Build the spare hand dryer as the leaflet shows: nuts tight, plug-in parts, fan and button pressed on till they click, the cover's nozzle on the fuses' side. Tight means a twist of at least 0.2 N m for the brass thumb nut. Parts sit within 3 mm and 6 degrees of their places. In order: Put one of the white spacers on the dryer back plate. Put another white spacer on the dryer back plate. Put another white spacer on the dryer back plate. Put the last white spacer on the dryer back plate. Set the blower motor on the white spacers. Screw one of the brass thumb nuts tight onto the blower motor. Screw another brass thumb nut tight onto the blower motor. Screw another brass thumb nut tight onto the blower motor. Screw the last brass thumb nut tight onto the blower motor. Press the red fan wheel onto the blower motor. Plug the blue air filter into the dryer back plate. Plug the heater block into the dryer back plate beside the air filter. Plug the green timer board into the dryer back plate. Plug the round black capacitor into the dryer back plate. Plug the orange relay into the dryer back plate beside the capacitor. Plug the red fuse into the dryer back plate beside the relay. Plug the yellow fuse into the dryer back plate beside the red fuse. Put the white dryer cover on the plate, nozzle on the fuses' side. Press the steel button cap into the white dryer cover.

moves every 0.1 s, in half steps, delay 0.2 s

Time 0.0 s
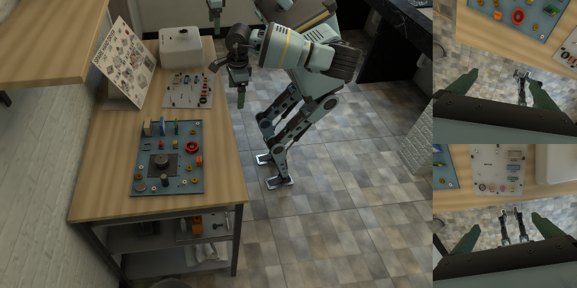C548 R500650553500600499479501598110e508614628 L521663450500600499479501598110e595621438

hold
R502494500e493508497 L500494500e503490504
R502478500e484512493 L502478500e506470509
R502462502500500502500e481508490 L502460500498500502500e509448512
R502448502e487494486 L500446502e509436514
R502444500498500502500e495484487 L502442502500500502500e507434515
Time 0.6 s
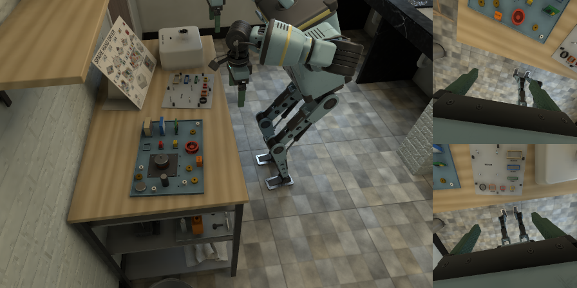C548 R501646553500600499479501598110e506615628 L521660450500600499478501598110e595618439

R502448500e502478489 L502448500e507438513
R502458500e505474493 L502458500e504442511
R500460500e507472492 L500460500e504442511
R500462500e509474492 L500462500e502442512
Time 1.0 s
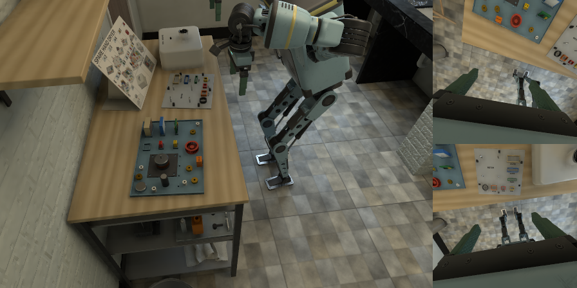C548 R501635554498600499479501598110e505612625 L521648450498600499479500598110e597605442

R498468500e511476492 L498468500e501444512
R496484499502500498500e509486494 L496484499500500498500e496452511
R493502497e502502491 L496504499
R496510499502500498500 L496510499
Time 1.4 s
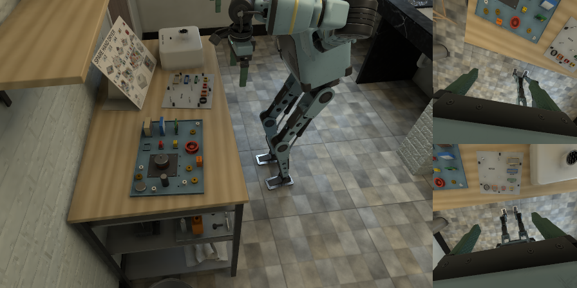C548 R501627554498600499479501598110e507606624 L521640450499600499479500598110e598592444

hold
R502492500 L500492500500500500500
hold
hold
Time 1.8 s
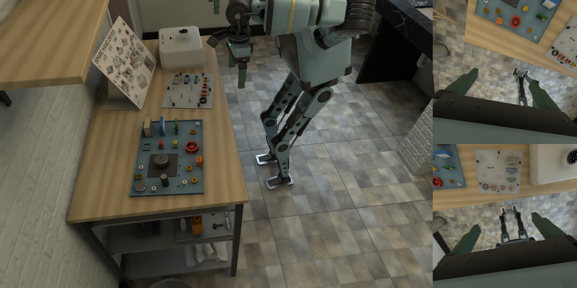C548 R500628553500600500479500598110e507607623 L520641450500600499479501598110e597589445

B501502501
B502504502
R500498498 B504507503
B506511505
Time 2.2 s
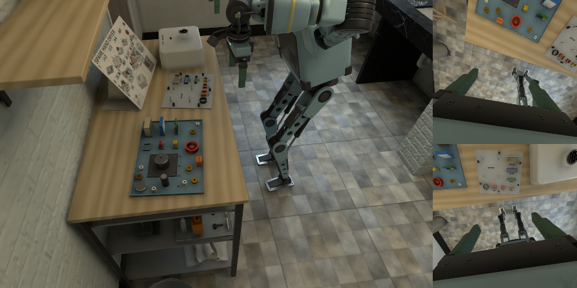C548 R500628553500600500479500598110e507607622 L521641450500600499478501598110e597589445

B507514506
B508516507
B509519508
B511522510
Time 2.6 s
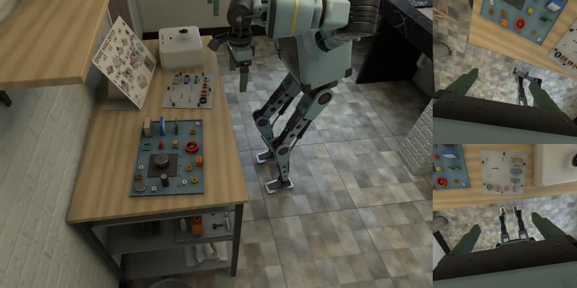C548 R499628546500600500477500597110e505607616 L521641443500600499477501597110e597589440

B512524511
B514526512
B515529512
B516531513
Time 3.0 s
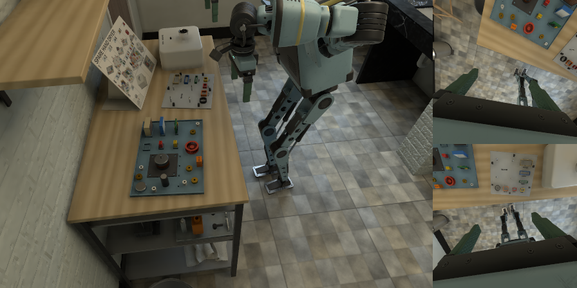C548 R498628532500600500474500597110e501607604 L523641430500600499474501597110e599589430

B516532514
B517534516
B518536516
B518537516
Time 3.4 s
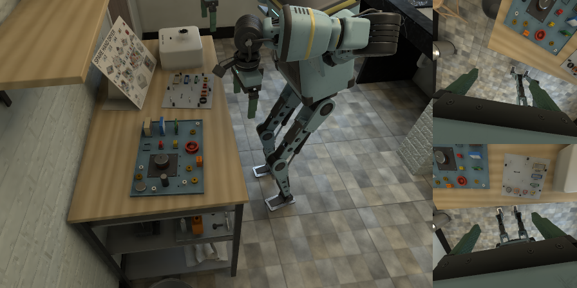C548 R496628513500600500471500596110e497607585 L525641412500600499470501595110e601589416

B519538517
B520539518
B520540518
B520540517
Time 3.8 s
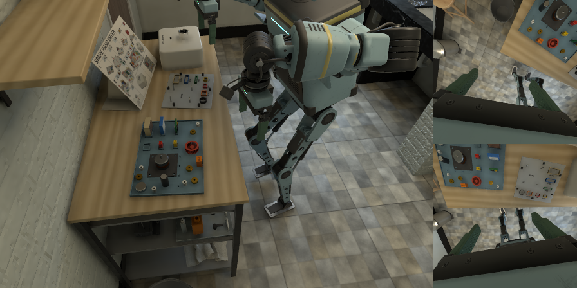C548 R495628490500600500466500594110e492607563 L529641391500600499465501594110e604589398

B520540517
B520540518
B520540518
B520539518
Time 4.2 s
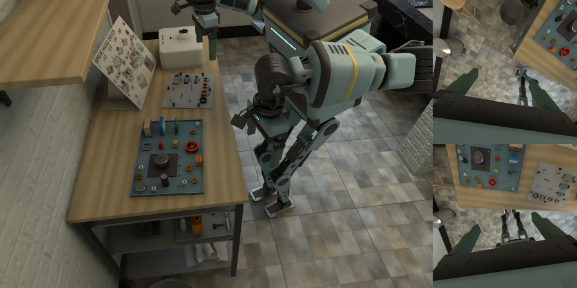C548 R495628465500600500461500592110e489607538 L534641368500600499460501592110e609589380

B519539517
B518538517
B518537516
B518535515
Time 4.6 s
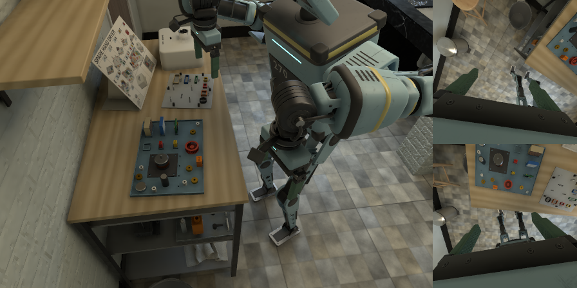C548 R496628441500600500456500590110e486607513 L541641346500600499456501590110e615589362

B517533515
B517532515
B516530514
B514528512
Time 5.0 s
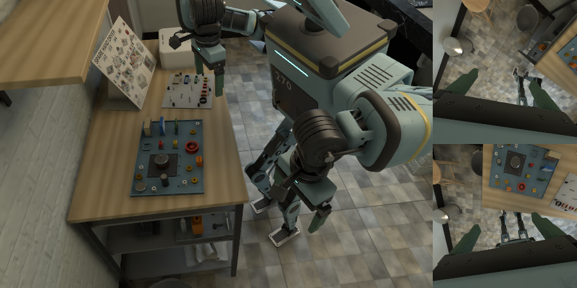C548 R499628420500600500452500588110e485607491 L548641327500600499451501587110e621589346

B513526511
B512524510
B510521509
B509518508
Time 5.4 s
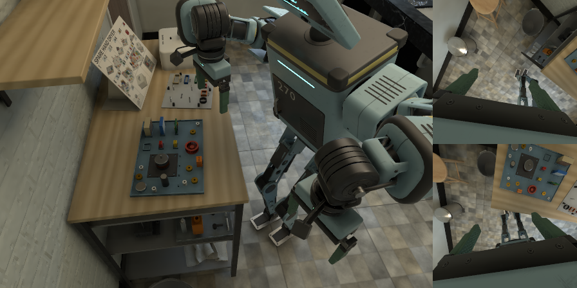C548 R501628403500600500449500586110e485607473 L554641312500600499448501586110e627589333

L500498502 B508516507
B507513506
B505510505
B504507503
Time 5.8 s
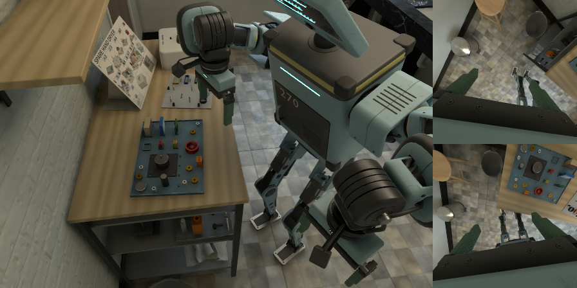C548 R504628392500600500447500585110e486607461 L558641302500600499446501584110e631589325

B502504502
hold
hold
hold
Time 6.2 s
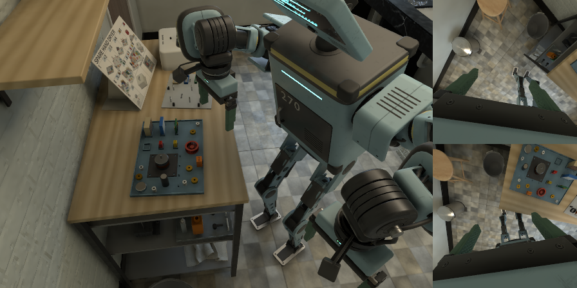C548 R504628388500600500446500584110e486607456 L560641299500600500445501584110e632589321

hold
hold
L508502509500496500500
R500502500500500500460e500490510 L519504523500490500500
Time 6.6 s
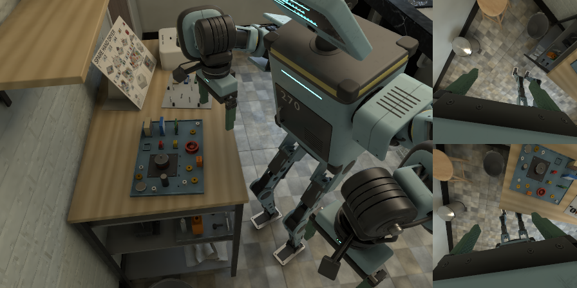C548 R504628389500600500446500584110e486607456 L560641299501600499445501584110e632589321

R496510503500502500460e498490511 L536508544500482500500
R491522506500506500460e492498518 L552512563500474500500
R485544507498510500460e485500528 L563516575502468500500
R478566511500516500460e483496536 L568516580502466500500
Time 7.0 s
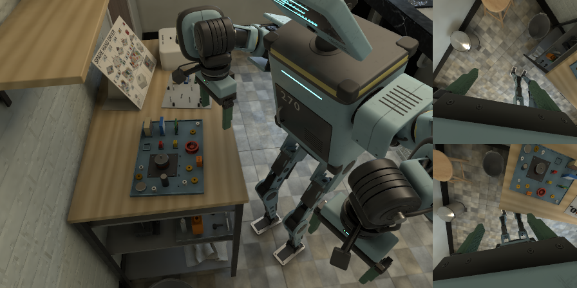C548 R504629389500600500447500585084e486605457 L565642306501600499437501578110e638590322

R470580512500520500467e482498541 L565516578502466500500
R466590515500522500500e477518536 L558514570502468500500
R464590516500522500500e476530530 L541510551502478500500
R464596516500522500500 L527508531502486500500
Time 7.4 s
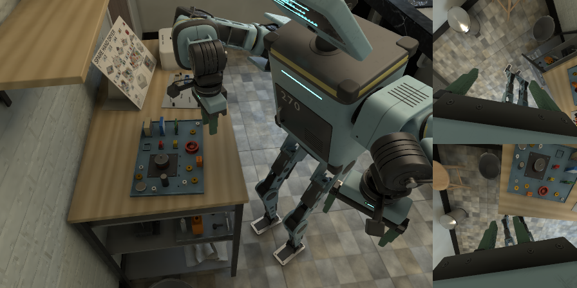C548 R498644391500600499458500591030e482605464 L579646322500600499420500560110e654595324

R466592513500520500500 L513502514
R466594515500520500500
R466592515500522500500
R466592515500522500500
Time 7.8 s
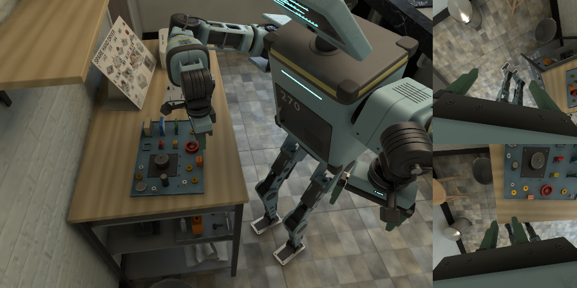C548 R491664394500600500473500596030e477613470 L584647328499600500415500553110e660600325

R466594515500522500500
R466592515500522500500
R466592515498522500500
R468592515498522500500
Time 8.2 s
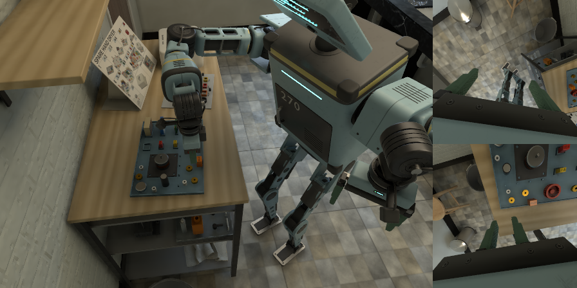C548 R484685397500600500489500599030e474624474 L584647328500600500415500553110e660600325

R466592515500522500500
R468590513500520500500
R474582512500516500500
R480568510500510502500
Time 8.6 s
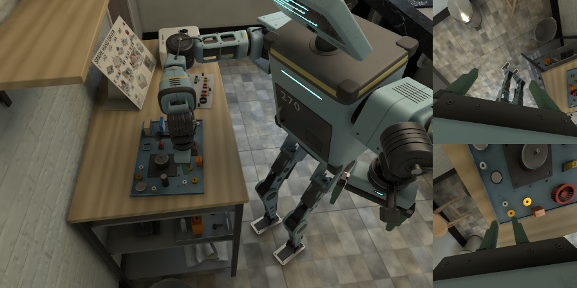C548 R476704400500600499506501600030e472635477 L584647328500600500415500553110e660600325

R487548507500506502500
R496530501
R500514500
hold
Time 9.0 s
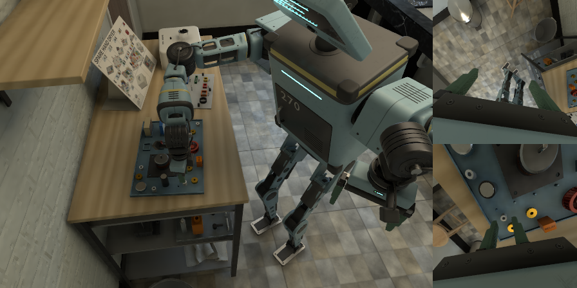C548 R472718402500600500513500599030e472643477 L584647328500600500415500553110e660600325

R500500500
hold
hold
R500506498
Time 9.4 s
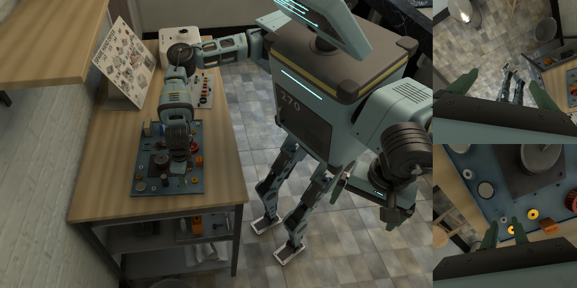C548 R472719402499600500513501599030e472644477 L584647328500600500415500553110e660600325

R501514496
R501526496498500498500
R501532496
R500530500
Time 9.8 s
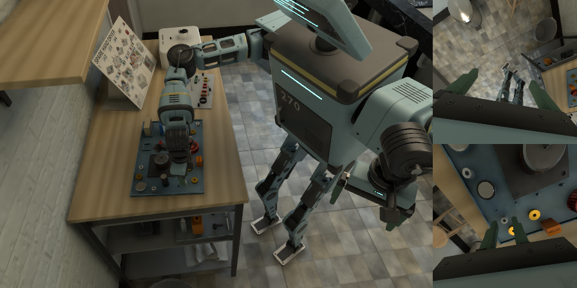C548 R473721401500600499513501599030e472645476 L584647328500600500415500553110e660600325

R500522500
hold
hold
R500500500500500500479
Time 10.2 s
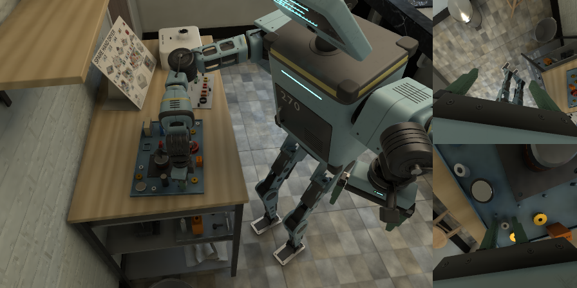C548 R473726401500600498513502599030e473648476 L584647328500600500415500553110e660600325

hold
hold
hold
hold
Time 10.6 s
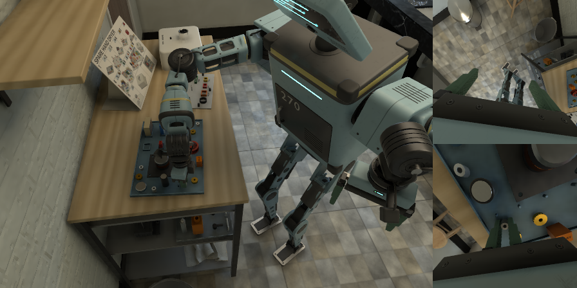C548 R472726401500600498513502599014e473648476 L584647328500600500415500553110e660600325

hold
R500488500
R500472502
R502450512
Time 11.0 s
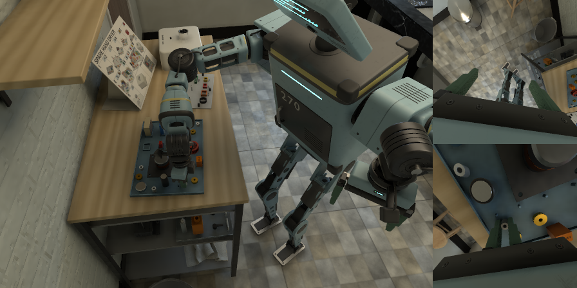C548 R473726401500600498513501599014e473648476 L584647328500600500415500553110e660600325

R506436527
R508446558
R513466583
R515484601
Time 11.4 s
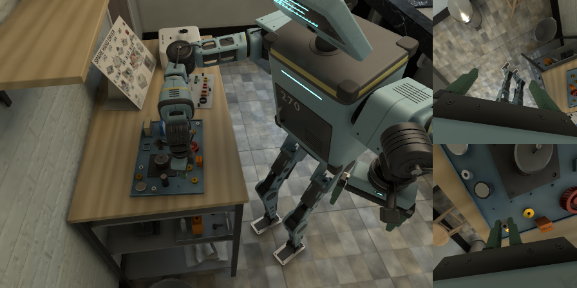C548 R473715405500600498513502599014e471643480 L584647328500600500415500553110e660600325

R516494607e501484600
R516500607
R514500607
R511502610 L500502500
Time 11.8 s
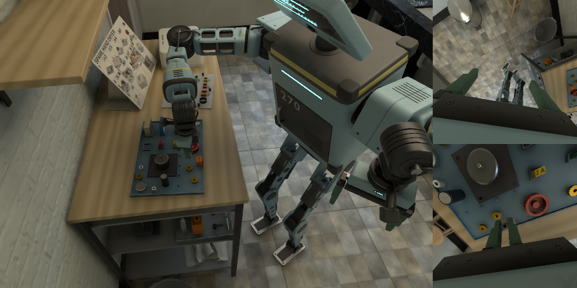C548 R476712427499600498513502599014e470639500 L584647328500600500415500553110e660600325

R505500609
R498500609
R492502608502500500500
R484502608
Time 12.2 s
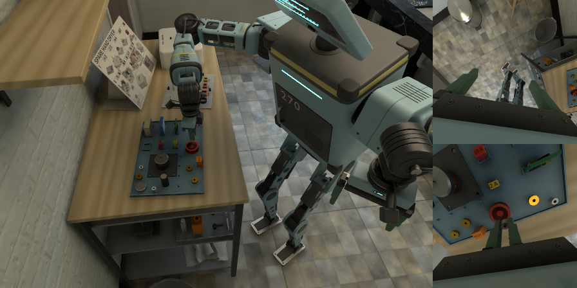C548 R478712450499600498513502599014e475638524 L584647328500600500415500553110e660599325

R475500605
R466500603
R462500600
R453500598
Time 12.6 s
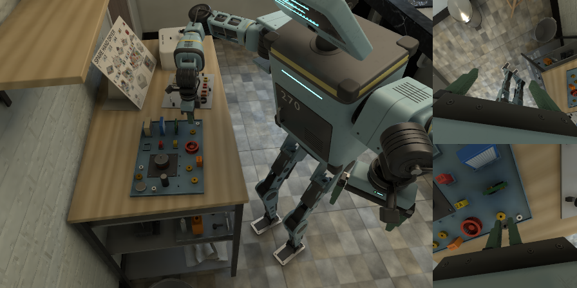C548 R474712474499600499513501599014e487639546 L584647328500600500415500553110e660599325

R444500595
R441500590
R439500588
R437500589
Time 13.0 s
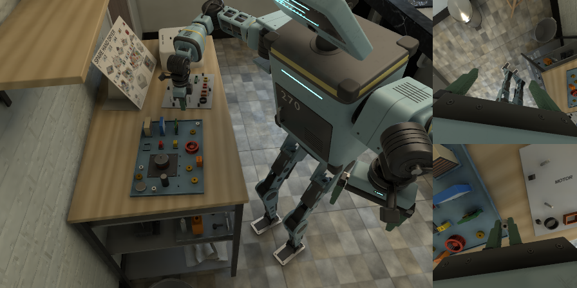C548 R464712495500600499513501599014e501639559 L584647328500600500415500553110e660599325

R438500586
R445504577
R454510563e504506501
R470516541
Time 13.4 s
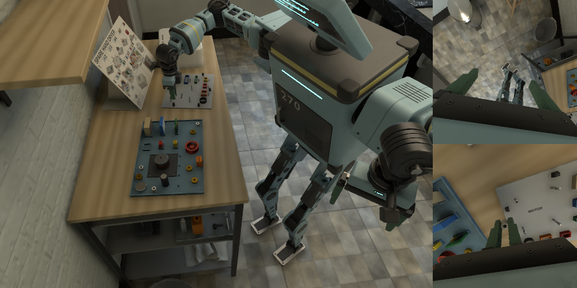C548 R450712514500600499513501599014e507638564 L584647328500600500415500553110e660599325

R486520521
R493512508
hold
hold
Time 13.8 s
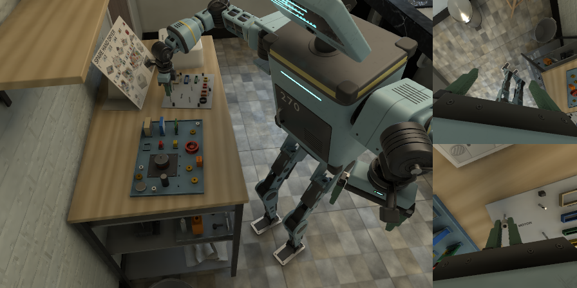C548 R445716522499600499513501599014e507639564 L584647328500600500415500553110e660600325

hold
hold
R502508498
R504516497
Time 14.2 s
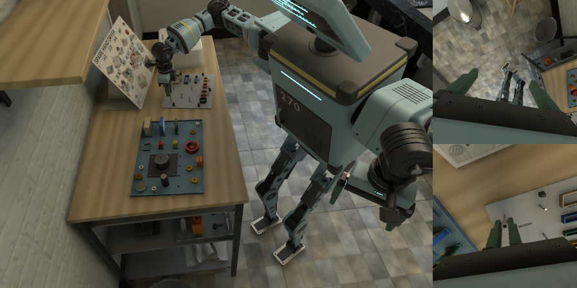C548 R445716522499600499513501599014e506639564 L584647328500600500415500553110e660600325

R504522497502500500500
R502520498
R500512500
hold
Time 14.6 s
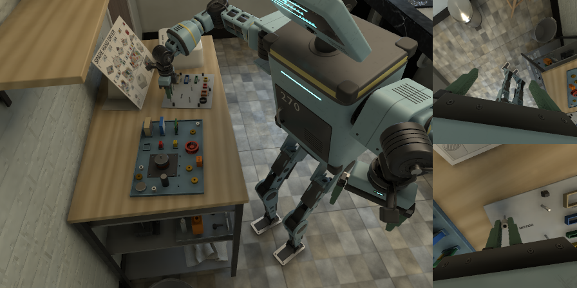C548 R445720521500600500513500599014e506639563 L584647328500600500415500553110e660600325

hold
R500500500
R500502500
R500512500
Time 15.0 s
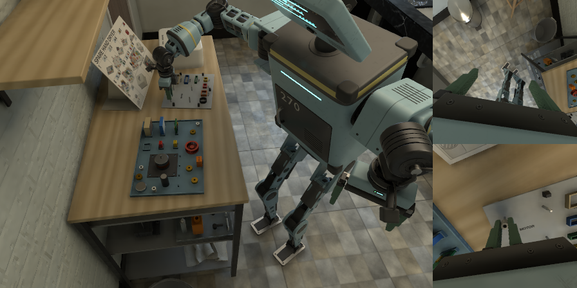C548 R445721521499600500513500599014e505640563 L584647328500600500415500553110e660600325

R500522500
R500528500
R500526500
R500516500
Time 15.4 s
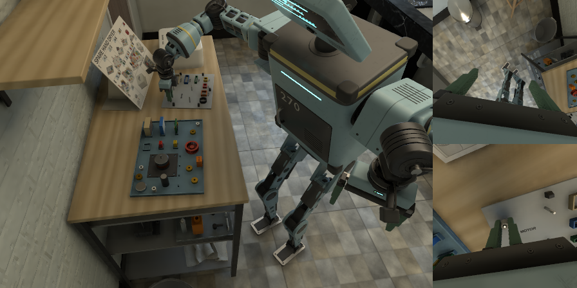C548 R445724521500600500513500599014e504640562 L584647328500600500415500553110e660600325

hold
hold
R500500500500500500510
R500500500500500500509
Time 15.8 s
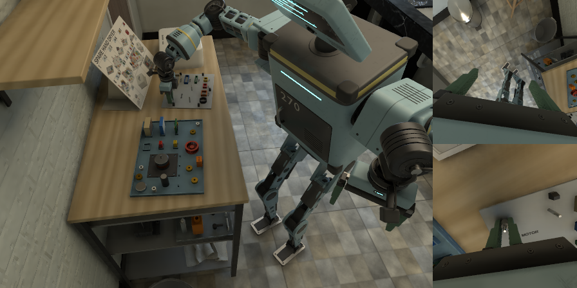C548 R445727521500600500513500599014e503640562 L584647328500600500415500553110e660600325

hold
hold
hold
hold
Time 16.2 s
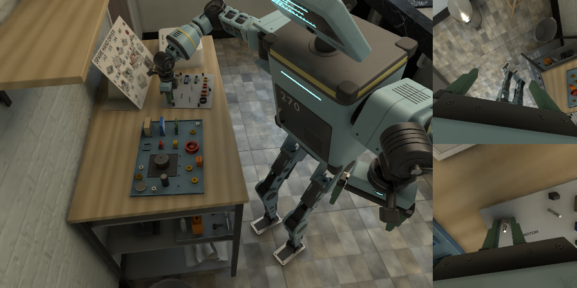C548 R445727521500600500513500599023e503640562 L584647328500600500415500553110e660600325

R500488500
R500474498
R503454495
R510444488500498500507
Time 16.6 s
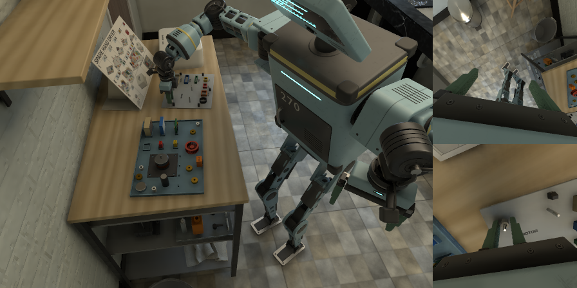C548 R445725521500600500513500599023e504640562 L584647328500600500415500553110e660600325

R531458465500496500500
R552482438500492500500
R562496426500490500500
R566498423500490500500
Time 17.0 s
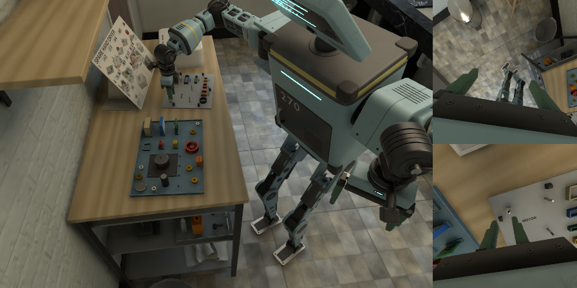C548 R450716516499600500511500599030e507639564 L584647328500600500415500553110e660600325

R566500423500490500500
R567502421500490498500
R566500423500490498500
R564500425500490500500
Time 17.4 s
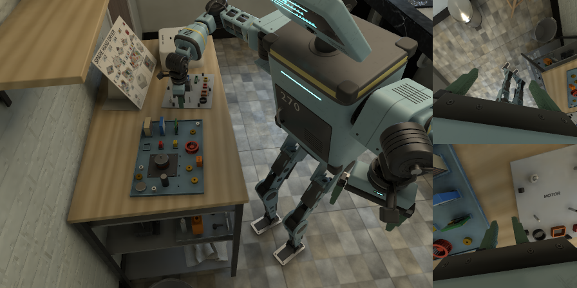C548 R464715499499600500503500600030e505639563 L584647328500600500415500553110e660600325

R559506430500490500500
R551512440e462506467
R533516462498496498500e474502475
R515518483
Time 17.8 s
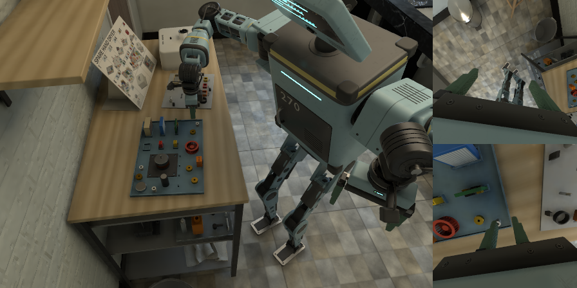C548 R477716483499600500496500600030e497641557 L584647328500600500415500553110e660600325

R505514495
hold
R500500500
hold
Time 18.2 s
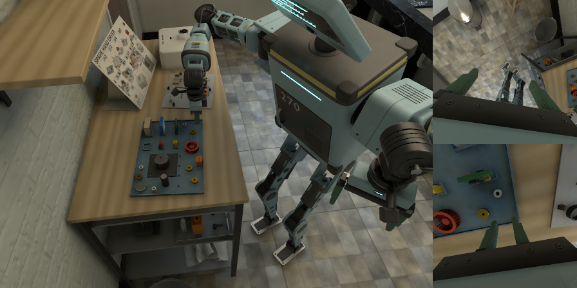C548 R480719480499600499495501600030e493642553 L584647328500600500415500553110e660600325

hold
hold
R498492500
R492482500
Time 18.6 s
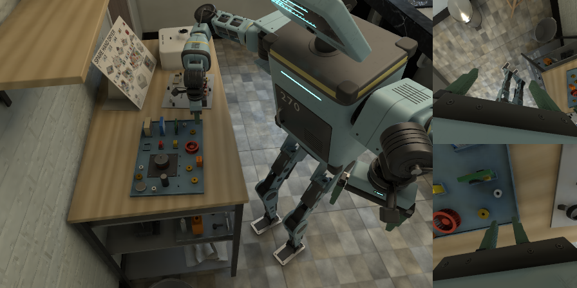C548 R480719479499600499495501600030e493642553 L584647328500600500415500553110e660600325

R471480498
R448486495500500502500
R440498494
R440508494
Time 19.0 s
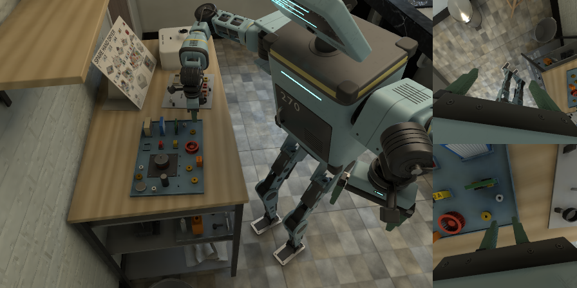C548 R476716479499600499495501600030e493641553 L584647328500600500415500553110e660600325

R460516496
R484518499
R498512500
R500504500
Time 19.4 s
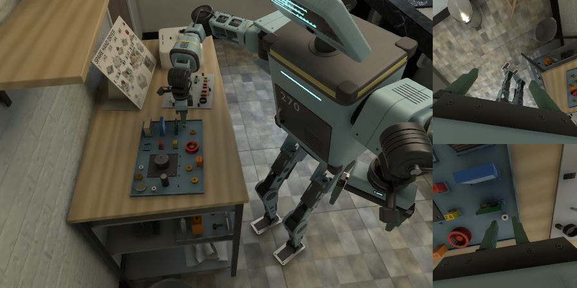C548 R466718478499600499495500600030e490642549 L584647328500600500415500553110e660600325

hold
hold
hold
R500508500
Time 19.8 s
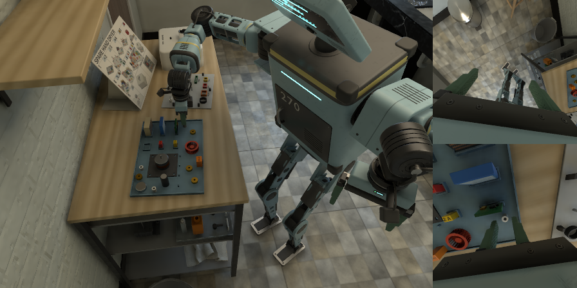C548 R466719478499600499495501600030e490642549 L584647328500600500415500553110e660600325

R500516500
R500526500
R500532500
R500528500
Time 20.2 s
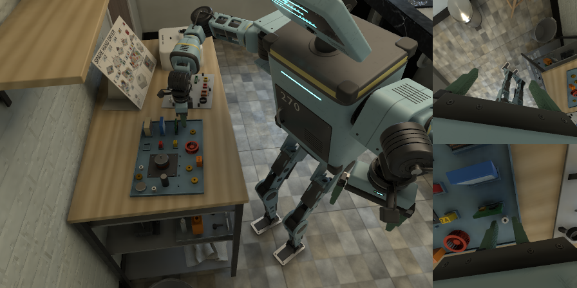C548 R466721478499600499495500600030e490642549 L584647328500600500415500553110e660600325

R500520500
R500510500
hold
hold
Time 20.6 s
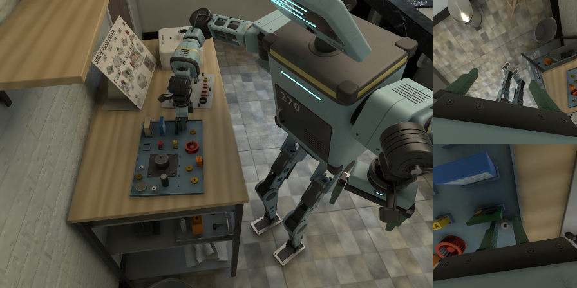C548 R466727478499600499495501600030e489644547 L584647328500600500415500553110e660600325

R500500500500500498478
hold
hold
hold
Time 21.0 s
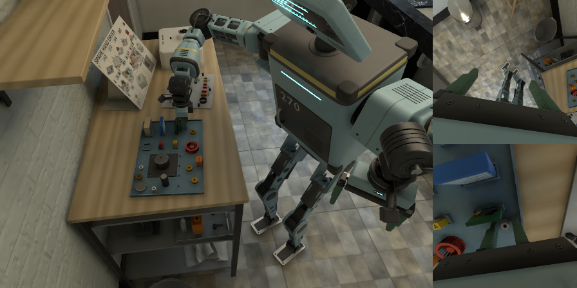C548 R466727478500600499495501600022e489644547 L584647328500600500415500553110e660600325

hold
hold
R500500500500500500504
hold
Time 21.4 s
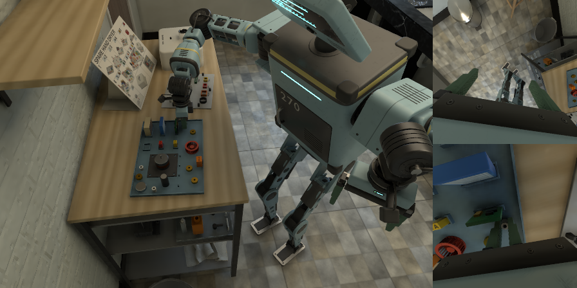C548 R466727478500600499495501600014e489644547 L584647328500600500415500553110e660600325

hold
hold
hold
R500488500
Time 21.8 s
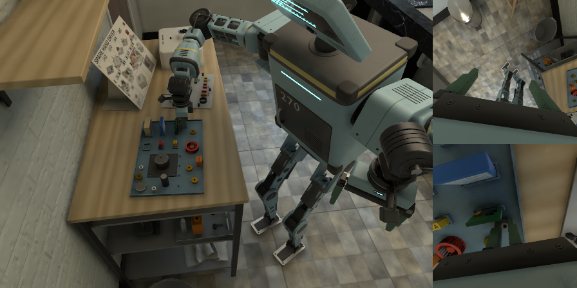C548 R466727478500600499495501600014e489644547 L584647328500600500415500553110e660600325

R498472502
R496452511
R493440524
R484448552500504500500
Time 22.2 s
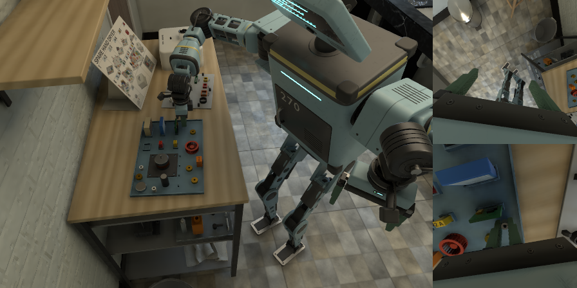C548 R465723479500600499495501600014e489643548 L584647328500600500415500553110e660600325

R478464578500506500500
R471482596500508500500
R470494600500508500500
R468500603500508500500
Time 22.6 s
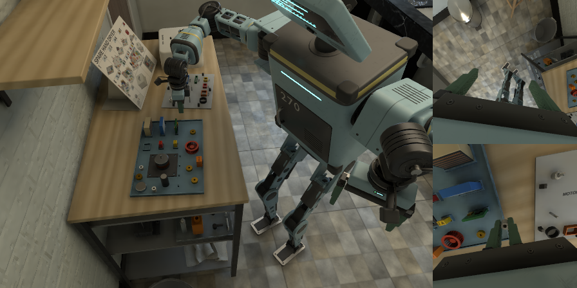C548 R462713492499600499498501600014e497640557 L584647328500600500415500553110e660600325

R468500601500508502500
R468500603502510502500e543500530
R468500603502510500500e537504523
R468500601500508500500e530506518
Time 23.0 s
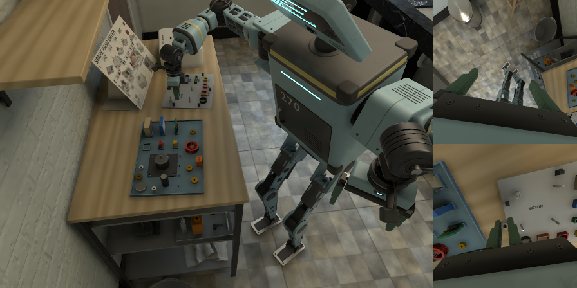C548 R455712514499600499504501600014e509638565 L584647328500600500415500553110e660600325

R468500601500508500500e525500513
R474506589500508500500
R478512572502506500500
R485514546
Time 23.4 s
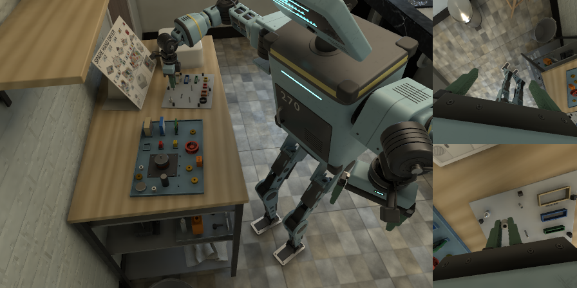C548 R449713535499600499511501599014e516639569 L584647328500600500415500553110e660600325

R492518522
R498514509
hold
hold
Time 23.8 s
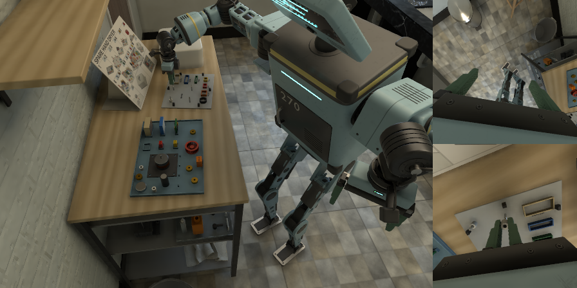C548 R446716544499600499513501599014e516639570 L584647328500600500415500553110e660600325

R500500500
hold
hold
R502508498
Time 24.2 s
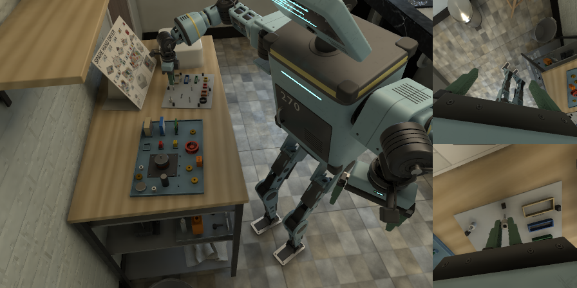C548 R446716544499600499513501599014e516639569 L584647328500600500415500553110e660600325

R502516498
R502522500
R500520500
R500512500
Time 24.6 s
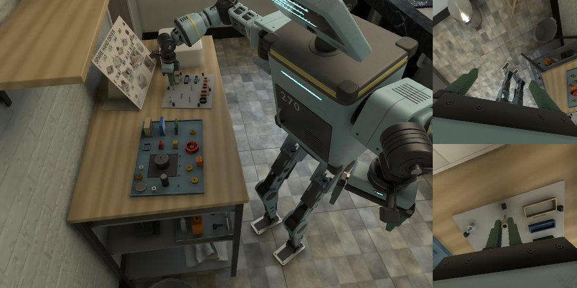C548 R446719544499600499513501599014e516639569 L584647328500600500415500553110e660600325

hold
hold
hold
R500510500
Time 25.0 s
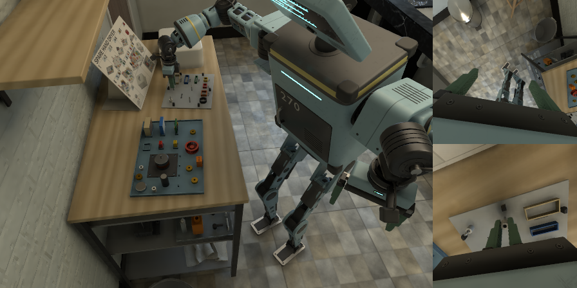C548 R446721544499600499513501599014e515639569 L584647328500600500415500553110e660600325

R500522500
R500528500
R500526500
R500516500
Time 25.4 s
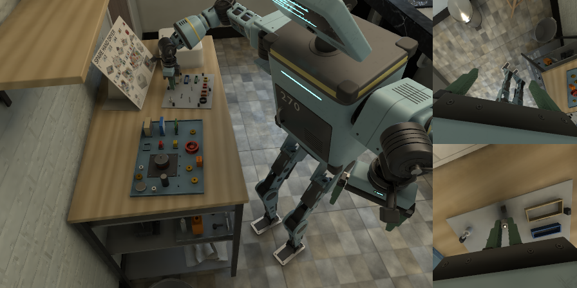C548 R446724544499600499513501599014e514639568 L584647328500600500415500553110e660600325

hold
hold
R500500500500500500510
R500500500500500500509
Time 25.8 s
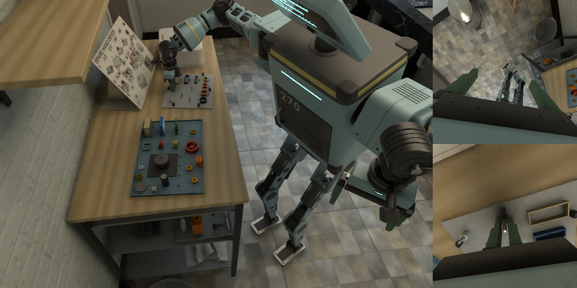C548 R446727544499600499513501599014e513639568 L584647328500600500415500553110e660600325

hold
hold
hold
hold
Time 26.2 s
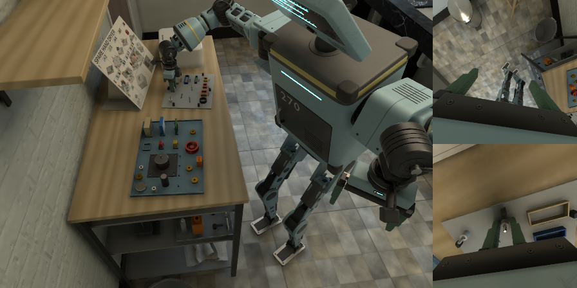C548 R446727544499600499513501599023e513639568 L584647328500600500415500553110e660600325

R500488500
R500472500
R500450500
R499432496
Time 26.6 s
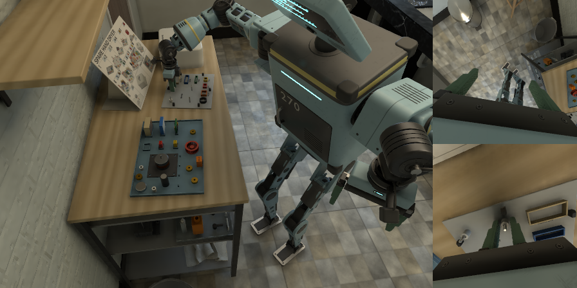C548 R446725544499600499513501599023e513639568 L584647328500600500415500553110e660600325

R498428480e514502507
R495434458500500500503
R490452433
R488472413
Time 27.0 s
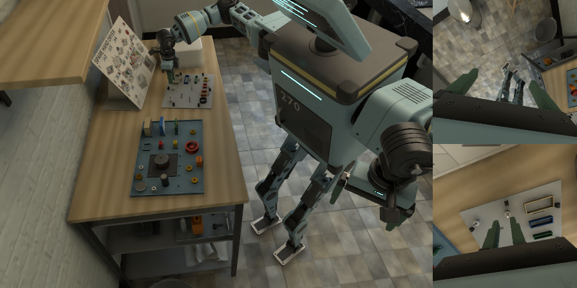C548 R446711541499600499513501599023e516638570 L584647328500600500415500553110e660600325

R485486401
R487494397
R486498395
R487502397
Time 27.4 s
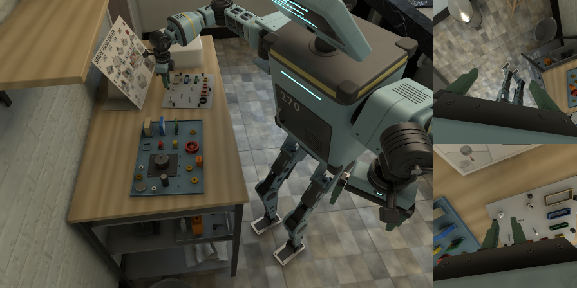C548 R443705522499600499513501599026e509638566 L584647328500600500415500553110e660600325

R487500397
R487500397
R487500397
R487500397e446496436
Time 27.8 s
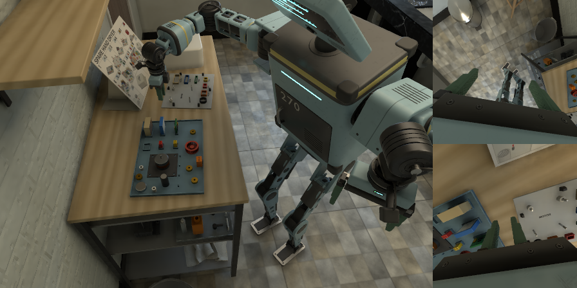C548 R440705500499600499513501599026e496639556 L584647328500600500415500553110e660600325

R485500399
R485498397
R487500397
R487500397
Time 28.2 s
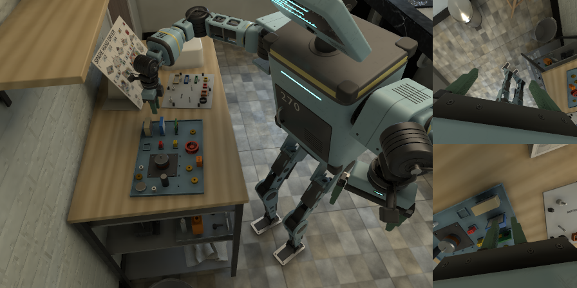C548 R437705477499600499513501599026e484639542 L584647328500600500415500553110e660600325

R487500397
R487500397
R487500397e474498407
R485502399
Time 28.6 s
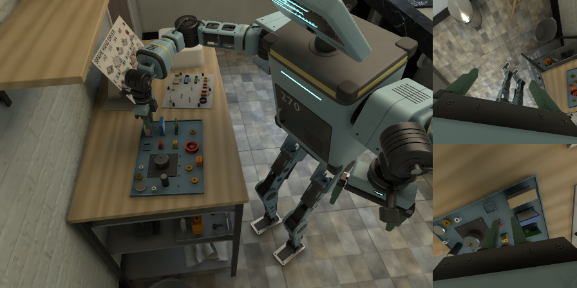C548 R434705455500600499513501599026e475640523 L584647328500600500415500553110e660600325

R485506399
R488514402
R489522419
R491528437
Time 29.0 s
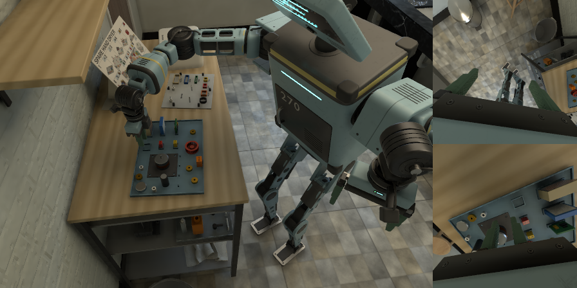C548 R431706433500600499513501599026e470640502 L584647328500600500415500553110e660600325

R493538455
R495546468
R496544482
R499532494
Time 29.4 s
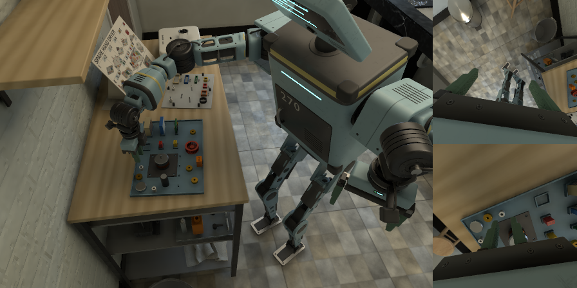C548 R430713420500600499513501599026e470644486 L584647328500600500415500553110e660600325

R500516500
hold
hold
hold
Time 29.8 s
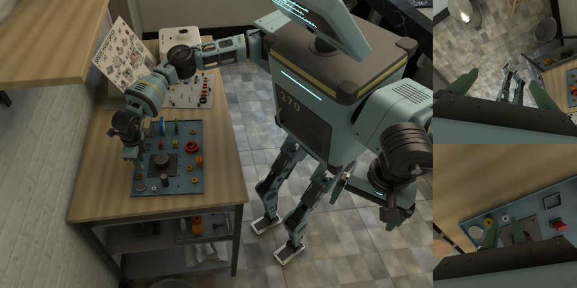C548 R429719418500600499513501599026e471648482 L584647328500600500415500553110e660600325

hold
R498506502
R498514502
R500526502
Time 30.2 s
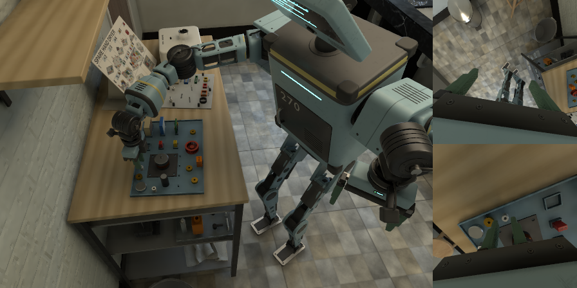C548 R429719418500600499513501599026e471648482 L584647328500600500415500553110e660600325

R500532500
R500530500
R500520500
R500510500
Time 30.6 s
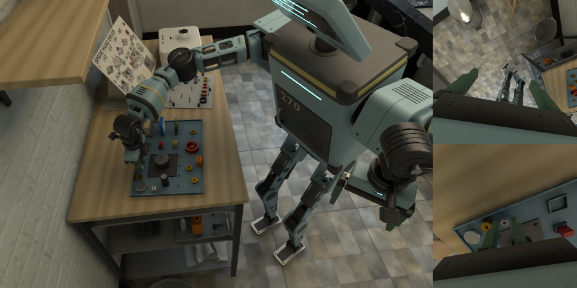C548 R429724419500600499513501599026e472651481 L584647328500600500415500553110e660600325

hold
hold
R498500500500500500483
hold
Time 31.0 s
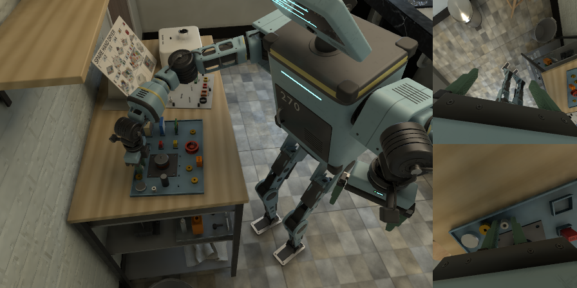C548 R429726419500600499513501599026e472652481 L584647328500600500415500553110e660600325

hold
hold
hold
R500500500500500500495
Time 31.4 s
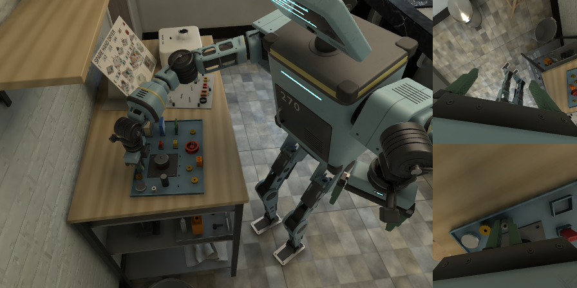C548 R429726419500600499513501599014e472652481 L584647328500600500415500553110e660600325

hold
hold
hold
hold
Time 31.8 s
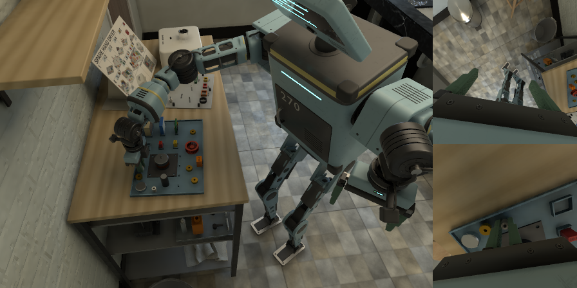C548 R429726419500600499513501599014e472652481 L584647328500600500415500553110e660600325

R500488500
R500472500
R503450504
R508436509
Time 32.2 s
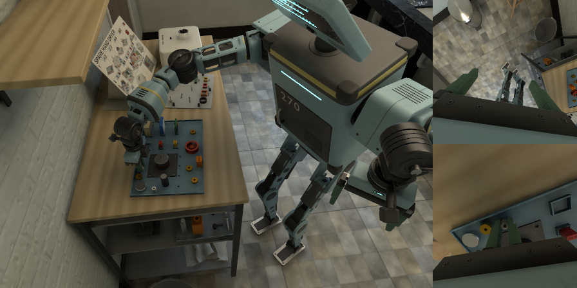C548 R429725419500600499513501599014e472652481 L584647328500600500415500553110e660600325

R520434528
R533444550
R545462570e496468597
R554476581
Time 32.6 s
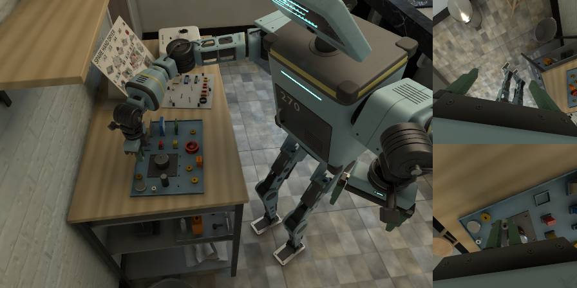C548 R432712423499600499513501599014e470645488 L584647328500600500415500553110e660600325

R559488586
R557494586
R556500590
R554502591
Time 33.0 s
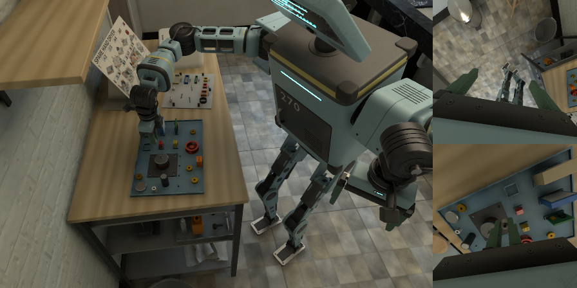C548 R443707440499600499513501599014e471640509 L584647328500600500415500553110e660600325

R550502594
R544502595
R540502596
R537500597
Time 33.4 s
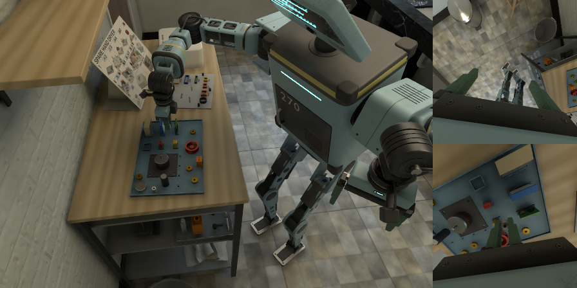C548 R454707460499600499513501599014e478640530 L584647328500600500415500553110e660600325

R531500600
R525500601
R521500602
R517500601
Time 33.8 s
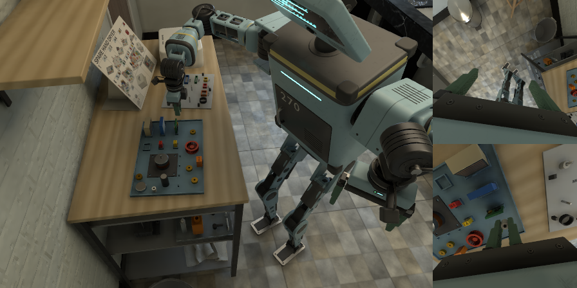C548 R462707481499600499513501599014e490640550 L584647328500600500415500553110e660600325

R515502603
R515504601e581498555
R513508591e577502545
R510514578
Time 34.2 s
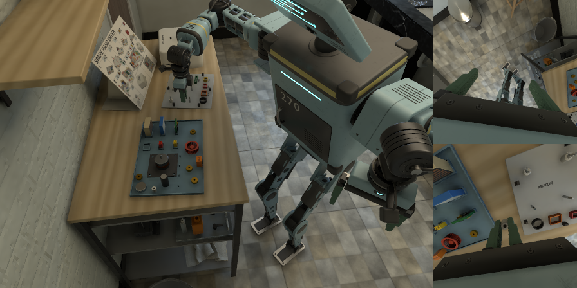C548 R466708503499600499513501599014e507638565 L584647328500600500415500553110e660600325

R508524560
R505532542
R503532524
R500528510
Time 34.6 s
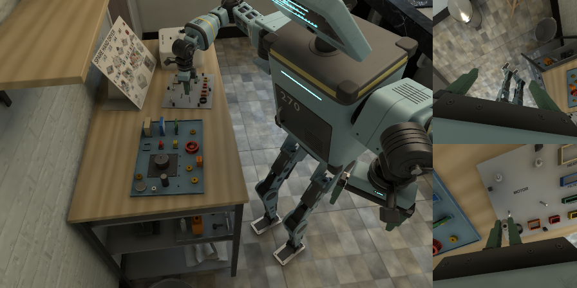C548 R468711519499600499513501599014e521638572 L584647328500600500415500553110e660600325

R500516502
hold
R500500498
hold
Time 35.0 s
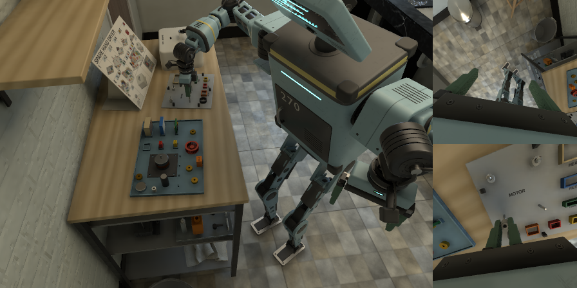C548 R468716521499600499513501599014e522638572 L584647328500600500415500553110e660600325

hold
hold
R500508498
R501516496
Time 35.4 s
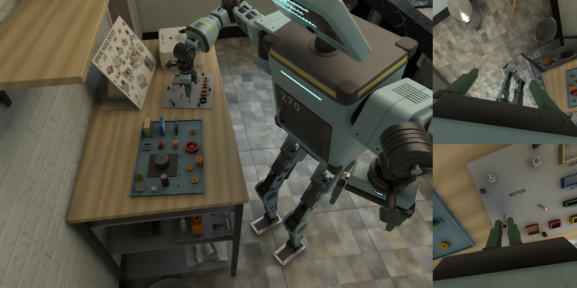C548 R468716521499600499513501599014e522638572 L584647328500600500415500553110e660600325

R502520498
R500520500
R500514500
R500506500
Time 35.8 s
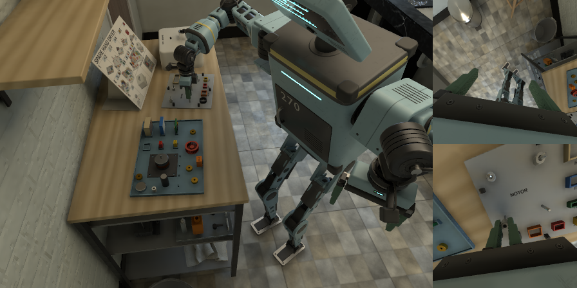C548 R468719520499600499513501599014e521638572 L584647328500600500415500553110e660600325

hold
hold
R500512500
R500522500
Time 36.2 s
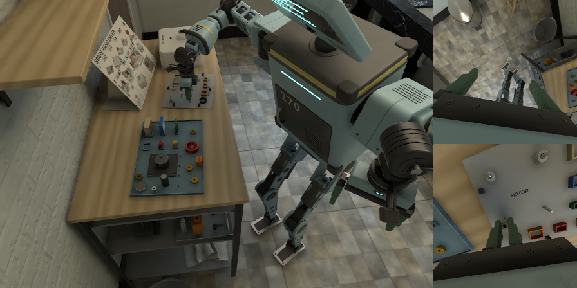C548 R468721520499600499513501599014e520638571 L584647328500600500415500553110e660600325

R498528500
R498526500
R500516500
hold
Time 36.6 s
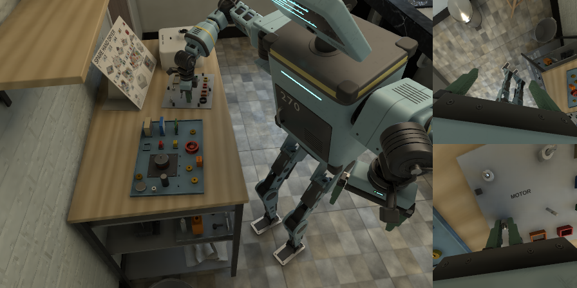C548 R468725520499600499513501599014e518638571 L584647328500600500415500553110e660600325

hold
hold
R500500500500500500510
R500500500500500500509
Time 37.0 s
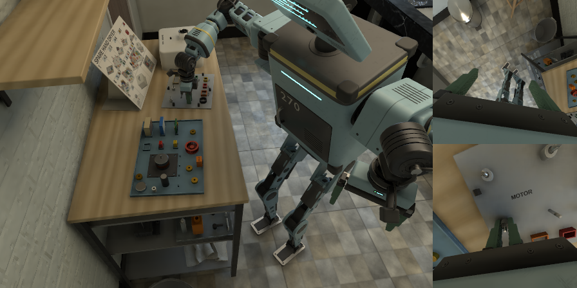C548 R468727520499600499513501599014e518638570 L584647328500600500415500553110e660600325

hold
hold
hold
hold
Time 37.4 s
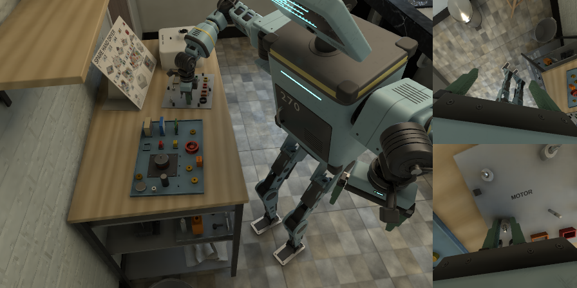C548 R468727520499600499513501599023e518638570 L584647328500600500415500553110e660600325

R500488500
R500472500
R500450498e523500512
R499432496e525506511
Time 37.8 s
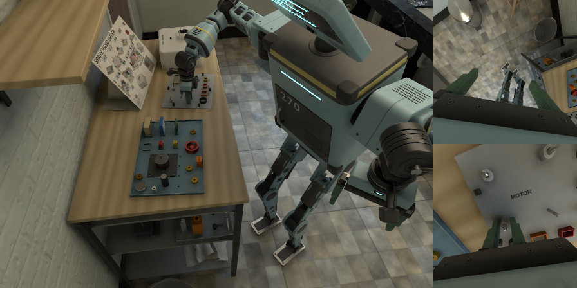C548 R468725520499600499513501599023e518638570 L584647328500600500415500553110e660600325

R496426480
R493434458500502500507
R487452429500514500500
R483472410500528500500
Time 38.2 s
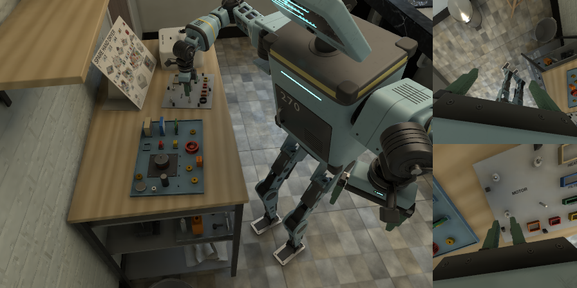C548 R468711517499600499513501599023e522639572 L584647328500600500415500553110e660600325

R481488400500534500500
R481494398500536500500
R483498397500536498500
R482500395498538500500
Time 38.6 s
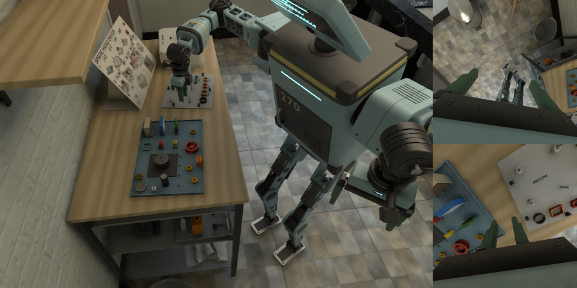C548 R464705498498600499532501595030e508639565 L584647328500600500415500553110e660600325

R483502397498538500500
R482500395500536500500e429496417
R481500398500536500500
R480498396498536500500
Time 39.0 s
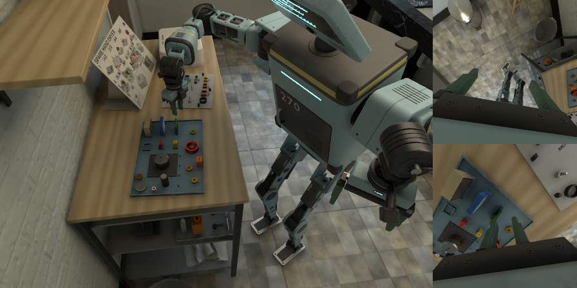C548 R460705476499600499557501582030e490639550 L584647328500600500415500553110e660600325

R483502397498536500500
R480498396500536500500
R481500398500536500500
R483500397498536500500e469498402
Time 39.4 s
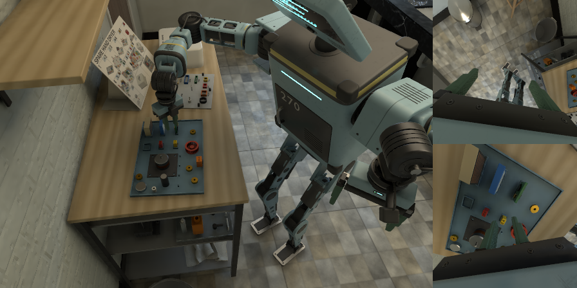C548 R456705453499600499577501564030e478639530 L584647328500600500415500553110e660600325

R483500397498536500500
R481498398500536500500
R480498396500536500500
R483504397500536502500
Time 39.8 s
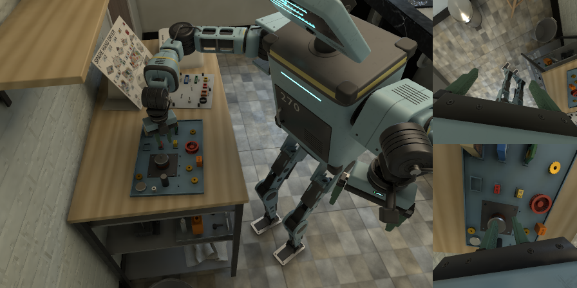C548 R452705431500600499591500541030e471640509 L584647328500600500415500553110e660600325

R483508397498536502500
R481512402498534500500
R485520417500526500500
R488530435500516502500
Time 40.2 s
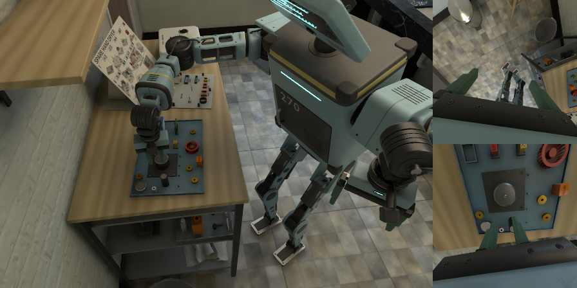C548 R448706408500600499599500515030e470641486 L584647328500600500415500553110e660600325

R490540453
R491548469
R495544485
R497532496
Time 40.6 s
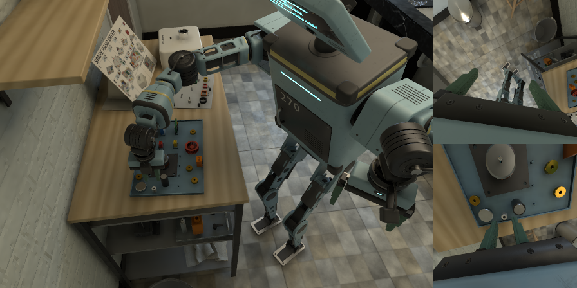C548 R446713395500600499600500504030e474645468 L584647328500600500415500553110e660600325

R498516500
R500506500
hold
hold
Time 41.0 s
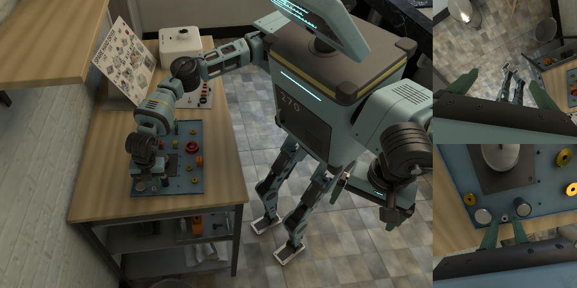C548 R445719394500600499600500505030e476649464 L584647328500600500415500553110e660600325

hold
R500506500
R500516500500500498500
R500528500
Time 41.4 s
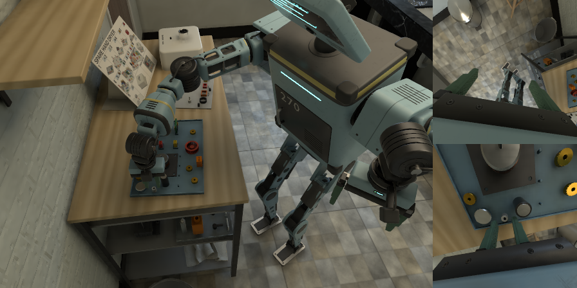C548 R446719394500600499600501505030e476649464 L584647328500600500415500553110e660600325

R500532500
R500528500
R500520500
R500510500
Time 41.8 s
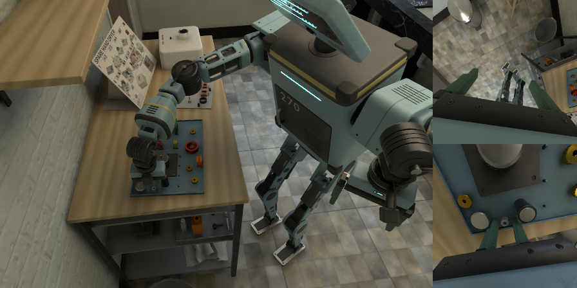C548 R445725394500600499600500505030e477652463 L584647328500600500415500553110e660600325

hold
hold
R500500500500500500479
hold
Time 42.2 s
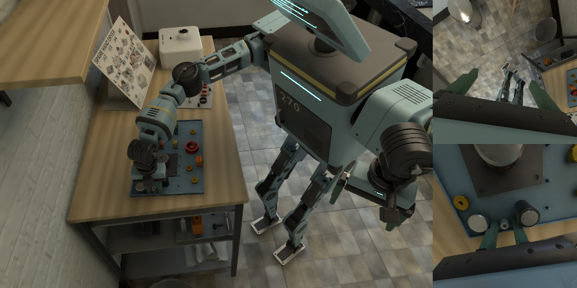C548 R446727394500600499600500505030e477654463 L584647328500600500415500553110e660600325

hold
hold
hold
R500500500500500500495
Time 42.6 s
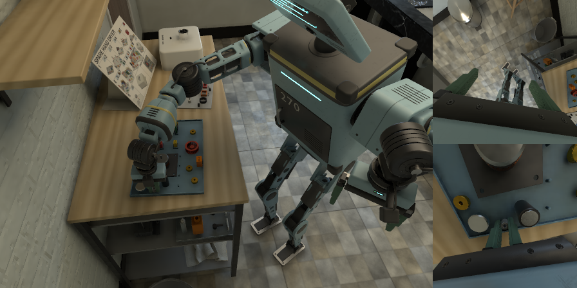C548 R446727394500600499600500505014e477654463 L584647328500600500415500553110e660600325

hold
hold
hold
hold
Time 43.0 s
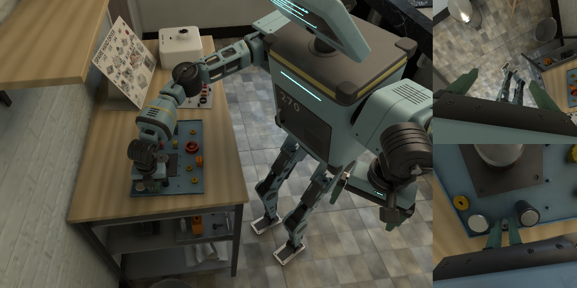C548 R446727394500600499600500505014e477654463 L584647328500600500415500553110e660600325

R500486500
R500470500
R498446502
R502430508
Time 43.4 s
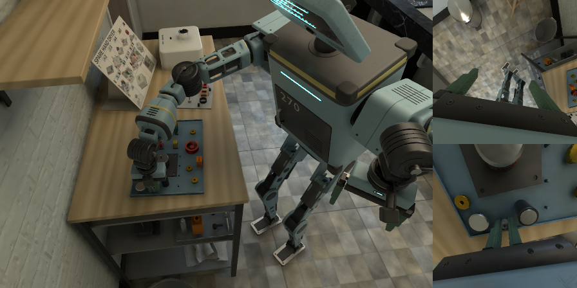C548 R445725394500600499600500505014e477653463 L584647328500600500415500553110e660600325

R505426525
R508434549
R511448573500502500500e475462587
R513462589
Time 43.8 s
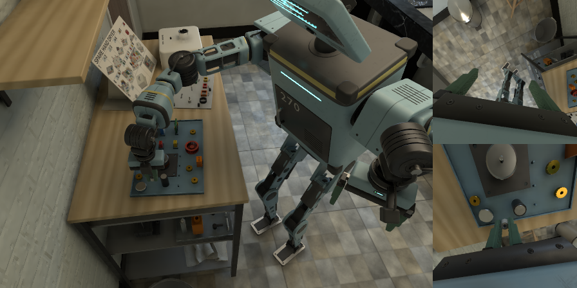C548 R446710398500600499600500505014e474646468 L584647328500600500415500553110e660600325

R515476599502504498500
R518488605502504498500
R518492607500504500500
R516498607500504500500
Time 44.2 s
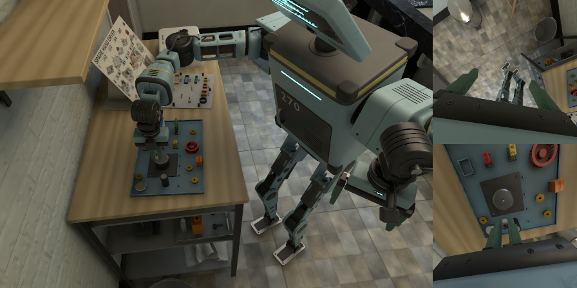C548 R449703417500600499600500503014e470640489 L584647328500600500415500553110e660600325

R516500607502504498500
R516502607502504498500
R516502607500504500500
R518500605500504500500
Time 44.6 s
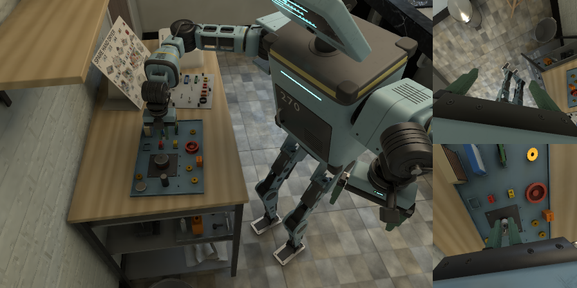C548 R453702440499600499600501500014e472639513 L584647328500600500415500553110e660600325

R518500605502504500500
R516500605502504498500
R516500605500504498500
R516500605500504500500
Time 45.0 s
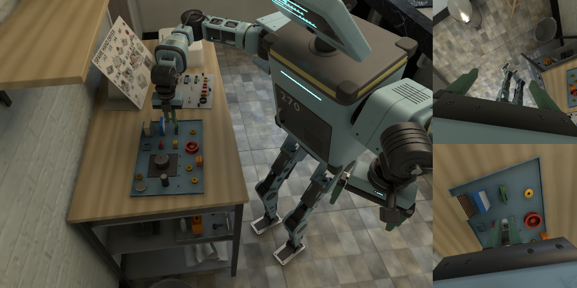C548 R456702463499600499600501497014e480639534 L584647328500600500415500553110e660600325

R516500607502504500500
R516500605502504500500
R516502605500504500500
R516502605500504500500
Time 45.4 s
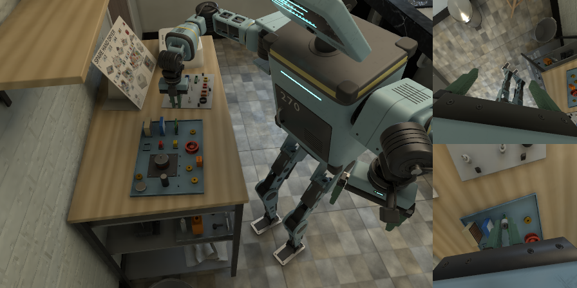C548 R460702486499600499600501494014e494639553 L584647328500600500415500553110e660600325

R516500607500504500500e584502558
R516500605500504500500
R518502605500504500500
R518504605502504500500
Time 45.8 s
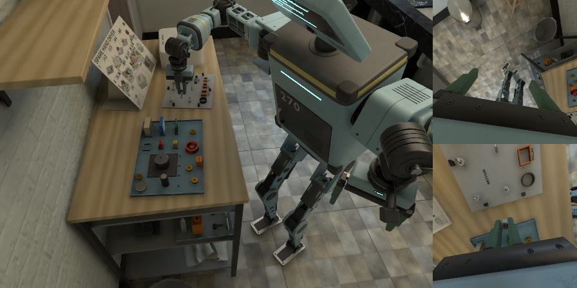C548 R463703509499600499600501491014e512638567 L584647328500600500415500553110e660600325

R515508599502504500500
R513516591e563502519
R511522573500502500500e548506513
R507528554500502500500
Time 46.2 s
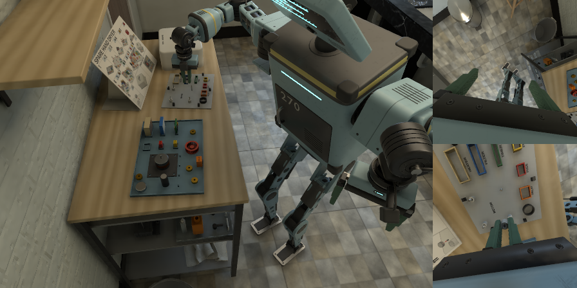C548 R467704531499600499599501488014e529638575 L584647328500600500415500553110e660600325

R504536538
R503544526
R501538512
R501530504
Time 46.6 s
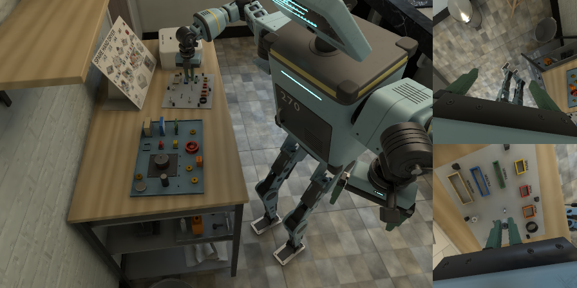C548 R469711542499600499599501487014e536638576 L584647328500600500415500553110e660600325

R500518500
R500506500
hold
hold
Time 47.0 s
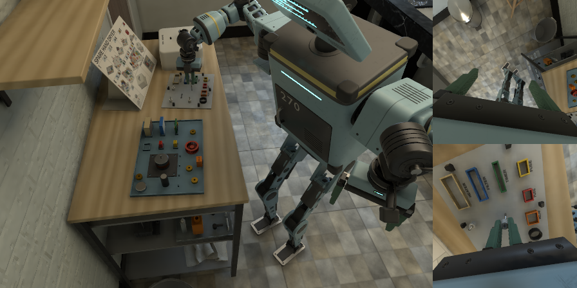C548 R469716543499600499599501487014e535638576 L584647328500600500415500553110e660600325

hold
R502508500
R504516499502500500500
R502520500e496508499
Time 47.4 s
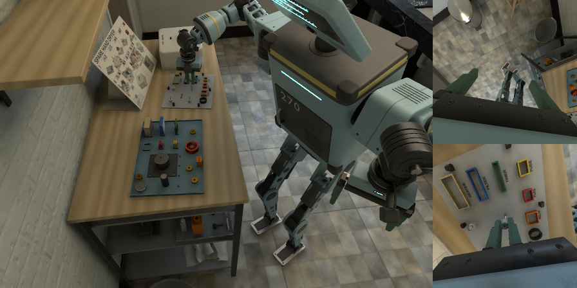C548 R469717543499600499599501487014e535638576 L584647328500600500415500553110e660600325

R500518500
R500512500
hold
hold
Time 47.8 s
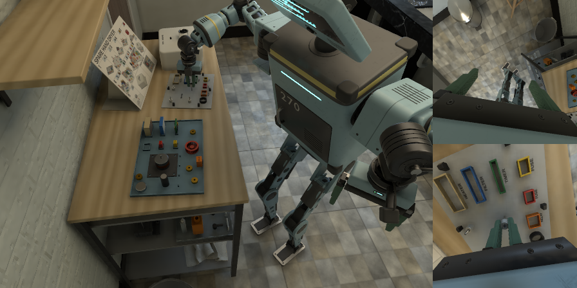C548 R469721543499600500599501487014e535639576 L584647328500600500415500553110e660600325

hold
R500512500
R500524500
R500528500
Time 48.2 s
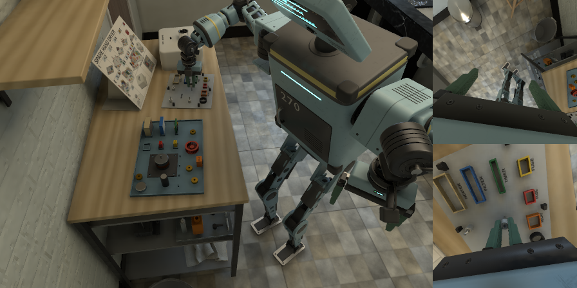C548 R469721543499600500599501487014e534639576 L584647328500600500415500553110e660600325

R500524500
R500516500
hold
hold
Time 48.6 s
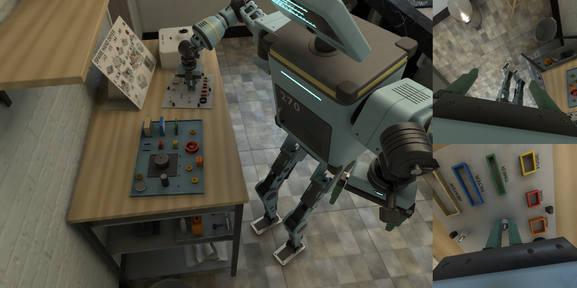C548 R469726543499600500599501487014e532639575 L584647328500600500415500553110e660600325

hold
R500500500500500500510
R500500500500500500509
hold
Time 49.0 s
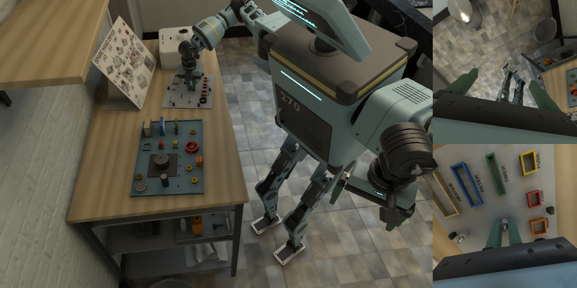C548 R469727543499600500599501487014e532639575 L584647328500600500415500553110e660600325

hold
hold
hold
R500486500
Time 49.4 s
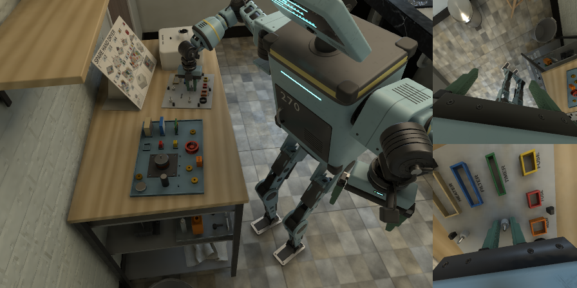C548 R469727543499600500599501487023e532639575 L584647328500600500415500553110e660600325

R500470500
R500446500e522500506
R499428496e524502505
R498424480e511498502
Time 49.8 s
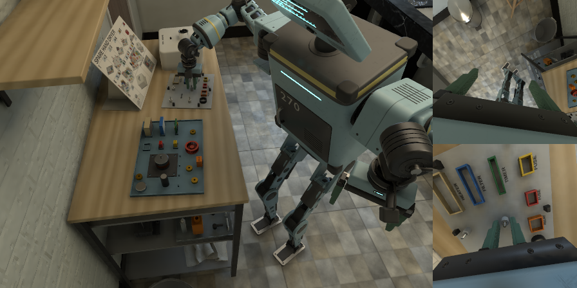C548 R469722543499600500599501487023e533639576 L584647328500600500415500553110e660600325

R493432458500502500540e491500498
R487448429500506500540
R483468410500514500540
R483486397500518498527
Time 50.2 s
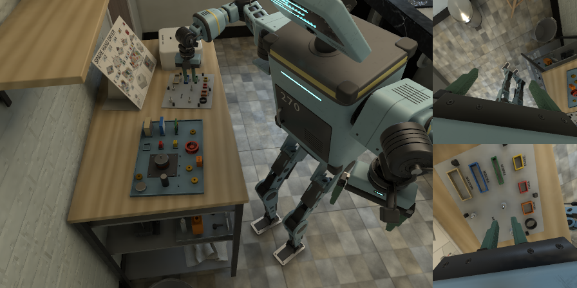C548 R468707537499600500599501486034e535639576 L584647328500600500415500553110e660600325

R484494393500518498500
R484498393500518500500
R482498393500520500500
R482500393500520500500
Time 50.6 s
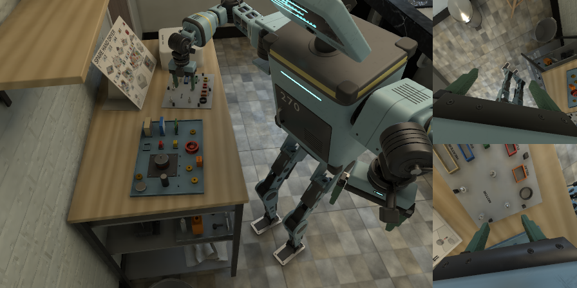C548 R465704515500600500597500474068e520638571 L584647328500600500415500553110e660600325

R482500393500520500500
R482500393498520500500
R482500393498520500500
R482500393500520502500e426496419
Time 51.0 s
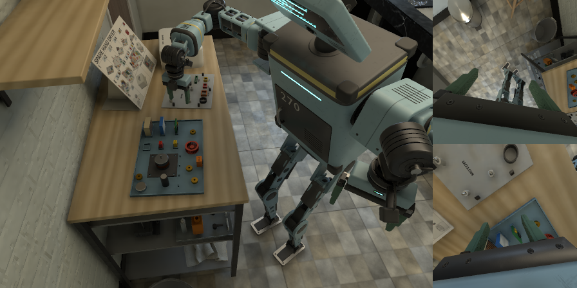C548 R461704492500600500592500460068e501639560 L584647328500600500415500553110e660600325

R484500393500518502500e431492414
R482498393498518500500
R484502393500520500500
R482498393500520500500
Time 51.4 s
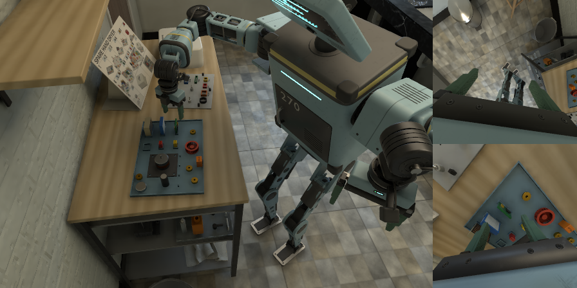C548 R457704468499600500585501447068e485638543 L584647328500600500415500553110e660600325

R482500393500518500500
R482500393498518500500
R484500395498520500500
R486504403500518502500e482500406
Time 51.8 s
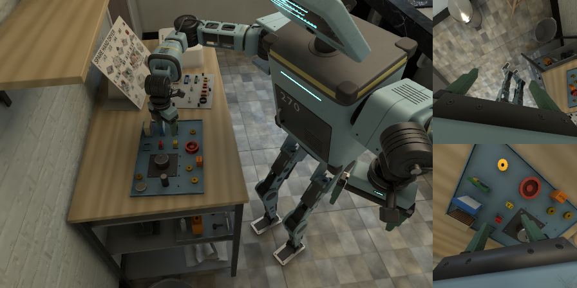C548 R453703445500600500576500435068e474639522 L584647328500600500415500553110e660600325

R487510417500514502500e491500416
R490516445
R494520473498502500500
R496516493
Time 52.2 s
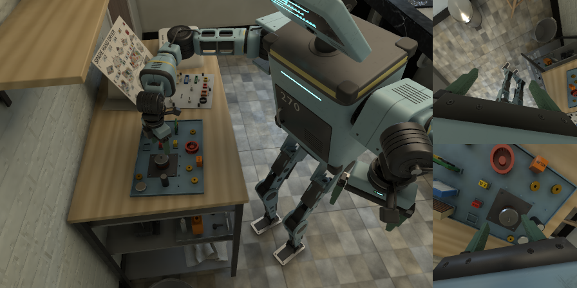C548 R450705426500600500568500427068e470639501 L584647328500600500415500553110e660600325

R498504498
hold
L500500500
hold
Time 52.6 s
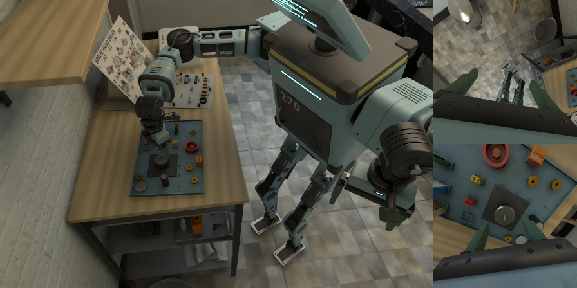C548 R449707424500600499568500426068e470641498 L584647328500600500415500553110e660600325

hold
R500510500
R500522500
R498538500
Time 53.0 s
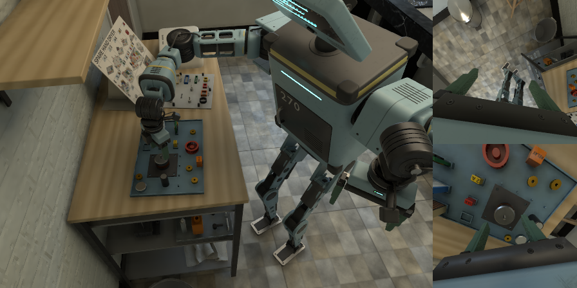C548 R449707423500600499568500427068e470641498 L584647328500600500415500553110e660600325

R498550498
R500556500
R500552500
R500540500
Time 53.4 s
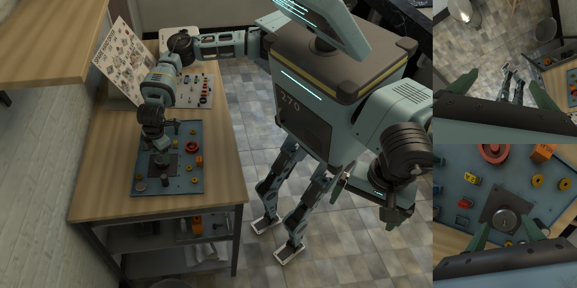C548 R449716423500600499568500426068e470644497 L584647328500600500415500553110e660600325

R500526500
R500512500
hold
hold
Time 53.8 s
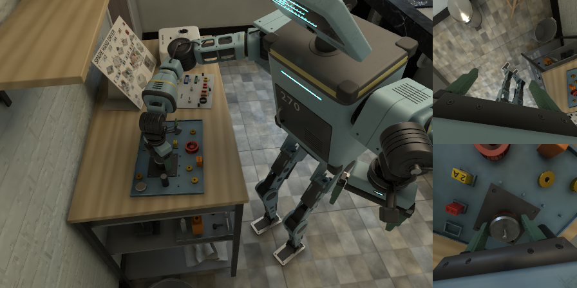C548 R449724423500600499568500426068e470649495 L584647328500600500415500553110e660600325

R500500500500500500476
hold
hold
hold
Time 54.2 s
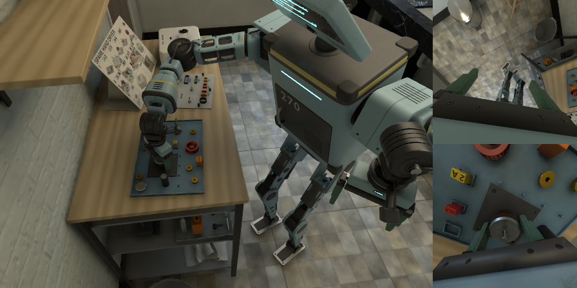C548 R449724423500600499568500426056e470649495 L584647328500600500415500553110e660600325

hold
hold
R500488500
R500474500
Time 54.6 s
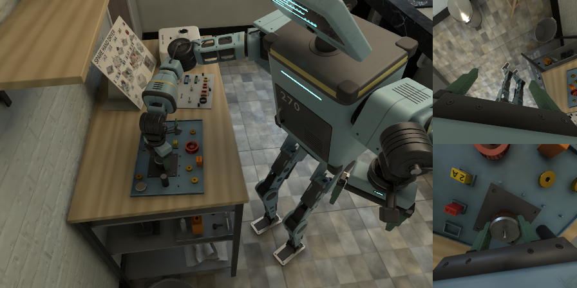C548 R449724423500600499568500426053e470649495 L584647328500600500415500553110e660600325

R500446500
R501428504
R503420522
R503426542
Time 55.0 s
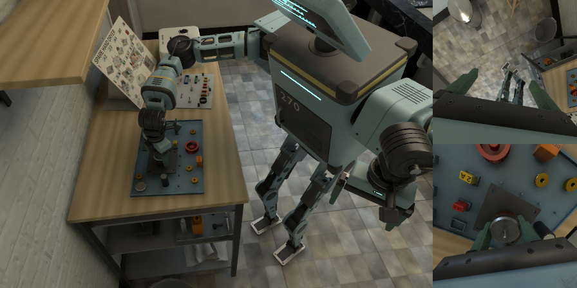C548 R449717424500600499568500427053e470647496 L584647328500600500415500553110e660600325

R503442565e506466566
R505456581500502500500e511474580
R508470594e517484590
R509480600500502500500e526492595
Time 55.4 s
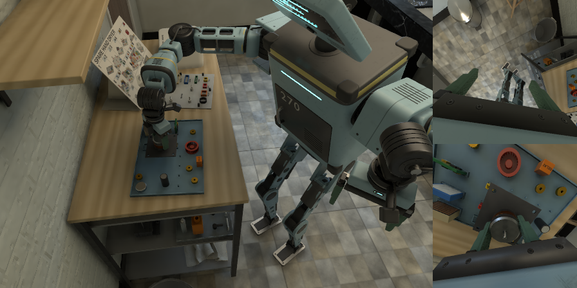C548 R450703434499600499568500426053e471639506 L584647328500600500415500553110e660600325

R507486601500504500500e531494592
R507492603e540496592
R510500604502502498500
R507494601500502500500
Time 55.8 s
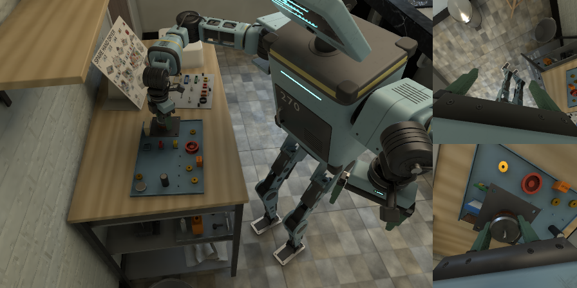C548 R451700456499600499566500425053e476637527 L584647328500600500415500553110e660600325

R509500602
R507498603500504500500
R507496603
R507496603
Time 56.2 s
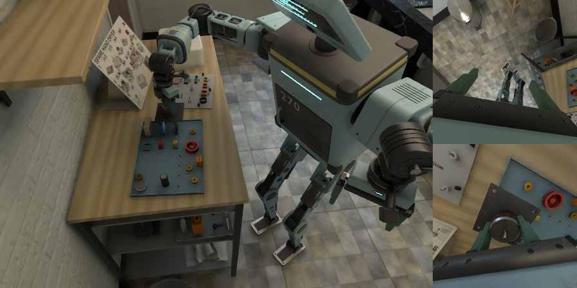C548 R453700478499600499565500424053e487638545 L584647328500600500415500553110e660600325

R507496603502502500500
R509498602502504500500
R509500602500504500500
R506502599e566506543
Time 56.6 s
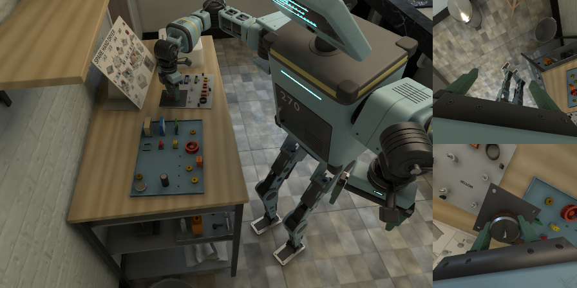C548 R455700500499600500563500423053e501638560 L584647328500600500415500553110e660600325

R507506593500502500500e560510534
R507514584502504500500
R504518567
R504526548
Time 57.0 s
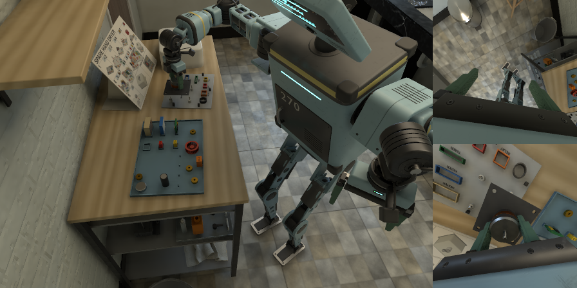C548 R456701521499600499562500421053e516639569 L584647328500600500415500553110e660600325

R503532532
R503538524
R501534512
R501524504
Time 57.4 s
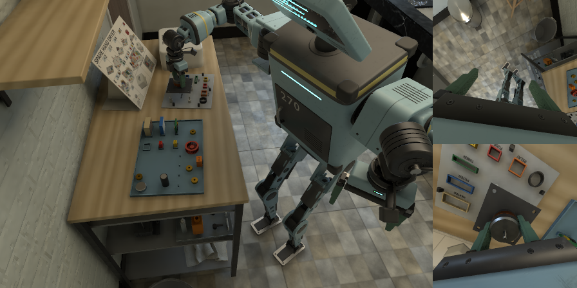C548 R457708531499600500561500421053e522639572 L584647328500600500415500553110e660600325

R500512500
hold
hold
hold
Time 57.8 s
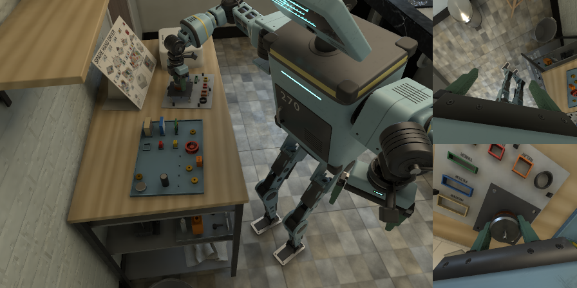C548 R457714532499600500561501421053e521639572 L584647328500600500415500553110e660600325

hold
R502504498498500500500
R504510497
R504518499
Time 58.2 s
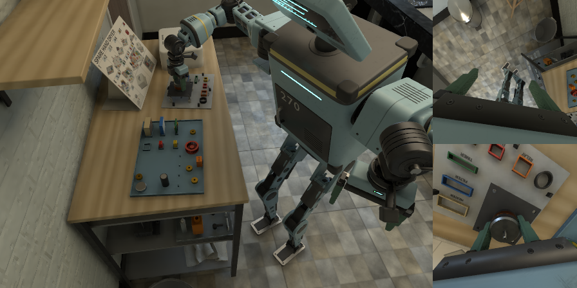C548 R457714532499600500561501421053e521639572 L584647328500600500415500553110e660600325

R502520500
R500518500
R500514498
R500506498
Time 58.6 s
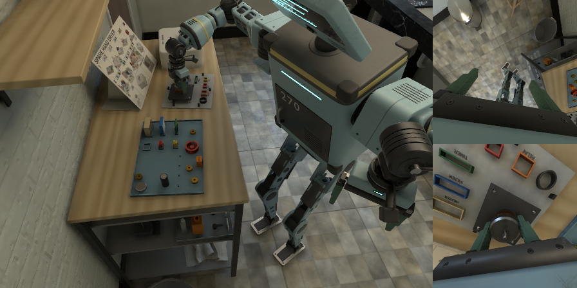C548 R457718532499600499561500421053e520639571 L584647328500600500415500553110e660600325

hold
hold
R500500500500500500510
R500500500500500500509
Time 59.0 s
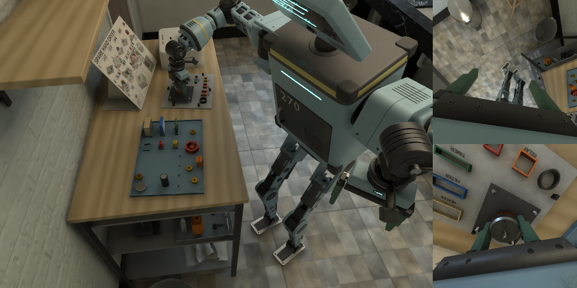C548 R457720532499600499561500421053e519639571 L584647328500600500415500553110e660600325

hold
hold
hold
hold
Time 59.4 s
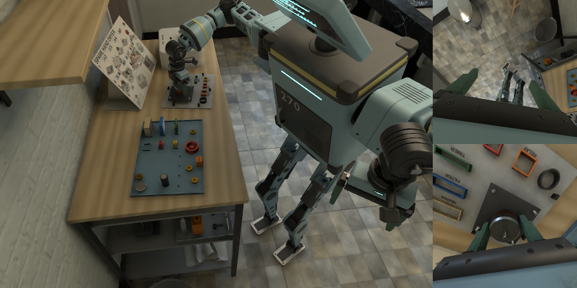C548 R457720532499600499561500421062e519639571 L584647328500600500415500553110e660600325

R500488500
R500472500e509504504
R502450500e518508507
R501436496
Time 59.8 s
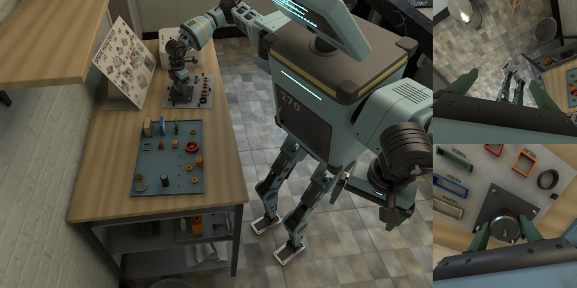C548 R457718532499600499561500421062e520639571 L584647328500600500415500553110e660600325

R501442475500496500500
R495452446500492500475
R495478419500488498500
R494494403500484500500
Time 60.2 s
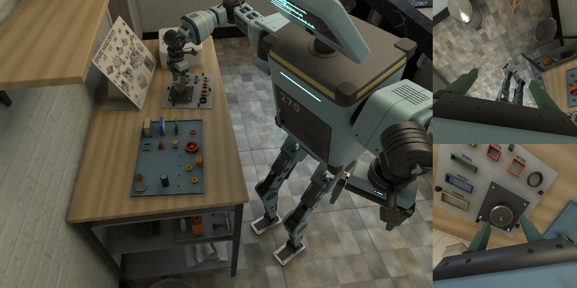C548 R457706529498600499562500422062e522639572 L584647328500600500415500553110e660601325

R494500395500480500500
R496500395500480500500
R498500394500480500500
R500500394500480500500
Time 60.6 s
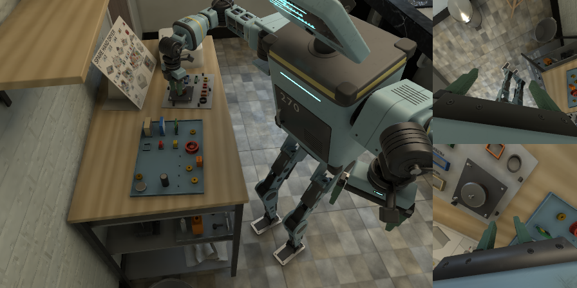C548 R456704508499600499572500431037e510639566 L584647328500600500415500553110e660601325

R505500395500480500500e432494441
R507500396500482500500e435490434
R509498396498482500500
R515502397500480498500
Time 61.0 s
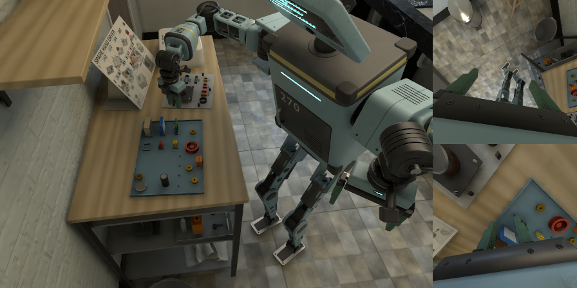C548 R457704485499600500581500442037e495639554 L584647328500600500415500553110e660600325

R519500398500480500500
R523498397498480500500
R528498398498480500500
R532500399500482500500e462496414
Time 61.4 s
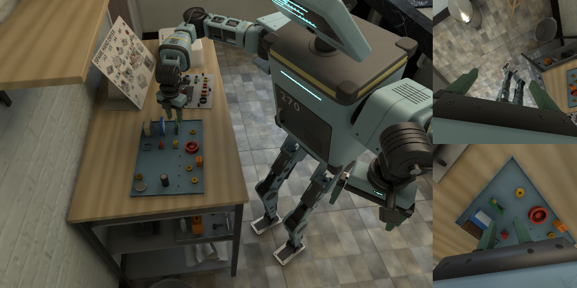C548 R460704462500600500589500454037e482638538 L584647328500600500415500553110e660600325

R537502402500482500500e467496411
R537504402498480500500e473500410
R538512406498480500500e479506410
R535518413500482500500
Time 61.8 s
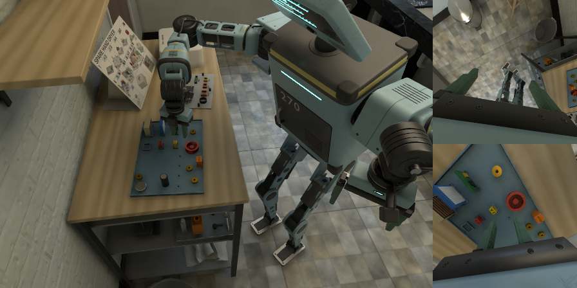C548 R467704440500600499595500468037e473638520 L584647328500600500415500553110e660600325

R528524429500488500500
R523532444
R514542460
R511548473
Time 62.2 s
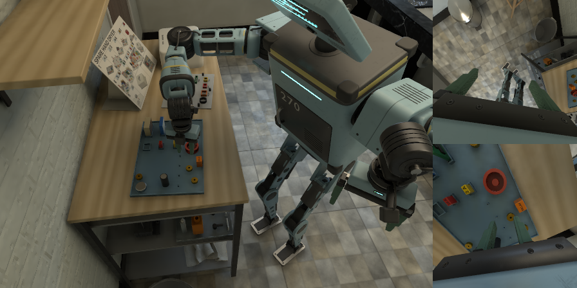C548 R474709423500600499598500478037e470640501 L584647328500600500415500553110e660600325

R505544487
R501532496
R500516500
R500506502
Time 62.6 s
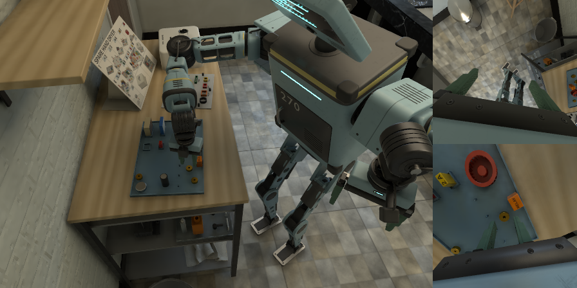C548 R476718418500600499598500478037e470645494 L584647328500600500415500553110e660600325

hold
hold
hold
R498506500
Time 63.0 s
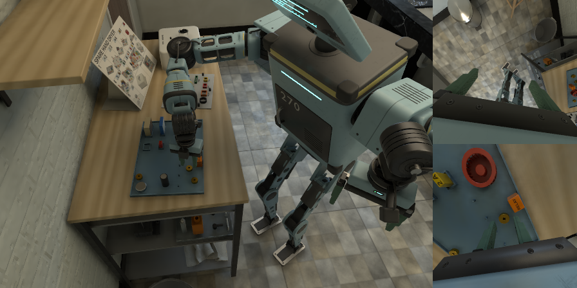C548 R476719418500600499598500478037e470647494 L584647328500600500415500553110e660600325

R498514500
R500524500
R500530500
R498526502
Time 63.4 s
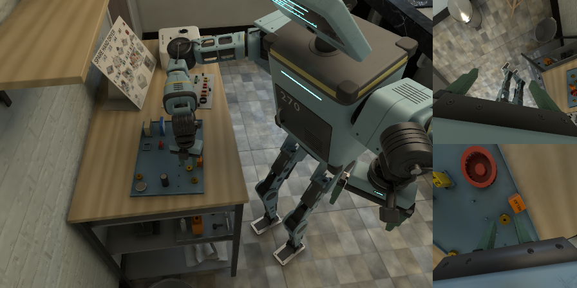C548 R476721418500600499598500478037e470647494 L584647328500600500415500553110e660600325

R498518500
R500508500
hold
R500500500
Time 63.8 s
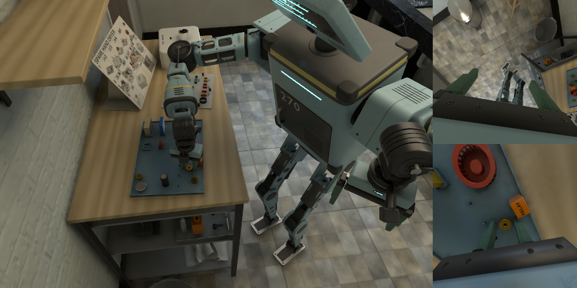C548 R476726418500600499598500478037e471650493 L584647328500600500415500553110e660600325

R500500500500500500476
hold
hold
hold
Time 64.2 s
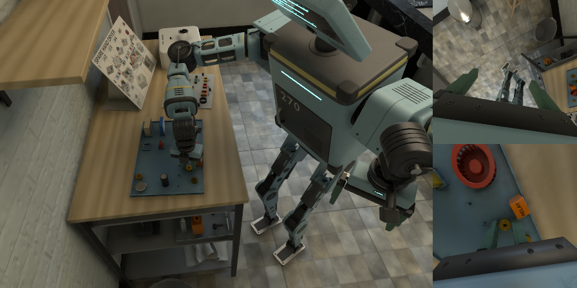C548 R476726418500600499598500478023e471650493 L584647328500600500415500553110e660600325

hold
hold
R500488500
R500472500e496478503
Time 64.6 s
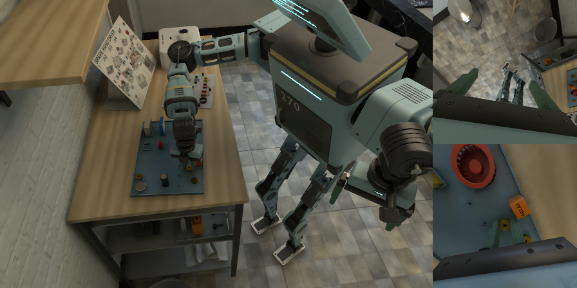C548 R476726418500600499598500478022e471650493 L584647328500600500415500553110e660600325

R499448504
R497432513
R489434535500496500500
R481446557500490500500
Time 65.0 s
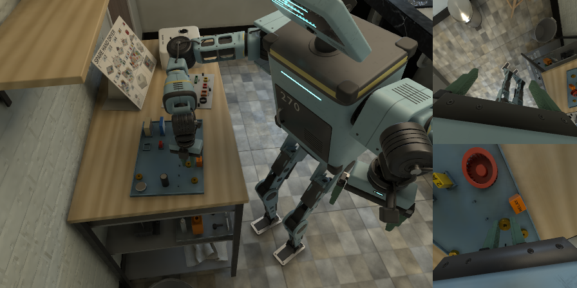C548 R476719419500600499598500478022e470646494 L584647328500600500415500553110e660600325

R479464574500480500500
R476478581502470500500
R476490583502464500500
R474494583500462500500
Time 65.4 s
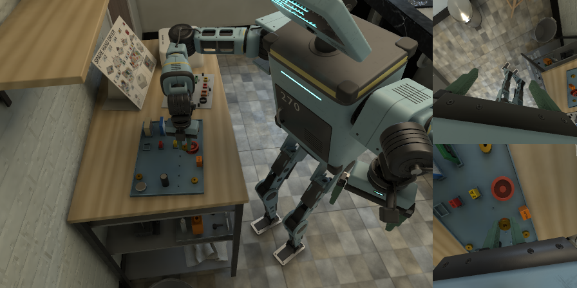C548 R472708432499600498599501489022e471641507 L584647328500600500415500553110e660600325

R475498585500464500500
R475498585500464500500e528490576
R475500585502462500500
R474500583502462500500
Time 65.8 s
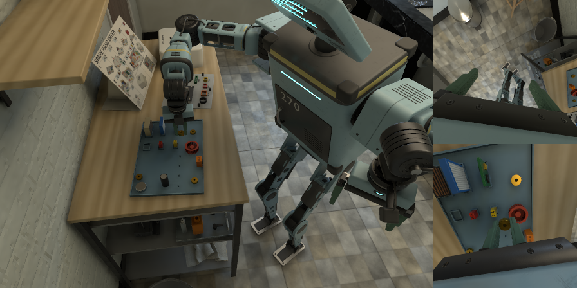C548 R466707450499600499599501516022e475640524 L584647328500600500415500553110e660600325

R474500583500464500500
R474500583500464500500
R475500585500462502500
R475500585500462502500
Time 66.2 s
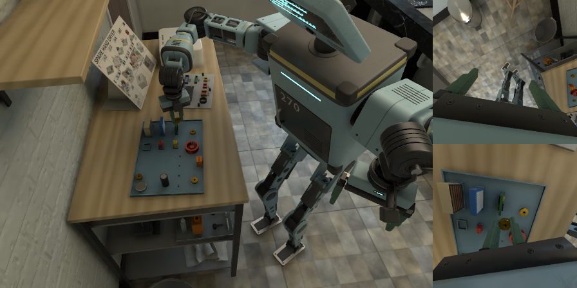C548 R461707468500600499591501543022e483639540 L584647328500600500415500553110e660600325

R475500585502464500500
R474500583502464500500
R474500583500462500500
R474500583500462500500
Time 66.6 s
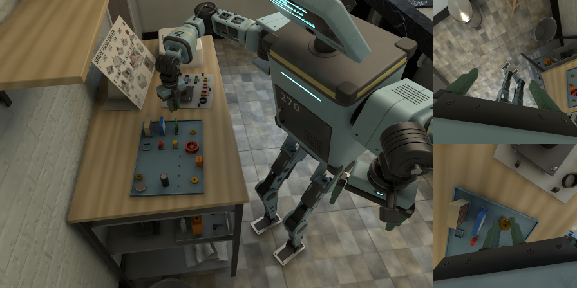C548 R455707487499600499576501565022e493639552 L584647328500600500415500553110e660600325

R474502583500464500500
R474502583500464500500
R476508581500464500500
R478514572502468502500
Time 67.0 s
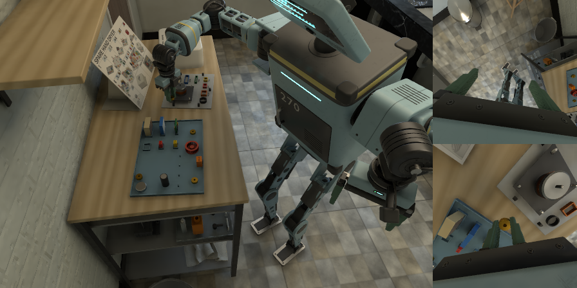C548 R450708505499600499555501584022e502639560 L584647328500600500415500553110e660600325

R484524559502480502500
R486530542
R493532524
R498528509
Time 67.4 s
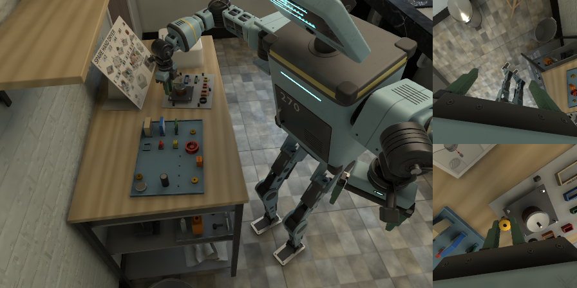C548 R446711519499600499538501592022e507639564 L584647328500600500415500553110e660600325

R498516500
R500504500
hold
hold
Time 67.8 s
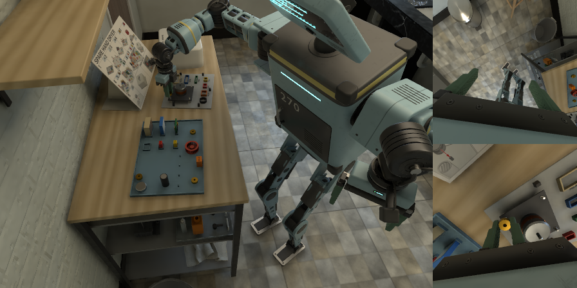C548 R445716521499600499538501592022e507639564 L584647328500600500415500553110e660600325

hold
R502510500
R502518500500500498500
R502522500
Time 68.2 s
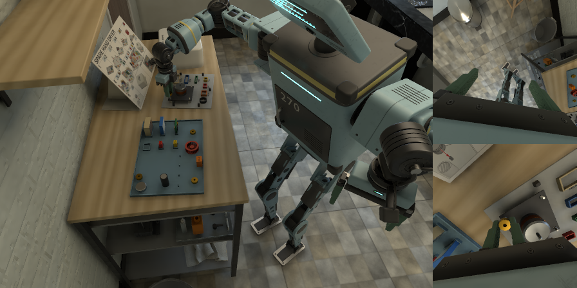C548 R445716521499600499538501592022e507639564 L584647328500600500415500553110e660600325

R500520500
R500514500
hold
hold
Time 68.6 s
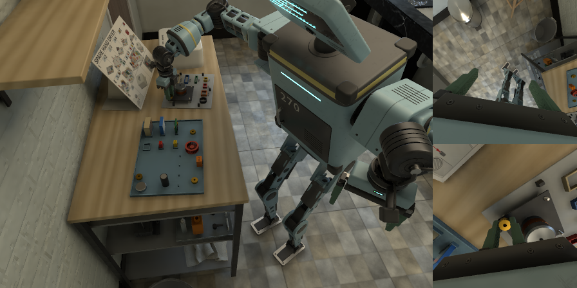C548 R445721521500600499538501592022e506640563 L584647328500600500415500553110e660600325

R500502500500546500500
R500502500500592500500
R500502500500610500500
R500502500500612500500
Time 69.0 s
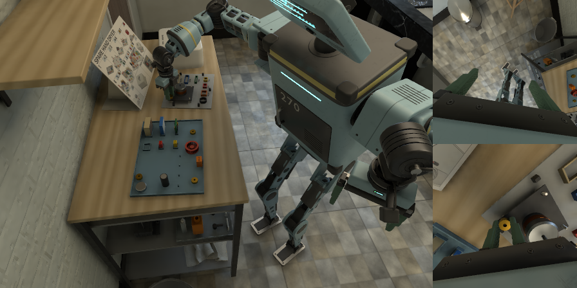C548 R445721521499600499558501582022e505640563 L584647328500600500415500553110e660600325

R500502500500612500500
R500502500500612500500
R500502500500612500500
R500502500500612500500
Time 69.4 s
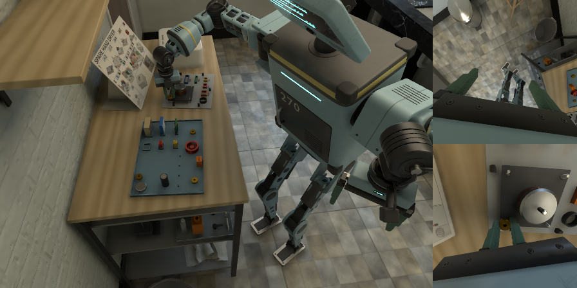C548 R445721521499600499599501514022e506640563 L584647328500600500415500553110e660600325

R500502500500612498500
R500502500500612498500
R500502500500614500500
R498502500500612500500
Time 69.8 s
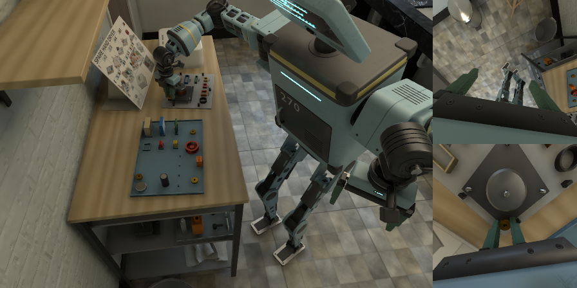C548 R446721521499600499578500437022e506639563 L584647328500600500415500553110e660600325

R498502500500610498500
R498502500500610500500
R498502500500612500500
R498502500500612500500
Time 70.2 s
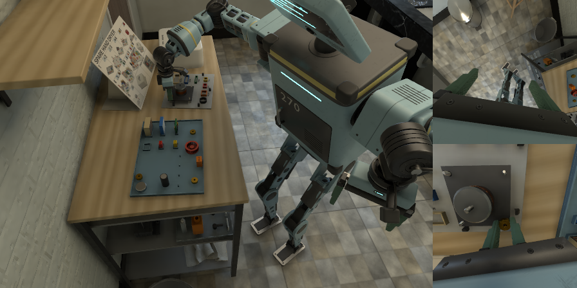C548 R446721521499600499506499400022e505639563 L584647328500600500415500553110e660600325

R498502500500612500500e500508500 Le500500498
R498502500500612500500
R498502500500624500500
R498502502500620500500
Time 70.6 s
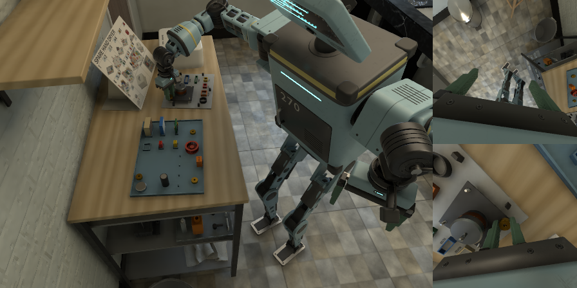C548 R446721521499600499436499423022e505639563 L584647328500600500415500553110e660600325

R498502502500614500500
R498502502500612500500
R500502502500612500500
R500502502500602500500
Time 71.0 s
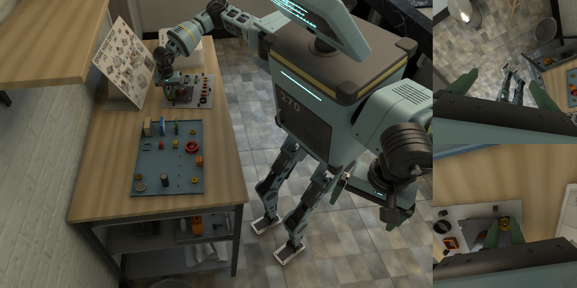C548 R445721521499600499400499502022e505640563 L584647328500600500415500553110e660600325

R500502502500566498500
hold
R500502502500504500500
hold
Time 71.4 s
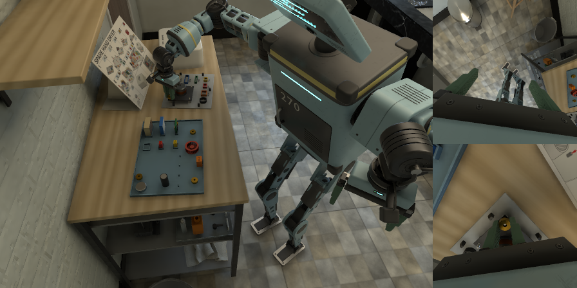C548 R445721521499600499418500558022e505640563 L584647328500600500415500553110e660600325

hold
R500504502500492500510
R500504502500478500509
R502504502500442500500
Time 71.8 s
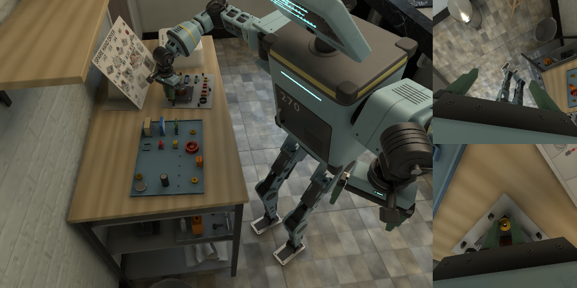C548 R445721521499600499418500558022e505640563 L584647328500600500415500553110e660600325

R500500498500408500500
R500500498500392500500
R500500498500386500500
R500500500500386500500
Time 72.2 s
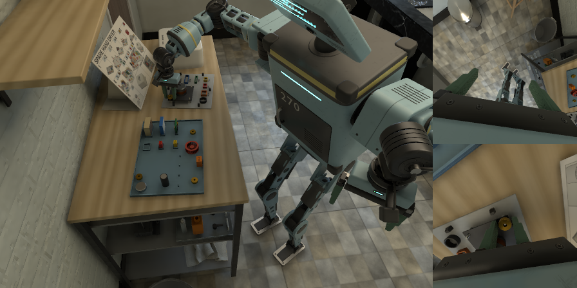C548 R446721521499600500401499511031e505639563 L584647328500600500415500553110e660600325

R500500500500386500500
R500500500500388500500
R500500500498388500500
R500500500498388500500
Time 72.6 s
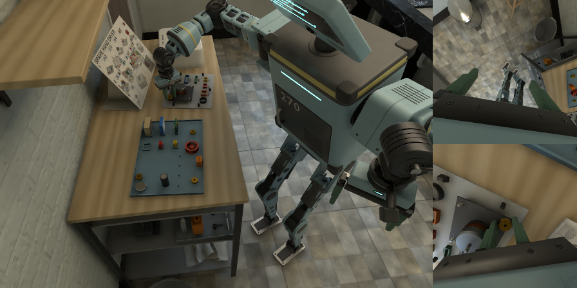C548 R446722521499600500425499433031e505639563 L584647328500600500415500553110e660600325

R500500500500388500500
R500500500500386500500
R498500500500388500500
R498500500500388500500
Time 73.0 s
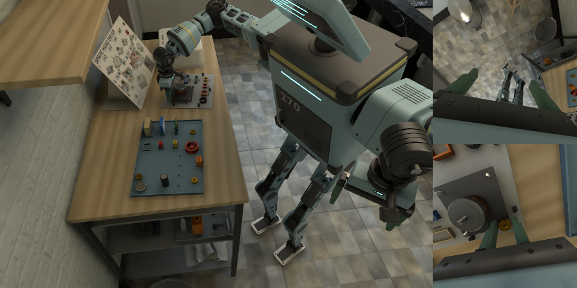C548 R446721521500600499499499400031e505639563 L584647328500600500415500553110e660600325

R500500500500388500500
R500500500500388500500
R500500500500388500500
R500500500498388500500
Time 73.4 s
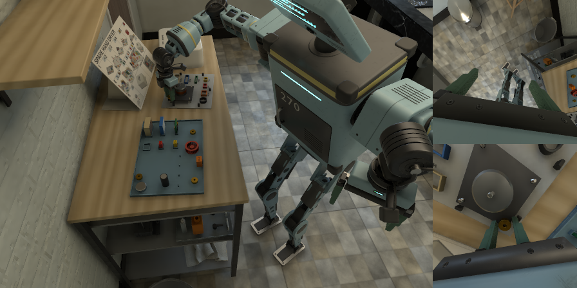C548 R445721521500600499573500432031e505639563 L584647328500600500415500553110e660600325

R500500500498388500500
R500500500500388500500
R500500500500386500500e502504500
R500500500500386500500
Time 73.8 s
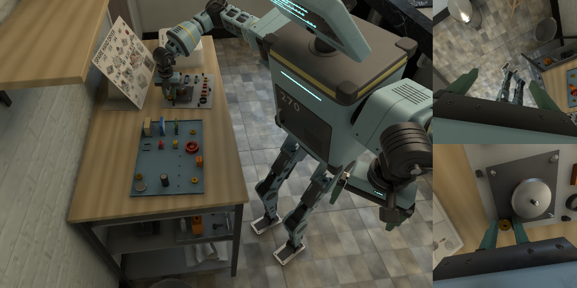C548 R445721521500600499600500509031e505639563 L584647328500600500415500553110e660600325

R500500500500398500483
R500498500500442500500
R500502500500496500500
R500502500500552500500
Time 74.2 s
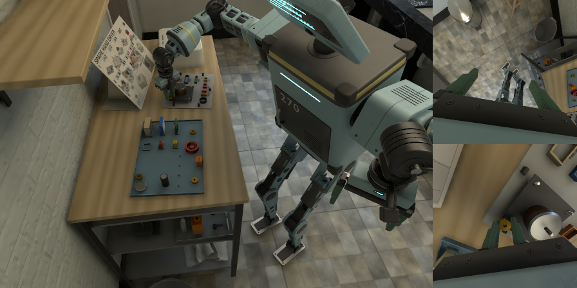C548 R445721521500600499566501575024e505639563 L584647328500600500415500553110e660601325

R500502500500594500500
R500500500500610500500
R500500500500612500500
R500500500500612500500
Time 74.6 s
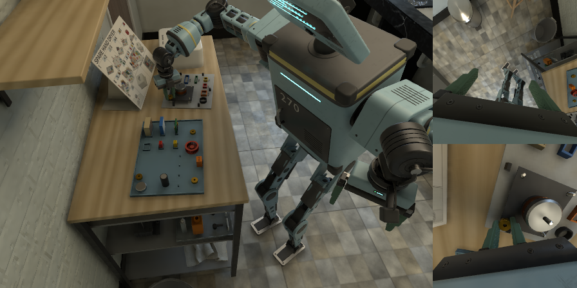C548 R445721521500600499592501539023e505639563 L584647328500600500415500553110e660601325

R500500500500612500500
R500500500500614500500
R500500500500614500500
R500500500500612500500
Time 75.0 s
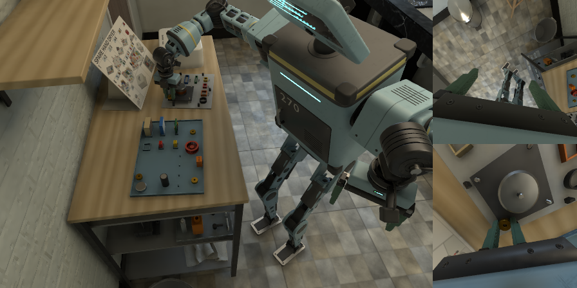C548 R445721521500600499591500458023e505639563 L584647328500600500415500553110e660601325

R500500500500612500500
R500500500500614500500e502508502 Le500500498
R500500500500612500500
R500500500500626498500
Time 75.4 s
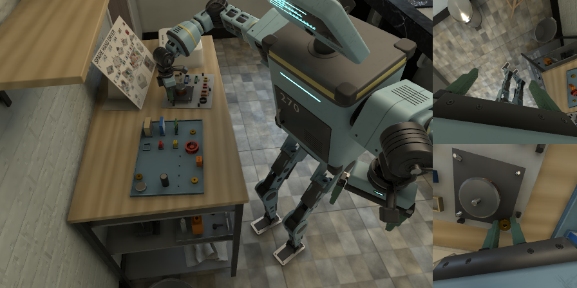C548 R445721521499600499531499405023e505639563 L584647328500600500415500553110e660601325

R500500500500624500500
R500500500500616500500
R500500500500614500500
R500500500500612498500
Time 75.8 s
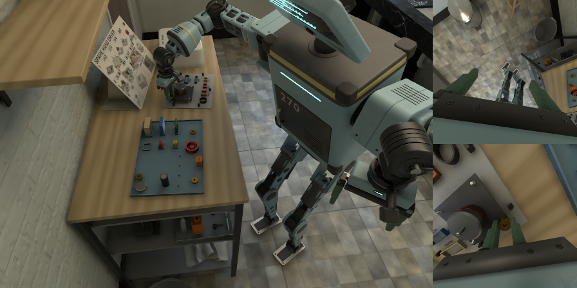C548 R445721521499600499449499414023e505639563 L584647328500600500415500553110e660601324

R500500500500612498500
R500500500500612500500
R500500500502614500500
R500500500500614498500
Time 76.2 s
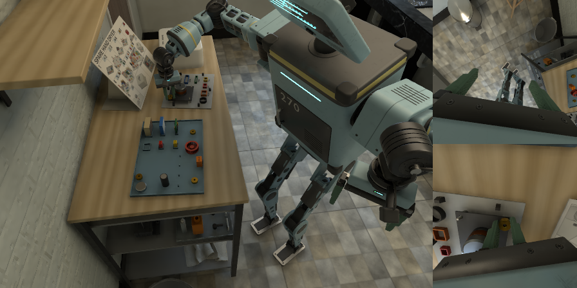C548 R445721521499600499402499480023e505639563 L584647328500600500415500553110e660601324

R500500500500604500500
R500500500500566500500
R500500500500524498500
hold
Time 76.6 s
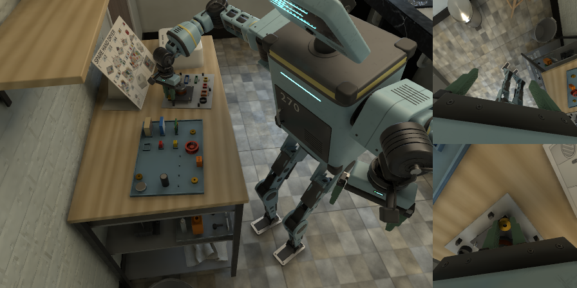C548 R445722521499600499416500554023e505639563 L584647328500600500415500553110e660601324

R500500500500500500500
hold
hold
R500498500500492500510
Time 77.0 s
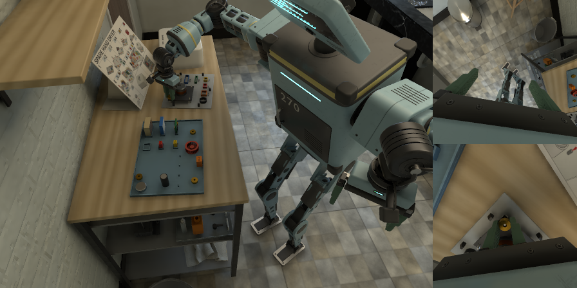C548 R445722521499600499418500558023e505639563 L584647328500600500415500553110e660601324

R500496500500478500508
R500496500500444500500
R502500500500408500500
R500500500500390500500
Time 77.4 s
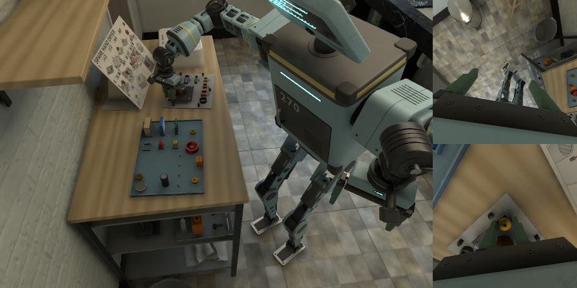C548 R445721521499600499412500547031e505639563 L584647328500600500415500553110e660601324

R500500500500388500500
R500500500500388500500
R500500500500388500500
R500500500500386500500
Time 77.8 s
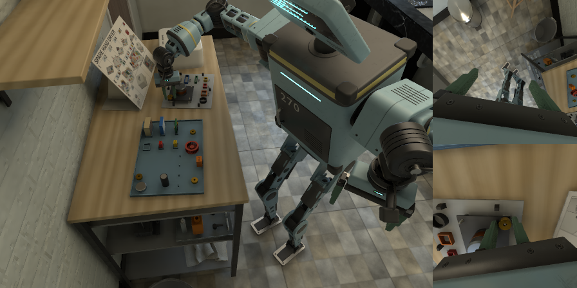C548 R446721521500600499404499471031e505639563 L584647328500600500415500553110e660601324

R500500500500386500500
R500500500498386500500
R500500500500388500500
R500500500500388500500
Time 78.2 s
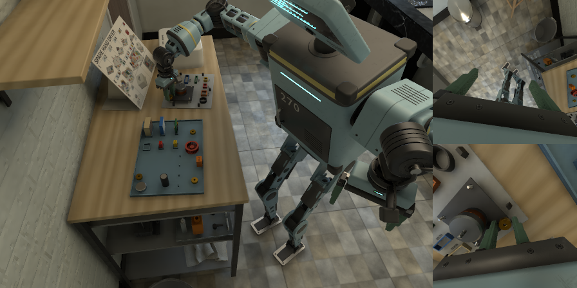C548 R446721521499600499459499409031e505639563 L584647328500600500415500553110e660601324

R500500498500388500500
R500500500500388500500
R500500500500388500500
R500500500500388500500
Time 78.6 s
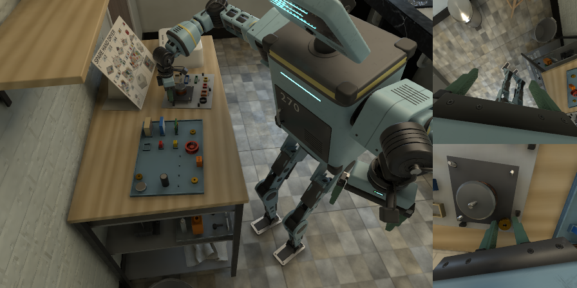C548 R445721521500600499540500408031e505638563 L584647328500600500415500553110e660601324

R500500500498388500500
R500500500498388500500
R500500502500388500500
R500500500500388500500
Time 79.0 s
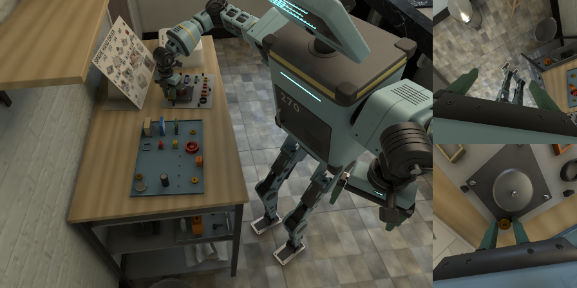C548 R446721521499600499595500468031e505638563 L584647328500600500415500553110e660601324

R500500500500388500500
R500500500500388500500e502508502 Le500500500
R500500500500396500483
R498498498500432500500
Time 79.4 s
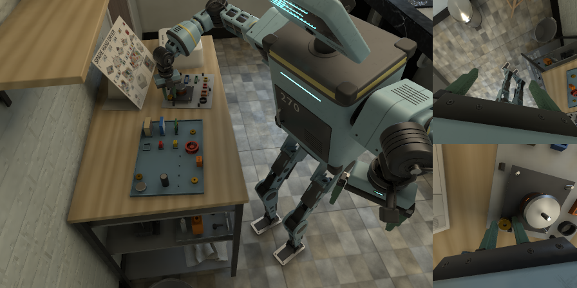C548 R446721521499600499588501548031e505638563 L584647328500600500415500553110e660601324

R500500500500490500500
R500500500500552500500
R500500500500594500500
R500500500500610500500
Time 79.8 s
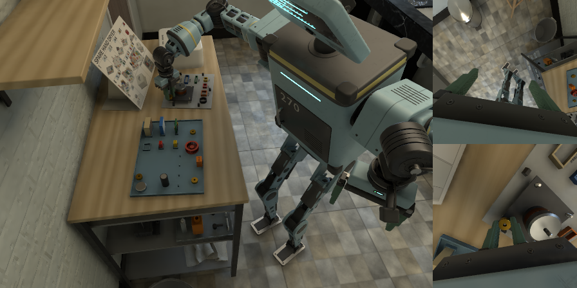C548 R445721521499600499570501571024e505639563 L584647328500600500415500553110e660601324

R500500500500612500500
R500500500500612500500
R500500500500612500500
R500500500500612500500
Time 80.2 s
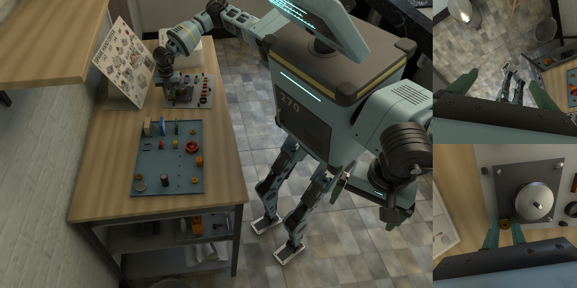C548 R445721521499600499600501498024e505639563 L584647328500600500415500553110e660601324

R500500500500612498500
R500500500500614498500
R500500500500612500500
R500500500500612500500
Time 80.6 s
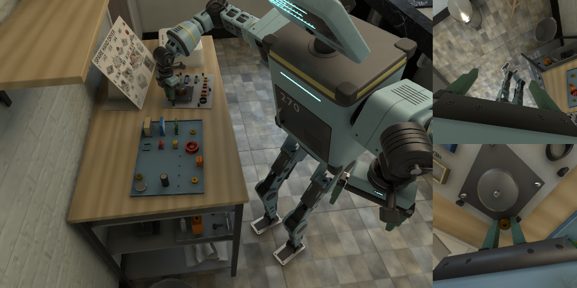C548 R445721521499600499566500425024e505639563 L584647328500600500415500553110e660601324

R500500500500612498500
R500500500500614498500
R500500500500612500500
R500500500500612500500
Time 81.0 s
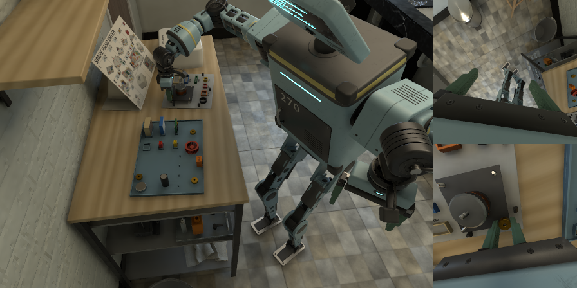C548 R445721521500600499488499401024e505639563 L584647328500600500415500553110e660601324

R500500500500612500500
R500500500500612500500
R500500500500614500500
R500500500500614500500
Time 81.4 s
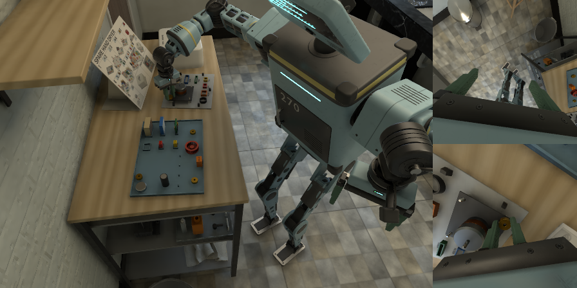C548 R445721521499600499419499442024e505638563 L584647328500600500415500553110e660601324

R500500500500612500500
R500500500500612500500
R500500500500604500500e502506502 Le502500500
R500500500500566500500
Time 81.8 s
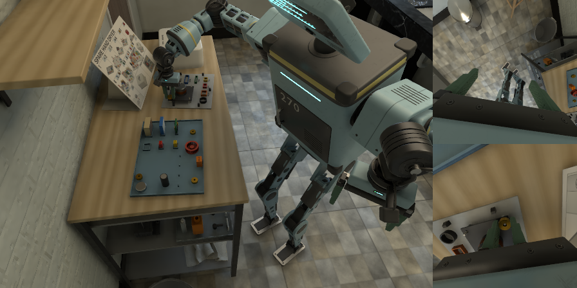C548 R445721521499600499402499521024e505638563 L584647328500600500415500553110e660601324

R500500500500532500500
hold
hold
R500498500500490500510
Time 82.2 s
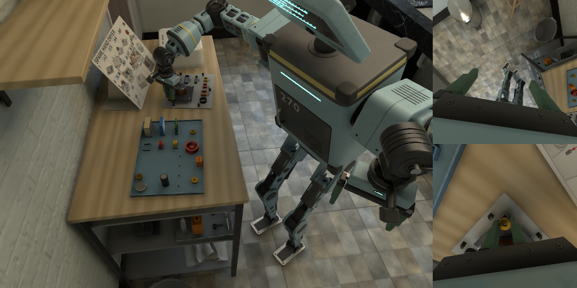C548 R445721521499600499419500558024e505639563 L584647328500600500415500553110e660601324

R500498500500476500507
R500500500500442500500
R500500500500408500500
R500500500500392500500
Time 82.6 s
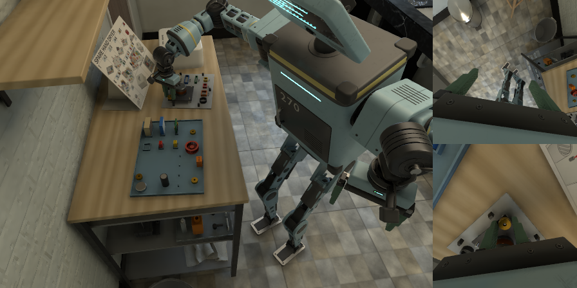C548 R445721521499600499412500547031e505639563 L584647328500600500415500553110e660601324

R500500500500388500500
R500500500500388500500
R500500500500386500500
R500500500500386500500
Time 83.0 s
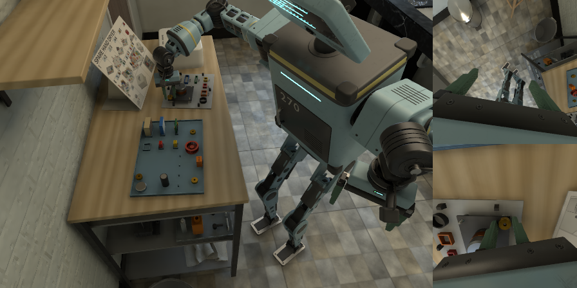C548 R445721521499600499404499470031e505639563 L584647328500600500415500553110e660601324

R500500500500388500500
R500500500500388500500
R500500500500388500500
R500500500500386500500
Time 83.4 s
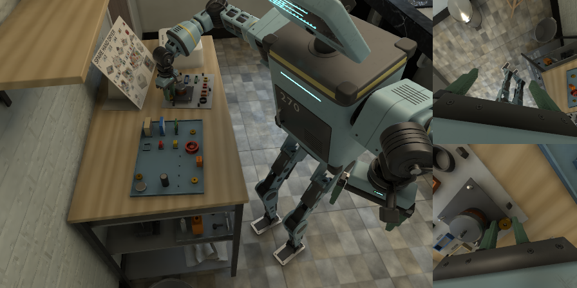C548 R445721521500600499458499409031e505639563 L584647328500600500415500553110e660601324

R500500500498388500500
R500500500498388500500
R500500500500386500500
R500500500500386500500
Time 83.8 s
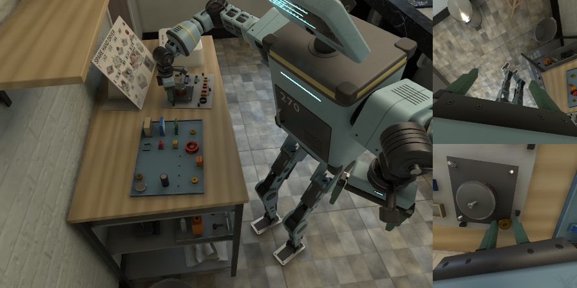C548 R445721521500600499539499408031e505638563 L584647328500600500415500553110e660601324

R500500500500386500500
R500500500500388500500
R500500500500390500500
R500500500498388500500e502506502 Le500500500
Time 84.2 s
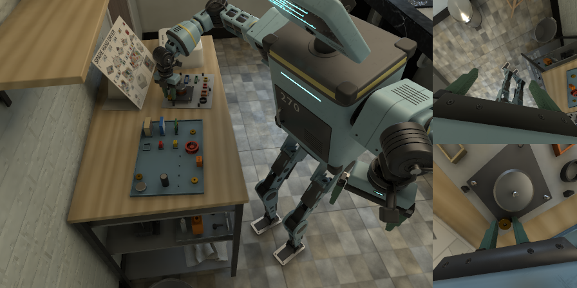C548 R445721521500600499595500468031e505638563 L584647328500600500415500553110e660601324

R500500500498396500483
R500498500500436500500
R500500500500494500500
R500500500500552500500
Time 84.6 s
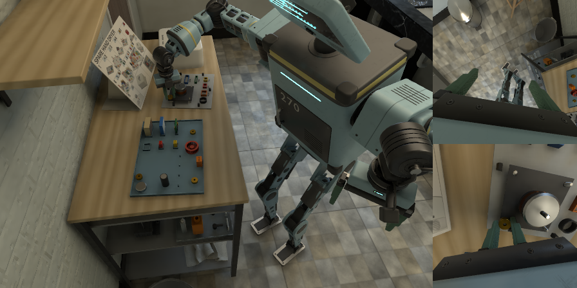C548 R445721521500600499591501542024e505639563 L584647328500600500415500553110e660601324

R500500500500592500500
R500500500500610500500
R500500500500612500500
R500500500500614500500
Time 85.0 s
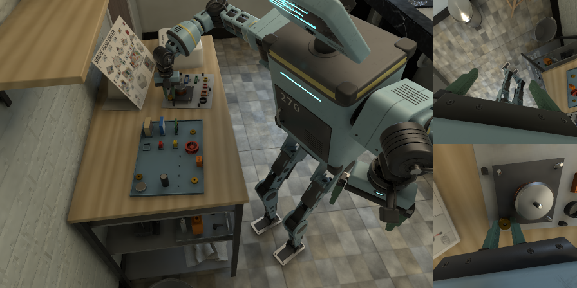C548 R445721521499600499600501499023e505639563 L584647328500600500415500553110e660601324

R500500500500614500500
R500500500500612498500
R500500500500612498500
R500500500500612500500
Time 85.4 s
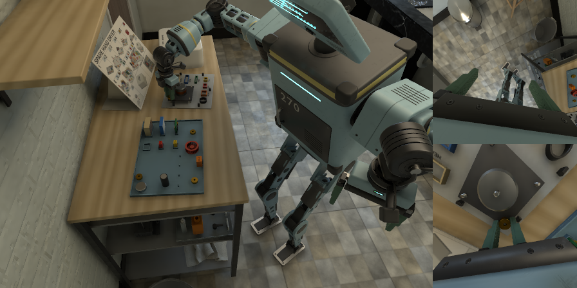C548 R445721521499600499566500425023e505638563 L584647328500600500415500553110e660601324

R500500500500612500500
R500500500500614500500
R500500500500612500500
R502500500500612498500
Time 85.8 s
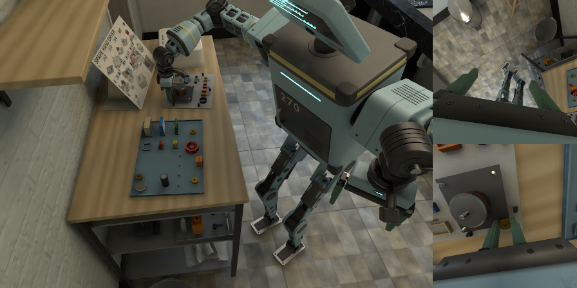C548 R445721521499600499488499401023e505638563 L584647328500600500415500553110e660601324

R502500500500612498500
R500500500500614500500
R500500500500614500500
R500500500500612498500
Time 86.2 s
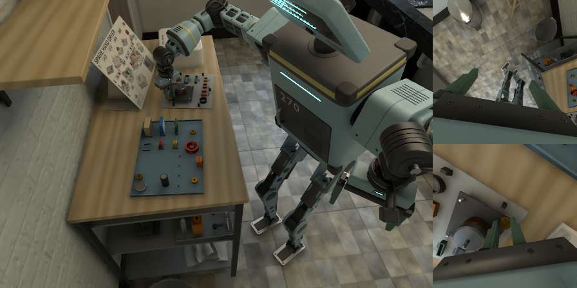C548 R445721521499600499419499442023e505638563 L584647328500600500415500553110e660601324

R500500500500612498500e502508502 Le500500500
R500500500500614498500
R500500500500614498500
R500500500500572498500
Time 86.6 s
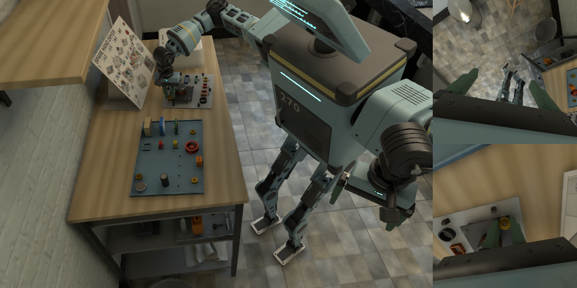C548 R445721521499600499401499517023e505638563 L584647328500600500415500553110e660601324

hold
R500500500500504500500
hold
hold
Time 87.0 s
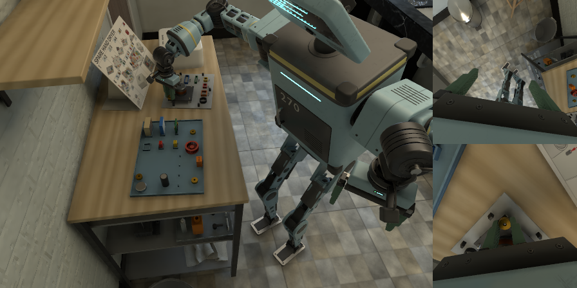C548 R445721521499600499418500558023e505639563 L584647328500600500415500553110e660601324

R500500500500492500510
R500500500500478500508
R500500500500444500500
R500500500500408500500
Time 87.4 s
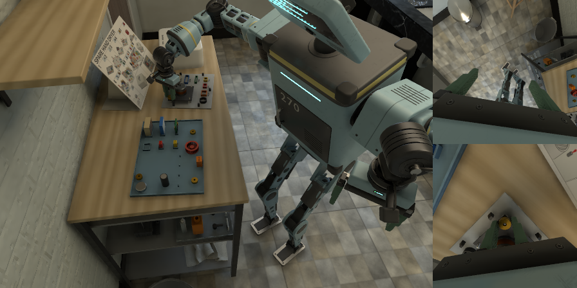C548 R445721521499600499416500554033e505639563 L584647328500600500415500553110e660601324

R500500500500390500500
R500500500500386500500
R500500500500388500500
R500500498500388500500
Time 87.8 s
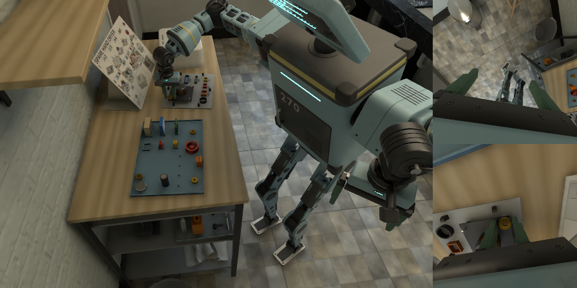C548 R446721521500600499400499491031e505639563 L584647328500600500415500553110e660601324

R500500500500386500500
R500500500500386500500
R500500500500388500500
R500500500500388500500
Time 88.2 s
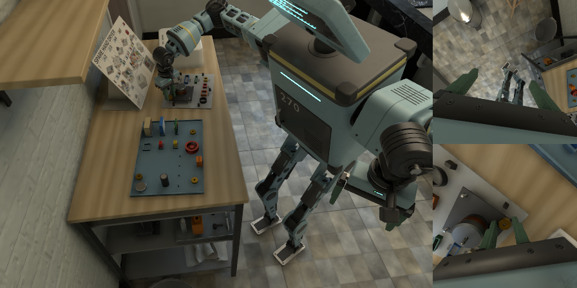C548 R445721521500600499441499420031e505639563 L584647328500600500415500553110e660601324

R500500500498388500500
R500500500498388500500
R500500500500388500500
R500500500500388500500
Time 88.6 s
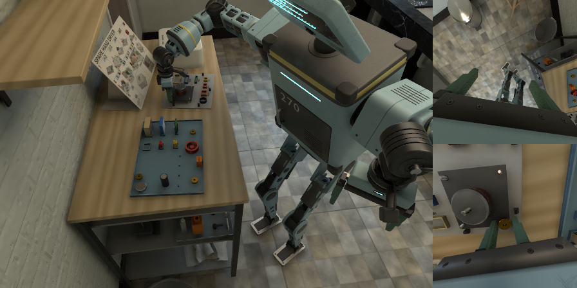C548 R446721521500600499520499402031e505638563 L584647328500600500415500553110e660601324

R500500500500388500500
R500500500500386500500
R500500500500388500500
R500500500500388500500
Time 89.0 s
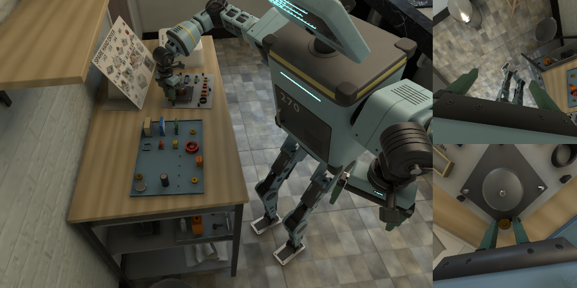C548 R445721521500600499586500449031e505638563 L584647328500600500415500553110e660601324

R500500500498388500500
R500500500498396500483
R500500500500440500500
R500500500500498500500e502508502 Le500500500
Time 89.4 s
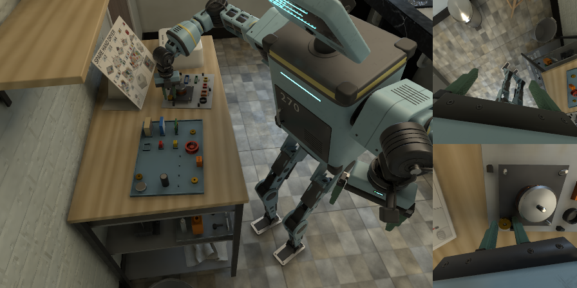C548 R445721521499600499596501529031e505638563 L584647328500600500415500553110e660601324

R500500500500554500500
R500500500500594500500
R500500500500610500491
R500500500500612500500
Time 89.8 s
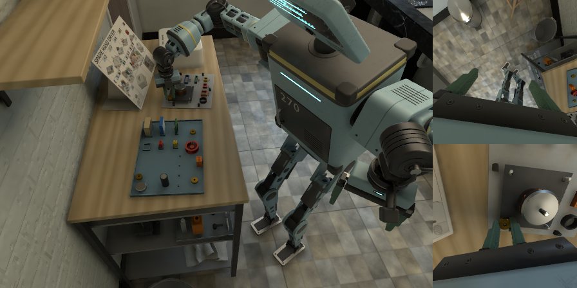C548 R445721521499600499598501519022e505639563 L584647328500600500415500553110e660601324

R500500500500612500500
R500500500500612498500
R500500500500612498500
R500500500500614500500
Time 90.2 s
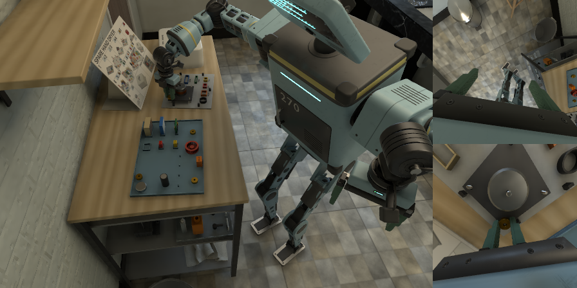C548 R445721521499600499580500440022e505639563 L584647328500600500415500553110e660601324

R500500500500614500500
R500500500500612498500
R500500500500612498500
R500500500500612500500
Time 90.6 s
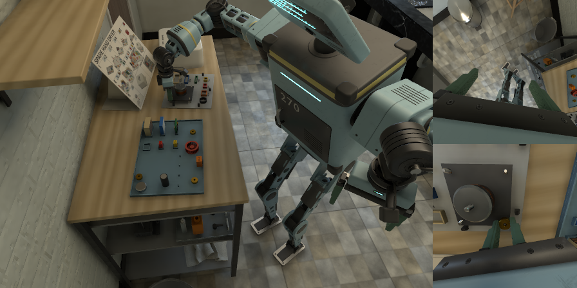C548 R445721521499600499509499400022e505639563 L584647328500600500415500553110e660601324

R500498500500614500500
R500498500500612500500
R500498500500612500500
R500498500500614500500
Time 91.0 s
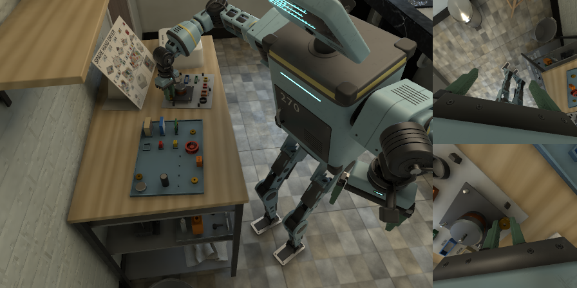C548 R445721521499600499432499426022e505638563 L584647328500600500415500553110e660601324

R500498500500612500500
R500498500500612500500
R500498500500612500500
R500498500500606500500
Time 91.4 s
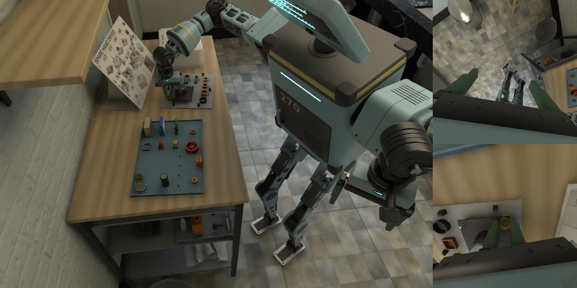C548 R445721521499600499400499501022e505638563 L584647328500600500415500553110e660601324

R500498500500566500500
R500498500500526500500
hold
hold
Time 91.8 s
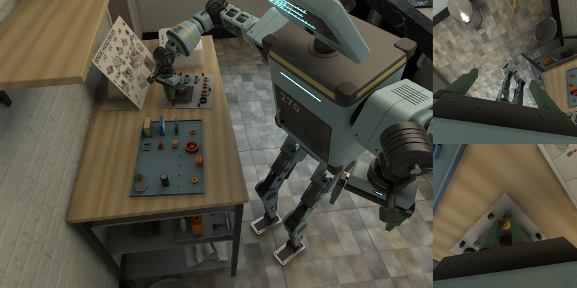C548 R445721521499600499418500558022e505638563 L584647328500600500415500553110e660601324

hold
hold
hold
R500496500
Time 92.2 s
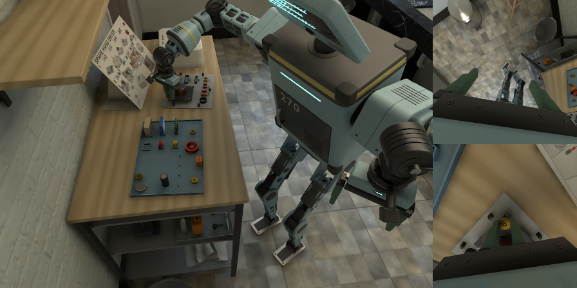C548 R445721521499600499419500558022e505638563 L584647328500600500415500553110e660601324

hold
hold
R500496500500492500510
R500494500500478500509
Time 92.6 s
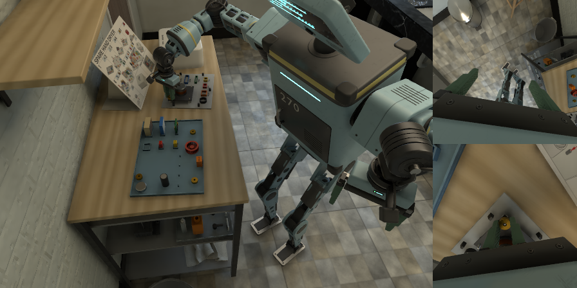C548 R445721521499600499419500558022e505638563 L584647328500600500415500553110e660601324

R500496502500442498500
R502502500500406498500
R500502500500392500500
R500500500500388500500
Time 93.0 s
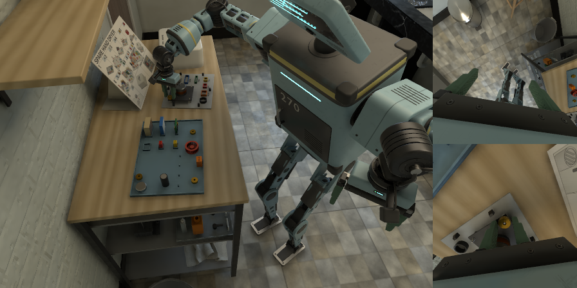C548 R445720521500600499405500531031e505638563 L584647328500600500415500553110e660601324

R500500500500388500500
R500500500500388500500
R500500500498386500500
R500500500498386500500
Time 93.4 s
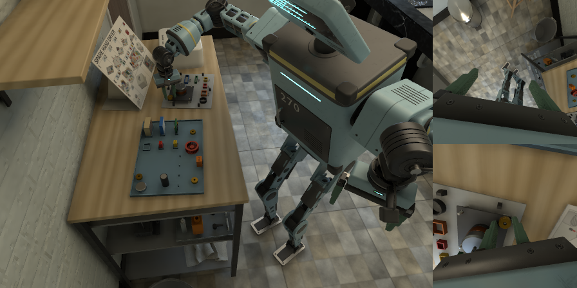C548 R445721521500600499413500451031e505638563 L584647328500600500415500553110e660601324

R500500500500388500500
R500500500500388500500
R500500500500386500500
R500500500500388502500
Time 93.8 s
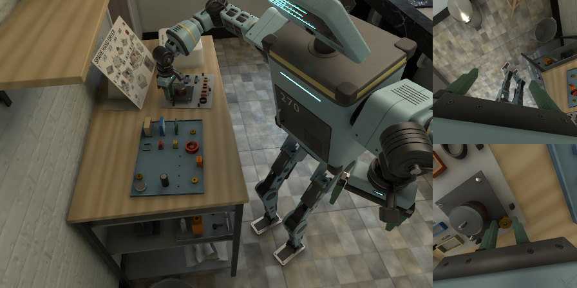C548 R445720521500600499478499402031e505638563 L584647328500600500415500553110e660601324

R500500500500388500500
R500500500500388500500
R500500500498388500500
R500500500498388500500
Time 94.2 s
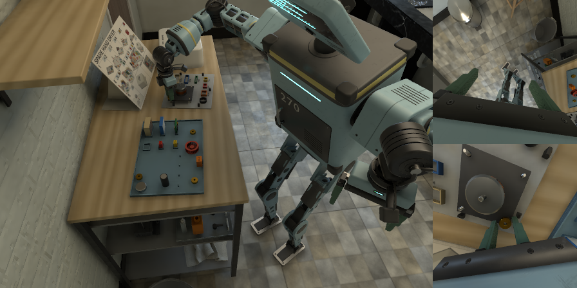C548 R445720521500600500558500418031e505638563 L584647328500600500415500553110e660601324

R500500500500388500500
R500500500500386500500
R500500500500386500500
R500500500500388500500
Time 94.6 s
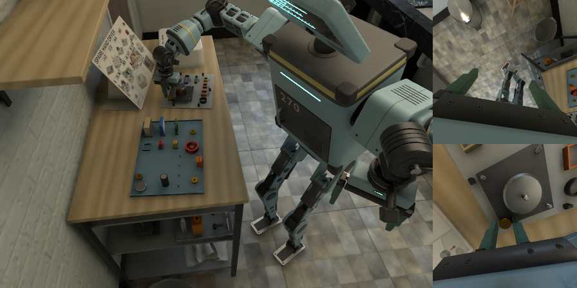C548 R445721521499600499599500488031e505637563 L584647328500600500415500553110e660601324

R500500500500388500500
R500500500500386500500e502506502 Le500500500
R500500500500388500500
R500498498500396500482
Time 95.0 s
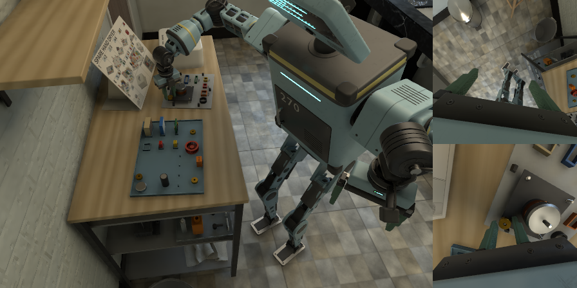C548 R445721521500600499575501566031e505637563 L584647328500600500415500553110e660601324

R502502500500440500500
R500500500500496500500
R500500500500554500500
R500500500500592500500
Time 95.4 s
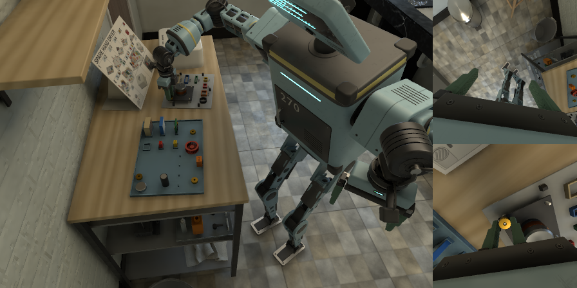C548 R445720521499600499528501596024e505638563 L584647328500600500415500553110e660601324

R500500500500610500500
R500500500500614500500
R500500500500614500500
R500500500500612500500
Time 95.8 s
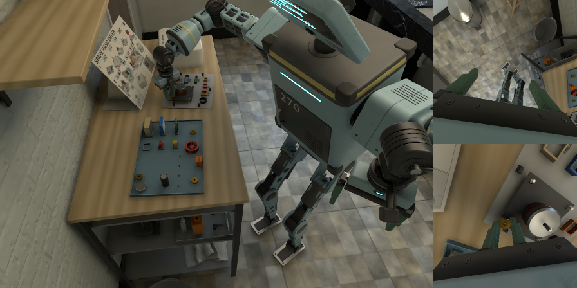C548 R445720521499600499582501557024e505638563 L584647328500600500415500553110e660601324

R500500500500612500500
R500500500500612500500
R500500500500612500500
R500500500500612500500
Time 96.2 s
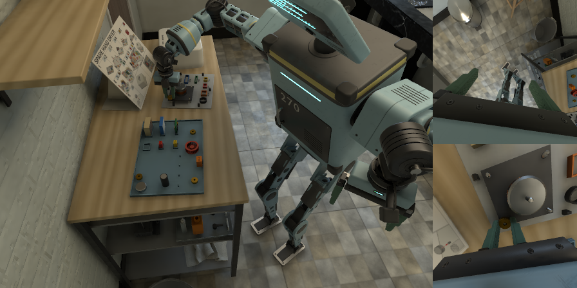C548 R445720521499600499597500478024e505638563 L584647328500600500415500553110e660601324

R500500500500612500500
R500500500500614500500
R500500500500614500500
R500500500500614500500
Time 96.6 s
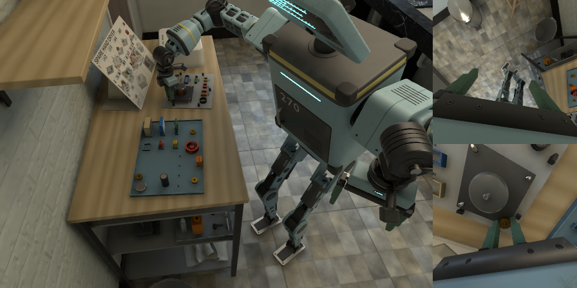C548 R446721521499600499549500413024e505637563 L584647328500600500415500553110e660601324

R500500500500614500500
R500500500500612500500
R500500500500612500500
R500500500500614500500
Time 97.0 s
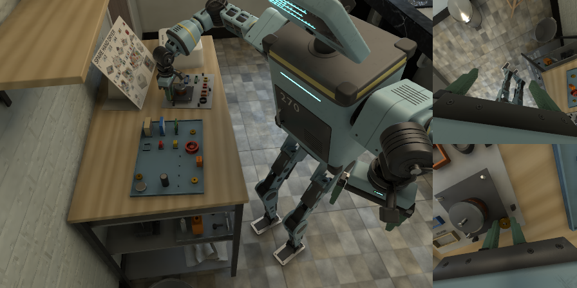C548 R446721521499600499469499405024e505637563 L584647328500600500415500553110e660601324

R500500500500616500500e502508502 Le500500500
R500500500500610498500
R500500502500578498500
R500500502500532500500
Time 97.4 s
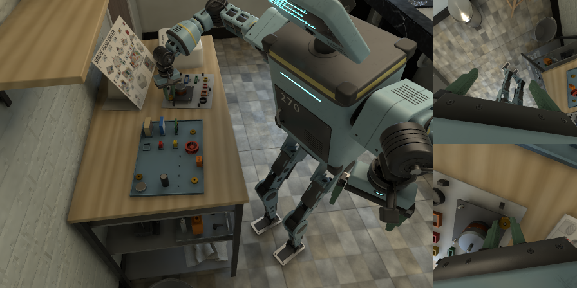C548 R446721521499600499411499455024e505637563 L584647328500600500415500553110e660601324

hold
R500500500
R500500500500502500510
R500500500500502500507
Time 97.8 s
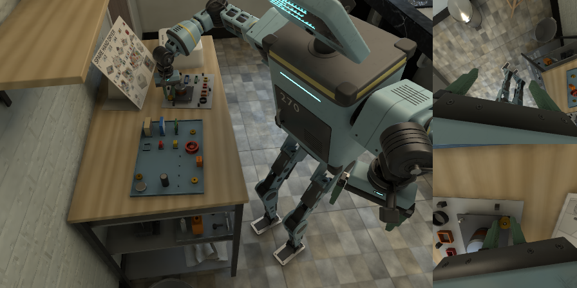C548 R445720521500600499403499477024e505638563 L584647328500600500415500553110e660601324

hold
hold
hold
hold
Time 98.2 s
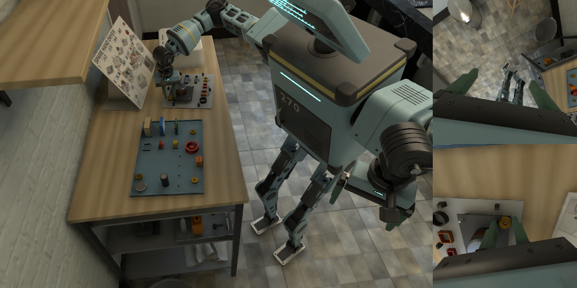C548 R445720521500600499402499478031e505638563 L584647328500600500415500553110e660601324

hold
hold
R500502500
hold
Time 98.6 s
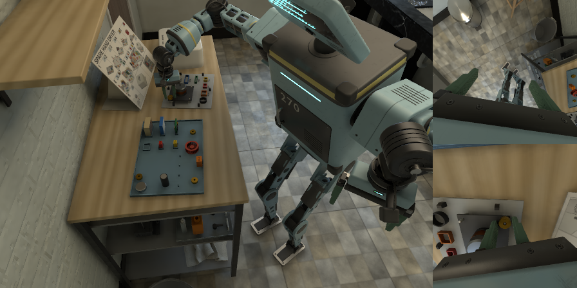C548 R445720521500600499402499478031e505638563 L584647328500600500415500553110e660601324

hold
hold
R500488500
R502472498
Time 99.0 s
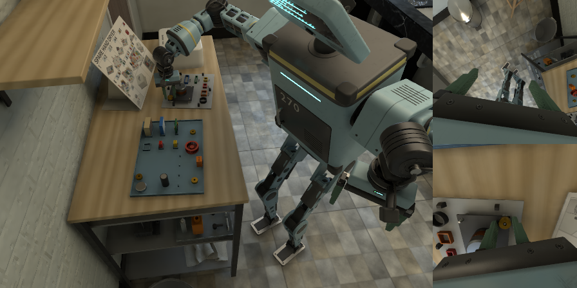C548 R445721521500600499402499478031e505638563 L584647328500600500415500553110e660601324

R507454482500498500500
R513446463500494500507
R518460439500482500500
R524482419500468500500
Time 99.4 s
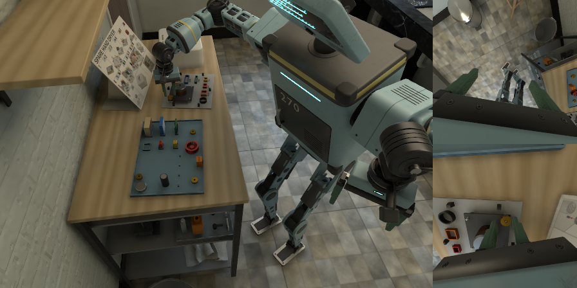C548 R446714518499600499403499477031e506637564 L584647328500600500415500553110e660601324

R528496410500462500500
R528498408500462500500
R530500408500462500500
R530500408500462500500
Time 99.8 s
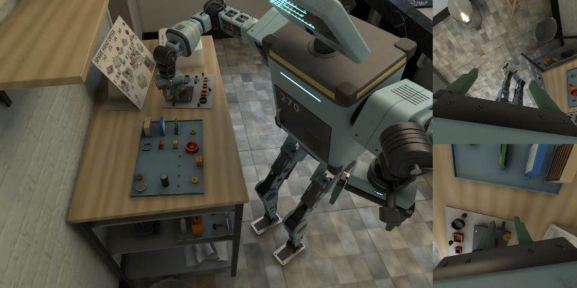C548 R452710501499600499410499456038e502639561 L584647328500600500415500553110e660601324

R528500410500462500500
R528500408500462500500
R528500408500462500500e456526444
R528500408500464498500e457524442
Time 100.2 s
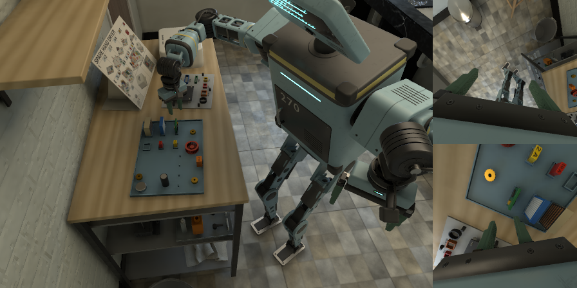C548 R458710482499600499427499432038e493646553 L584647328500600500415500553110e660601324

R528500408500464500500e457524433
R528502410500462500500
R528500410500462500500
R528500408498462500500
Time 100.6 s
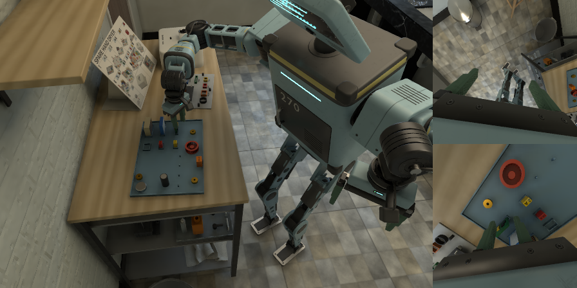C548 R464710462499600500448499415038e484651539 L584647328500600500415500553110e660601324

R528500408498462500500
R528500410500464500500
R528500410500464500500
R528500410500462500500e481506410
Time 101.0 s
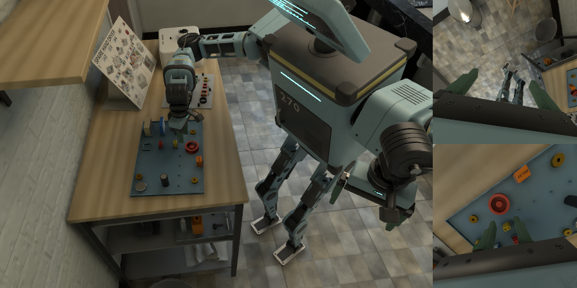C548 R470709442500600499474499403038e476657522 L584647328500600500415500553110e660601324

R530502408500462500500
R530502408498462500500
R527506413498464500500
R524516419500466500500
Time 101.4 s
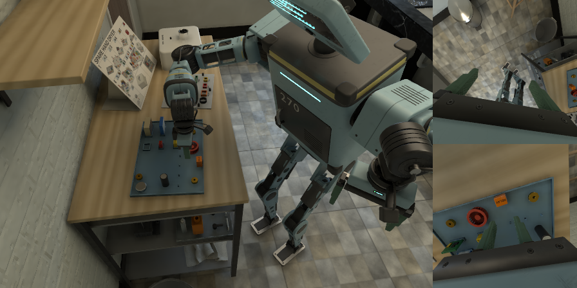C548 R476710422500600499502499400038e472659502 L584647328500600500415500553110e660601324

R521530434500480500500
R514538452
R509538476
R502530491
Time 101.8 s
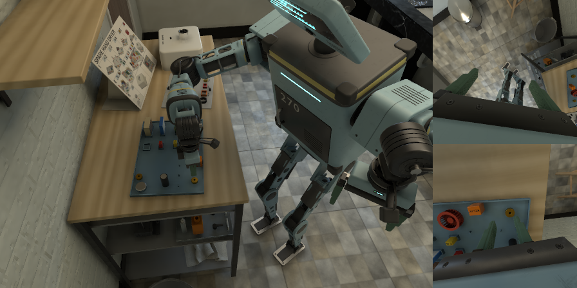C548 R481714406500600499522499402038e473662485 L584647328500600500415500553110e660601324

R500518498
hold
hold
hold
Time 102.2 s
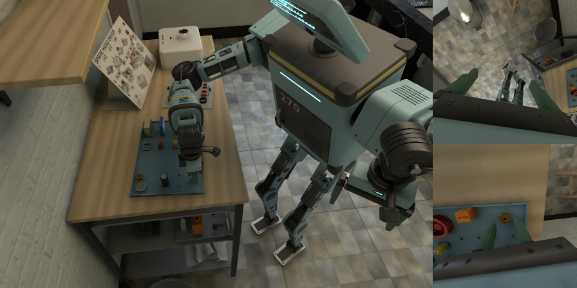C548 R482720404500600499521499402038e475665482 L584647328500600500415500553110e660601324

hold
R500506500
R500514500
R500524500
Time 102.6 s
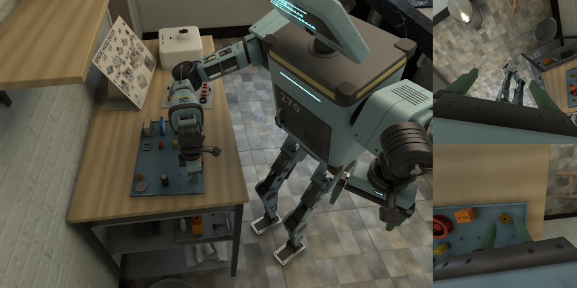C548 R482720404500600499521499402038e475665482 L584647328500600500415500553110e660601324

R498530498
R498526500
R500518500
hold
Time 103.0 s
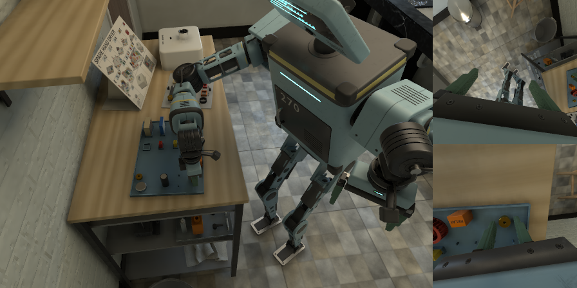C548 R481725404500600499521499402038e475667482 L584647328500600500415500553110e660601324

hold
R500500500500500500476
hold
R500500500
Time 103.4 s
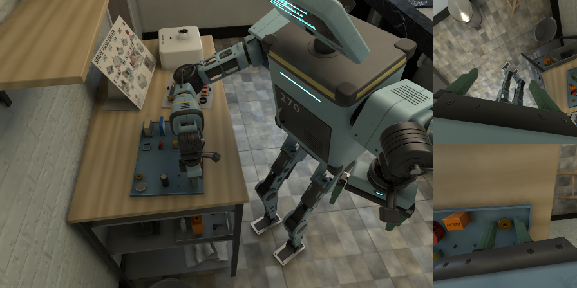C548 R481727404500600499521499402037e476668482 L584647328500600500415500553110e660601324

hold
hold
hold
R500488500
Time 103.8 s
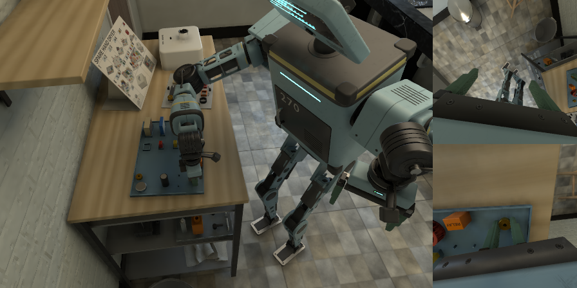C548 R481727404500600499521499402023e476668482 L584647328500600500415500553110e660601324

R500472500
R500448502
R500432508
R497426525
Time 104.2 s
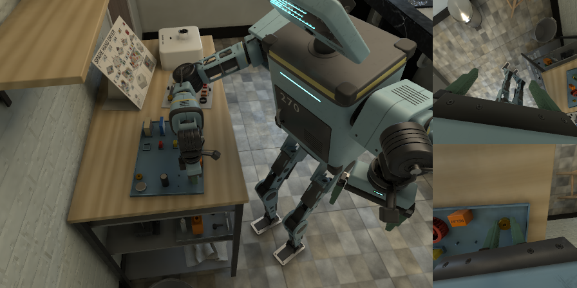C548 R481722404500600499521499402023e475667482 L584647328500600500415500553110e660601324

R495432546500498500500
R494446567500488500500
R494464579502478498500
R493476585502472498500e495476585
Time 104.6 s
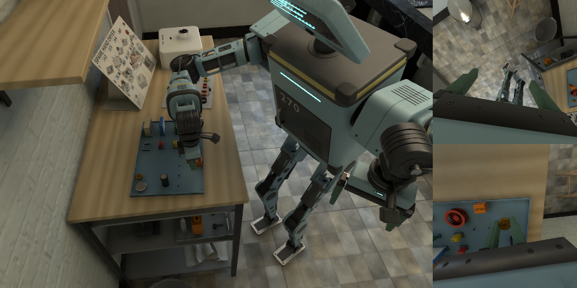C548 R481707411499600498523499403023e473660487 L584647328500600500415500553110e660601324

R492484588500466500500
R492490590500464500500
R493496591502464500500
R491498592502464500500
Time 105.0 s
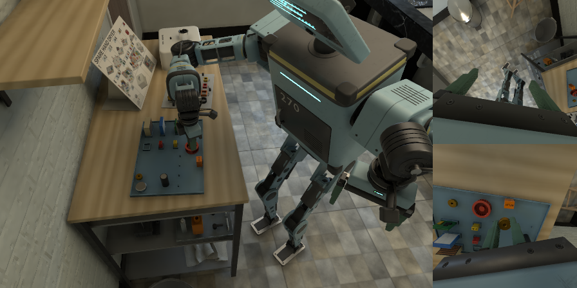C548 R479703430500600498544499410023e472655505 L584647328500600500415500553110e660601324

R492500590500464500500
R492500590500464500500
R492502590500464500500
R492500590500464500500
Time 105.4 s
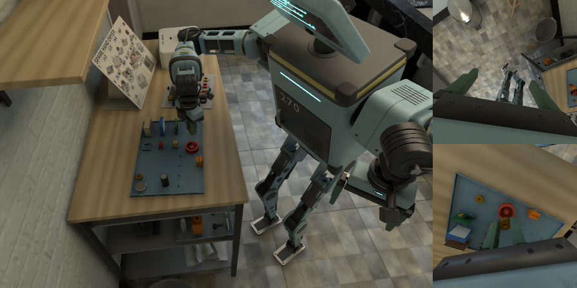C548 R478702449499600499567499425023e476652525 L584647328500600500415500553110e660601324

R492500590502462500500
R492500590502462500500
R492500590500464500500
R491500592500464500500
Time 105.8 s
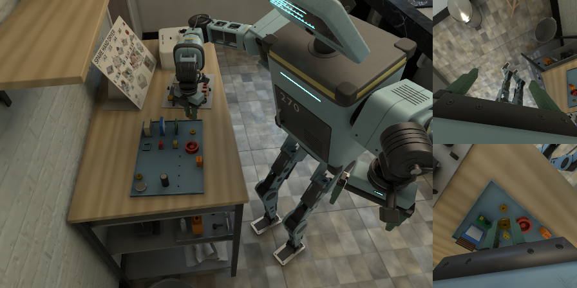C548 R476703469499600499585500447023e486647544 L584647328500600500415500553110e660601324

R493500591500464500500
R492500590500464500500
R492500590502464500500
R490500590502462500500
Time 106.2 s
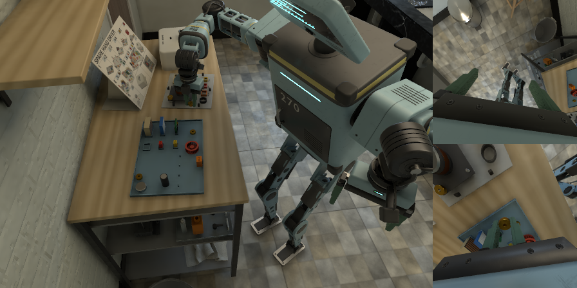C548 R474703489499600499596501471023e500640559 L584647328500600500415500553110e660601324

R491500592500462500500e569472537
R493500591500464500500
R492500590500464500500
R492504590502462500500
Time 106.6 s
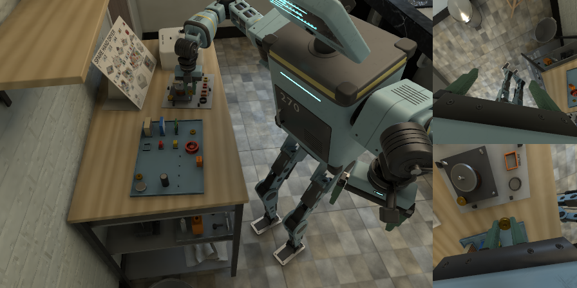C548 R472703508499600499600501498023e515632569 L584647328500600500415500553110e660601324

R490504588500462500500
R491510586500464500500e546486513
R492516581500468500500e537492509
R494522567500478500500e524496505
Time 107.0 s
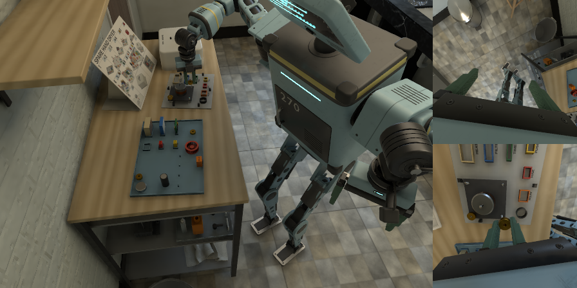C548 R471703528499600499597501525023e528627573 L584647328500600500415500553110e660601324

R497526552502490500500
R498534537502496500500
R497542525
R497540513
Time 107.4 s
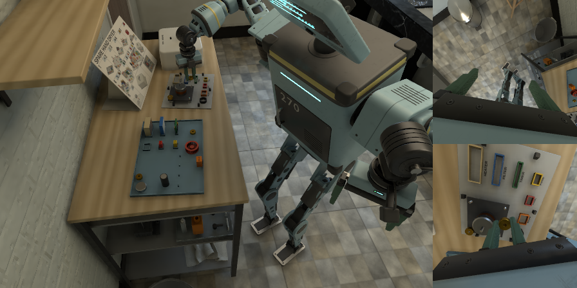C548 R470709541500600500593500538023e533625575 L584647328500600500415500553110e660601324

R498530502
R500516500
hold
R502500500
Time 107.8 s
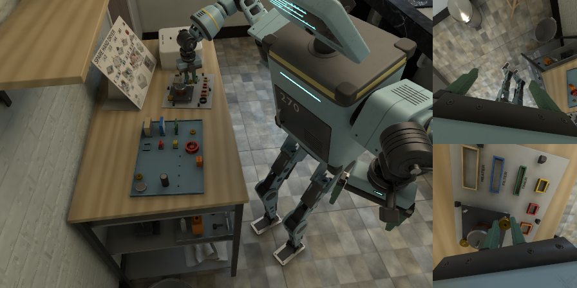C548 R469716543500600500592500538023e531626574 L584647328500600500415500553110e660601324

hold
R500500500
hold
hold
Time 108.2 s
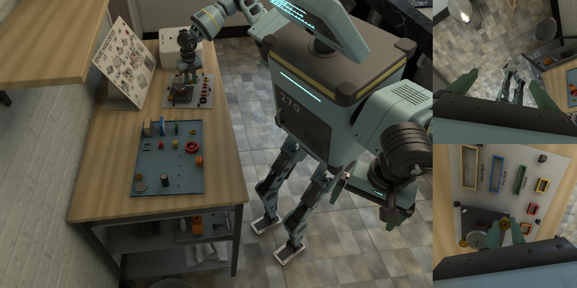C548 R469717543500600500592500538023e531626574 L584647328500600500415500553110e660601324

hold
R500508500498500502500
R500518500
R500522500
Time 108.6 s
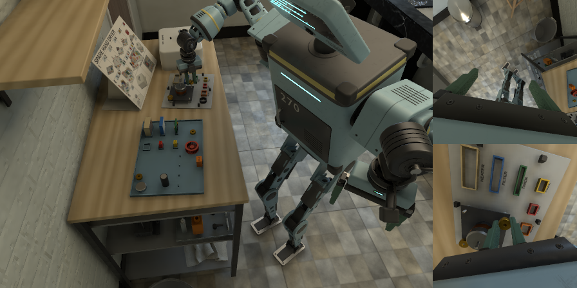C548 R469717543500600500592500538023e531626574 L584647328500600500415500553110e660601324

R500520500
R500512500
hold
hold
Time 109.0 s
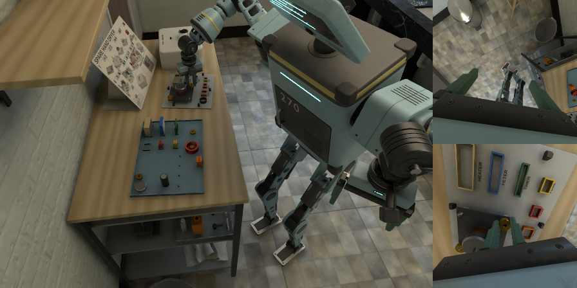C548 R469721543499600499592501538022e530627574 L584647328500600500415500553110e660601324

R500502500500542500500e502506502
R500502500500586500500
R500502500500604500500
R500502500500604500500e502504502
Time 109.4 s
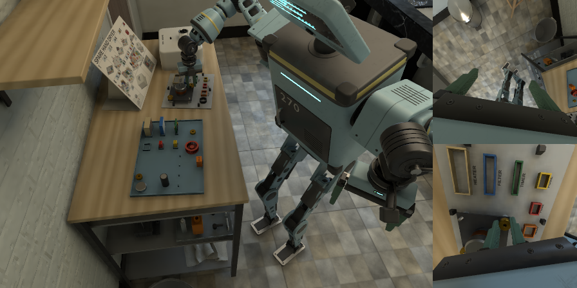C548 R469721543499600499598501518022e530627574 L584647328500600500415500553110e660601324

R500502500498606500500
R500502500498606500500
R500502500500604500500
R500502500500606500500e502506502
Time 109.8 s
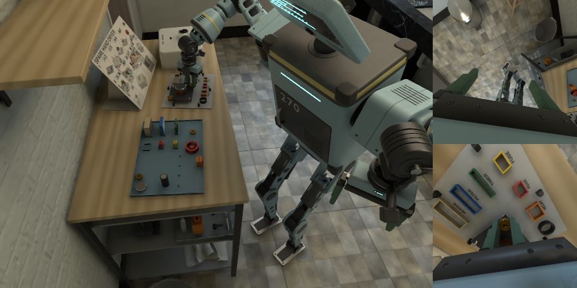C548 R469721543499600499583501444022e530628574 L584647328500600500415500553110e660601324

R500502500498604500500
R498502500498604500500
R498502500498606498500
R498502500498604498500e502504502
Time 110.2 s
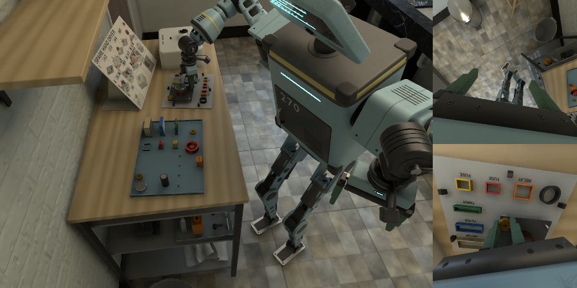C548 R469721543498600500520500402022e530628574 L584647328500600500415500553110e660601324

R498502500498606500500
R498502500500604500500
R498502500500604500500e502504502
R498502500498606500500
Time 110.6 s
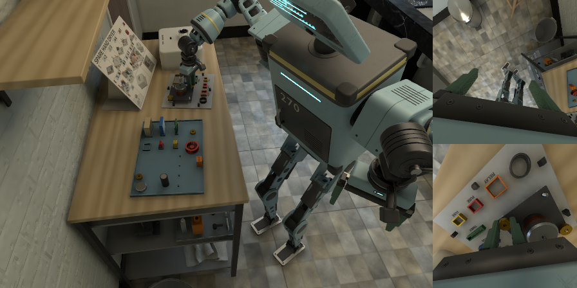C548 R469721543499600499445499416022e530628574 L584647328500600500415500553110e660601324

R498502500498604500500
R500502500500604500500e502502502
R500502500500604500500
R500502500498606500500
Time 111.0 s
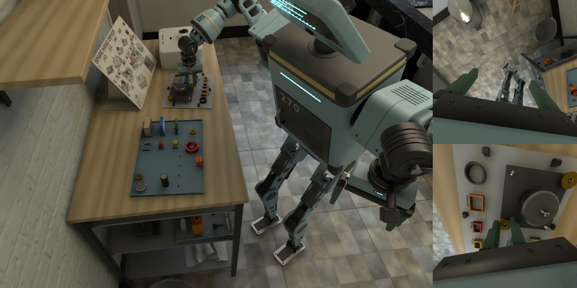C548 R469721543499600499402499479022e530628574 L584647328500600500415500553110e660601324

R500502502500606500500e500504500
R500502502500596500500
R500502500498560500500
R500502500500524500500
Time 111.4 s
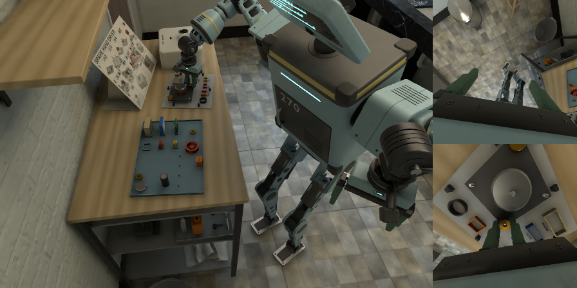C548 R469721543499600500415499553022e530629574 L584647328500600500415500553110e660601324

hold
hold
R500504502500492500510
R500504500500478500509
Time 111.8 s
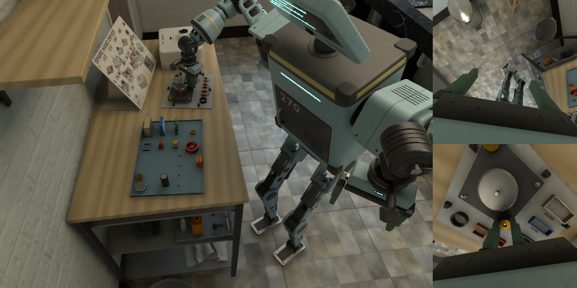C548 R469721543499600500427499568022e530629574 L584647328500600500415500553110e660601324

R500504500500442500500
R498500500500406500500e500502500
R500500500500390500500
R500500500500386500500
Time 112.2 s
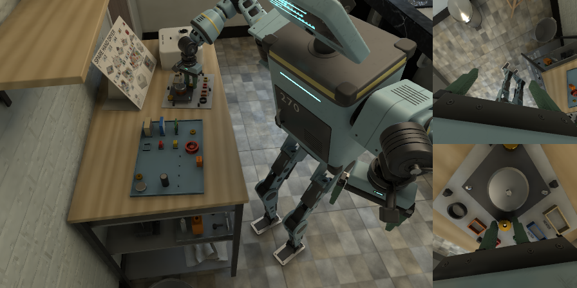C548 R469722543499600499410499543031e530628574 L584647328500600500415500553110e660601324

R500500500500388500500e500500500
R500500500500388502500
R500500500500388502500
R500498500500386500500e500500500
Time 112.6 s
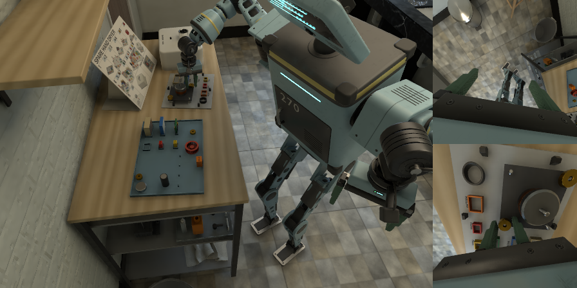C548 R469722543499600499407499462031e530628574 L584647328500600500415500553110e660601324

R500500500500388500500
R500500500500388500500
R500500500502388500500e498500500
R500500500500388502500
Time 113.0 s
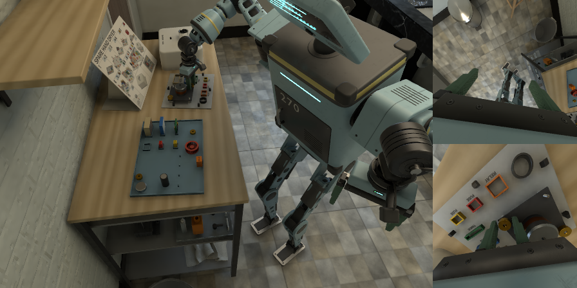C548 R469722543499600499466499406031e530628574 L584647328500600500415500553110e660601324

R500500500500388502500
R500500502500388500500e500502500
R500500500500388500500
R500500500500388500500
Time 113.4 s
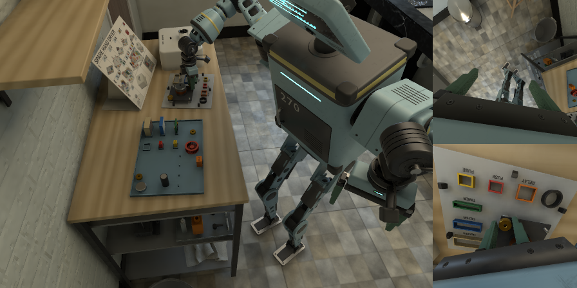C548 R469722543499600499547500412031e529627574 L584647328500600500415500553110e660601324

R500500500500386500500e500500500
R500500500500388500500
R500500500500388502500
R500500500500386502500e500500500
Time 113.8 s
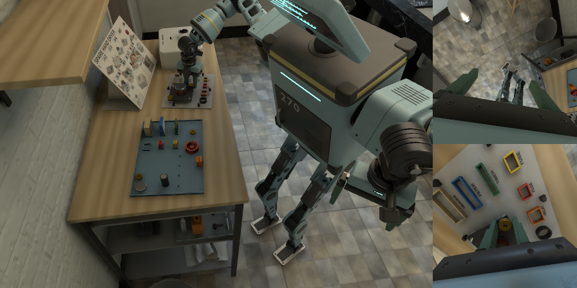C548 R469722543499600499597501476031e529628574 L584647328500600500415500553110e660601324

R500500500500386500500
R500500500500396500483
R500502500502442500500
R500500500500496500500
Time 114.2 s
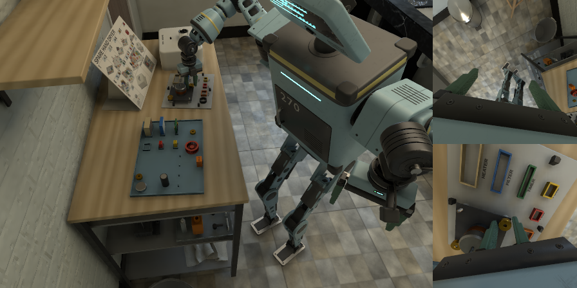C548 R469721543499600499583502555031e529627574 L584647328500600500415500553110e660601324

R500500500500554500500e507506503
R500500500500592500500
R500500500500610500500
R500500500500612500500e502502502
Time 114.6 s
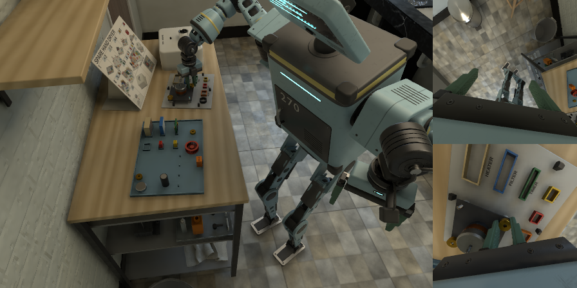C548 R469722543499600499589501546023e529627574 L584647328500600500415500553110e660601324

R500500500500612500500
R500500500498612500500
R500500500498614500500e500502500
R500500500500614498500
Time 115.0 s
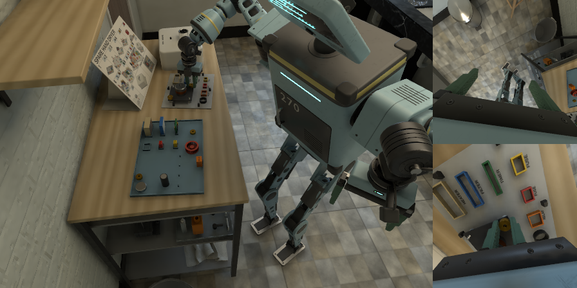C548 R469722543499600500594501466023e529628574 L584647328500600500415500553110e660601324

R498500500500614498500e498504500
R498500500500614500500
R498500500498614500500e504502501
R498500500498612500500
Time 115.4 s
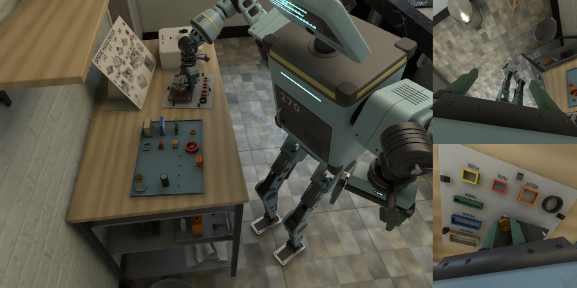C548 R469722543499600500538500407023e529628574 L584647328500600500415500553110e660601324

R498500500500612500500e502504502
R498500500500612500500
R498500500500614500500
R498500500500614500500e502502502
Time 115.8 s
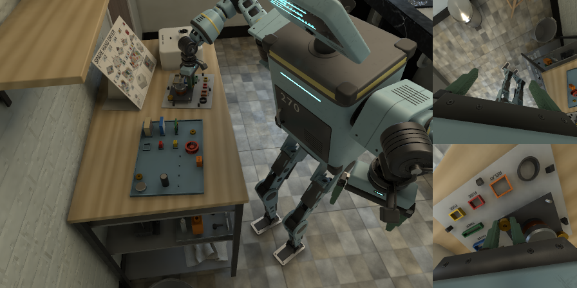C548 R469722543499600499457499410023e530628574 L584647328500600500415500553110e660601324

R498500500500612500500
R498500500500612500500
R498500502500614500500e504502501
R498498502500612500500
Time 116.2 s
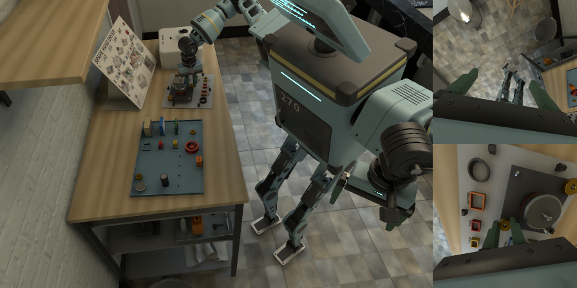C548 R469722543499600499404499472023e530629574 L584647328500600500415500553110e660601324

R500498502500612500500
R500498500498606500500e502502502
R500498500498566500500
R500498500500524500500
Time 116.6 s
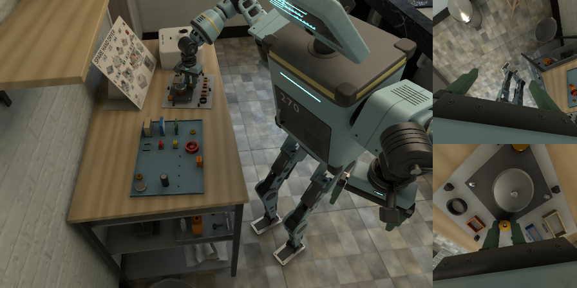C548 R469722543499600500414499552023e530629574 L584647328500600500415500553110e660601324

hold
hold
hold
hold
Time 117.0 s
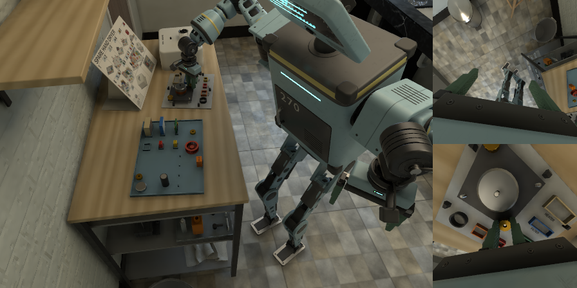C548 R469722543499600499426499568023e530629574 L584647328500600500415500553110e660601324

R500498502
hold
R500496502
hold
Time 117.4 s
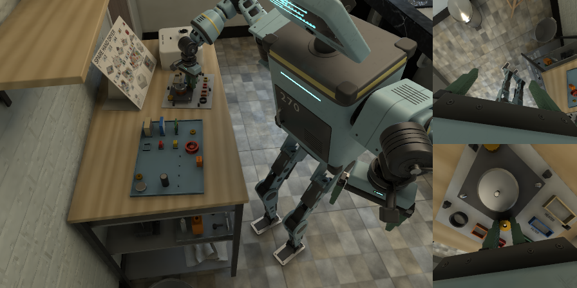C548 R469722543498600499426499567023e530629574 L584647328500600500415500553110e660601324

hold
R500494502500494500510
R500494502500480500508
R502496500500442500500
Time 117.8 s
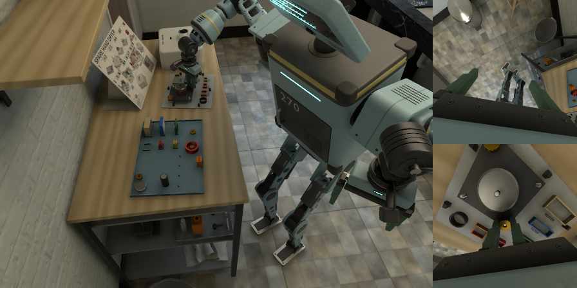C548 R469722543498600499426499567024e530629574 L584647328500600500415500553110e660601324

R500500498500408500500e500502500
R500500498500392500500
R500500500500388500500
R500500500502386500500e500500500
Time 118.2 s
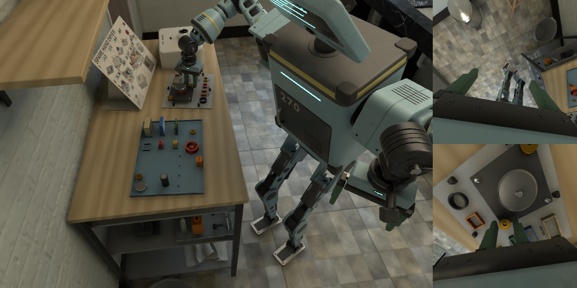C548 R469721543498600499403499524031e531629574 L584647328500600500415500553110e660601324

R500500500500386502500
R500500500500388500500
R500500500500388500500e500500500
R500500500500388500500
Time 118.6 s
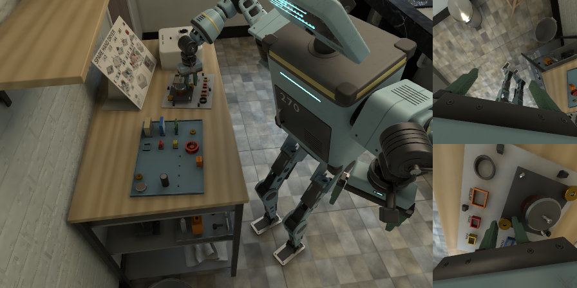C548 R469721543499600499417498444031e530628574 L584647328500600500415500553110e660601324

R500500500500388502500
R500500500500388502500e500500500
R500500500500388500500
R500500500500388500500
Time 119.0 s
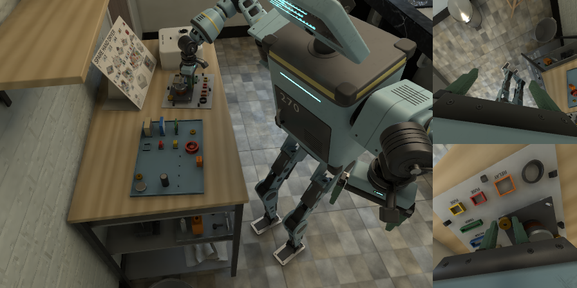C548 R469721543499600499486499401031e530628574 L584647328500600500415500553110e660601324

R500500500500388500500e500500500
R500500500500388502500
R500500500500388502500
R500500500500388500500e500502500
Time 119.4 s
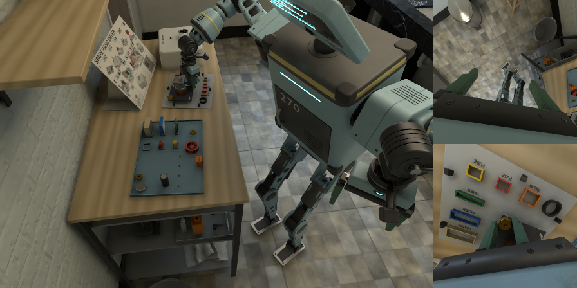C548 R469721543499600499564500423031e530628574 L584647328500600500415500553110e660601324

R500500500502388500500
R500500500500386500500
R500500500500386500500e502500502
R500500500500388500500
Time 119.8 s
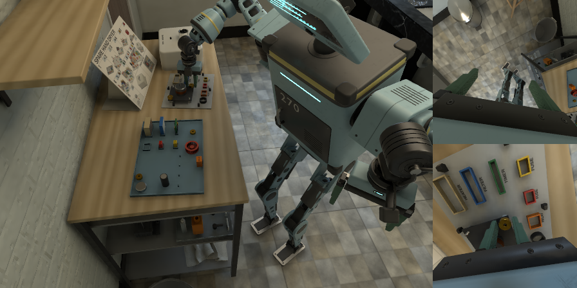C548 R469721543499600499600501496031e530628574 L584647328500600500415500553110e660601324

R500500500500398500483
R500500500500440500500
R500500500500496500500
R500500500500554500500e502504502
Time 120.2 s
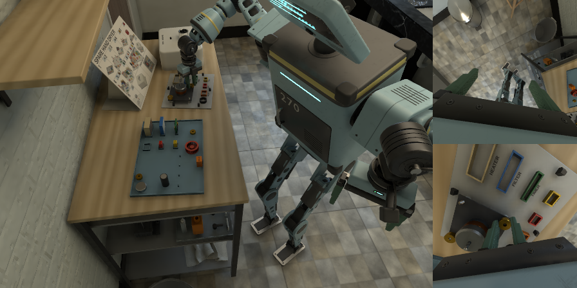C548 R469721543499600499575501566024e529627574 L584647328500600500415500553110e660601324

R500500500500592500500
R500500500500608500500
R500500500500612500500e502504502
R500500500500614500500
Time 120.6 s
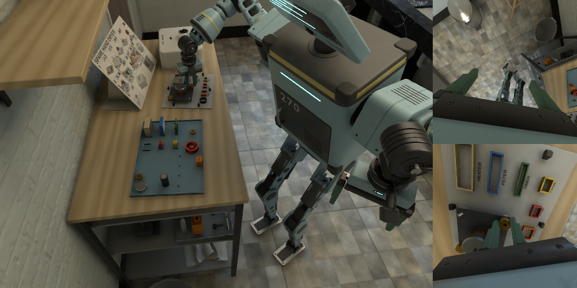C548 R469721543499600499596501528024e530627574 L584647328500600500415500553110e660601324

R500500500500614500500
R500500500500612500500e500502500
R500500500500612500500
R500500500498612500500
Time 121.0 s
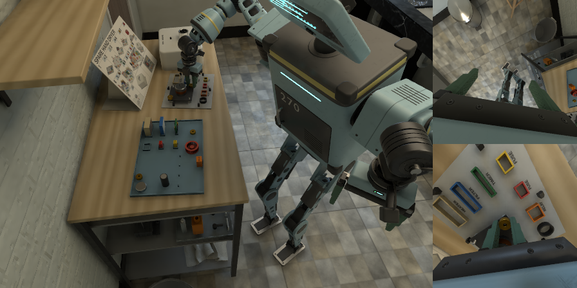C548 R469721543499600499585501447024e530627574 L584647328500600500415500553110e660601324

R498500500498614500500e502504502
R498500500500614498500
R498500500498614498500
R498500500498612500500e504502501
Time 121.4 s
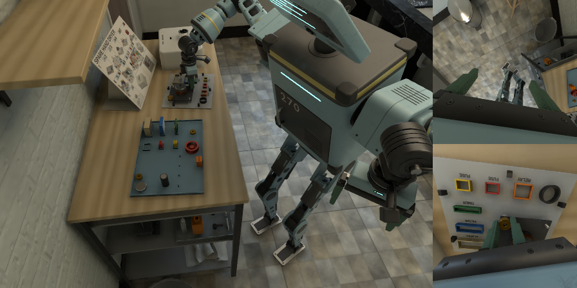C548 R469721543499600500517500402024e530628574 L584647328500600500415500553110e660601324

R498500500500612500500
R498500500500614500500
R498498500500614500500e502502502
R498498500500612500500
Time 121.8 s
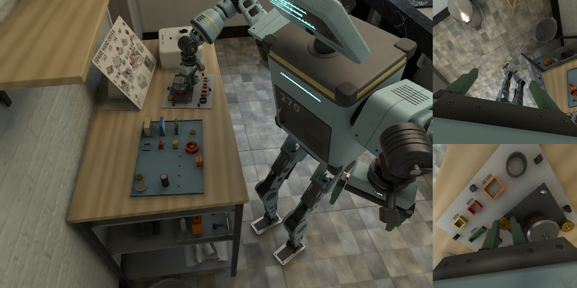C548 R469721543499600499439499421024e530628574 L584647328500600500415500553110e660601324

R498498500500614500500
R498498502498612500500e504504501
R500498502498612500500
R500498502500612500500
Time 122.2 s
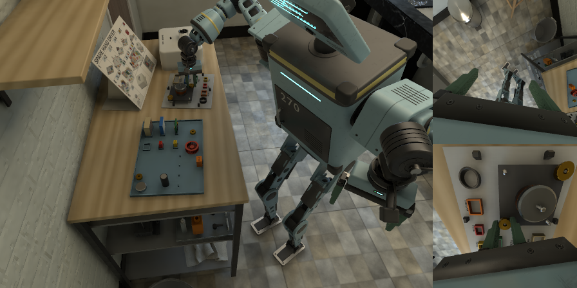C548 R469721543499600500400499493024e530628574 L584647328500600500415500553110e660601324

R500498500500606500500e502502502
R500498500500566500500
R500498500500524500500
R500498502500504500500
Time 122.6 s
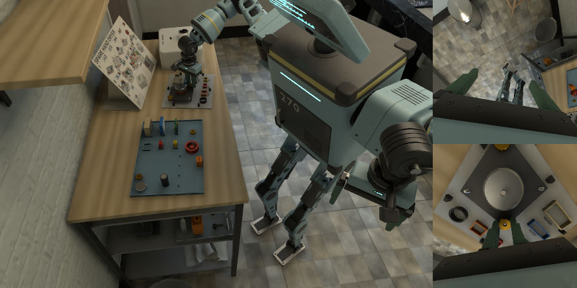C548 R469721543499600499423499564024e530629574 L584647328500600500415500553110e660601324

hold
R500498502500500500510
R500500500500492500507
R500500500500478500500
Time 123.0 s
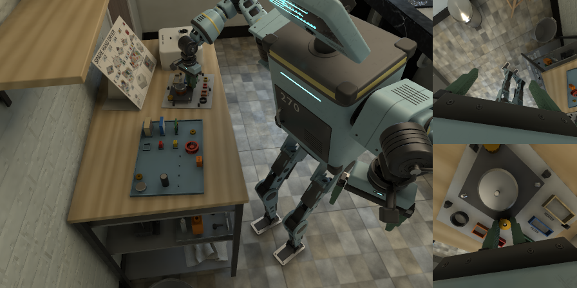C548 R469721543499600499426499568024e530629574 L584647328500600500415500553110e660601324

R500502500500442500500
R500500500500408500500e500500500
R500500500500392500500
R500500500500388500500
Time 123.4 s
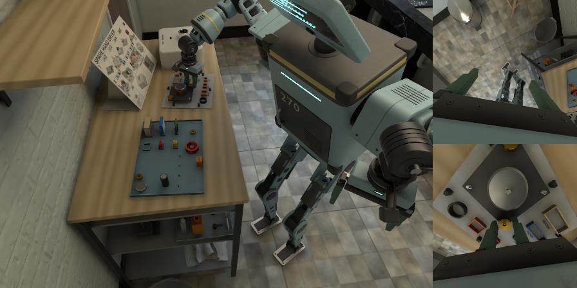C548 R469721543499600499409499542031e530628574 L584647328500600500415500553110e660601324

R500500500500388500500e500500500
R500500498500386502500
R500500500500386502500
R500500500500388502500e500500500
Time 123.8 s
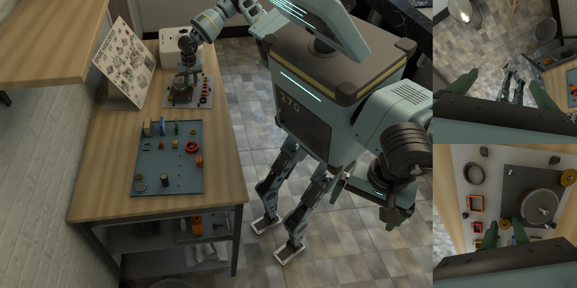C548 R469721543499600499407499462031e530628574 L584647328500600500415500553110e660601324

R500500500502388500500
R500500500502388500500e500502500
R500500500500388500500
R500500500500388500500
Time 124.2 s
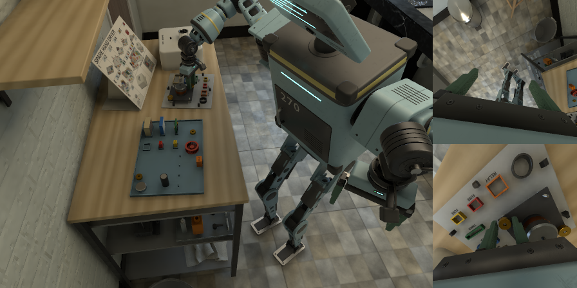C548 R469721543499600500466499406031e530628574 L584647328500600500415500553110e660601324

R500498500500386500500e502500502
R500500500500386500500
R500500500500388502500
R500502500500388500500e500500500
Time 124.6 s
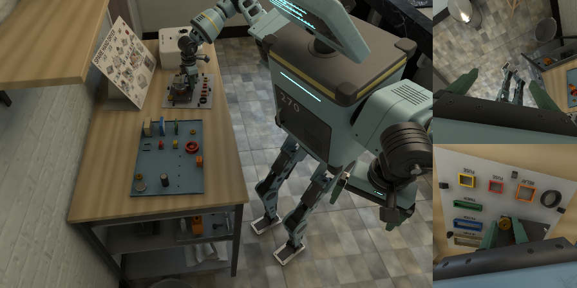C548 R469721543499600499547500412031e530628574 L584647328500600500415500553110e660601324

R500500500500388500500
R500500500500388500500
R500500500500388500500e500500500
R500500500500388500500
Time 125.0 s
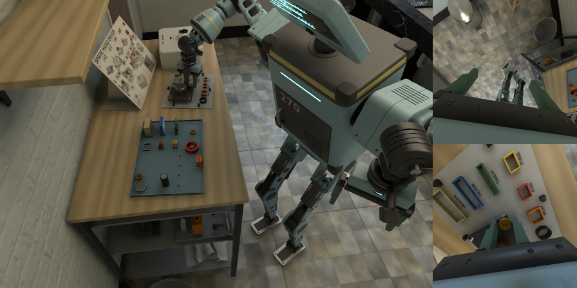C548 R469721543499600499597501476031e530628574 L584647328500600500415500553110e660601324

R500500500500388500500
R500500500500394500483e500500500
R500500500500442500500
R500500500500496500500
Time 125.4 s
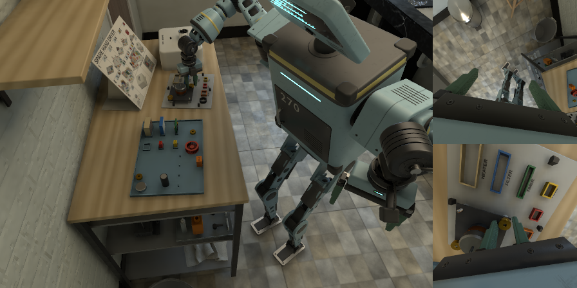C548 R469721543499600499584501555030e529627574 L584647328500600500415500553110e660601324

R500500500500552500500
R500500500500592500500e502502502
R500500500500610500500
R500500500500612500500
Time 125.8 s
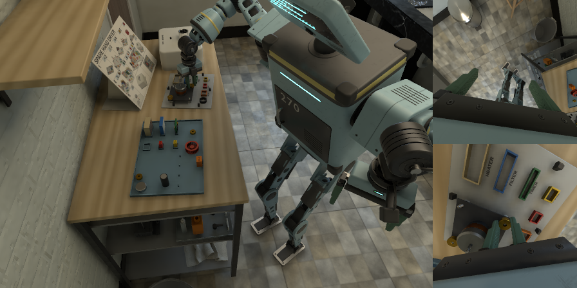C548 R469721543499600499588501547024e529627574 L584647328500600500415500553110e660601324

R500500500500614500500e500502500
R500498500500614500500
R500498500500612500500
R500498500500612500500e502504502
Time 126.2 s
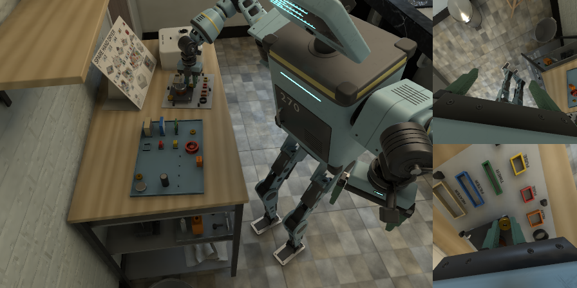C548 R469721543499600499594501466024e530627574 L584647328500600500415500553110e660601324

R500498500498612500500
R498498500498614500500
R498498500500614498500e500502500
R498498500500614498500
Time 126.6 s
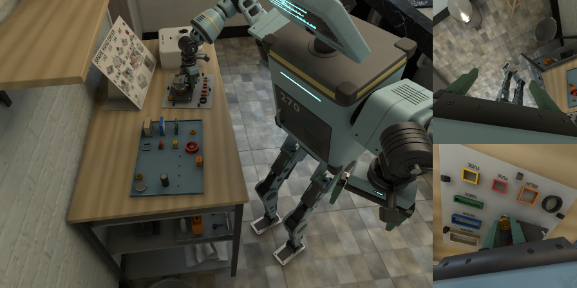C548 R469721543498600499538500408024e530628574 L584647328500600500415500553110e660601324

R498498500498612500500
R498498500498612500500e502502502
R498498500498614500500
R498498500500614500500e502504502
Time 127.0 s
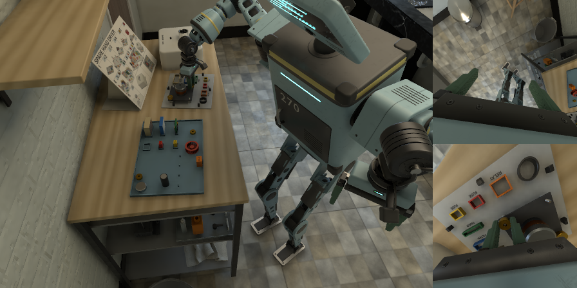C548 R469721543499600499457499410024e530628574 L584647328500600500415500553110e660601324

R498498500500612500500
R498498500500612500500
R500498500500612500500e504504501
R500498500500614500500
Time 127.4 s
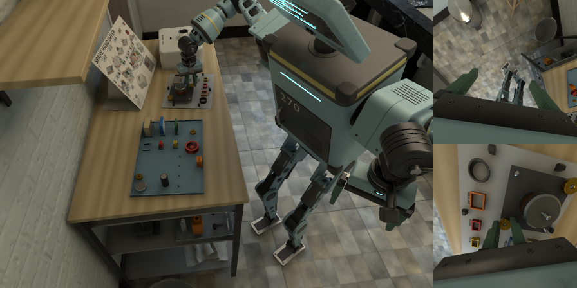C548 R469721543499600499404499471024e530628574 L584647328500600500415500553110e660601324

R500498500500614500500
R500498500500606500500e502502502
R500498500500566500500
R500498500500524500500
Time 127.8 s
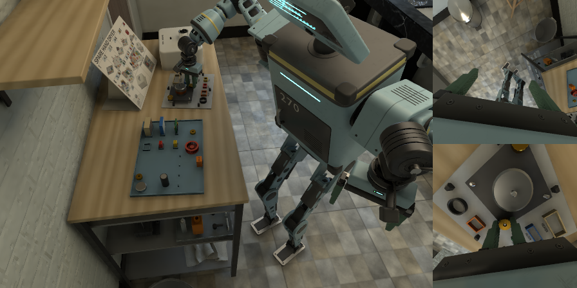C548 R469721543499600500415499552024e530629574 L584647328500600500415500553110e660601324

hold
hold
R500498500500492500510
R500498500500478500507
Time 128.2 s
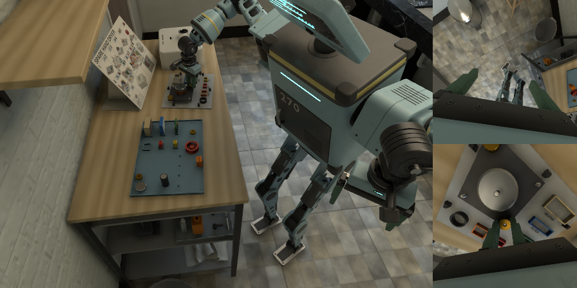C548 R469721543499600500426499568024e530629574 L584647328500600500415500553110e660601324

R500498502500442500500
R500500502500408500500
R500500500500392500500e502502502
R500500498500388500500
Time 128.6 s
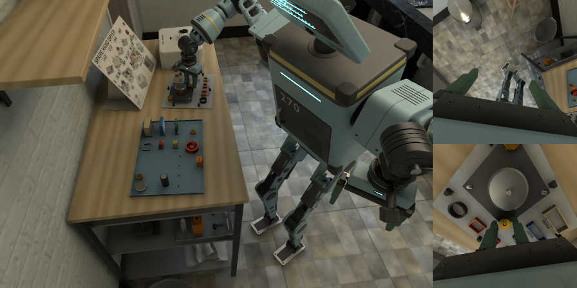C548 R469721543499600500410499543031e530629574 L584647328500600500415500553110e660601324

R500500500500388500500
R500500500500386500500e500500500
R500500500500386502500
R500500500500388502500
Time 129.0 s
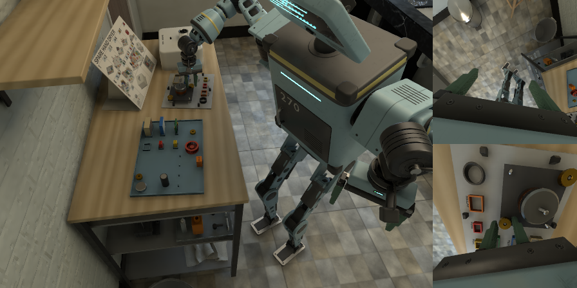C548 R469721543499600499407499462031e530628574 L584647328500600500415500553110e660601324

R500500500500388500500e500500500
R500500500500388500500
R500500500500388500500
R500500500500388500500e500500500
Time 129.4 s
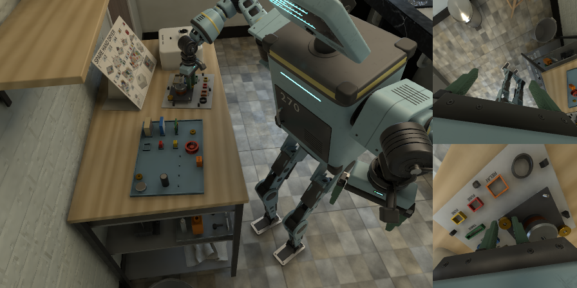C548 R469721543499600499466499406031e530628574 L584647328500600500415500553110e660601324

R500500500500386500500
R500500500500386502500
R500500500500388502500e500500500
R500500500500388500500
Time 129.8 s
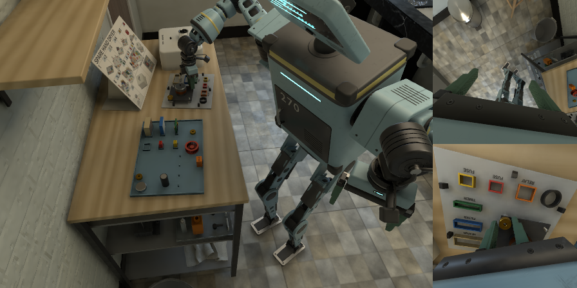C548 R469721543499600499547500412031e530628574 L584647328500600500415500553110e660601324

R500500500500386500500
R500500500500386500500e500502500
R500500500500388500500
R500500500500388500500
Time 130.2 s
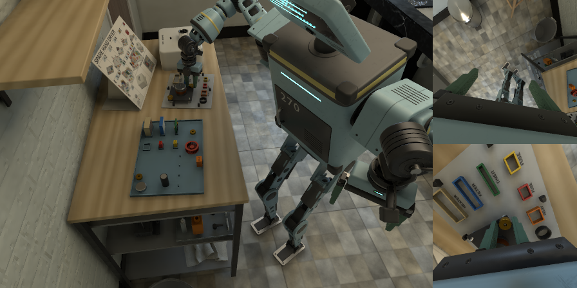C548 R469721543499600499597501476031e529627574 L584647328500600500415500553110e660601324

R500500500500388502500e500500500
R500500500500396502483
R500500500500442500500
R500500500500496500500
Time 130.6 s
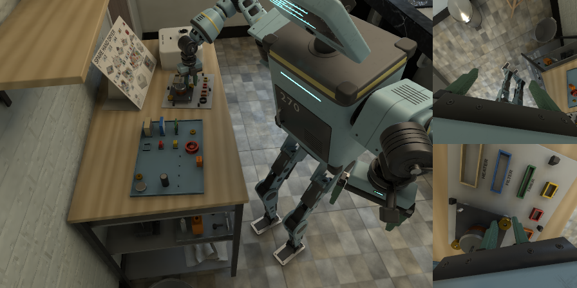C548 R469721543498600499583502555031e530627574 L584647328500600500415500553110e660601324

R500500500500552500500
R500500500500592498500e500504500
R500500500500610498500
R500500500500614500500e502504502
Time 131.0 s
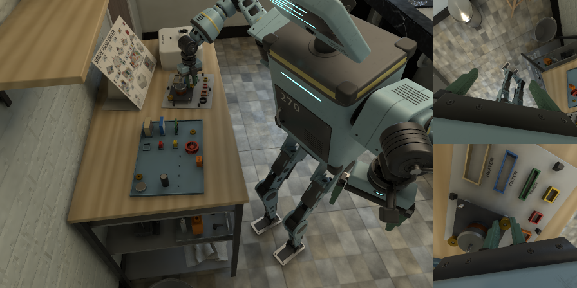C548 R469721543499600499588502547023e529627574 L584647328500600500415500553110e660601324

R500500500500614500500
R500500500500612500500
R500500500500612500500e500504500
R500500500500612500500
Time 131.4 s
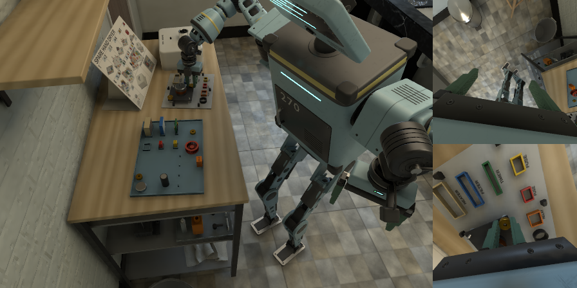C548 R469721543499600499594501466023e530627574 L584647328500600500415500553110e660601324

R498500500500614500500
R498500500500612498500e500504500
R498500500498612500500
R498500500498612500500
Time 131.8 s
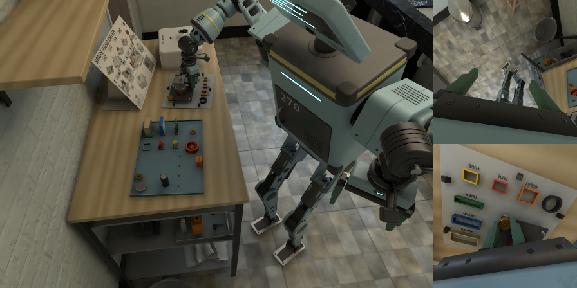C548 R469721543499600500538500407023e530627574 L584647328500600500415500553110e660601324

R500500500500614500500e502504502
R500500500500614498500
R500500500500614500500
R500500500500612500500e502502502
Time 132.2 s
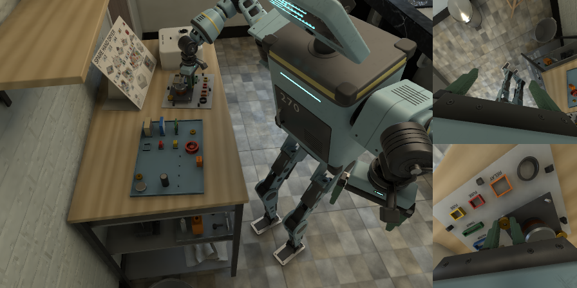C548 R469721543499600499456499410022e530628574 L584647328500600500415500553110e660601324

R500500500500612500500
R500500500498612500500
R500500500498612500500e500502500
R500500500498614498500
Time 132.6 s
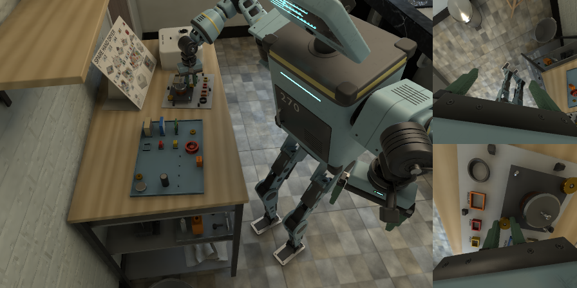C548 R469721543499600500404499472022e530628574 L584647328500600500415500553110e660601324

R500498500500612498500e502504502
R500498500500604500500
R500498500500566500500
R500498500500526500500
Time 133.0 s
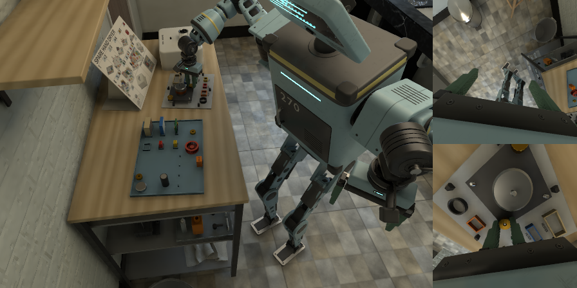C548 R469721543499600499414499552022e530629574 L584647328500600500415500553110e660601324

hold
hold
R500500500500492500510
R500500500500478500509
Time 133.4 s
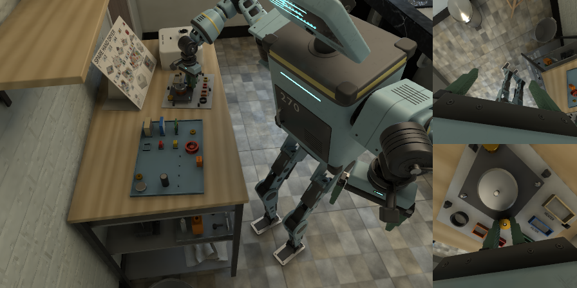C548 R469721543499600499427499568022e530629574 L584647328500600500415500553110e660601324

R500500500500442500500e500502500
R500500500500406500500
R500500500500390500500e500502500
R500500500500388500500
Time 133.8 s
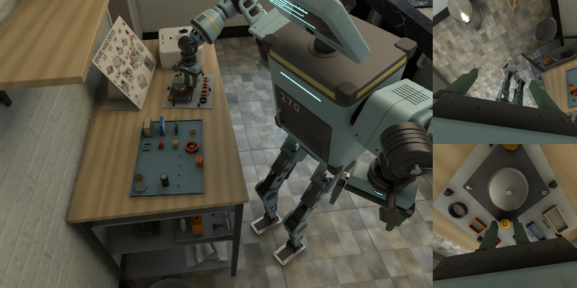C548 R469721543499600499410499543031e530629574 L584647328500600500415500553110e660601324

R500500500500388502500
R500500500500388502500e500500500
R500500500500388500500
R500500500502386500500
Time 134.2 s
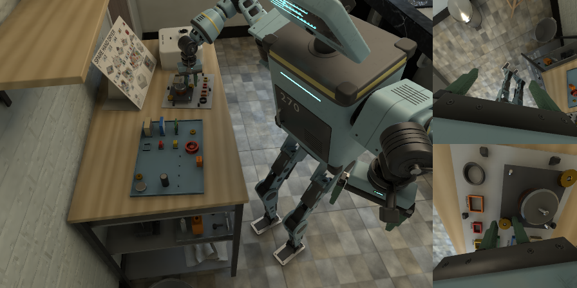C548 R469721543499600499407498462031e530628574 L584647328500600500415500553110e660601324

R500500500500386502500e502500500
R500500500500388500500
R500500502500388500500
R500500500500388500500e500500500
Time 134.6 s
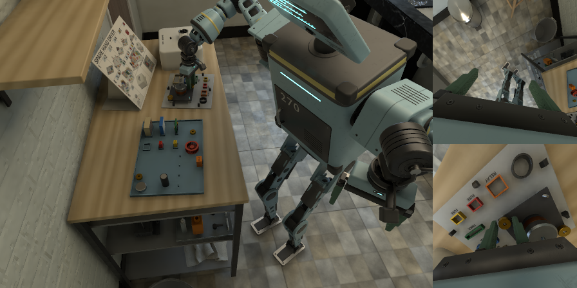C548 R469721543499600499466499406031e530628574 L584647328500600500415500553110e660601324

R500500500500388502500
R500500500500386502500
R500500500500388500500e498500500
R500500500500388500500
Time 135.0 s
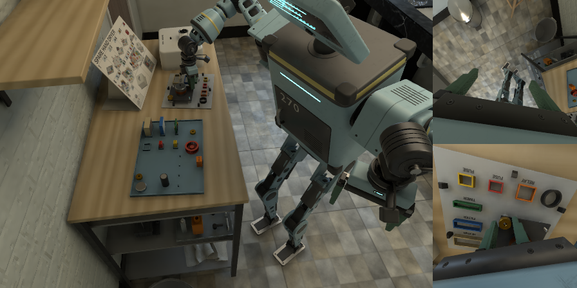C548 R469721543498600499547500412031e530628574 L584647328500600500415500553110e660601324

R500500500500388500500e500502500
R500502500502388500500
R500500500500388500500
R500498500500386500500e502500502
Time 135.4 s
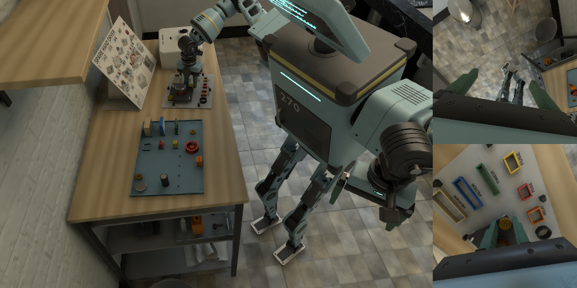C548 R469721543499600499597501475031e530627574 L584647328500600500415500553110e660601324

R500500500500388502500
R500500500500388502500
R500500500500386500500e500500500
R500500500500396500482
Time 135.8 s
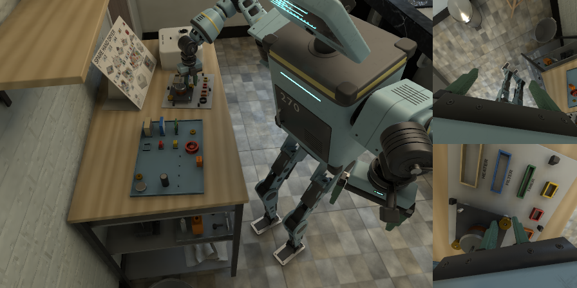C548 R469721543498600499583502556031e530627574 L584647328500600500415500553110e660601324

R500500500500442500500
R500500500500498500500
R500500500500552500500
R500500500500592500500e500504500
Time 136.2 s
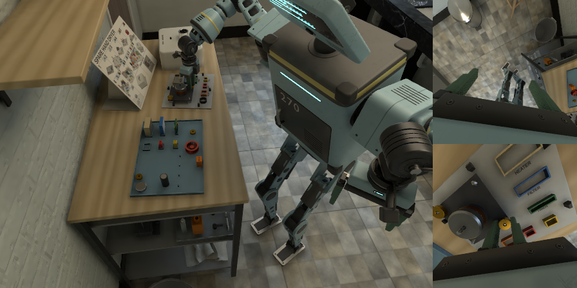C548 R469721543499600499541502591024e529627574 L584647328500600500415500553110e660601324

R500500500500610498500
R500500500500614498500e502504502
R500500500500612500500
R500500500500612500500
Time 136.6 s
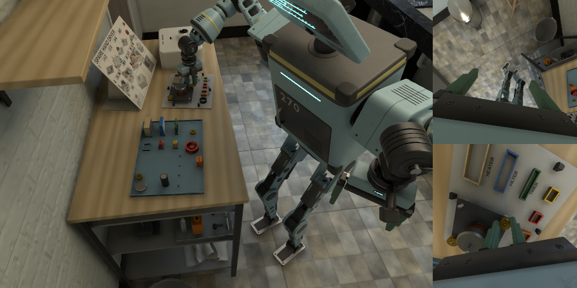C548 R469721543499600499588502547024e530627574 L584647328500600500415500553110e660601324

R500500500500612498500e500502500
R500500500500612498500
R500500500500614498500e502504502
R500500500500614500500
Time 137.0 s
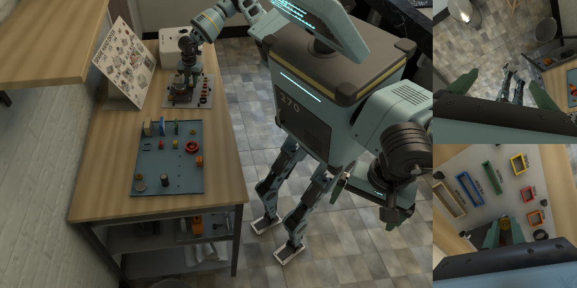C548 R469721543499600499594501466024e530627574 L584647328500600500415500553110e660601324

R500500500498612500500
R498498500498612500500e502504502
R498498500498612498500
R498498500498612498500
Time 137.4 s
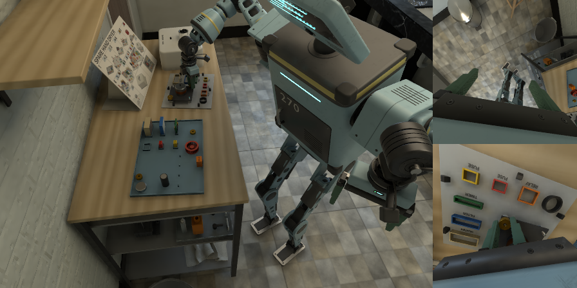C548 R469721543498600500538500407024e530627574 L584647328500600500415500553110e660601324

R498498500500614500500e500502500
R498498500500614500500
R500500500500614500500
R500500500498614500500e502504502
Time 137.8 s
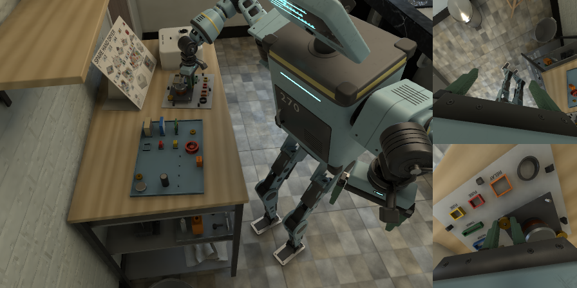C548 R469721543499600500457499410023e530628574 L584647328500600500415500553110e660601324

R502500500498616500500
R500500500500608500500
R500500500500568498500
R500500500500528498500
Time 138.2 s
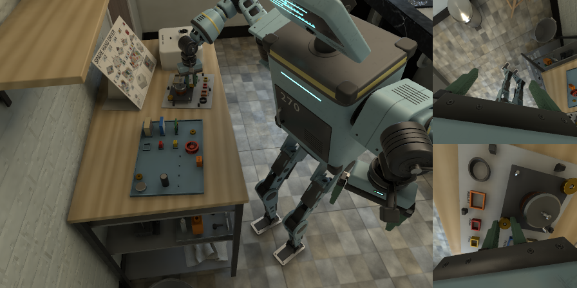C548 R469721543498600499405498470024e530628574 L584647328500600500415500553110e660601325

hold
hold
hold
hold
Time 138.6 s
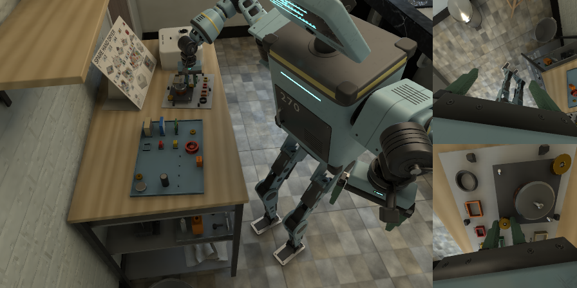C548 R469721543499600499400499491023e530628574 L584647328500600500415500553110e660601324

hold
hold
R500502500
hold
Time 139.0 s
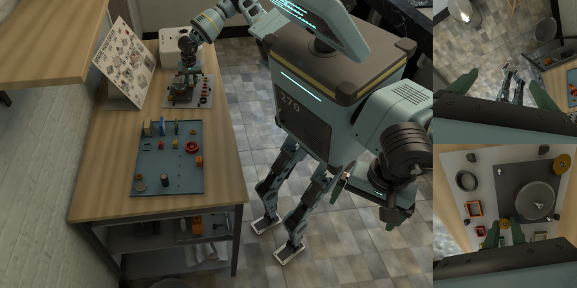C548 R469721543499600499400499491023e530628574 L584647328500600500415500553110e660601324

hold
R500502500500528500500e504506501
R500502500500554500500
R500502500500542500500
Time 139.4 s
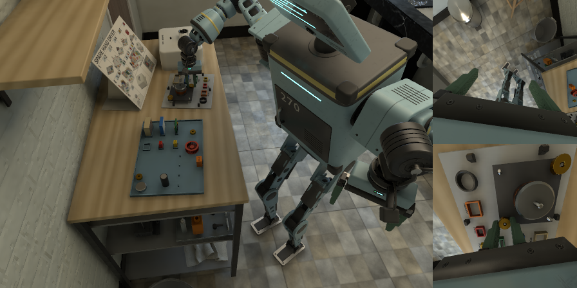C548 R469721543499600499400499493023e530628574 L584647328500600500415500553110e660601324

hold
hold
hold
R500500500500504500510
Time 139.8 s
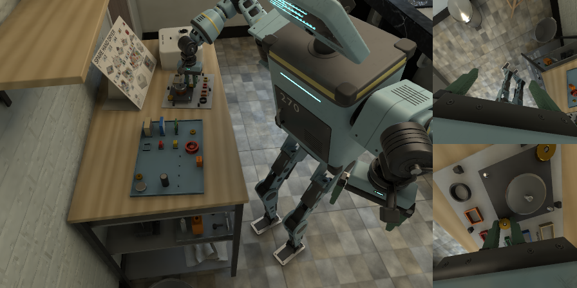C548 R469721543499600499401499515022e530629574 L584647328500600500415500553110e660601324

R500500500500504500509
hold
hold
hold
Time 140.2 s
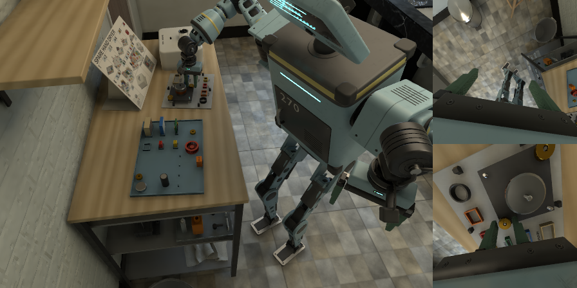C548 R469721543499600499401499517031e530629574 L584647328500600500415500553110e660601324

hold
R500488500
R500474498
R501452494
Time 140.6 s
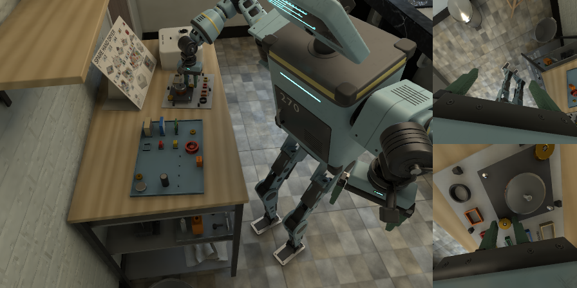C548 R469721543499600499402499517031e530629574 L584647328500600500415500553110e660601324

R501436484500498500500e522494506
R504442462500492500500
R506458440500484500507
R505478427500474500500
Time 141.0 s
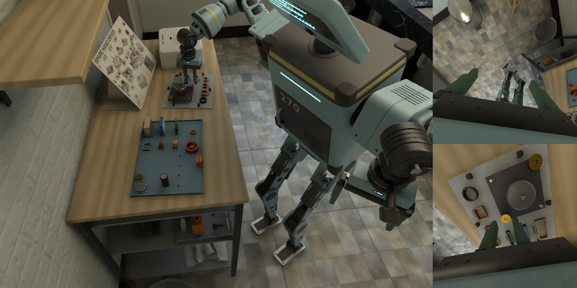C548 R469710541499600499401499516031e533627575 L584647328500600500415500553110e660601324

R505488425500468500500
R507496425500464500500
R509498425500464500500
R508500423500464500500
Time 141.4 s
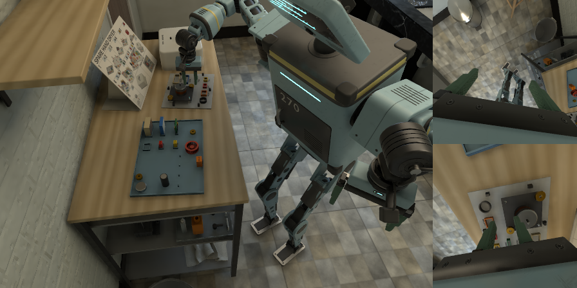C548 R471705525499600499400498496038e529628574 L584647328500600500415500553110e660601324

R506500423500464500500
R506500423500464500500
R507500425500464500500
R506500423500464500500
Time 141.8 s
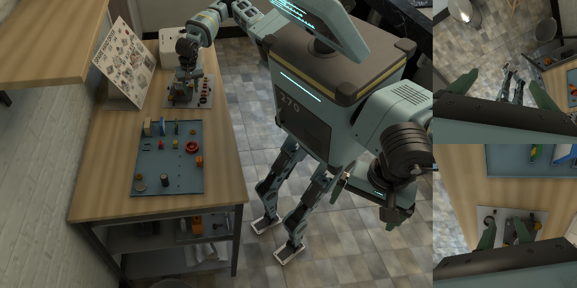C548 R472705509498600499405498469038e519631570 L584647328500600500415500553110e660601324

R506502423500464500500
R507502425500464500500
R507504425500464500500
R507510425500466500500
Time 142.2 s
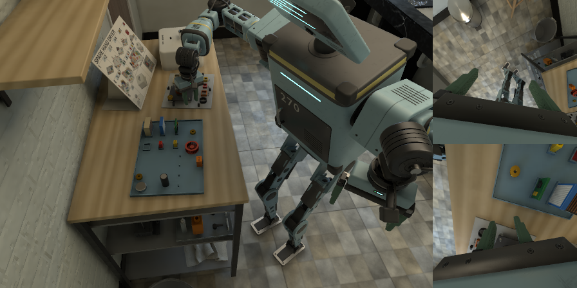C548 R474705492498600500417498445038e506637564 L584647328500600500415500553110e660601324

R507516427500468500500
R506522433500476500500e451520449
R505530444500486500500e460518453
R502540459498494500500
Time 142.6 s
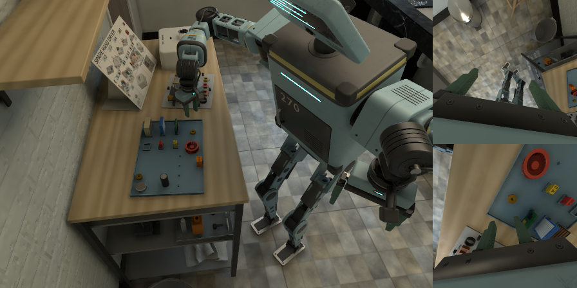C548 R475708476499600499433499426038e494644553 L584647328500600500415500553110e660601324

R503548473
R501542485
R501532496
R500516500500500500500
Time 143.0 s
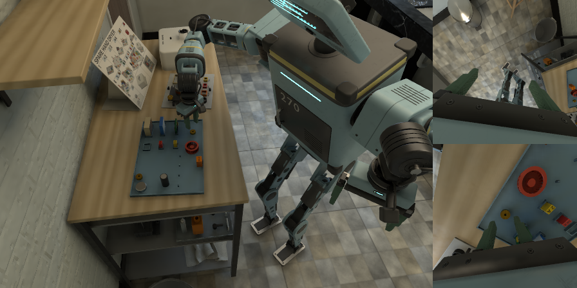C548 R476717468499600499436498423038e487649545 L584647328500600500415500553110e660601324

hold
R500500500
hold
hold
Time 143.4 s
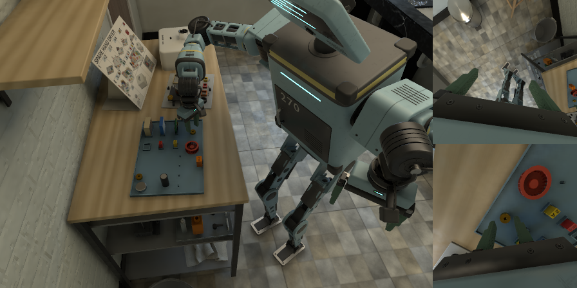C548 R476720468499600499436499423038e487650544 L584647328500600500415500553110e660601324

R500506500
R498514498
R498524498
R500530498500500498500
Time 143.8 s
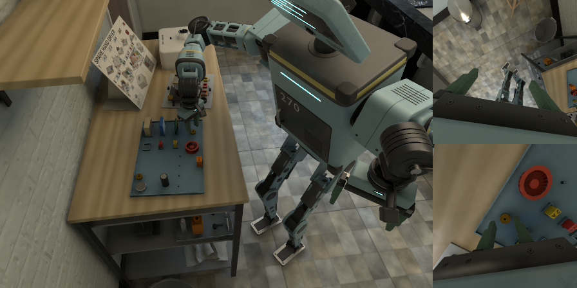C548 R476721468499600499436499423038e487650544 L584647328500600500415500553110e660601324

R502526500
R500518500
hold
hold
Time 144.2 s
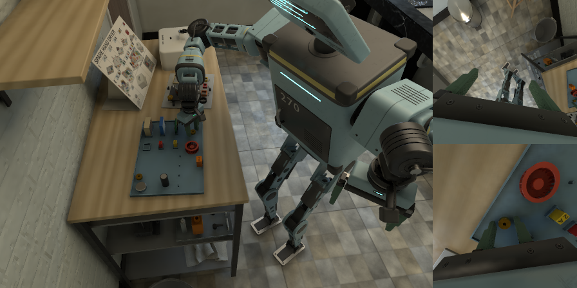C548 R476726467500600499436499423038e486653543 L584647328500600500415500553110e660601324

hold
R500500500500500500475
hold
hold
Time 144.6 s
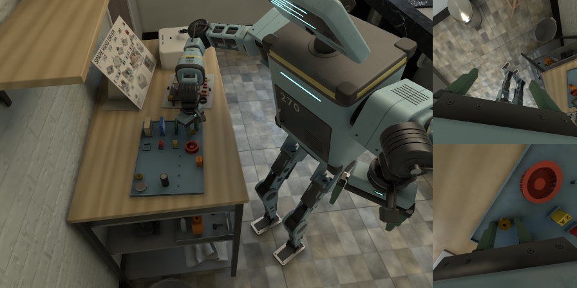C548 R476727467500600499436499423038e486653542 L584647328500600500415500553110e660601324

hold
hold
hold
hold
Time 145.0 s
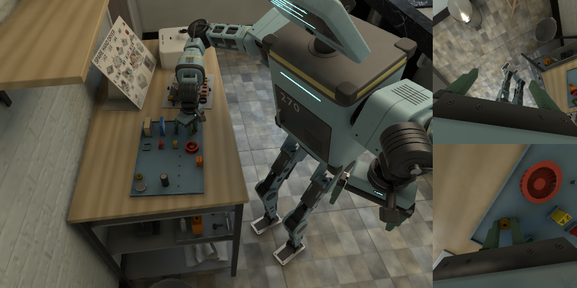C548 R475727467500600499436499423022e486653542 L584647328500600500415500553110e660601324

hold
R500486500
R500470500
R498446502
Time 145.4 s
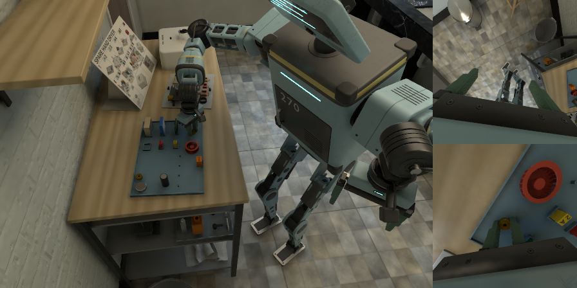C548 R476727468500600499436499423022e486653542 L584647328500600500415500553110e660601324

R497428505
R485420517
R472426532502496500500
R460444551500484500500
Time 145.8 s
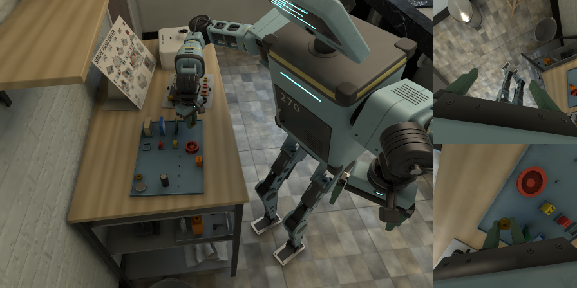C548 R475714468500600499436499423022e487649544 L584647328500600500415500553110e660601324

R450462564500470500500
R445480571500462500500
R442492575500462500500
R447498577500462500500
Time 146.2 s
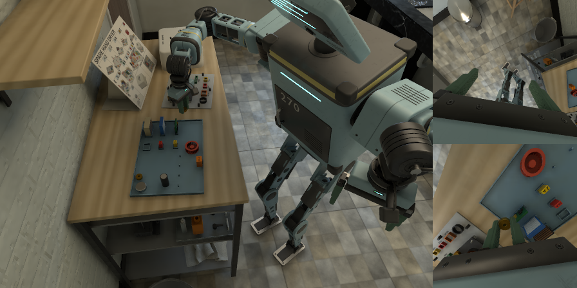C548 R466703480500600499449499414022e493643552 L584647328500600500415500553110e660601324

R449500580500462502500
R456500583500462502500
R463500585500462502500
R469500588500460500500
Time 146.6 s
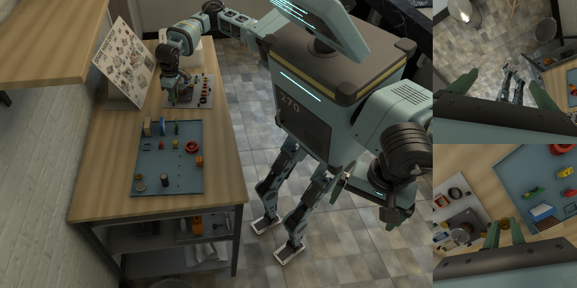C548 R455702497500600499475499403022e500640559 L584647328500600500415500553110e660601324

R476500591500460500500
R482500592500462502500e538492527
R489502594502462502500e537494523
R491506592500462500500
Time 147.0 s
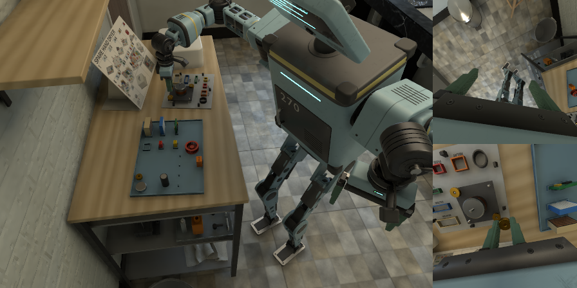C548 R449702517500600499503499400022e507636564 L584647328500600500415500553110e660601324

R494514589500464500500
R495522575500472500500
R495528556502482500500
R496538540
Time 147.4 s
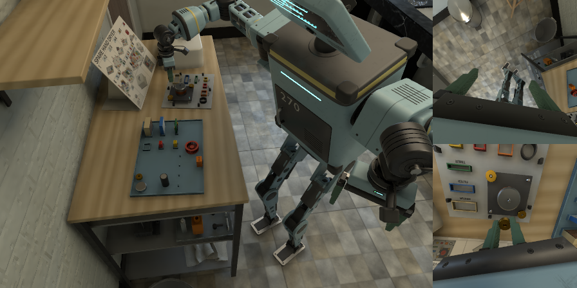C548 R447704536499600499529499404022e515634569 L584647328500600500415500553110e660601324

R497544527
R499540513
R499532504
R500518500
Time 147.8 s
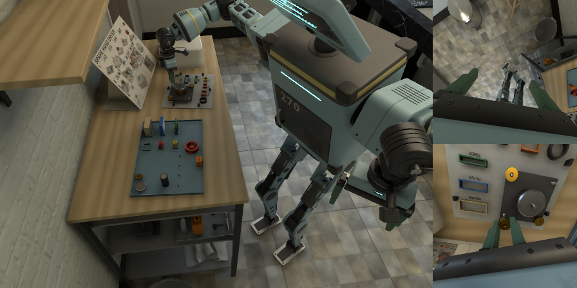C548 R446713544500600500534500406022e516634569 L584647328500600500415500553110e660601324

hold
hold
hold
hold
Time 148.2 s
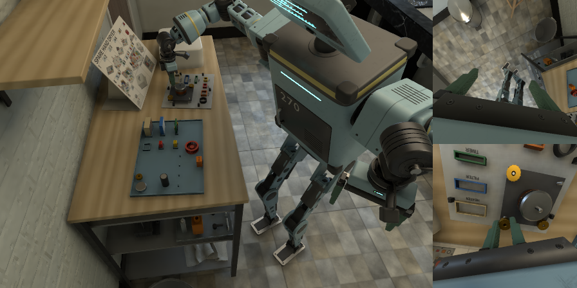C548 R446716544500600500534500406022e515634569 L584647328500600500415500553110e660601325

R500508500498500500500
R500518500
R502522500
R502520500
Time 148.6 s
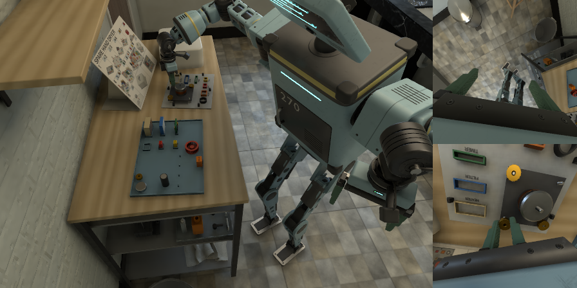C548 R446717544499600499534499406022e515634569 L584647328500600500415500553110e660601325

R500512500
R500504500
hold
hold
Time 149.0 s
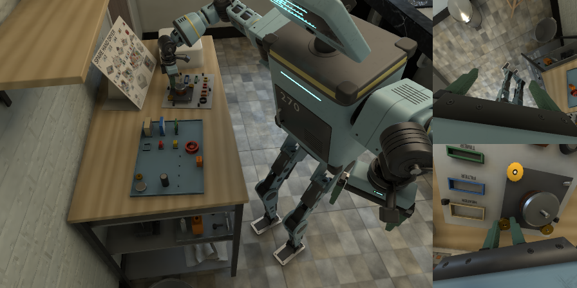C548 R446721544499600499534499406022e513635568 L584647328500600500415500553110e660601325

R500500500500544500500
R500502500500588500500
R500502500500608500500
R500502500500608500500e502506502
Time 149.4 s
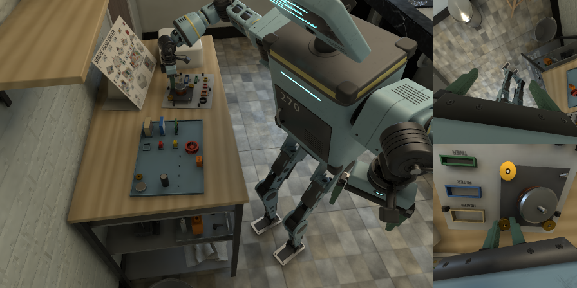C548 R446721544499600499513499401022e513635568 L584647328500600500415500553110e660601325

R500502498500608500500
R500502498500608500500
R500502498500608498500
R500502498498608498500
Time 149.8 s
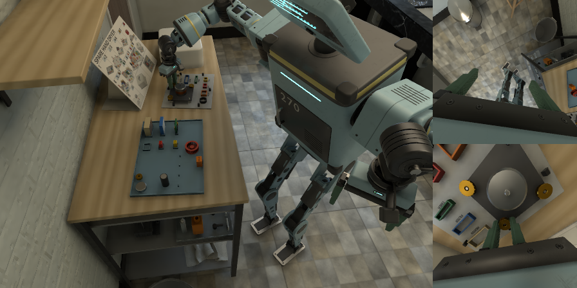C548 R446721544499600499438499422022e514635568 L584647328500600500415500553110e660601324

R500502498500608500500
R500502498500608500500
R500502498498608500500e502504502
R500502498498608498500
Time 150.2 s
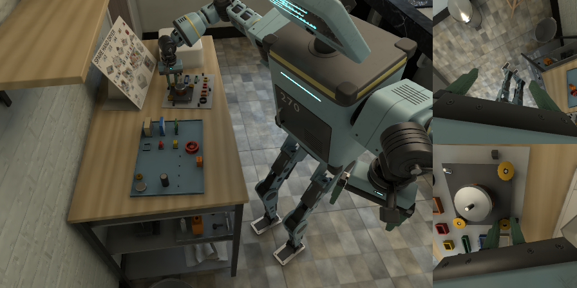C548 R446721544499600499401499490022e513634568 L584647328500600500415500553110e660601324

R500502498498608498500
R500502498500602500500
R500502498500564500500
R500502498498524500500
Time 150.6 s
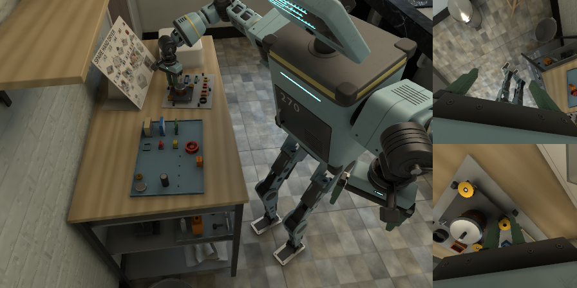C548 R446721544499600499423500564022e514635568 L584647328500600500415500553110e660601324

hold
hold
R500502498500490498510
R500504498500476498509
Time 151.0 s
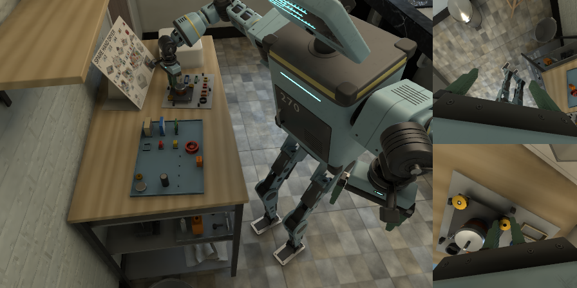C548 R446721544499600499437500578022e513634568 L584647328500600500415500553110e660601324

R500504498498442500500
R500500502498408502500
R500498502500390502500e505504503
R500500500500388500500
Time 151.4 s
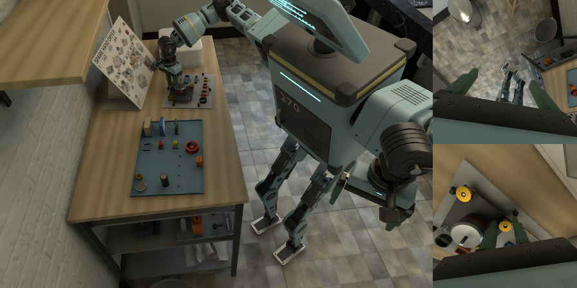C548 R446721544499600499417500555031e513634568 L584647328500600500415500553110e660601324

R500500498500388500500
R500502500500388500500
R500500500500386502500
R500500502500386502500
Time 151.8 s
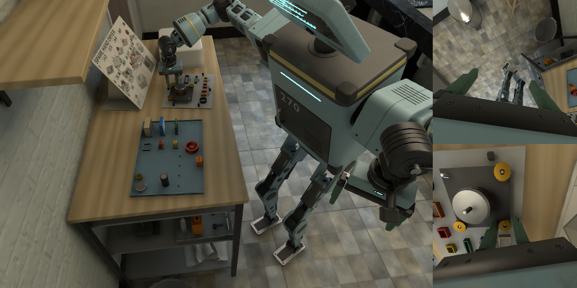C548 R446721544499600499403499476031e513635568 L584647328500600500415500553110e660601324

R500500502500386502500e502504502
R500500500500388500500
R500500498500388500500
R500500500500388500500
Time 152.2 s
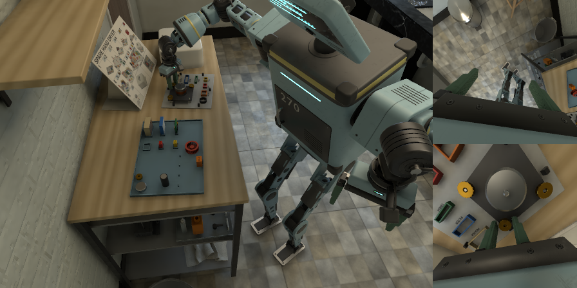C548 R446722544499600499453498412031e513635568 L584647328500600500415500553110e660601324

R500500500500386502500
R500500500500386502500
R500500500500388500500e502506502
R500500500500388500500
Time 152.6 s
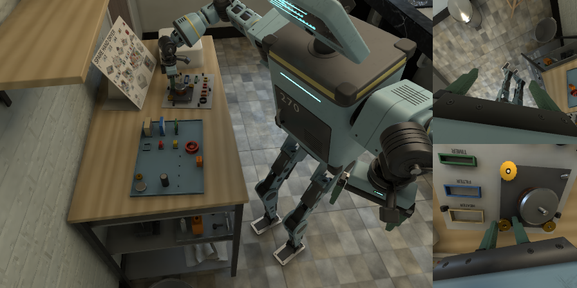C548 R446721544499600499534499406031e513634568 L584647328500600500415500553110e660601324

R498500500500388500500
R500500500500388500500
R500500500500388500500
R500500500500396502483
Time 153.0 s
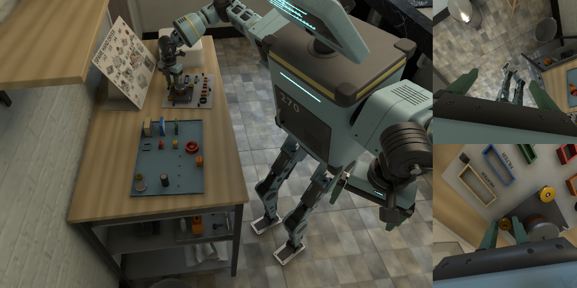C548 R446721544499600499593500462031e513635568 L584647328500600500415500553110e660601324

R500500500500442502500
R500500500500496500500
R500500500500552498500e502506502
R500500500500592500500
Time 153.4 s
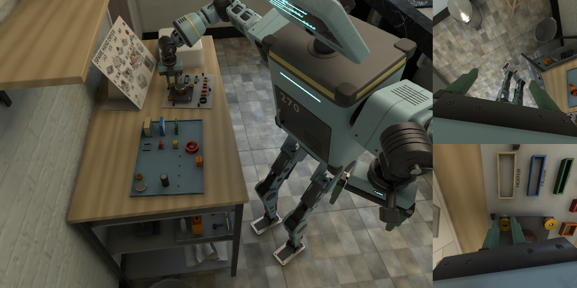C548 R446721544499600499598501517023e513634568 L584647328500600500415500553110e660601324

R500500500500610500500
R500500500500612500500
R500500500500614500500
R500500500500612498500
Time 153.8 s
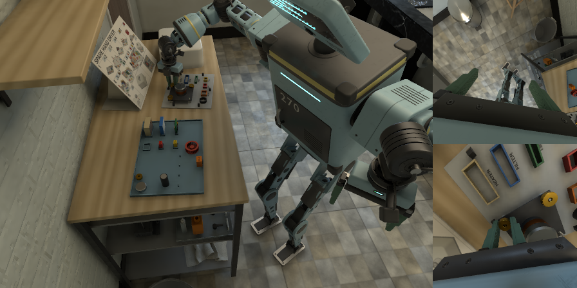C548 R446721544499600499588500453023e513635568 L584647328500600500415500553110e660601324

R500500500500614498500e502504502
R500500500500612500500
R500500500498612500500
R500500500498614500500
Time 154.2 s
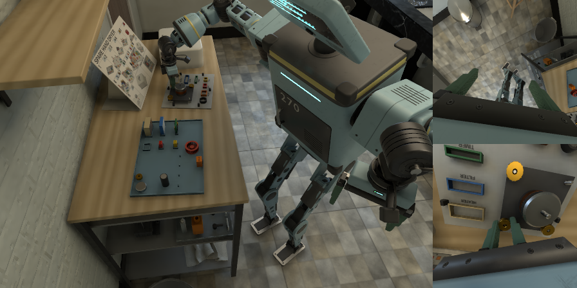C548 R446721544499600499524500403023e513635568 L584647328500600500415500553110e660601324

R500500500500612498500
R500498498500612498500
R500498498498614500500e502504502
R500498498498614500500
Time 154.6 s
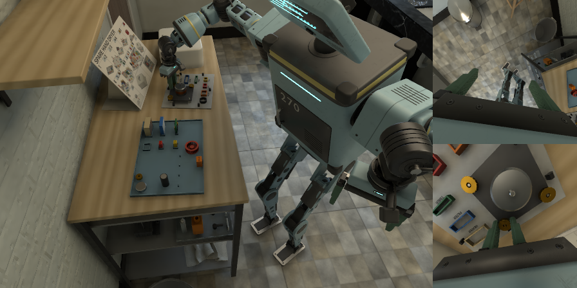C548 R446722544499600499444499417023e513635568 L584647328500600500415500553110e660601324

R500498498500614500500
R500498498500612500500
R500498498498612500500
R500498498498612498500
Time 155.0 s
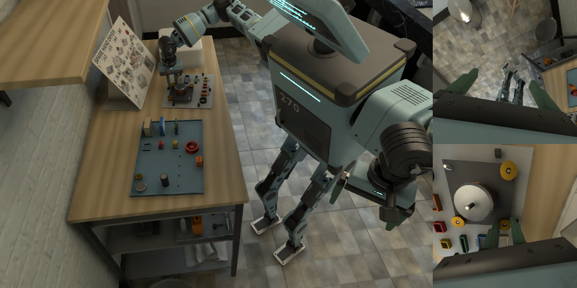C548 R446722544499600499401499486023e513635568 L584647328500600500415500553110e660601324

R500498498500612498500e502504502
R500498498500606500500
R500498498500568500500
hold
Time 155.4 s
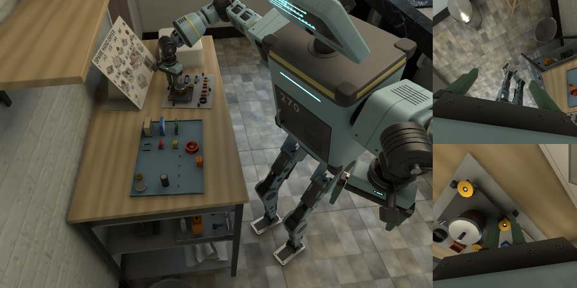C548 R446722544499600499423500563023e513635568 L584647328500600500415500553110e660601324

hold
hold
R500496498500492500510
R500496498500478500508
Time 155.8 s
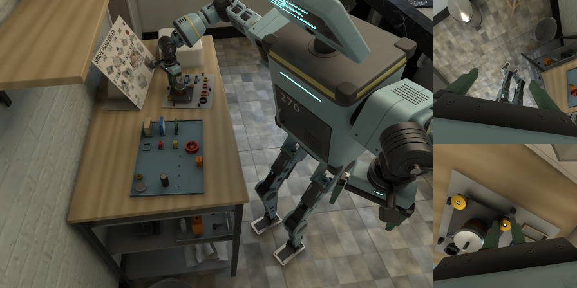C548 R446722544499600499437500578023e513635568 L584647328500600500415500553110e660601324

R500496498500442500500
R502500502500408500500
R500500502500392500500
R500500502500388500500
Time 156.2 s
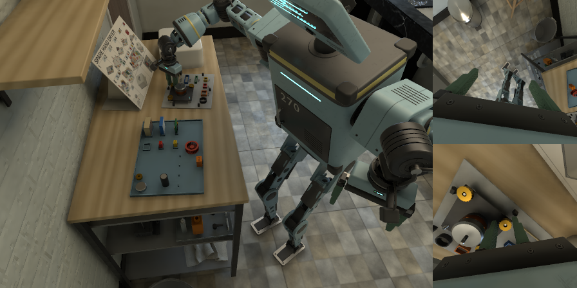C548 R446721544499600499417500555031e513635568 L584647328500600500415500553110e660601324

R500500500500386500500e502506502
R500500500500386500500
R500500500500388502500
R500500500500388502500
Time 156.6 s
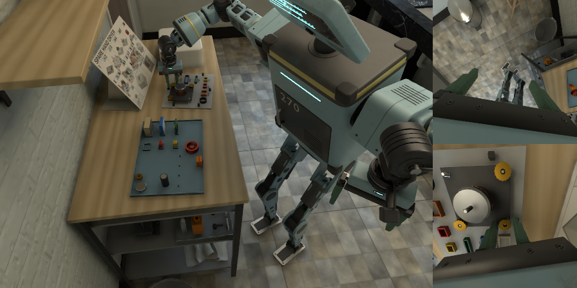C548 R446721544499600499403499475031e513635568 L584647328500600500415500553110e660601324

R500500500500388500500
R500500500500388500500
R500500500500388500500e502506502
R500500500500386500500
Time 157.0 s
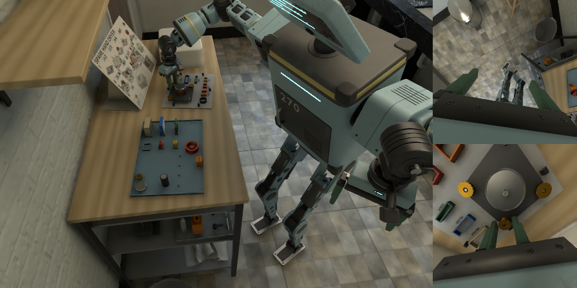C548 R446721544499600499453499412031e513634568 L584647328500600500415500553110e660601324

R500500500500386500500
R500500500500388502500
R500500500500388502500
R500500500500388500500
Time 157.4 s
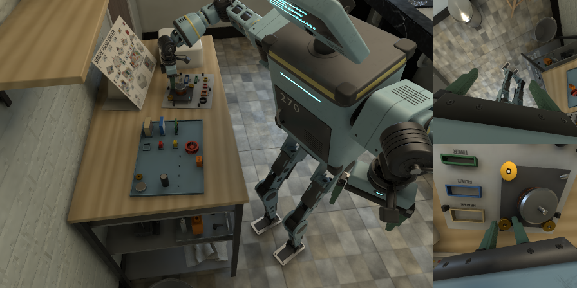C548 R446721544499600499534499406031e513635568 L584647328500600500415500553110e660601324

R500500500500388500500
R500500500500388500500e505506503
R500500500500386500500
R498500498500396500483
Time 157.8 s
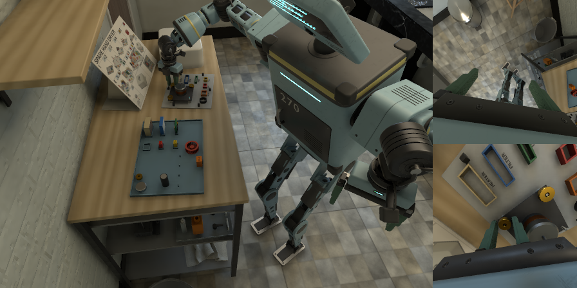C548 R446721544499600499593501462031e513634568 L584647328500600500415500553110e660601324

R500502500500442500500
R500500500500498500500
R500500500500554500500
R500500500500592500500
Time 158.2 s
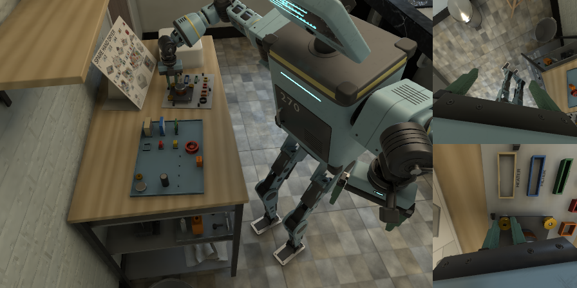C548 R446721544499600499598501518024e514635568 L584647328500600500415500553110e660601324

R500500500500610500500
R500500500500612500500
R500500500500612500500e502504502
R500500500500612498500
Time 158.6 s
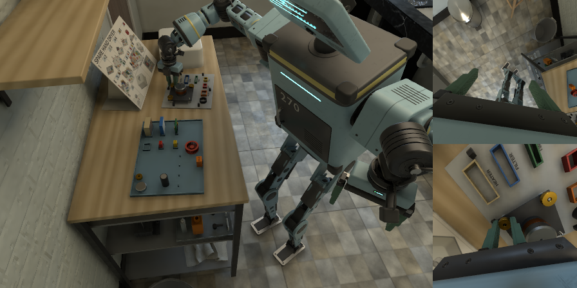C548 R446721544499600499588500453024e513635568 L584647328500600500415500553110e660601324

R500500500498614498500
R500500500500614500500
R502500500500612500500
R502500500498612498500
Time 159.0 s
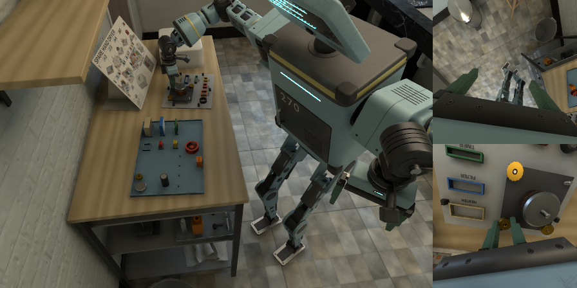C548 R446721544499600499524499403024e513635568 L584647328500600500415500553110e660601324

R502500500500614498500e502504502
R502500498500612498500
R502500498498612500500
R502500498500614500500
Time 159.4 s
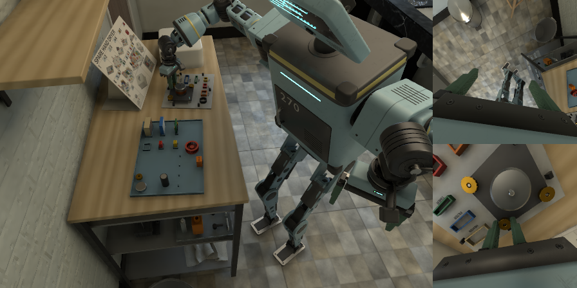C548 R446721544499600499444499417024e513635568 L584647328500600500415500553110e660601325

R502500498500612498500
R500500498498612498500
R500500498498614498500e502506502
R500498498498614498500
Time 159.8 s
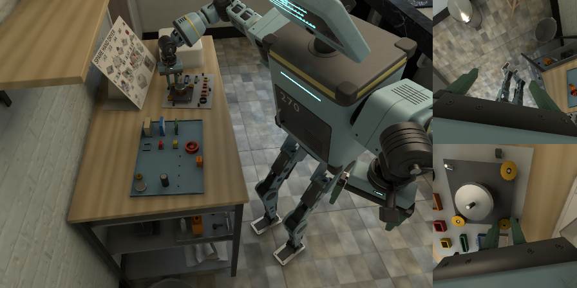C548 R446721544499600499401499486024e513634568 L584647328500600500415500553110e660601324

R500498498500612498500
R500498498500604498500
R500498498500566500500
R500498498500526500500
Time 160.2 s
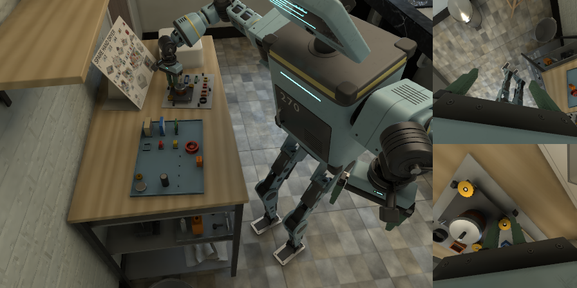C548 R446721544499600499422500563024e514635568 L584647328500600500415500553110e660601324

hold
hold
R500498498498490500510
R500498498498476500507
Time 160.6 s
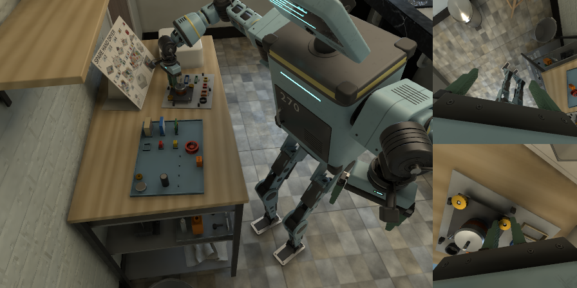C548 R446721544499600499437500578024e513634568 L584647328500600500415500553110e660601325

R500498498500442500500
R500500502502408500500
R500502502500392500500
R500502500500388500500e502506502
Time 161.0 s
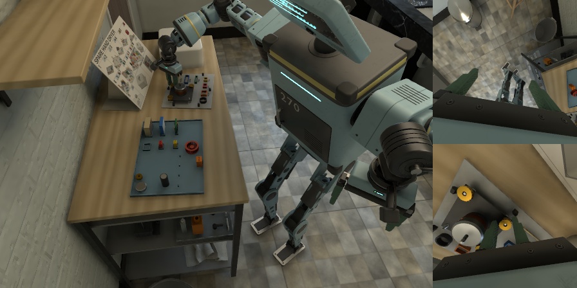C548 R446721544499600499417500555031e513634568 L584647328500600500415500553110e660601325

R500500500500388500500
R500500500500386502500
R500500502500388502500
R500500500500386500500
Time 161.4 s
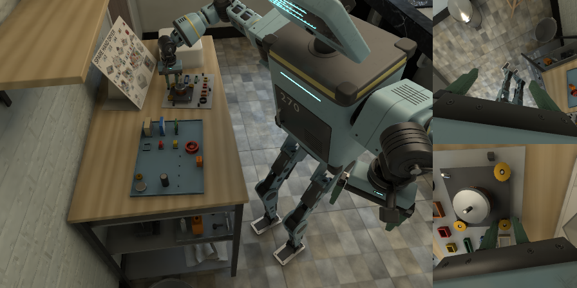C548 R446721544499600499403499476031e513635568 L584647328500600500415500553110e660601324

R500500500500388500500
R500500500500388500500e502506502
R500500500500386502500
R500500500500388502500
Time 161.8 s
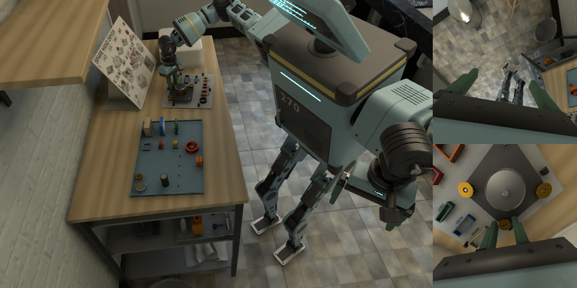C548 R446721544499600499453499412031e513634568 L584647328500600500415500553110e660601324

R500500500500388500500
R500500500500386500500
R500500500500386500500
R500500500500388500500
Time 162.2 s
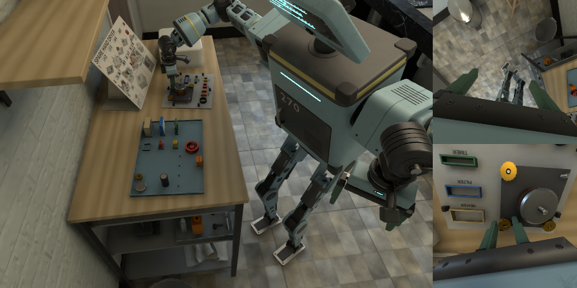C548 R446721544499600499534499406031e513635568 L584647328500600500415500553110e660601324

R500500500500390500500e502506502
R500500500498388502500
R500500500498386502500
R500500500500396500483
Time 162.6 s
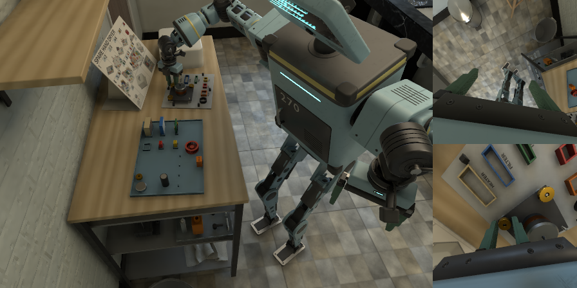C548 R446721544499600499592500462031e513635568 L584647328500600500415500553110e660601324

R500500498502442500500
R500500500500496500500
R500500500500552500500
R500500500500594500500
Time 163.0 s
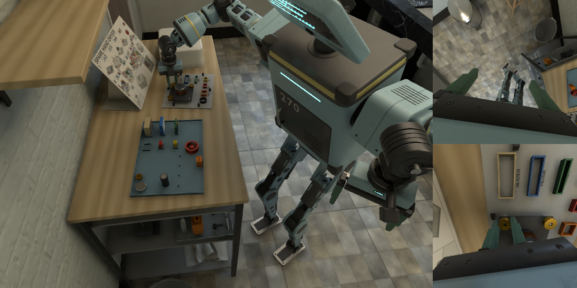C548 R446721544499600499598501517023e514635568 L584647328500600500415500553110e660601324

R500500500500610500500e502504502
R500500500500612498500
R500500500500612498500
R500500500500612500500
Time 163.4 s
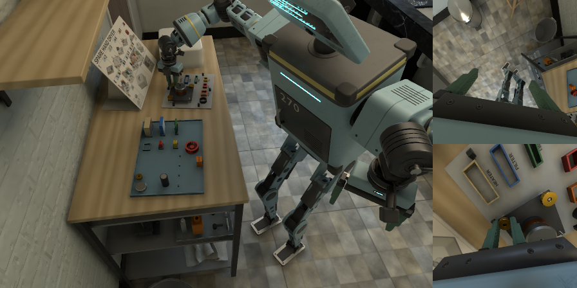C548 R446721544499600499588501452023e514635568 L584647328500600500415500553110e660601324

R500500500500612500500
R500500500498612500500
R500500500498614500500e505504503
R500500500498612498500
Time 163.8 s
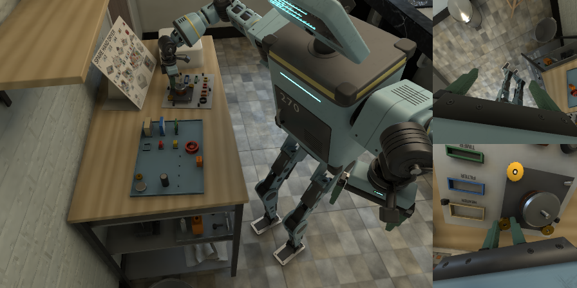C548 R446721544499600499524500403023e513635568 L584647328500600500415500553110e660601324

R500500498498612498500
R500498498500612500500
R500498500500614500500
R500498500500614500500
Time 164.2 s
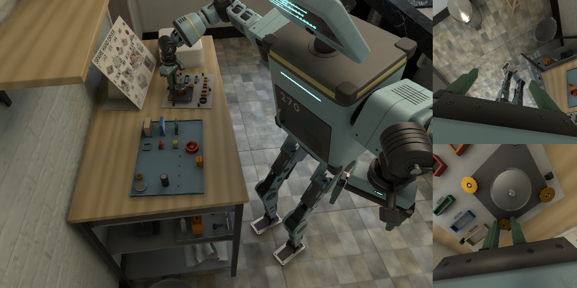C548 R446721544499600499444499417023e513635568 L584647328500600500415500553110e660601325

R500498500500612500500
R500498498500612498500e502506502
R500498498500612498500
R500498498498614498500
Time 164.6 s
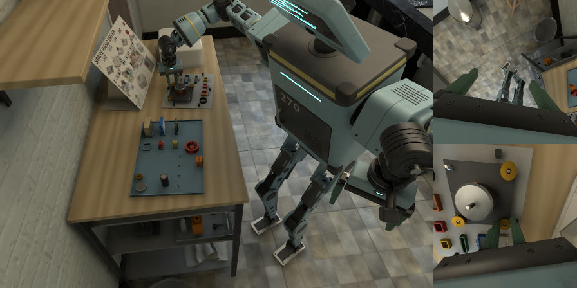C548 R446721544499600499401499486023e513634568 L584647328500600500415500553110e660601325

R500498498498612500500
R500498498500604498500
R500498498500566498500
hold
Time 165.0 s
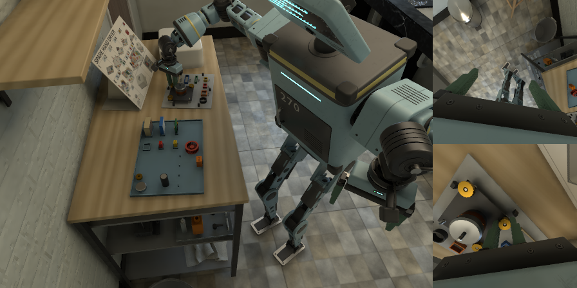C548 R446721544499600499423500563023e514635568 L584647328500600500415500553110e660601325

R500498498498504500500
hold
hold
R500498498500492500510
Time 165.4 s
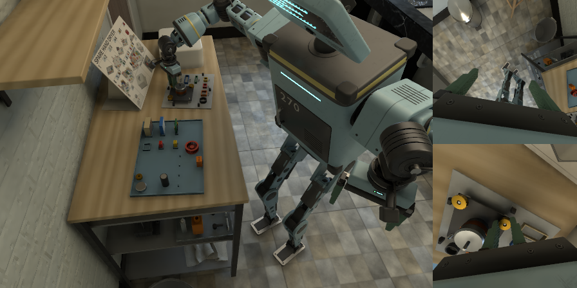C548 R446721544499600499437500578023e513634568 L584647328500600500415500553110e660601325

R500498498500478500508
R500498500498442500500
R502500502500408500500
R500500502500390500500e502506502
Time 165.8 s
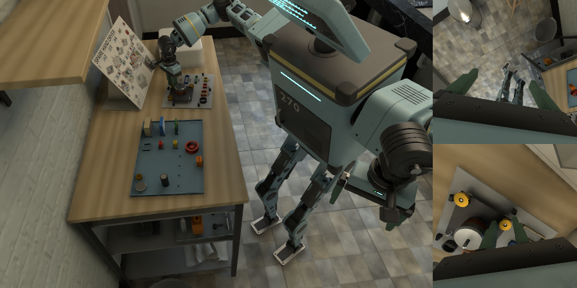C548 R446721544499600499428500569031e513634568 L584647328500600500415500553110e660601325

R500502500500386500500
R500500500500388500500
R500500500500388502500
R500500500500388502500
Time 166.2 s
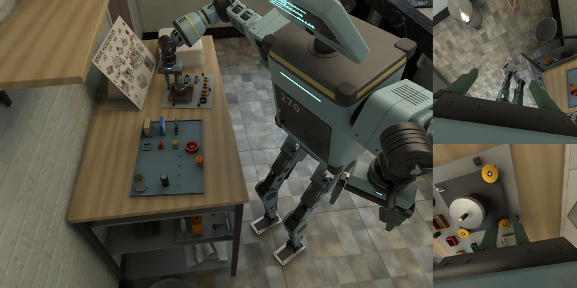C548 R446721544499600499400499496031e513635568 L584647328500600500415500553110e660601324

R500500500500386500500
R500500500500386500500e502506502
R500500500500388500500
R500500500500388502500
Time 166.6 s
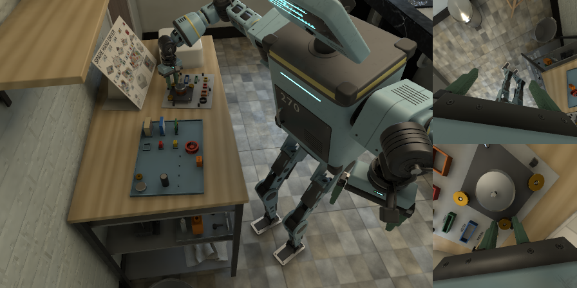C548 R446721544499600499436499423031e513634568 L584647328500600500415500553110e660601324

R500500500500388502500
R500500500500388500500
R500500500500388500500
R500500500500386500500
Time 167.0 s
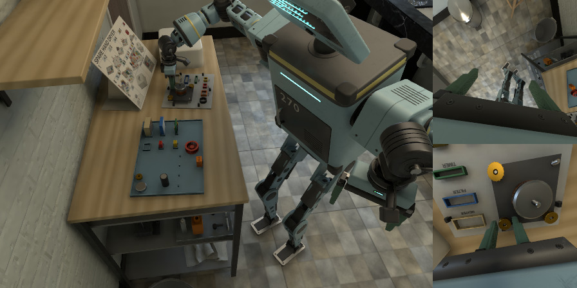C548 R446721544499600499513499401031e514635568 L584647328500600500415500553110e660601324

R500500500500386500500e502506502
R500500500500388500500
R500500500500398502482
R500500500500442500500
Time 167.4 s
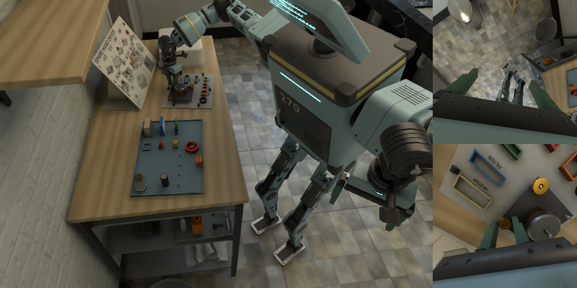C548 R446721544499600499583500444031e513635568 L584647328500600500415500553110e660601324

R500500500500496500500
R500500500500552500500
R500500500500592500500
R500500500500610500500
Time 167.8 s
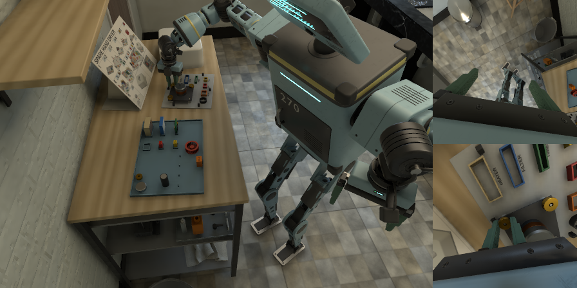C548 R446721544499600499595501469024e514635568 L584647328500600500415500553110e660601324

R500500500500612498500e502504502
R500500500498614498500
R500500500498614498500
R502500500500612498500
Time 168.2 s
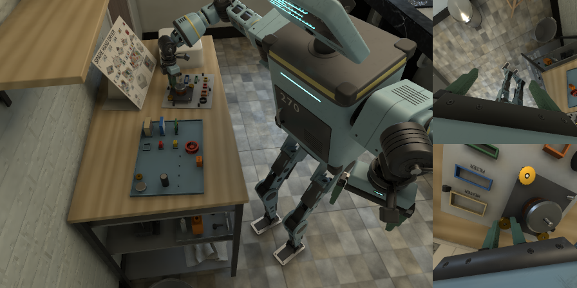C548 R446721544499600499544500410024e514635568 L584647328500600500415500553110e660601324

R502500500500612498500
R502500500498614498500
R502500500498612498500e502504502
R502500498500612500500
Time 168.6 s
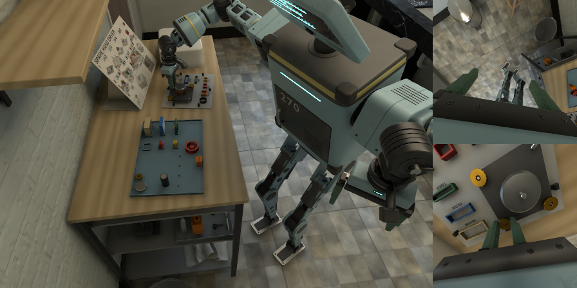C548 R446721544499600499463499407024e513634568 L584647328500600500415500553110e660601325

R500500498500612500500
R500500498498612498500
R500500498498614498500
R500500498500614500500
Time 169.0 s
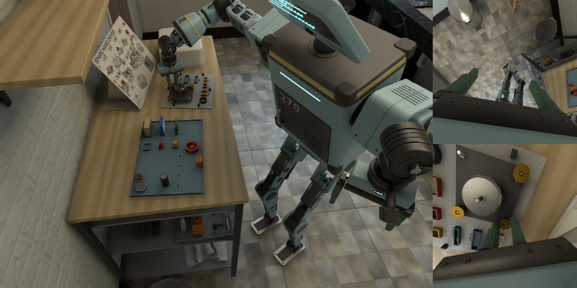C548 R446721544499600499406499465024e514635568 L584647328500600500415500553110e660601324

R500500498500612500500e502504502
R500500498500612498500
R500500498498606498500
R500498498498566500500
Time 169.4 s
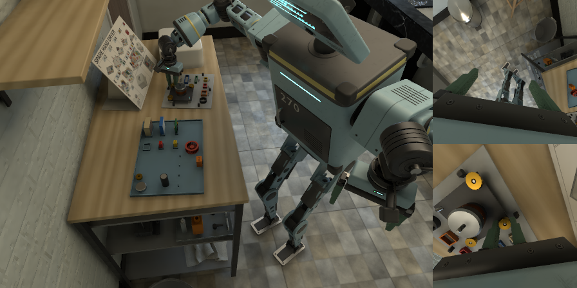C548 R446721544499600499411499546024e514634568 L584647328500600500415500553110e660601324

R500498498500524500500
hold
hold
R500500498500492500510
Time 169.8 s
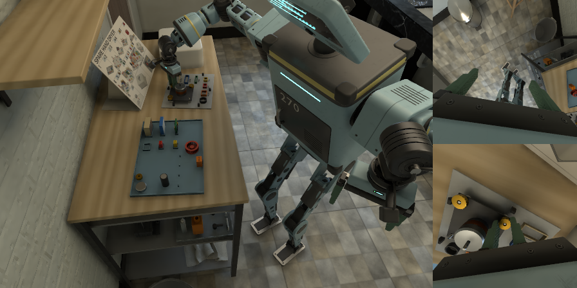C548 R446721544499600499437500578024e514634568 L584647328500600500415500553110e660601324

R500500498500478500507
R500500498500442500500
R500500502500406500500
R500500502500390500500e502504502
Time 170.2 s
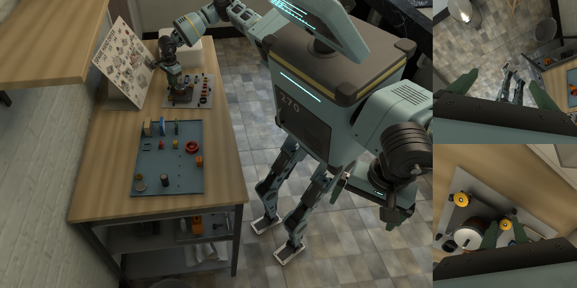C548 R446721544499600499428500569031e513634568 L584647328500600500415500553110e660601325

R500500502500390500500
R500500500500388500500
R500500500500388500500
R500500500500386502500
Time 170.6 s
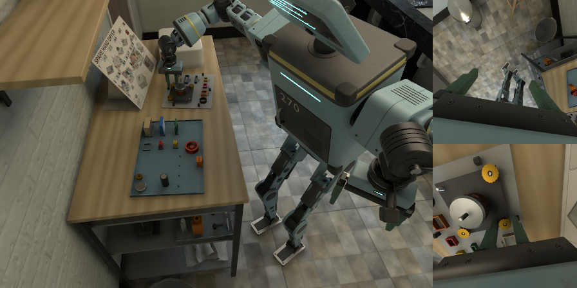C548 R446721544499600499400499497031e514635568 L584647328500600500415500553110e660601324

R500500500500386502500
R500500500500388500500e502506502
R500500500500388500500
R500500500500388500500
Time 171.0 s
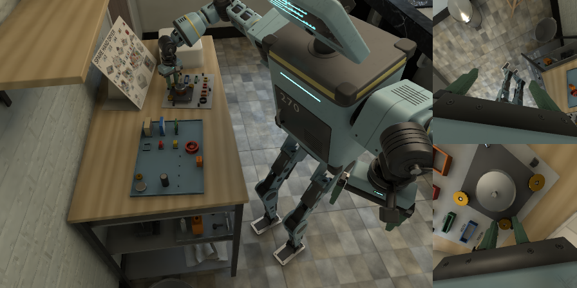C548 R446721544499600499436499423031e513634568 L584647328500600500415500553110e660601324

R500500500500388502500
R500500498500388502500
R500500500500386500500
R500500500500386500500e502504502
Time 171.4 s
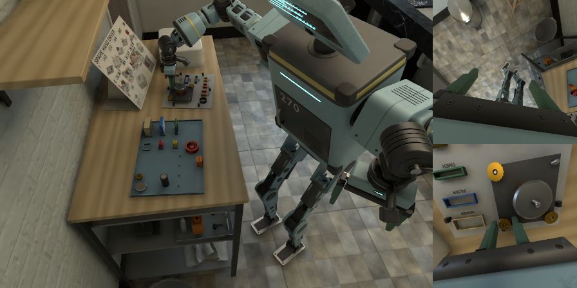C548 R446721544499600499513499401031e514635568 L584647328500600500415500553110e660601324

R500500500500388500500
R500500500500388500500
R500500500500396500483
R500500500500442500500
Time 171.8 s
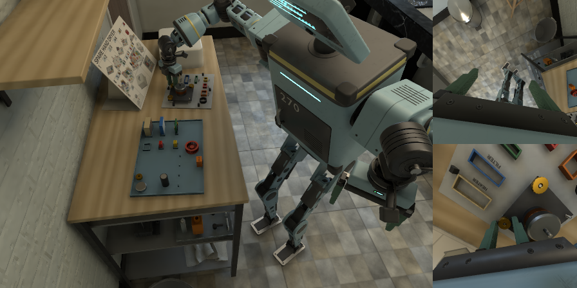C548 R446721544499600499583500444031e514635568 L584647328500600500415500553110e660601325

R500500500500496500500
R500500500500552500500
R500500500500592500500
R500500500500610500500e502504502
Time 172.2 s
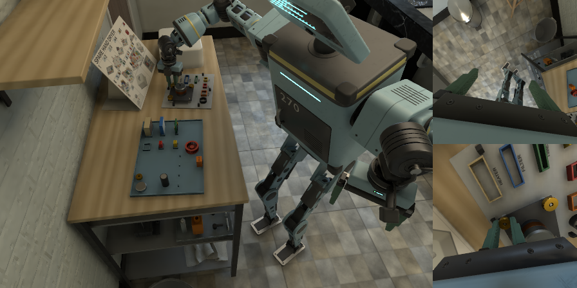C548 R446721544499600499595500469023e513635568 L584647328500600500415500553110e660601325

R500500500500612500500
R500500500500612500500
R502500500500614500500
R502500500500614498500
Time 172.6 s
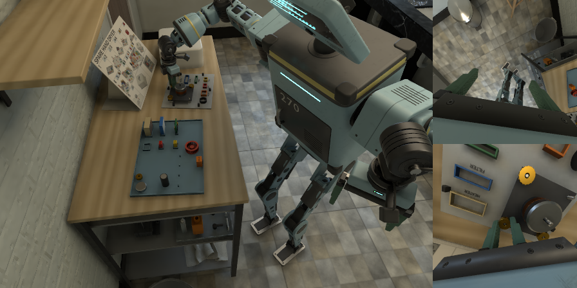C548 R446721544499600499544500410023e514635568 L584647328500600500415500553110e660601324

R502500500498614498500e502502502
R502500500498612500500
R502500498500612500500
R500500500500612498500
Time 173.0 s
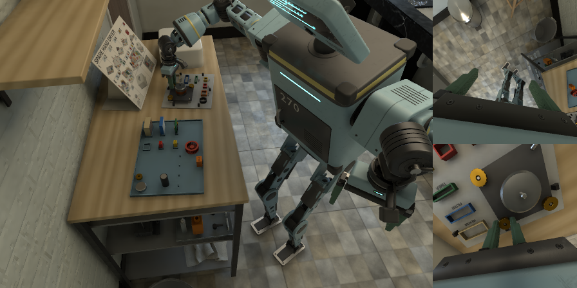C548 R446721544499600499462498407023e513635568 L584647328500600500415500553110e660601325

R500500498500612498500
R500500500500614498500e500502500
R500500500500614498500
R500498500500614498500
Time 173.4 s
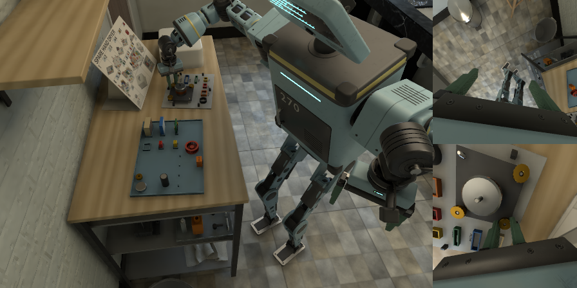C548 R446721544499600499406499465022e513634568 L584647328500600500415500553110e660601324

R500498498500612500500
R500498498500612500500e502502502
R500498498500604498500
R500498498500566498500
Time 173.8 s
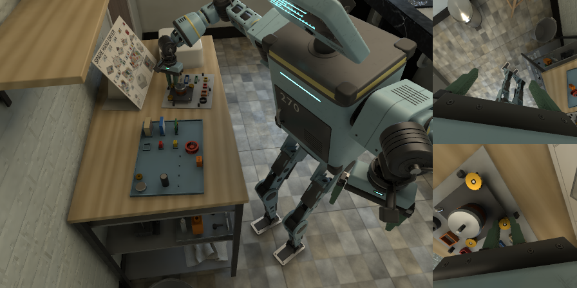C548 R446721544499600499412499547022e513634568 L584647328500600500415500553110e660601324

hold
R500498500500504500500
hold
hold
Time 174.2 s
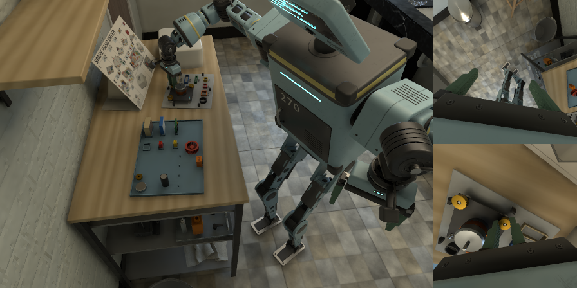C548 R446721544499600499437500577022e513634568 L584647328500600500415500553110e660601325

hold
hold
hold
R500496498
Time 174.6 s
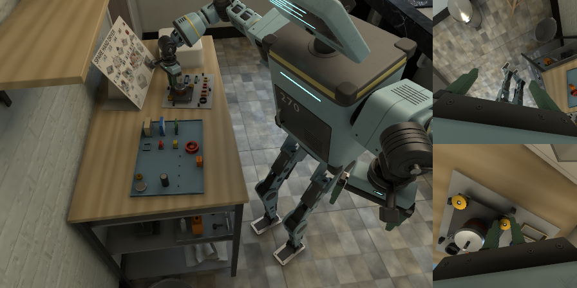C548 R446721544499600499437500578022e513634568 L584647328500600500415500553110e660601325

hold
hold
R500496498498492500510
R500496498498478500509
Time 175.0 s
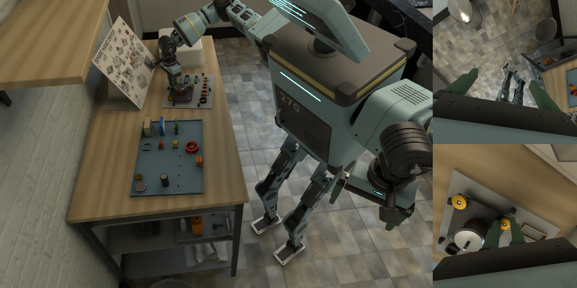C548 R446721544499600499437500578022e513634568 L584647328500600500415500553110e660601325

R500496500500444500500
R502502502502408500500
R500502502500392500500e502506502
R500502500500386500500
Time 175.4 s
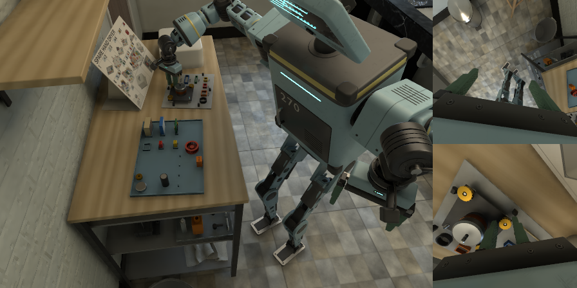C548 R446721544499600499417500556031e513634568 L584647328500600500415500553110e660601325

R500500500500386502500
R502500500500388502500
R500500500500388500500
R500500500500388500500
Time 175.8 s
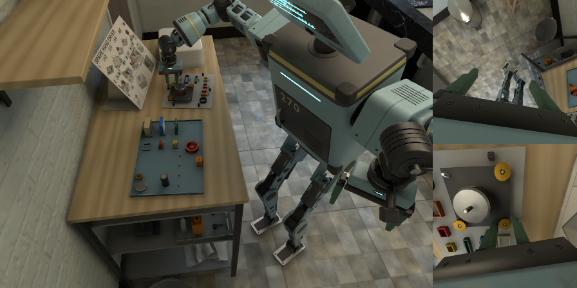C548 R446721544499600499403499475031e514635568 L584647328500600500415500553110e660601325

R500500500500388500500
R500500500500388502500e505506503
R500500500500386502500
R500500500500386500500
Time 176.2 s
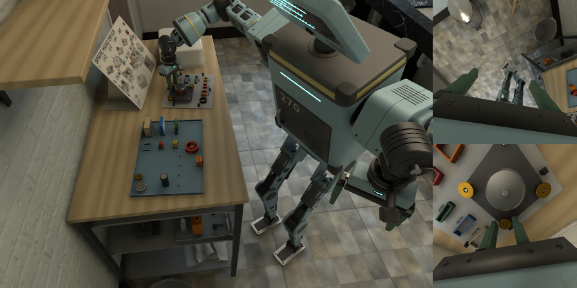C548 R446721544499600499452499412031e513634568 L584647328500600500415500553110e660601325

R500500500500386500500
R498500498500388502500
R500500500500388502500
R500500502500388500500
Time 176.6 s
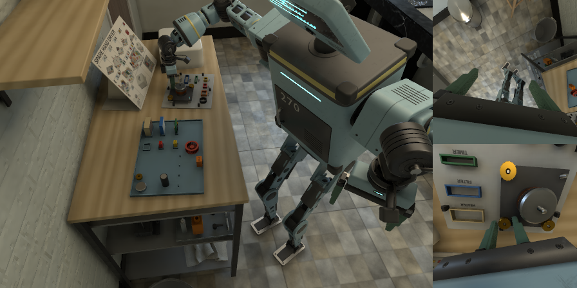C548 R446721544499600499534499406031e514635568 L584647328500600500415500553110e660601325

R500500500500386500500e502506502
R500500500500388500500
R500500500500388500500
R500500500500388500500
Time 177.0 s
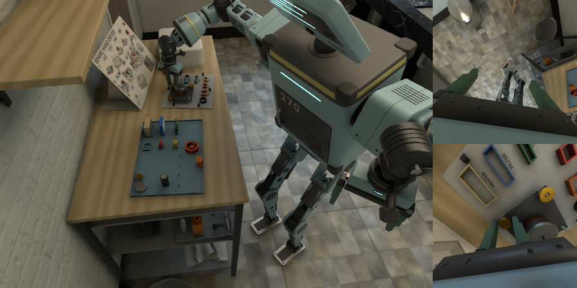C548 R446721544499600499593500462031e514635568 L584647328500600500415500553110e660601325

R500500498500388502500
R500500500500396502482
R500500502500440500500
R500500500500496498500
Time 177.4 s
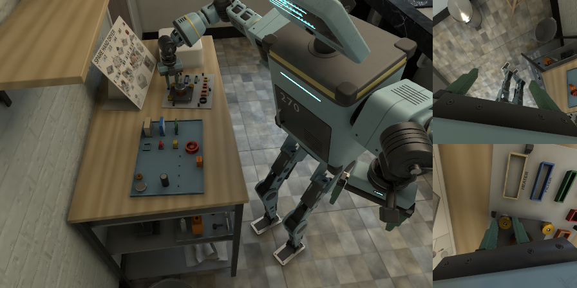C548 R446721544499600499591502542031e514635568 L584647328500600500415500553110e660601325

R500500500500554500500e502506502
R500500500500594500500
R500500500500610498500
R500500500500612500500
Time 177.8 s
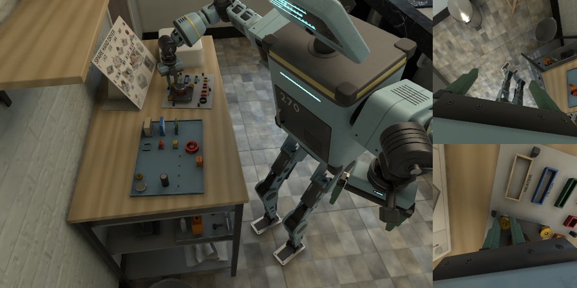C548 R446721544499600499594501533022e514635568 L584647328500600500415500553110e660601325

R500500500500612500500
R500500500500612498500
R500500500500612498500e502504502
R500500500500612498500
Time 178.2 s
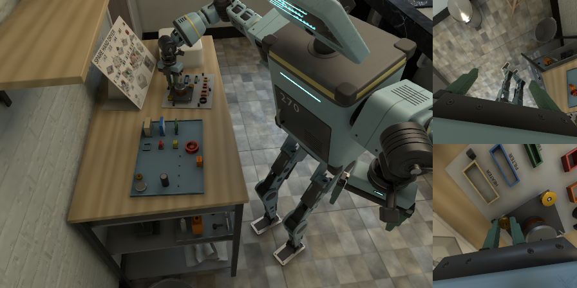C548 R446721544499600499588501452022e514635568 L584647328500600500415500553110e660601325

R500498500500612500500
R500498500498612500500
R500498500498612500500
R500498500500612500500
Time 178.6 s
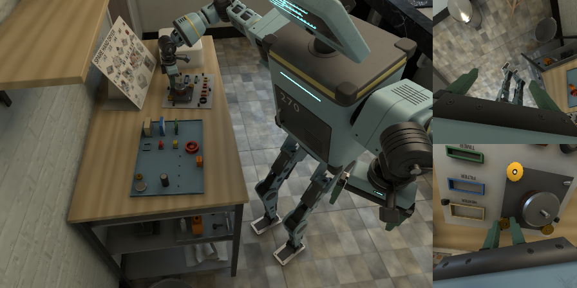C548 R446721544499600499524499403022e514635568 L584647328500600500415500553110e660601325

R500498498500614498500e502506502
R500498498498612498500
R500498498498612500500
R500498500500616500500
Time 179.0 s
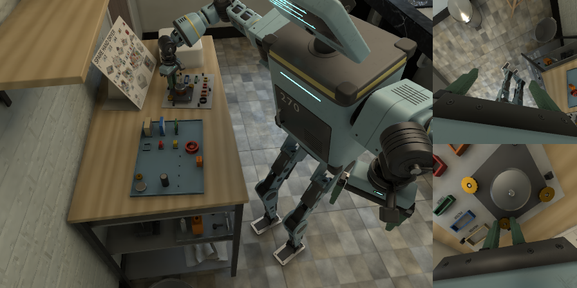C548 R446721544499600499444499417022e514635568 L584647328500600500415500553110e660601325

R500498498500616500500
R500498498500610500500
R500500500500570500500
hold
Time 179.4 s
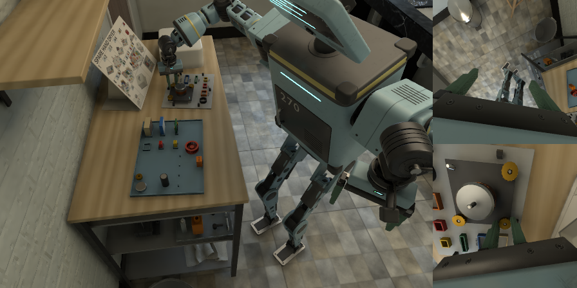C548 R446721544499600499401499484024e514634568 L584647328500600500415500553110e660601325

R500500500500506500500
hold
hold
hold
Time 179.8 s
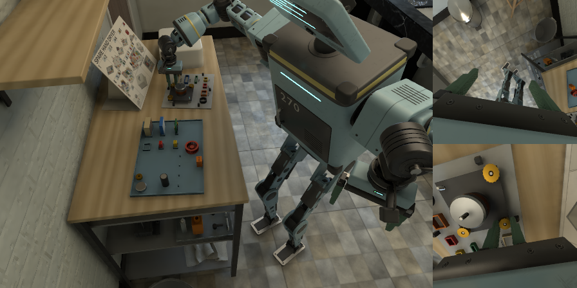C548 R446721544499600499400499505023e513634568 L584647328500600500415500553110e660601325

hold
hold
R500502500
hold
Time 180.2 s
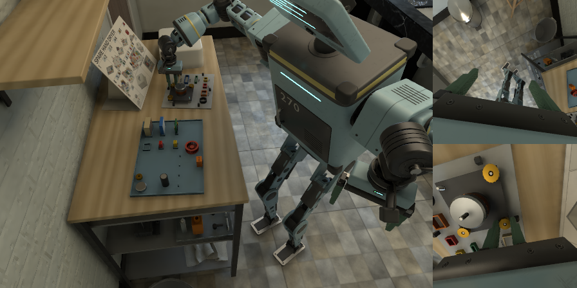C548 R446721544499600499400499505023e513634568 L584647328500600500415500553110e660601325

hold
R500502500500528500500
R500502500498552500500
R500502500500542500500
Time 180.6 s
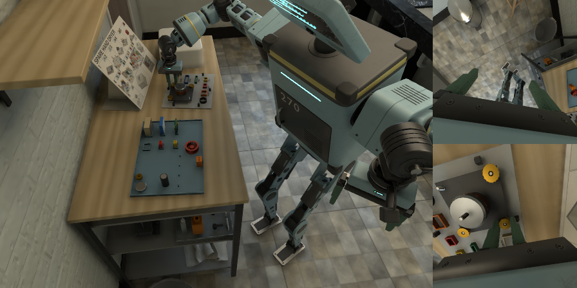C548 R446721544499600499400499508023e513634568 L584647328500600500415500553110e660601325

hold
hold
hold
R500502500498504498510
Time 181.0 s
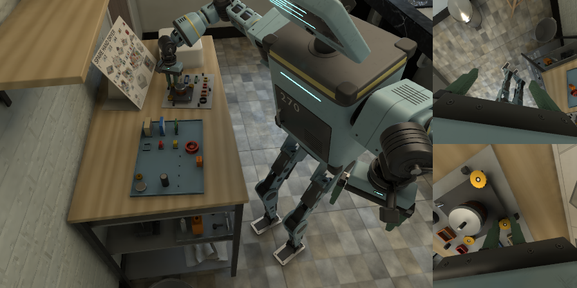C548 R446721544499600499404499529023e513634568 L584647328500600500415500553110e660601325

R500502500498504498508
R500500500500502500500
hold
hold
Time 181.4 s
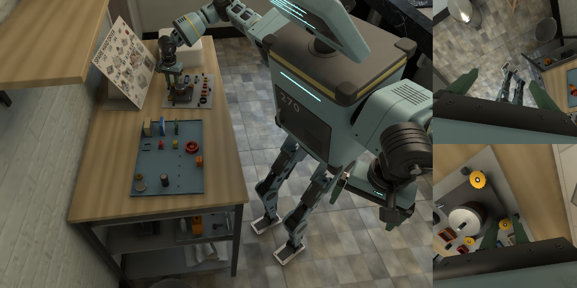C548 R446721544499600498405500531031e513634568 L584647328500600500415500553110e660601325

hold
R500486500e505504503
R500470500e514502507
R498448492
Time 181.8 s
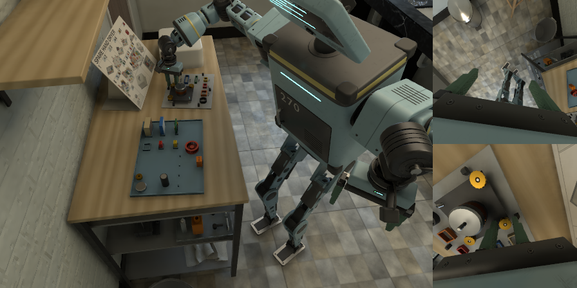C548 R446721544499600499405500531031e513634568 L584647328500600500415500553110e660601325

R498434480500498500500
R495444458500490500500
R491462438500480500500
R489478429500472500500
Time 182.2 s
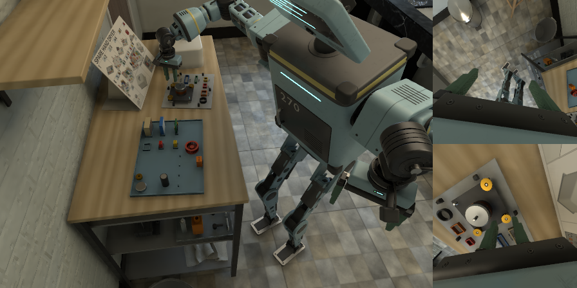C548 R446709541499600499404499529031e516634569 L584647328500600500415500553110e660601325

R489488429500466500500
R491496428500462500500
R491498428500462500500
R491500428500462500500
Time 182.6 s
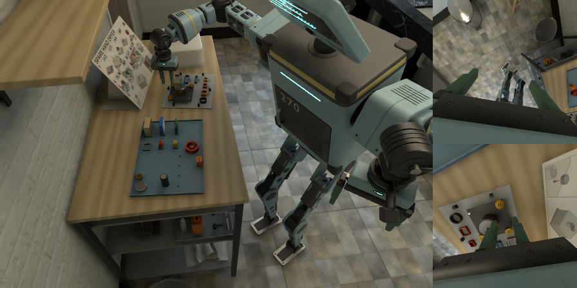C548 R444705526499600499400499508031e511635566 L584647328500600500415500553110e660601325

R491502426500462500500
R491500428500462500500
R491500428500462500500
R491500428500462500500
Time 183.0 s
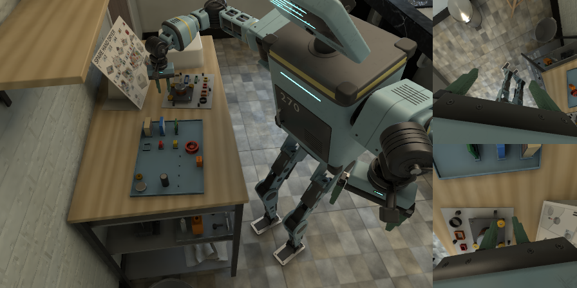C548 R442705510499600499402499479031e502639561 L584647328500600500415500553110e660601325

R491500428500464500500
R489500429500464500500
R491500428500462500500
R491500428498462502500
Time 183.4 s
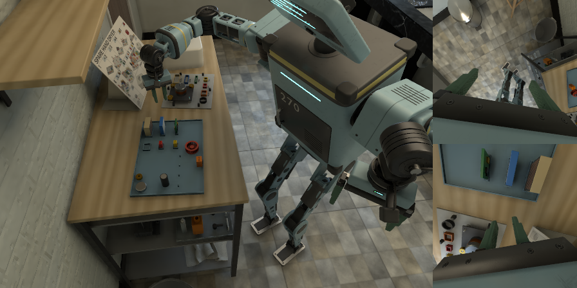C548 R440705495500600499412499453031e494643553 L584647328500600500415500553110e660601325

R492500430498462502500e466506454
R491500428500462500500
R491500428500464500500
R491502428500462500500
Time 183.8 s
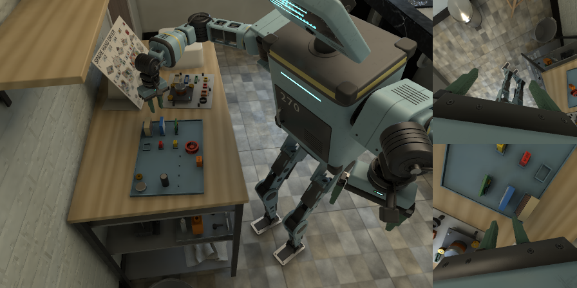C548 R438704479499600498429498430031e486646544 L584647328500600500415500553110e660601325

R489498427500462500500
R491498428500464500500
R491500428500462502500
R491502428500462502500
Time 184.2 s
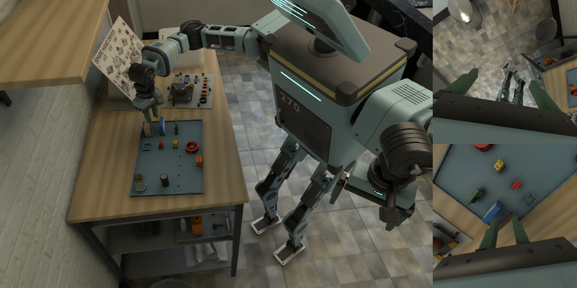C548 R436704464500600499451499413031e479648531 L584647328500600500415500553110e660601325

R491500428500462500500
R491500428500464500500
R489500429498464500500
R491500428498462500500
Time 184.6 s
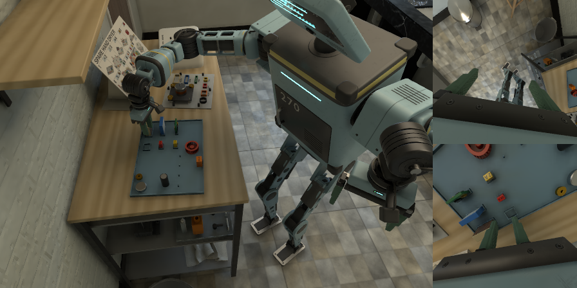C548 R434704448500600499478499402031e473650517 L584647328500600500415500553110e660601325

R491500428500462502500
R491502428500462502500
R491504428500462500500
R491508428500464500500
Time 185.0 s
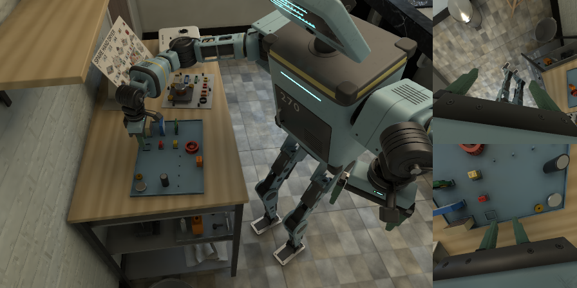C548 R432705433500600499506499400031e471650502 L584647328500600500415500553110e660601325

R492514430498466500500
R490522435498472502500
R492530442500482502500
R494540454500492500500
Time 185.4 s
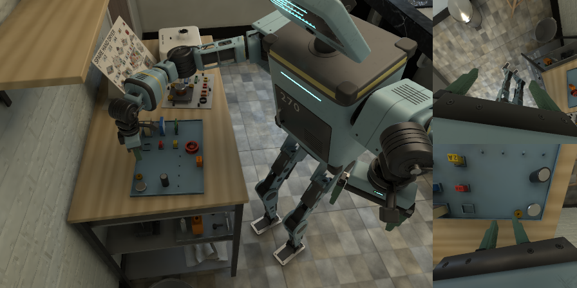C548 R430707417500600498532498405031e471650486 L584647328500600500415500553110e660601325

R495550466
R496546482
R499534494
R500518500
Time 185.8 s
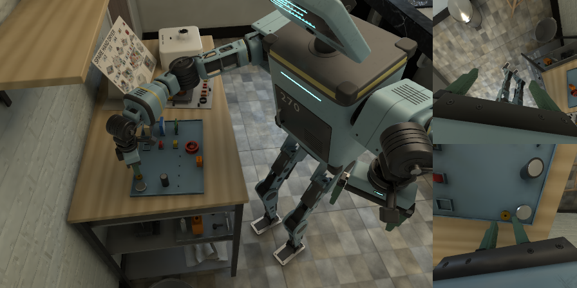C548 R429716408501600499537499407031e474653472 L584647328500600500415500553110e660601325

hold
hold
hold
hold
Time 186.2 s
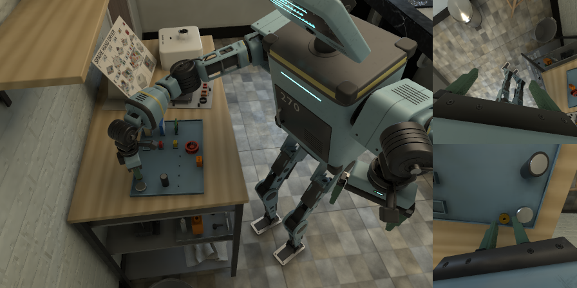C548 R429719408500600498537498407031e475656470 L584647328500600500415500553110e660601325

R498506502
R498514502
R500524502
R500530500502500502500
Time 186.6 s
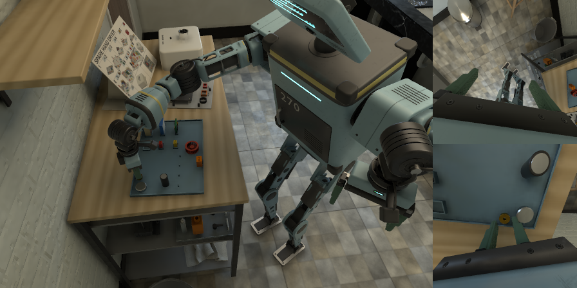C548 R429720408500600498537498407031e475656470 L584647328500600500415500553110e660601325

R500528500
R500520498
hold
R500502500
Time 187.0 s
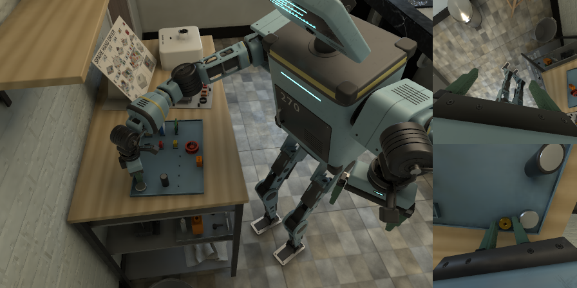C548 R429726408500600500537500407031e476658469 L584647328500600500415500553110e660601325

hold
R500500500500500500483
hold
hold
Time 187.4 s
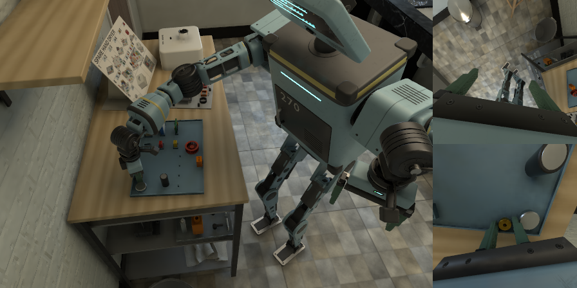C548 R429727408500600499537500407031e476659468 L584647328500600500415500553110e660601325

hold
hold
hold
R500486500
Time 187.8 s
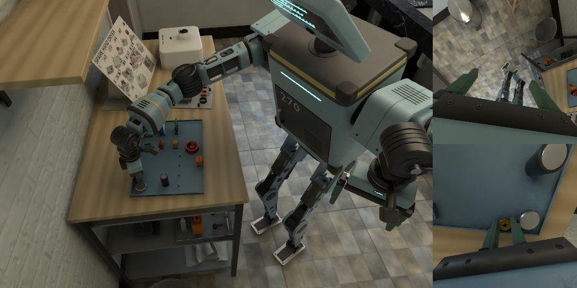C548 R429727408500600499537500407024e476659468 L584647328500600500415500553110e660601325

R500470502
R501448506
R509434512500498500500
R519432533500494500500
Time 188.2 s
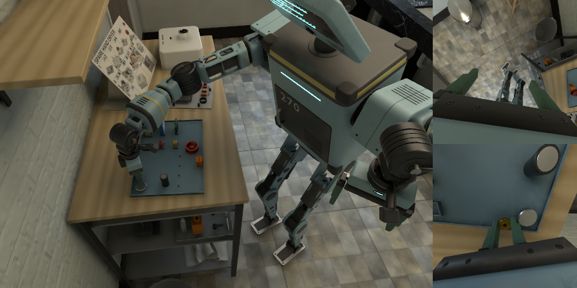C548 R429722409499600499537500407024e476657469 L584647328500600500415500553110e660601325

R534446554500490498500
R541464571500480498500
R547480576500468498500e489486602
R549492578500462498500
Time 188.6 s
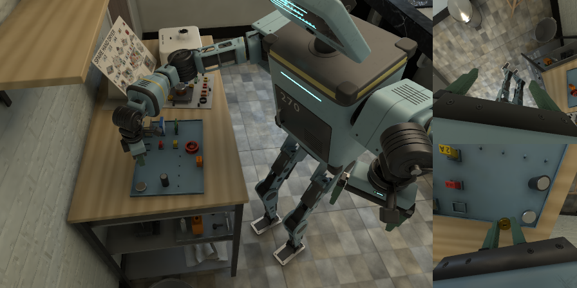C548 R434709417499600499543499410024e471652483 L584647328500600500415500553110e660601325

R547496578502462498500
R547498578502462500500
R545502580502462500500
R543502581500462498500
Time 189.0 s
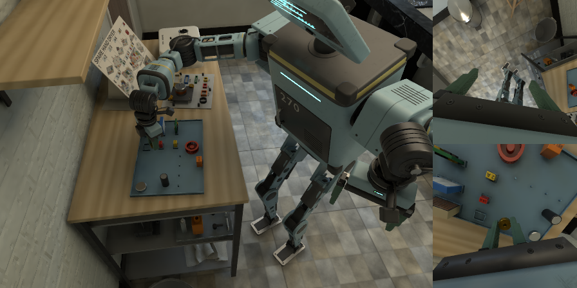C548 R444707433499600499565500424024e471650504 L584647328500600500415500553110e660601324

R540502582500462498500
R538502584502462498500
R536502584502464500500
R532500585500464500500
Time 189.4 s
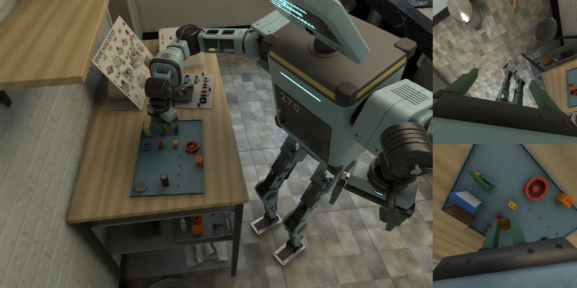C548 R453707451499600499584500446024e475649523 L584647328500600500415500553110e660601324

R530500586500462500500
R526500586502462498500
R524500587502464498500
R520500588500464500500
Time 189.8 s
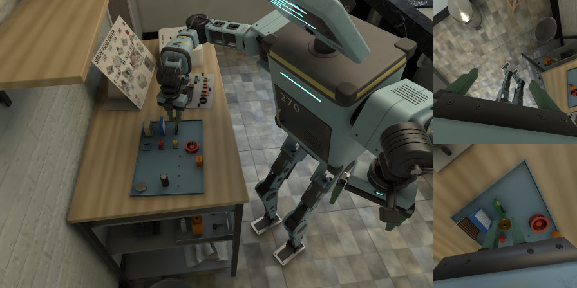C548 R460708469499600499596501471024e484646541 L584647328500600500415500553110e660601324

R518500588500462500500
R515500589500462500500
R513500589500462500500
R513500591502462500500
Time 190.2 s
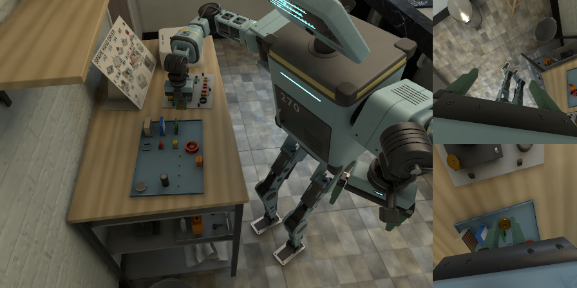C548 R464708489499600499600501499024e497642556 L584647328500600500415500553110e660601324

R513502589502464500500
R511508583500464500500e562482534
R510514578500468500500
R507522564500480500500
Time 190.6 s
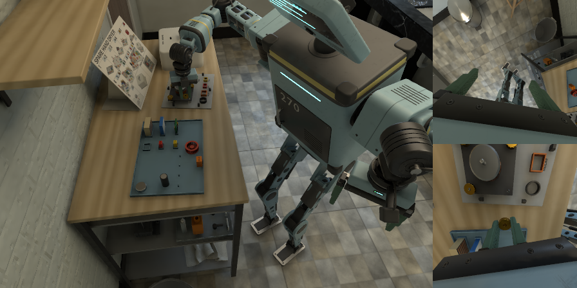C548 R467708508499600500597501526024e511635567 L584647328500600500415500553110e660601325

R506530546
R503532524
R500528508
R500518502
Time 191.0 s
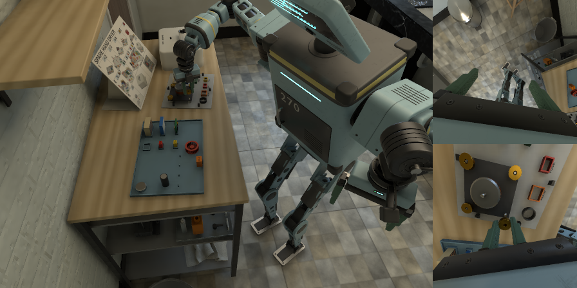C548 R468713520499600499593501537024e521632571 L584647328500600500415500553110e660601325

hold
hold
hold
R500500500
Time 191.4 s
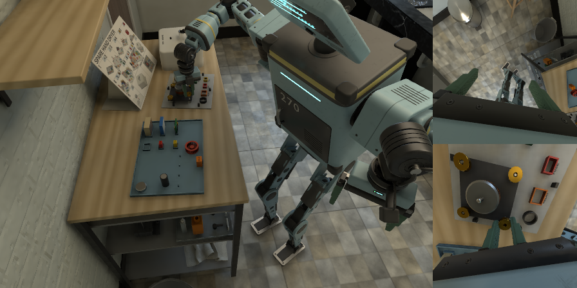C548 R468717520499600499593501537024e520633571 L584647328500600500415500553110e660601325

hold
hold
R500508500
R500518500500500498500
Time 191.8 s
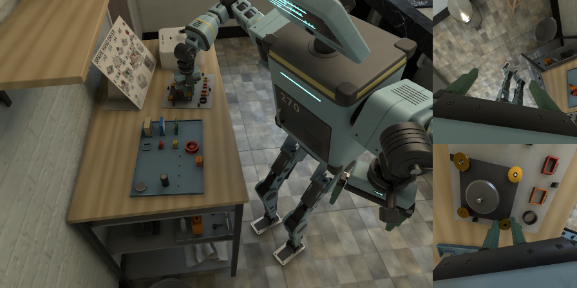C548 R468717520499600499593501537024e520633571 L584647328500600500415500553110e660601325

R500522498
R500520500
R500514500
hold
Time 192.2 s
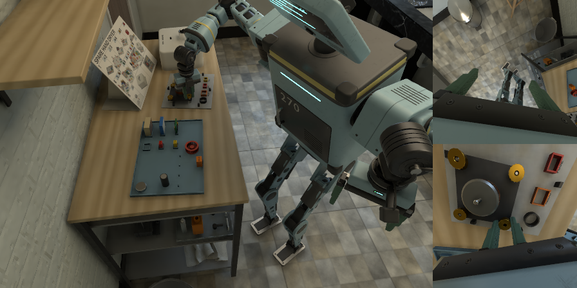C548 R468720520500600499593501537024e519633570 L584647328500600500415500553110e660601325

hold
R500502502
R500502502502506500500
R500502500502542500500
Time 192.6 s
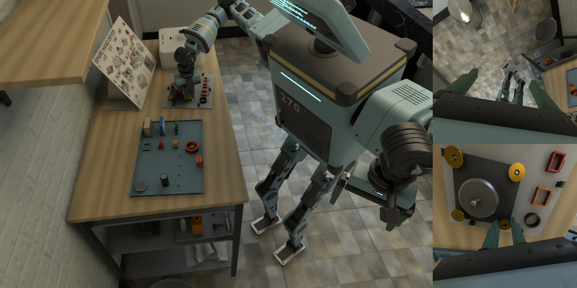C548 R468721520500600499593501537024e518633570 L584647328500600500415500553110e660601325

R500502500500584500500
R500502500500604500500e502506502
R500502502502606500500
R500502502502608500500
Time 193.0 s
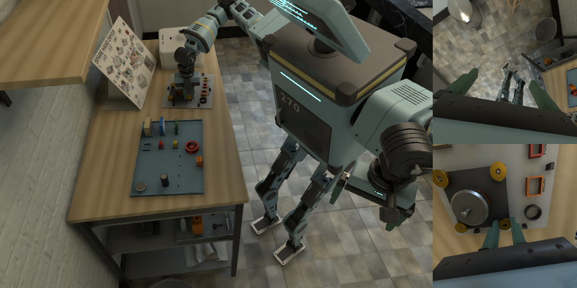C548 R468721520499600499600501497024e518633570 L584647328500600500415500553110e660601325

R500502502500608500500
R500502500500606500500e500506500
R500502500502608500500
R500502500500606500500
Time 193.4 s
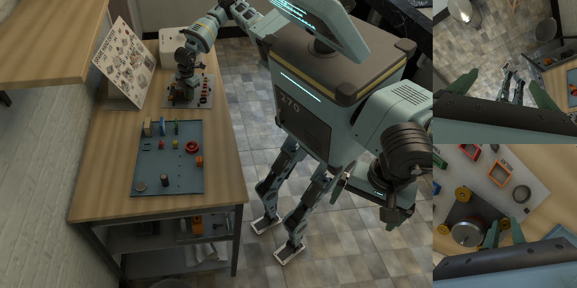C548 R468721520499600499568500427024e518633570 L584647328500600500415500553110e660601325

R500502500500606500500
R500502500502608500500e498506498
R500504500500608500500
R500504500500606500500
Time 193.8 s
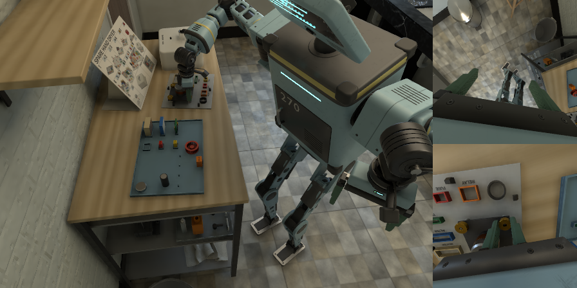C548 R468721520499600500496500400024e518634570 L584647328500600500415500553110e660601325

R500504500500606500500
R500504500500608500500e500506500
R500504500500608500500
R500504500500606500500
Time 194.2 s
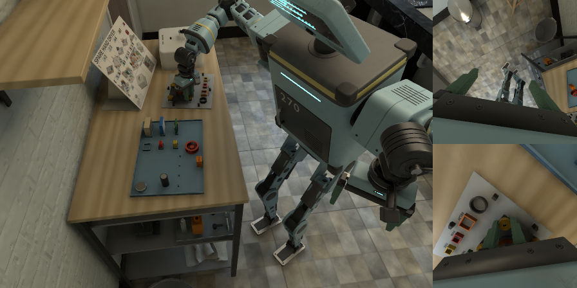C548 R468721520499600500426499433024e519634570 L584647328500600500415500553110e660601325

R500504500500606500500
R500504500500606500500e500506500
R500504500500598500500
R500504500500564500500
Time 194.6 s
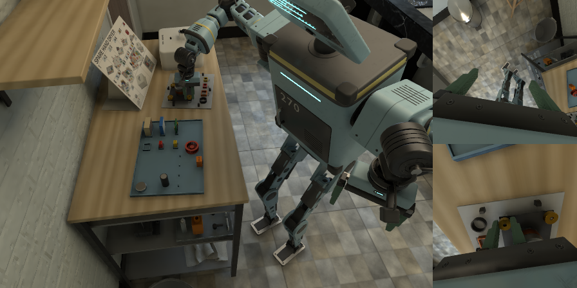C548 R468721520499600500400499505024e519635571 L584647328500600500415500553110e660601325

hold
R500504500500504500500
hold
hold
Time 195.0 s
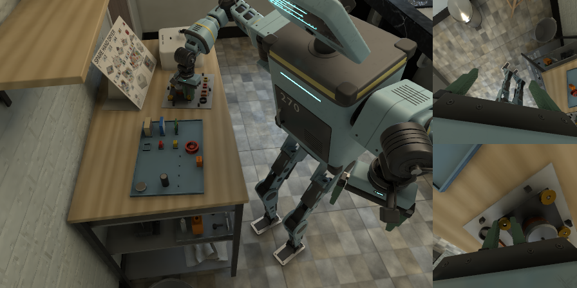C548 R468721520499600500409499542024e519635571 L584647328500600500415500553110e660601325

R500504500500490500510
R500504500500476500507
R500504500500442500500
R498500500500408500500
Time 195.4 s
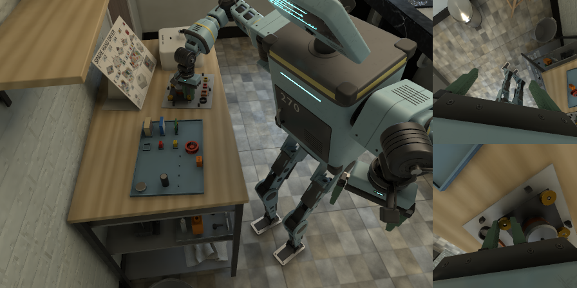C548 R468721520499600500408499538031e519635571 L584647328500600500415500553110e660601325

R500500500500390500500e500502500
R500500500500388500500
R500500500500388500500
R500500500500388500500
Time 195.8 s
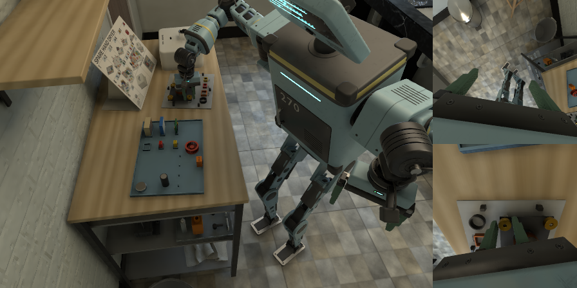C548 R468722520499600500404499472031e519635570 L584647328500600500415500553110e660601325

R500500500500386500500e502502502
R500500500500388500500
R500500500500388500500
R500500500500388500500
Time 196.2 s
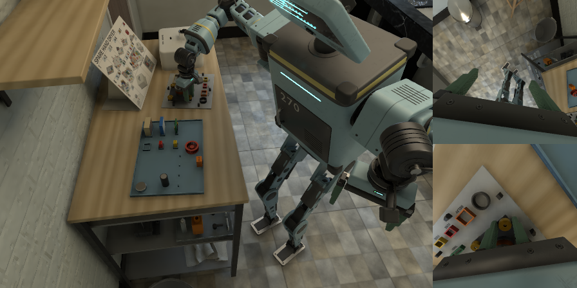C548 R468722520499600500456499410031e518635570 L584647328500600500415500553110e660601325

R500500500500386500500
R500500500500386500500e502502502
R500500500500388500500
R500500500500388500500
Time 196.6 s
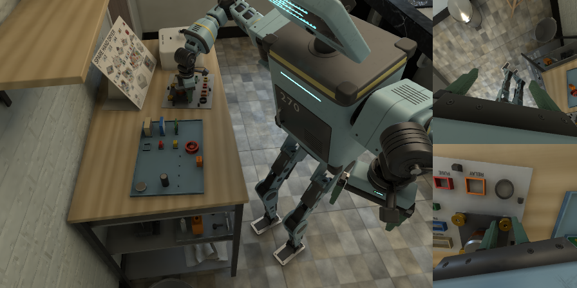C548 R468722520499600500538500407031e518634570 L584647328500600500415500553110e660601325

R500500500500388498500
R500500500500388498500
R500500500500388500500e502502502
R500500500500386500500
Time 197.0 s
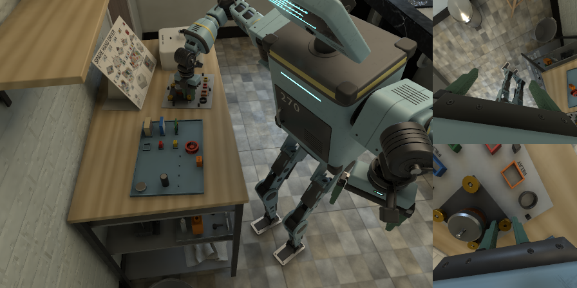C548 R468722520500600500594500466031e518634570 L584647328500600500415500553110e660601325

R500500500500386500500
R500500500500388500500
R500500500500388500500e502502502
R500500500500396500483
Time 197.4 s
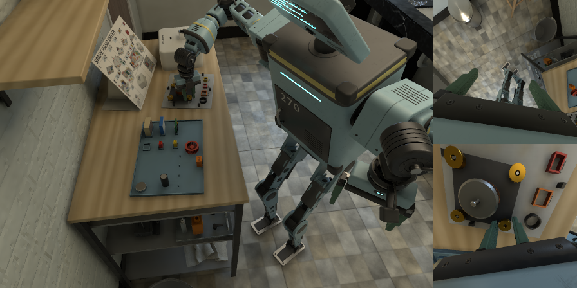C548 R468722520499600500588501547031e518633570 L584647328500600500415500553110e660601325

R500500500500442500500
R500500500500498498500
R500500500500552498500
R500500500500592500500
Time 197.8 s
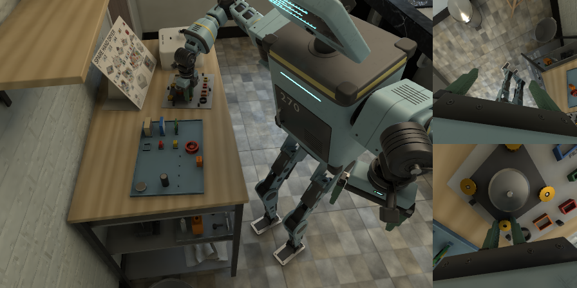C548 R468722520499600500550501587023e518633570 L584647328500600500415500553110e660601325

R500500500500610500500
R500500500500612500500e502504502
R500500500500614500500
R500500500500612500500
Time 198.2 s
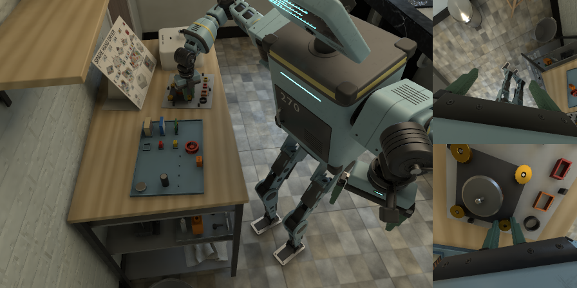C548 R468722520500600499593501537023e518633570 L584647328500600500415500553110e660601325

R500500500502612500500
R500500500502612500500e500506500
R500500500500612500500
R500500500500614500500
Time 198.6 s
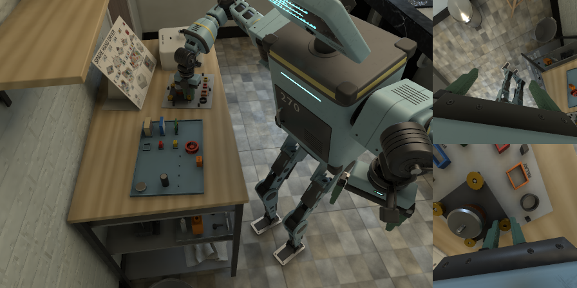C548 R468722520500600500590500456023e518633570 L584647328500600500415500553110e660601325

R500500500500614500500
R498500500500612500500e502506502
R498500500500614500500
R498500500500612500500
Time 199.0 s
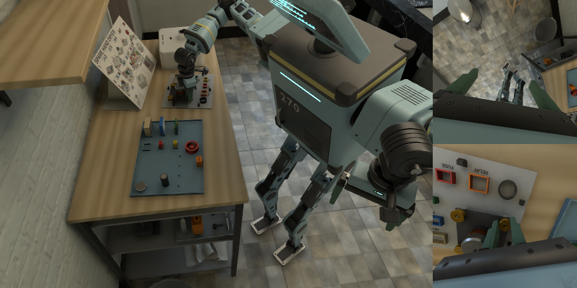C548 R468722520500600499527500404023e518634570 L584647328500600500415500553110e660601325

R498500500500612500500
R498500500502612500500
R498500500502614500500e503504504
R498500502500612500500
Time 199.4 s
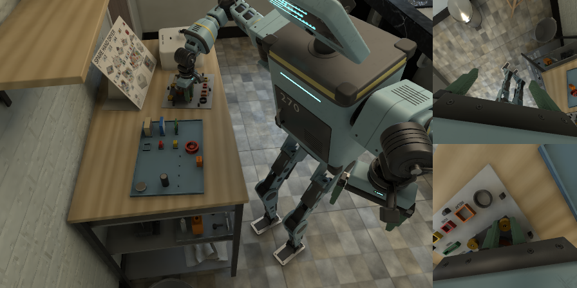C548 R468722520500600499447499415023e518634570 L584647328500600500415500553110e660601325

R498500502500614500500
R498500502502614500500
R500500502502612500500e502506502
R500500502502604500500
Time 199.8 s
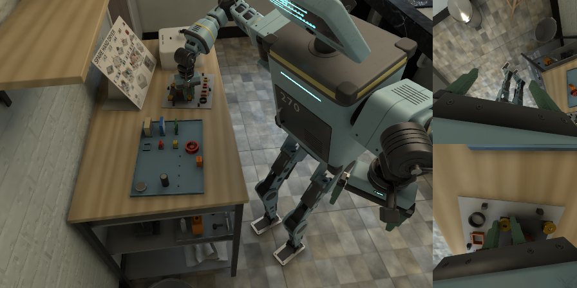C548 R468722520500600499402499483023e518635570 L584647328500600500415500553110e660601325

R500500502500566500500
R500500502500524500500
hold
hold
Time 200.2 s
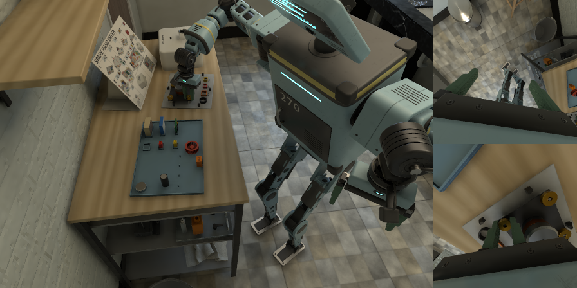C548 R468722520499600499409500541023e519635571 L584647328500600500415500553110e660601325

R500498502502492500510
R500496502502478500508
R500496502500442500500
R500498500500408500500
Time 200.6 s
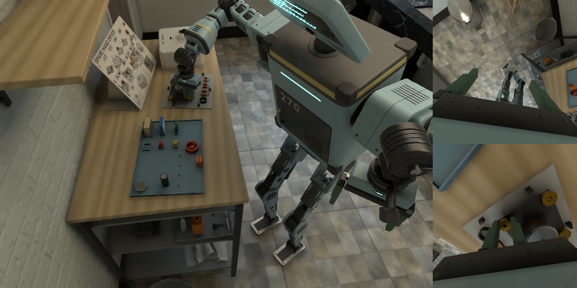C548 R468722520499600500408500538031e519635571 L584647328500600500415500553110e660601325

R500500498500390500500e500502500
R500500498500388500500
R500500500500388500500
R500500500500388500500
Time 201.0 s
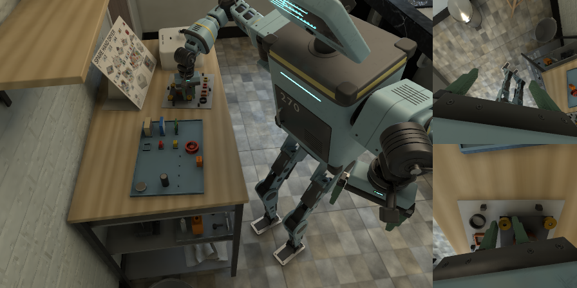C548 R468721520499600500404499472031e519635571 L584647328500600500415500553110e660601325

R502500500500388500500e500500500
R500500500500388500500
R500500500500386500500
R500502500500386498500
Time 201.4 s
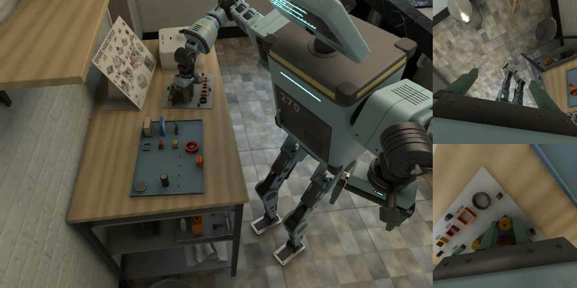C548 R468721520499600500456499410031e519635570 L584647328500600500415500553110e660601325

R500500500500388500500e502500502
R500500500500388500500
R500498500500388500500
R500500500500386500500e500498500
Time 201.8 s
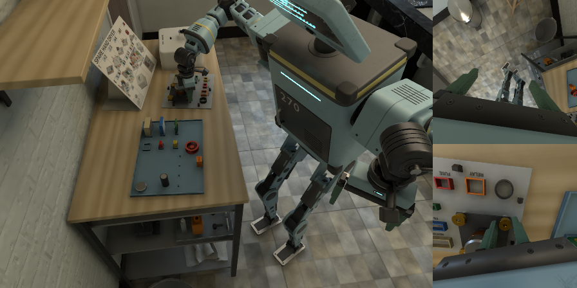C548 R468721520499600500537500407031e518634570 L584647328500600500415500553110e660601325

R500500500500388500500
R500500500500388500500
R500500500500386498500e500502500
R500500500500388498500
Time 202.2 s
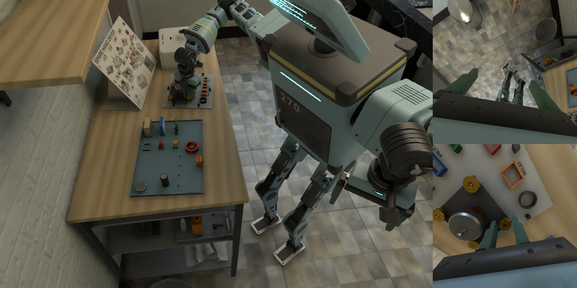C548 R468721520499600500594501465031e518634570 L584647328500600500415500553110e660601325

R500500500500388500500
R500500500500388500500
R500500500500386500500e500502500
R500500500500396498482
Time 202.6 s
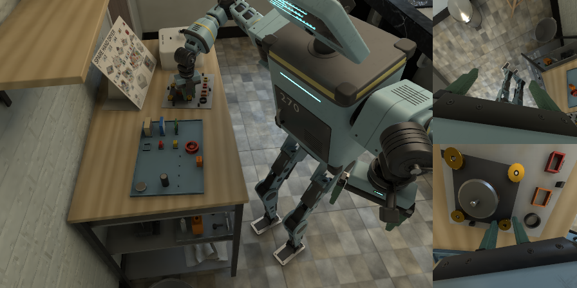C548 R468721520499600500588501547031e518633570 L584647328500600500415500553110e660601325

R500500500500440500500
R500502500500496500500
R500500500500554500500
R500500500500594500500
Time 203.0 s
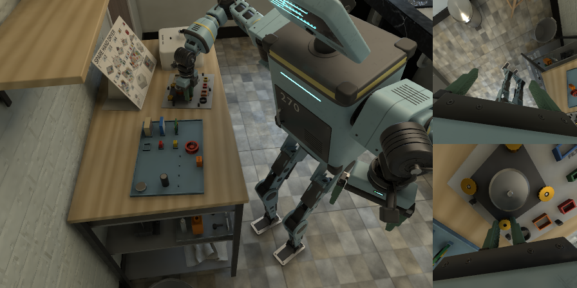C548 R468721520499600500550500587022e518633570 L584647328500600500415500553110e660601325

R500500500500610500500
R500500500500612500500e502506502
R500500500500612500500
R500500500500614500500
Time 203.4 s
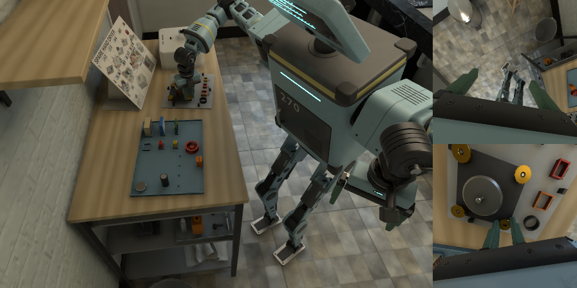C548 R468721520500600500593500537022e518633570 L584647328500600500415500553110e660601325

R500500500500614500500
R500500500500612500500e502504502
R500500500500612500500
R500500500500612500500
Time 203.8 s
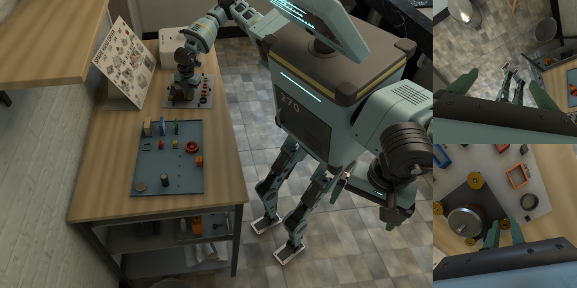C548 R468721520500600500590500456022e518633570 L584647328500600500415500553110e660601325

R500500500500614500500
R500500500500612500500e502504502
R500500500502612500500
R500500500502614500500
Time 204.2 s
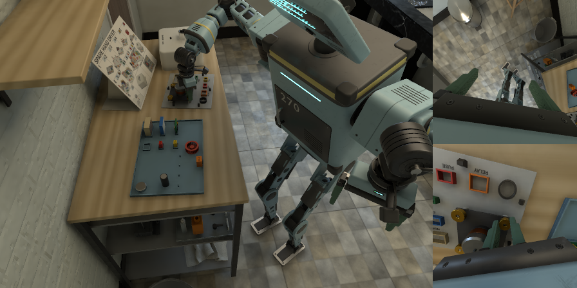C548 R468721520500600499528499404022e518634570 L584647328500600500415500553110e660601325

R500500500500614500500e502504502
R500500500502612500500
R500500500502612500500
R500500500500612500500
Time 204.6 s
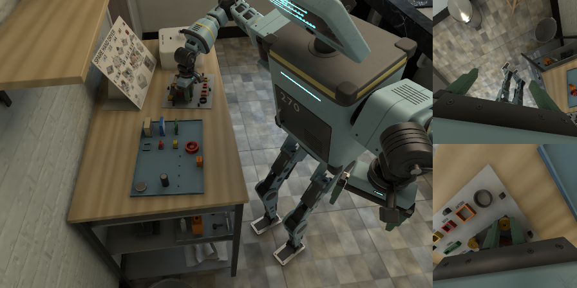C548 R468721520499600499447499415022e519635571 L584647328500600500415500553110e660601325

R500500502500614500500e502508500
R500500502502614500500
R500500502502612500500
R500500500500606500500
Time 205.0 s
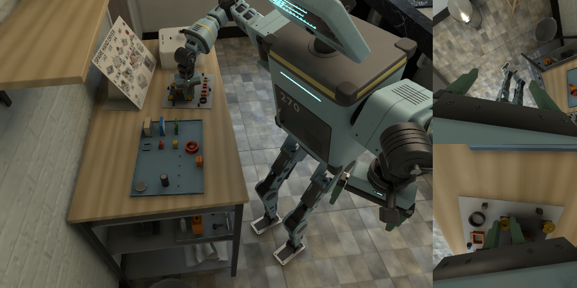C548 R468721520499600499402499482022e519635571 L584647328500600500415500553110e660601325

R500500500500566500500
R500500502500524500500
hold
hold
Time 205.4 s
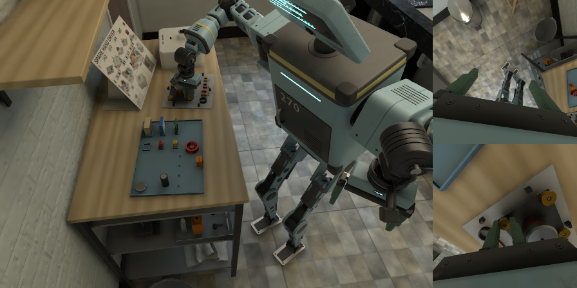C548 R468721520499600499409499541022e519635571 L584647328500600500415500553110e660601325

R500500502500492500510
R500500502500478500509
R500500500500444500500
R500500498500408500500e500504500
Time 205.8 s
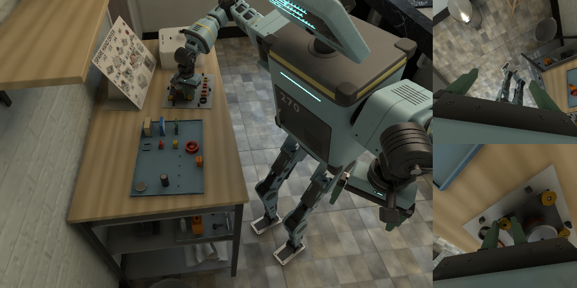C548 R468721520499600500407499538032e519635571 L584647328500600500415500553110e660601325

R500500498500390500500
R500498500500386500500
R500498500500388500500
R500500500500388500500e500502500
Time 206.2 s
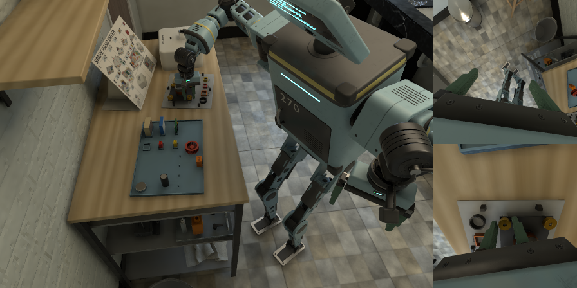C548 R468721520499600499404499472031e519635571 L584647328500600500415500553110e660601324

R500502500500388500500
R500500500500386500500
R500500500500386500500
R500500500500388500500
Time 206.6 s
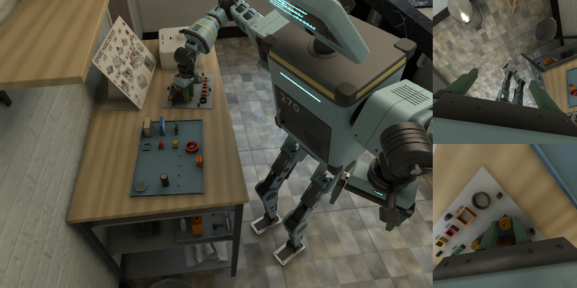C548 R468721520499600500456499410031e519635571 L584647328500600500415500553110e660601325

R500500500500388500500e500502500
R500500500500388500500
R500500500500388500500
R500500500500388500500
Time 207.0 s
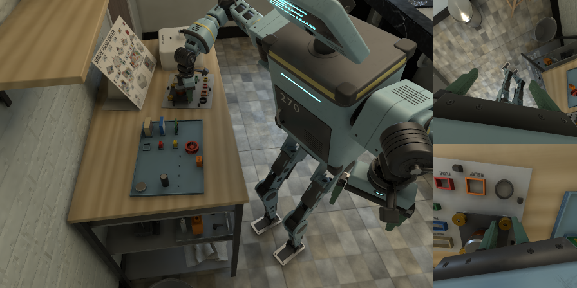C548 R468721520499600500538500407031e518634570 L584647328500600500415500553110e660601325

R500500498500388500500e500504500
R500500500500386500500
R500500500500386500500
R500500502500388498500
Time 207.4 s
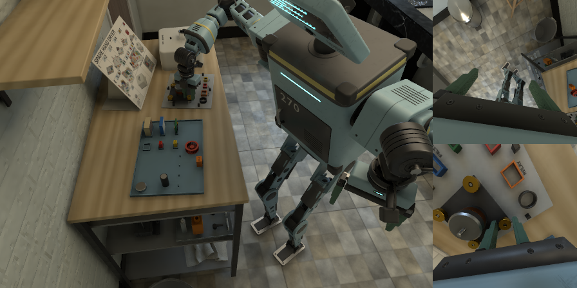C548 R468721520499600500594501465031e518634570 L584647328500600500415500553110e660601325

R500500500500388498500
R500500500500388500500e502502502
R500500500500388500500
R500500500500396500483
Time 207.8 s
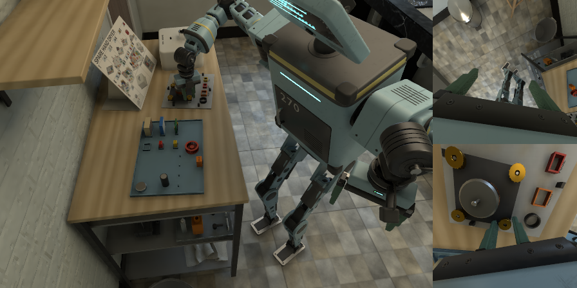C548 R468721520500600500588500547031e518633570 L584647328500600500415500553110e660601325

R500500500500442500500
R500500500500498500500
R500500500500554500500
R500500500500592500500e502506502
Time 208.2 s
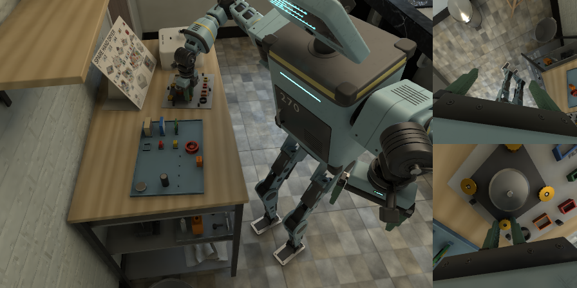C548 R468721520499600500550501587023e518633570 L584647328500600500415500553110e660601325

R500500500500608500500
R500500500500614500500
R500500500500614500500
R500500500500612500500
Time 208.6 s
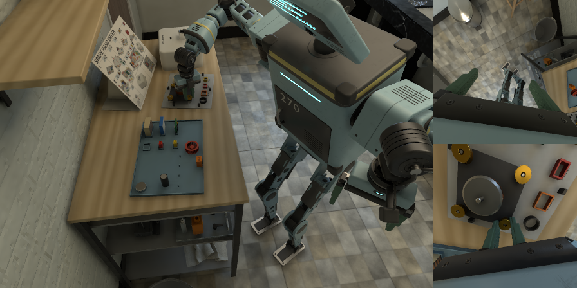C548 R468721520499600500593501537023e518634570 L584647328500600500415500553110e660601324

R500500500500612500500e502506502
R500500500500614500500
R500500500500614500500
R500500500500614500500
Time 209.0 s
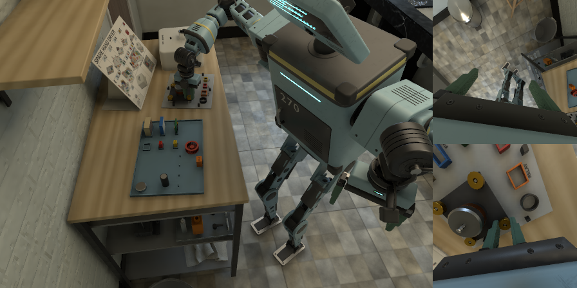C548 R468721520500600500590500456023e518634570 L584647328500600500415500553110e660601325

R500500500500612500500e502504502
R500500500500612500500
R500500500500612500500
R500500500500612500500
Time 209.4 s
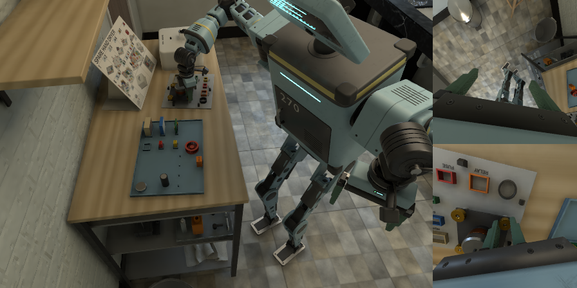C548 R468721520500600499527500404023e518634570 L584647328500600500415500553110e660601325

R498500500500614500500e502506502
R498500500500612500500
R498498500502612500500
R500498500502612500500
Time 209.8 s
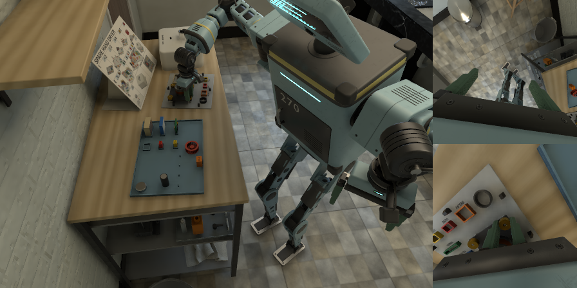C548 R468721520500600499447499415023e519635570 L584647328500600500415500553110e660601325

R500498500500612500500e505504503
R500498502500612500500
R500498502500614500500
R500498500502606500500
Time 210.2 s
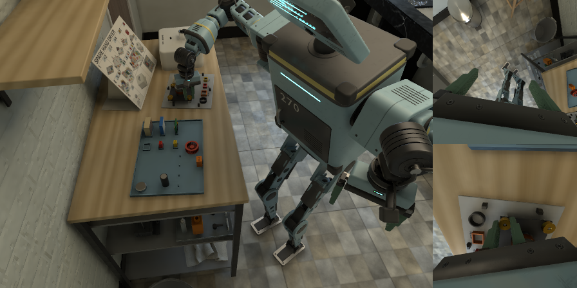C548 R468721520499600499402499482022e519635571 L584647328500600500415500553110e660601325

R500498500502566500500
R500498500500524500500
hold
hold
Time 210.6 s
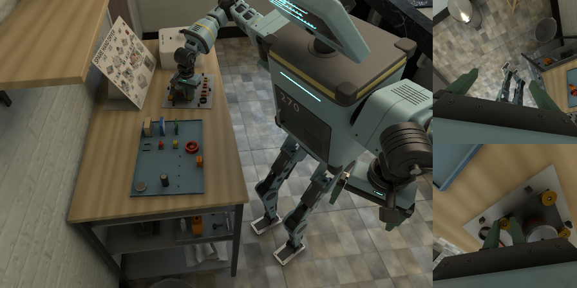C548 R468721520500600500409500541022e519635570 L584647328500600500415500553110e660601325

hold
hold
hold
R500496502
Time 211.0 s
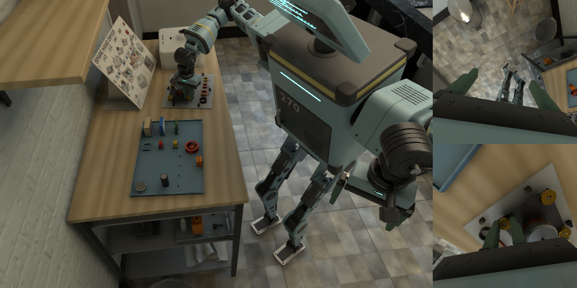C548 R468721520499600500409500542022e519635571 L584647328500600500415500553110e660601325

hold
hold
R500496500500492500510
R500496500500478500509
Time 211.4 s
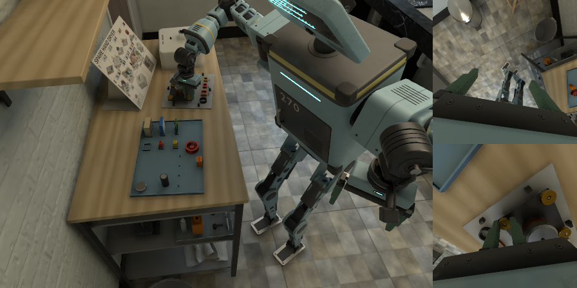C548 R468721520499600499409500542022e519635571 L584647328500600500415500553110e660601325

R500498502500444500500e502502502
R502500500500408500500
R500500500500390500500
R500502500500388500500e500502500
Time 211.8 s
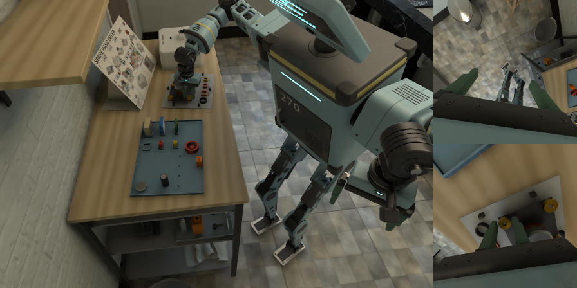C548 R468721520499600500401499513031e519635571 L584647328500600500415500553110e660601325

R500500500500388500500
R500500500500388500500
R500500500500388500500
R500500500500388500500e500502500
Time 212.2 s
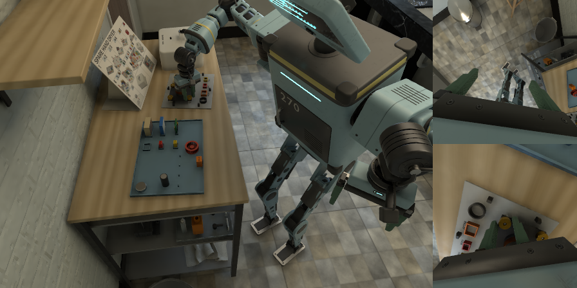C548 R468721520499600500424499435031e519635571 L584647328500600500415500553110e660601325

R500500500500388500500
R500500500500386500500
R500500500500386500500
R500498498500388500500
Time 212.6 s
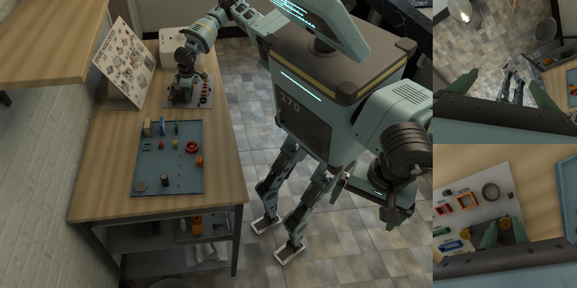C548 R468721520499600500496500400031e519635571 L584647328500600500415500553110e660601325

R500500500500388500500e502502502
R500500500500388500500
R500500500500388500500
R500500500500388498500
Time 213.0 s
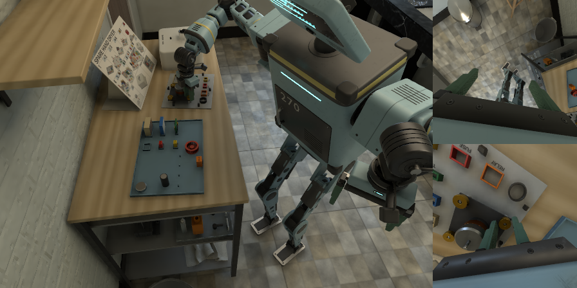C548 R468721520499600500572500431031e518634570 L584647328500600500415500553110e660601325

R500500500500388500500e502500502
R500500500500388500500
R500500500500386500500
R500500500500386498500
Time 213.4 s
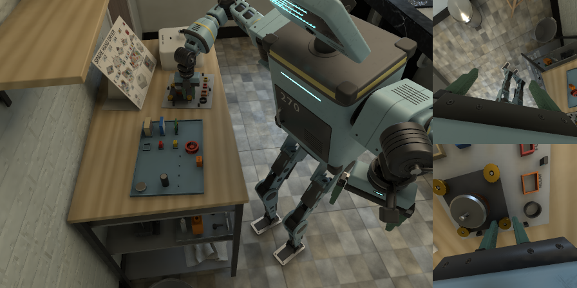C548 R468721520499600500600501506031e518634570 L584647328500600500415500553110e660601325

R500500500500388498500e500502500
R500500500500396500482
R500500500500442500500
R500498500500498500500
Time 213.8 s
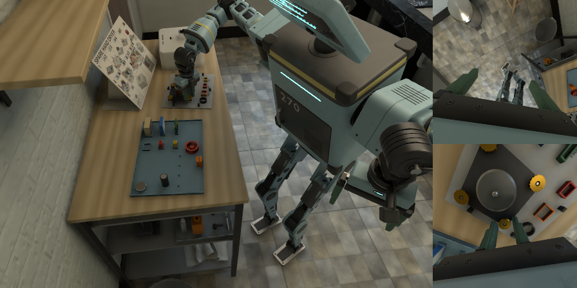C548 R468721520500600500562500578029e518633570 L584647328500600500415500553110e660601325

R500498500500552500500
R500498500500592500500
R500498500500610500500e502504502
R500498500500612500500
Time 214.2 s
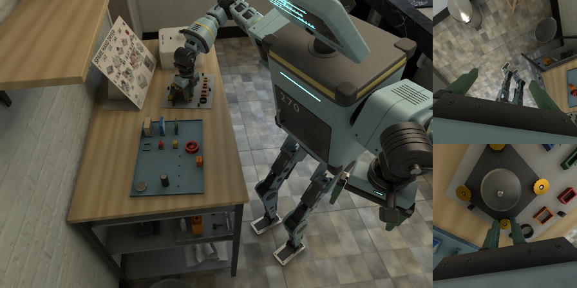C548 R468721520499600500570500571023e518633570 L584647328500600500415500553110e660601325

R500498500500612500500
R500498500500612500500
R500498500500614500500e505504503
R500498500500614500500
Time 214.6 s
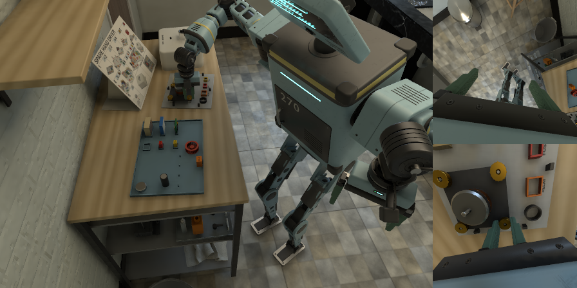C548 R468721520500600500600500497023e518633570 L584647328500600500415500553110e660601325

R500498500500612500500
R500498500500612500500
R500498500502612500500e502506502
R500498500502614500500
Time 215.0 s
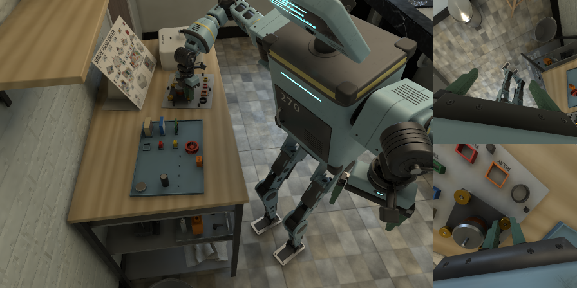C548 R468721520500600499565500424023e518634570 L584647328500600500415500553110e660601325

R500498500500612500500
R500498500500614500500
R500498500502612500500
R500498500502612500500e500506500
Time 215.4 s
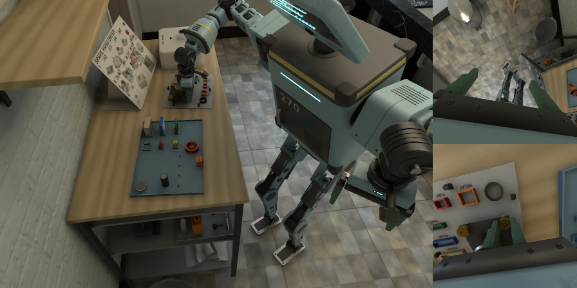C548 R468721520500600499486499401023e519634570 L584647328500600500415500553110e660601325

R500498500502614500500
R500498502502612500500
R500498502502612500500
R500498502502614500500e502506502
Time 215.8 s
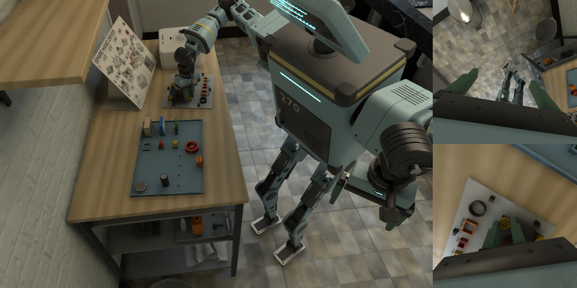C548 R468721520499600499417499444023e519635571 L584647328500600500415500553110e660601325

R500498502500614500500
R500498502500606500500
R500498502500566500500
R500498502500524500500
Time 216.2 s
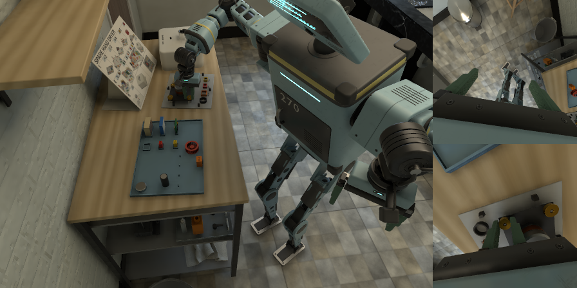C548 R468721520499600499403499523023e519635571 L584647328500600500415500553110e660601325

hold
hold
R500498502500492500510
R500498502500478500508
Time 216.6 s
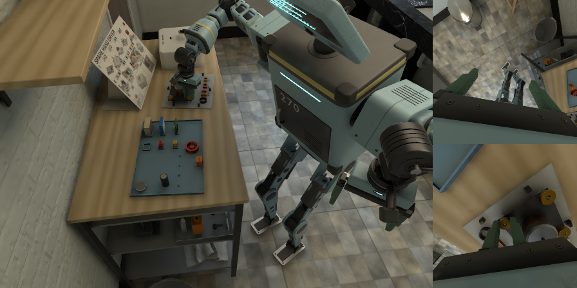C548 R468721520499600499409499542023e519635571 L584647328500600500415500553110e660601325

R500498502500442500500
R502500500502406498500e500504502
R500502498502390500500
R498502498500388500500
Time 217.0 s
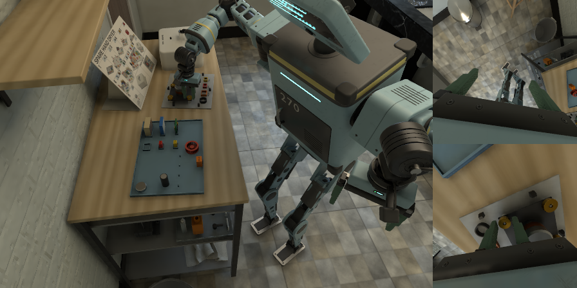C548 R468721521499600499401499513031e519635571 L584647328500600500415500553110e660601325

R500502500500388500500
R500498500500388500500
R502500500500386500500e502500502
R500500500500388500500
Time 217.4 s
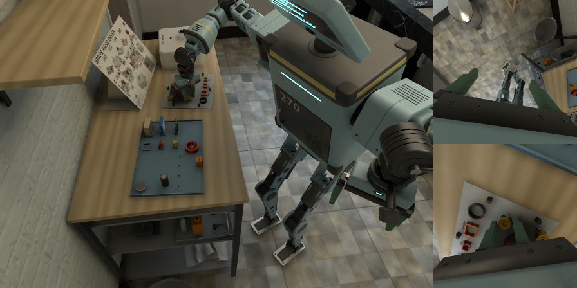C548 R468721520499600500423499436031e519635571 L584647328500600500415500553110e660601325

R500500500500388500500
R500500500500388498500
R500500500500386498500e500502500
R500500500500388500500
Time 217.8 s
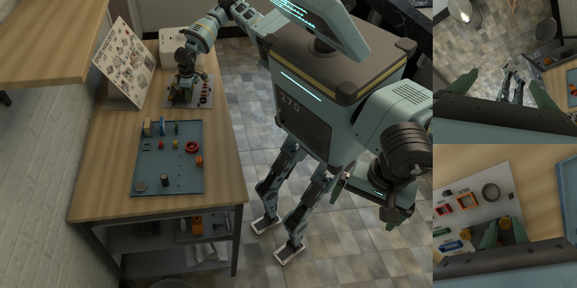C548 R468721520499600500496500400031e519634570 L584647328500600500415500553110e660601325

R500500500498388500500
R500498500498388500500
R500500500500386500500e500500500
R500500500500386500500
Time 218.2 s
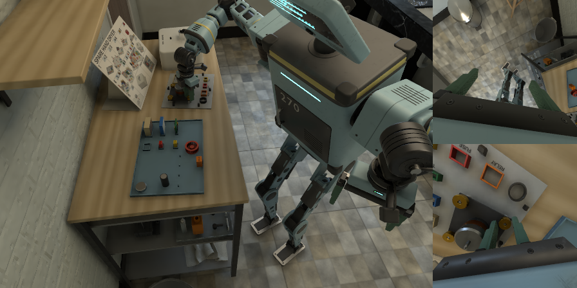C548 R468721520500600499572500430031e518634570 L584647328500600500415500553110e660601325

R500500500500388500500
R500500500500388500500
R500500500500388500500e500502500
R500500500500388500500
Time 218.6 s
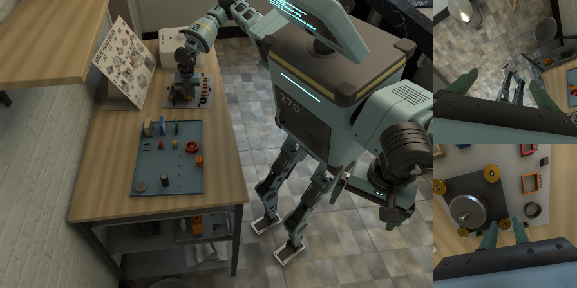C548 R468721520499600500600501507031e518633570 L584647328500600500415500553110e660601325

R500500500500386500500
R500500500500388500500
R500500500500388498500e498502498
R500500500500396500482
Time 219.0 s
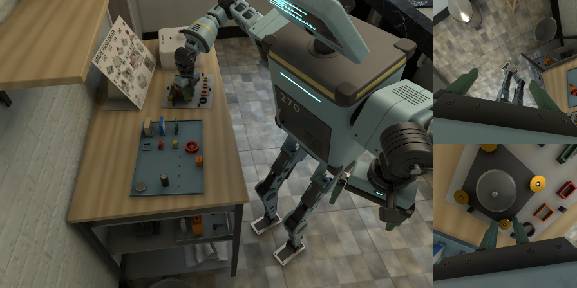C548 R468721520499600500562501579031e518633570 L584647328500600500415500553110e660601325

R500500500500440500500
R500500502500496500500
R500500500500554500500
R500500500500594500500e500506500
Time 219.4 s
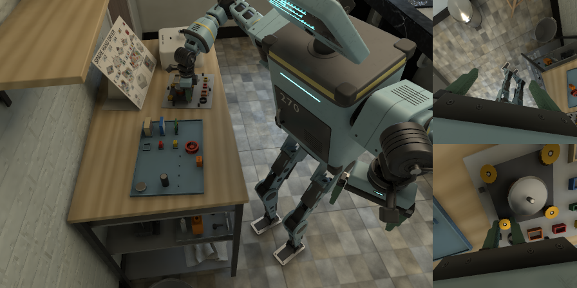C548 R468721520499600500510501599022e518633570 L584647328500600500415500553110e660601325

R500500500500610500500
R500500500500612500500
R500500500500612500500
R500500500500614500500e502504502
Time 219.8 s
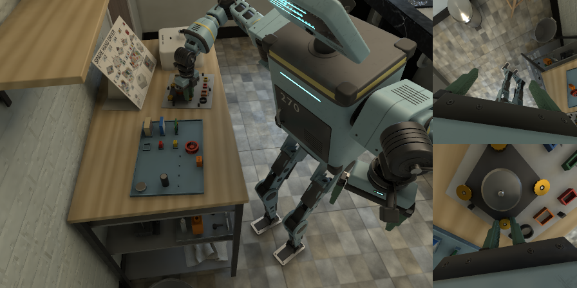C548 R468721520499600500570501572022e518633570 L584647328500600500415500553110e660601325

R500500500500614500500
R500500500500612500500
R500500500500612500500
R500500500500612500500e502506502
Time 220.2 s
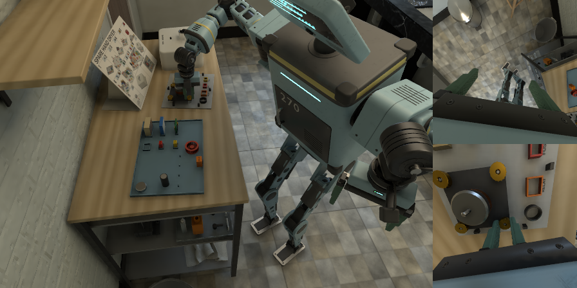C548 R468721520499600500600501496022e518634570 L584647328500600500415500553110e660601325

R500500500500612500500
R500500500500614500500
R500500500500614500500
R500500500500612500500
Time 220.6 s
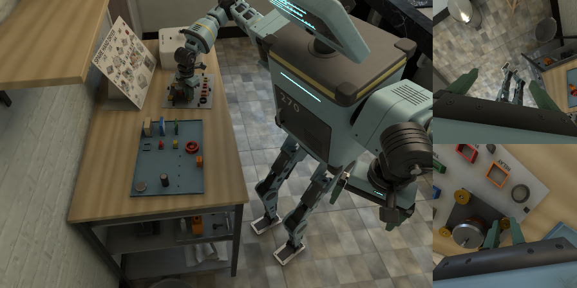C548 R468721520499600500564500423022e519634570 L584647328500600500415500553110e660601325

R500498500500612500500e502504502
R500498500500612500500
R500498500500612500500
R500498500500614500500e502504502
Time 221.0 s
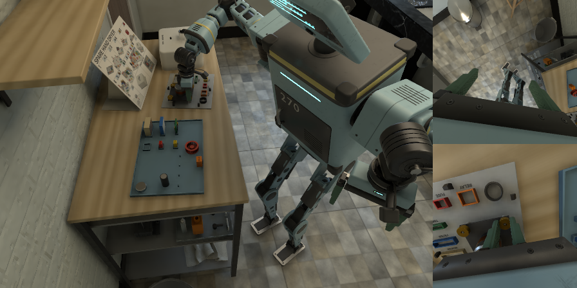C548 R468721520499600500487499401022e519634570 L584647328500600500415500553110e660601325

R500498500500616500500
R500500502500610500500
R500500502500570500500
R500500500500528500500
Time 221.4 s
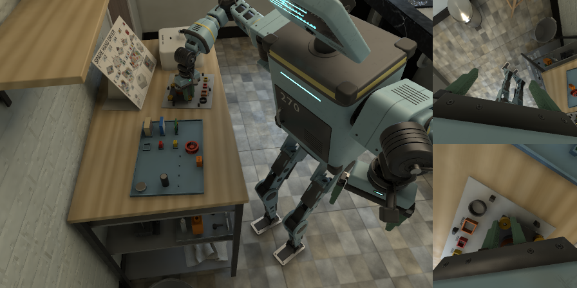C548 R468721520499600499419499442024e519635571 L584647328500600500415500553110e660601325

hold
hold
hold
hold
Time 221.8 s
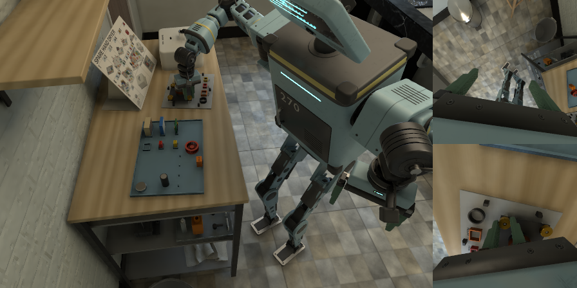C548 R468721520499600499408499461023e519635571 L584647328500600500415500553110e660601325

hold
R500502500
hold
hold
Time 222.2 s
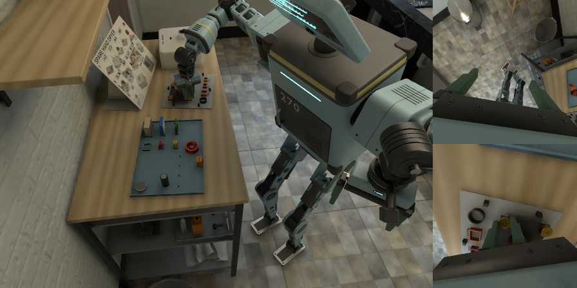C548 R468721520499600499408499461023e519635571 L584647328500600500415500553110e660601325

R500502500500528498500
R500502500500554500500
R500502500500542500500
hold
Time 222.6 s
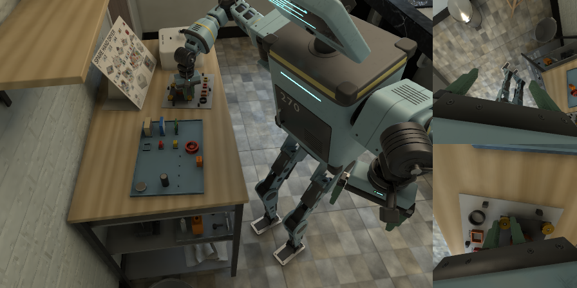C548 R468721520500600499404499473023e519634571 L584647328500600500415500553110e660601325

hold
R500502500500506500510
R500502500500506500509
hold
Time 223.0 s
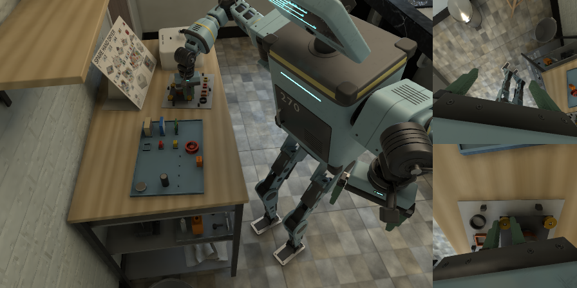C548 R468721520499600499401499484022e519634570 L584647328500600500415500553110e660601325

hold
hold
R500498500500500500500
hold
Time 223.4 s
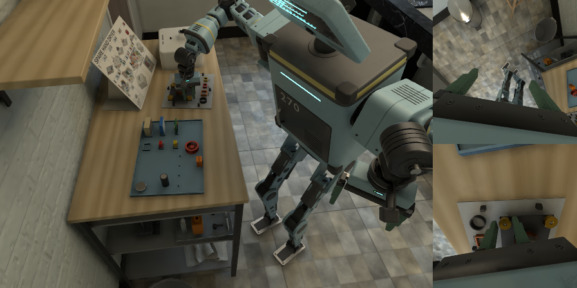C548 R468721520499600499401499486031e519634570 L584647328500600500415500553110e660601325

hold
hold
R500486500e507506503
R501474496500498500538
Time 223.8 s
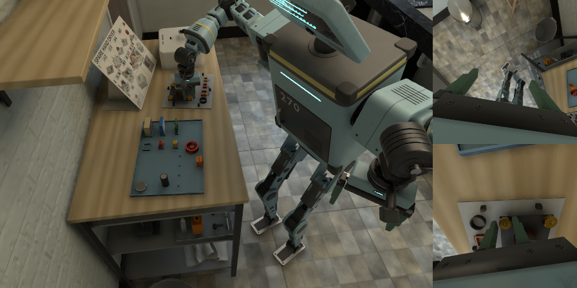C548 R468721520499600499401499486031e519634571 L584647328500600500415500553110e660601325

R511466475500492500500
R523466452502484500500
R532478430500474500500
R536494419500466500500
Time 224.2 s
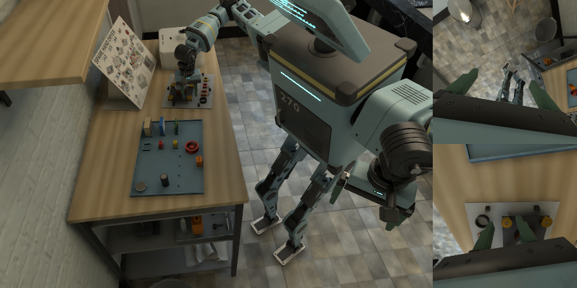C548 R470715517499600500402499482054e520635571 L584647328500600500415500553110e660601325

R535500415500462500500
R533500413500462498500
R529500412500462498500
R522500410500462500500
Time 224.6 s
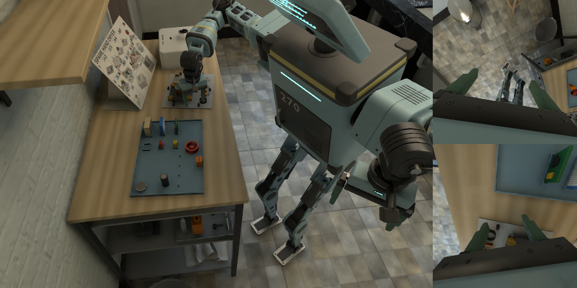C548 R477714499499600500409499458069e512637567 L584647328500600500415500553110e660601325

R515500407500462500500
R509500406500462500500
R499500408500462500500e429518423
R491500408498462500500e436514417
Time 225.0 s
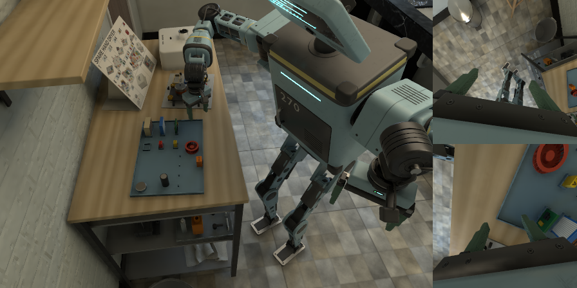C548 R482714480500600500425500434069e497642556 L584647328500600500415500553110e660601325

R485500409498462500500
R483500410500462500500
R482504414500466500500
R483508420500470500500
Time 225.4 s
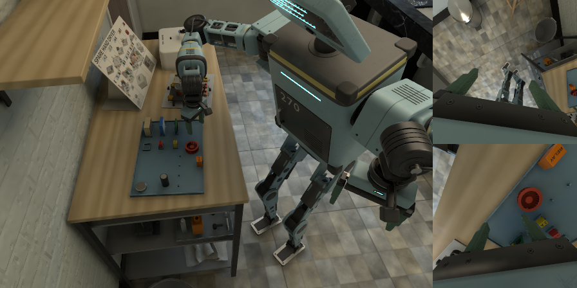C548 R480713460499600499447499415069e483646539 L584647328500600500415500553110e660601325

R487516448500482500500
R494520473
R498514490
hold
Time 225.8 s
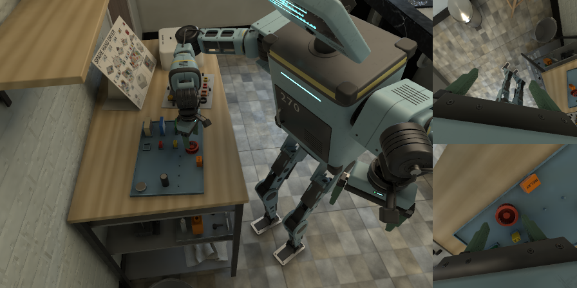C548 R476716445500600500463500407069e475650523 L584647328500600500415500553110e660601325

hold
hold
hold
R500510502498500500500
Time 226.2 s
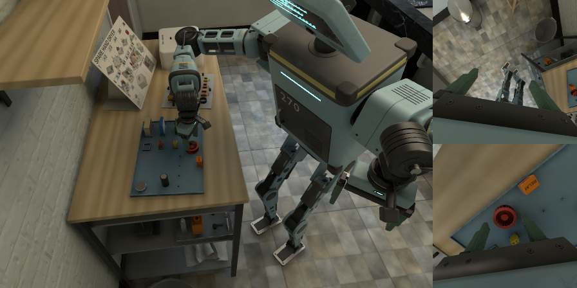C548 R476717445500600500463500407069e475651521 L584647328500600500415500553110e660601325

R500520502
R498530500
R498538500
R500534500
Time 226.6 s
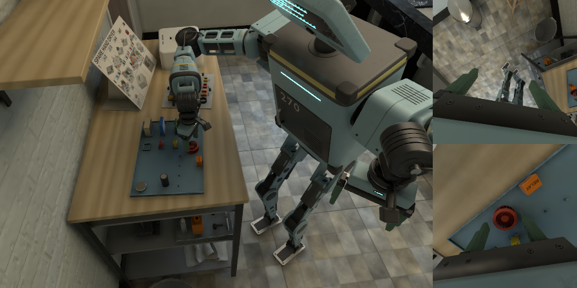C548 R476720445499600499463499407069e475651522 L584647328500600500415500553110e660601325

R500522500
R500512500
Re498494498
hold
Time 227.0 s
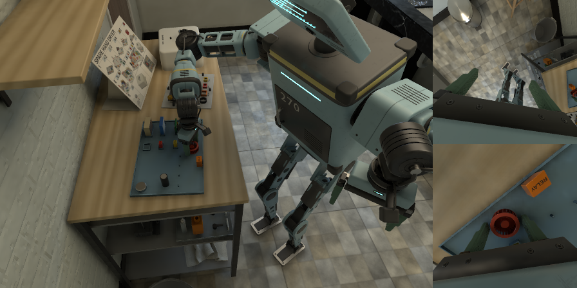C548 R476726445499600499463499407069e475654521 L584647328500600500415500553110e660601325

R500498498500500500475
hold
R500500500
hold
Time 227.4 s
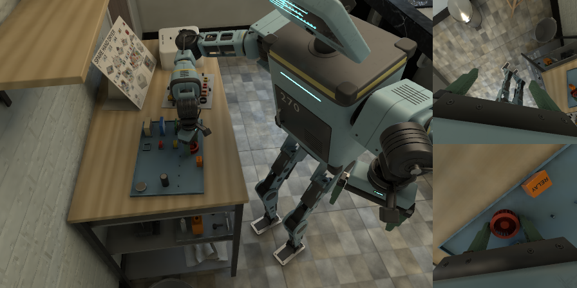C548 R476726445499600499463499407055e475654521 L584647328500600500415500553110e660601325

hold
hold
R500488500
R501476504
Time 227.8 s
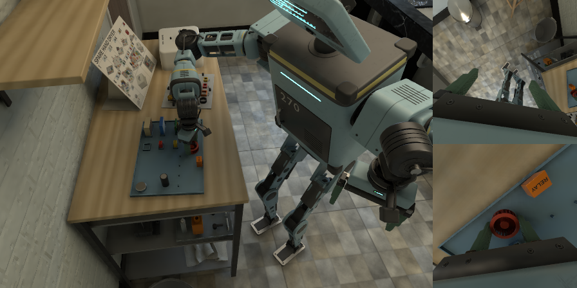C548 R476726445499600499463499407054e475654521 L584647328500600500415500553110e660601325

R501466526
R503466554
R504470579
R505476593
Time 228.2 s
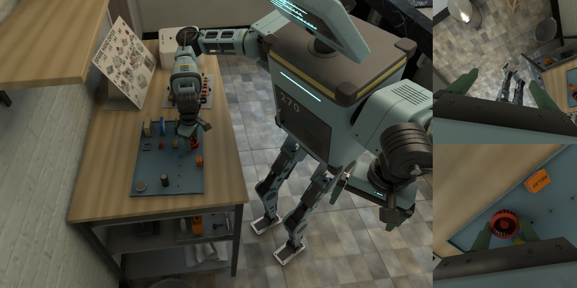C548 R476721448499600499463499407054e476652523 L584647328500600500415500553110e660601325

R504478599
R502478600
R499478600
R494480599
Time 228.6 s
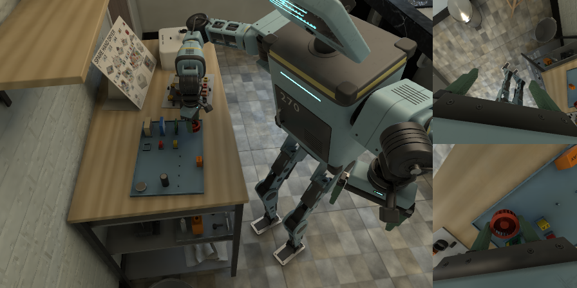C548 R477715469499600499463498407054e485646542 L584647328500600500415500553110e660601325

R488480599
R482478598
R475478597
R469478594e568484543
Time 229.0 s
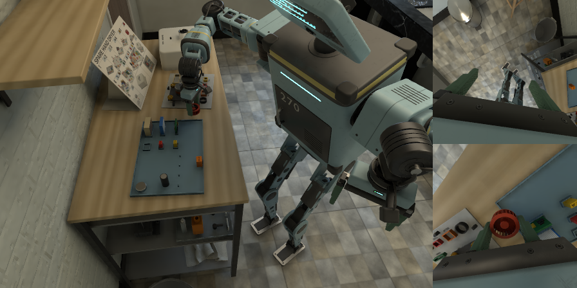C548 R476711490499600499463499407054e501640560 L584647328500600500415500553110e660601325

R462478592500500500500e558492531
R457478589
R453478589
R453480588
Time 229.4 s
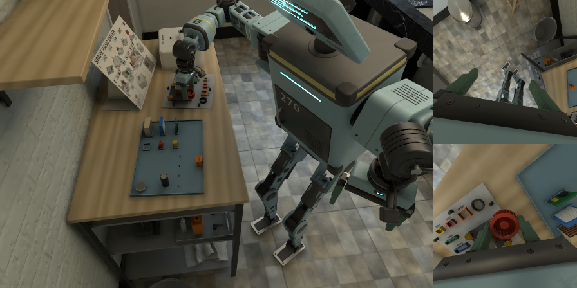C548 R469706510499600499463499407054e516636569 L584647328500600500415500553110e660601325

R459486576
R466494562
R478506541
R490514520e500508500
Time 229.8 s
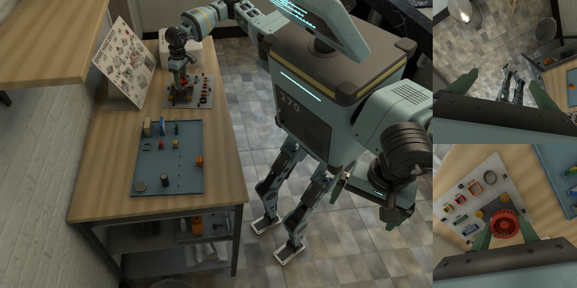C548 R459702528499600499463498407054e522634572 L584647328500600500415500553110e660601325

R497512507
hold
hold
hold
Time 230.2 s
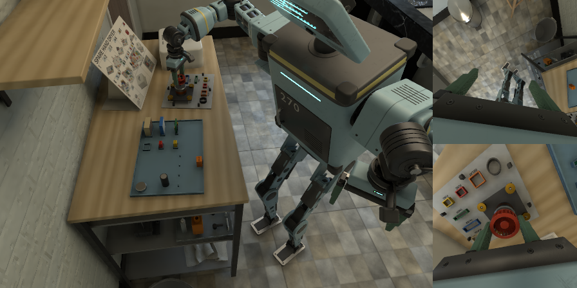C548 R457704532499600499463499407054e523635572 L584647328500600500415500553110e660601325

hold
R498508500
R498516498
R500522498502500500500
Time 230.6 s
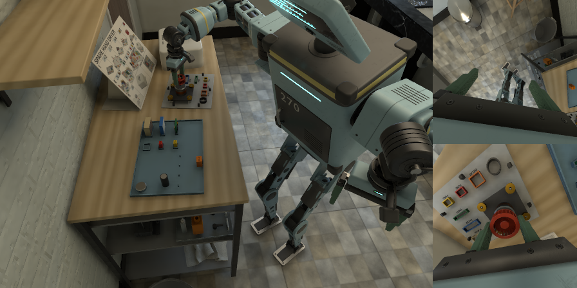C548 R457705532499600499463499407054e523635572 L584647328500600500415500553110e660601325

R500520500
R500516500
hold
hold
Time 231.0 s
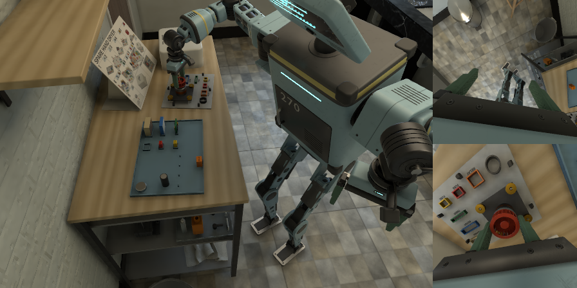C548 R457709532499600500463500407054e521635572 L584647328500600500415500553110e660601325

hold
R500504500
R500512500
R500516500
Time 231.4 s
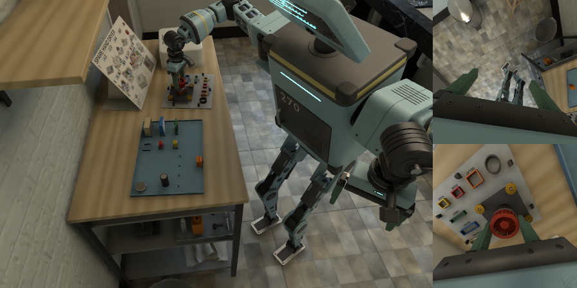C548 R457709532499600500463500407054e521635572 L584647328500600500415500553110e660601325

R500522500
R500530500
R498532500
R498534500
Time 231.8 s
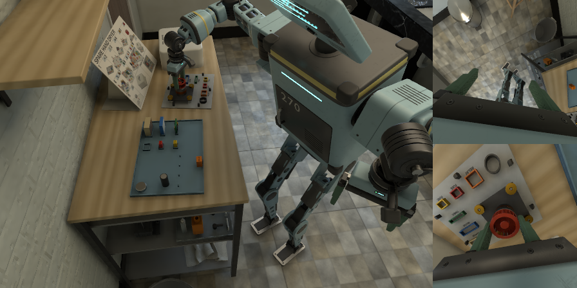C548 R457710532499600500463499407054e521635572 L584647328500600500415499553110e660601325

hold
hold
R500524500
R498514500
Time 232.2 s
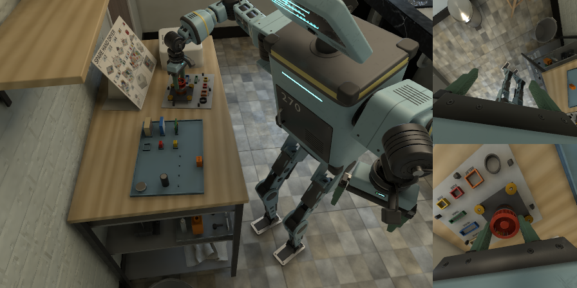C548 R457710532499600500463500407054e521635571 L585647328500600500415499553110e660601324

R498506498
R498496498
hold
R498494498
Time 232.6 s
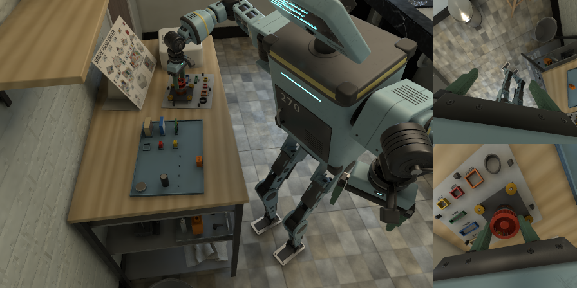C548 R457710532499600500463500407054e521635572 L584647328500600500415500553110e660601324

hold
hold
R498494498500500500510
R498494498500500500509
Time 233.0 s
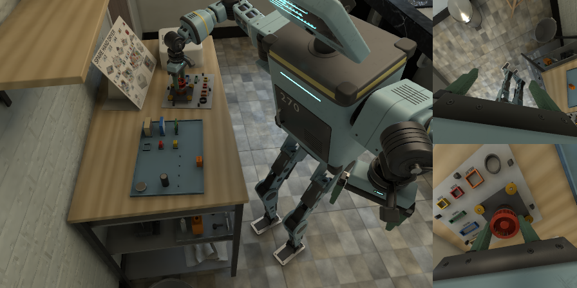C548 R457710532499600500463499407054e521635572 L584647328500600500415500553110e660601325

hold
R502500500500500498500
hold
hold
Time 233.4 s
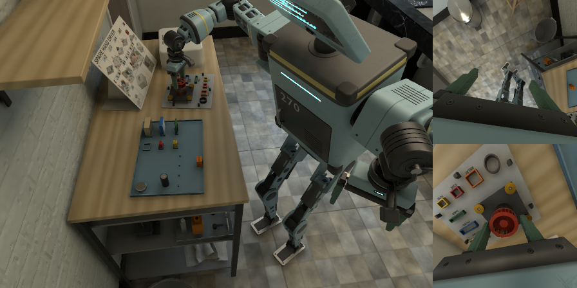C548 R457709532499600500463499407063e521635572 L584647328500600500415500553110e660601325

hold
hold
R500490500
R500474500
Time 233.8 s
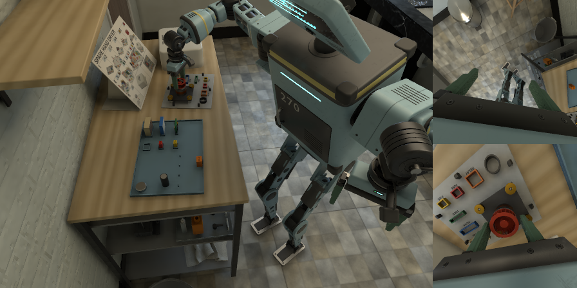C548 R457709532499600500463499407063e521635572 L584647328500600500415500553110e660601325

R499452494
R497440484500502500465
R491452467500512500500e484506493
R487474450500522500500e468510486
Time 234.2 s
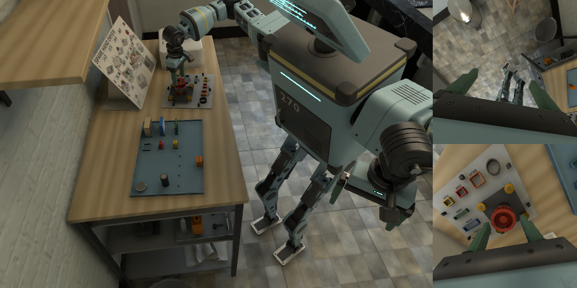C548 R457702531499600500463499407063e522634572 L584647328500600500415500553110e660601325

R486490444500530500500e459512482
R486494444500534500500
R486498444500536500500
R488504443500536498500
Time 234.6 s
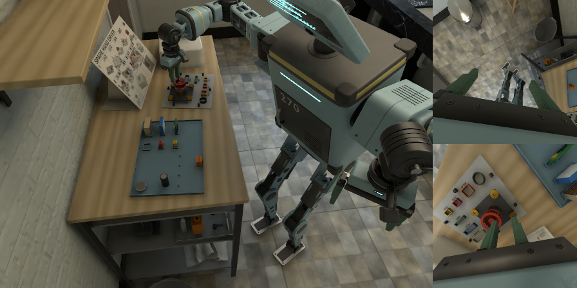C548 R454696521499600499447499415028e517636570 L584647328499600500415500553110e660601325

R486500442500536500500
R486500442500536500500
R488500443500536500500
R488500443500536500500
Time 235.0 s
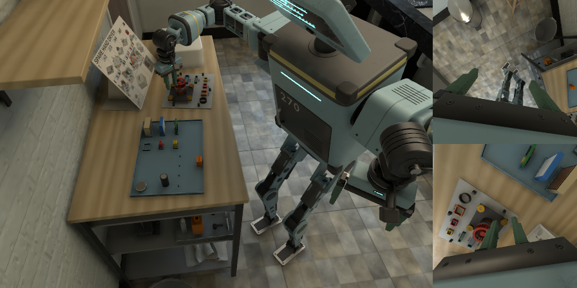C548 R451696508499600500426499432028e507637564 L584647328500600500415500553110e660601325

R486500444500536500500
R486500444500536500500
R486502442500536500500
R486502442500536500500
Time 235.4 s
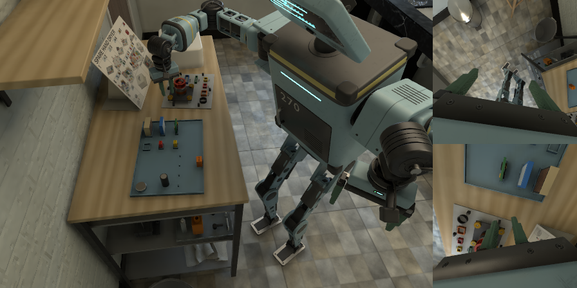C548 R449696496500600500411499455028e498639558 L584647328500600500415500553110e660601325

R486506444500536500500
R488508443500536500500
R489514445498532500500
R487520448498526500500
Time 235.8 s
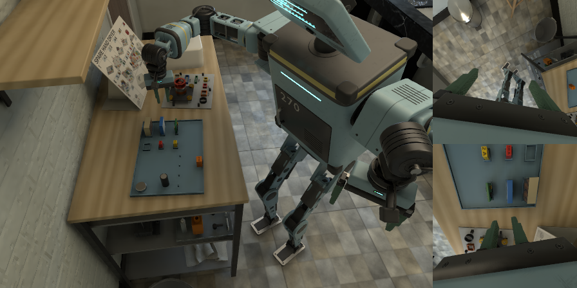C548 R446697484500600500402500480028e490641549 L584647328500600500415500553110e660601325

R489532455500514500500
R493542465
R496540480
R498530492
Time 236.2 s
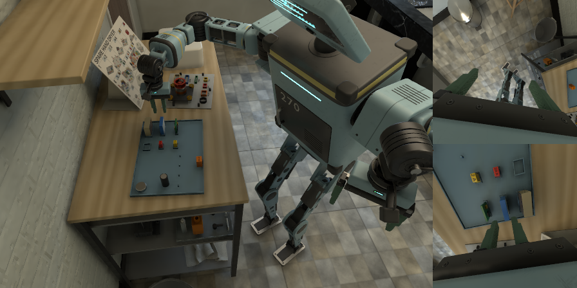C548 R443702473500600499400500495028e483643541 L584647328500600500415500553110e660601325

R500516500
hold
hold
hold
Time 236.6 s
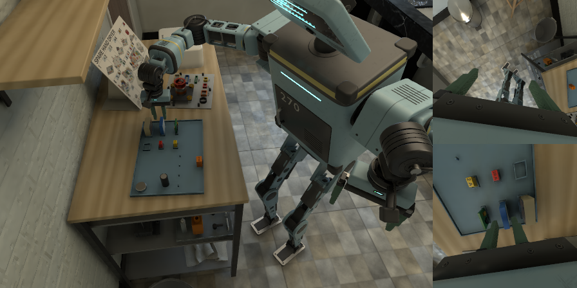C548 R443708471500600499400500495028e482645538 L584647328500600500415500553110e660601325

hold
R500510500
R500522500500502502500
R500538502e497502496
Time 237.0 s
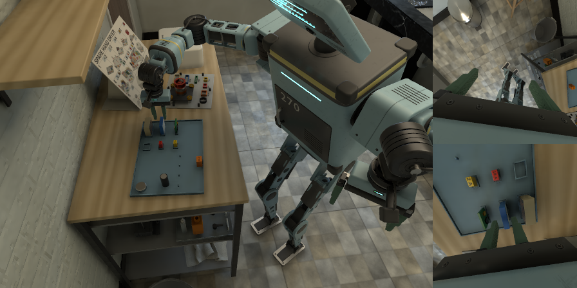C548 R443708471500600499400500495028e482645538 L584647328500600500415500553110e660601325

R500546500e497506496
R500540500
R500528500
R500514500
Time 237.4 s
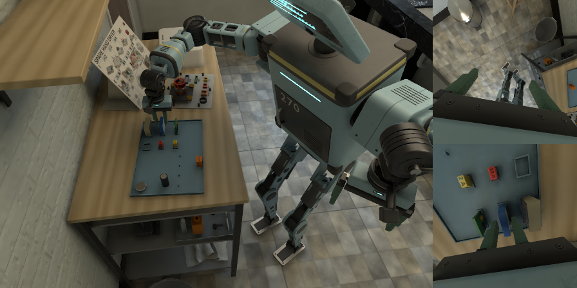C548 R443716471499600500400499496028e482647538 L584647328500600500415500553110e660601325

hold
R500500500
R500500500500500500478
hold
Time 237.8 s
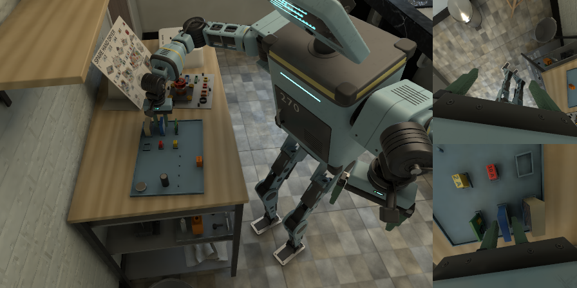C548 R443719471499600499400499496028e482648537 L584647328500600500415500553110e660601325

hold
hold
hold
hold
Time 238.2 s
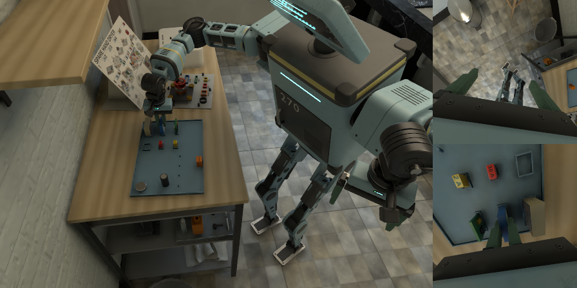C548 R443719471499600499400499496013e482648537 L584647328500600500415500553110e660601325

R500488500
R500472502
R498450509
R497438523
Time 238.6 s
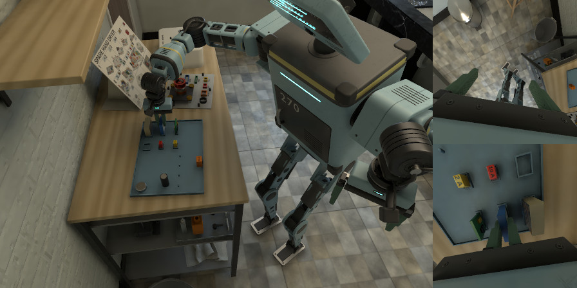C548 R443717471499600499400499496013e482648537 L584647328500600500415500553110e660601325

R492446551
R486464579
R483482595500502500500
R482492602500504500500
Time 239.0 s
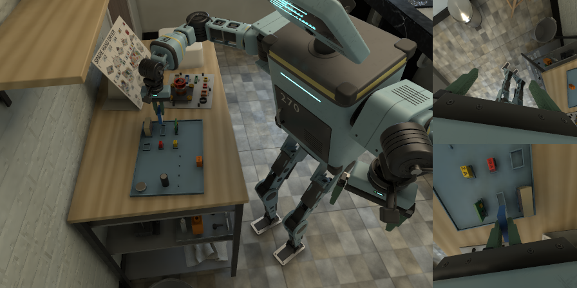C548 R442706479499600499400499496013e484644542 L584647328500600500415500553110e660601325

R483498604
R483500604500502500500
R481500604500504500500
R483500604
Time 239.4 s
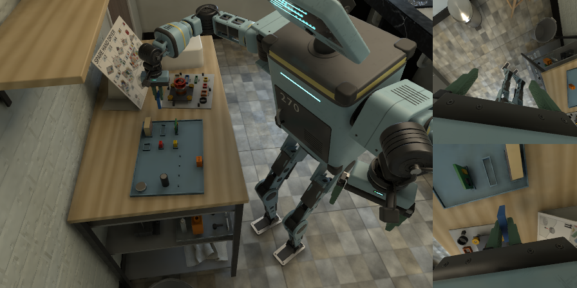C548 R438704501499600499400499498013e494641553 L584647328500600500415500553110e660601325

R489500602502504500500
R495500603
R503500604500502500500
R515500603500504500500
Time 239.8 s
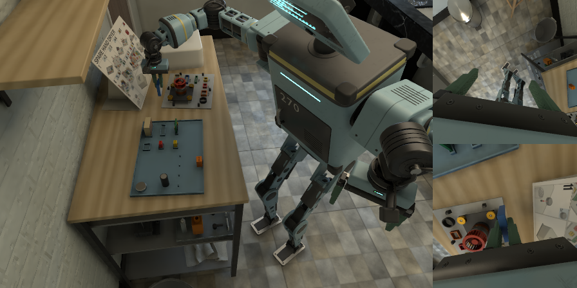C548 R435704524499600500400499501013e502639560 L584647328500600500415500553110e660601325

R531500598e556490535
R546500593500502502500
R562500579500504500500
R576504570
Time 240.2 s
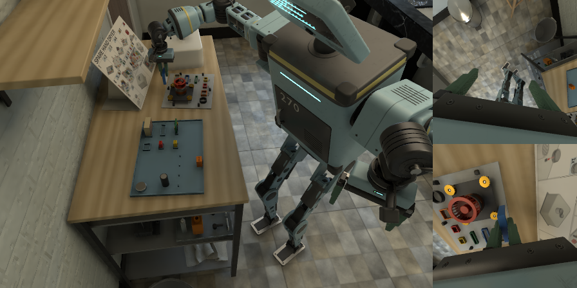C548 R440704546499600499400499503013e511636567 L584647328500600500415500553110e660601325

R572508559500502500500
R564514550500502500500e561490520
R549522539
R534530526
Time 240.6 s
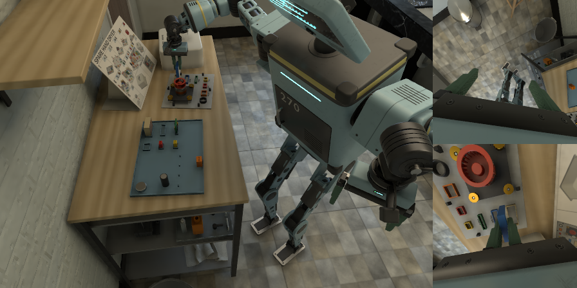C548 R454706560499600500400499505013e527632574 L584647328500600500415500553110e660601325

R519532514
R507528505
R500516502
R500506500
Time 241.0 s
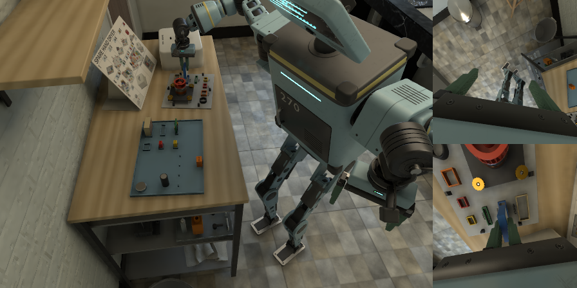C548 R461712565499600500400499505013e534632576 L584647328500600500415500553110e660601325

hold
hold
hold
R500508498
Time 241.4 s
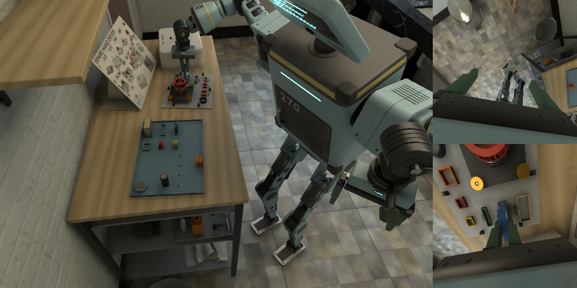C548 R461713565499600500400499505013e534632575 L584647328500600500415500553110e660601325

R500516498498500500500
R500520500
R500518500
R500512500
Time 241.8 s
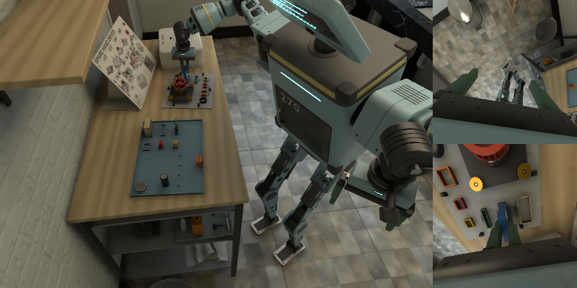C548 R461716565499600499400499505013e533632575 L584647328500600500415500553110e660601325

hold
hold
R500512500
R500518500
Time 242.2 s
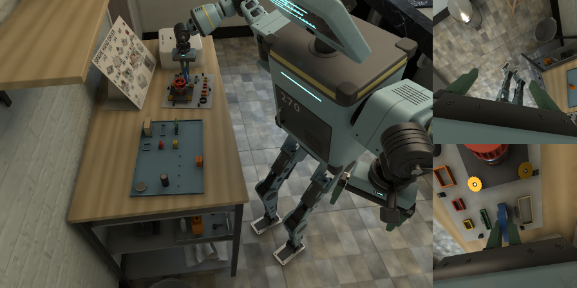C548 R461717565499600499400499505013e532632575 L584647328500600500415500553110e660601325

R500524500
R500530500
R498536500
R498540500500498498500e491514498
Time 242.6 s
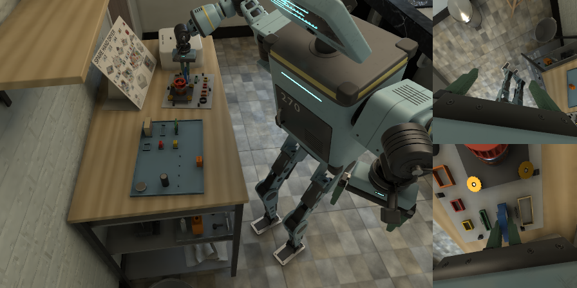C548 R461718565498600499400498505013e532632575 L584647328500600500415499553110e660601325

Re491512498
R500534500
hold
hold
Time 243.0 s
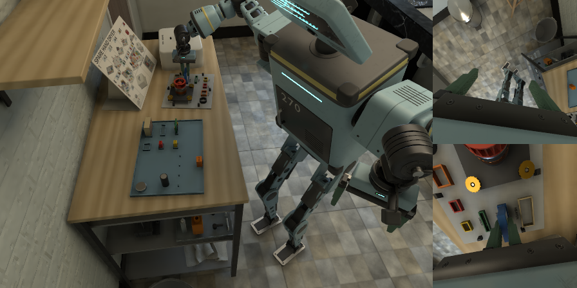C548 R461719565499600499400499505013e531633575 L584647327500600500415499553110e660601324

R500524500
R500514500
R500504500
R500496500
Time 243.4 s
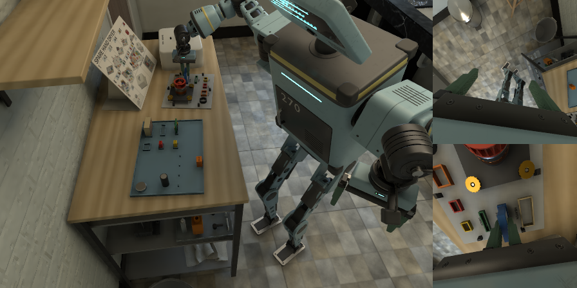C548 R461719565499600499400499505013e531633575 L584647327500600500415500553110e660601324

hold
R500494500
hold
hold
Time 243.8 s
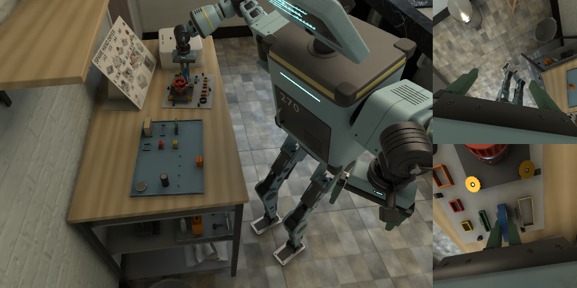C548 R461719565499600499400499505013e532633575 L584647328500600500415500553110e660601325

R500494500500498500510
R500494500500498500508
hold
hold
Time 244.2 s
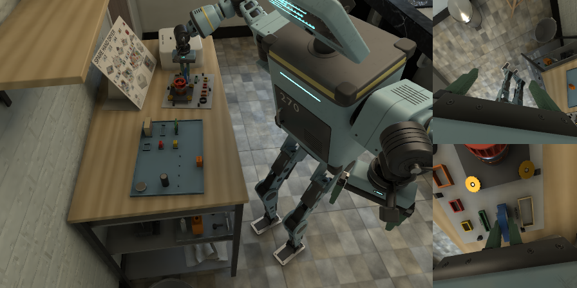C548 R461719565499600499400499505022e532633575 L584647328500600500415500553110e660601325

R500502500
hold
hold
R500488500
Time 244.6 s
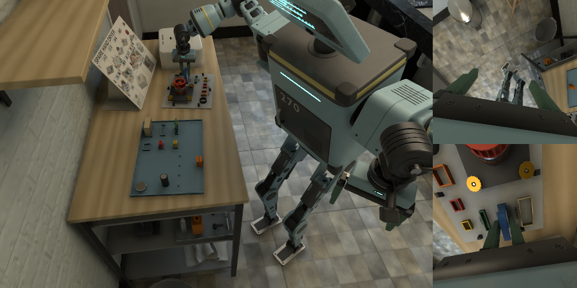C548 R461718565499600499400499504021e532633575 L584647328500600500415500553110e660601325

R500470498
R495448495
R485438487500500500517e504500501
R462452463e472508494
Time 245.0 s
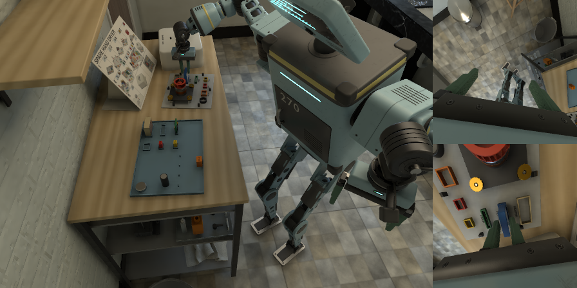C548 R461714564499600499400499504021e533632575 L584647328500600500415500553110e660601325

R436476438500498500500e437514483
R423494426e417518473
R420500423500498500500
R424500420500496500500
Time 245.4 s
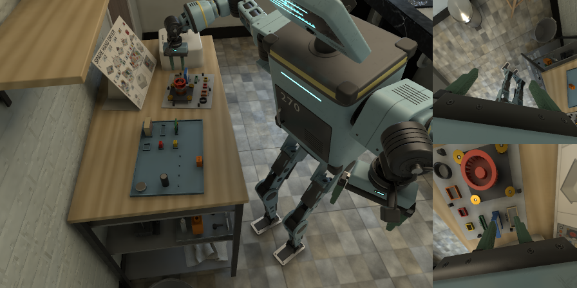C548 R451705555499600499400499504038e527633574 L584647328500600500415500553110e660601325

R428500419500496500500
R433500414
R440500406500498500500
R453500402500496500500
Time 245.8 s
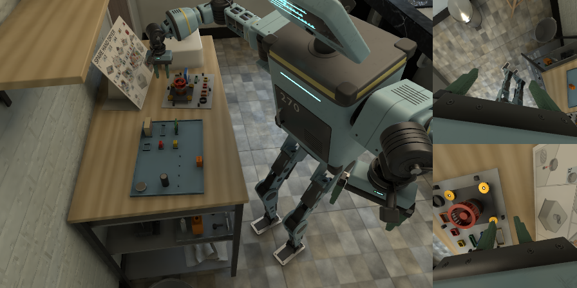C548 R435705538499600499400499501038e509637566 L584647328500600500415500553110e660601325

R463500400500496502500
R476500395500496502500
R487500390e455506450
R497498390500498500500
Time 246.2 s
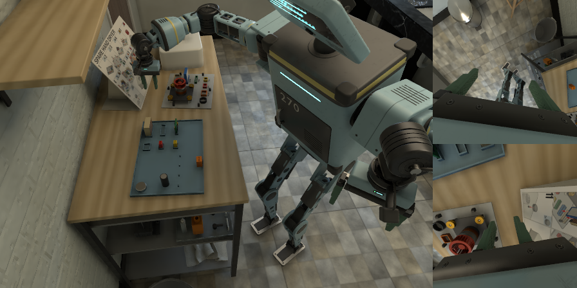C548 R425705516499600499400499499038e495641554 L584647328500600500415500553110e660601325

R506498391500496500500
R512502393
R513502395500496500500
R512504401
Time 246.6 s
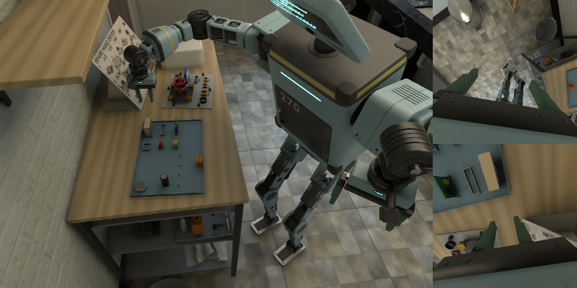C548 R425705492499600499400499497038e486643544 L584647328500600500415500553110e660601325

R513510414498498500500
R509516443
R504520471
R500514490
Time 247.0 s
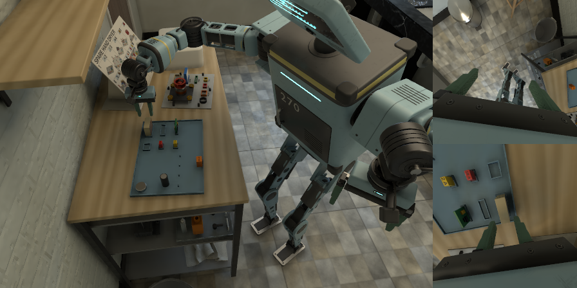C548 R428706473499600499400499495038e479645533 L584647328500600500415500553110e660601325

hold
hold
hold
hold
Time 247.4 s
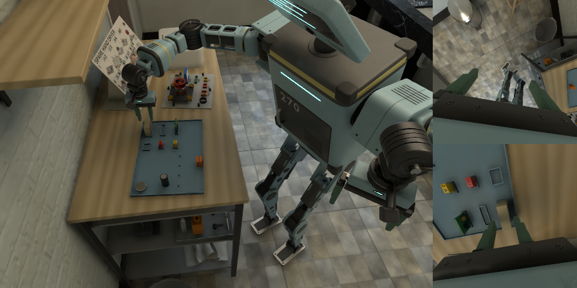C548 R428708470499600499400499495038e478646530 L584647328500600500415500553110e660601325

R500510502
R500524502502500500500
R500540502e497506495
R500548500
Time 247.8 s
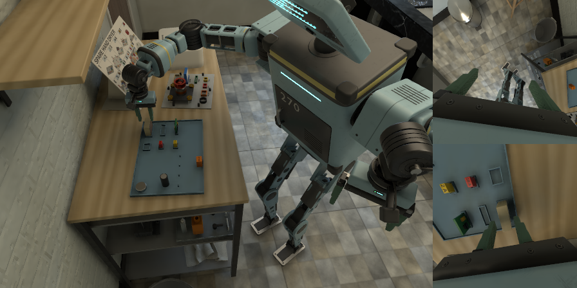C548 R428710471499600499400499495038e478647530 L584647328500600500415500553110e660601325

R500540500
R500526500
R500516502
hold
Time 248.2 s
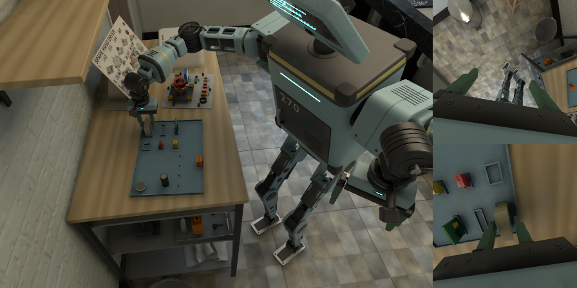C548 R428718470499600499400499495038e477649529 L584647328500600500415500553110e660601325

hold
R500498500500500500474
hold
hold
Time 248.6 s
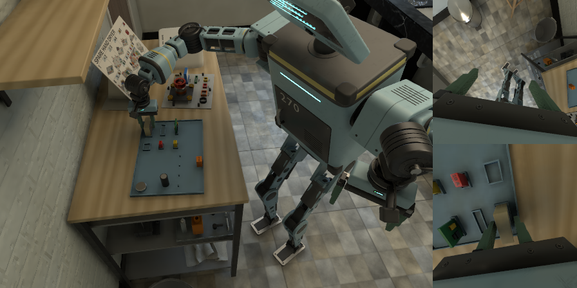C548 R428720471500600499400499495038e477650529 L584647328500600500415500553110e660601325

hold
hold
hold
R500488500
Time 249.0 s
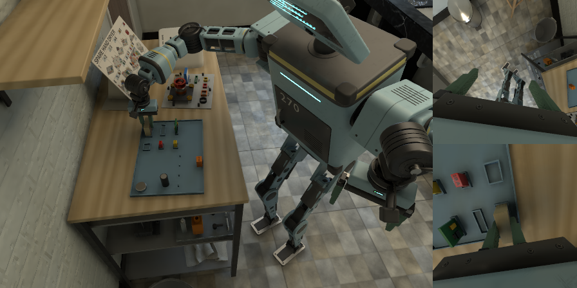C548 R428720471500600499400500495023e477649529 L584647328500600500415500553110e660601325

R500470502
R500448510
R499438527
R498446558
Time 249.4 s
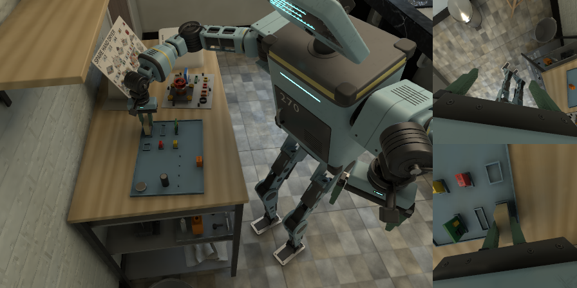C548 R428715471499600499400499495023e478648529 L584647328500600500415500553110e660601325

R496464587500502500500
R495482601
R496494607500504498500
R501500610
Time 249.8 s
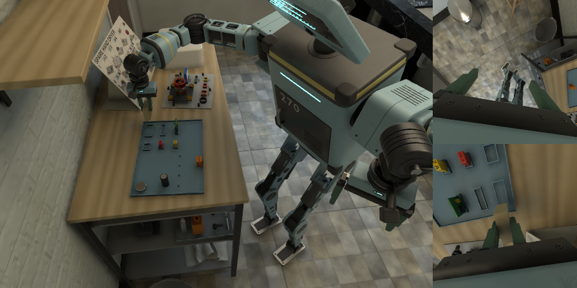C548 R427705485499600499400499496023e482644538 L584647328500600500415500553110e660601325

R505500609500504500500
R508500609
R512498608502504500500
R520500606502504500500
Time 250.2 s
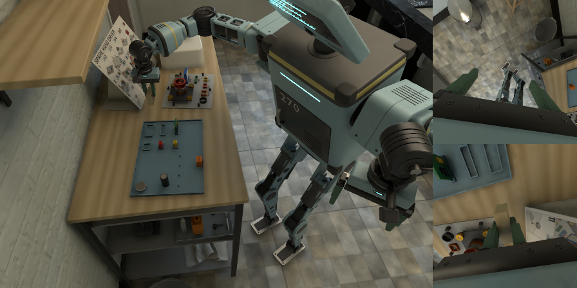C548 R428705509500600499400500498023e491642550 L584647328500600500415500553110e660601325

R526500605
R534500605500504500500
R540500602
R543500599500504500500e559488539
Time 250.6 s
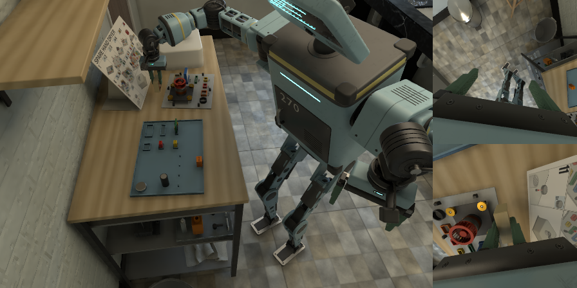C548 R432705532500600499400500500023e502639560 L584647328500600500415500553110e660601325

R547500596
R543506589500502500500
R539514580502502500500
R531522561
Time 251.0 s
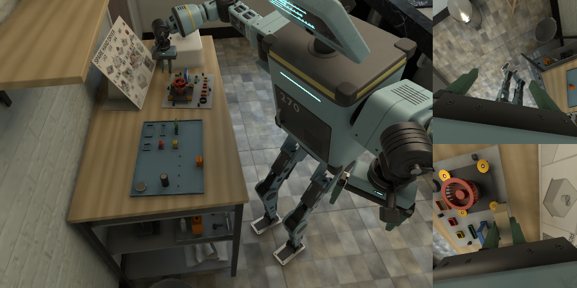C548 R442706553499600499400499503023e515636569 L584647328500600500415500553110e660601325

R521530541500502500500
R511532522
R504528509
R500518502
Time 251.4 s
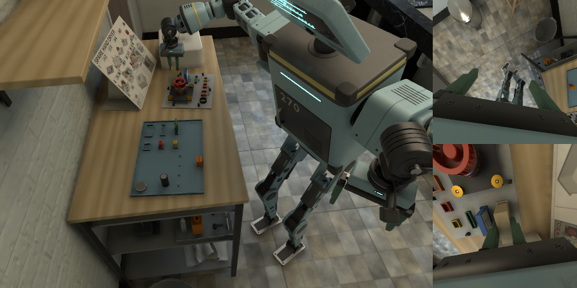C548 R448711565500600500400500504023e522634572 L584647328500600500415500553110e660601325

R500506500
hold
hold
hold
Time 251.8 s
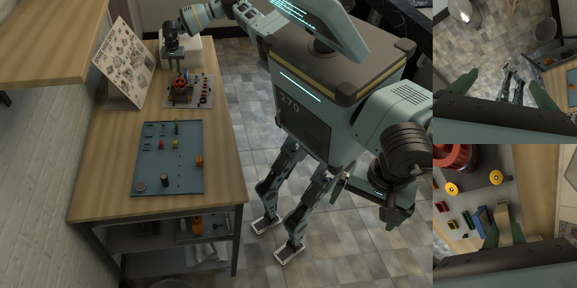C548 R448714566499600500400499504023e521634572 L584647328500600500415500553110e660601325

R500506498
R499514496
R500520498
R500518500
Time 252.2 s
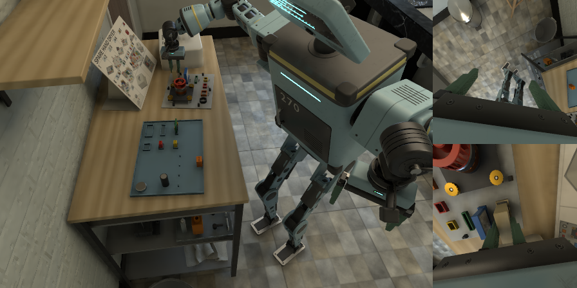C548 R448715565499600500400499504023e521634572 L584647328500600500415500553110e660601325

R500510500498500500500
hold
hold
R500510500
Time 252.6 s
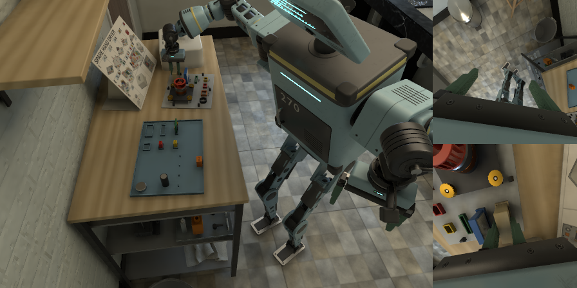C548 R448718565499600499400499504023e520635571 L584647328500600500415500553110e660601325

R500518500
R500524500
R500528500
R500534500
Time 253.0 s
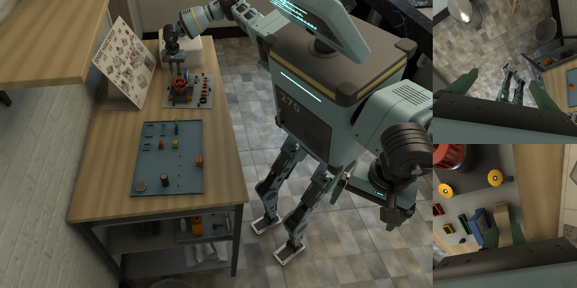C548 R448719565499600499400499505023e520635571 L584647328500600500415500553110e660601325

R500532500
R500532500
hold
hold
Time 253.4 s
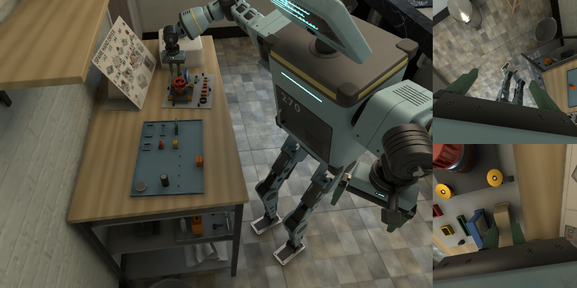C548 R448720565499600499400499505023e519635571 L584647327500600500415499553110e660601325

R500524500
R500514500
R500504500
R500496500e507504503
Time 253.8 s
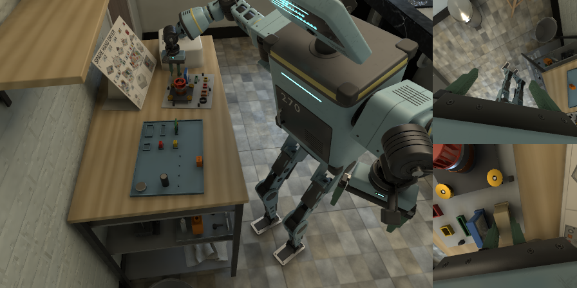C548 R448720565499600499400499505023e519635571 L584647327500600500415500553110e660601324

R500494500
hold
hold
hold
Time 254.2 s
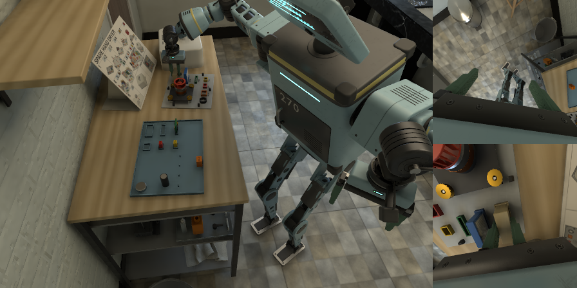C548 R448720565499600499400499505023e520636571 L584647328500600500415500553110e660601325

R500494500500498500510
R500494500500498500508
R502498500500500500500
hold
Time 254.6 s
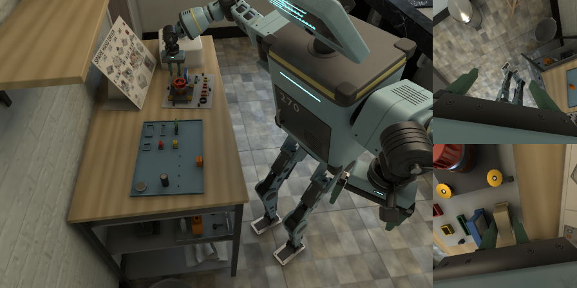C548 R448719565499600499400499504033e520635571 L584647328500600500415500553110e660601325

hold
hold
hold
R500488500
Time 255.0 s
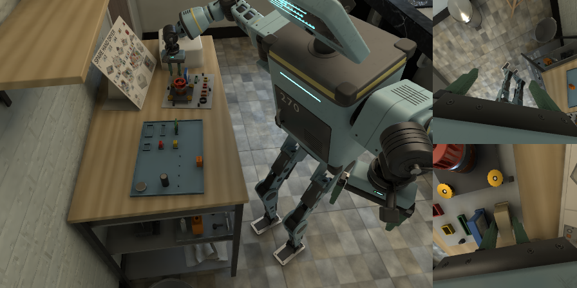C548 R448719565499600499400499504031e520635571 L584647328500600500415500553110e660601325

R500470500
R499450496
R496442489500498500489
R491456475500486500500
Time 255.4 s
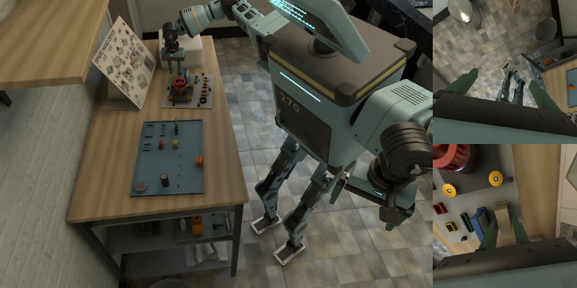C548 R448715565499600499400499504031e521635571 L584647328500600500415500553110e660601325

R487478466500474500500
R484492462500468500500
R484498464500464500500
R484500462500462500500
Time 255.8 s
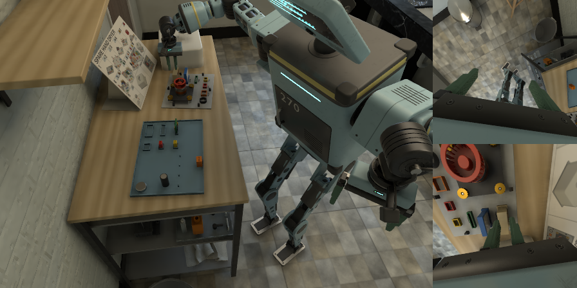C548 R446707560499600499400499491020e521634572 L584647328500600500415500553110e660601325

R486500462500462500500
R486500462500462500500
R484500464500462500500
R484502464500462500500
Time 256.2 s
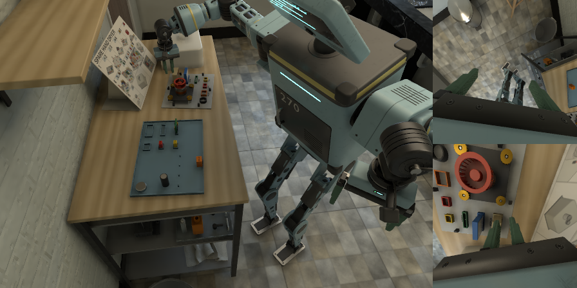C548 R442707552499600499407499464020e517635570 L584647328500600500415500553110e660601325

R486502464500462500500
R486500462500462500500
R486498462500462500500
R486500464500462500500
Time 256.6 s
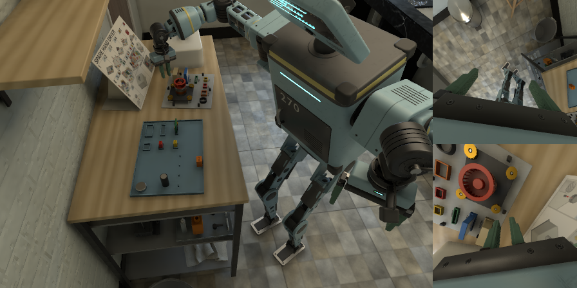C548 R439707544499600499421499439020e512636567 L584647328500600500415500553110e660601325

R486500464500462500500
R488500462500462500500
R490500461500464500500
R492500463500464500500
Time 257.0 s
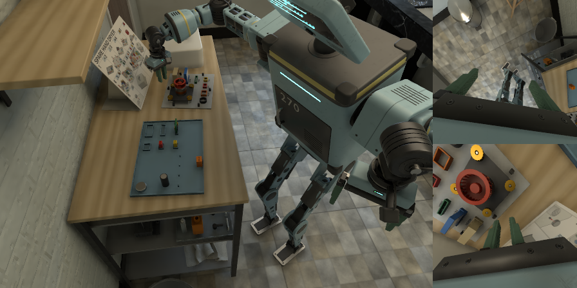C548 R436706536499600499442499419020e508637565 L584647328500600500415500553110e660601325

R494500462500462500500
R496500460500462500500
R496500460500462502500
R498500462498462500500
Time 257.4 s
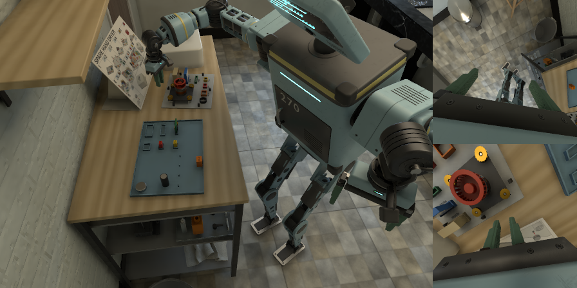C548 R435706527500600499467499406020e504639562 L584647328500600500415500553110e660601325

R500500461500462500500
R502500461500462500500
R504500460500462500500
R504500462500462500500
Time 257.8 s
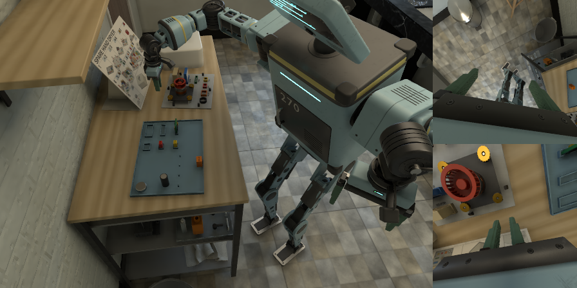C548 R434706519499600499495499400020e500640559 L584647328500600500415500553110e660601325

R506500462500464500500
R510500461500464500500
R512502461500462500500
R513502463500462500500e488496490
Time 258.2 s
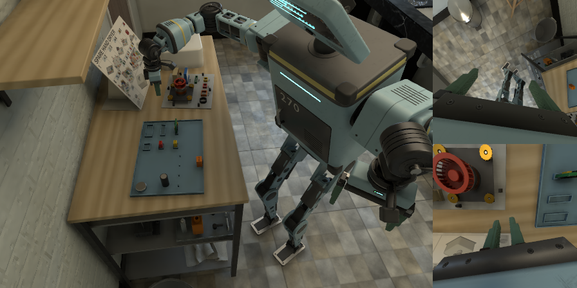C548 R435706511499600499522500403020e498641557 L584647328500600500415500553110e660601325

R513500465500462500500
R515498462498462500500
R519502463500462500500
R519500465500462500500
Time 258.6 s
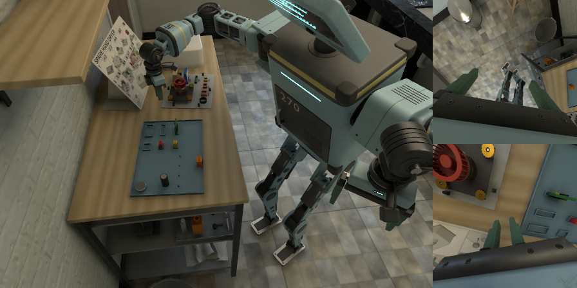C548 R438706502499600499549500413020e495641555 L584647328500600500415500553110e660601325

R520500467500462500500
R520500467500464500500
R522500467500464500500
R522500467500462500500
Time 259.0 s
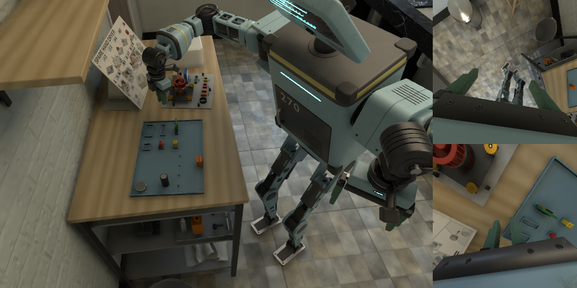C548 R443707495499600499572500431020e494641553 L584647328500600500415500553110e660601325

R522500469500462500500
R522500469500462500500
R522500467500462500500
R524500466500462500500
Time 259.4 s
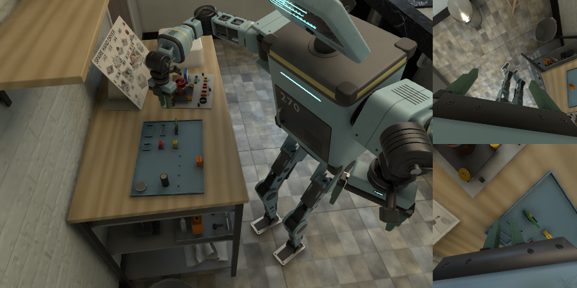C548 R447707488499600499588501453020e492642551 L584647328500600500415500553110e660601325

R524500468500462498500
R522500469500462498500
R520502469500466500500
R512502481500480500500
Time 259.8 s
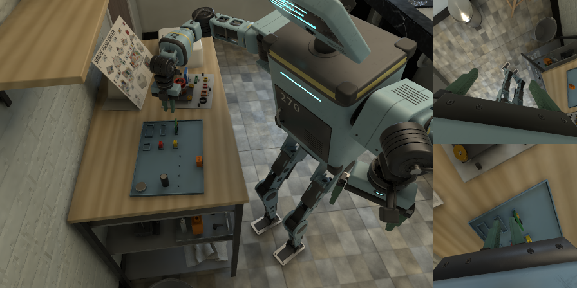C548 R452706481499600499598500481020e490643549 L584647328500600500415500553110e660601325

R505500493500492500500
hold
hold
R509504486500488500500
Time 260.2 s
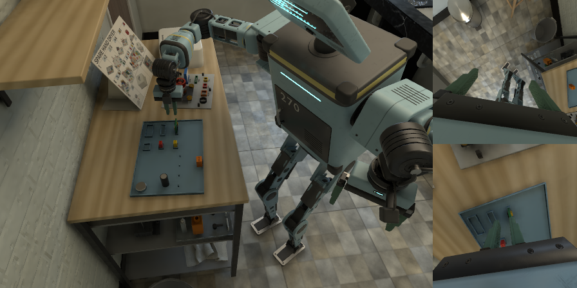C548 R454707477499600499600501494020e488643547 L584647328500600500415500553110e660601325

R517508474500476500500e489498486
R517516474500482500500
R510518481500494500500
R507516492
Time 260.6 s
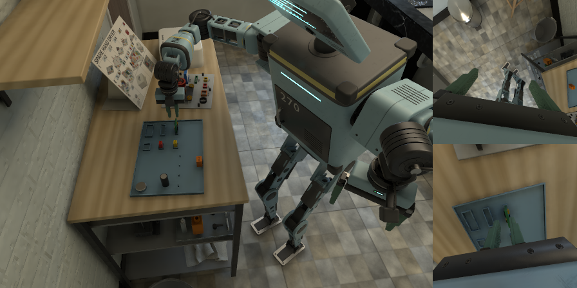C548 R457708474499600499600501505020e487644546 L584647328500600500415500553110e660601325

hold
hold
hold
hold
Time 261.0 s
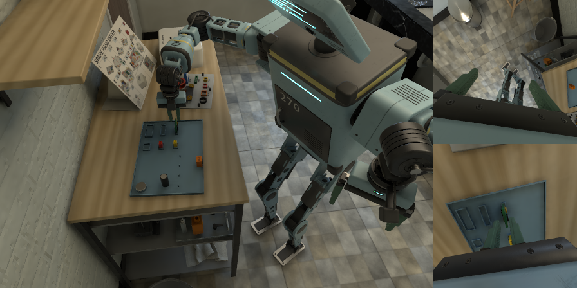C548 R458710472499600499600501505020e486644544 L584647328500600500415500553110e660601325

R500506500
R502514502
R502524502
R500530502
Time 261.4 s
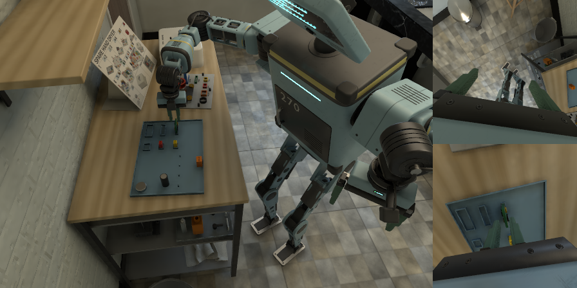C548 R458711472499600499600501505020e486644544 L584647328500600500415500553110e660601325

R500528500
R500518500
R500508500
R500502500
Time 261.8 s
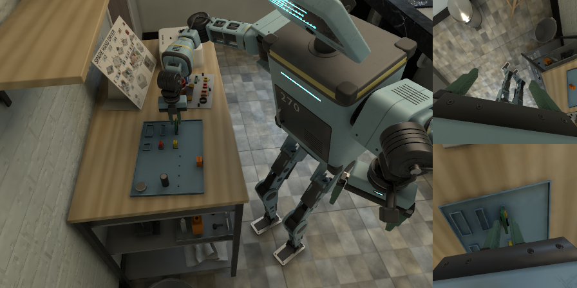C548 R458717472499600499600501505020e486646543 L584647328500600500415500553110e660601325

hold
R500500500500500500480
hold
hold
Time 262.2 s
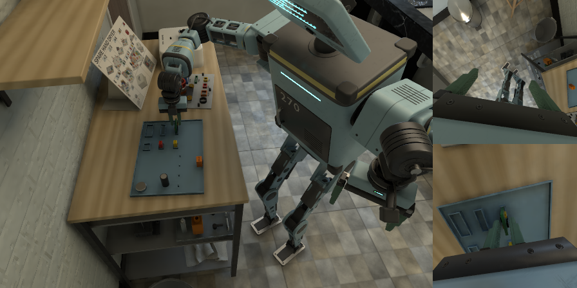C548 R458717472499600499600501505020e486646543 L584647328500600500415500553110e660601325

hold
hold
hold
R500488500
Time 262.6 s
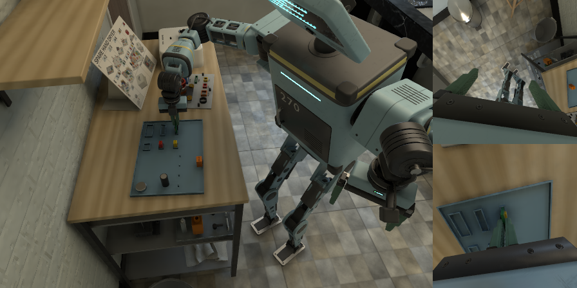C548 R458717472499600499600501505005e486646543 L584647328500600500415500553110e660601325

R500472502
R504450509
R511438522
R522446548
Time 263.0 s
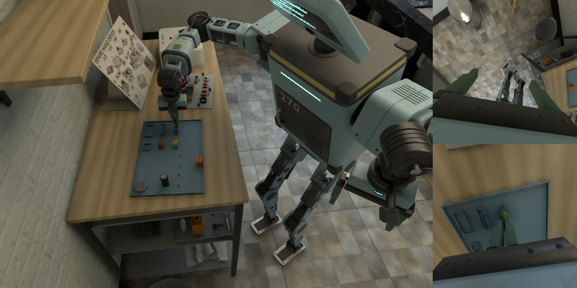C548 R458713473499600499600501505005e486645544 L584647328500600500415500553110e660601325

R534464575500502500500
R541482589500504500500
R542492595
R541500598500504498500
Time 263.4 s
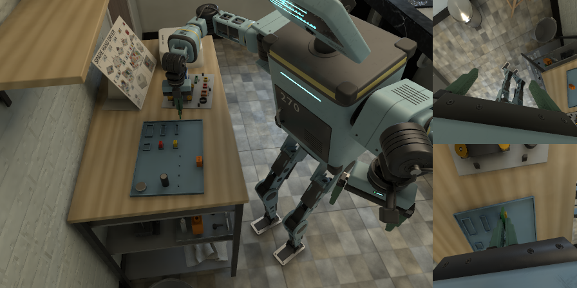C548 R463703485498600499600502504005e494641554 L584647328500600500415500553110e660601325

R537502599e597482561
R533500601502504500500
R528500603502504500500
R520500604
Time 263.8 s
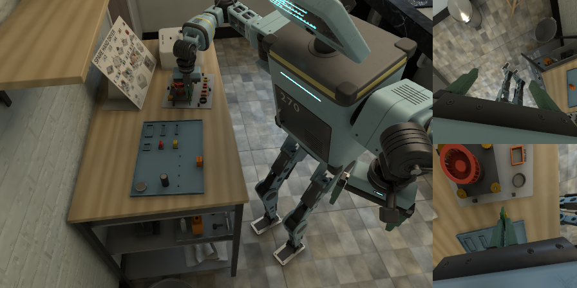C548 R472703506499600499600501502005e513636568 L584647328500600500415500553110e660601325

R512500606500504500500
R506500605500504500500e577488519
R500500606500504500500e566494513
R494502608e553494507
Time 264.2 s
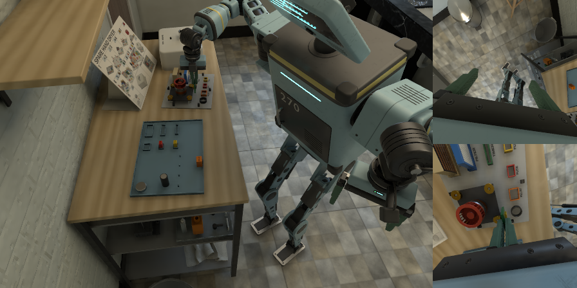C548 R476703529499600499600501499005e534632575 L584647328500600500415500553110e660601325

R492504606502504500500e540496504
R491506596
R493512583500502500500
R493524563
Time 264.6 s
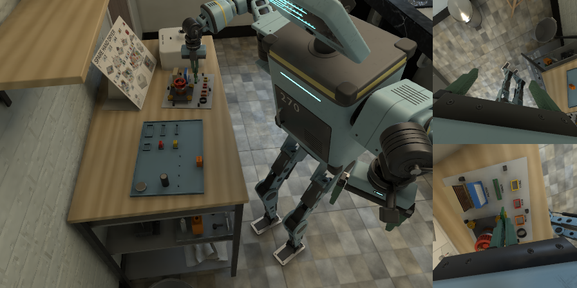C548 R475704551499600500600501497005e545631577 L584647328500600500415500553110e660601325

R495530544
R497532523
R498528509e494510501
R500516502
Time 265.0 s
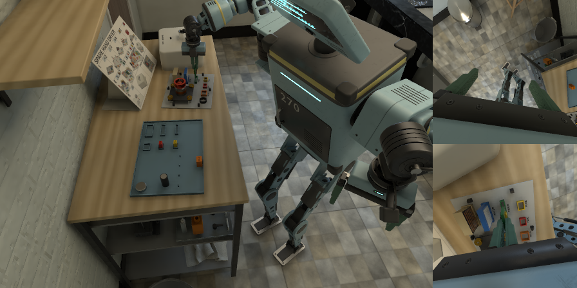C548 R474709564499600499600501496005e547631577 L584647328500600500415500553110e660601325

R500506500
hold
hold
hold
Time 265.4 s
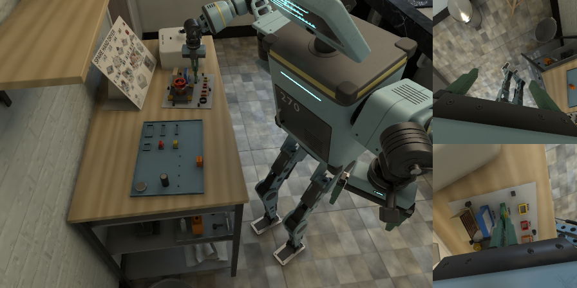C548 R474712564499600499600501496005e546632577 L584647328500600500415500553110e660601325

R500506500500502500500
R498514500502502500500
R498520500
R500520500
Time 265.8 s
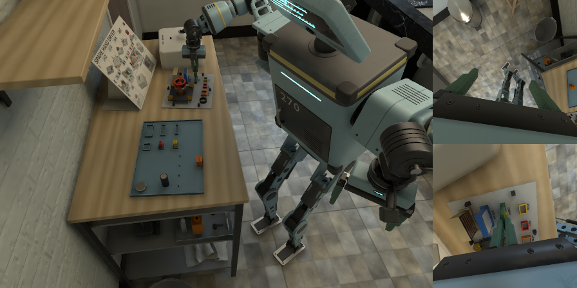C548 R474713564499600500600501495005e546632577 L584647328500600500415500553110e660601325

hold
R500504500
hold
hold
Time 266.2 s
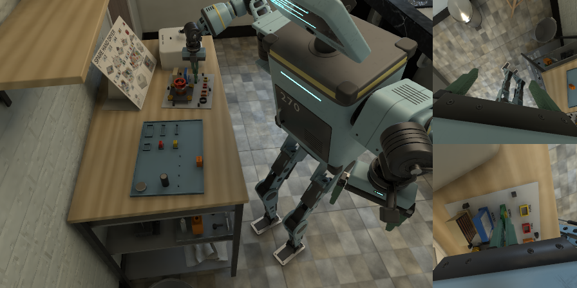C548 R473716564499600500600501495005e545632577 L584647328500600500415500553110e660601325

R500510500
R500518500
R500522500
R500528500
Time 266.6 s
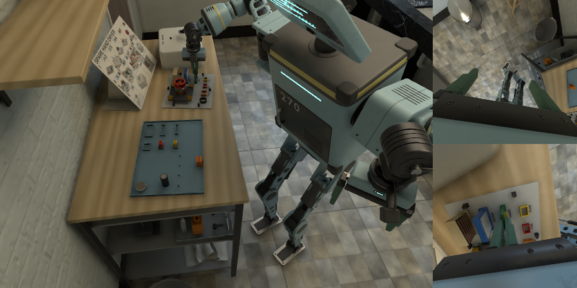C548 R473716564499600500600501495005e544632577 L584647328500600500415500553110e660601325

R500532500
R500532500
hold
hold
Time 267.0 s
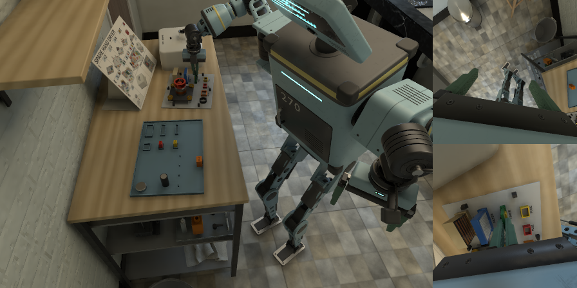C548 R473718564499600500600501495005e544632577 L584647327500600500415499553110e660601325

hold
hold
R500524498e498510500
R500514498
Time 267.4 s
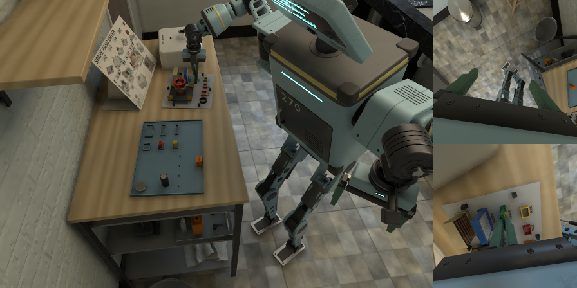C548 R473718564499600500600501495005e543632577 L584647327500600500415499553110e660601325

R500504498
R500496498
R500494498
hold
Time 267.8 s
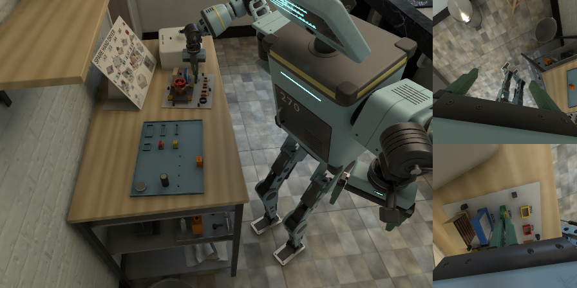C548 R473718564499600500600501495005e544633577 L584647328500600500415500553110e660601325

hold
hold
R500494498500500500510
R500494498500500500508
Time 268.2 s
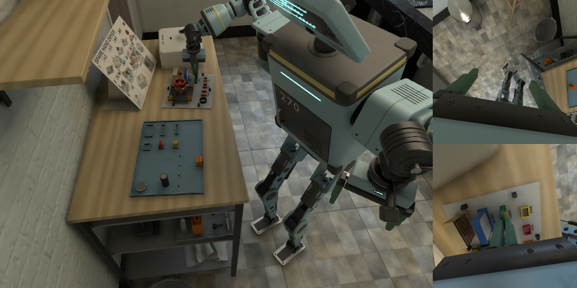C548 R473718564499600500600501495005e544633577 L584647328500600500415500553110e660601325

hold
R502500502
hold
hold
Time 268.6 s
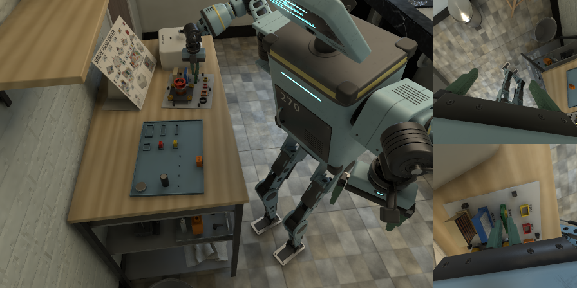C548 R473717564499600500600501495013e544632577 L584647328500600500415500553110e660601325

hold
hold
R500488500
R500472498
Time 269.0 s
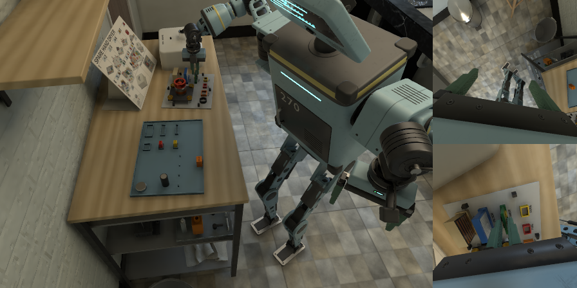C548 R473717564499600500600501495013e544632577 L584647328500600500415500553110e660601325

R502450491
R504436481500500500529e518492500
R509442453e512496499
R511460424e500496500
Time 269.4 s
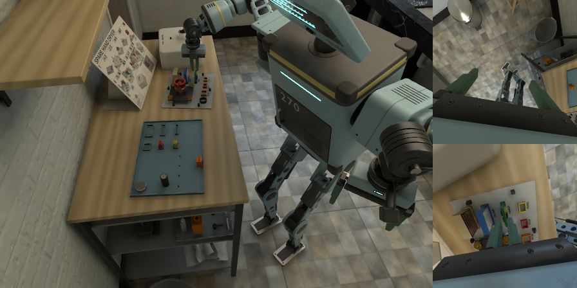C548 R474709563499600500600501495014e546631577 L584647328500600500415500553110e660601325

R511478406e485498499
R511492398e473502497
R511498396e460504496
R509498396e450506494
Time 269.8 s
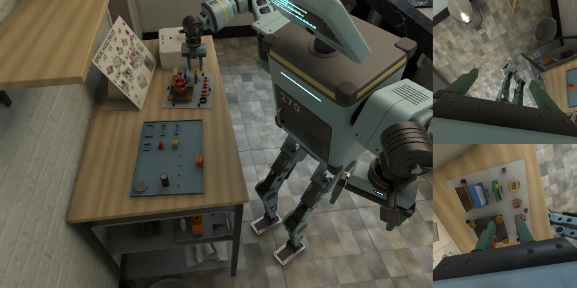C548 R476701546499600501600501495042e546630577 L584647328500600500415500553110e660601325

R505500395e436510489
R500502392e423516483
R494500393
R492498393
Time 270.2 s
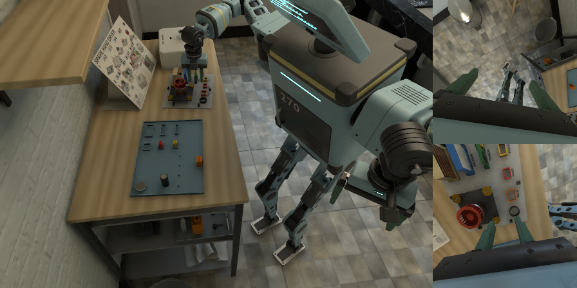C548 R477701524499600501600501495042e535631576 L584647328500600500415500553110e660601325

R492502395
R488500394
R484500395
R482500395
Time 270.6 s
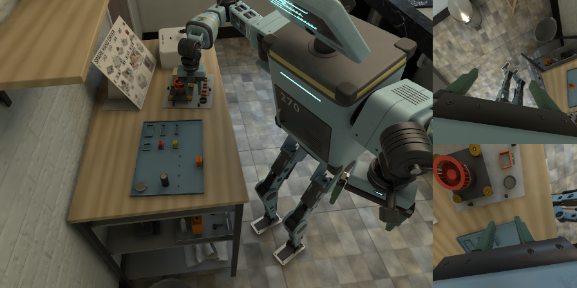C548 R476701501499600500600501495042e516635569 L584647328500600500415500553110e660601325

R482500395
R480500396
R478500396e424514412
R478500396
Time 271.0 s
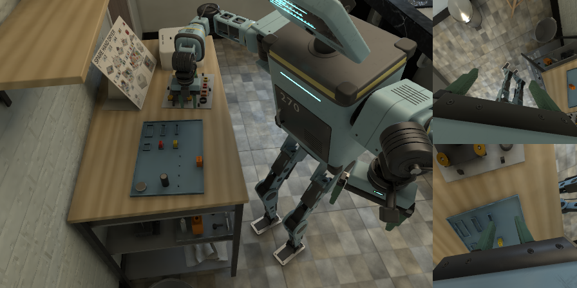C548 R472701478500600500600500495042e495641554 L584647328500600500415500553110e660601325

R476500397
R476500397
R476500397
R477500399
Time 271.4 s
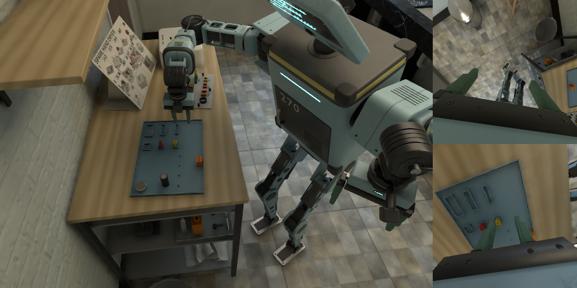C548 R467701455500600500600500495042e480644534 L584647328500600500415500553110e660601325

R476500397
R476500397
R478498396
R479500398
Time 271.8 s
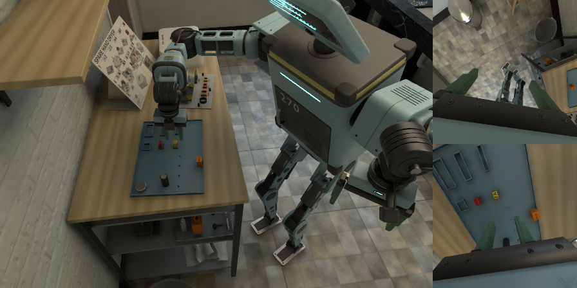C548 R462701433500600500600500495042e472646512 L584647328500600500415500553110e660601325

R478506403
R479512408e507498409
R483524428
R487532448
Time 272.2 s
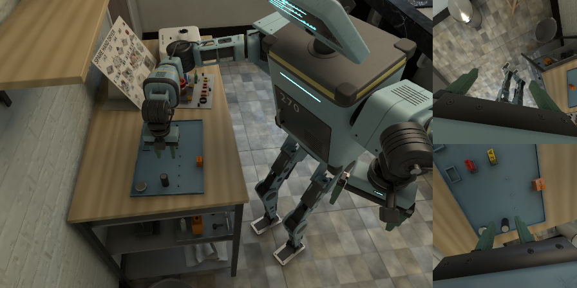C548 R457701411501600500600499495042e470647490 L584647328500600500415500553110e660601325

R492538473
R496530489
R498518498
hold
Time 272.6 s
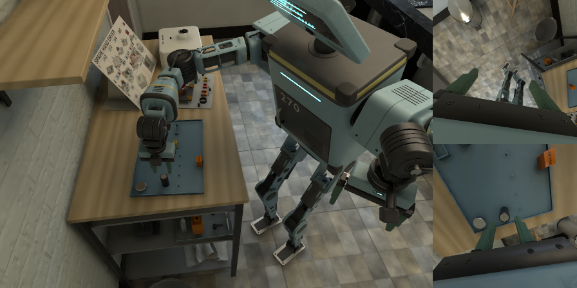C548 R455708401500600500600500495042e472649477 L584647328500600500415500553110e660601325

hold
hold
hold
R500510502498500500500
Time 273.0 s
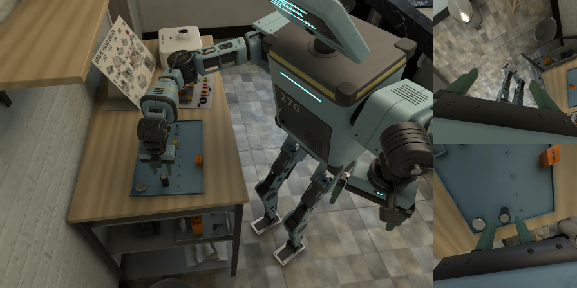C548 R455709401500600500600500495042e472650476 L584647328500600500415500553110e660601325

R498522502
R498538500
R500548500
R500542500
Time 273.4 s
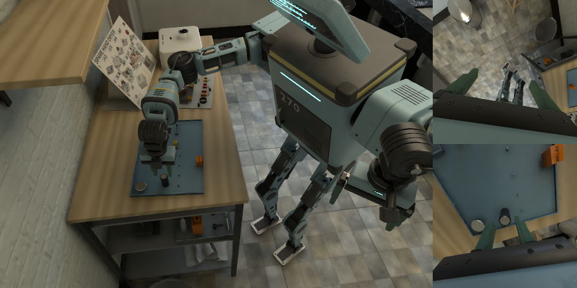C548 R455712401500600499600500495042e472651477 L584647328500600500415500553110e660601325

R500528500
R500512500
hold
R500500500
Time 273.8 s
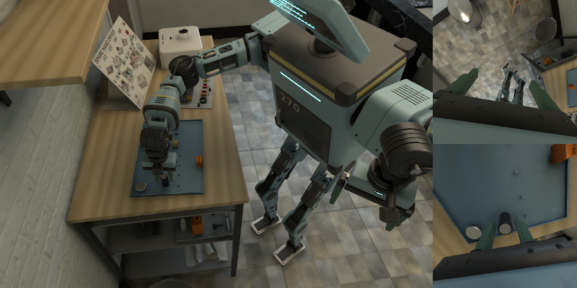C548 R455720401500600499600500495042e473655476 L584647328500600500415500553110e660601325

R500500500500500500474
hold
hold
hold
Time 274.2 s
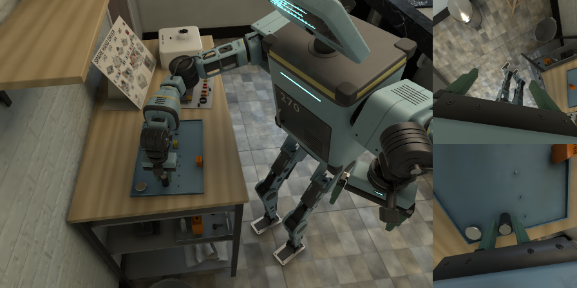C548 R455720401500600499600500495028e473656476 L584647328500600500415500553110e660601325

hold
hold
R500488500
R500474502
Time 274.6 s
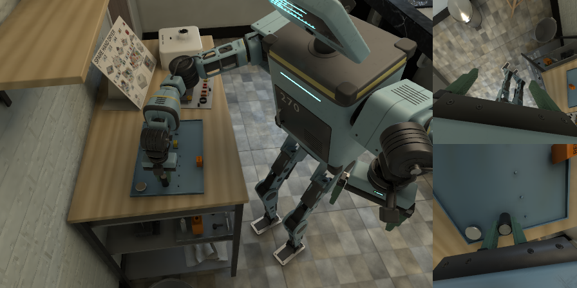C548 R455720401500600499600500495026e473656476 L584647328500600500415500553110e660601325

R507460515498502500500
R518454535
R530466563500506500500
R538484584502512500500
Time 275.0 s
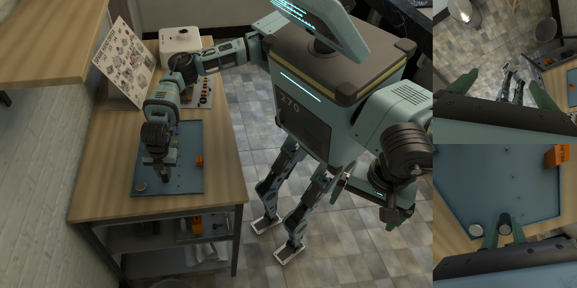C548 R456714404499600498600500494026e472653479 L584647328500600500415500553110e660601325

R542496595502514498500
R544500595500512498500
R544502595500512498500
R543502597502514500500
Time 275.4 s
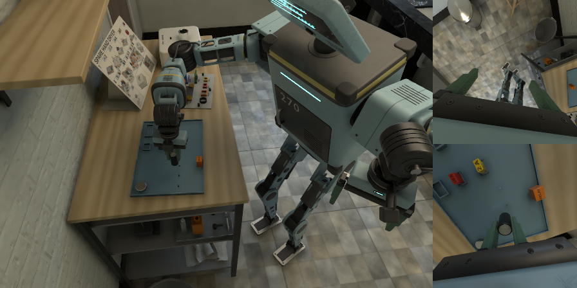C548 R464710421499600498599501487026e470651497 L584647328500600500415500553110e660601325

R541500598502514500500
R539500598502512498500
R533500599502512498500e532482595
R529502600500514500500
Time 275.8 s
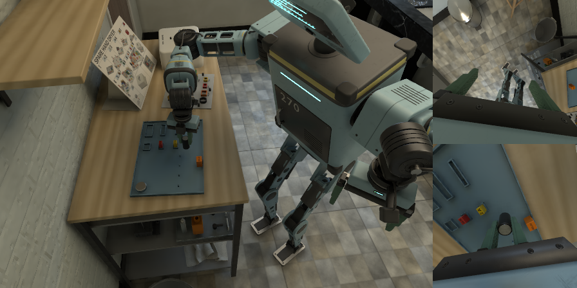C548 R473711442499600498597501477026e474651518 L584647328500600500415500553110e660601325

R527502601500514500500
R525500601502512500500
R521500602502512498500
R517500601500514498500
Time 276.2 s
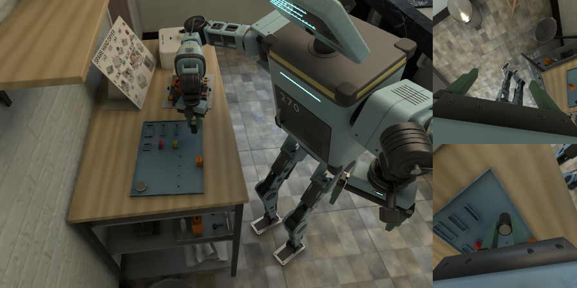C548 R479711464499600499595501468026e483647539 L584647328500600500415500553110e660601325

R513500603500514500500
R510500604500512500500
R507500603500512500500
R505500601502514500500
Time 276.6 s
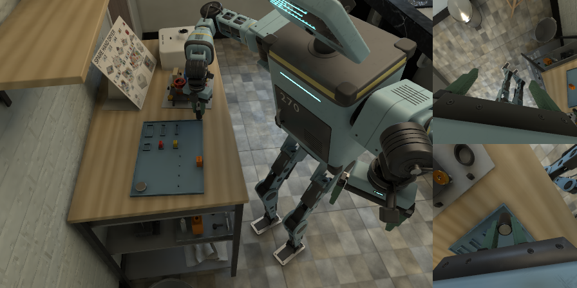C548 R483711486499600499591501459026e499641558 L584647328500600500415500553110e660601325

R505500603502514500500e596468547
R503502602500512500500e594472538
R502506589500510500500e579472528
R503510573502508500500e557480517
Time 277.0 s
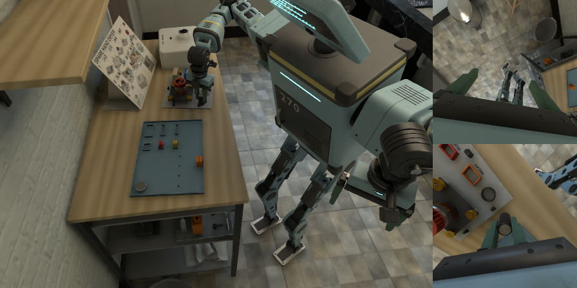C548 R484711508499600499587500450026e520633571 L584647328500600500415500553110e660601325

R501516545
R501518522500502500500
R502512508
R500504502
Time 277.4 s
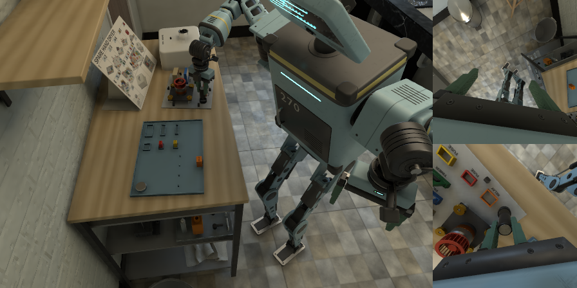C548 R484714522499600500584501446026e532629575 L584647328500600500415500553110e660601325

hold
hold
hold
R500510498
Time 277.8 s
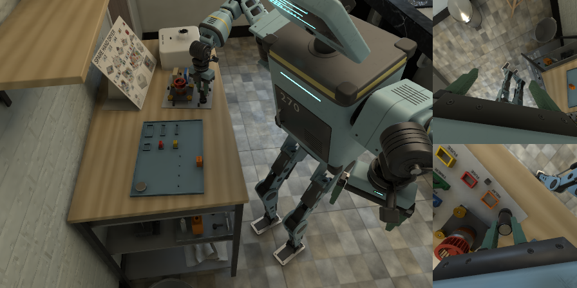C548 R484715522499600499584501446026e533629575 L584647328500600500415500553110e660601325

R500518498
R500522498
R500520498
R500514500
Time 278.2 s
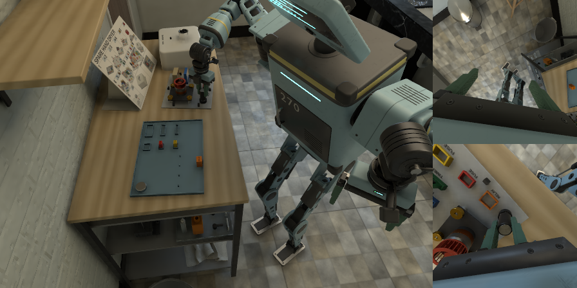C548 R484718522499600499584500446026e531629575 L584647328500600500415500553110e660601325

R500504500
hold
hold
R500506500
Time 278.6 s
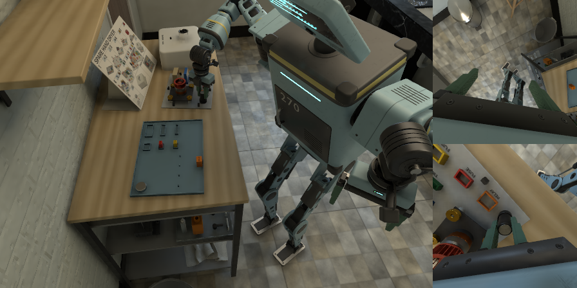C548 R484720522499600499584500446026e530630574 L584647328500600500415500553110e660601325

R500512500
R500516500
R500524500
R500530500
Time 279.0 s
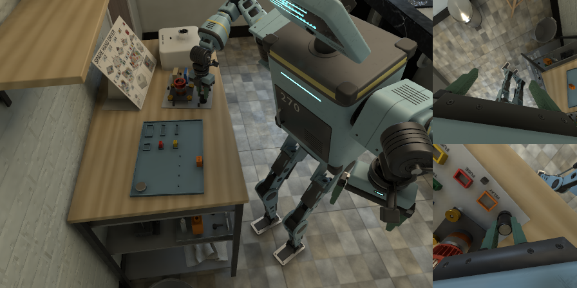C548 R484720522499600499584501446026e530630574 L584647328500600500415500553110e660601325

R500534500
R500534500
hold
hold
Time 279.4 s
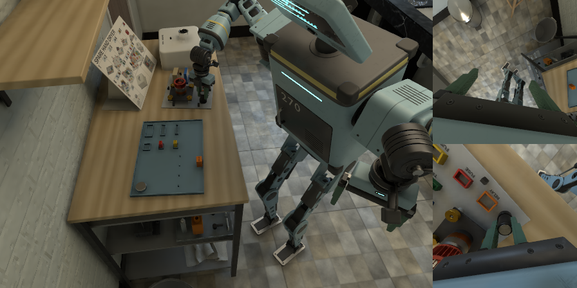C548 R484721522499600500584501446026e529630574 L584647328500600500415499553110e660601325

hold
R500524500
R500514500
R500506500
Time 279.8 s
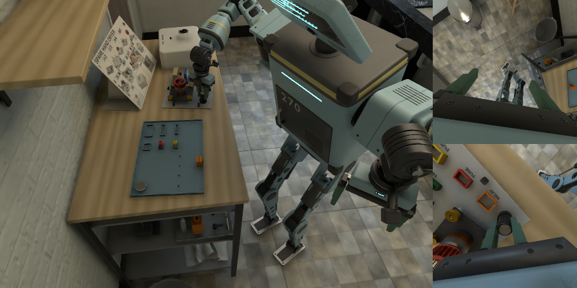C548 R484721522499600500584501446026e529630574 L584647328500600500415500553110e660601325

R500496500
hold
R500494500
hold
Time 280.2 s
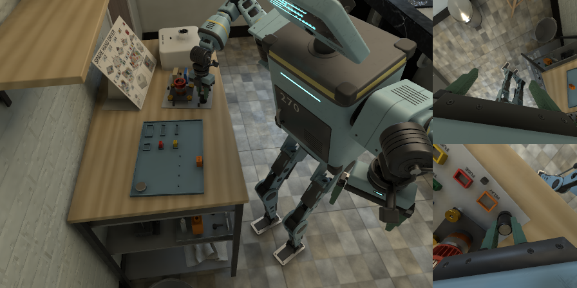C548 R484721522499600500584501446026e529629574 L584647328500600500415500553110e660601325

hold
R500494500500500498510
R500494500500500498509
hold
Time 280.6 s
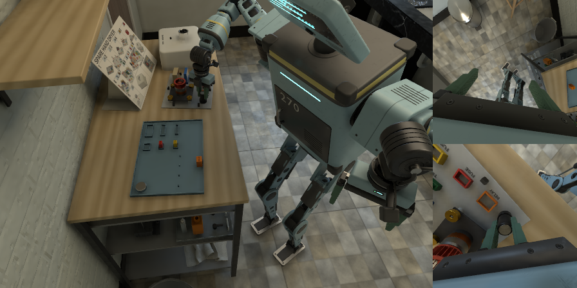C548 R484721522499600500584501446026e529629574 L584647328500600500415500553110e660601325

hold
R500502500
hold
hold
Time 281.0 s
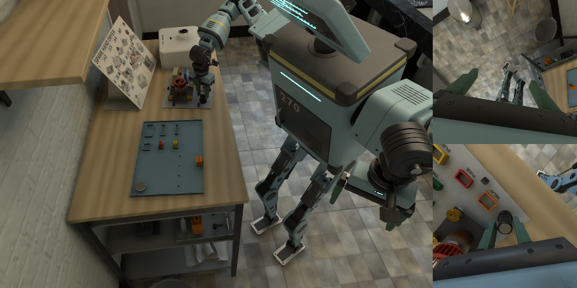C548 R484720522499600499584500446035e530629574 L584647328500600500415500553110e660601325

R500490500
R500476498e513502503
R498458490500498500500e515502505
R495450478500496500500e502504500
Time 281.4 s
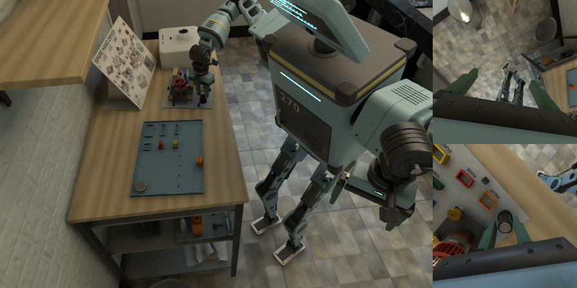C548 R484718522500600499584500446035e530629574 L584647328500600500415500553110e660601325

R487464448500490500500
R478488417500484500500
R476498403500480500500
R475500401500480500500
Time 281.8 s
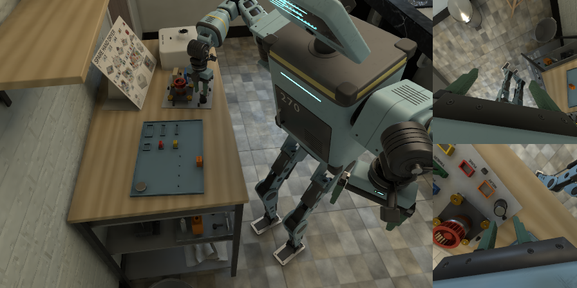C548 R482710514499600499587500450035e529630574 L584647328500600500415500553110e660601325

R479500400500480500500
R483500399500480500500
R485500401500480500500
R489500400500478500500
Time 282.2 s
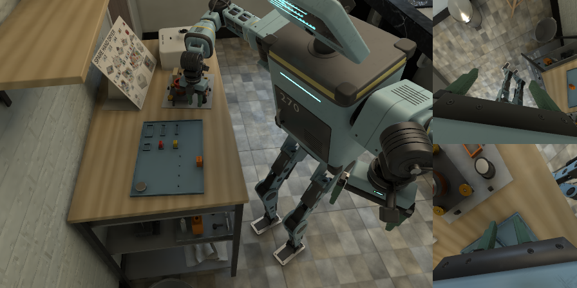C548 R478710492500600499593500464035e508638565 L584647328500600500415500553110e660601325

R495500399500478500500e424526420
R501500400500480500500
R507500398500480502500
R514502399498480500500
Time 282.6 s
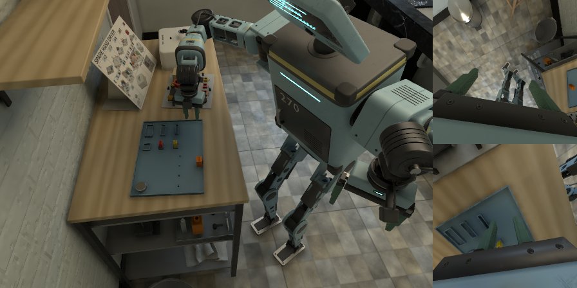C548 R476710470500600500598500479035e490645549 L584647328500600500415500553110e660601325

R518500400498478500500
R523500403500480500500
R524500401500480500500e467510399
R525502405500480500500
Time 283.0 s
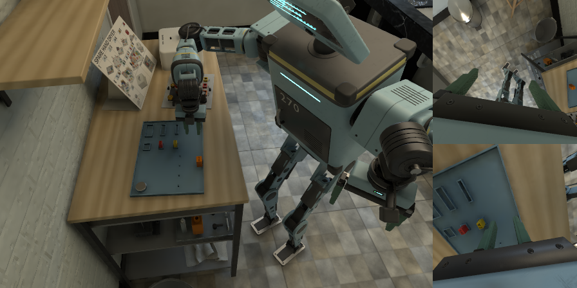C548 R479710449500600499600500495035e477650529 L584647328500600500415500553110e660601325

R523506415498482500500
R521516432500488500500
R511520457
R504520481498498500500
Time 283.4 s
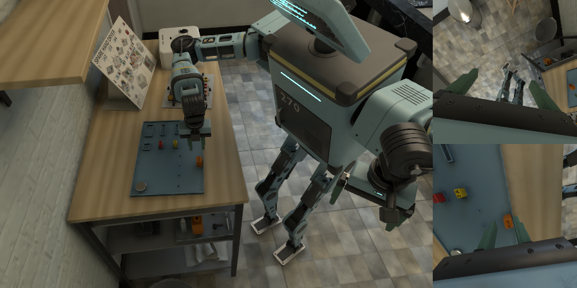C548 R484711429500600499600500508035e472652508 L584647328500600500415500553110e660601325

R501514496
hold
R500500500
hold
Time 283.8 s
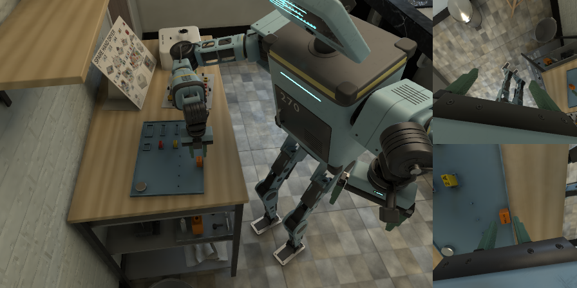C548 R485714425500600499600500510035e471655501 L584647328500600500415500553110e660601325

hold
hold
R500508500
R500518500
R500532500
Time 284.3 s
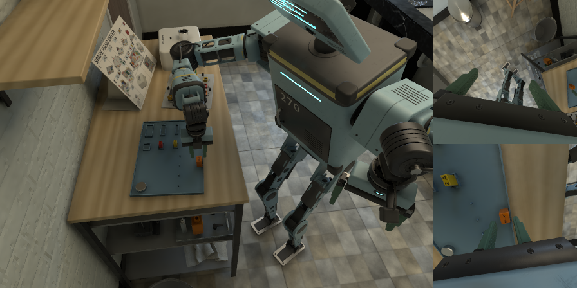C548 R485714425500600499600500510035e471655502 L584647328500600500415500553110e660601325

R500538500
R500534500502498500500
R500522500
R500510500500500500500
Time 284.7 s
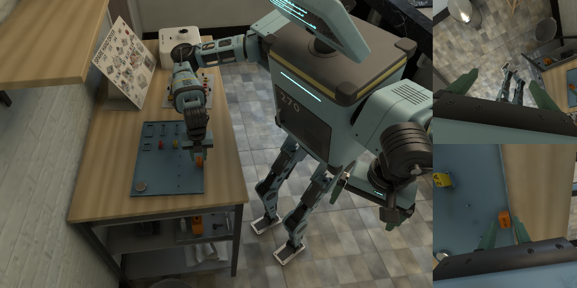C548 R485720425500600499600500509035e472658501 L584647328500600500415500553110e660601325

hold
hold
R500500500500500500475
hold
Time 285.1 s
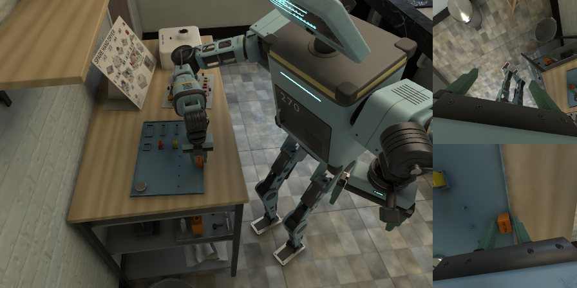C548 R485723425500600500599500510035e472659501 L584647328500600500415500553110e660601325

hold
hold
hold
hold
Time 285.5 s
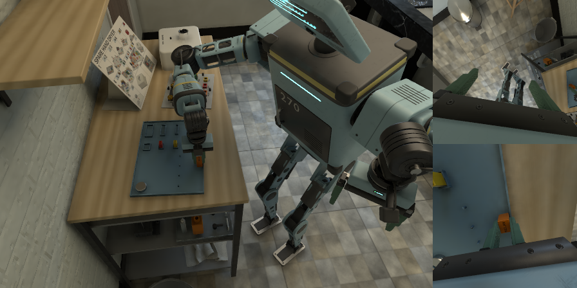C548 R485723425500600500599500510021e472659501 L584647328500600500415500553110e660601325

R500486500
R500470500
R499446504
R497430515
R492432540e497458544
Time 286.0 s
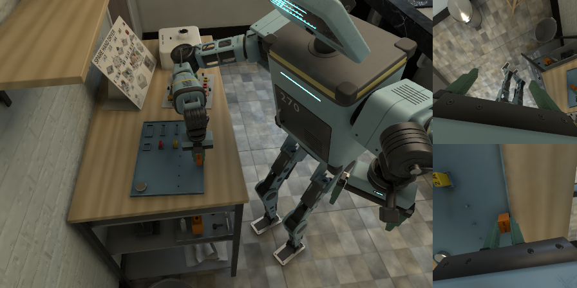C548 R485719425500600499599500510021e472658501 L584647328500600500415500553110e660601325

R490446568
R486464591500502500500
R483478604500504500500
R482490608500506500500
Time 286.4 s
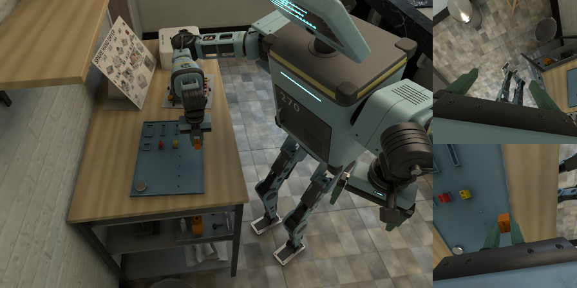C548 R483705436500600499599501510021e472650510 L584647328500600500415500553110e660601325

R482498610502506500500
R482500608502504500500
R484500608500504500500
R484500610500504500500
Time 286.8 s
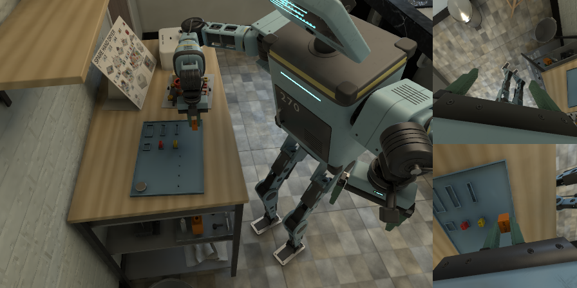C548 R479704459499600499600501506021e480646534 L584647328500600500415500553110e660601325

R486500609502504500500
R488500609502504500500
R492500608500504500500
R498500609500504500500e594474566
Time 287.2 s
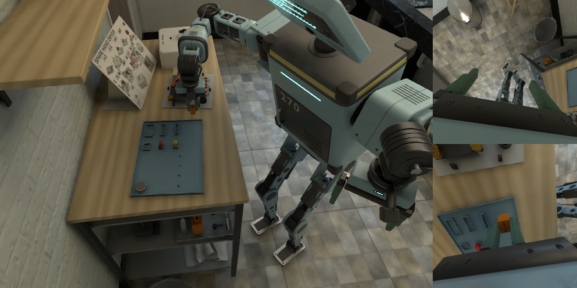C548 R476704483499600500600501503021e495641555 L584647328500600500415500553110e660601325

R503500610502506500500
R510500608
R518500607500504500500
R528504603500504500500
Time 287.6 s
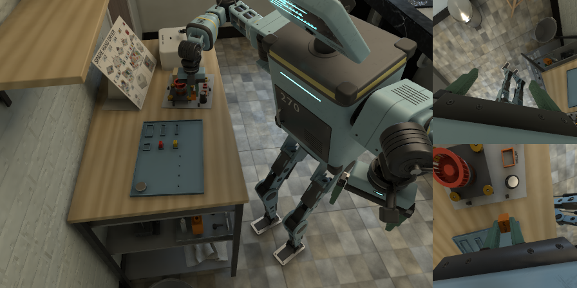C548 R476704506499600500600501500021e515635569 L584647328500600500415500553110e660601325

R533512597500504500500e597476523
R529522578500504500500e572486513
R520530557e546492507
R512538538e521496502
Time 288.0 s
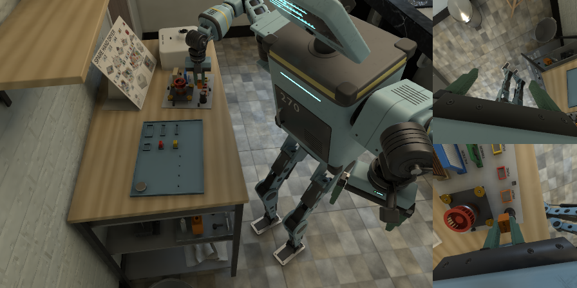C548 R482706528499600500600501497021e537629576 L584647328500600500415500553110e660601325

R509546523
R504542511
R503532504
R500518500
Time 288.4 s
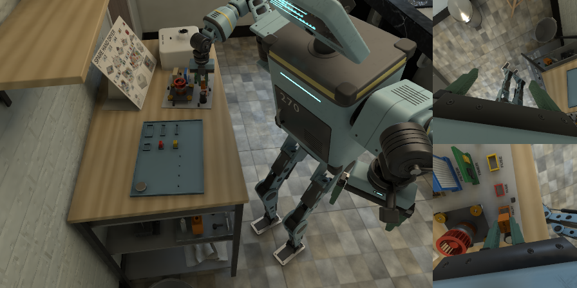C548 R485714535499600500600501496021e543628577 L584647328500600500415500553110e660601325

hold
hold
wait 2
R500508500
R500516500
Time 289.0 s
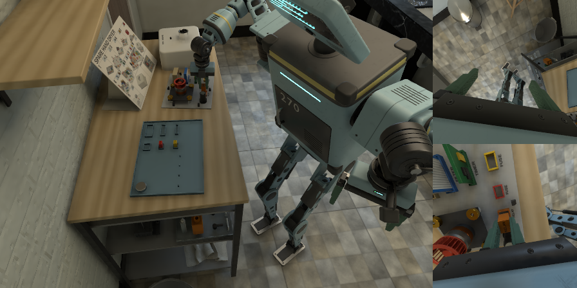C548 R485718535499600500600501496021e541628576 L584647328500600500415500553110e660601325

R500520498
R500518498
R500510500
hold
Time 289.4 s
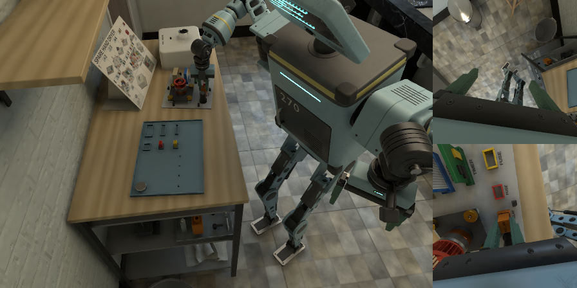C548 R485721535499600500600501496021e540629576 L584647328500600500415500553110e660601325

hold
R500510500
R500518498
R500524498
R500528498
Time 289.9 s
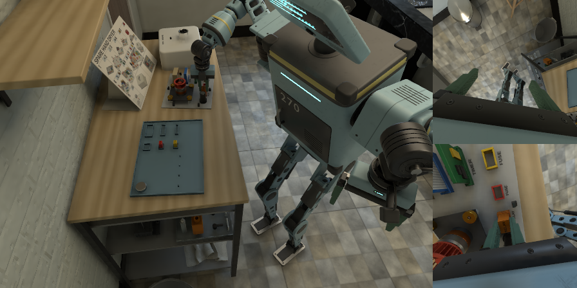C548 R485722535499600500600501496021e539629576 L584647328500600500415500553110e660601325

R500534500e487514499
R500538500
R500534498
hold
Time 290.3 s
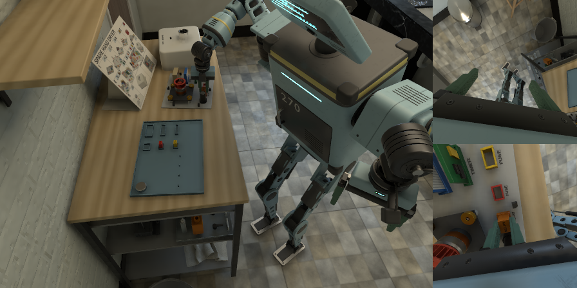C548 R485723535499600501600501496021e538630576 L584647328500600500415499553110e660601325

hold
hold
R500524498
R500514498
R500504498
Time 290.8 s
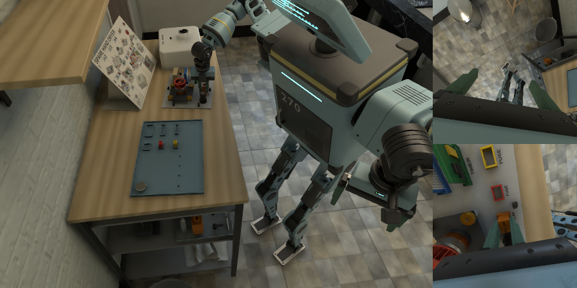C548 R485723535499600500600501496021e538630576 L584647328500600500415499553110e660601325

R500496498
hold
R500494498
hold
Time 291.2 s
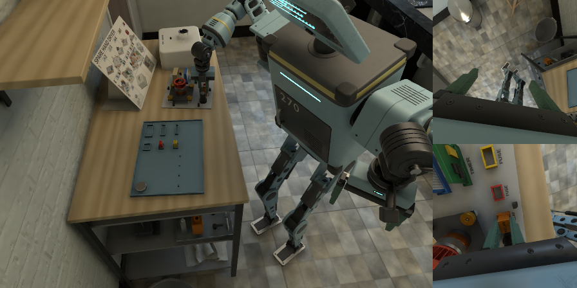C548 R485723535499600500600501496021e538630576 L584647328500600500415500553110e660601325

hold
R500494498500500500510
R500494498500500500508
hold
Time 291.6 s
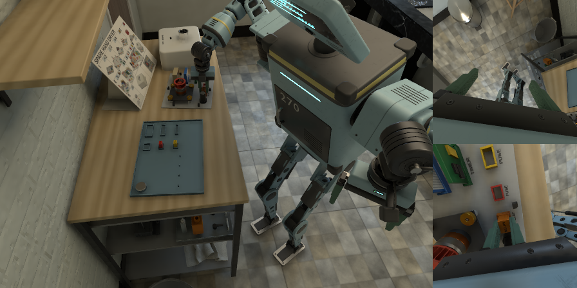C548 R485723535499600500600501496022e538630576 L584647328500600500415500553110e660601325

hold
R500502502
hold
hold
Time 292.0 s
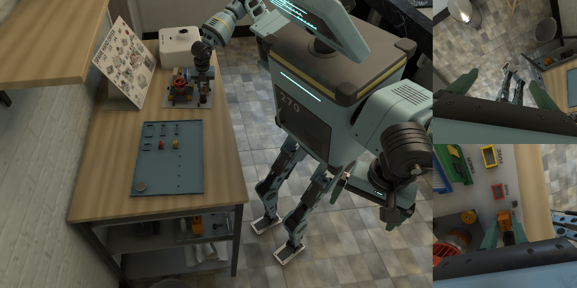C548 R485723535499600500600501496029e539629576 L584647328500600500415500553110e660601325

hold
R500488500
R500472500
R499450494e521496504
R495434485e517498503
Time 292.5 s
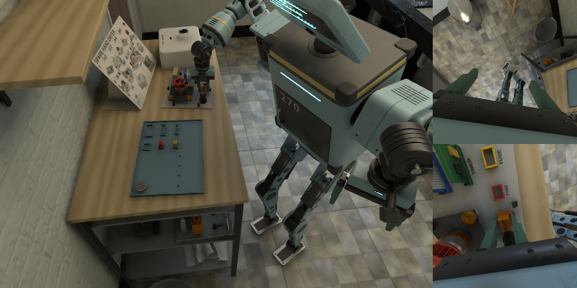C548 R485722535499600500600501496029e539629576 L584647328500600500415500553110e660601325

R481440459e483506497
R467462431e443514491
R457480411500498498500e413522484
R456492405500496500500e401526474
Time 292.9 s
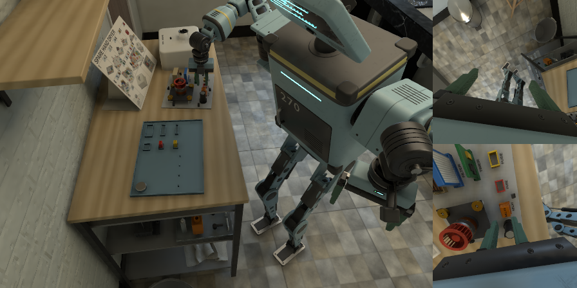C548 R483710531499600500600501496029e541629577 L584647328500600500415500553110e660601325

R455498403500496500500e397528464
R455500403
R455500403500498500500
R456500405500496500500
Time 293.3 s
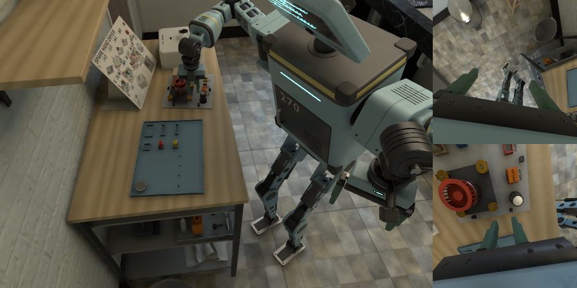C548 R474707511499600500600501498029e520634571 L584647328500600500415500553110e660601325

R455500403
R455500403498498500500
R455500403498496502500
R455500403
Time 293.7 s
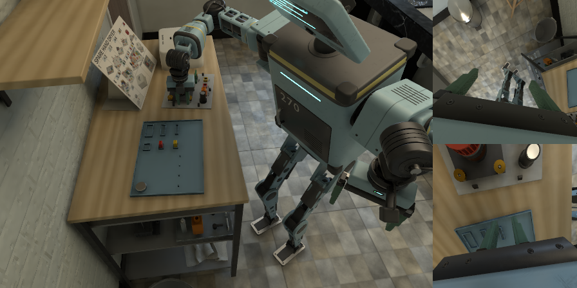C548 R464707490500600500600500500029e499640558 L584647328500600500415500553110e660601325

R455500403500496500500e435512414
R456502405
R456504407
R459512413500498502500
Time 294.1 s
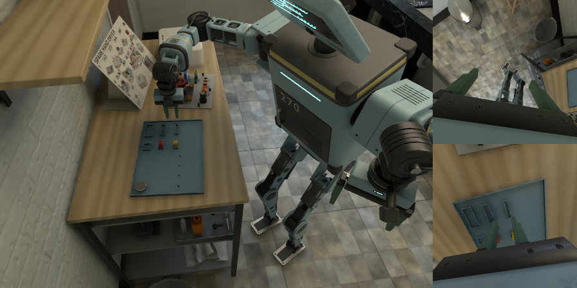C548 R454706469500600500600500503029e484645541 L584647328500600500415500553110e660601325

R467524431
R478532452498498500500
R486534474
R494530491
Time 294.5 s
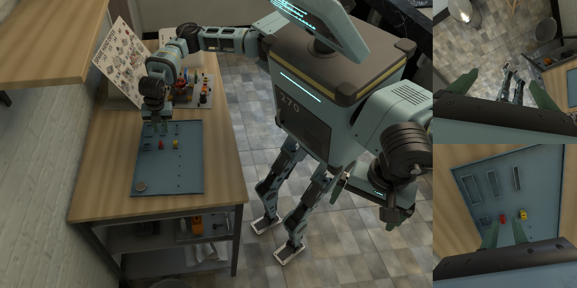C548 R446709451500600500600500504029e475648523 L584647328500600500415500553110e660601325

R500518498
hold
hold
R500500502
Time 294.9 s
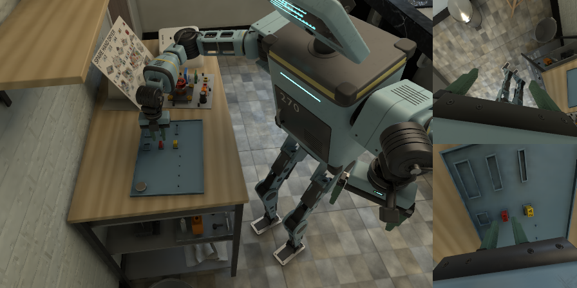C548 R444715447500600499600500505029e474650519 L584647328500600500415500553110e660601325

hold
hold
hold
R500508500
R500516502
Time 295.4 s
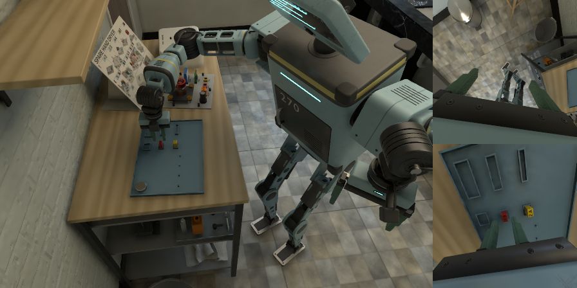C548 R444715448500600499600500505029e474650519 L584647328500600500415500553110e660601325

R500528502502502502500
R498534502
R500530500
R500520500
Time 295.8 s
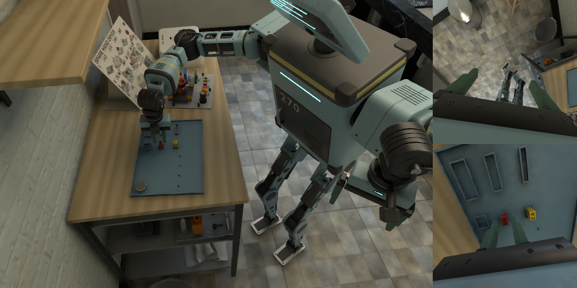C548 R444719448499600500600501504029e474652519 L584647328500600500415500553110e660601325

R500510500
hold
hold
R500500498500500500471
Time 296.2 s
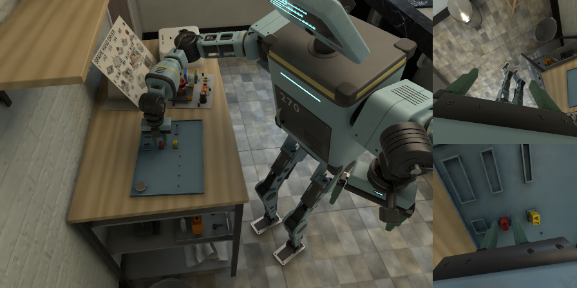C548 R444723448499600500600501504029e474654518 L584647328500600500415500553110e660601325

hold
R500500500
hold
hold
hold
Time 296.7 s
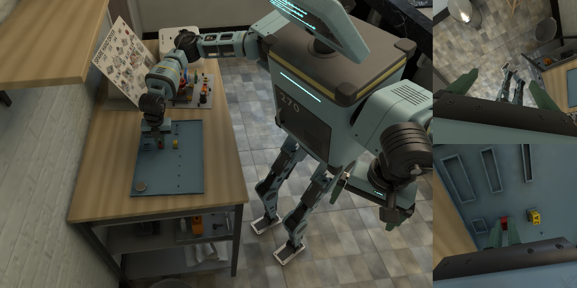C548 R444723448499600500600501504012e474654518 L584647328500600500415500553110e660601325

R500486500
R500470500
R503446505
R507432515
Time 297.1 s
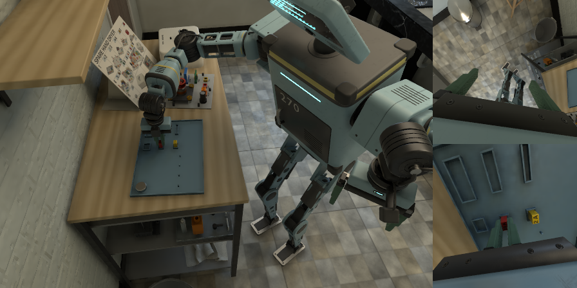C548 R444721448499600500600501504012e474653518 L584647328500600500415500553110e660601325

R514434538
R525446562
R532464583500502498500e534472583
R538478594
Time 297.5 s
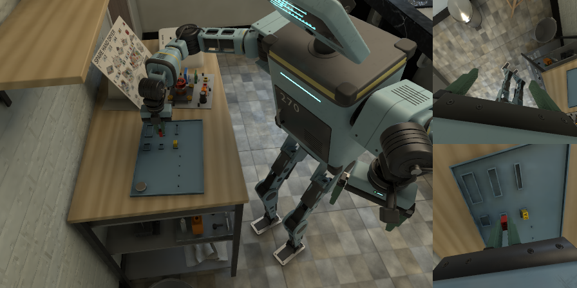C548 R446708453499600500600501504012e475648523 L584647328500600500415500553110e660601325

R541490600500502500500
R542496602500504500500
R540500602
R540500602
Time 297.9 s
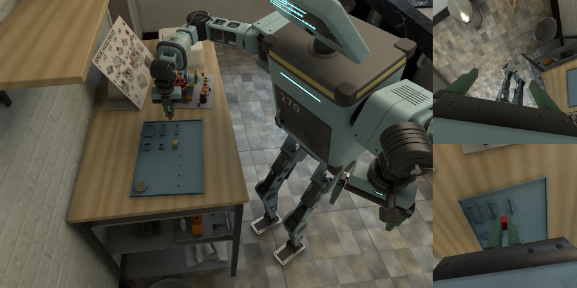C548 R455704474498600500600502502012e485643542 L584647328500600500415500553110e660601325

R542502602502502498500
R542500602
R540500602500504500500
R539500600
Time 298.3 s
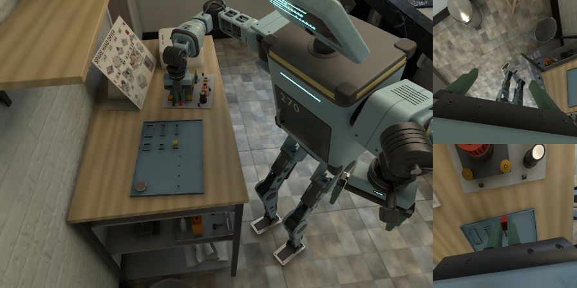C548 R463704496499600500600501500012e501639560 L584647328500600500415500553110e660601325

R539502600e597478545
R539500600502502500500e600482538
R540500602500504500500e600480528
R542504602e599478522
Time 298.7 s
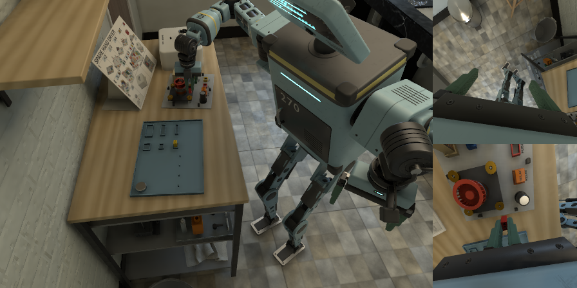C548 R472704518499600500600501499012e522633572 L584647328500600500415500553110e660601325

R539508596500502500500e589482514
R535516589502502500500e573486507
R527524572502502498500
R519526553500502500500
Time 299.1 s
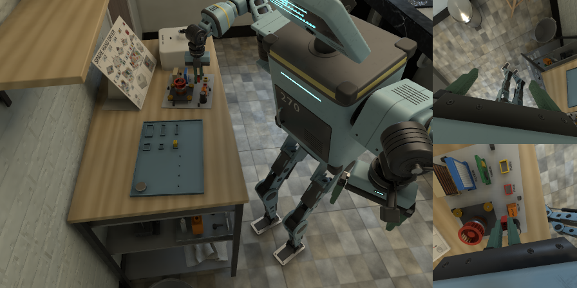C548 R481705539499600500600501497012e543629577 L584647328500600500415500553110e660601325

R514536536
R512542526
R505540513
R501532504e492510502
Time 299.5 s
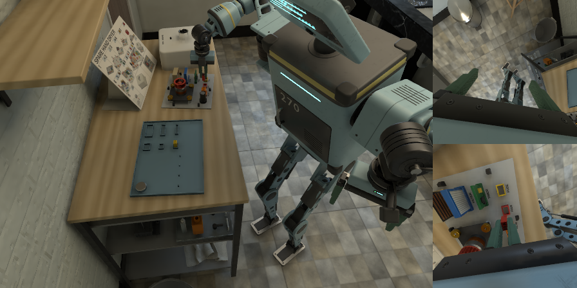C548 R485712550499600500600501496012e552628577 L584647328500600500415500553110e660601325

R500518500
hold
hold
hold
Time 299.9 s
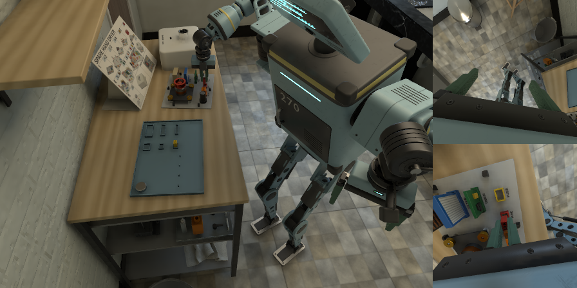C548 R485718551499600500600501496012e550629577 L584647328500600500415500553110e660601325

hold
R500508498
R500516498500500498500
R500520498
R500518500
R500512500
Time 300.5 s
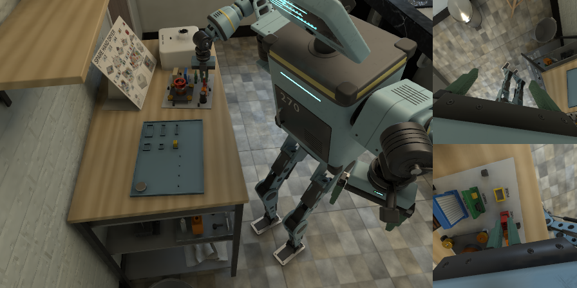C548 R485720551499600500600501496012e549629577 L584647328500600500415500553110e660601325

hold
hold
R498512500
R498518500
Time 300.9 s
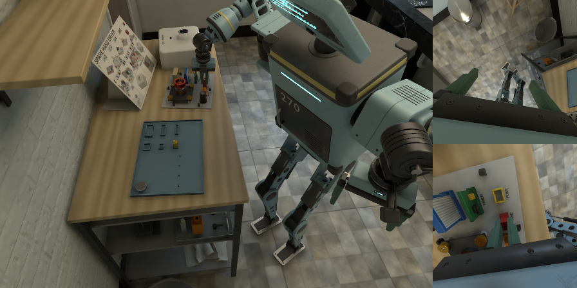C548 R485722551500600500600500496012e548630577 L584647328500600500415500553110e660601325

R498522500
R498528500
R498532500
R498532500e490514500
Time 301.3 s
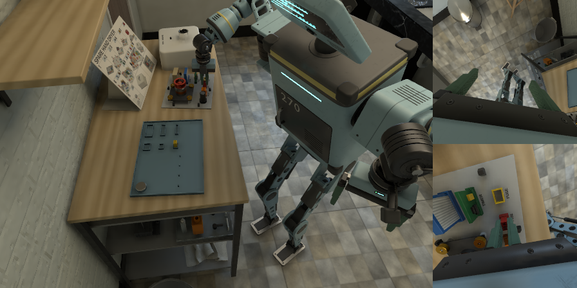C548 R485723551499600500600501496012e547630577 L584647328500600500415500553110e660601325

R498534500
hold
hold
R498524500
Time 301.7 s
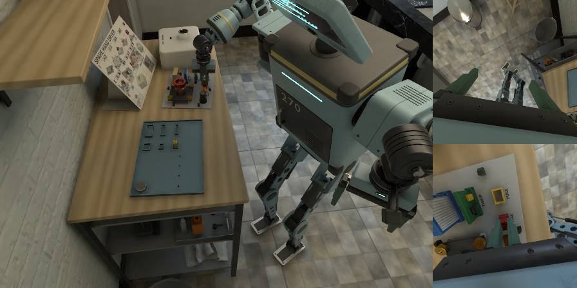C548 R485724551499600501600501496012e547631577 L584647327500600500415499553110e660601325

R498514500
R498504500
R498496500
R498494500
hold
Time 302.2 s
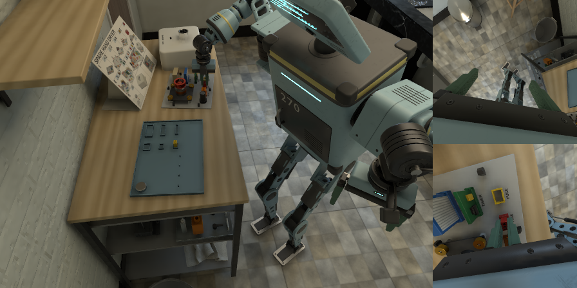C548 R485724551500600500600500496012e547630577 L584647328500600500415500553110e660601325

hold
hold
R498494500500500502510
R498494500500500502508
R500496500500500500500
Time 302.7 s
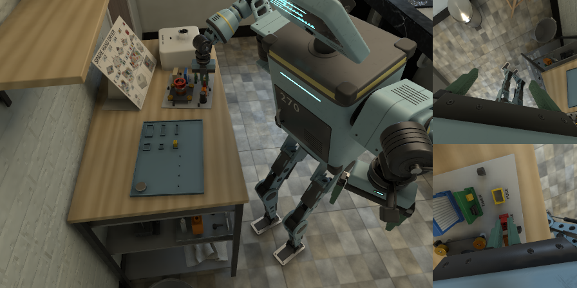C548 R485724551500600500600500496012e547630577 L584647328500600500415500553110e660601325

R502500500
hold
hold
R500488500
R500472500
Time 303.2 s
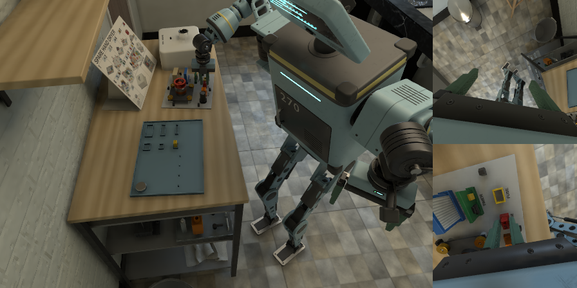C548 R485723551499600500600501496020e547630577 L584647328500600500415500553110e660601325

R501452494e520494500
R497436484500500500507e518494500
R489442457500498500500e494496499
R481458428e465502499
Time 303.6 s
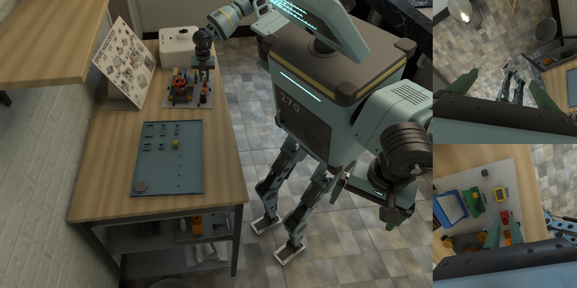C548 R485717550499600500600501496020e550629577 L584647328500600500415500553110e660601325

R477478409500498500500e440510496
R473490401500498500500e423516492
R473498399500496500500e413520485
R474500397
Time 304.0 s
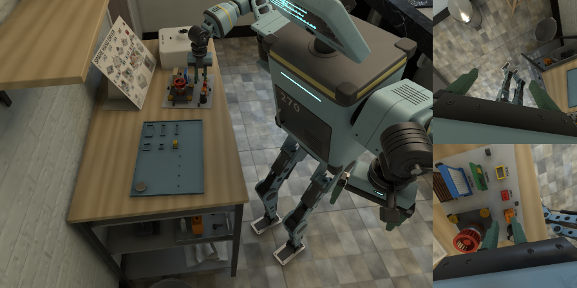C548 R482707537499600500600501497027e544629577 L584647328500600500415500553110e660601325

R474500397498496500500
R475498399
R475500399500498500500
R473500399500498500500
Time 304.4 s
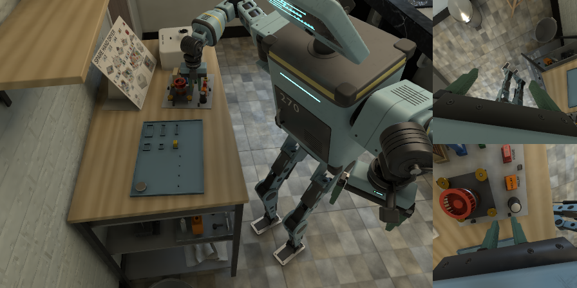C548 R476707515499600500600501500027e525633573 L584647328500600500415500553110e660601325

R473502399500496500500
R475500399
R475500401500496500500
R474500397e422516420
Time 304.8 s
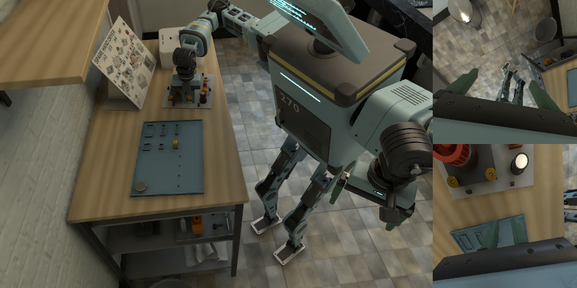C548 R470707493499600500600501502027e504639562 L584647328500600500415500553110e660601325

R475500399498498500500
R473500399498498500500
R476508405500496500500
R477512411
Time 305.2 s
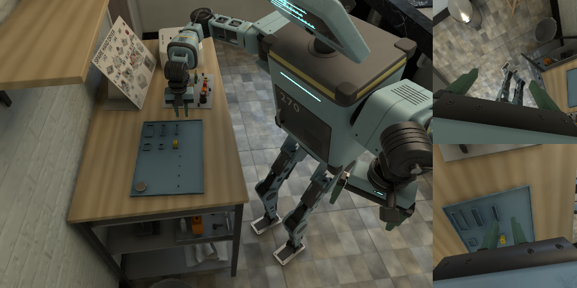C548 R465706471499600499600501504027e487643545 L584647328500600500415500553110e660601325

R483522428
R487532450
R492534473
R496528491
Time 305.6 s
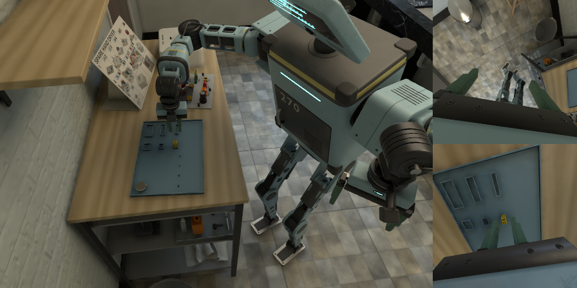C548 R460709452500600500600500505027e477647528 L584647328500600500415500553110e660601325

R500518500
hold
hold
hold
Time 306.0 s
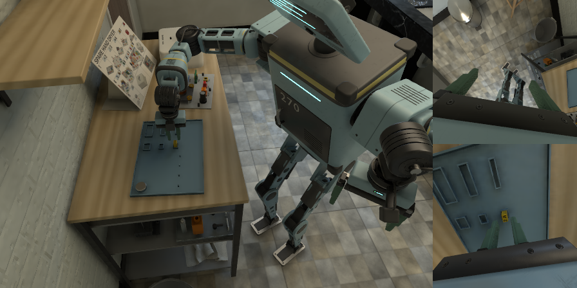C548 R459715448500600499600500505027e475650524 L584647328500600500415500553110e660601325

hold
R500506500
R500516500
R500528500
R500534500500502500500
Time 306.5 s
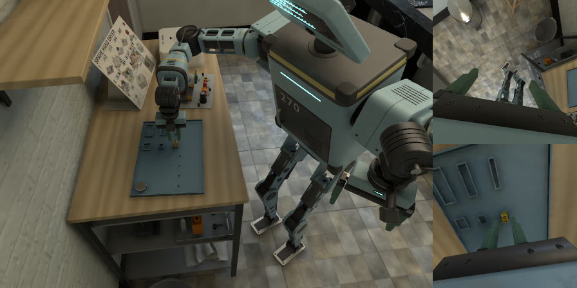C548 R459716448500600499600500505027e476650524 L584647328500600500415500553110e660601325

R500530500
R500520500
R500510500
hold
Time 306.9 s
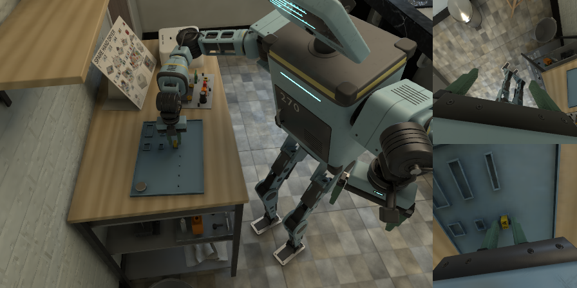C548 R459722449500600499600500504027e476653523 L584647328500600500415500553110e660601325

hold
R500500500500500500473
hold
hold
hold
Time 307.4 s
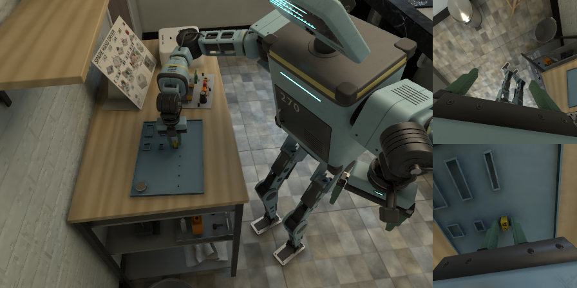C548 R459723449500600499600500504021e476653523 L584647328500600500415500553110e660601325

hold
hold
R500488500
R500472500e498482502
R501448504
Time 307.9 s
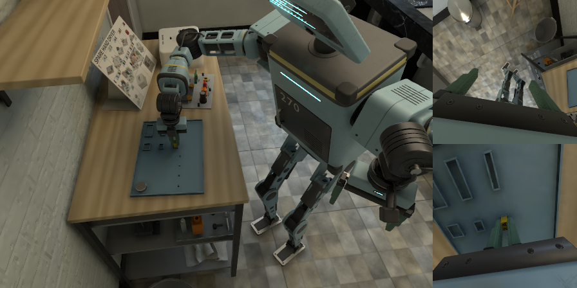C548 R459723449500600499600500504012e476653523 L584647328500600500415500553110e660601325

R502432512
R510434537
R515446562
R520462584
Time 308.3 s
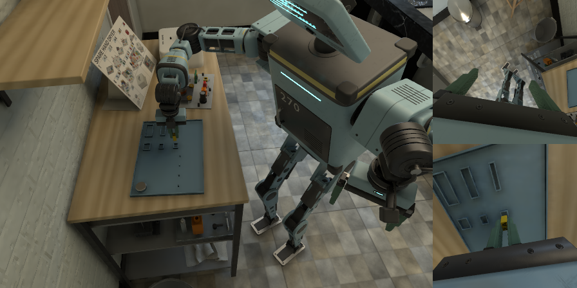C548 R460711450499600499600501504012e476648525 L584647328500600500415500553110e660601325

R522476596500502498500
R523488601
R524496605500502500500
R524500603502502500500
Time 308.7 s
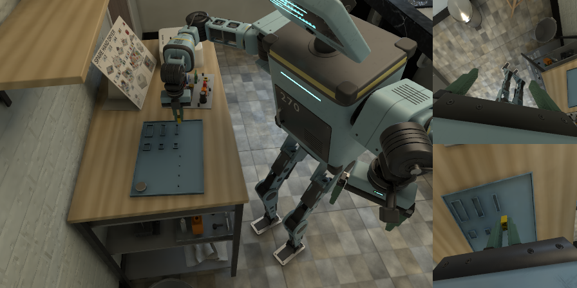C548 R464704469500600499600501504012e484644541 L584647328500600500415500553110e660601325

R524500605502504500500
R524500603
R524500603500502500500
R524500603e595482556
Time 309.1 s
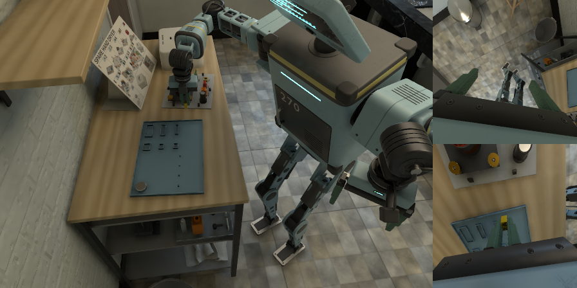C548 R469704492499600499600501502012e500639559 L584647328500600500415500553110e660601325

R524500605500502500500
R524500603500502500500
R524502605502504498500
R524502605
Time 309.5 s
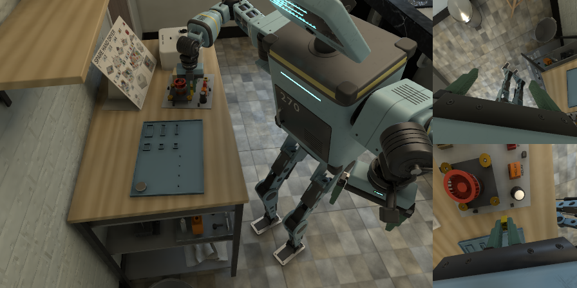C548 R474704514499600499600501500012e521635572 L584647328500600500415500553110e660601325

R524500605500502500500e589486516
R524500603e584490511
R523504601500502500500e573492505
R522510597502504500500e560492502
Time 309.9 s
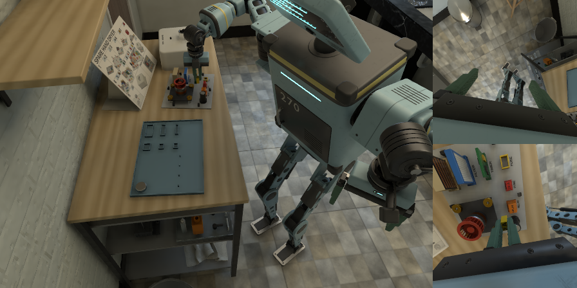C548 R480704537499600499600501499012e541630577 L584647328500600500415500553110e660601325

R519516590e547496500
R515522570
R511528553500500500500
R508536537
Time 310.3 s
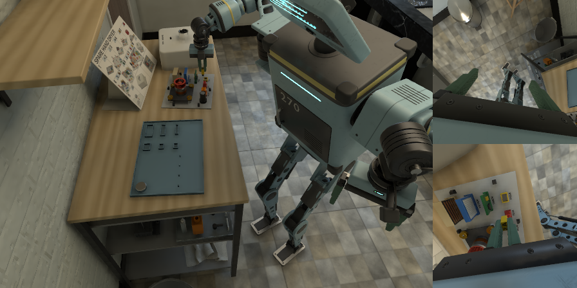C548 R484707557500600500600500497012e555629577 L584647328500600500415500553110e660601325

R505542525
R503540514
R501530504e494512501
R500516500
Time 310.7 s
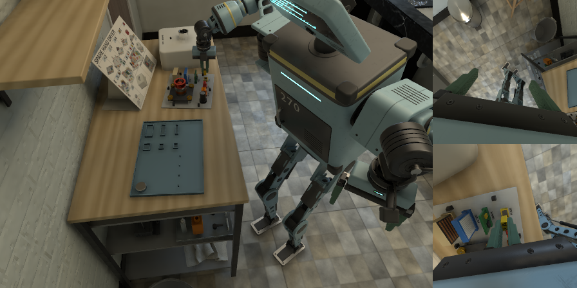C548 R486715564500600500600500497012e556629577 L584647328500600500415500553110e660601325

hold
hold
R500500500
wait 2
R500508498
R500516498
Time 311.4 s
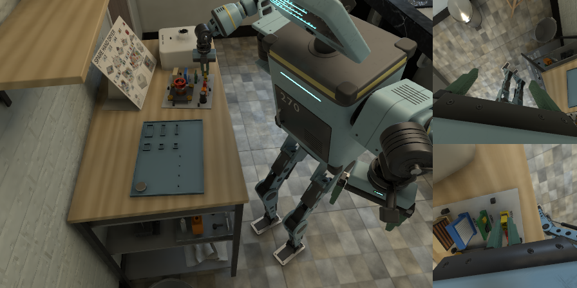C548 R486718565499600500600501497012e556631578 L584647328500600500415500553110e660601325

R500520500
R500518500
R500510500
hold
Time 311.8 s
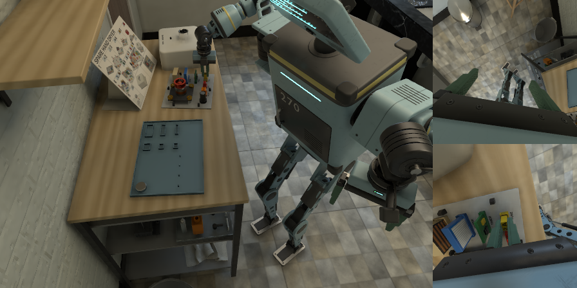C548 R486721564500600500600500497012e554631578 L584647328500600500415500553110e660601325

R500504500
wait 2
R500510500
R500518500
R500522500
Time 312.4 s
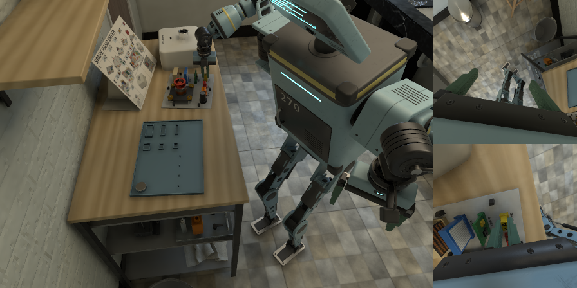C548 R486722564499600500600501497012e554632578 L584647328500600500415500553110e660601325

R500526500
R500530500
R500532500e492514500
hold
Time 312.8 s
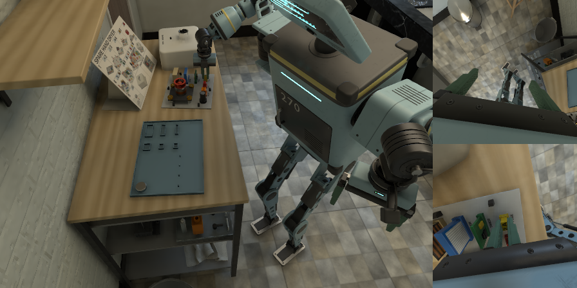C548 R486724564499600500600501497012e553632578 L584647328500600500415500553110e660601325

R500534500
hold
hold
R500524500
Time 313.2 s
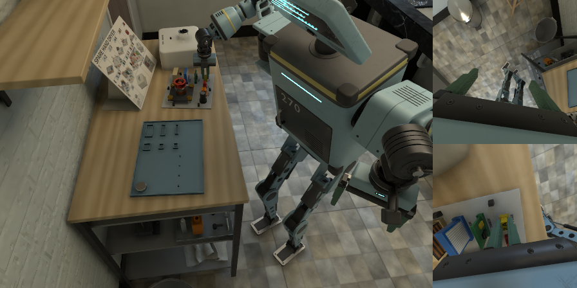C548 R486724564499600500600501497012e553633578 L584647327500600500415499553110e660601325

R500514500
R500504500
R500496500
hold
R500494500
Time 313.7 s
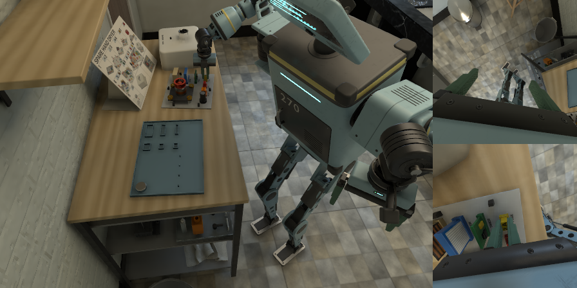C548 R486724564499600500600501497012e553632578 L584647328500600500415500553110e660601325

hold
hold
R500494500500502500510
R500494500500502500508
hold
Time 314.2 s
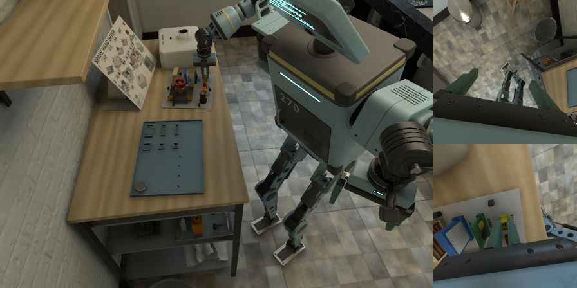C548 R486723564499600500600500497012e553632578 L584647328500600500415500553110e660601325

hold
hold
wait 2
R500490500
R500474500
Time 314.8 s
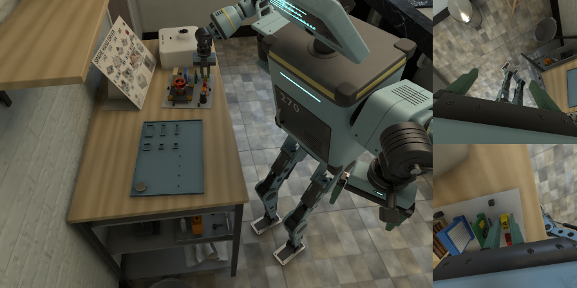C548 R486723565499600500600501496020e554632578 L584647328500600500415500553110e660601325

R500450500e522492499
R500430500e526488499
R502420508e528482498
R502422518e526480497
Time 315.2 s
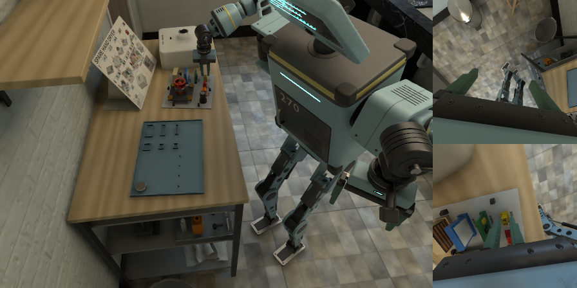C548 R486717565499600500600501496020e556631577 L584647328500600500415500553110e660601325

R500436547e522486495
R499458572e516494497
R501482584e508500500
R500502578e500506502
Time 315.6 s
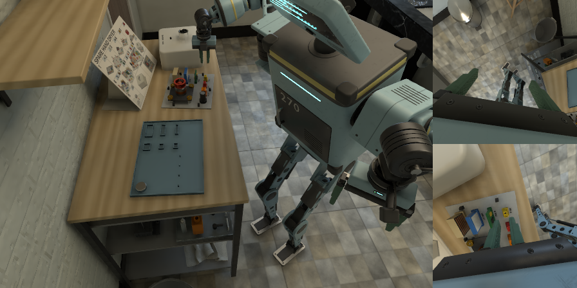C548 R486701569499600500600501496020e561627577 L584647328500600500415500553110e660601325

R501518553
R499522525
R500514508
hold
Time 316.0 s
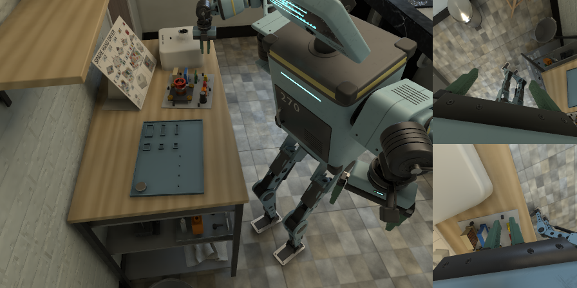C548 R487700585500600499600500496020e562628577 L584647328500600500415500553110e660601325

hold
hold
B499497505
B495491519
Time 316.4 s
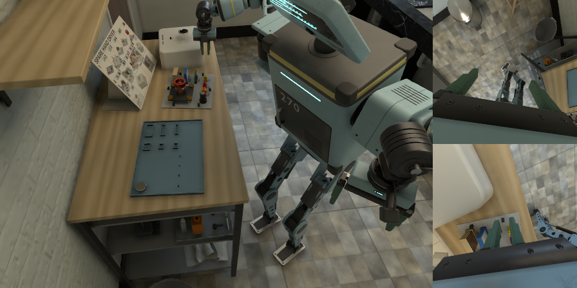C548 R486702586499600500600501496020e561628577 L584647328500600500415500553110e660601325

B492482537
B489476549
B489476549
B491481539
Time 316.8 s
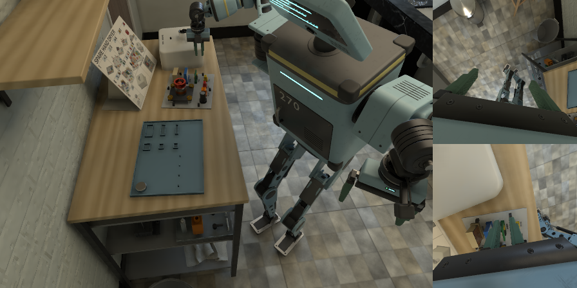C548 R476701582499600500600501503020e554628579 L592647332500600500412499547110e666601332

B496490521
hold
hold
hold
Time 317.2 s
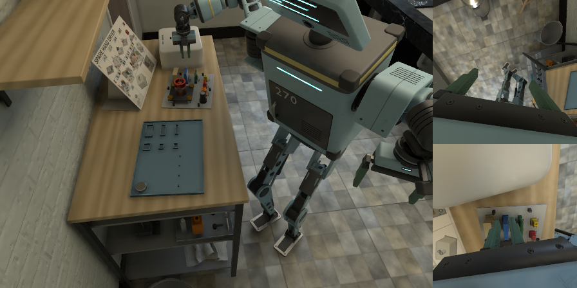C548 R461702579500600499599500513020e537628582 L601647341500600500407500538110e677601350

hold
R498502502
hold
hold
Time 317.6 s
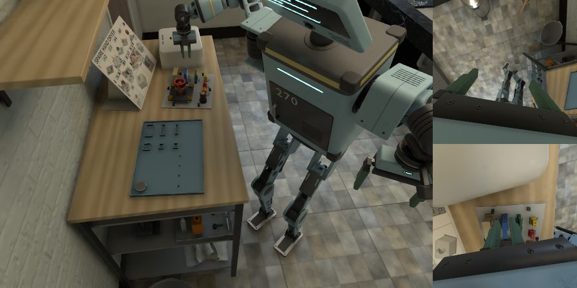C548 R462702578500600500599501513020e538628582 L601647340500600500408500538110e677601349

hold
hold
R498490502
R498478509500500500540
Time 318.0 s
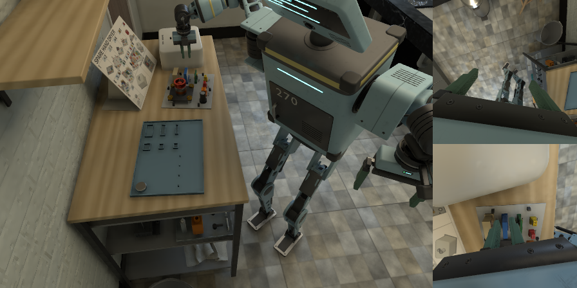C548 R462702578499600500599501513020e538628582 L601647340500600500408500538110e677601350

R496466531500500500540
R491464557500500500540
R488468580500498500534
R485472593e482506500
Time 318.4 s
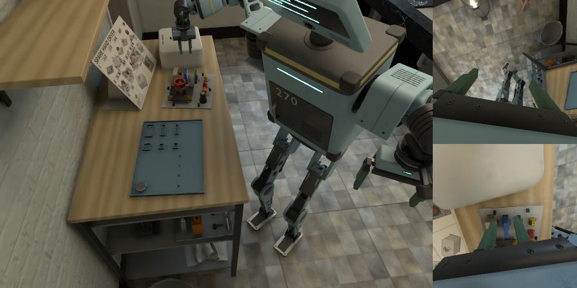C548 R462696583500600500599500513042e538627582 L601647340500600500408500538110e677601350

R484474597e473508497
R485476595500498502500e465508497
R485476595e456508495
R485474595502498500500e443506491
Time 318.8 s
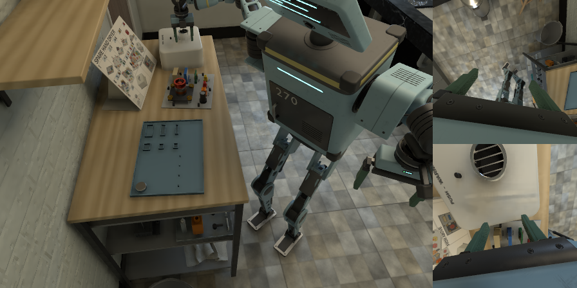C548 R459690602499600499599501514069e534627582 L601647340500600500408500538110e677601350

R486482589502498500500e434510487
R487490576502498500500
R490504551
R495512526
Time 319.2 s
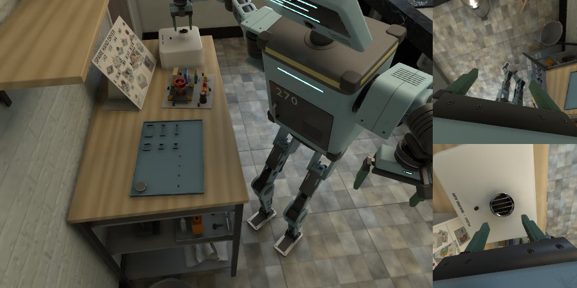C548 R456686622499600499599501515069e522629580 L601647340500600500408500538110e677601350

R498510511
hold
hold
hold
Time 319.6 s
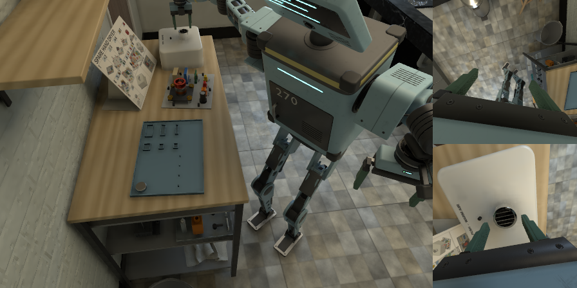C548 R455687627499600499599501516069e514632577 L601647340500600500408500538110e677601350

hold
R500512500
R500526502
R500544502
R500554500
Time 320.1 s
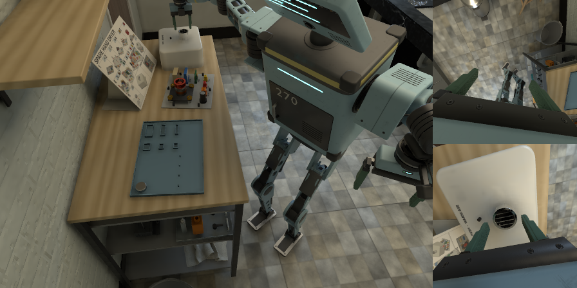C548 R455689627499600500599501516069e514632577 L601647340500600500408500538110e677601350

R500548500
R500532500
R500514500
hold
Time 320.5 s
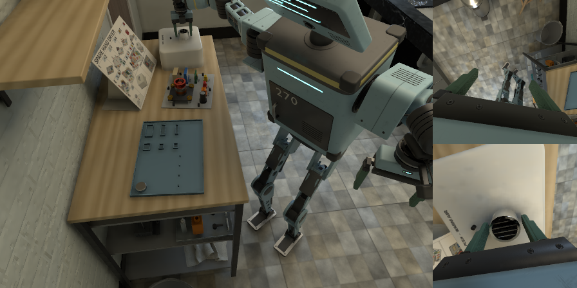C548 R455699627499600499599501516069e514636577 L601647340500600500408500538110e677601350

hold
R500500500500500500474
hold
hold
hold
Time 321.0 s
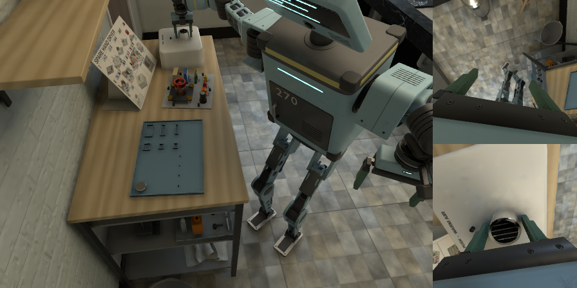C548 R455700627499600500599501516067e514637577 L601647340500600500408500538110e677601350

hold
hold
R500488500
R500472500
R500448500
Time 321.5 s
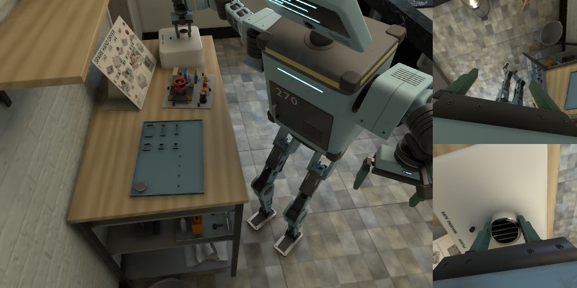C548 R455700627499600500599501516056e514637577 L601647340500600500408500538110e677601350

R500426498
R501416487
R505416474e534462507
R510428459
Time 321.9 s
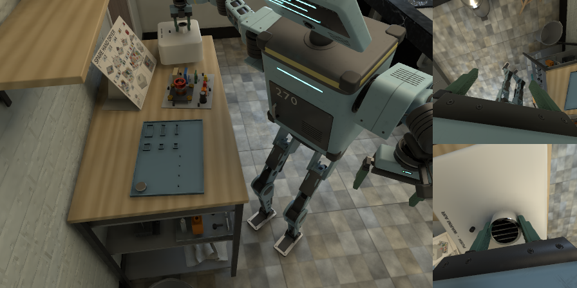C548 R455688627500600499599500516056e514632577 L601647340500600500408500538110e677601350

R514438442500502502500
R519452423500504502500
R520464408498506500500
R520476400498506500500
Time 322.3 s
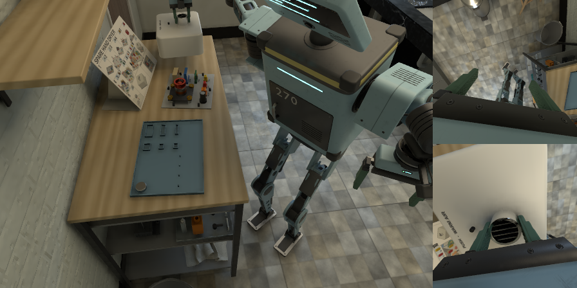C548 R457674617499600501599500515056e523624579 L601647340500600500408500538110e677601350

R522486399498506500500e554488503
R523492397498508500500e547494502
R521496397498508500500
R521498397498508502500
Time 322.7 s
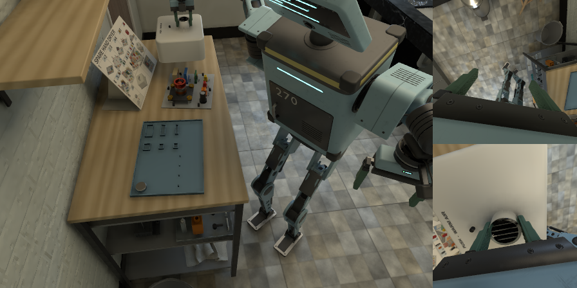C548 R462670596500600501600500509056e536619580 L601647340500600500408500538110e677601350

R521498397498506502500
R521496397498506500500
R521498397498508500500e508496498
R519498398498508500500
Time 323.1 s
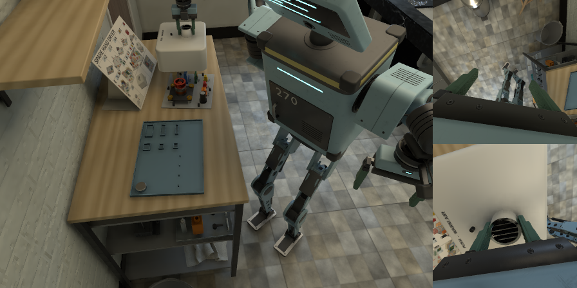C548 R466670574499600502600501504056e543616580 L601647340500600500408500538110e677601350

R520500400498506500500
R516502413498506500500
R514508430
R509514455
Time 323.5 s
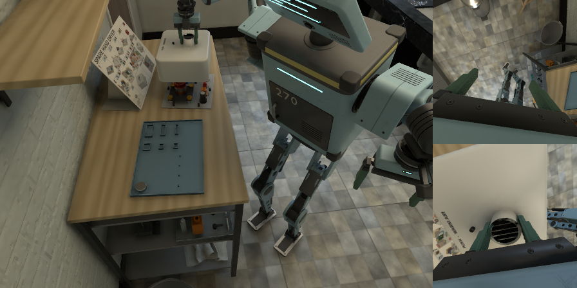C548 R471670553500600501600500498056e544614579 L601647340500600500408500538110e677601350

R503516477
R500510492
hold
hold
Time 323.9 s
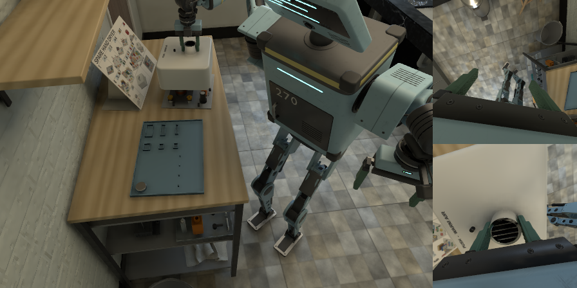C548 R472673545500600501600500497056e542614579 L601647340500600500408500538110e677601350

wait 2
R500504500498502502500
R502516500499502504500
R502530500e503516504
R500542500
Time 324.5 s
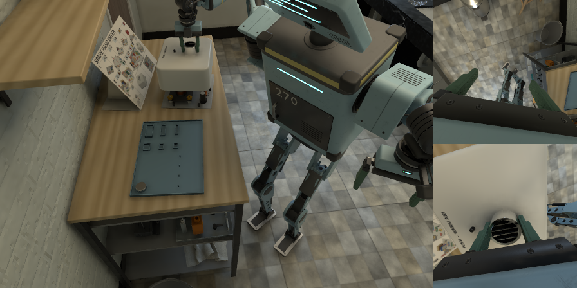C548 R472674545499600500600501496056e542614579 L601647340500600500408500538110e677601350

R500550500
R502554500
R502552498
R500546498
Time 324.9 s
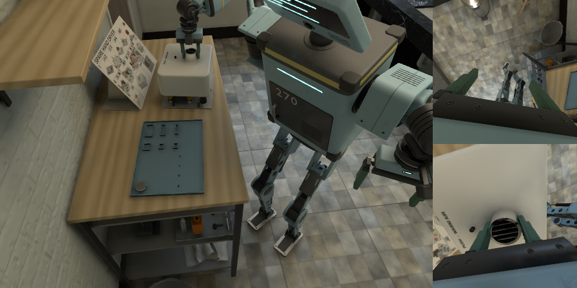C548 R472683545498600500600502496056e541617580 L601647340500600500408500538110e677601350

R500536500
R500528500
R502522500e495512503
R500518500
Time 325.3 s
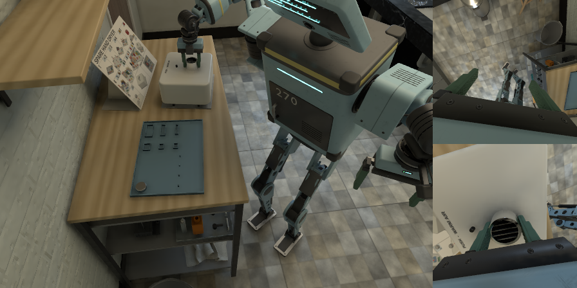C548 R472694545498600500600502496056e539618580 L601647340500600500408500538110e677601350

R500508500
R502500500498500500500
hold
hold
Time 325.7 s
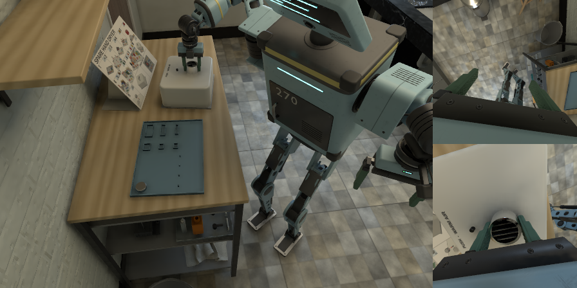C548 R472699545499600500600501496056e537620581 L601647340500600500408500538110e677601350

hold
hold
R500500498498500500510
R500500500498500500506
R500500500
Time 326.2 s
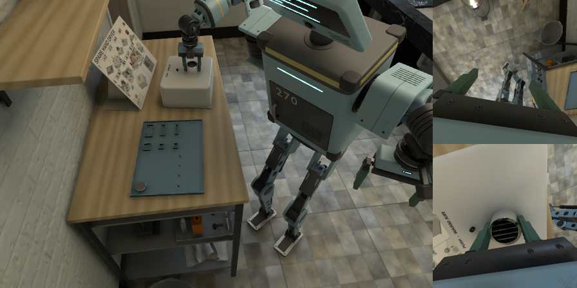C548 R472699545499600500600501496056e537620581 L601647340500600500408500538110e677601350

hold
hold
hold
R500486500
R500470498
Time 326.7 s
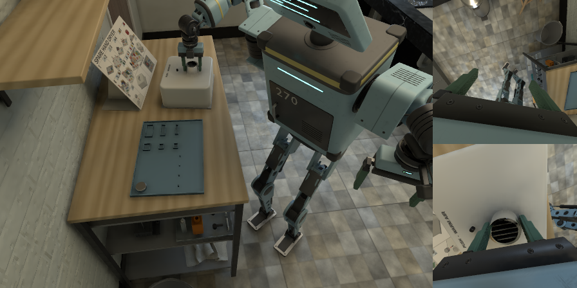C548 R472699545499600499600501496062e538620581 L601647340500600500408500538110e677601350

R500452492
R498440480502500500492
R495456446502504500500e475496497
R492482412500506500500
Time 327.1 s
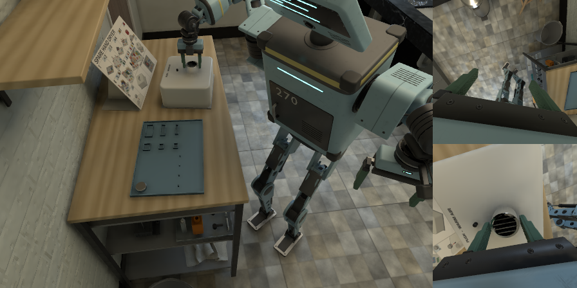C548 R472693544498600499600501496062e539618580 L601647340500600500408500538110e677601350

R488498394500508500500
R487500390500508500500
R489502390498508500500
R490500392498508500500e396534471
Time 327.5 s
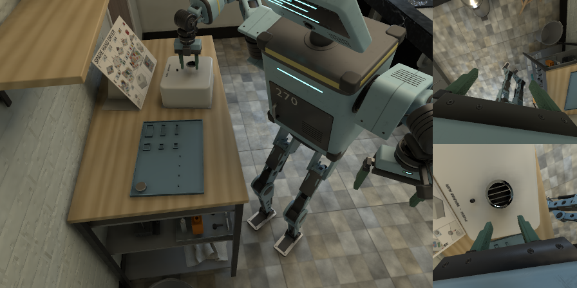C548 R471687528498600500600502492054e528618579 L601647340500600500408500538110e677601350

R487500390500508500500e387544460
R485500391500508500500e387548448
R484500393500508500500
R481498392498508500500
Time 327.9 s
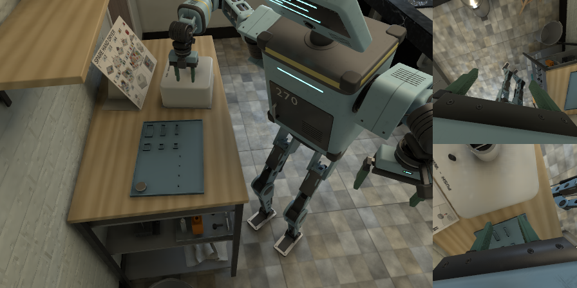C548 R468686504498600500599502486054e505624572 L601647340500600500408500538110e677601350

R479500392498508500500
R477500392500506500500
R475500393500506500500
R472500394498508500500e436542397
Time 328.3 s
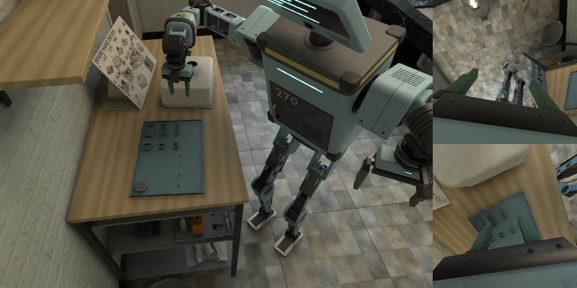C548 R464686481499600499598501480054e482637556 L601647340500600500408500538110e677601350

R470500394498508500500e447534395
R468498396500508500500
R466500397500506500500
R462502398500506502500
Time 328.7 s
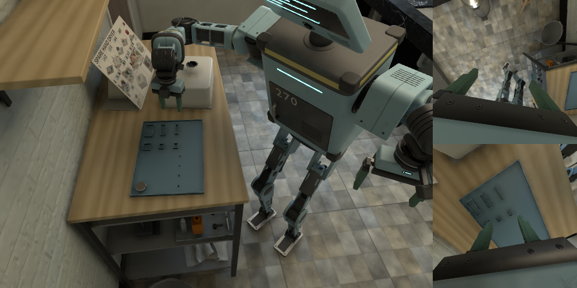C548 R458686458499600499597501474054e467647534 L601647340500600500408500538110e677601350

R460502398498508502500e481500398
R456500399498508502500e486484403
R455504401498508500500e494486401
R455512403500506500500e501496400
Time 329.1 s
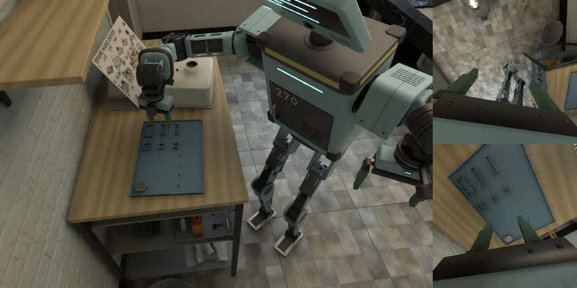C548 R450686436499600499595500469054e461651510 L601647340500600500408500538110e677601350

R456522405498506502500
R459534411498506502500
R464538428498506502500
R472542445
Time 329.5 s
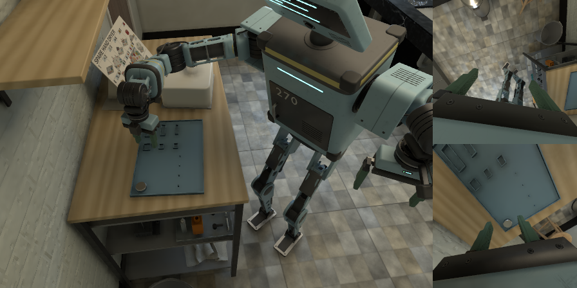C548 R441688414500600499593500464054e461649488 L601647340500600500408500538110e677601350

R477548458
R483554467
R486558474
R490560482
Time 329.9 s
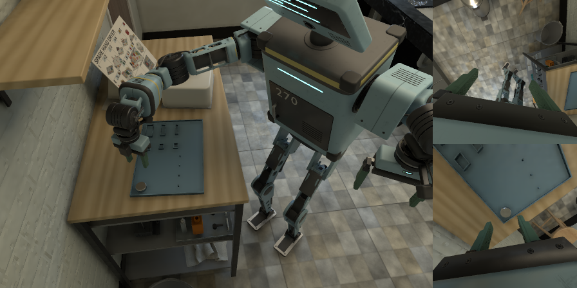C548 R435697401499600499592500461054e465650473 L601647340500600500408500538110e677601350

R494562489
R497562495500500500500
R498552498
R500536498
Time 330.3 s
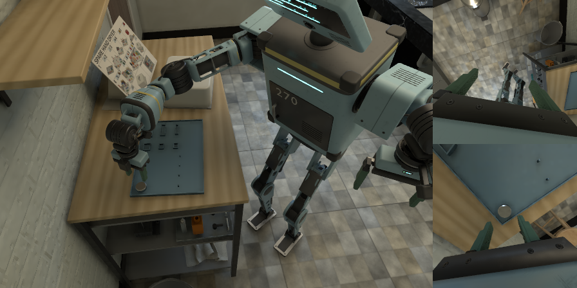C548 R433710397499600499592500462054e468655467 L601647340500600500408500538110e677601350

R500518500
hold
hold
hold
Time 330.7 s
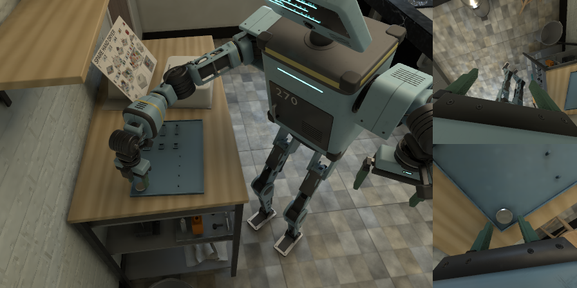C548 R433719396499600499592500461054e470658465 L601647340500600500408500538110e677601350

hold
R500514502
R501526504500500498500
R501532504
R500528502
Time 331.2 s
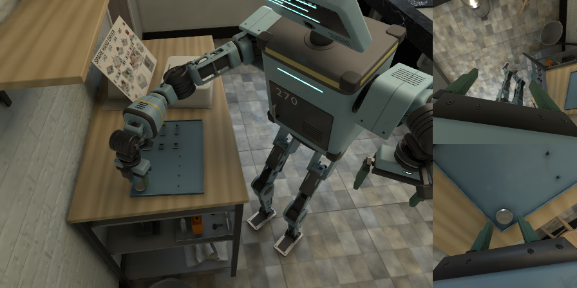C548 R433719397499600499592500461054e470659465 L601647340500600500408500538110e677601350

R500516500
hold
R500500500
R500500500500500500474
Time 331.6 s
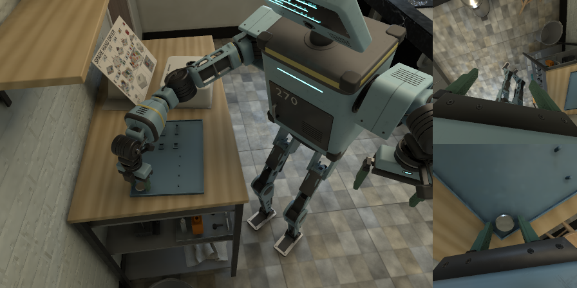C548 R433725397500600499592499461054e471661465 L601647340500600500408500538110e677601350

hold
R500500500
hold
hold
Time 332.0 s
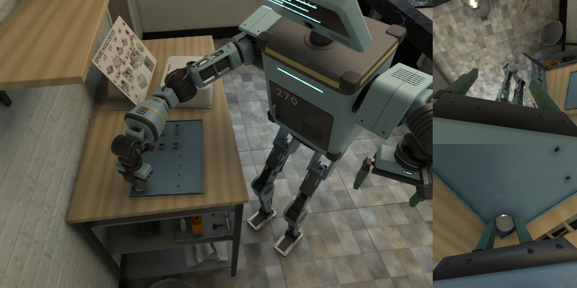C548 R433725397500600499592499461039e471661465 L601647340500600500408500538110e677601350

hold
R500488500
R500472500
R498448502
R500432508
R496428529
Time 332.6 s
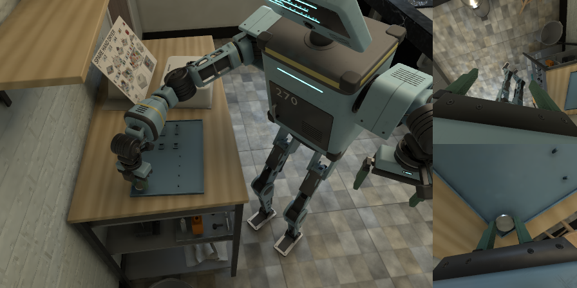C548 R433722397500600499592499461038e470660465 L601647340500600500408500538110e677601350

R495434552
R489448576500502500500
R489462592500504500500
R488476601
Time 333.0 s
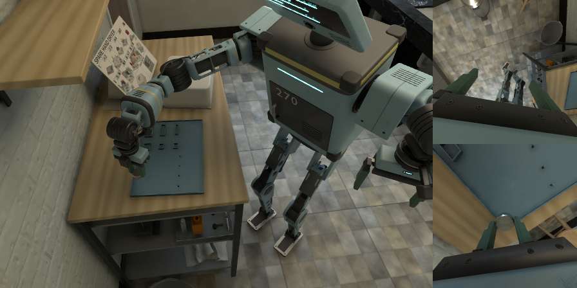C548 R432708403500600499592500461038e465655474 L601647340500600500408500538110e677601350

R489484602502504498500
R493490604502504498500
R499490604500504500500
R506490605500504500500
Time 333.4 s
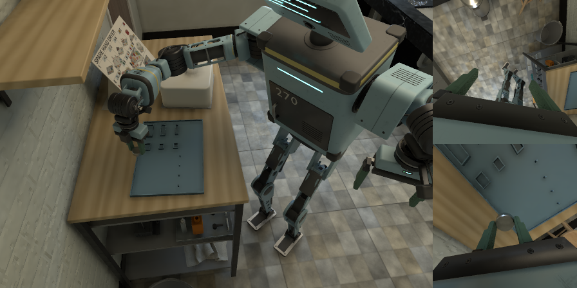C548 R430702424499600499591500459038e461653495 L601647340500600500408500538110e677601350

R508490607
R512490604502504498500
R515490601
R519490602500504500500
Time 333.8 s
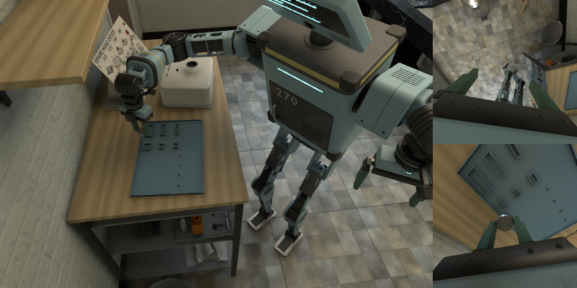C548 R430700447499600499590500457038e463651518 L601647340500600500408500538110e677601350

R519488602500504500500
R521488602
R523490601500504498500
R525490601
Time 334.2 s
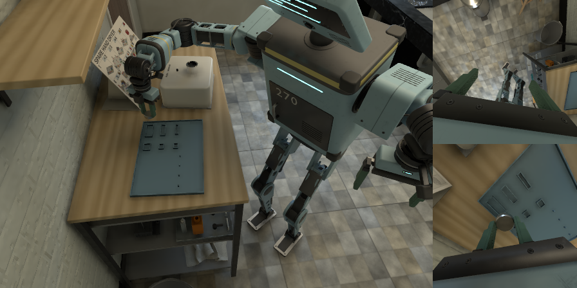C548 R434697469499600499589500454038e470646539 L601647340500600500408500538110e677601350

R527490601500504500500
R527490601502504500500
R527490601502504500500
R527488601500504500500e575458558
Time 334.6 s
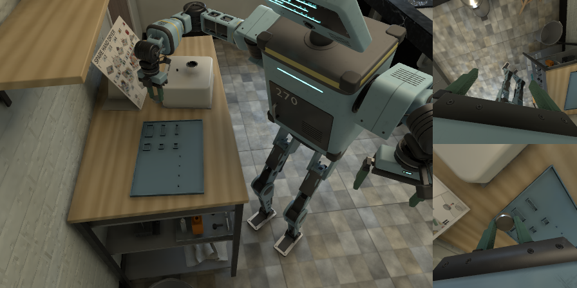C548 R440695491499600499588500452038e482637556 L601647340500600500408500538110e677601350

R527488601500504498500
R527490601
R527490601500504500500
R527490601e580470532
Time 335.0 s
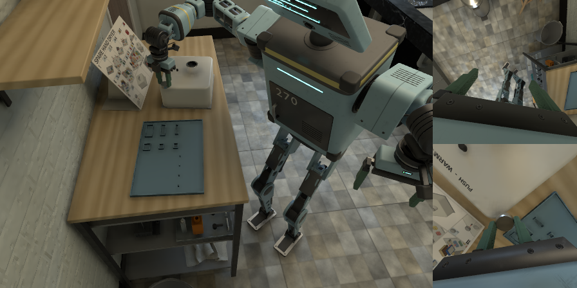C548 R445693513499600499586500449038e498628569 L601647340500600500408500538110e677601350

R525490599502504500500e575480527
R522494587
R519500574500502500500
R512512547
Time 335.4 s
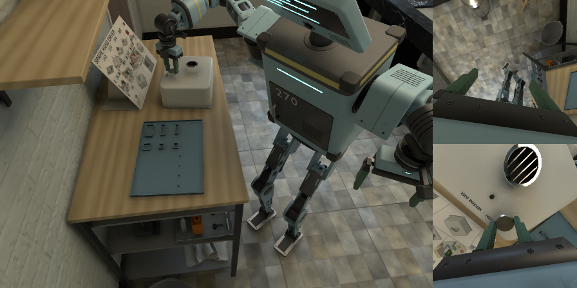C548 R451691534499600499585500447038e515621576 L601647340500600500408500538110e677601350

R505518523
R502514508
hold
hold
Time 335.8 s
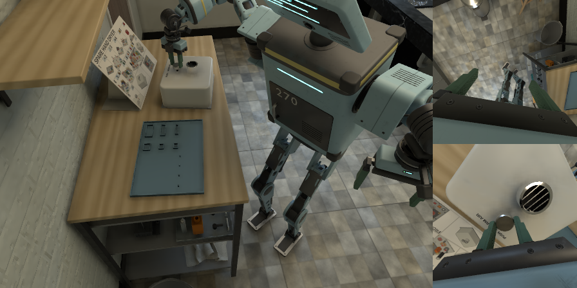C548 R454693545499600499584500447038e523619578 L601647340500600500408500538110e677601350

hold
hold
R498504498
R498510498502500498500
R500514498
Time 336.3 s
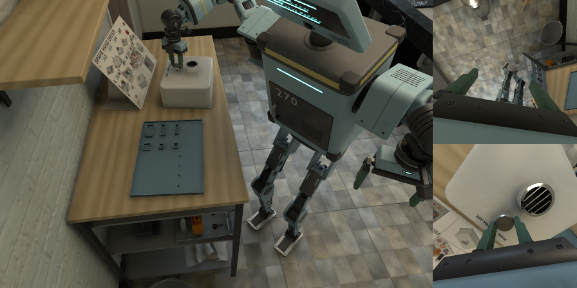C548 R454694545499600499584501446038e523619578 L601647340500600500408500538110e677601350

R500514498500500500500
R500508500
hold
R500500500
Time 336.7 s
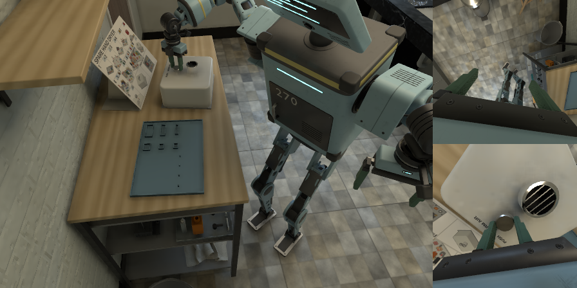C548 R454696545500600500584500446038e521620578 L601647340500600500408500538110e677601350

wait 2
R500506500
R500512500
R500516500
R500522500
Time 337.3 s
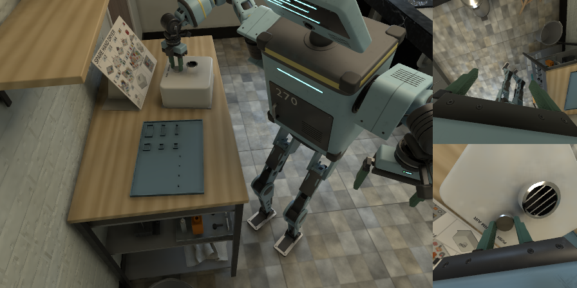C548 R454697545499600500584500446038e521620578 L601647340500600500408500538110e677601350

R500528500
R500534500
hold
R500528500
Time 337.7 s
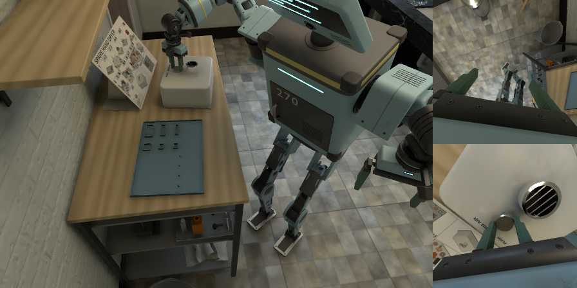C548 R454697545499600500584501446039e521620578 L602647340500600500408499538110e677601350

hold
hold
R500516500
R500508500
R500500500e500506502
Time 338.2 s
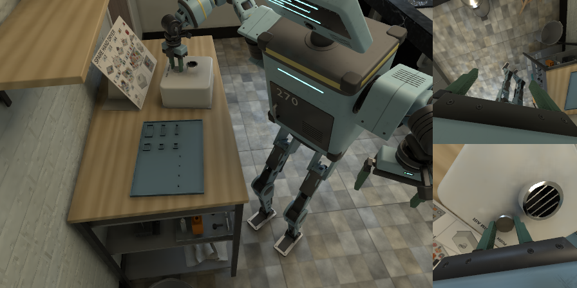C548 R454698545499600500584501446038e520620577 L602647340500600500408500538110e677601350

R500494500
R500492500
hold
hold
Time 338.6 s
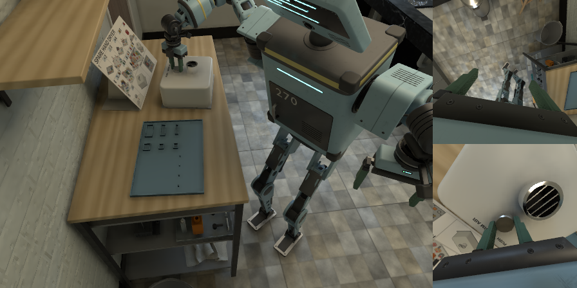C548 R454698545499600500584501446038e521620578 L601647340500600500408500538110e677601350

hold
hold
R500496500500500498510
R502496500500500498509
hold
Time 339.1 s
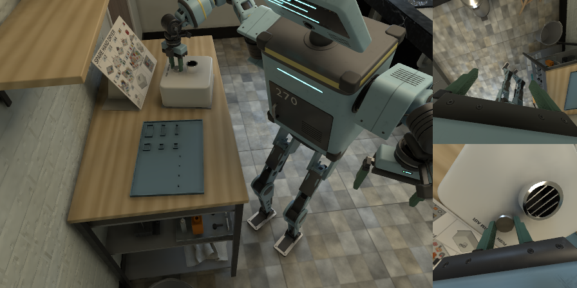C548 R454698545499600500584501446038e521620578 L601647340500600500408500538110e677601350

hold
hold
hold
R500490500
R500476500
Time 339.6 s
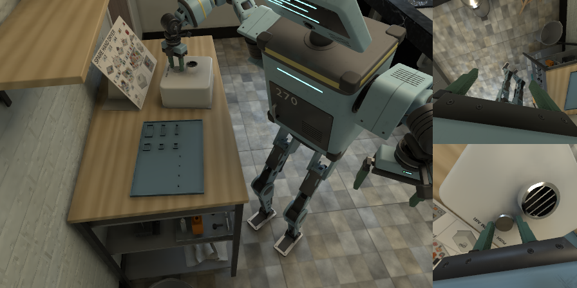C548 R454697545500600500584500446047e521620578 L601647340500600500408500538110e677601350

R500456500
R500438500
R504426497e515492501
R511426494e517494503
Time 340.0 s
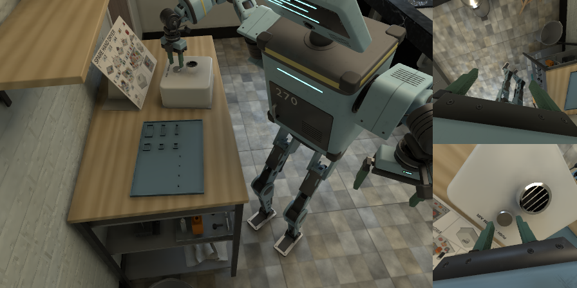C548 R454690545500600500584500446047e522619578 L601647340500600500408500538110e677601350

R528436486
R541452479
R537470482
R526484486
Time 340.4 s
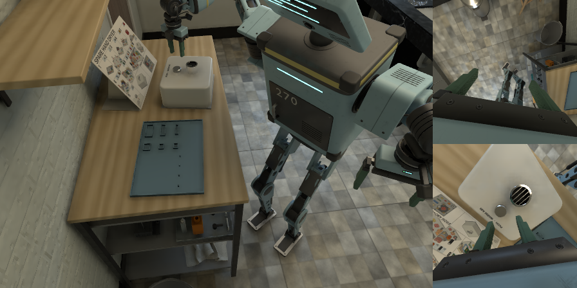C548 R458675543499600500585500447047e527617578 L601647340500600500408500538110e677601350

R511494494
hold
hold
hold
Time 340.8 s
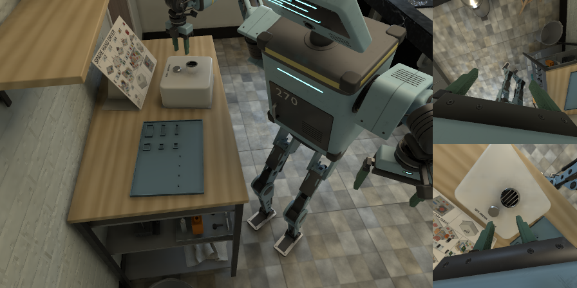C548 R463672541500600500584500446047e531615578 L601647340500600500408500538110e677601350

hold
hold
hold
hold
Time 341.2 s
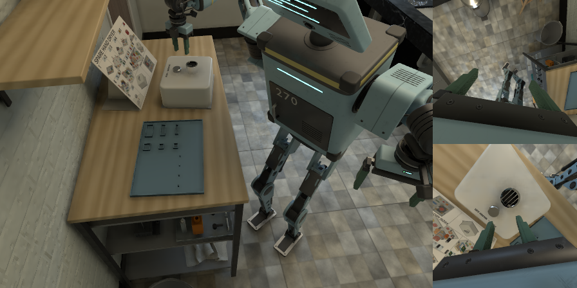C548 R463672541500600500584500447047e531615578 L601647340500600500408500538110e677601350

hold
hold
hold
hold
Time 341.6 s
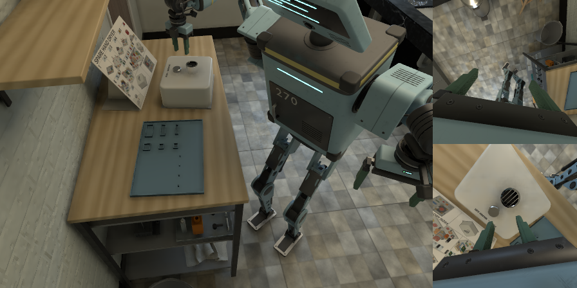C548 R463672541500600500584500447047e531615578 L601647340500600500408500538110e677601350

done
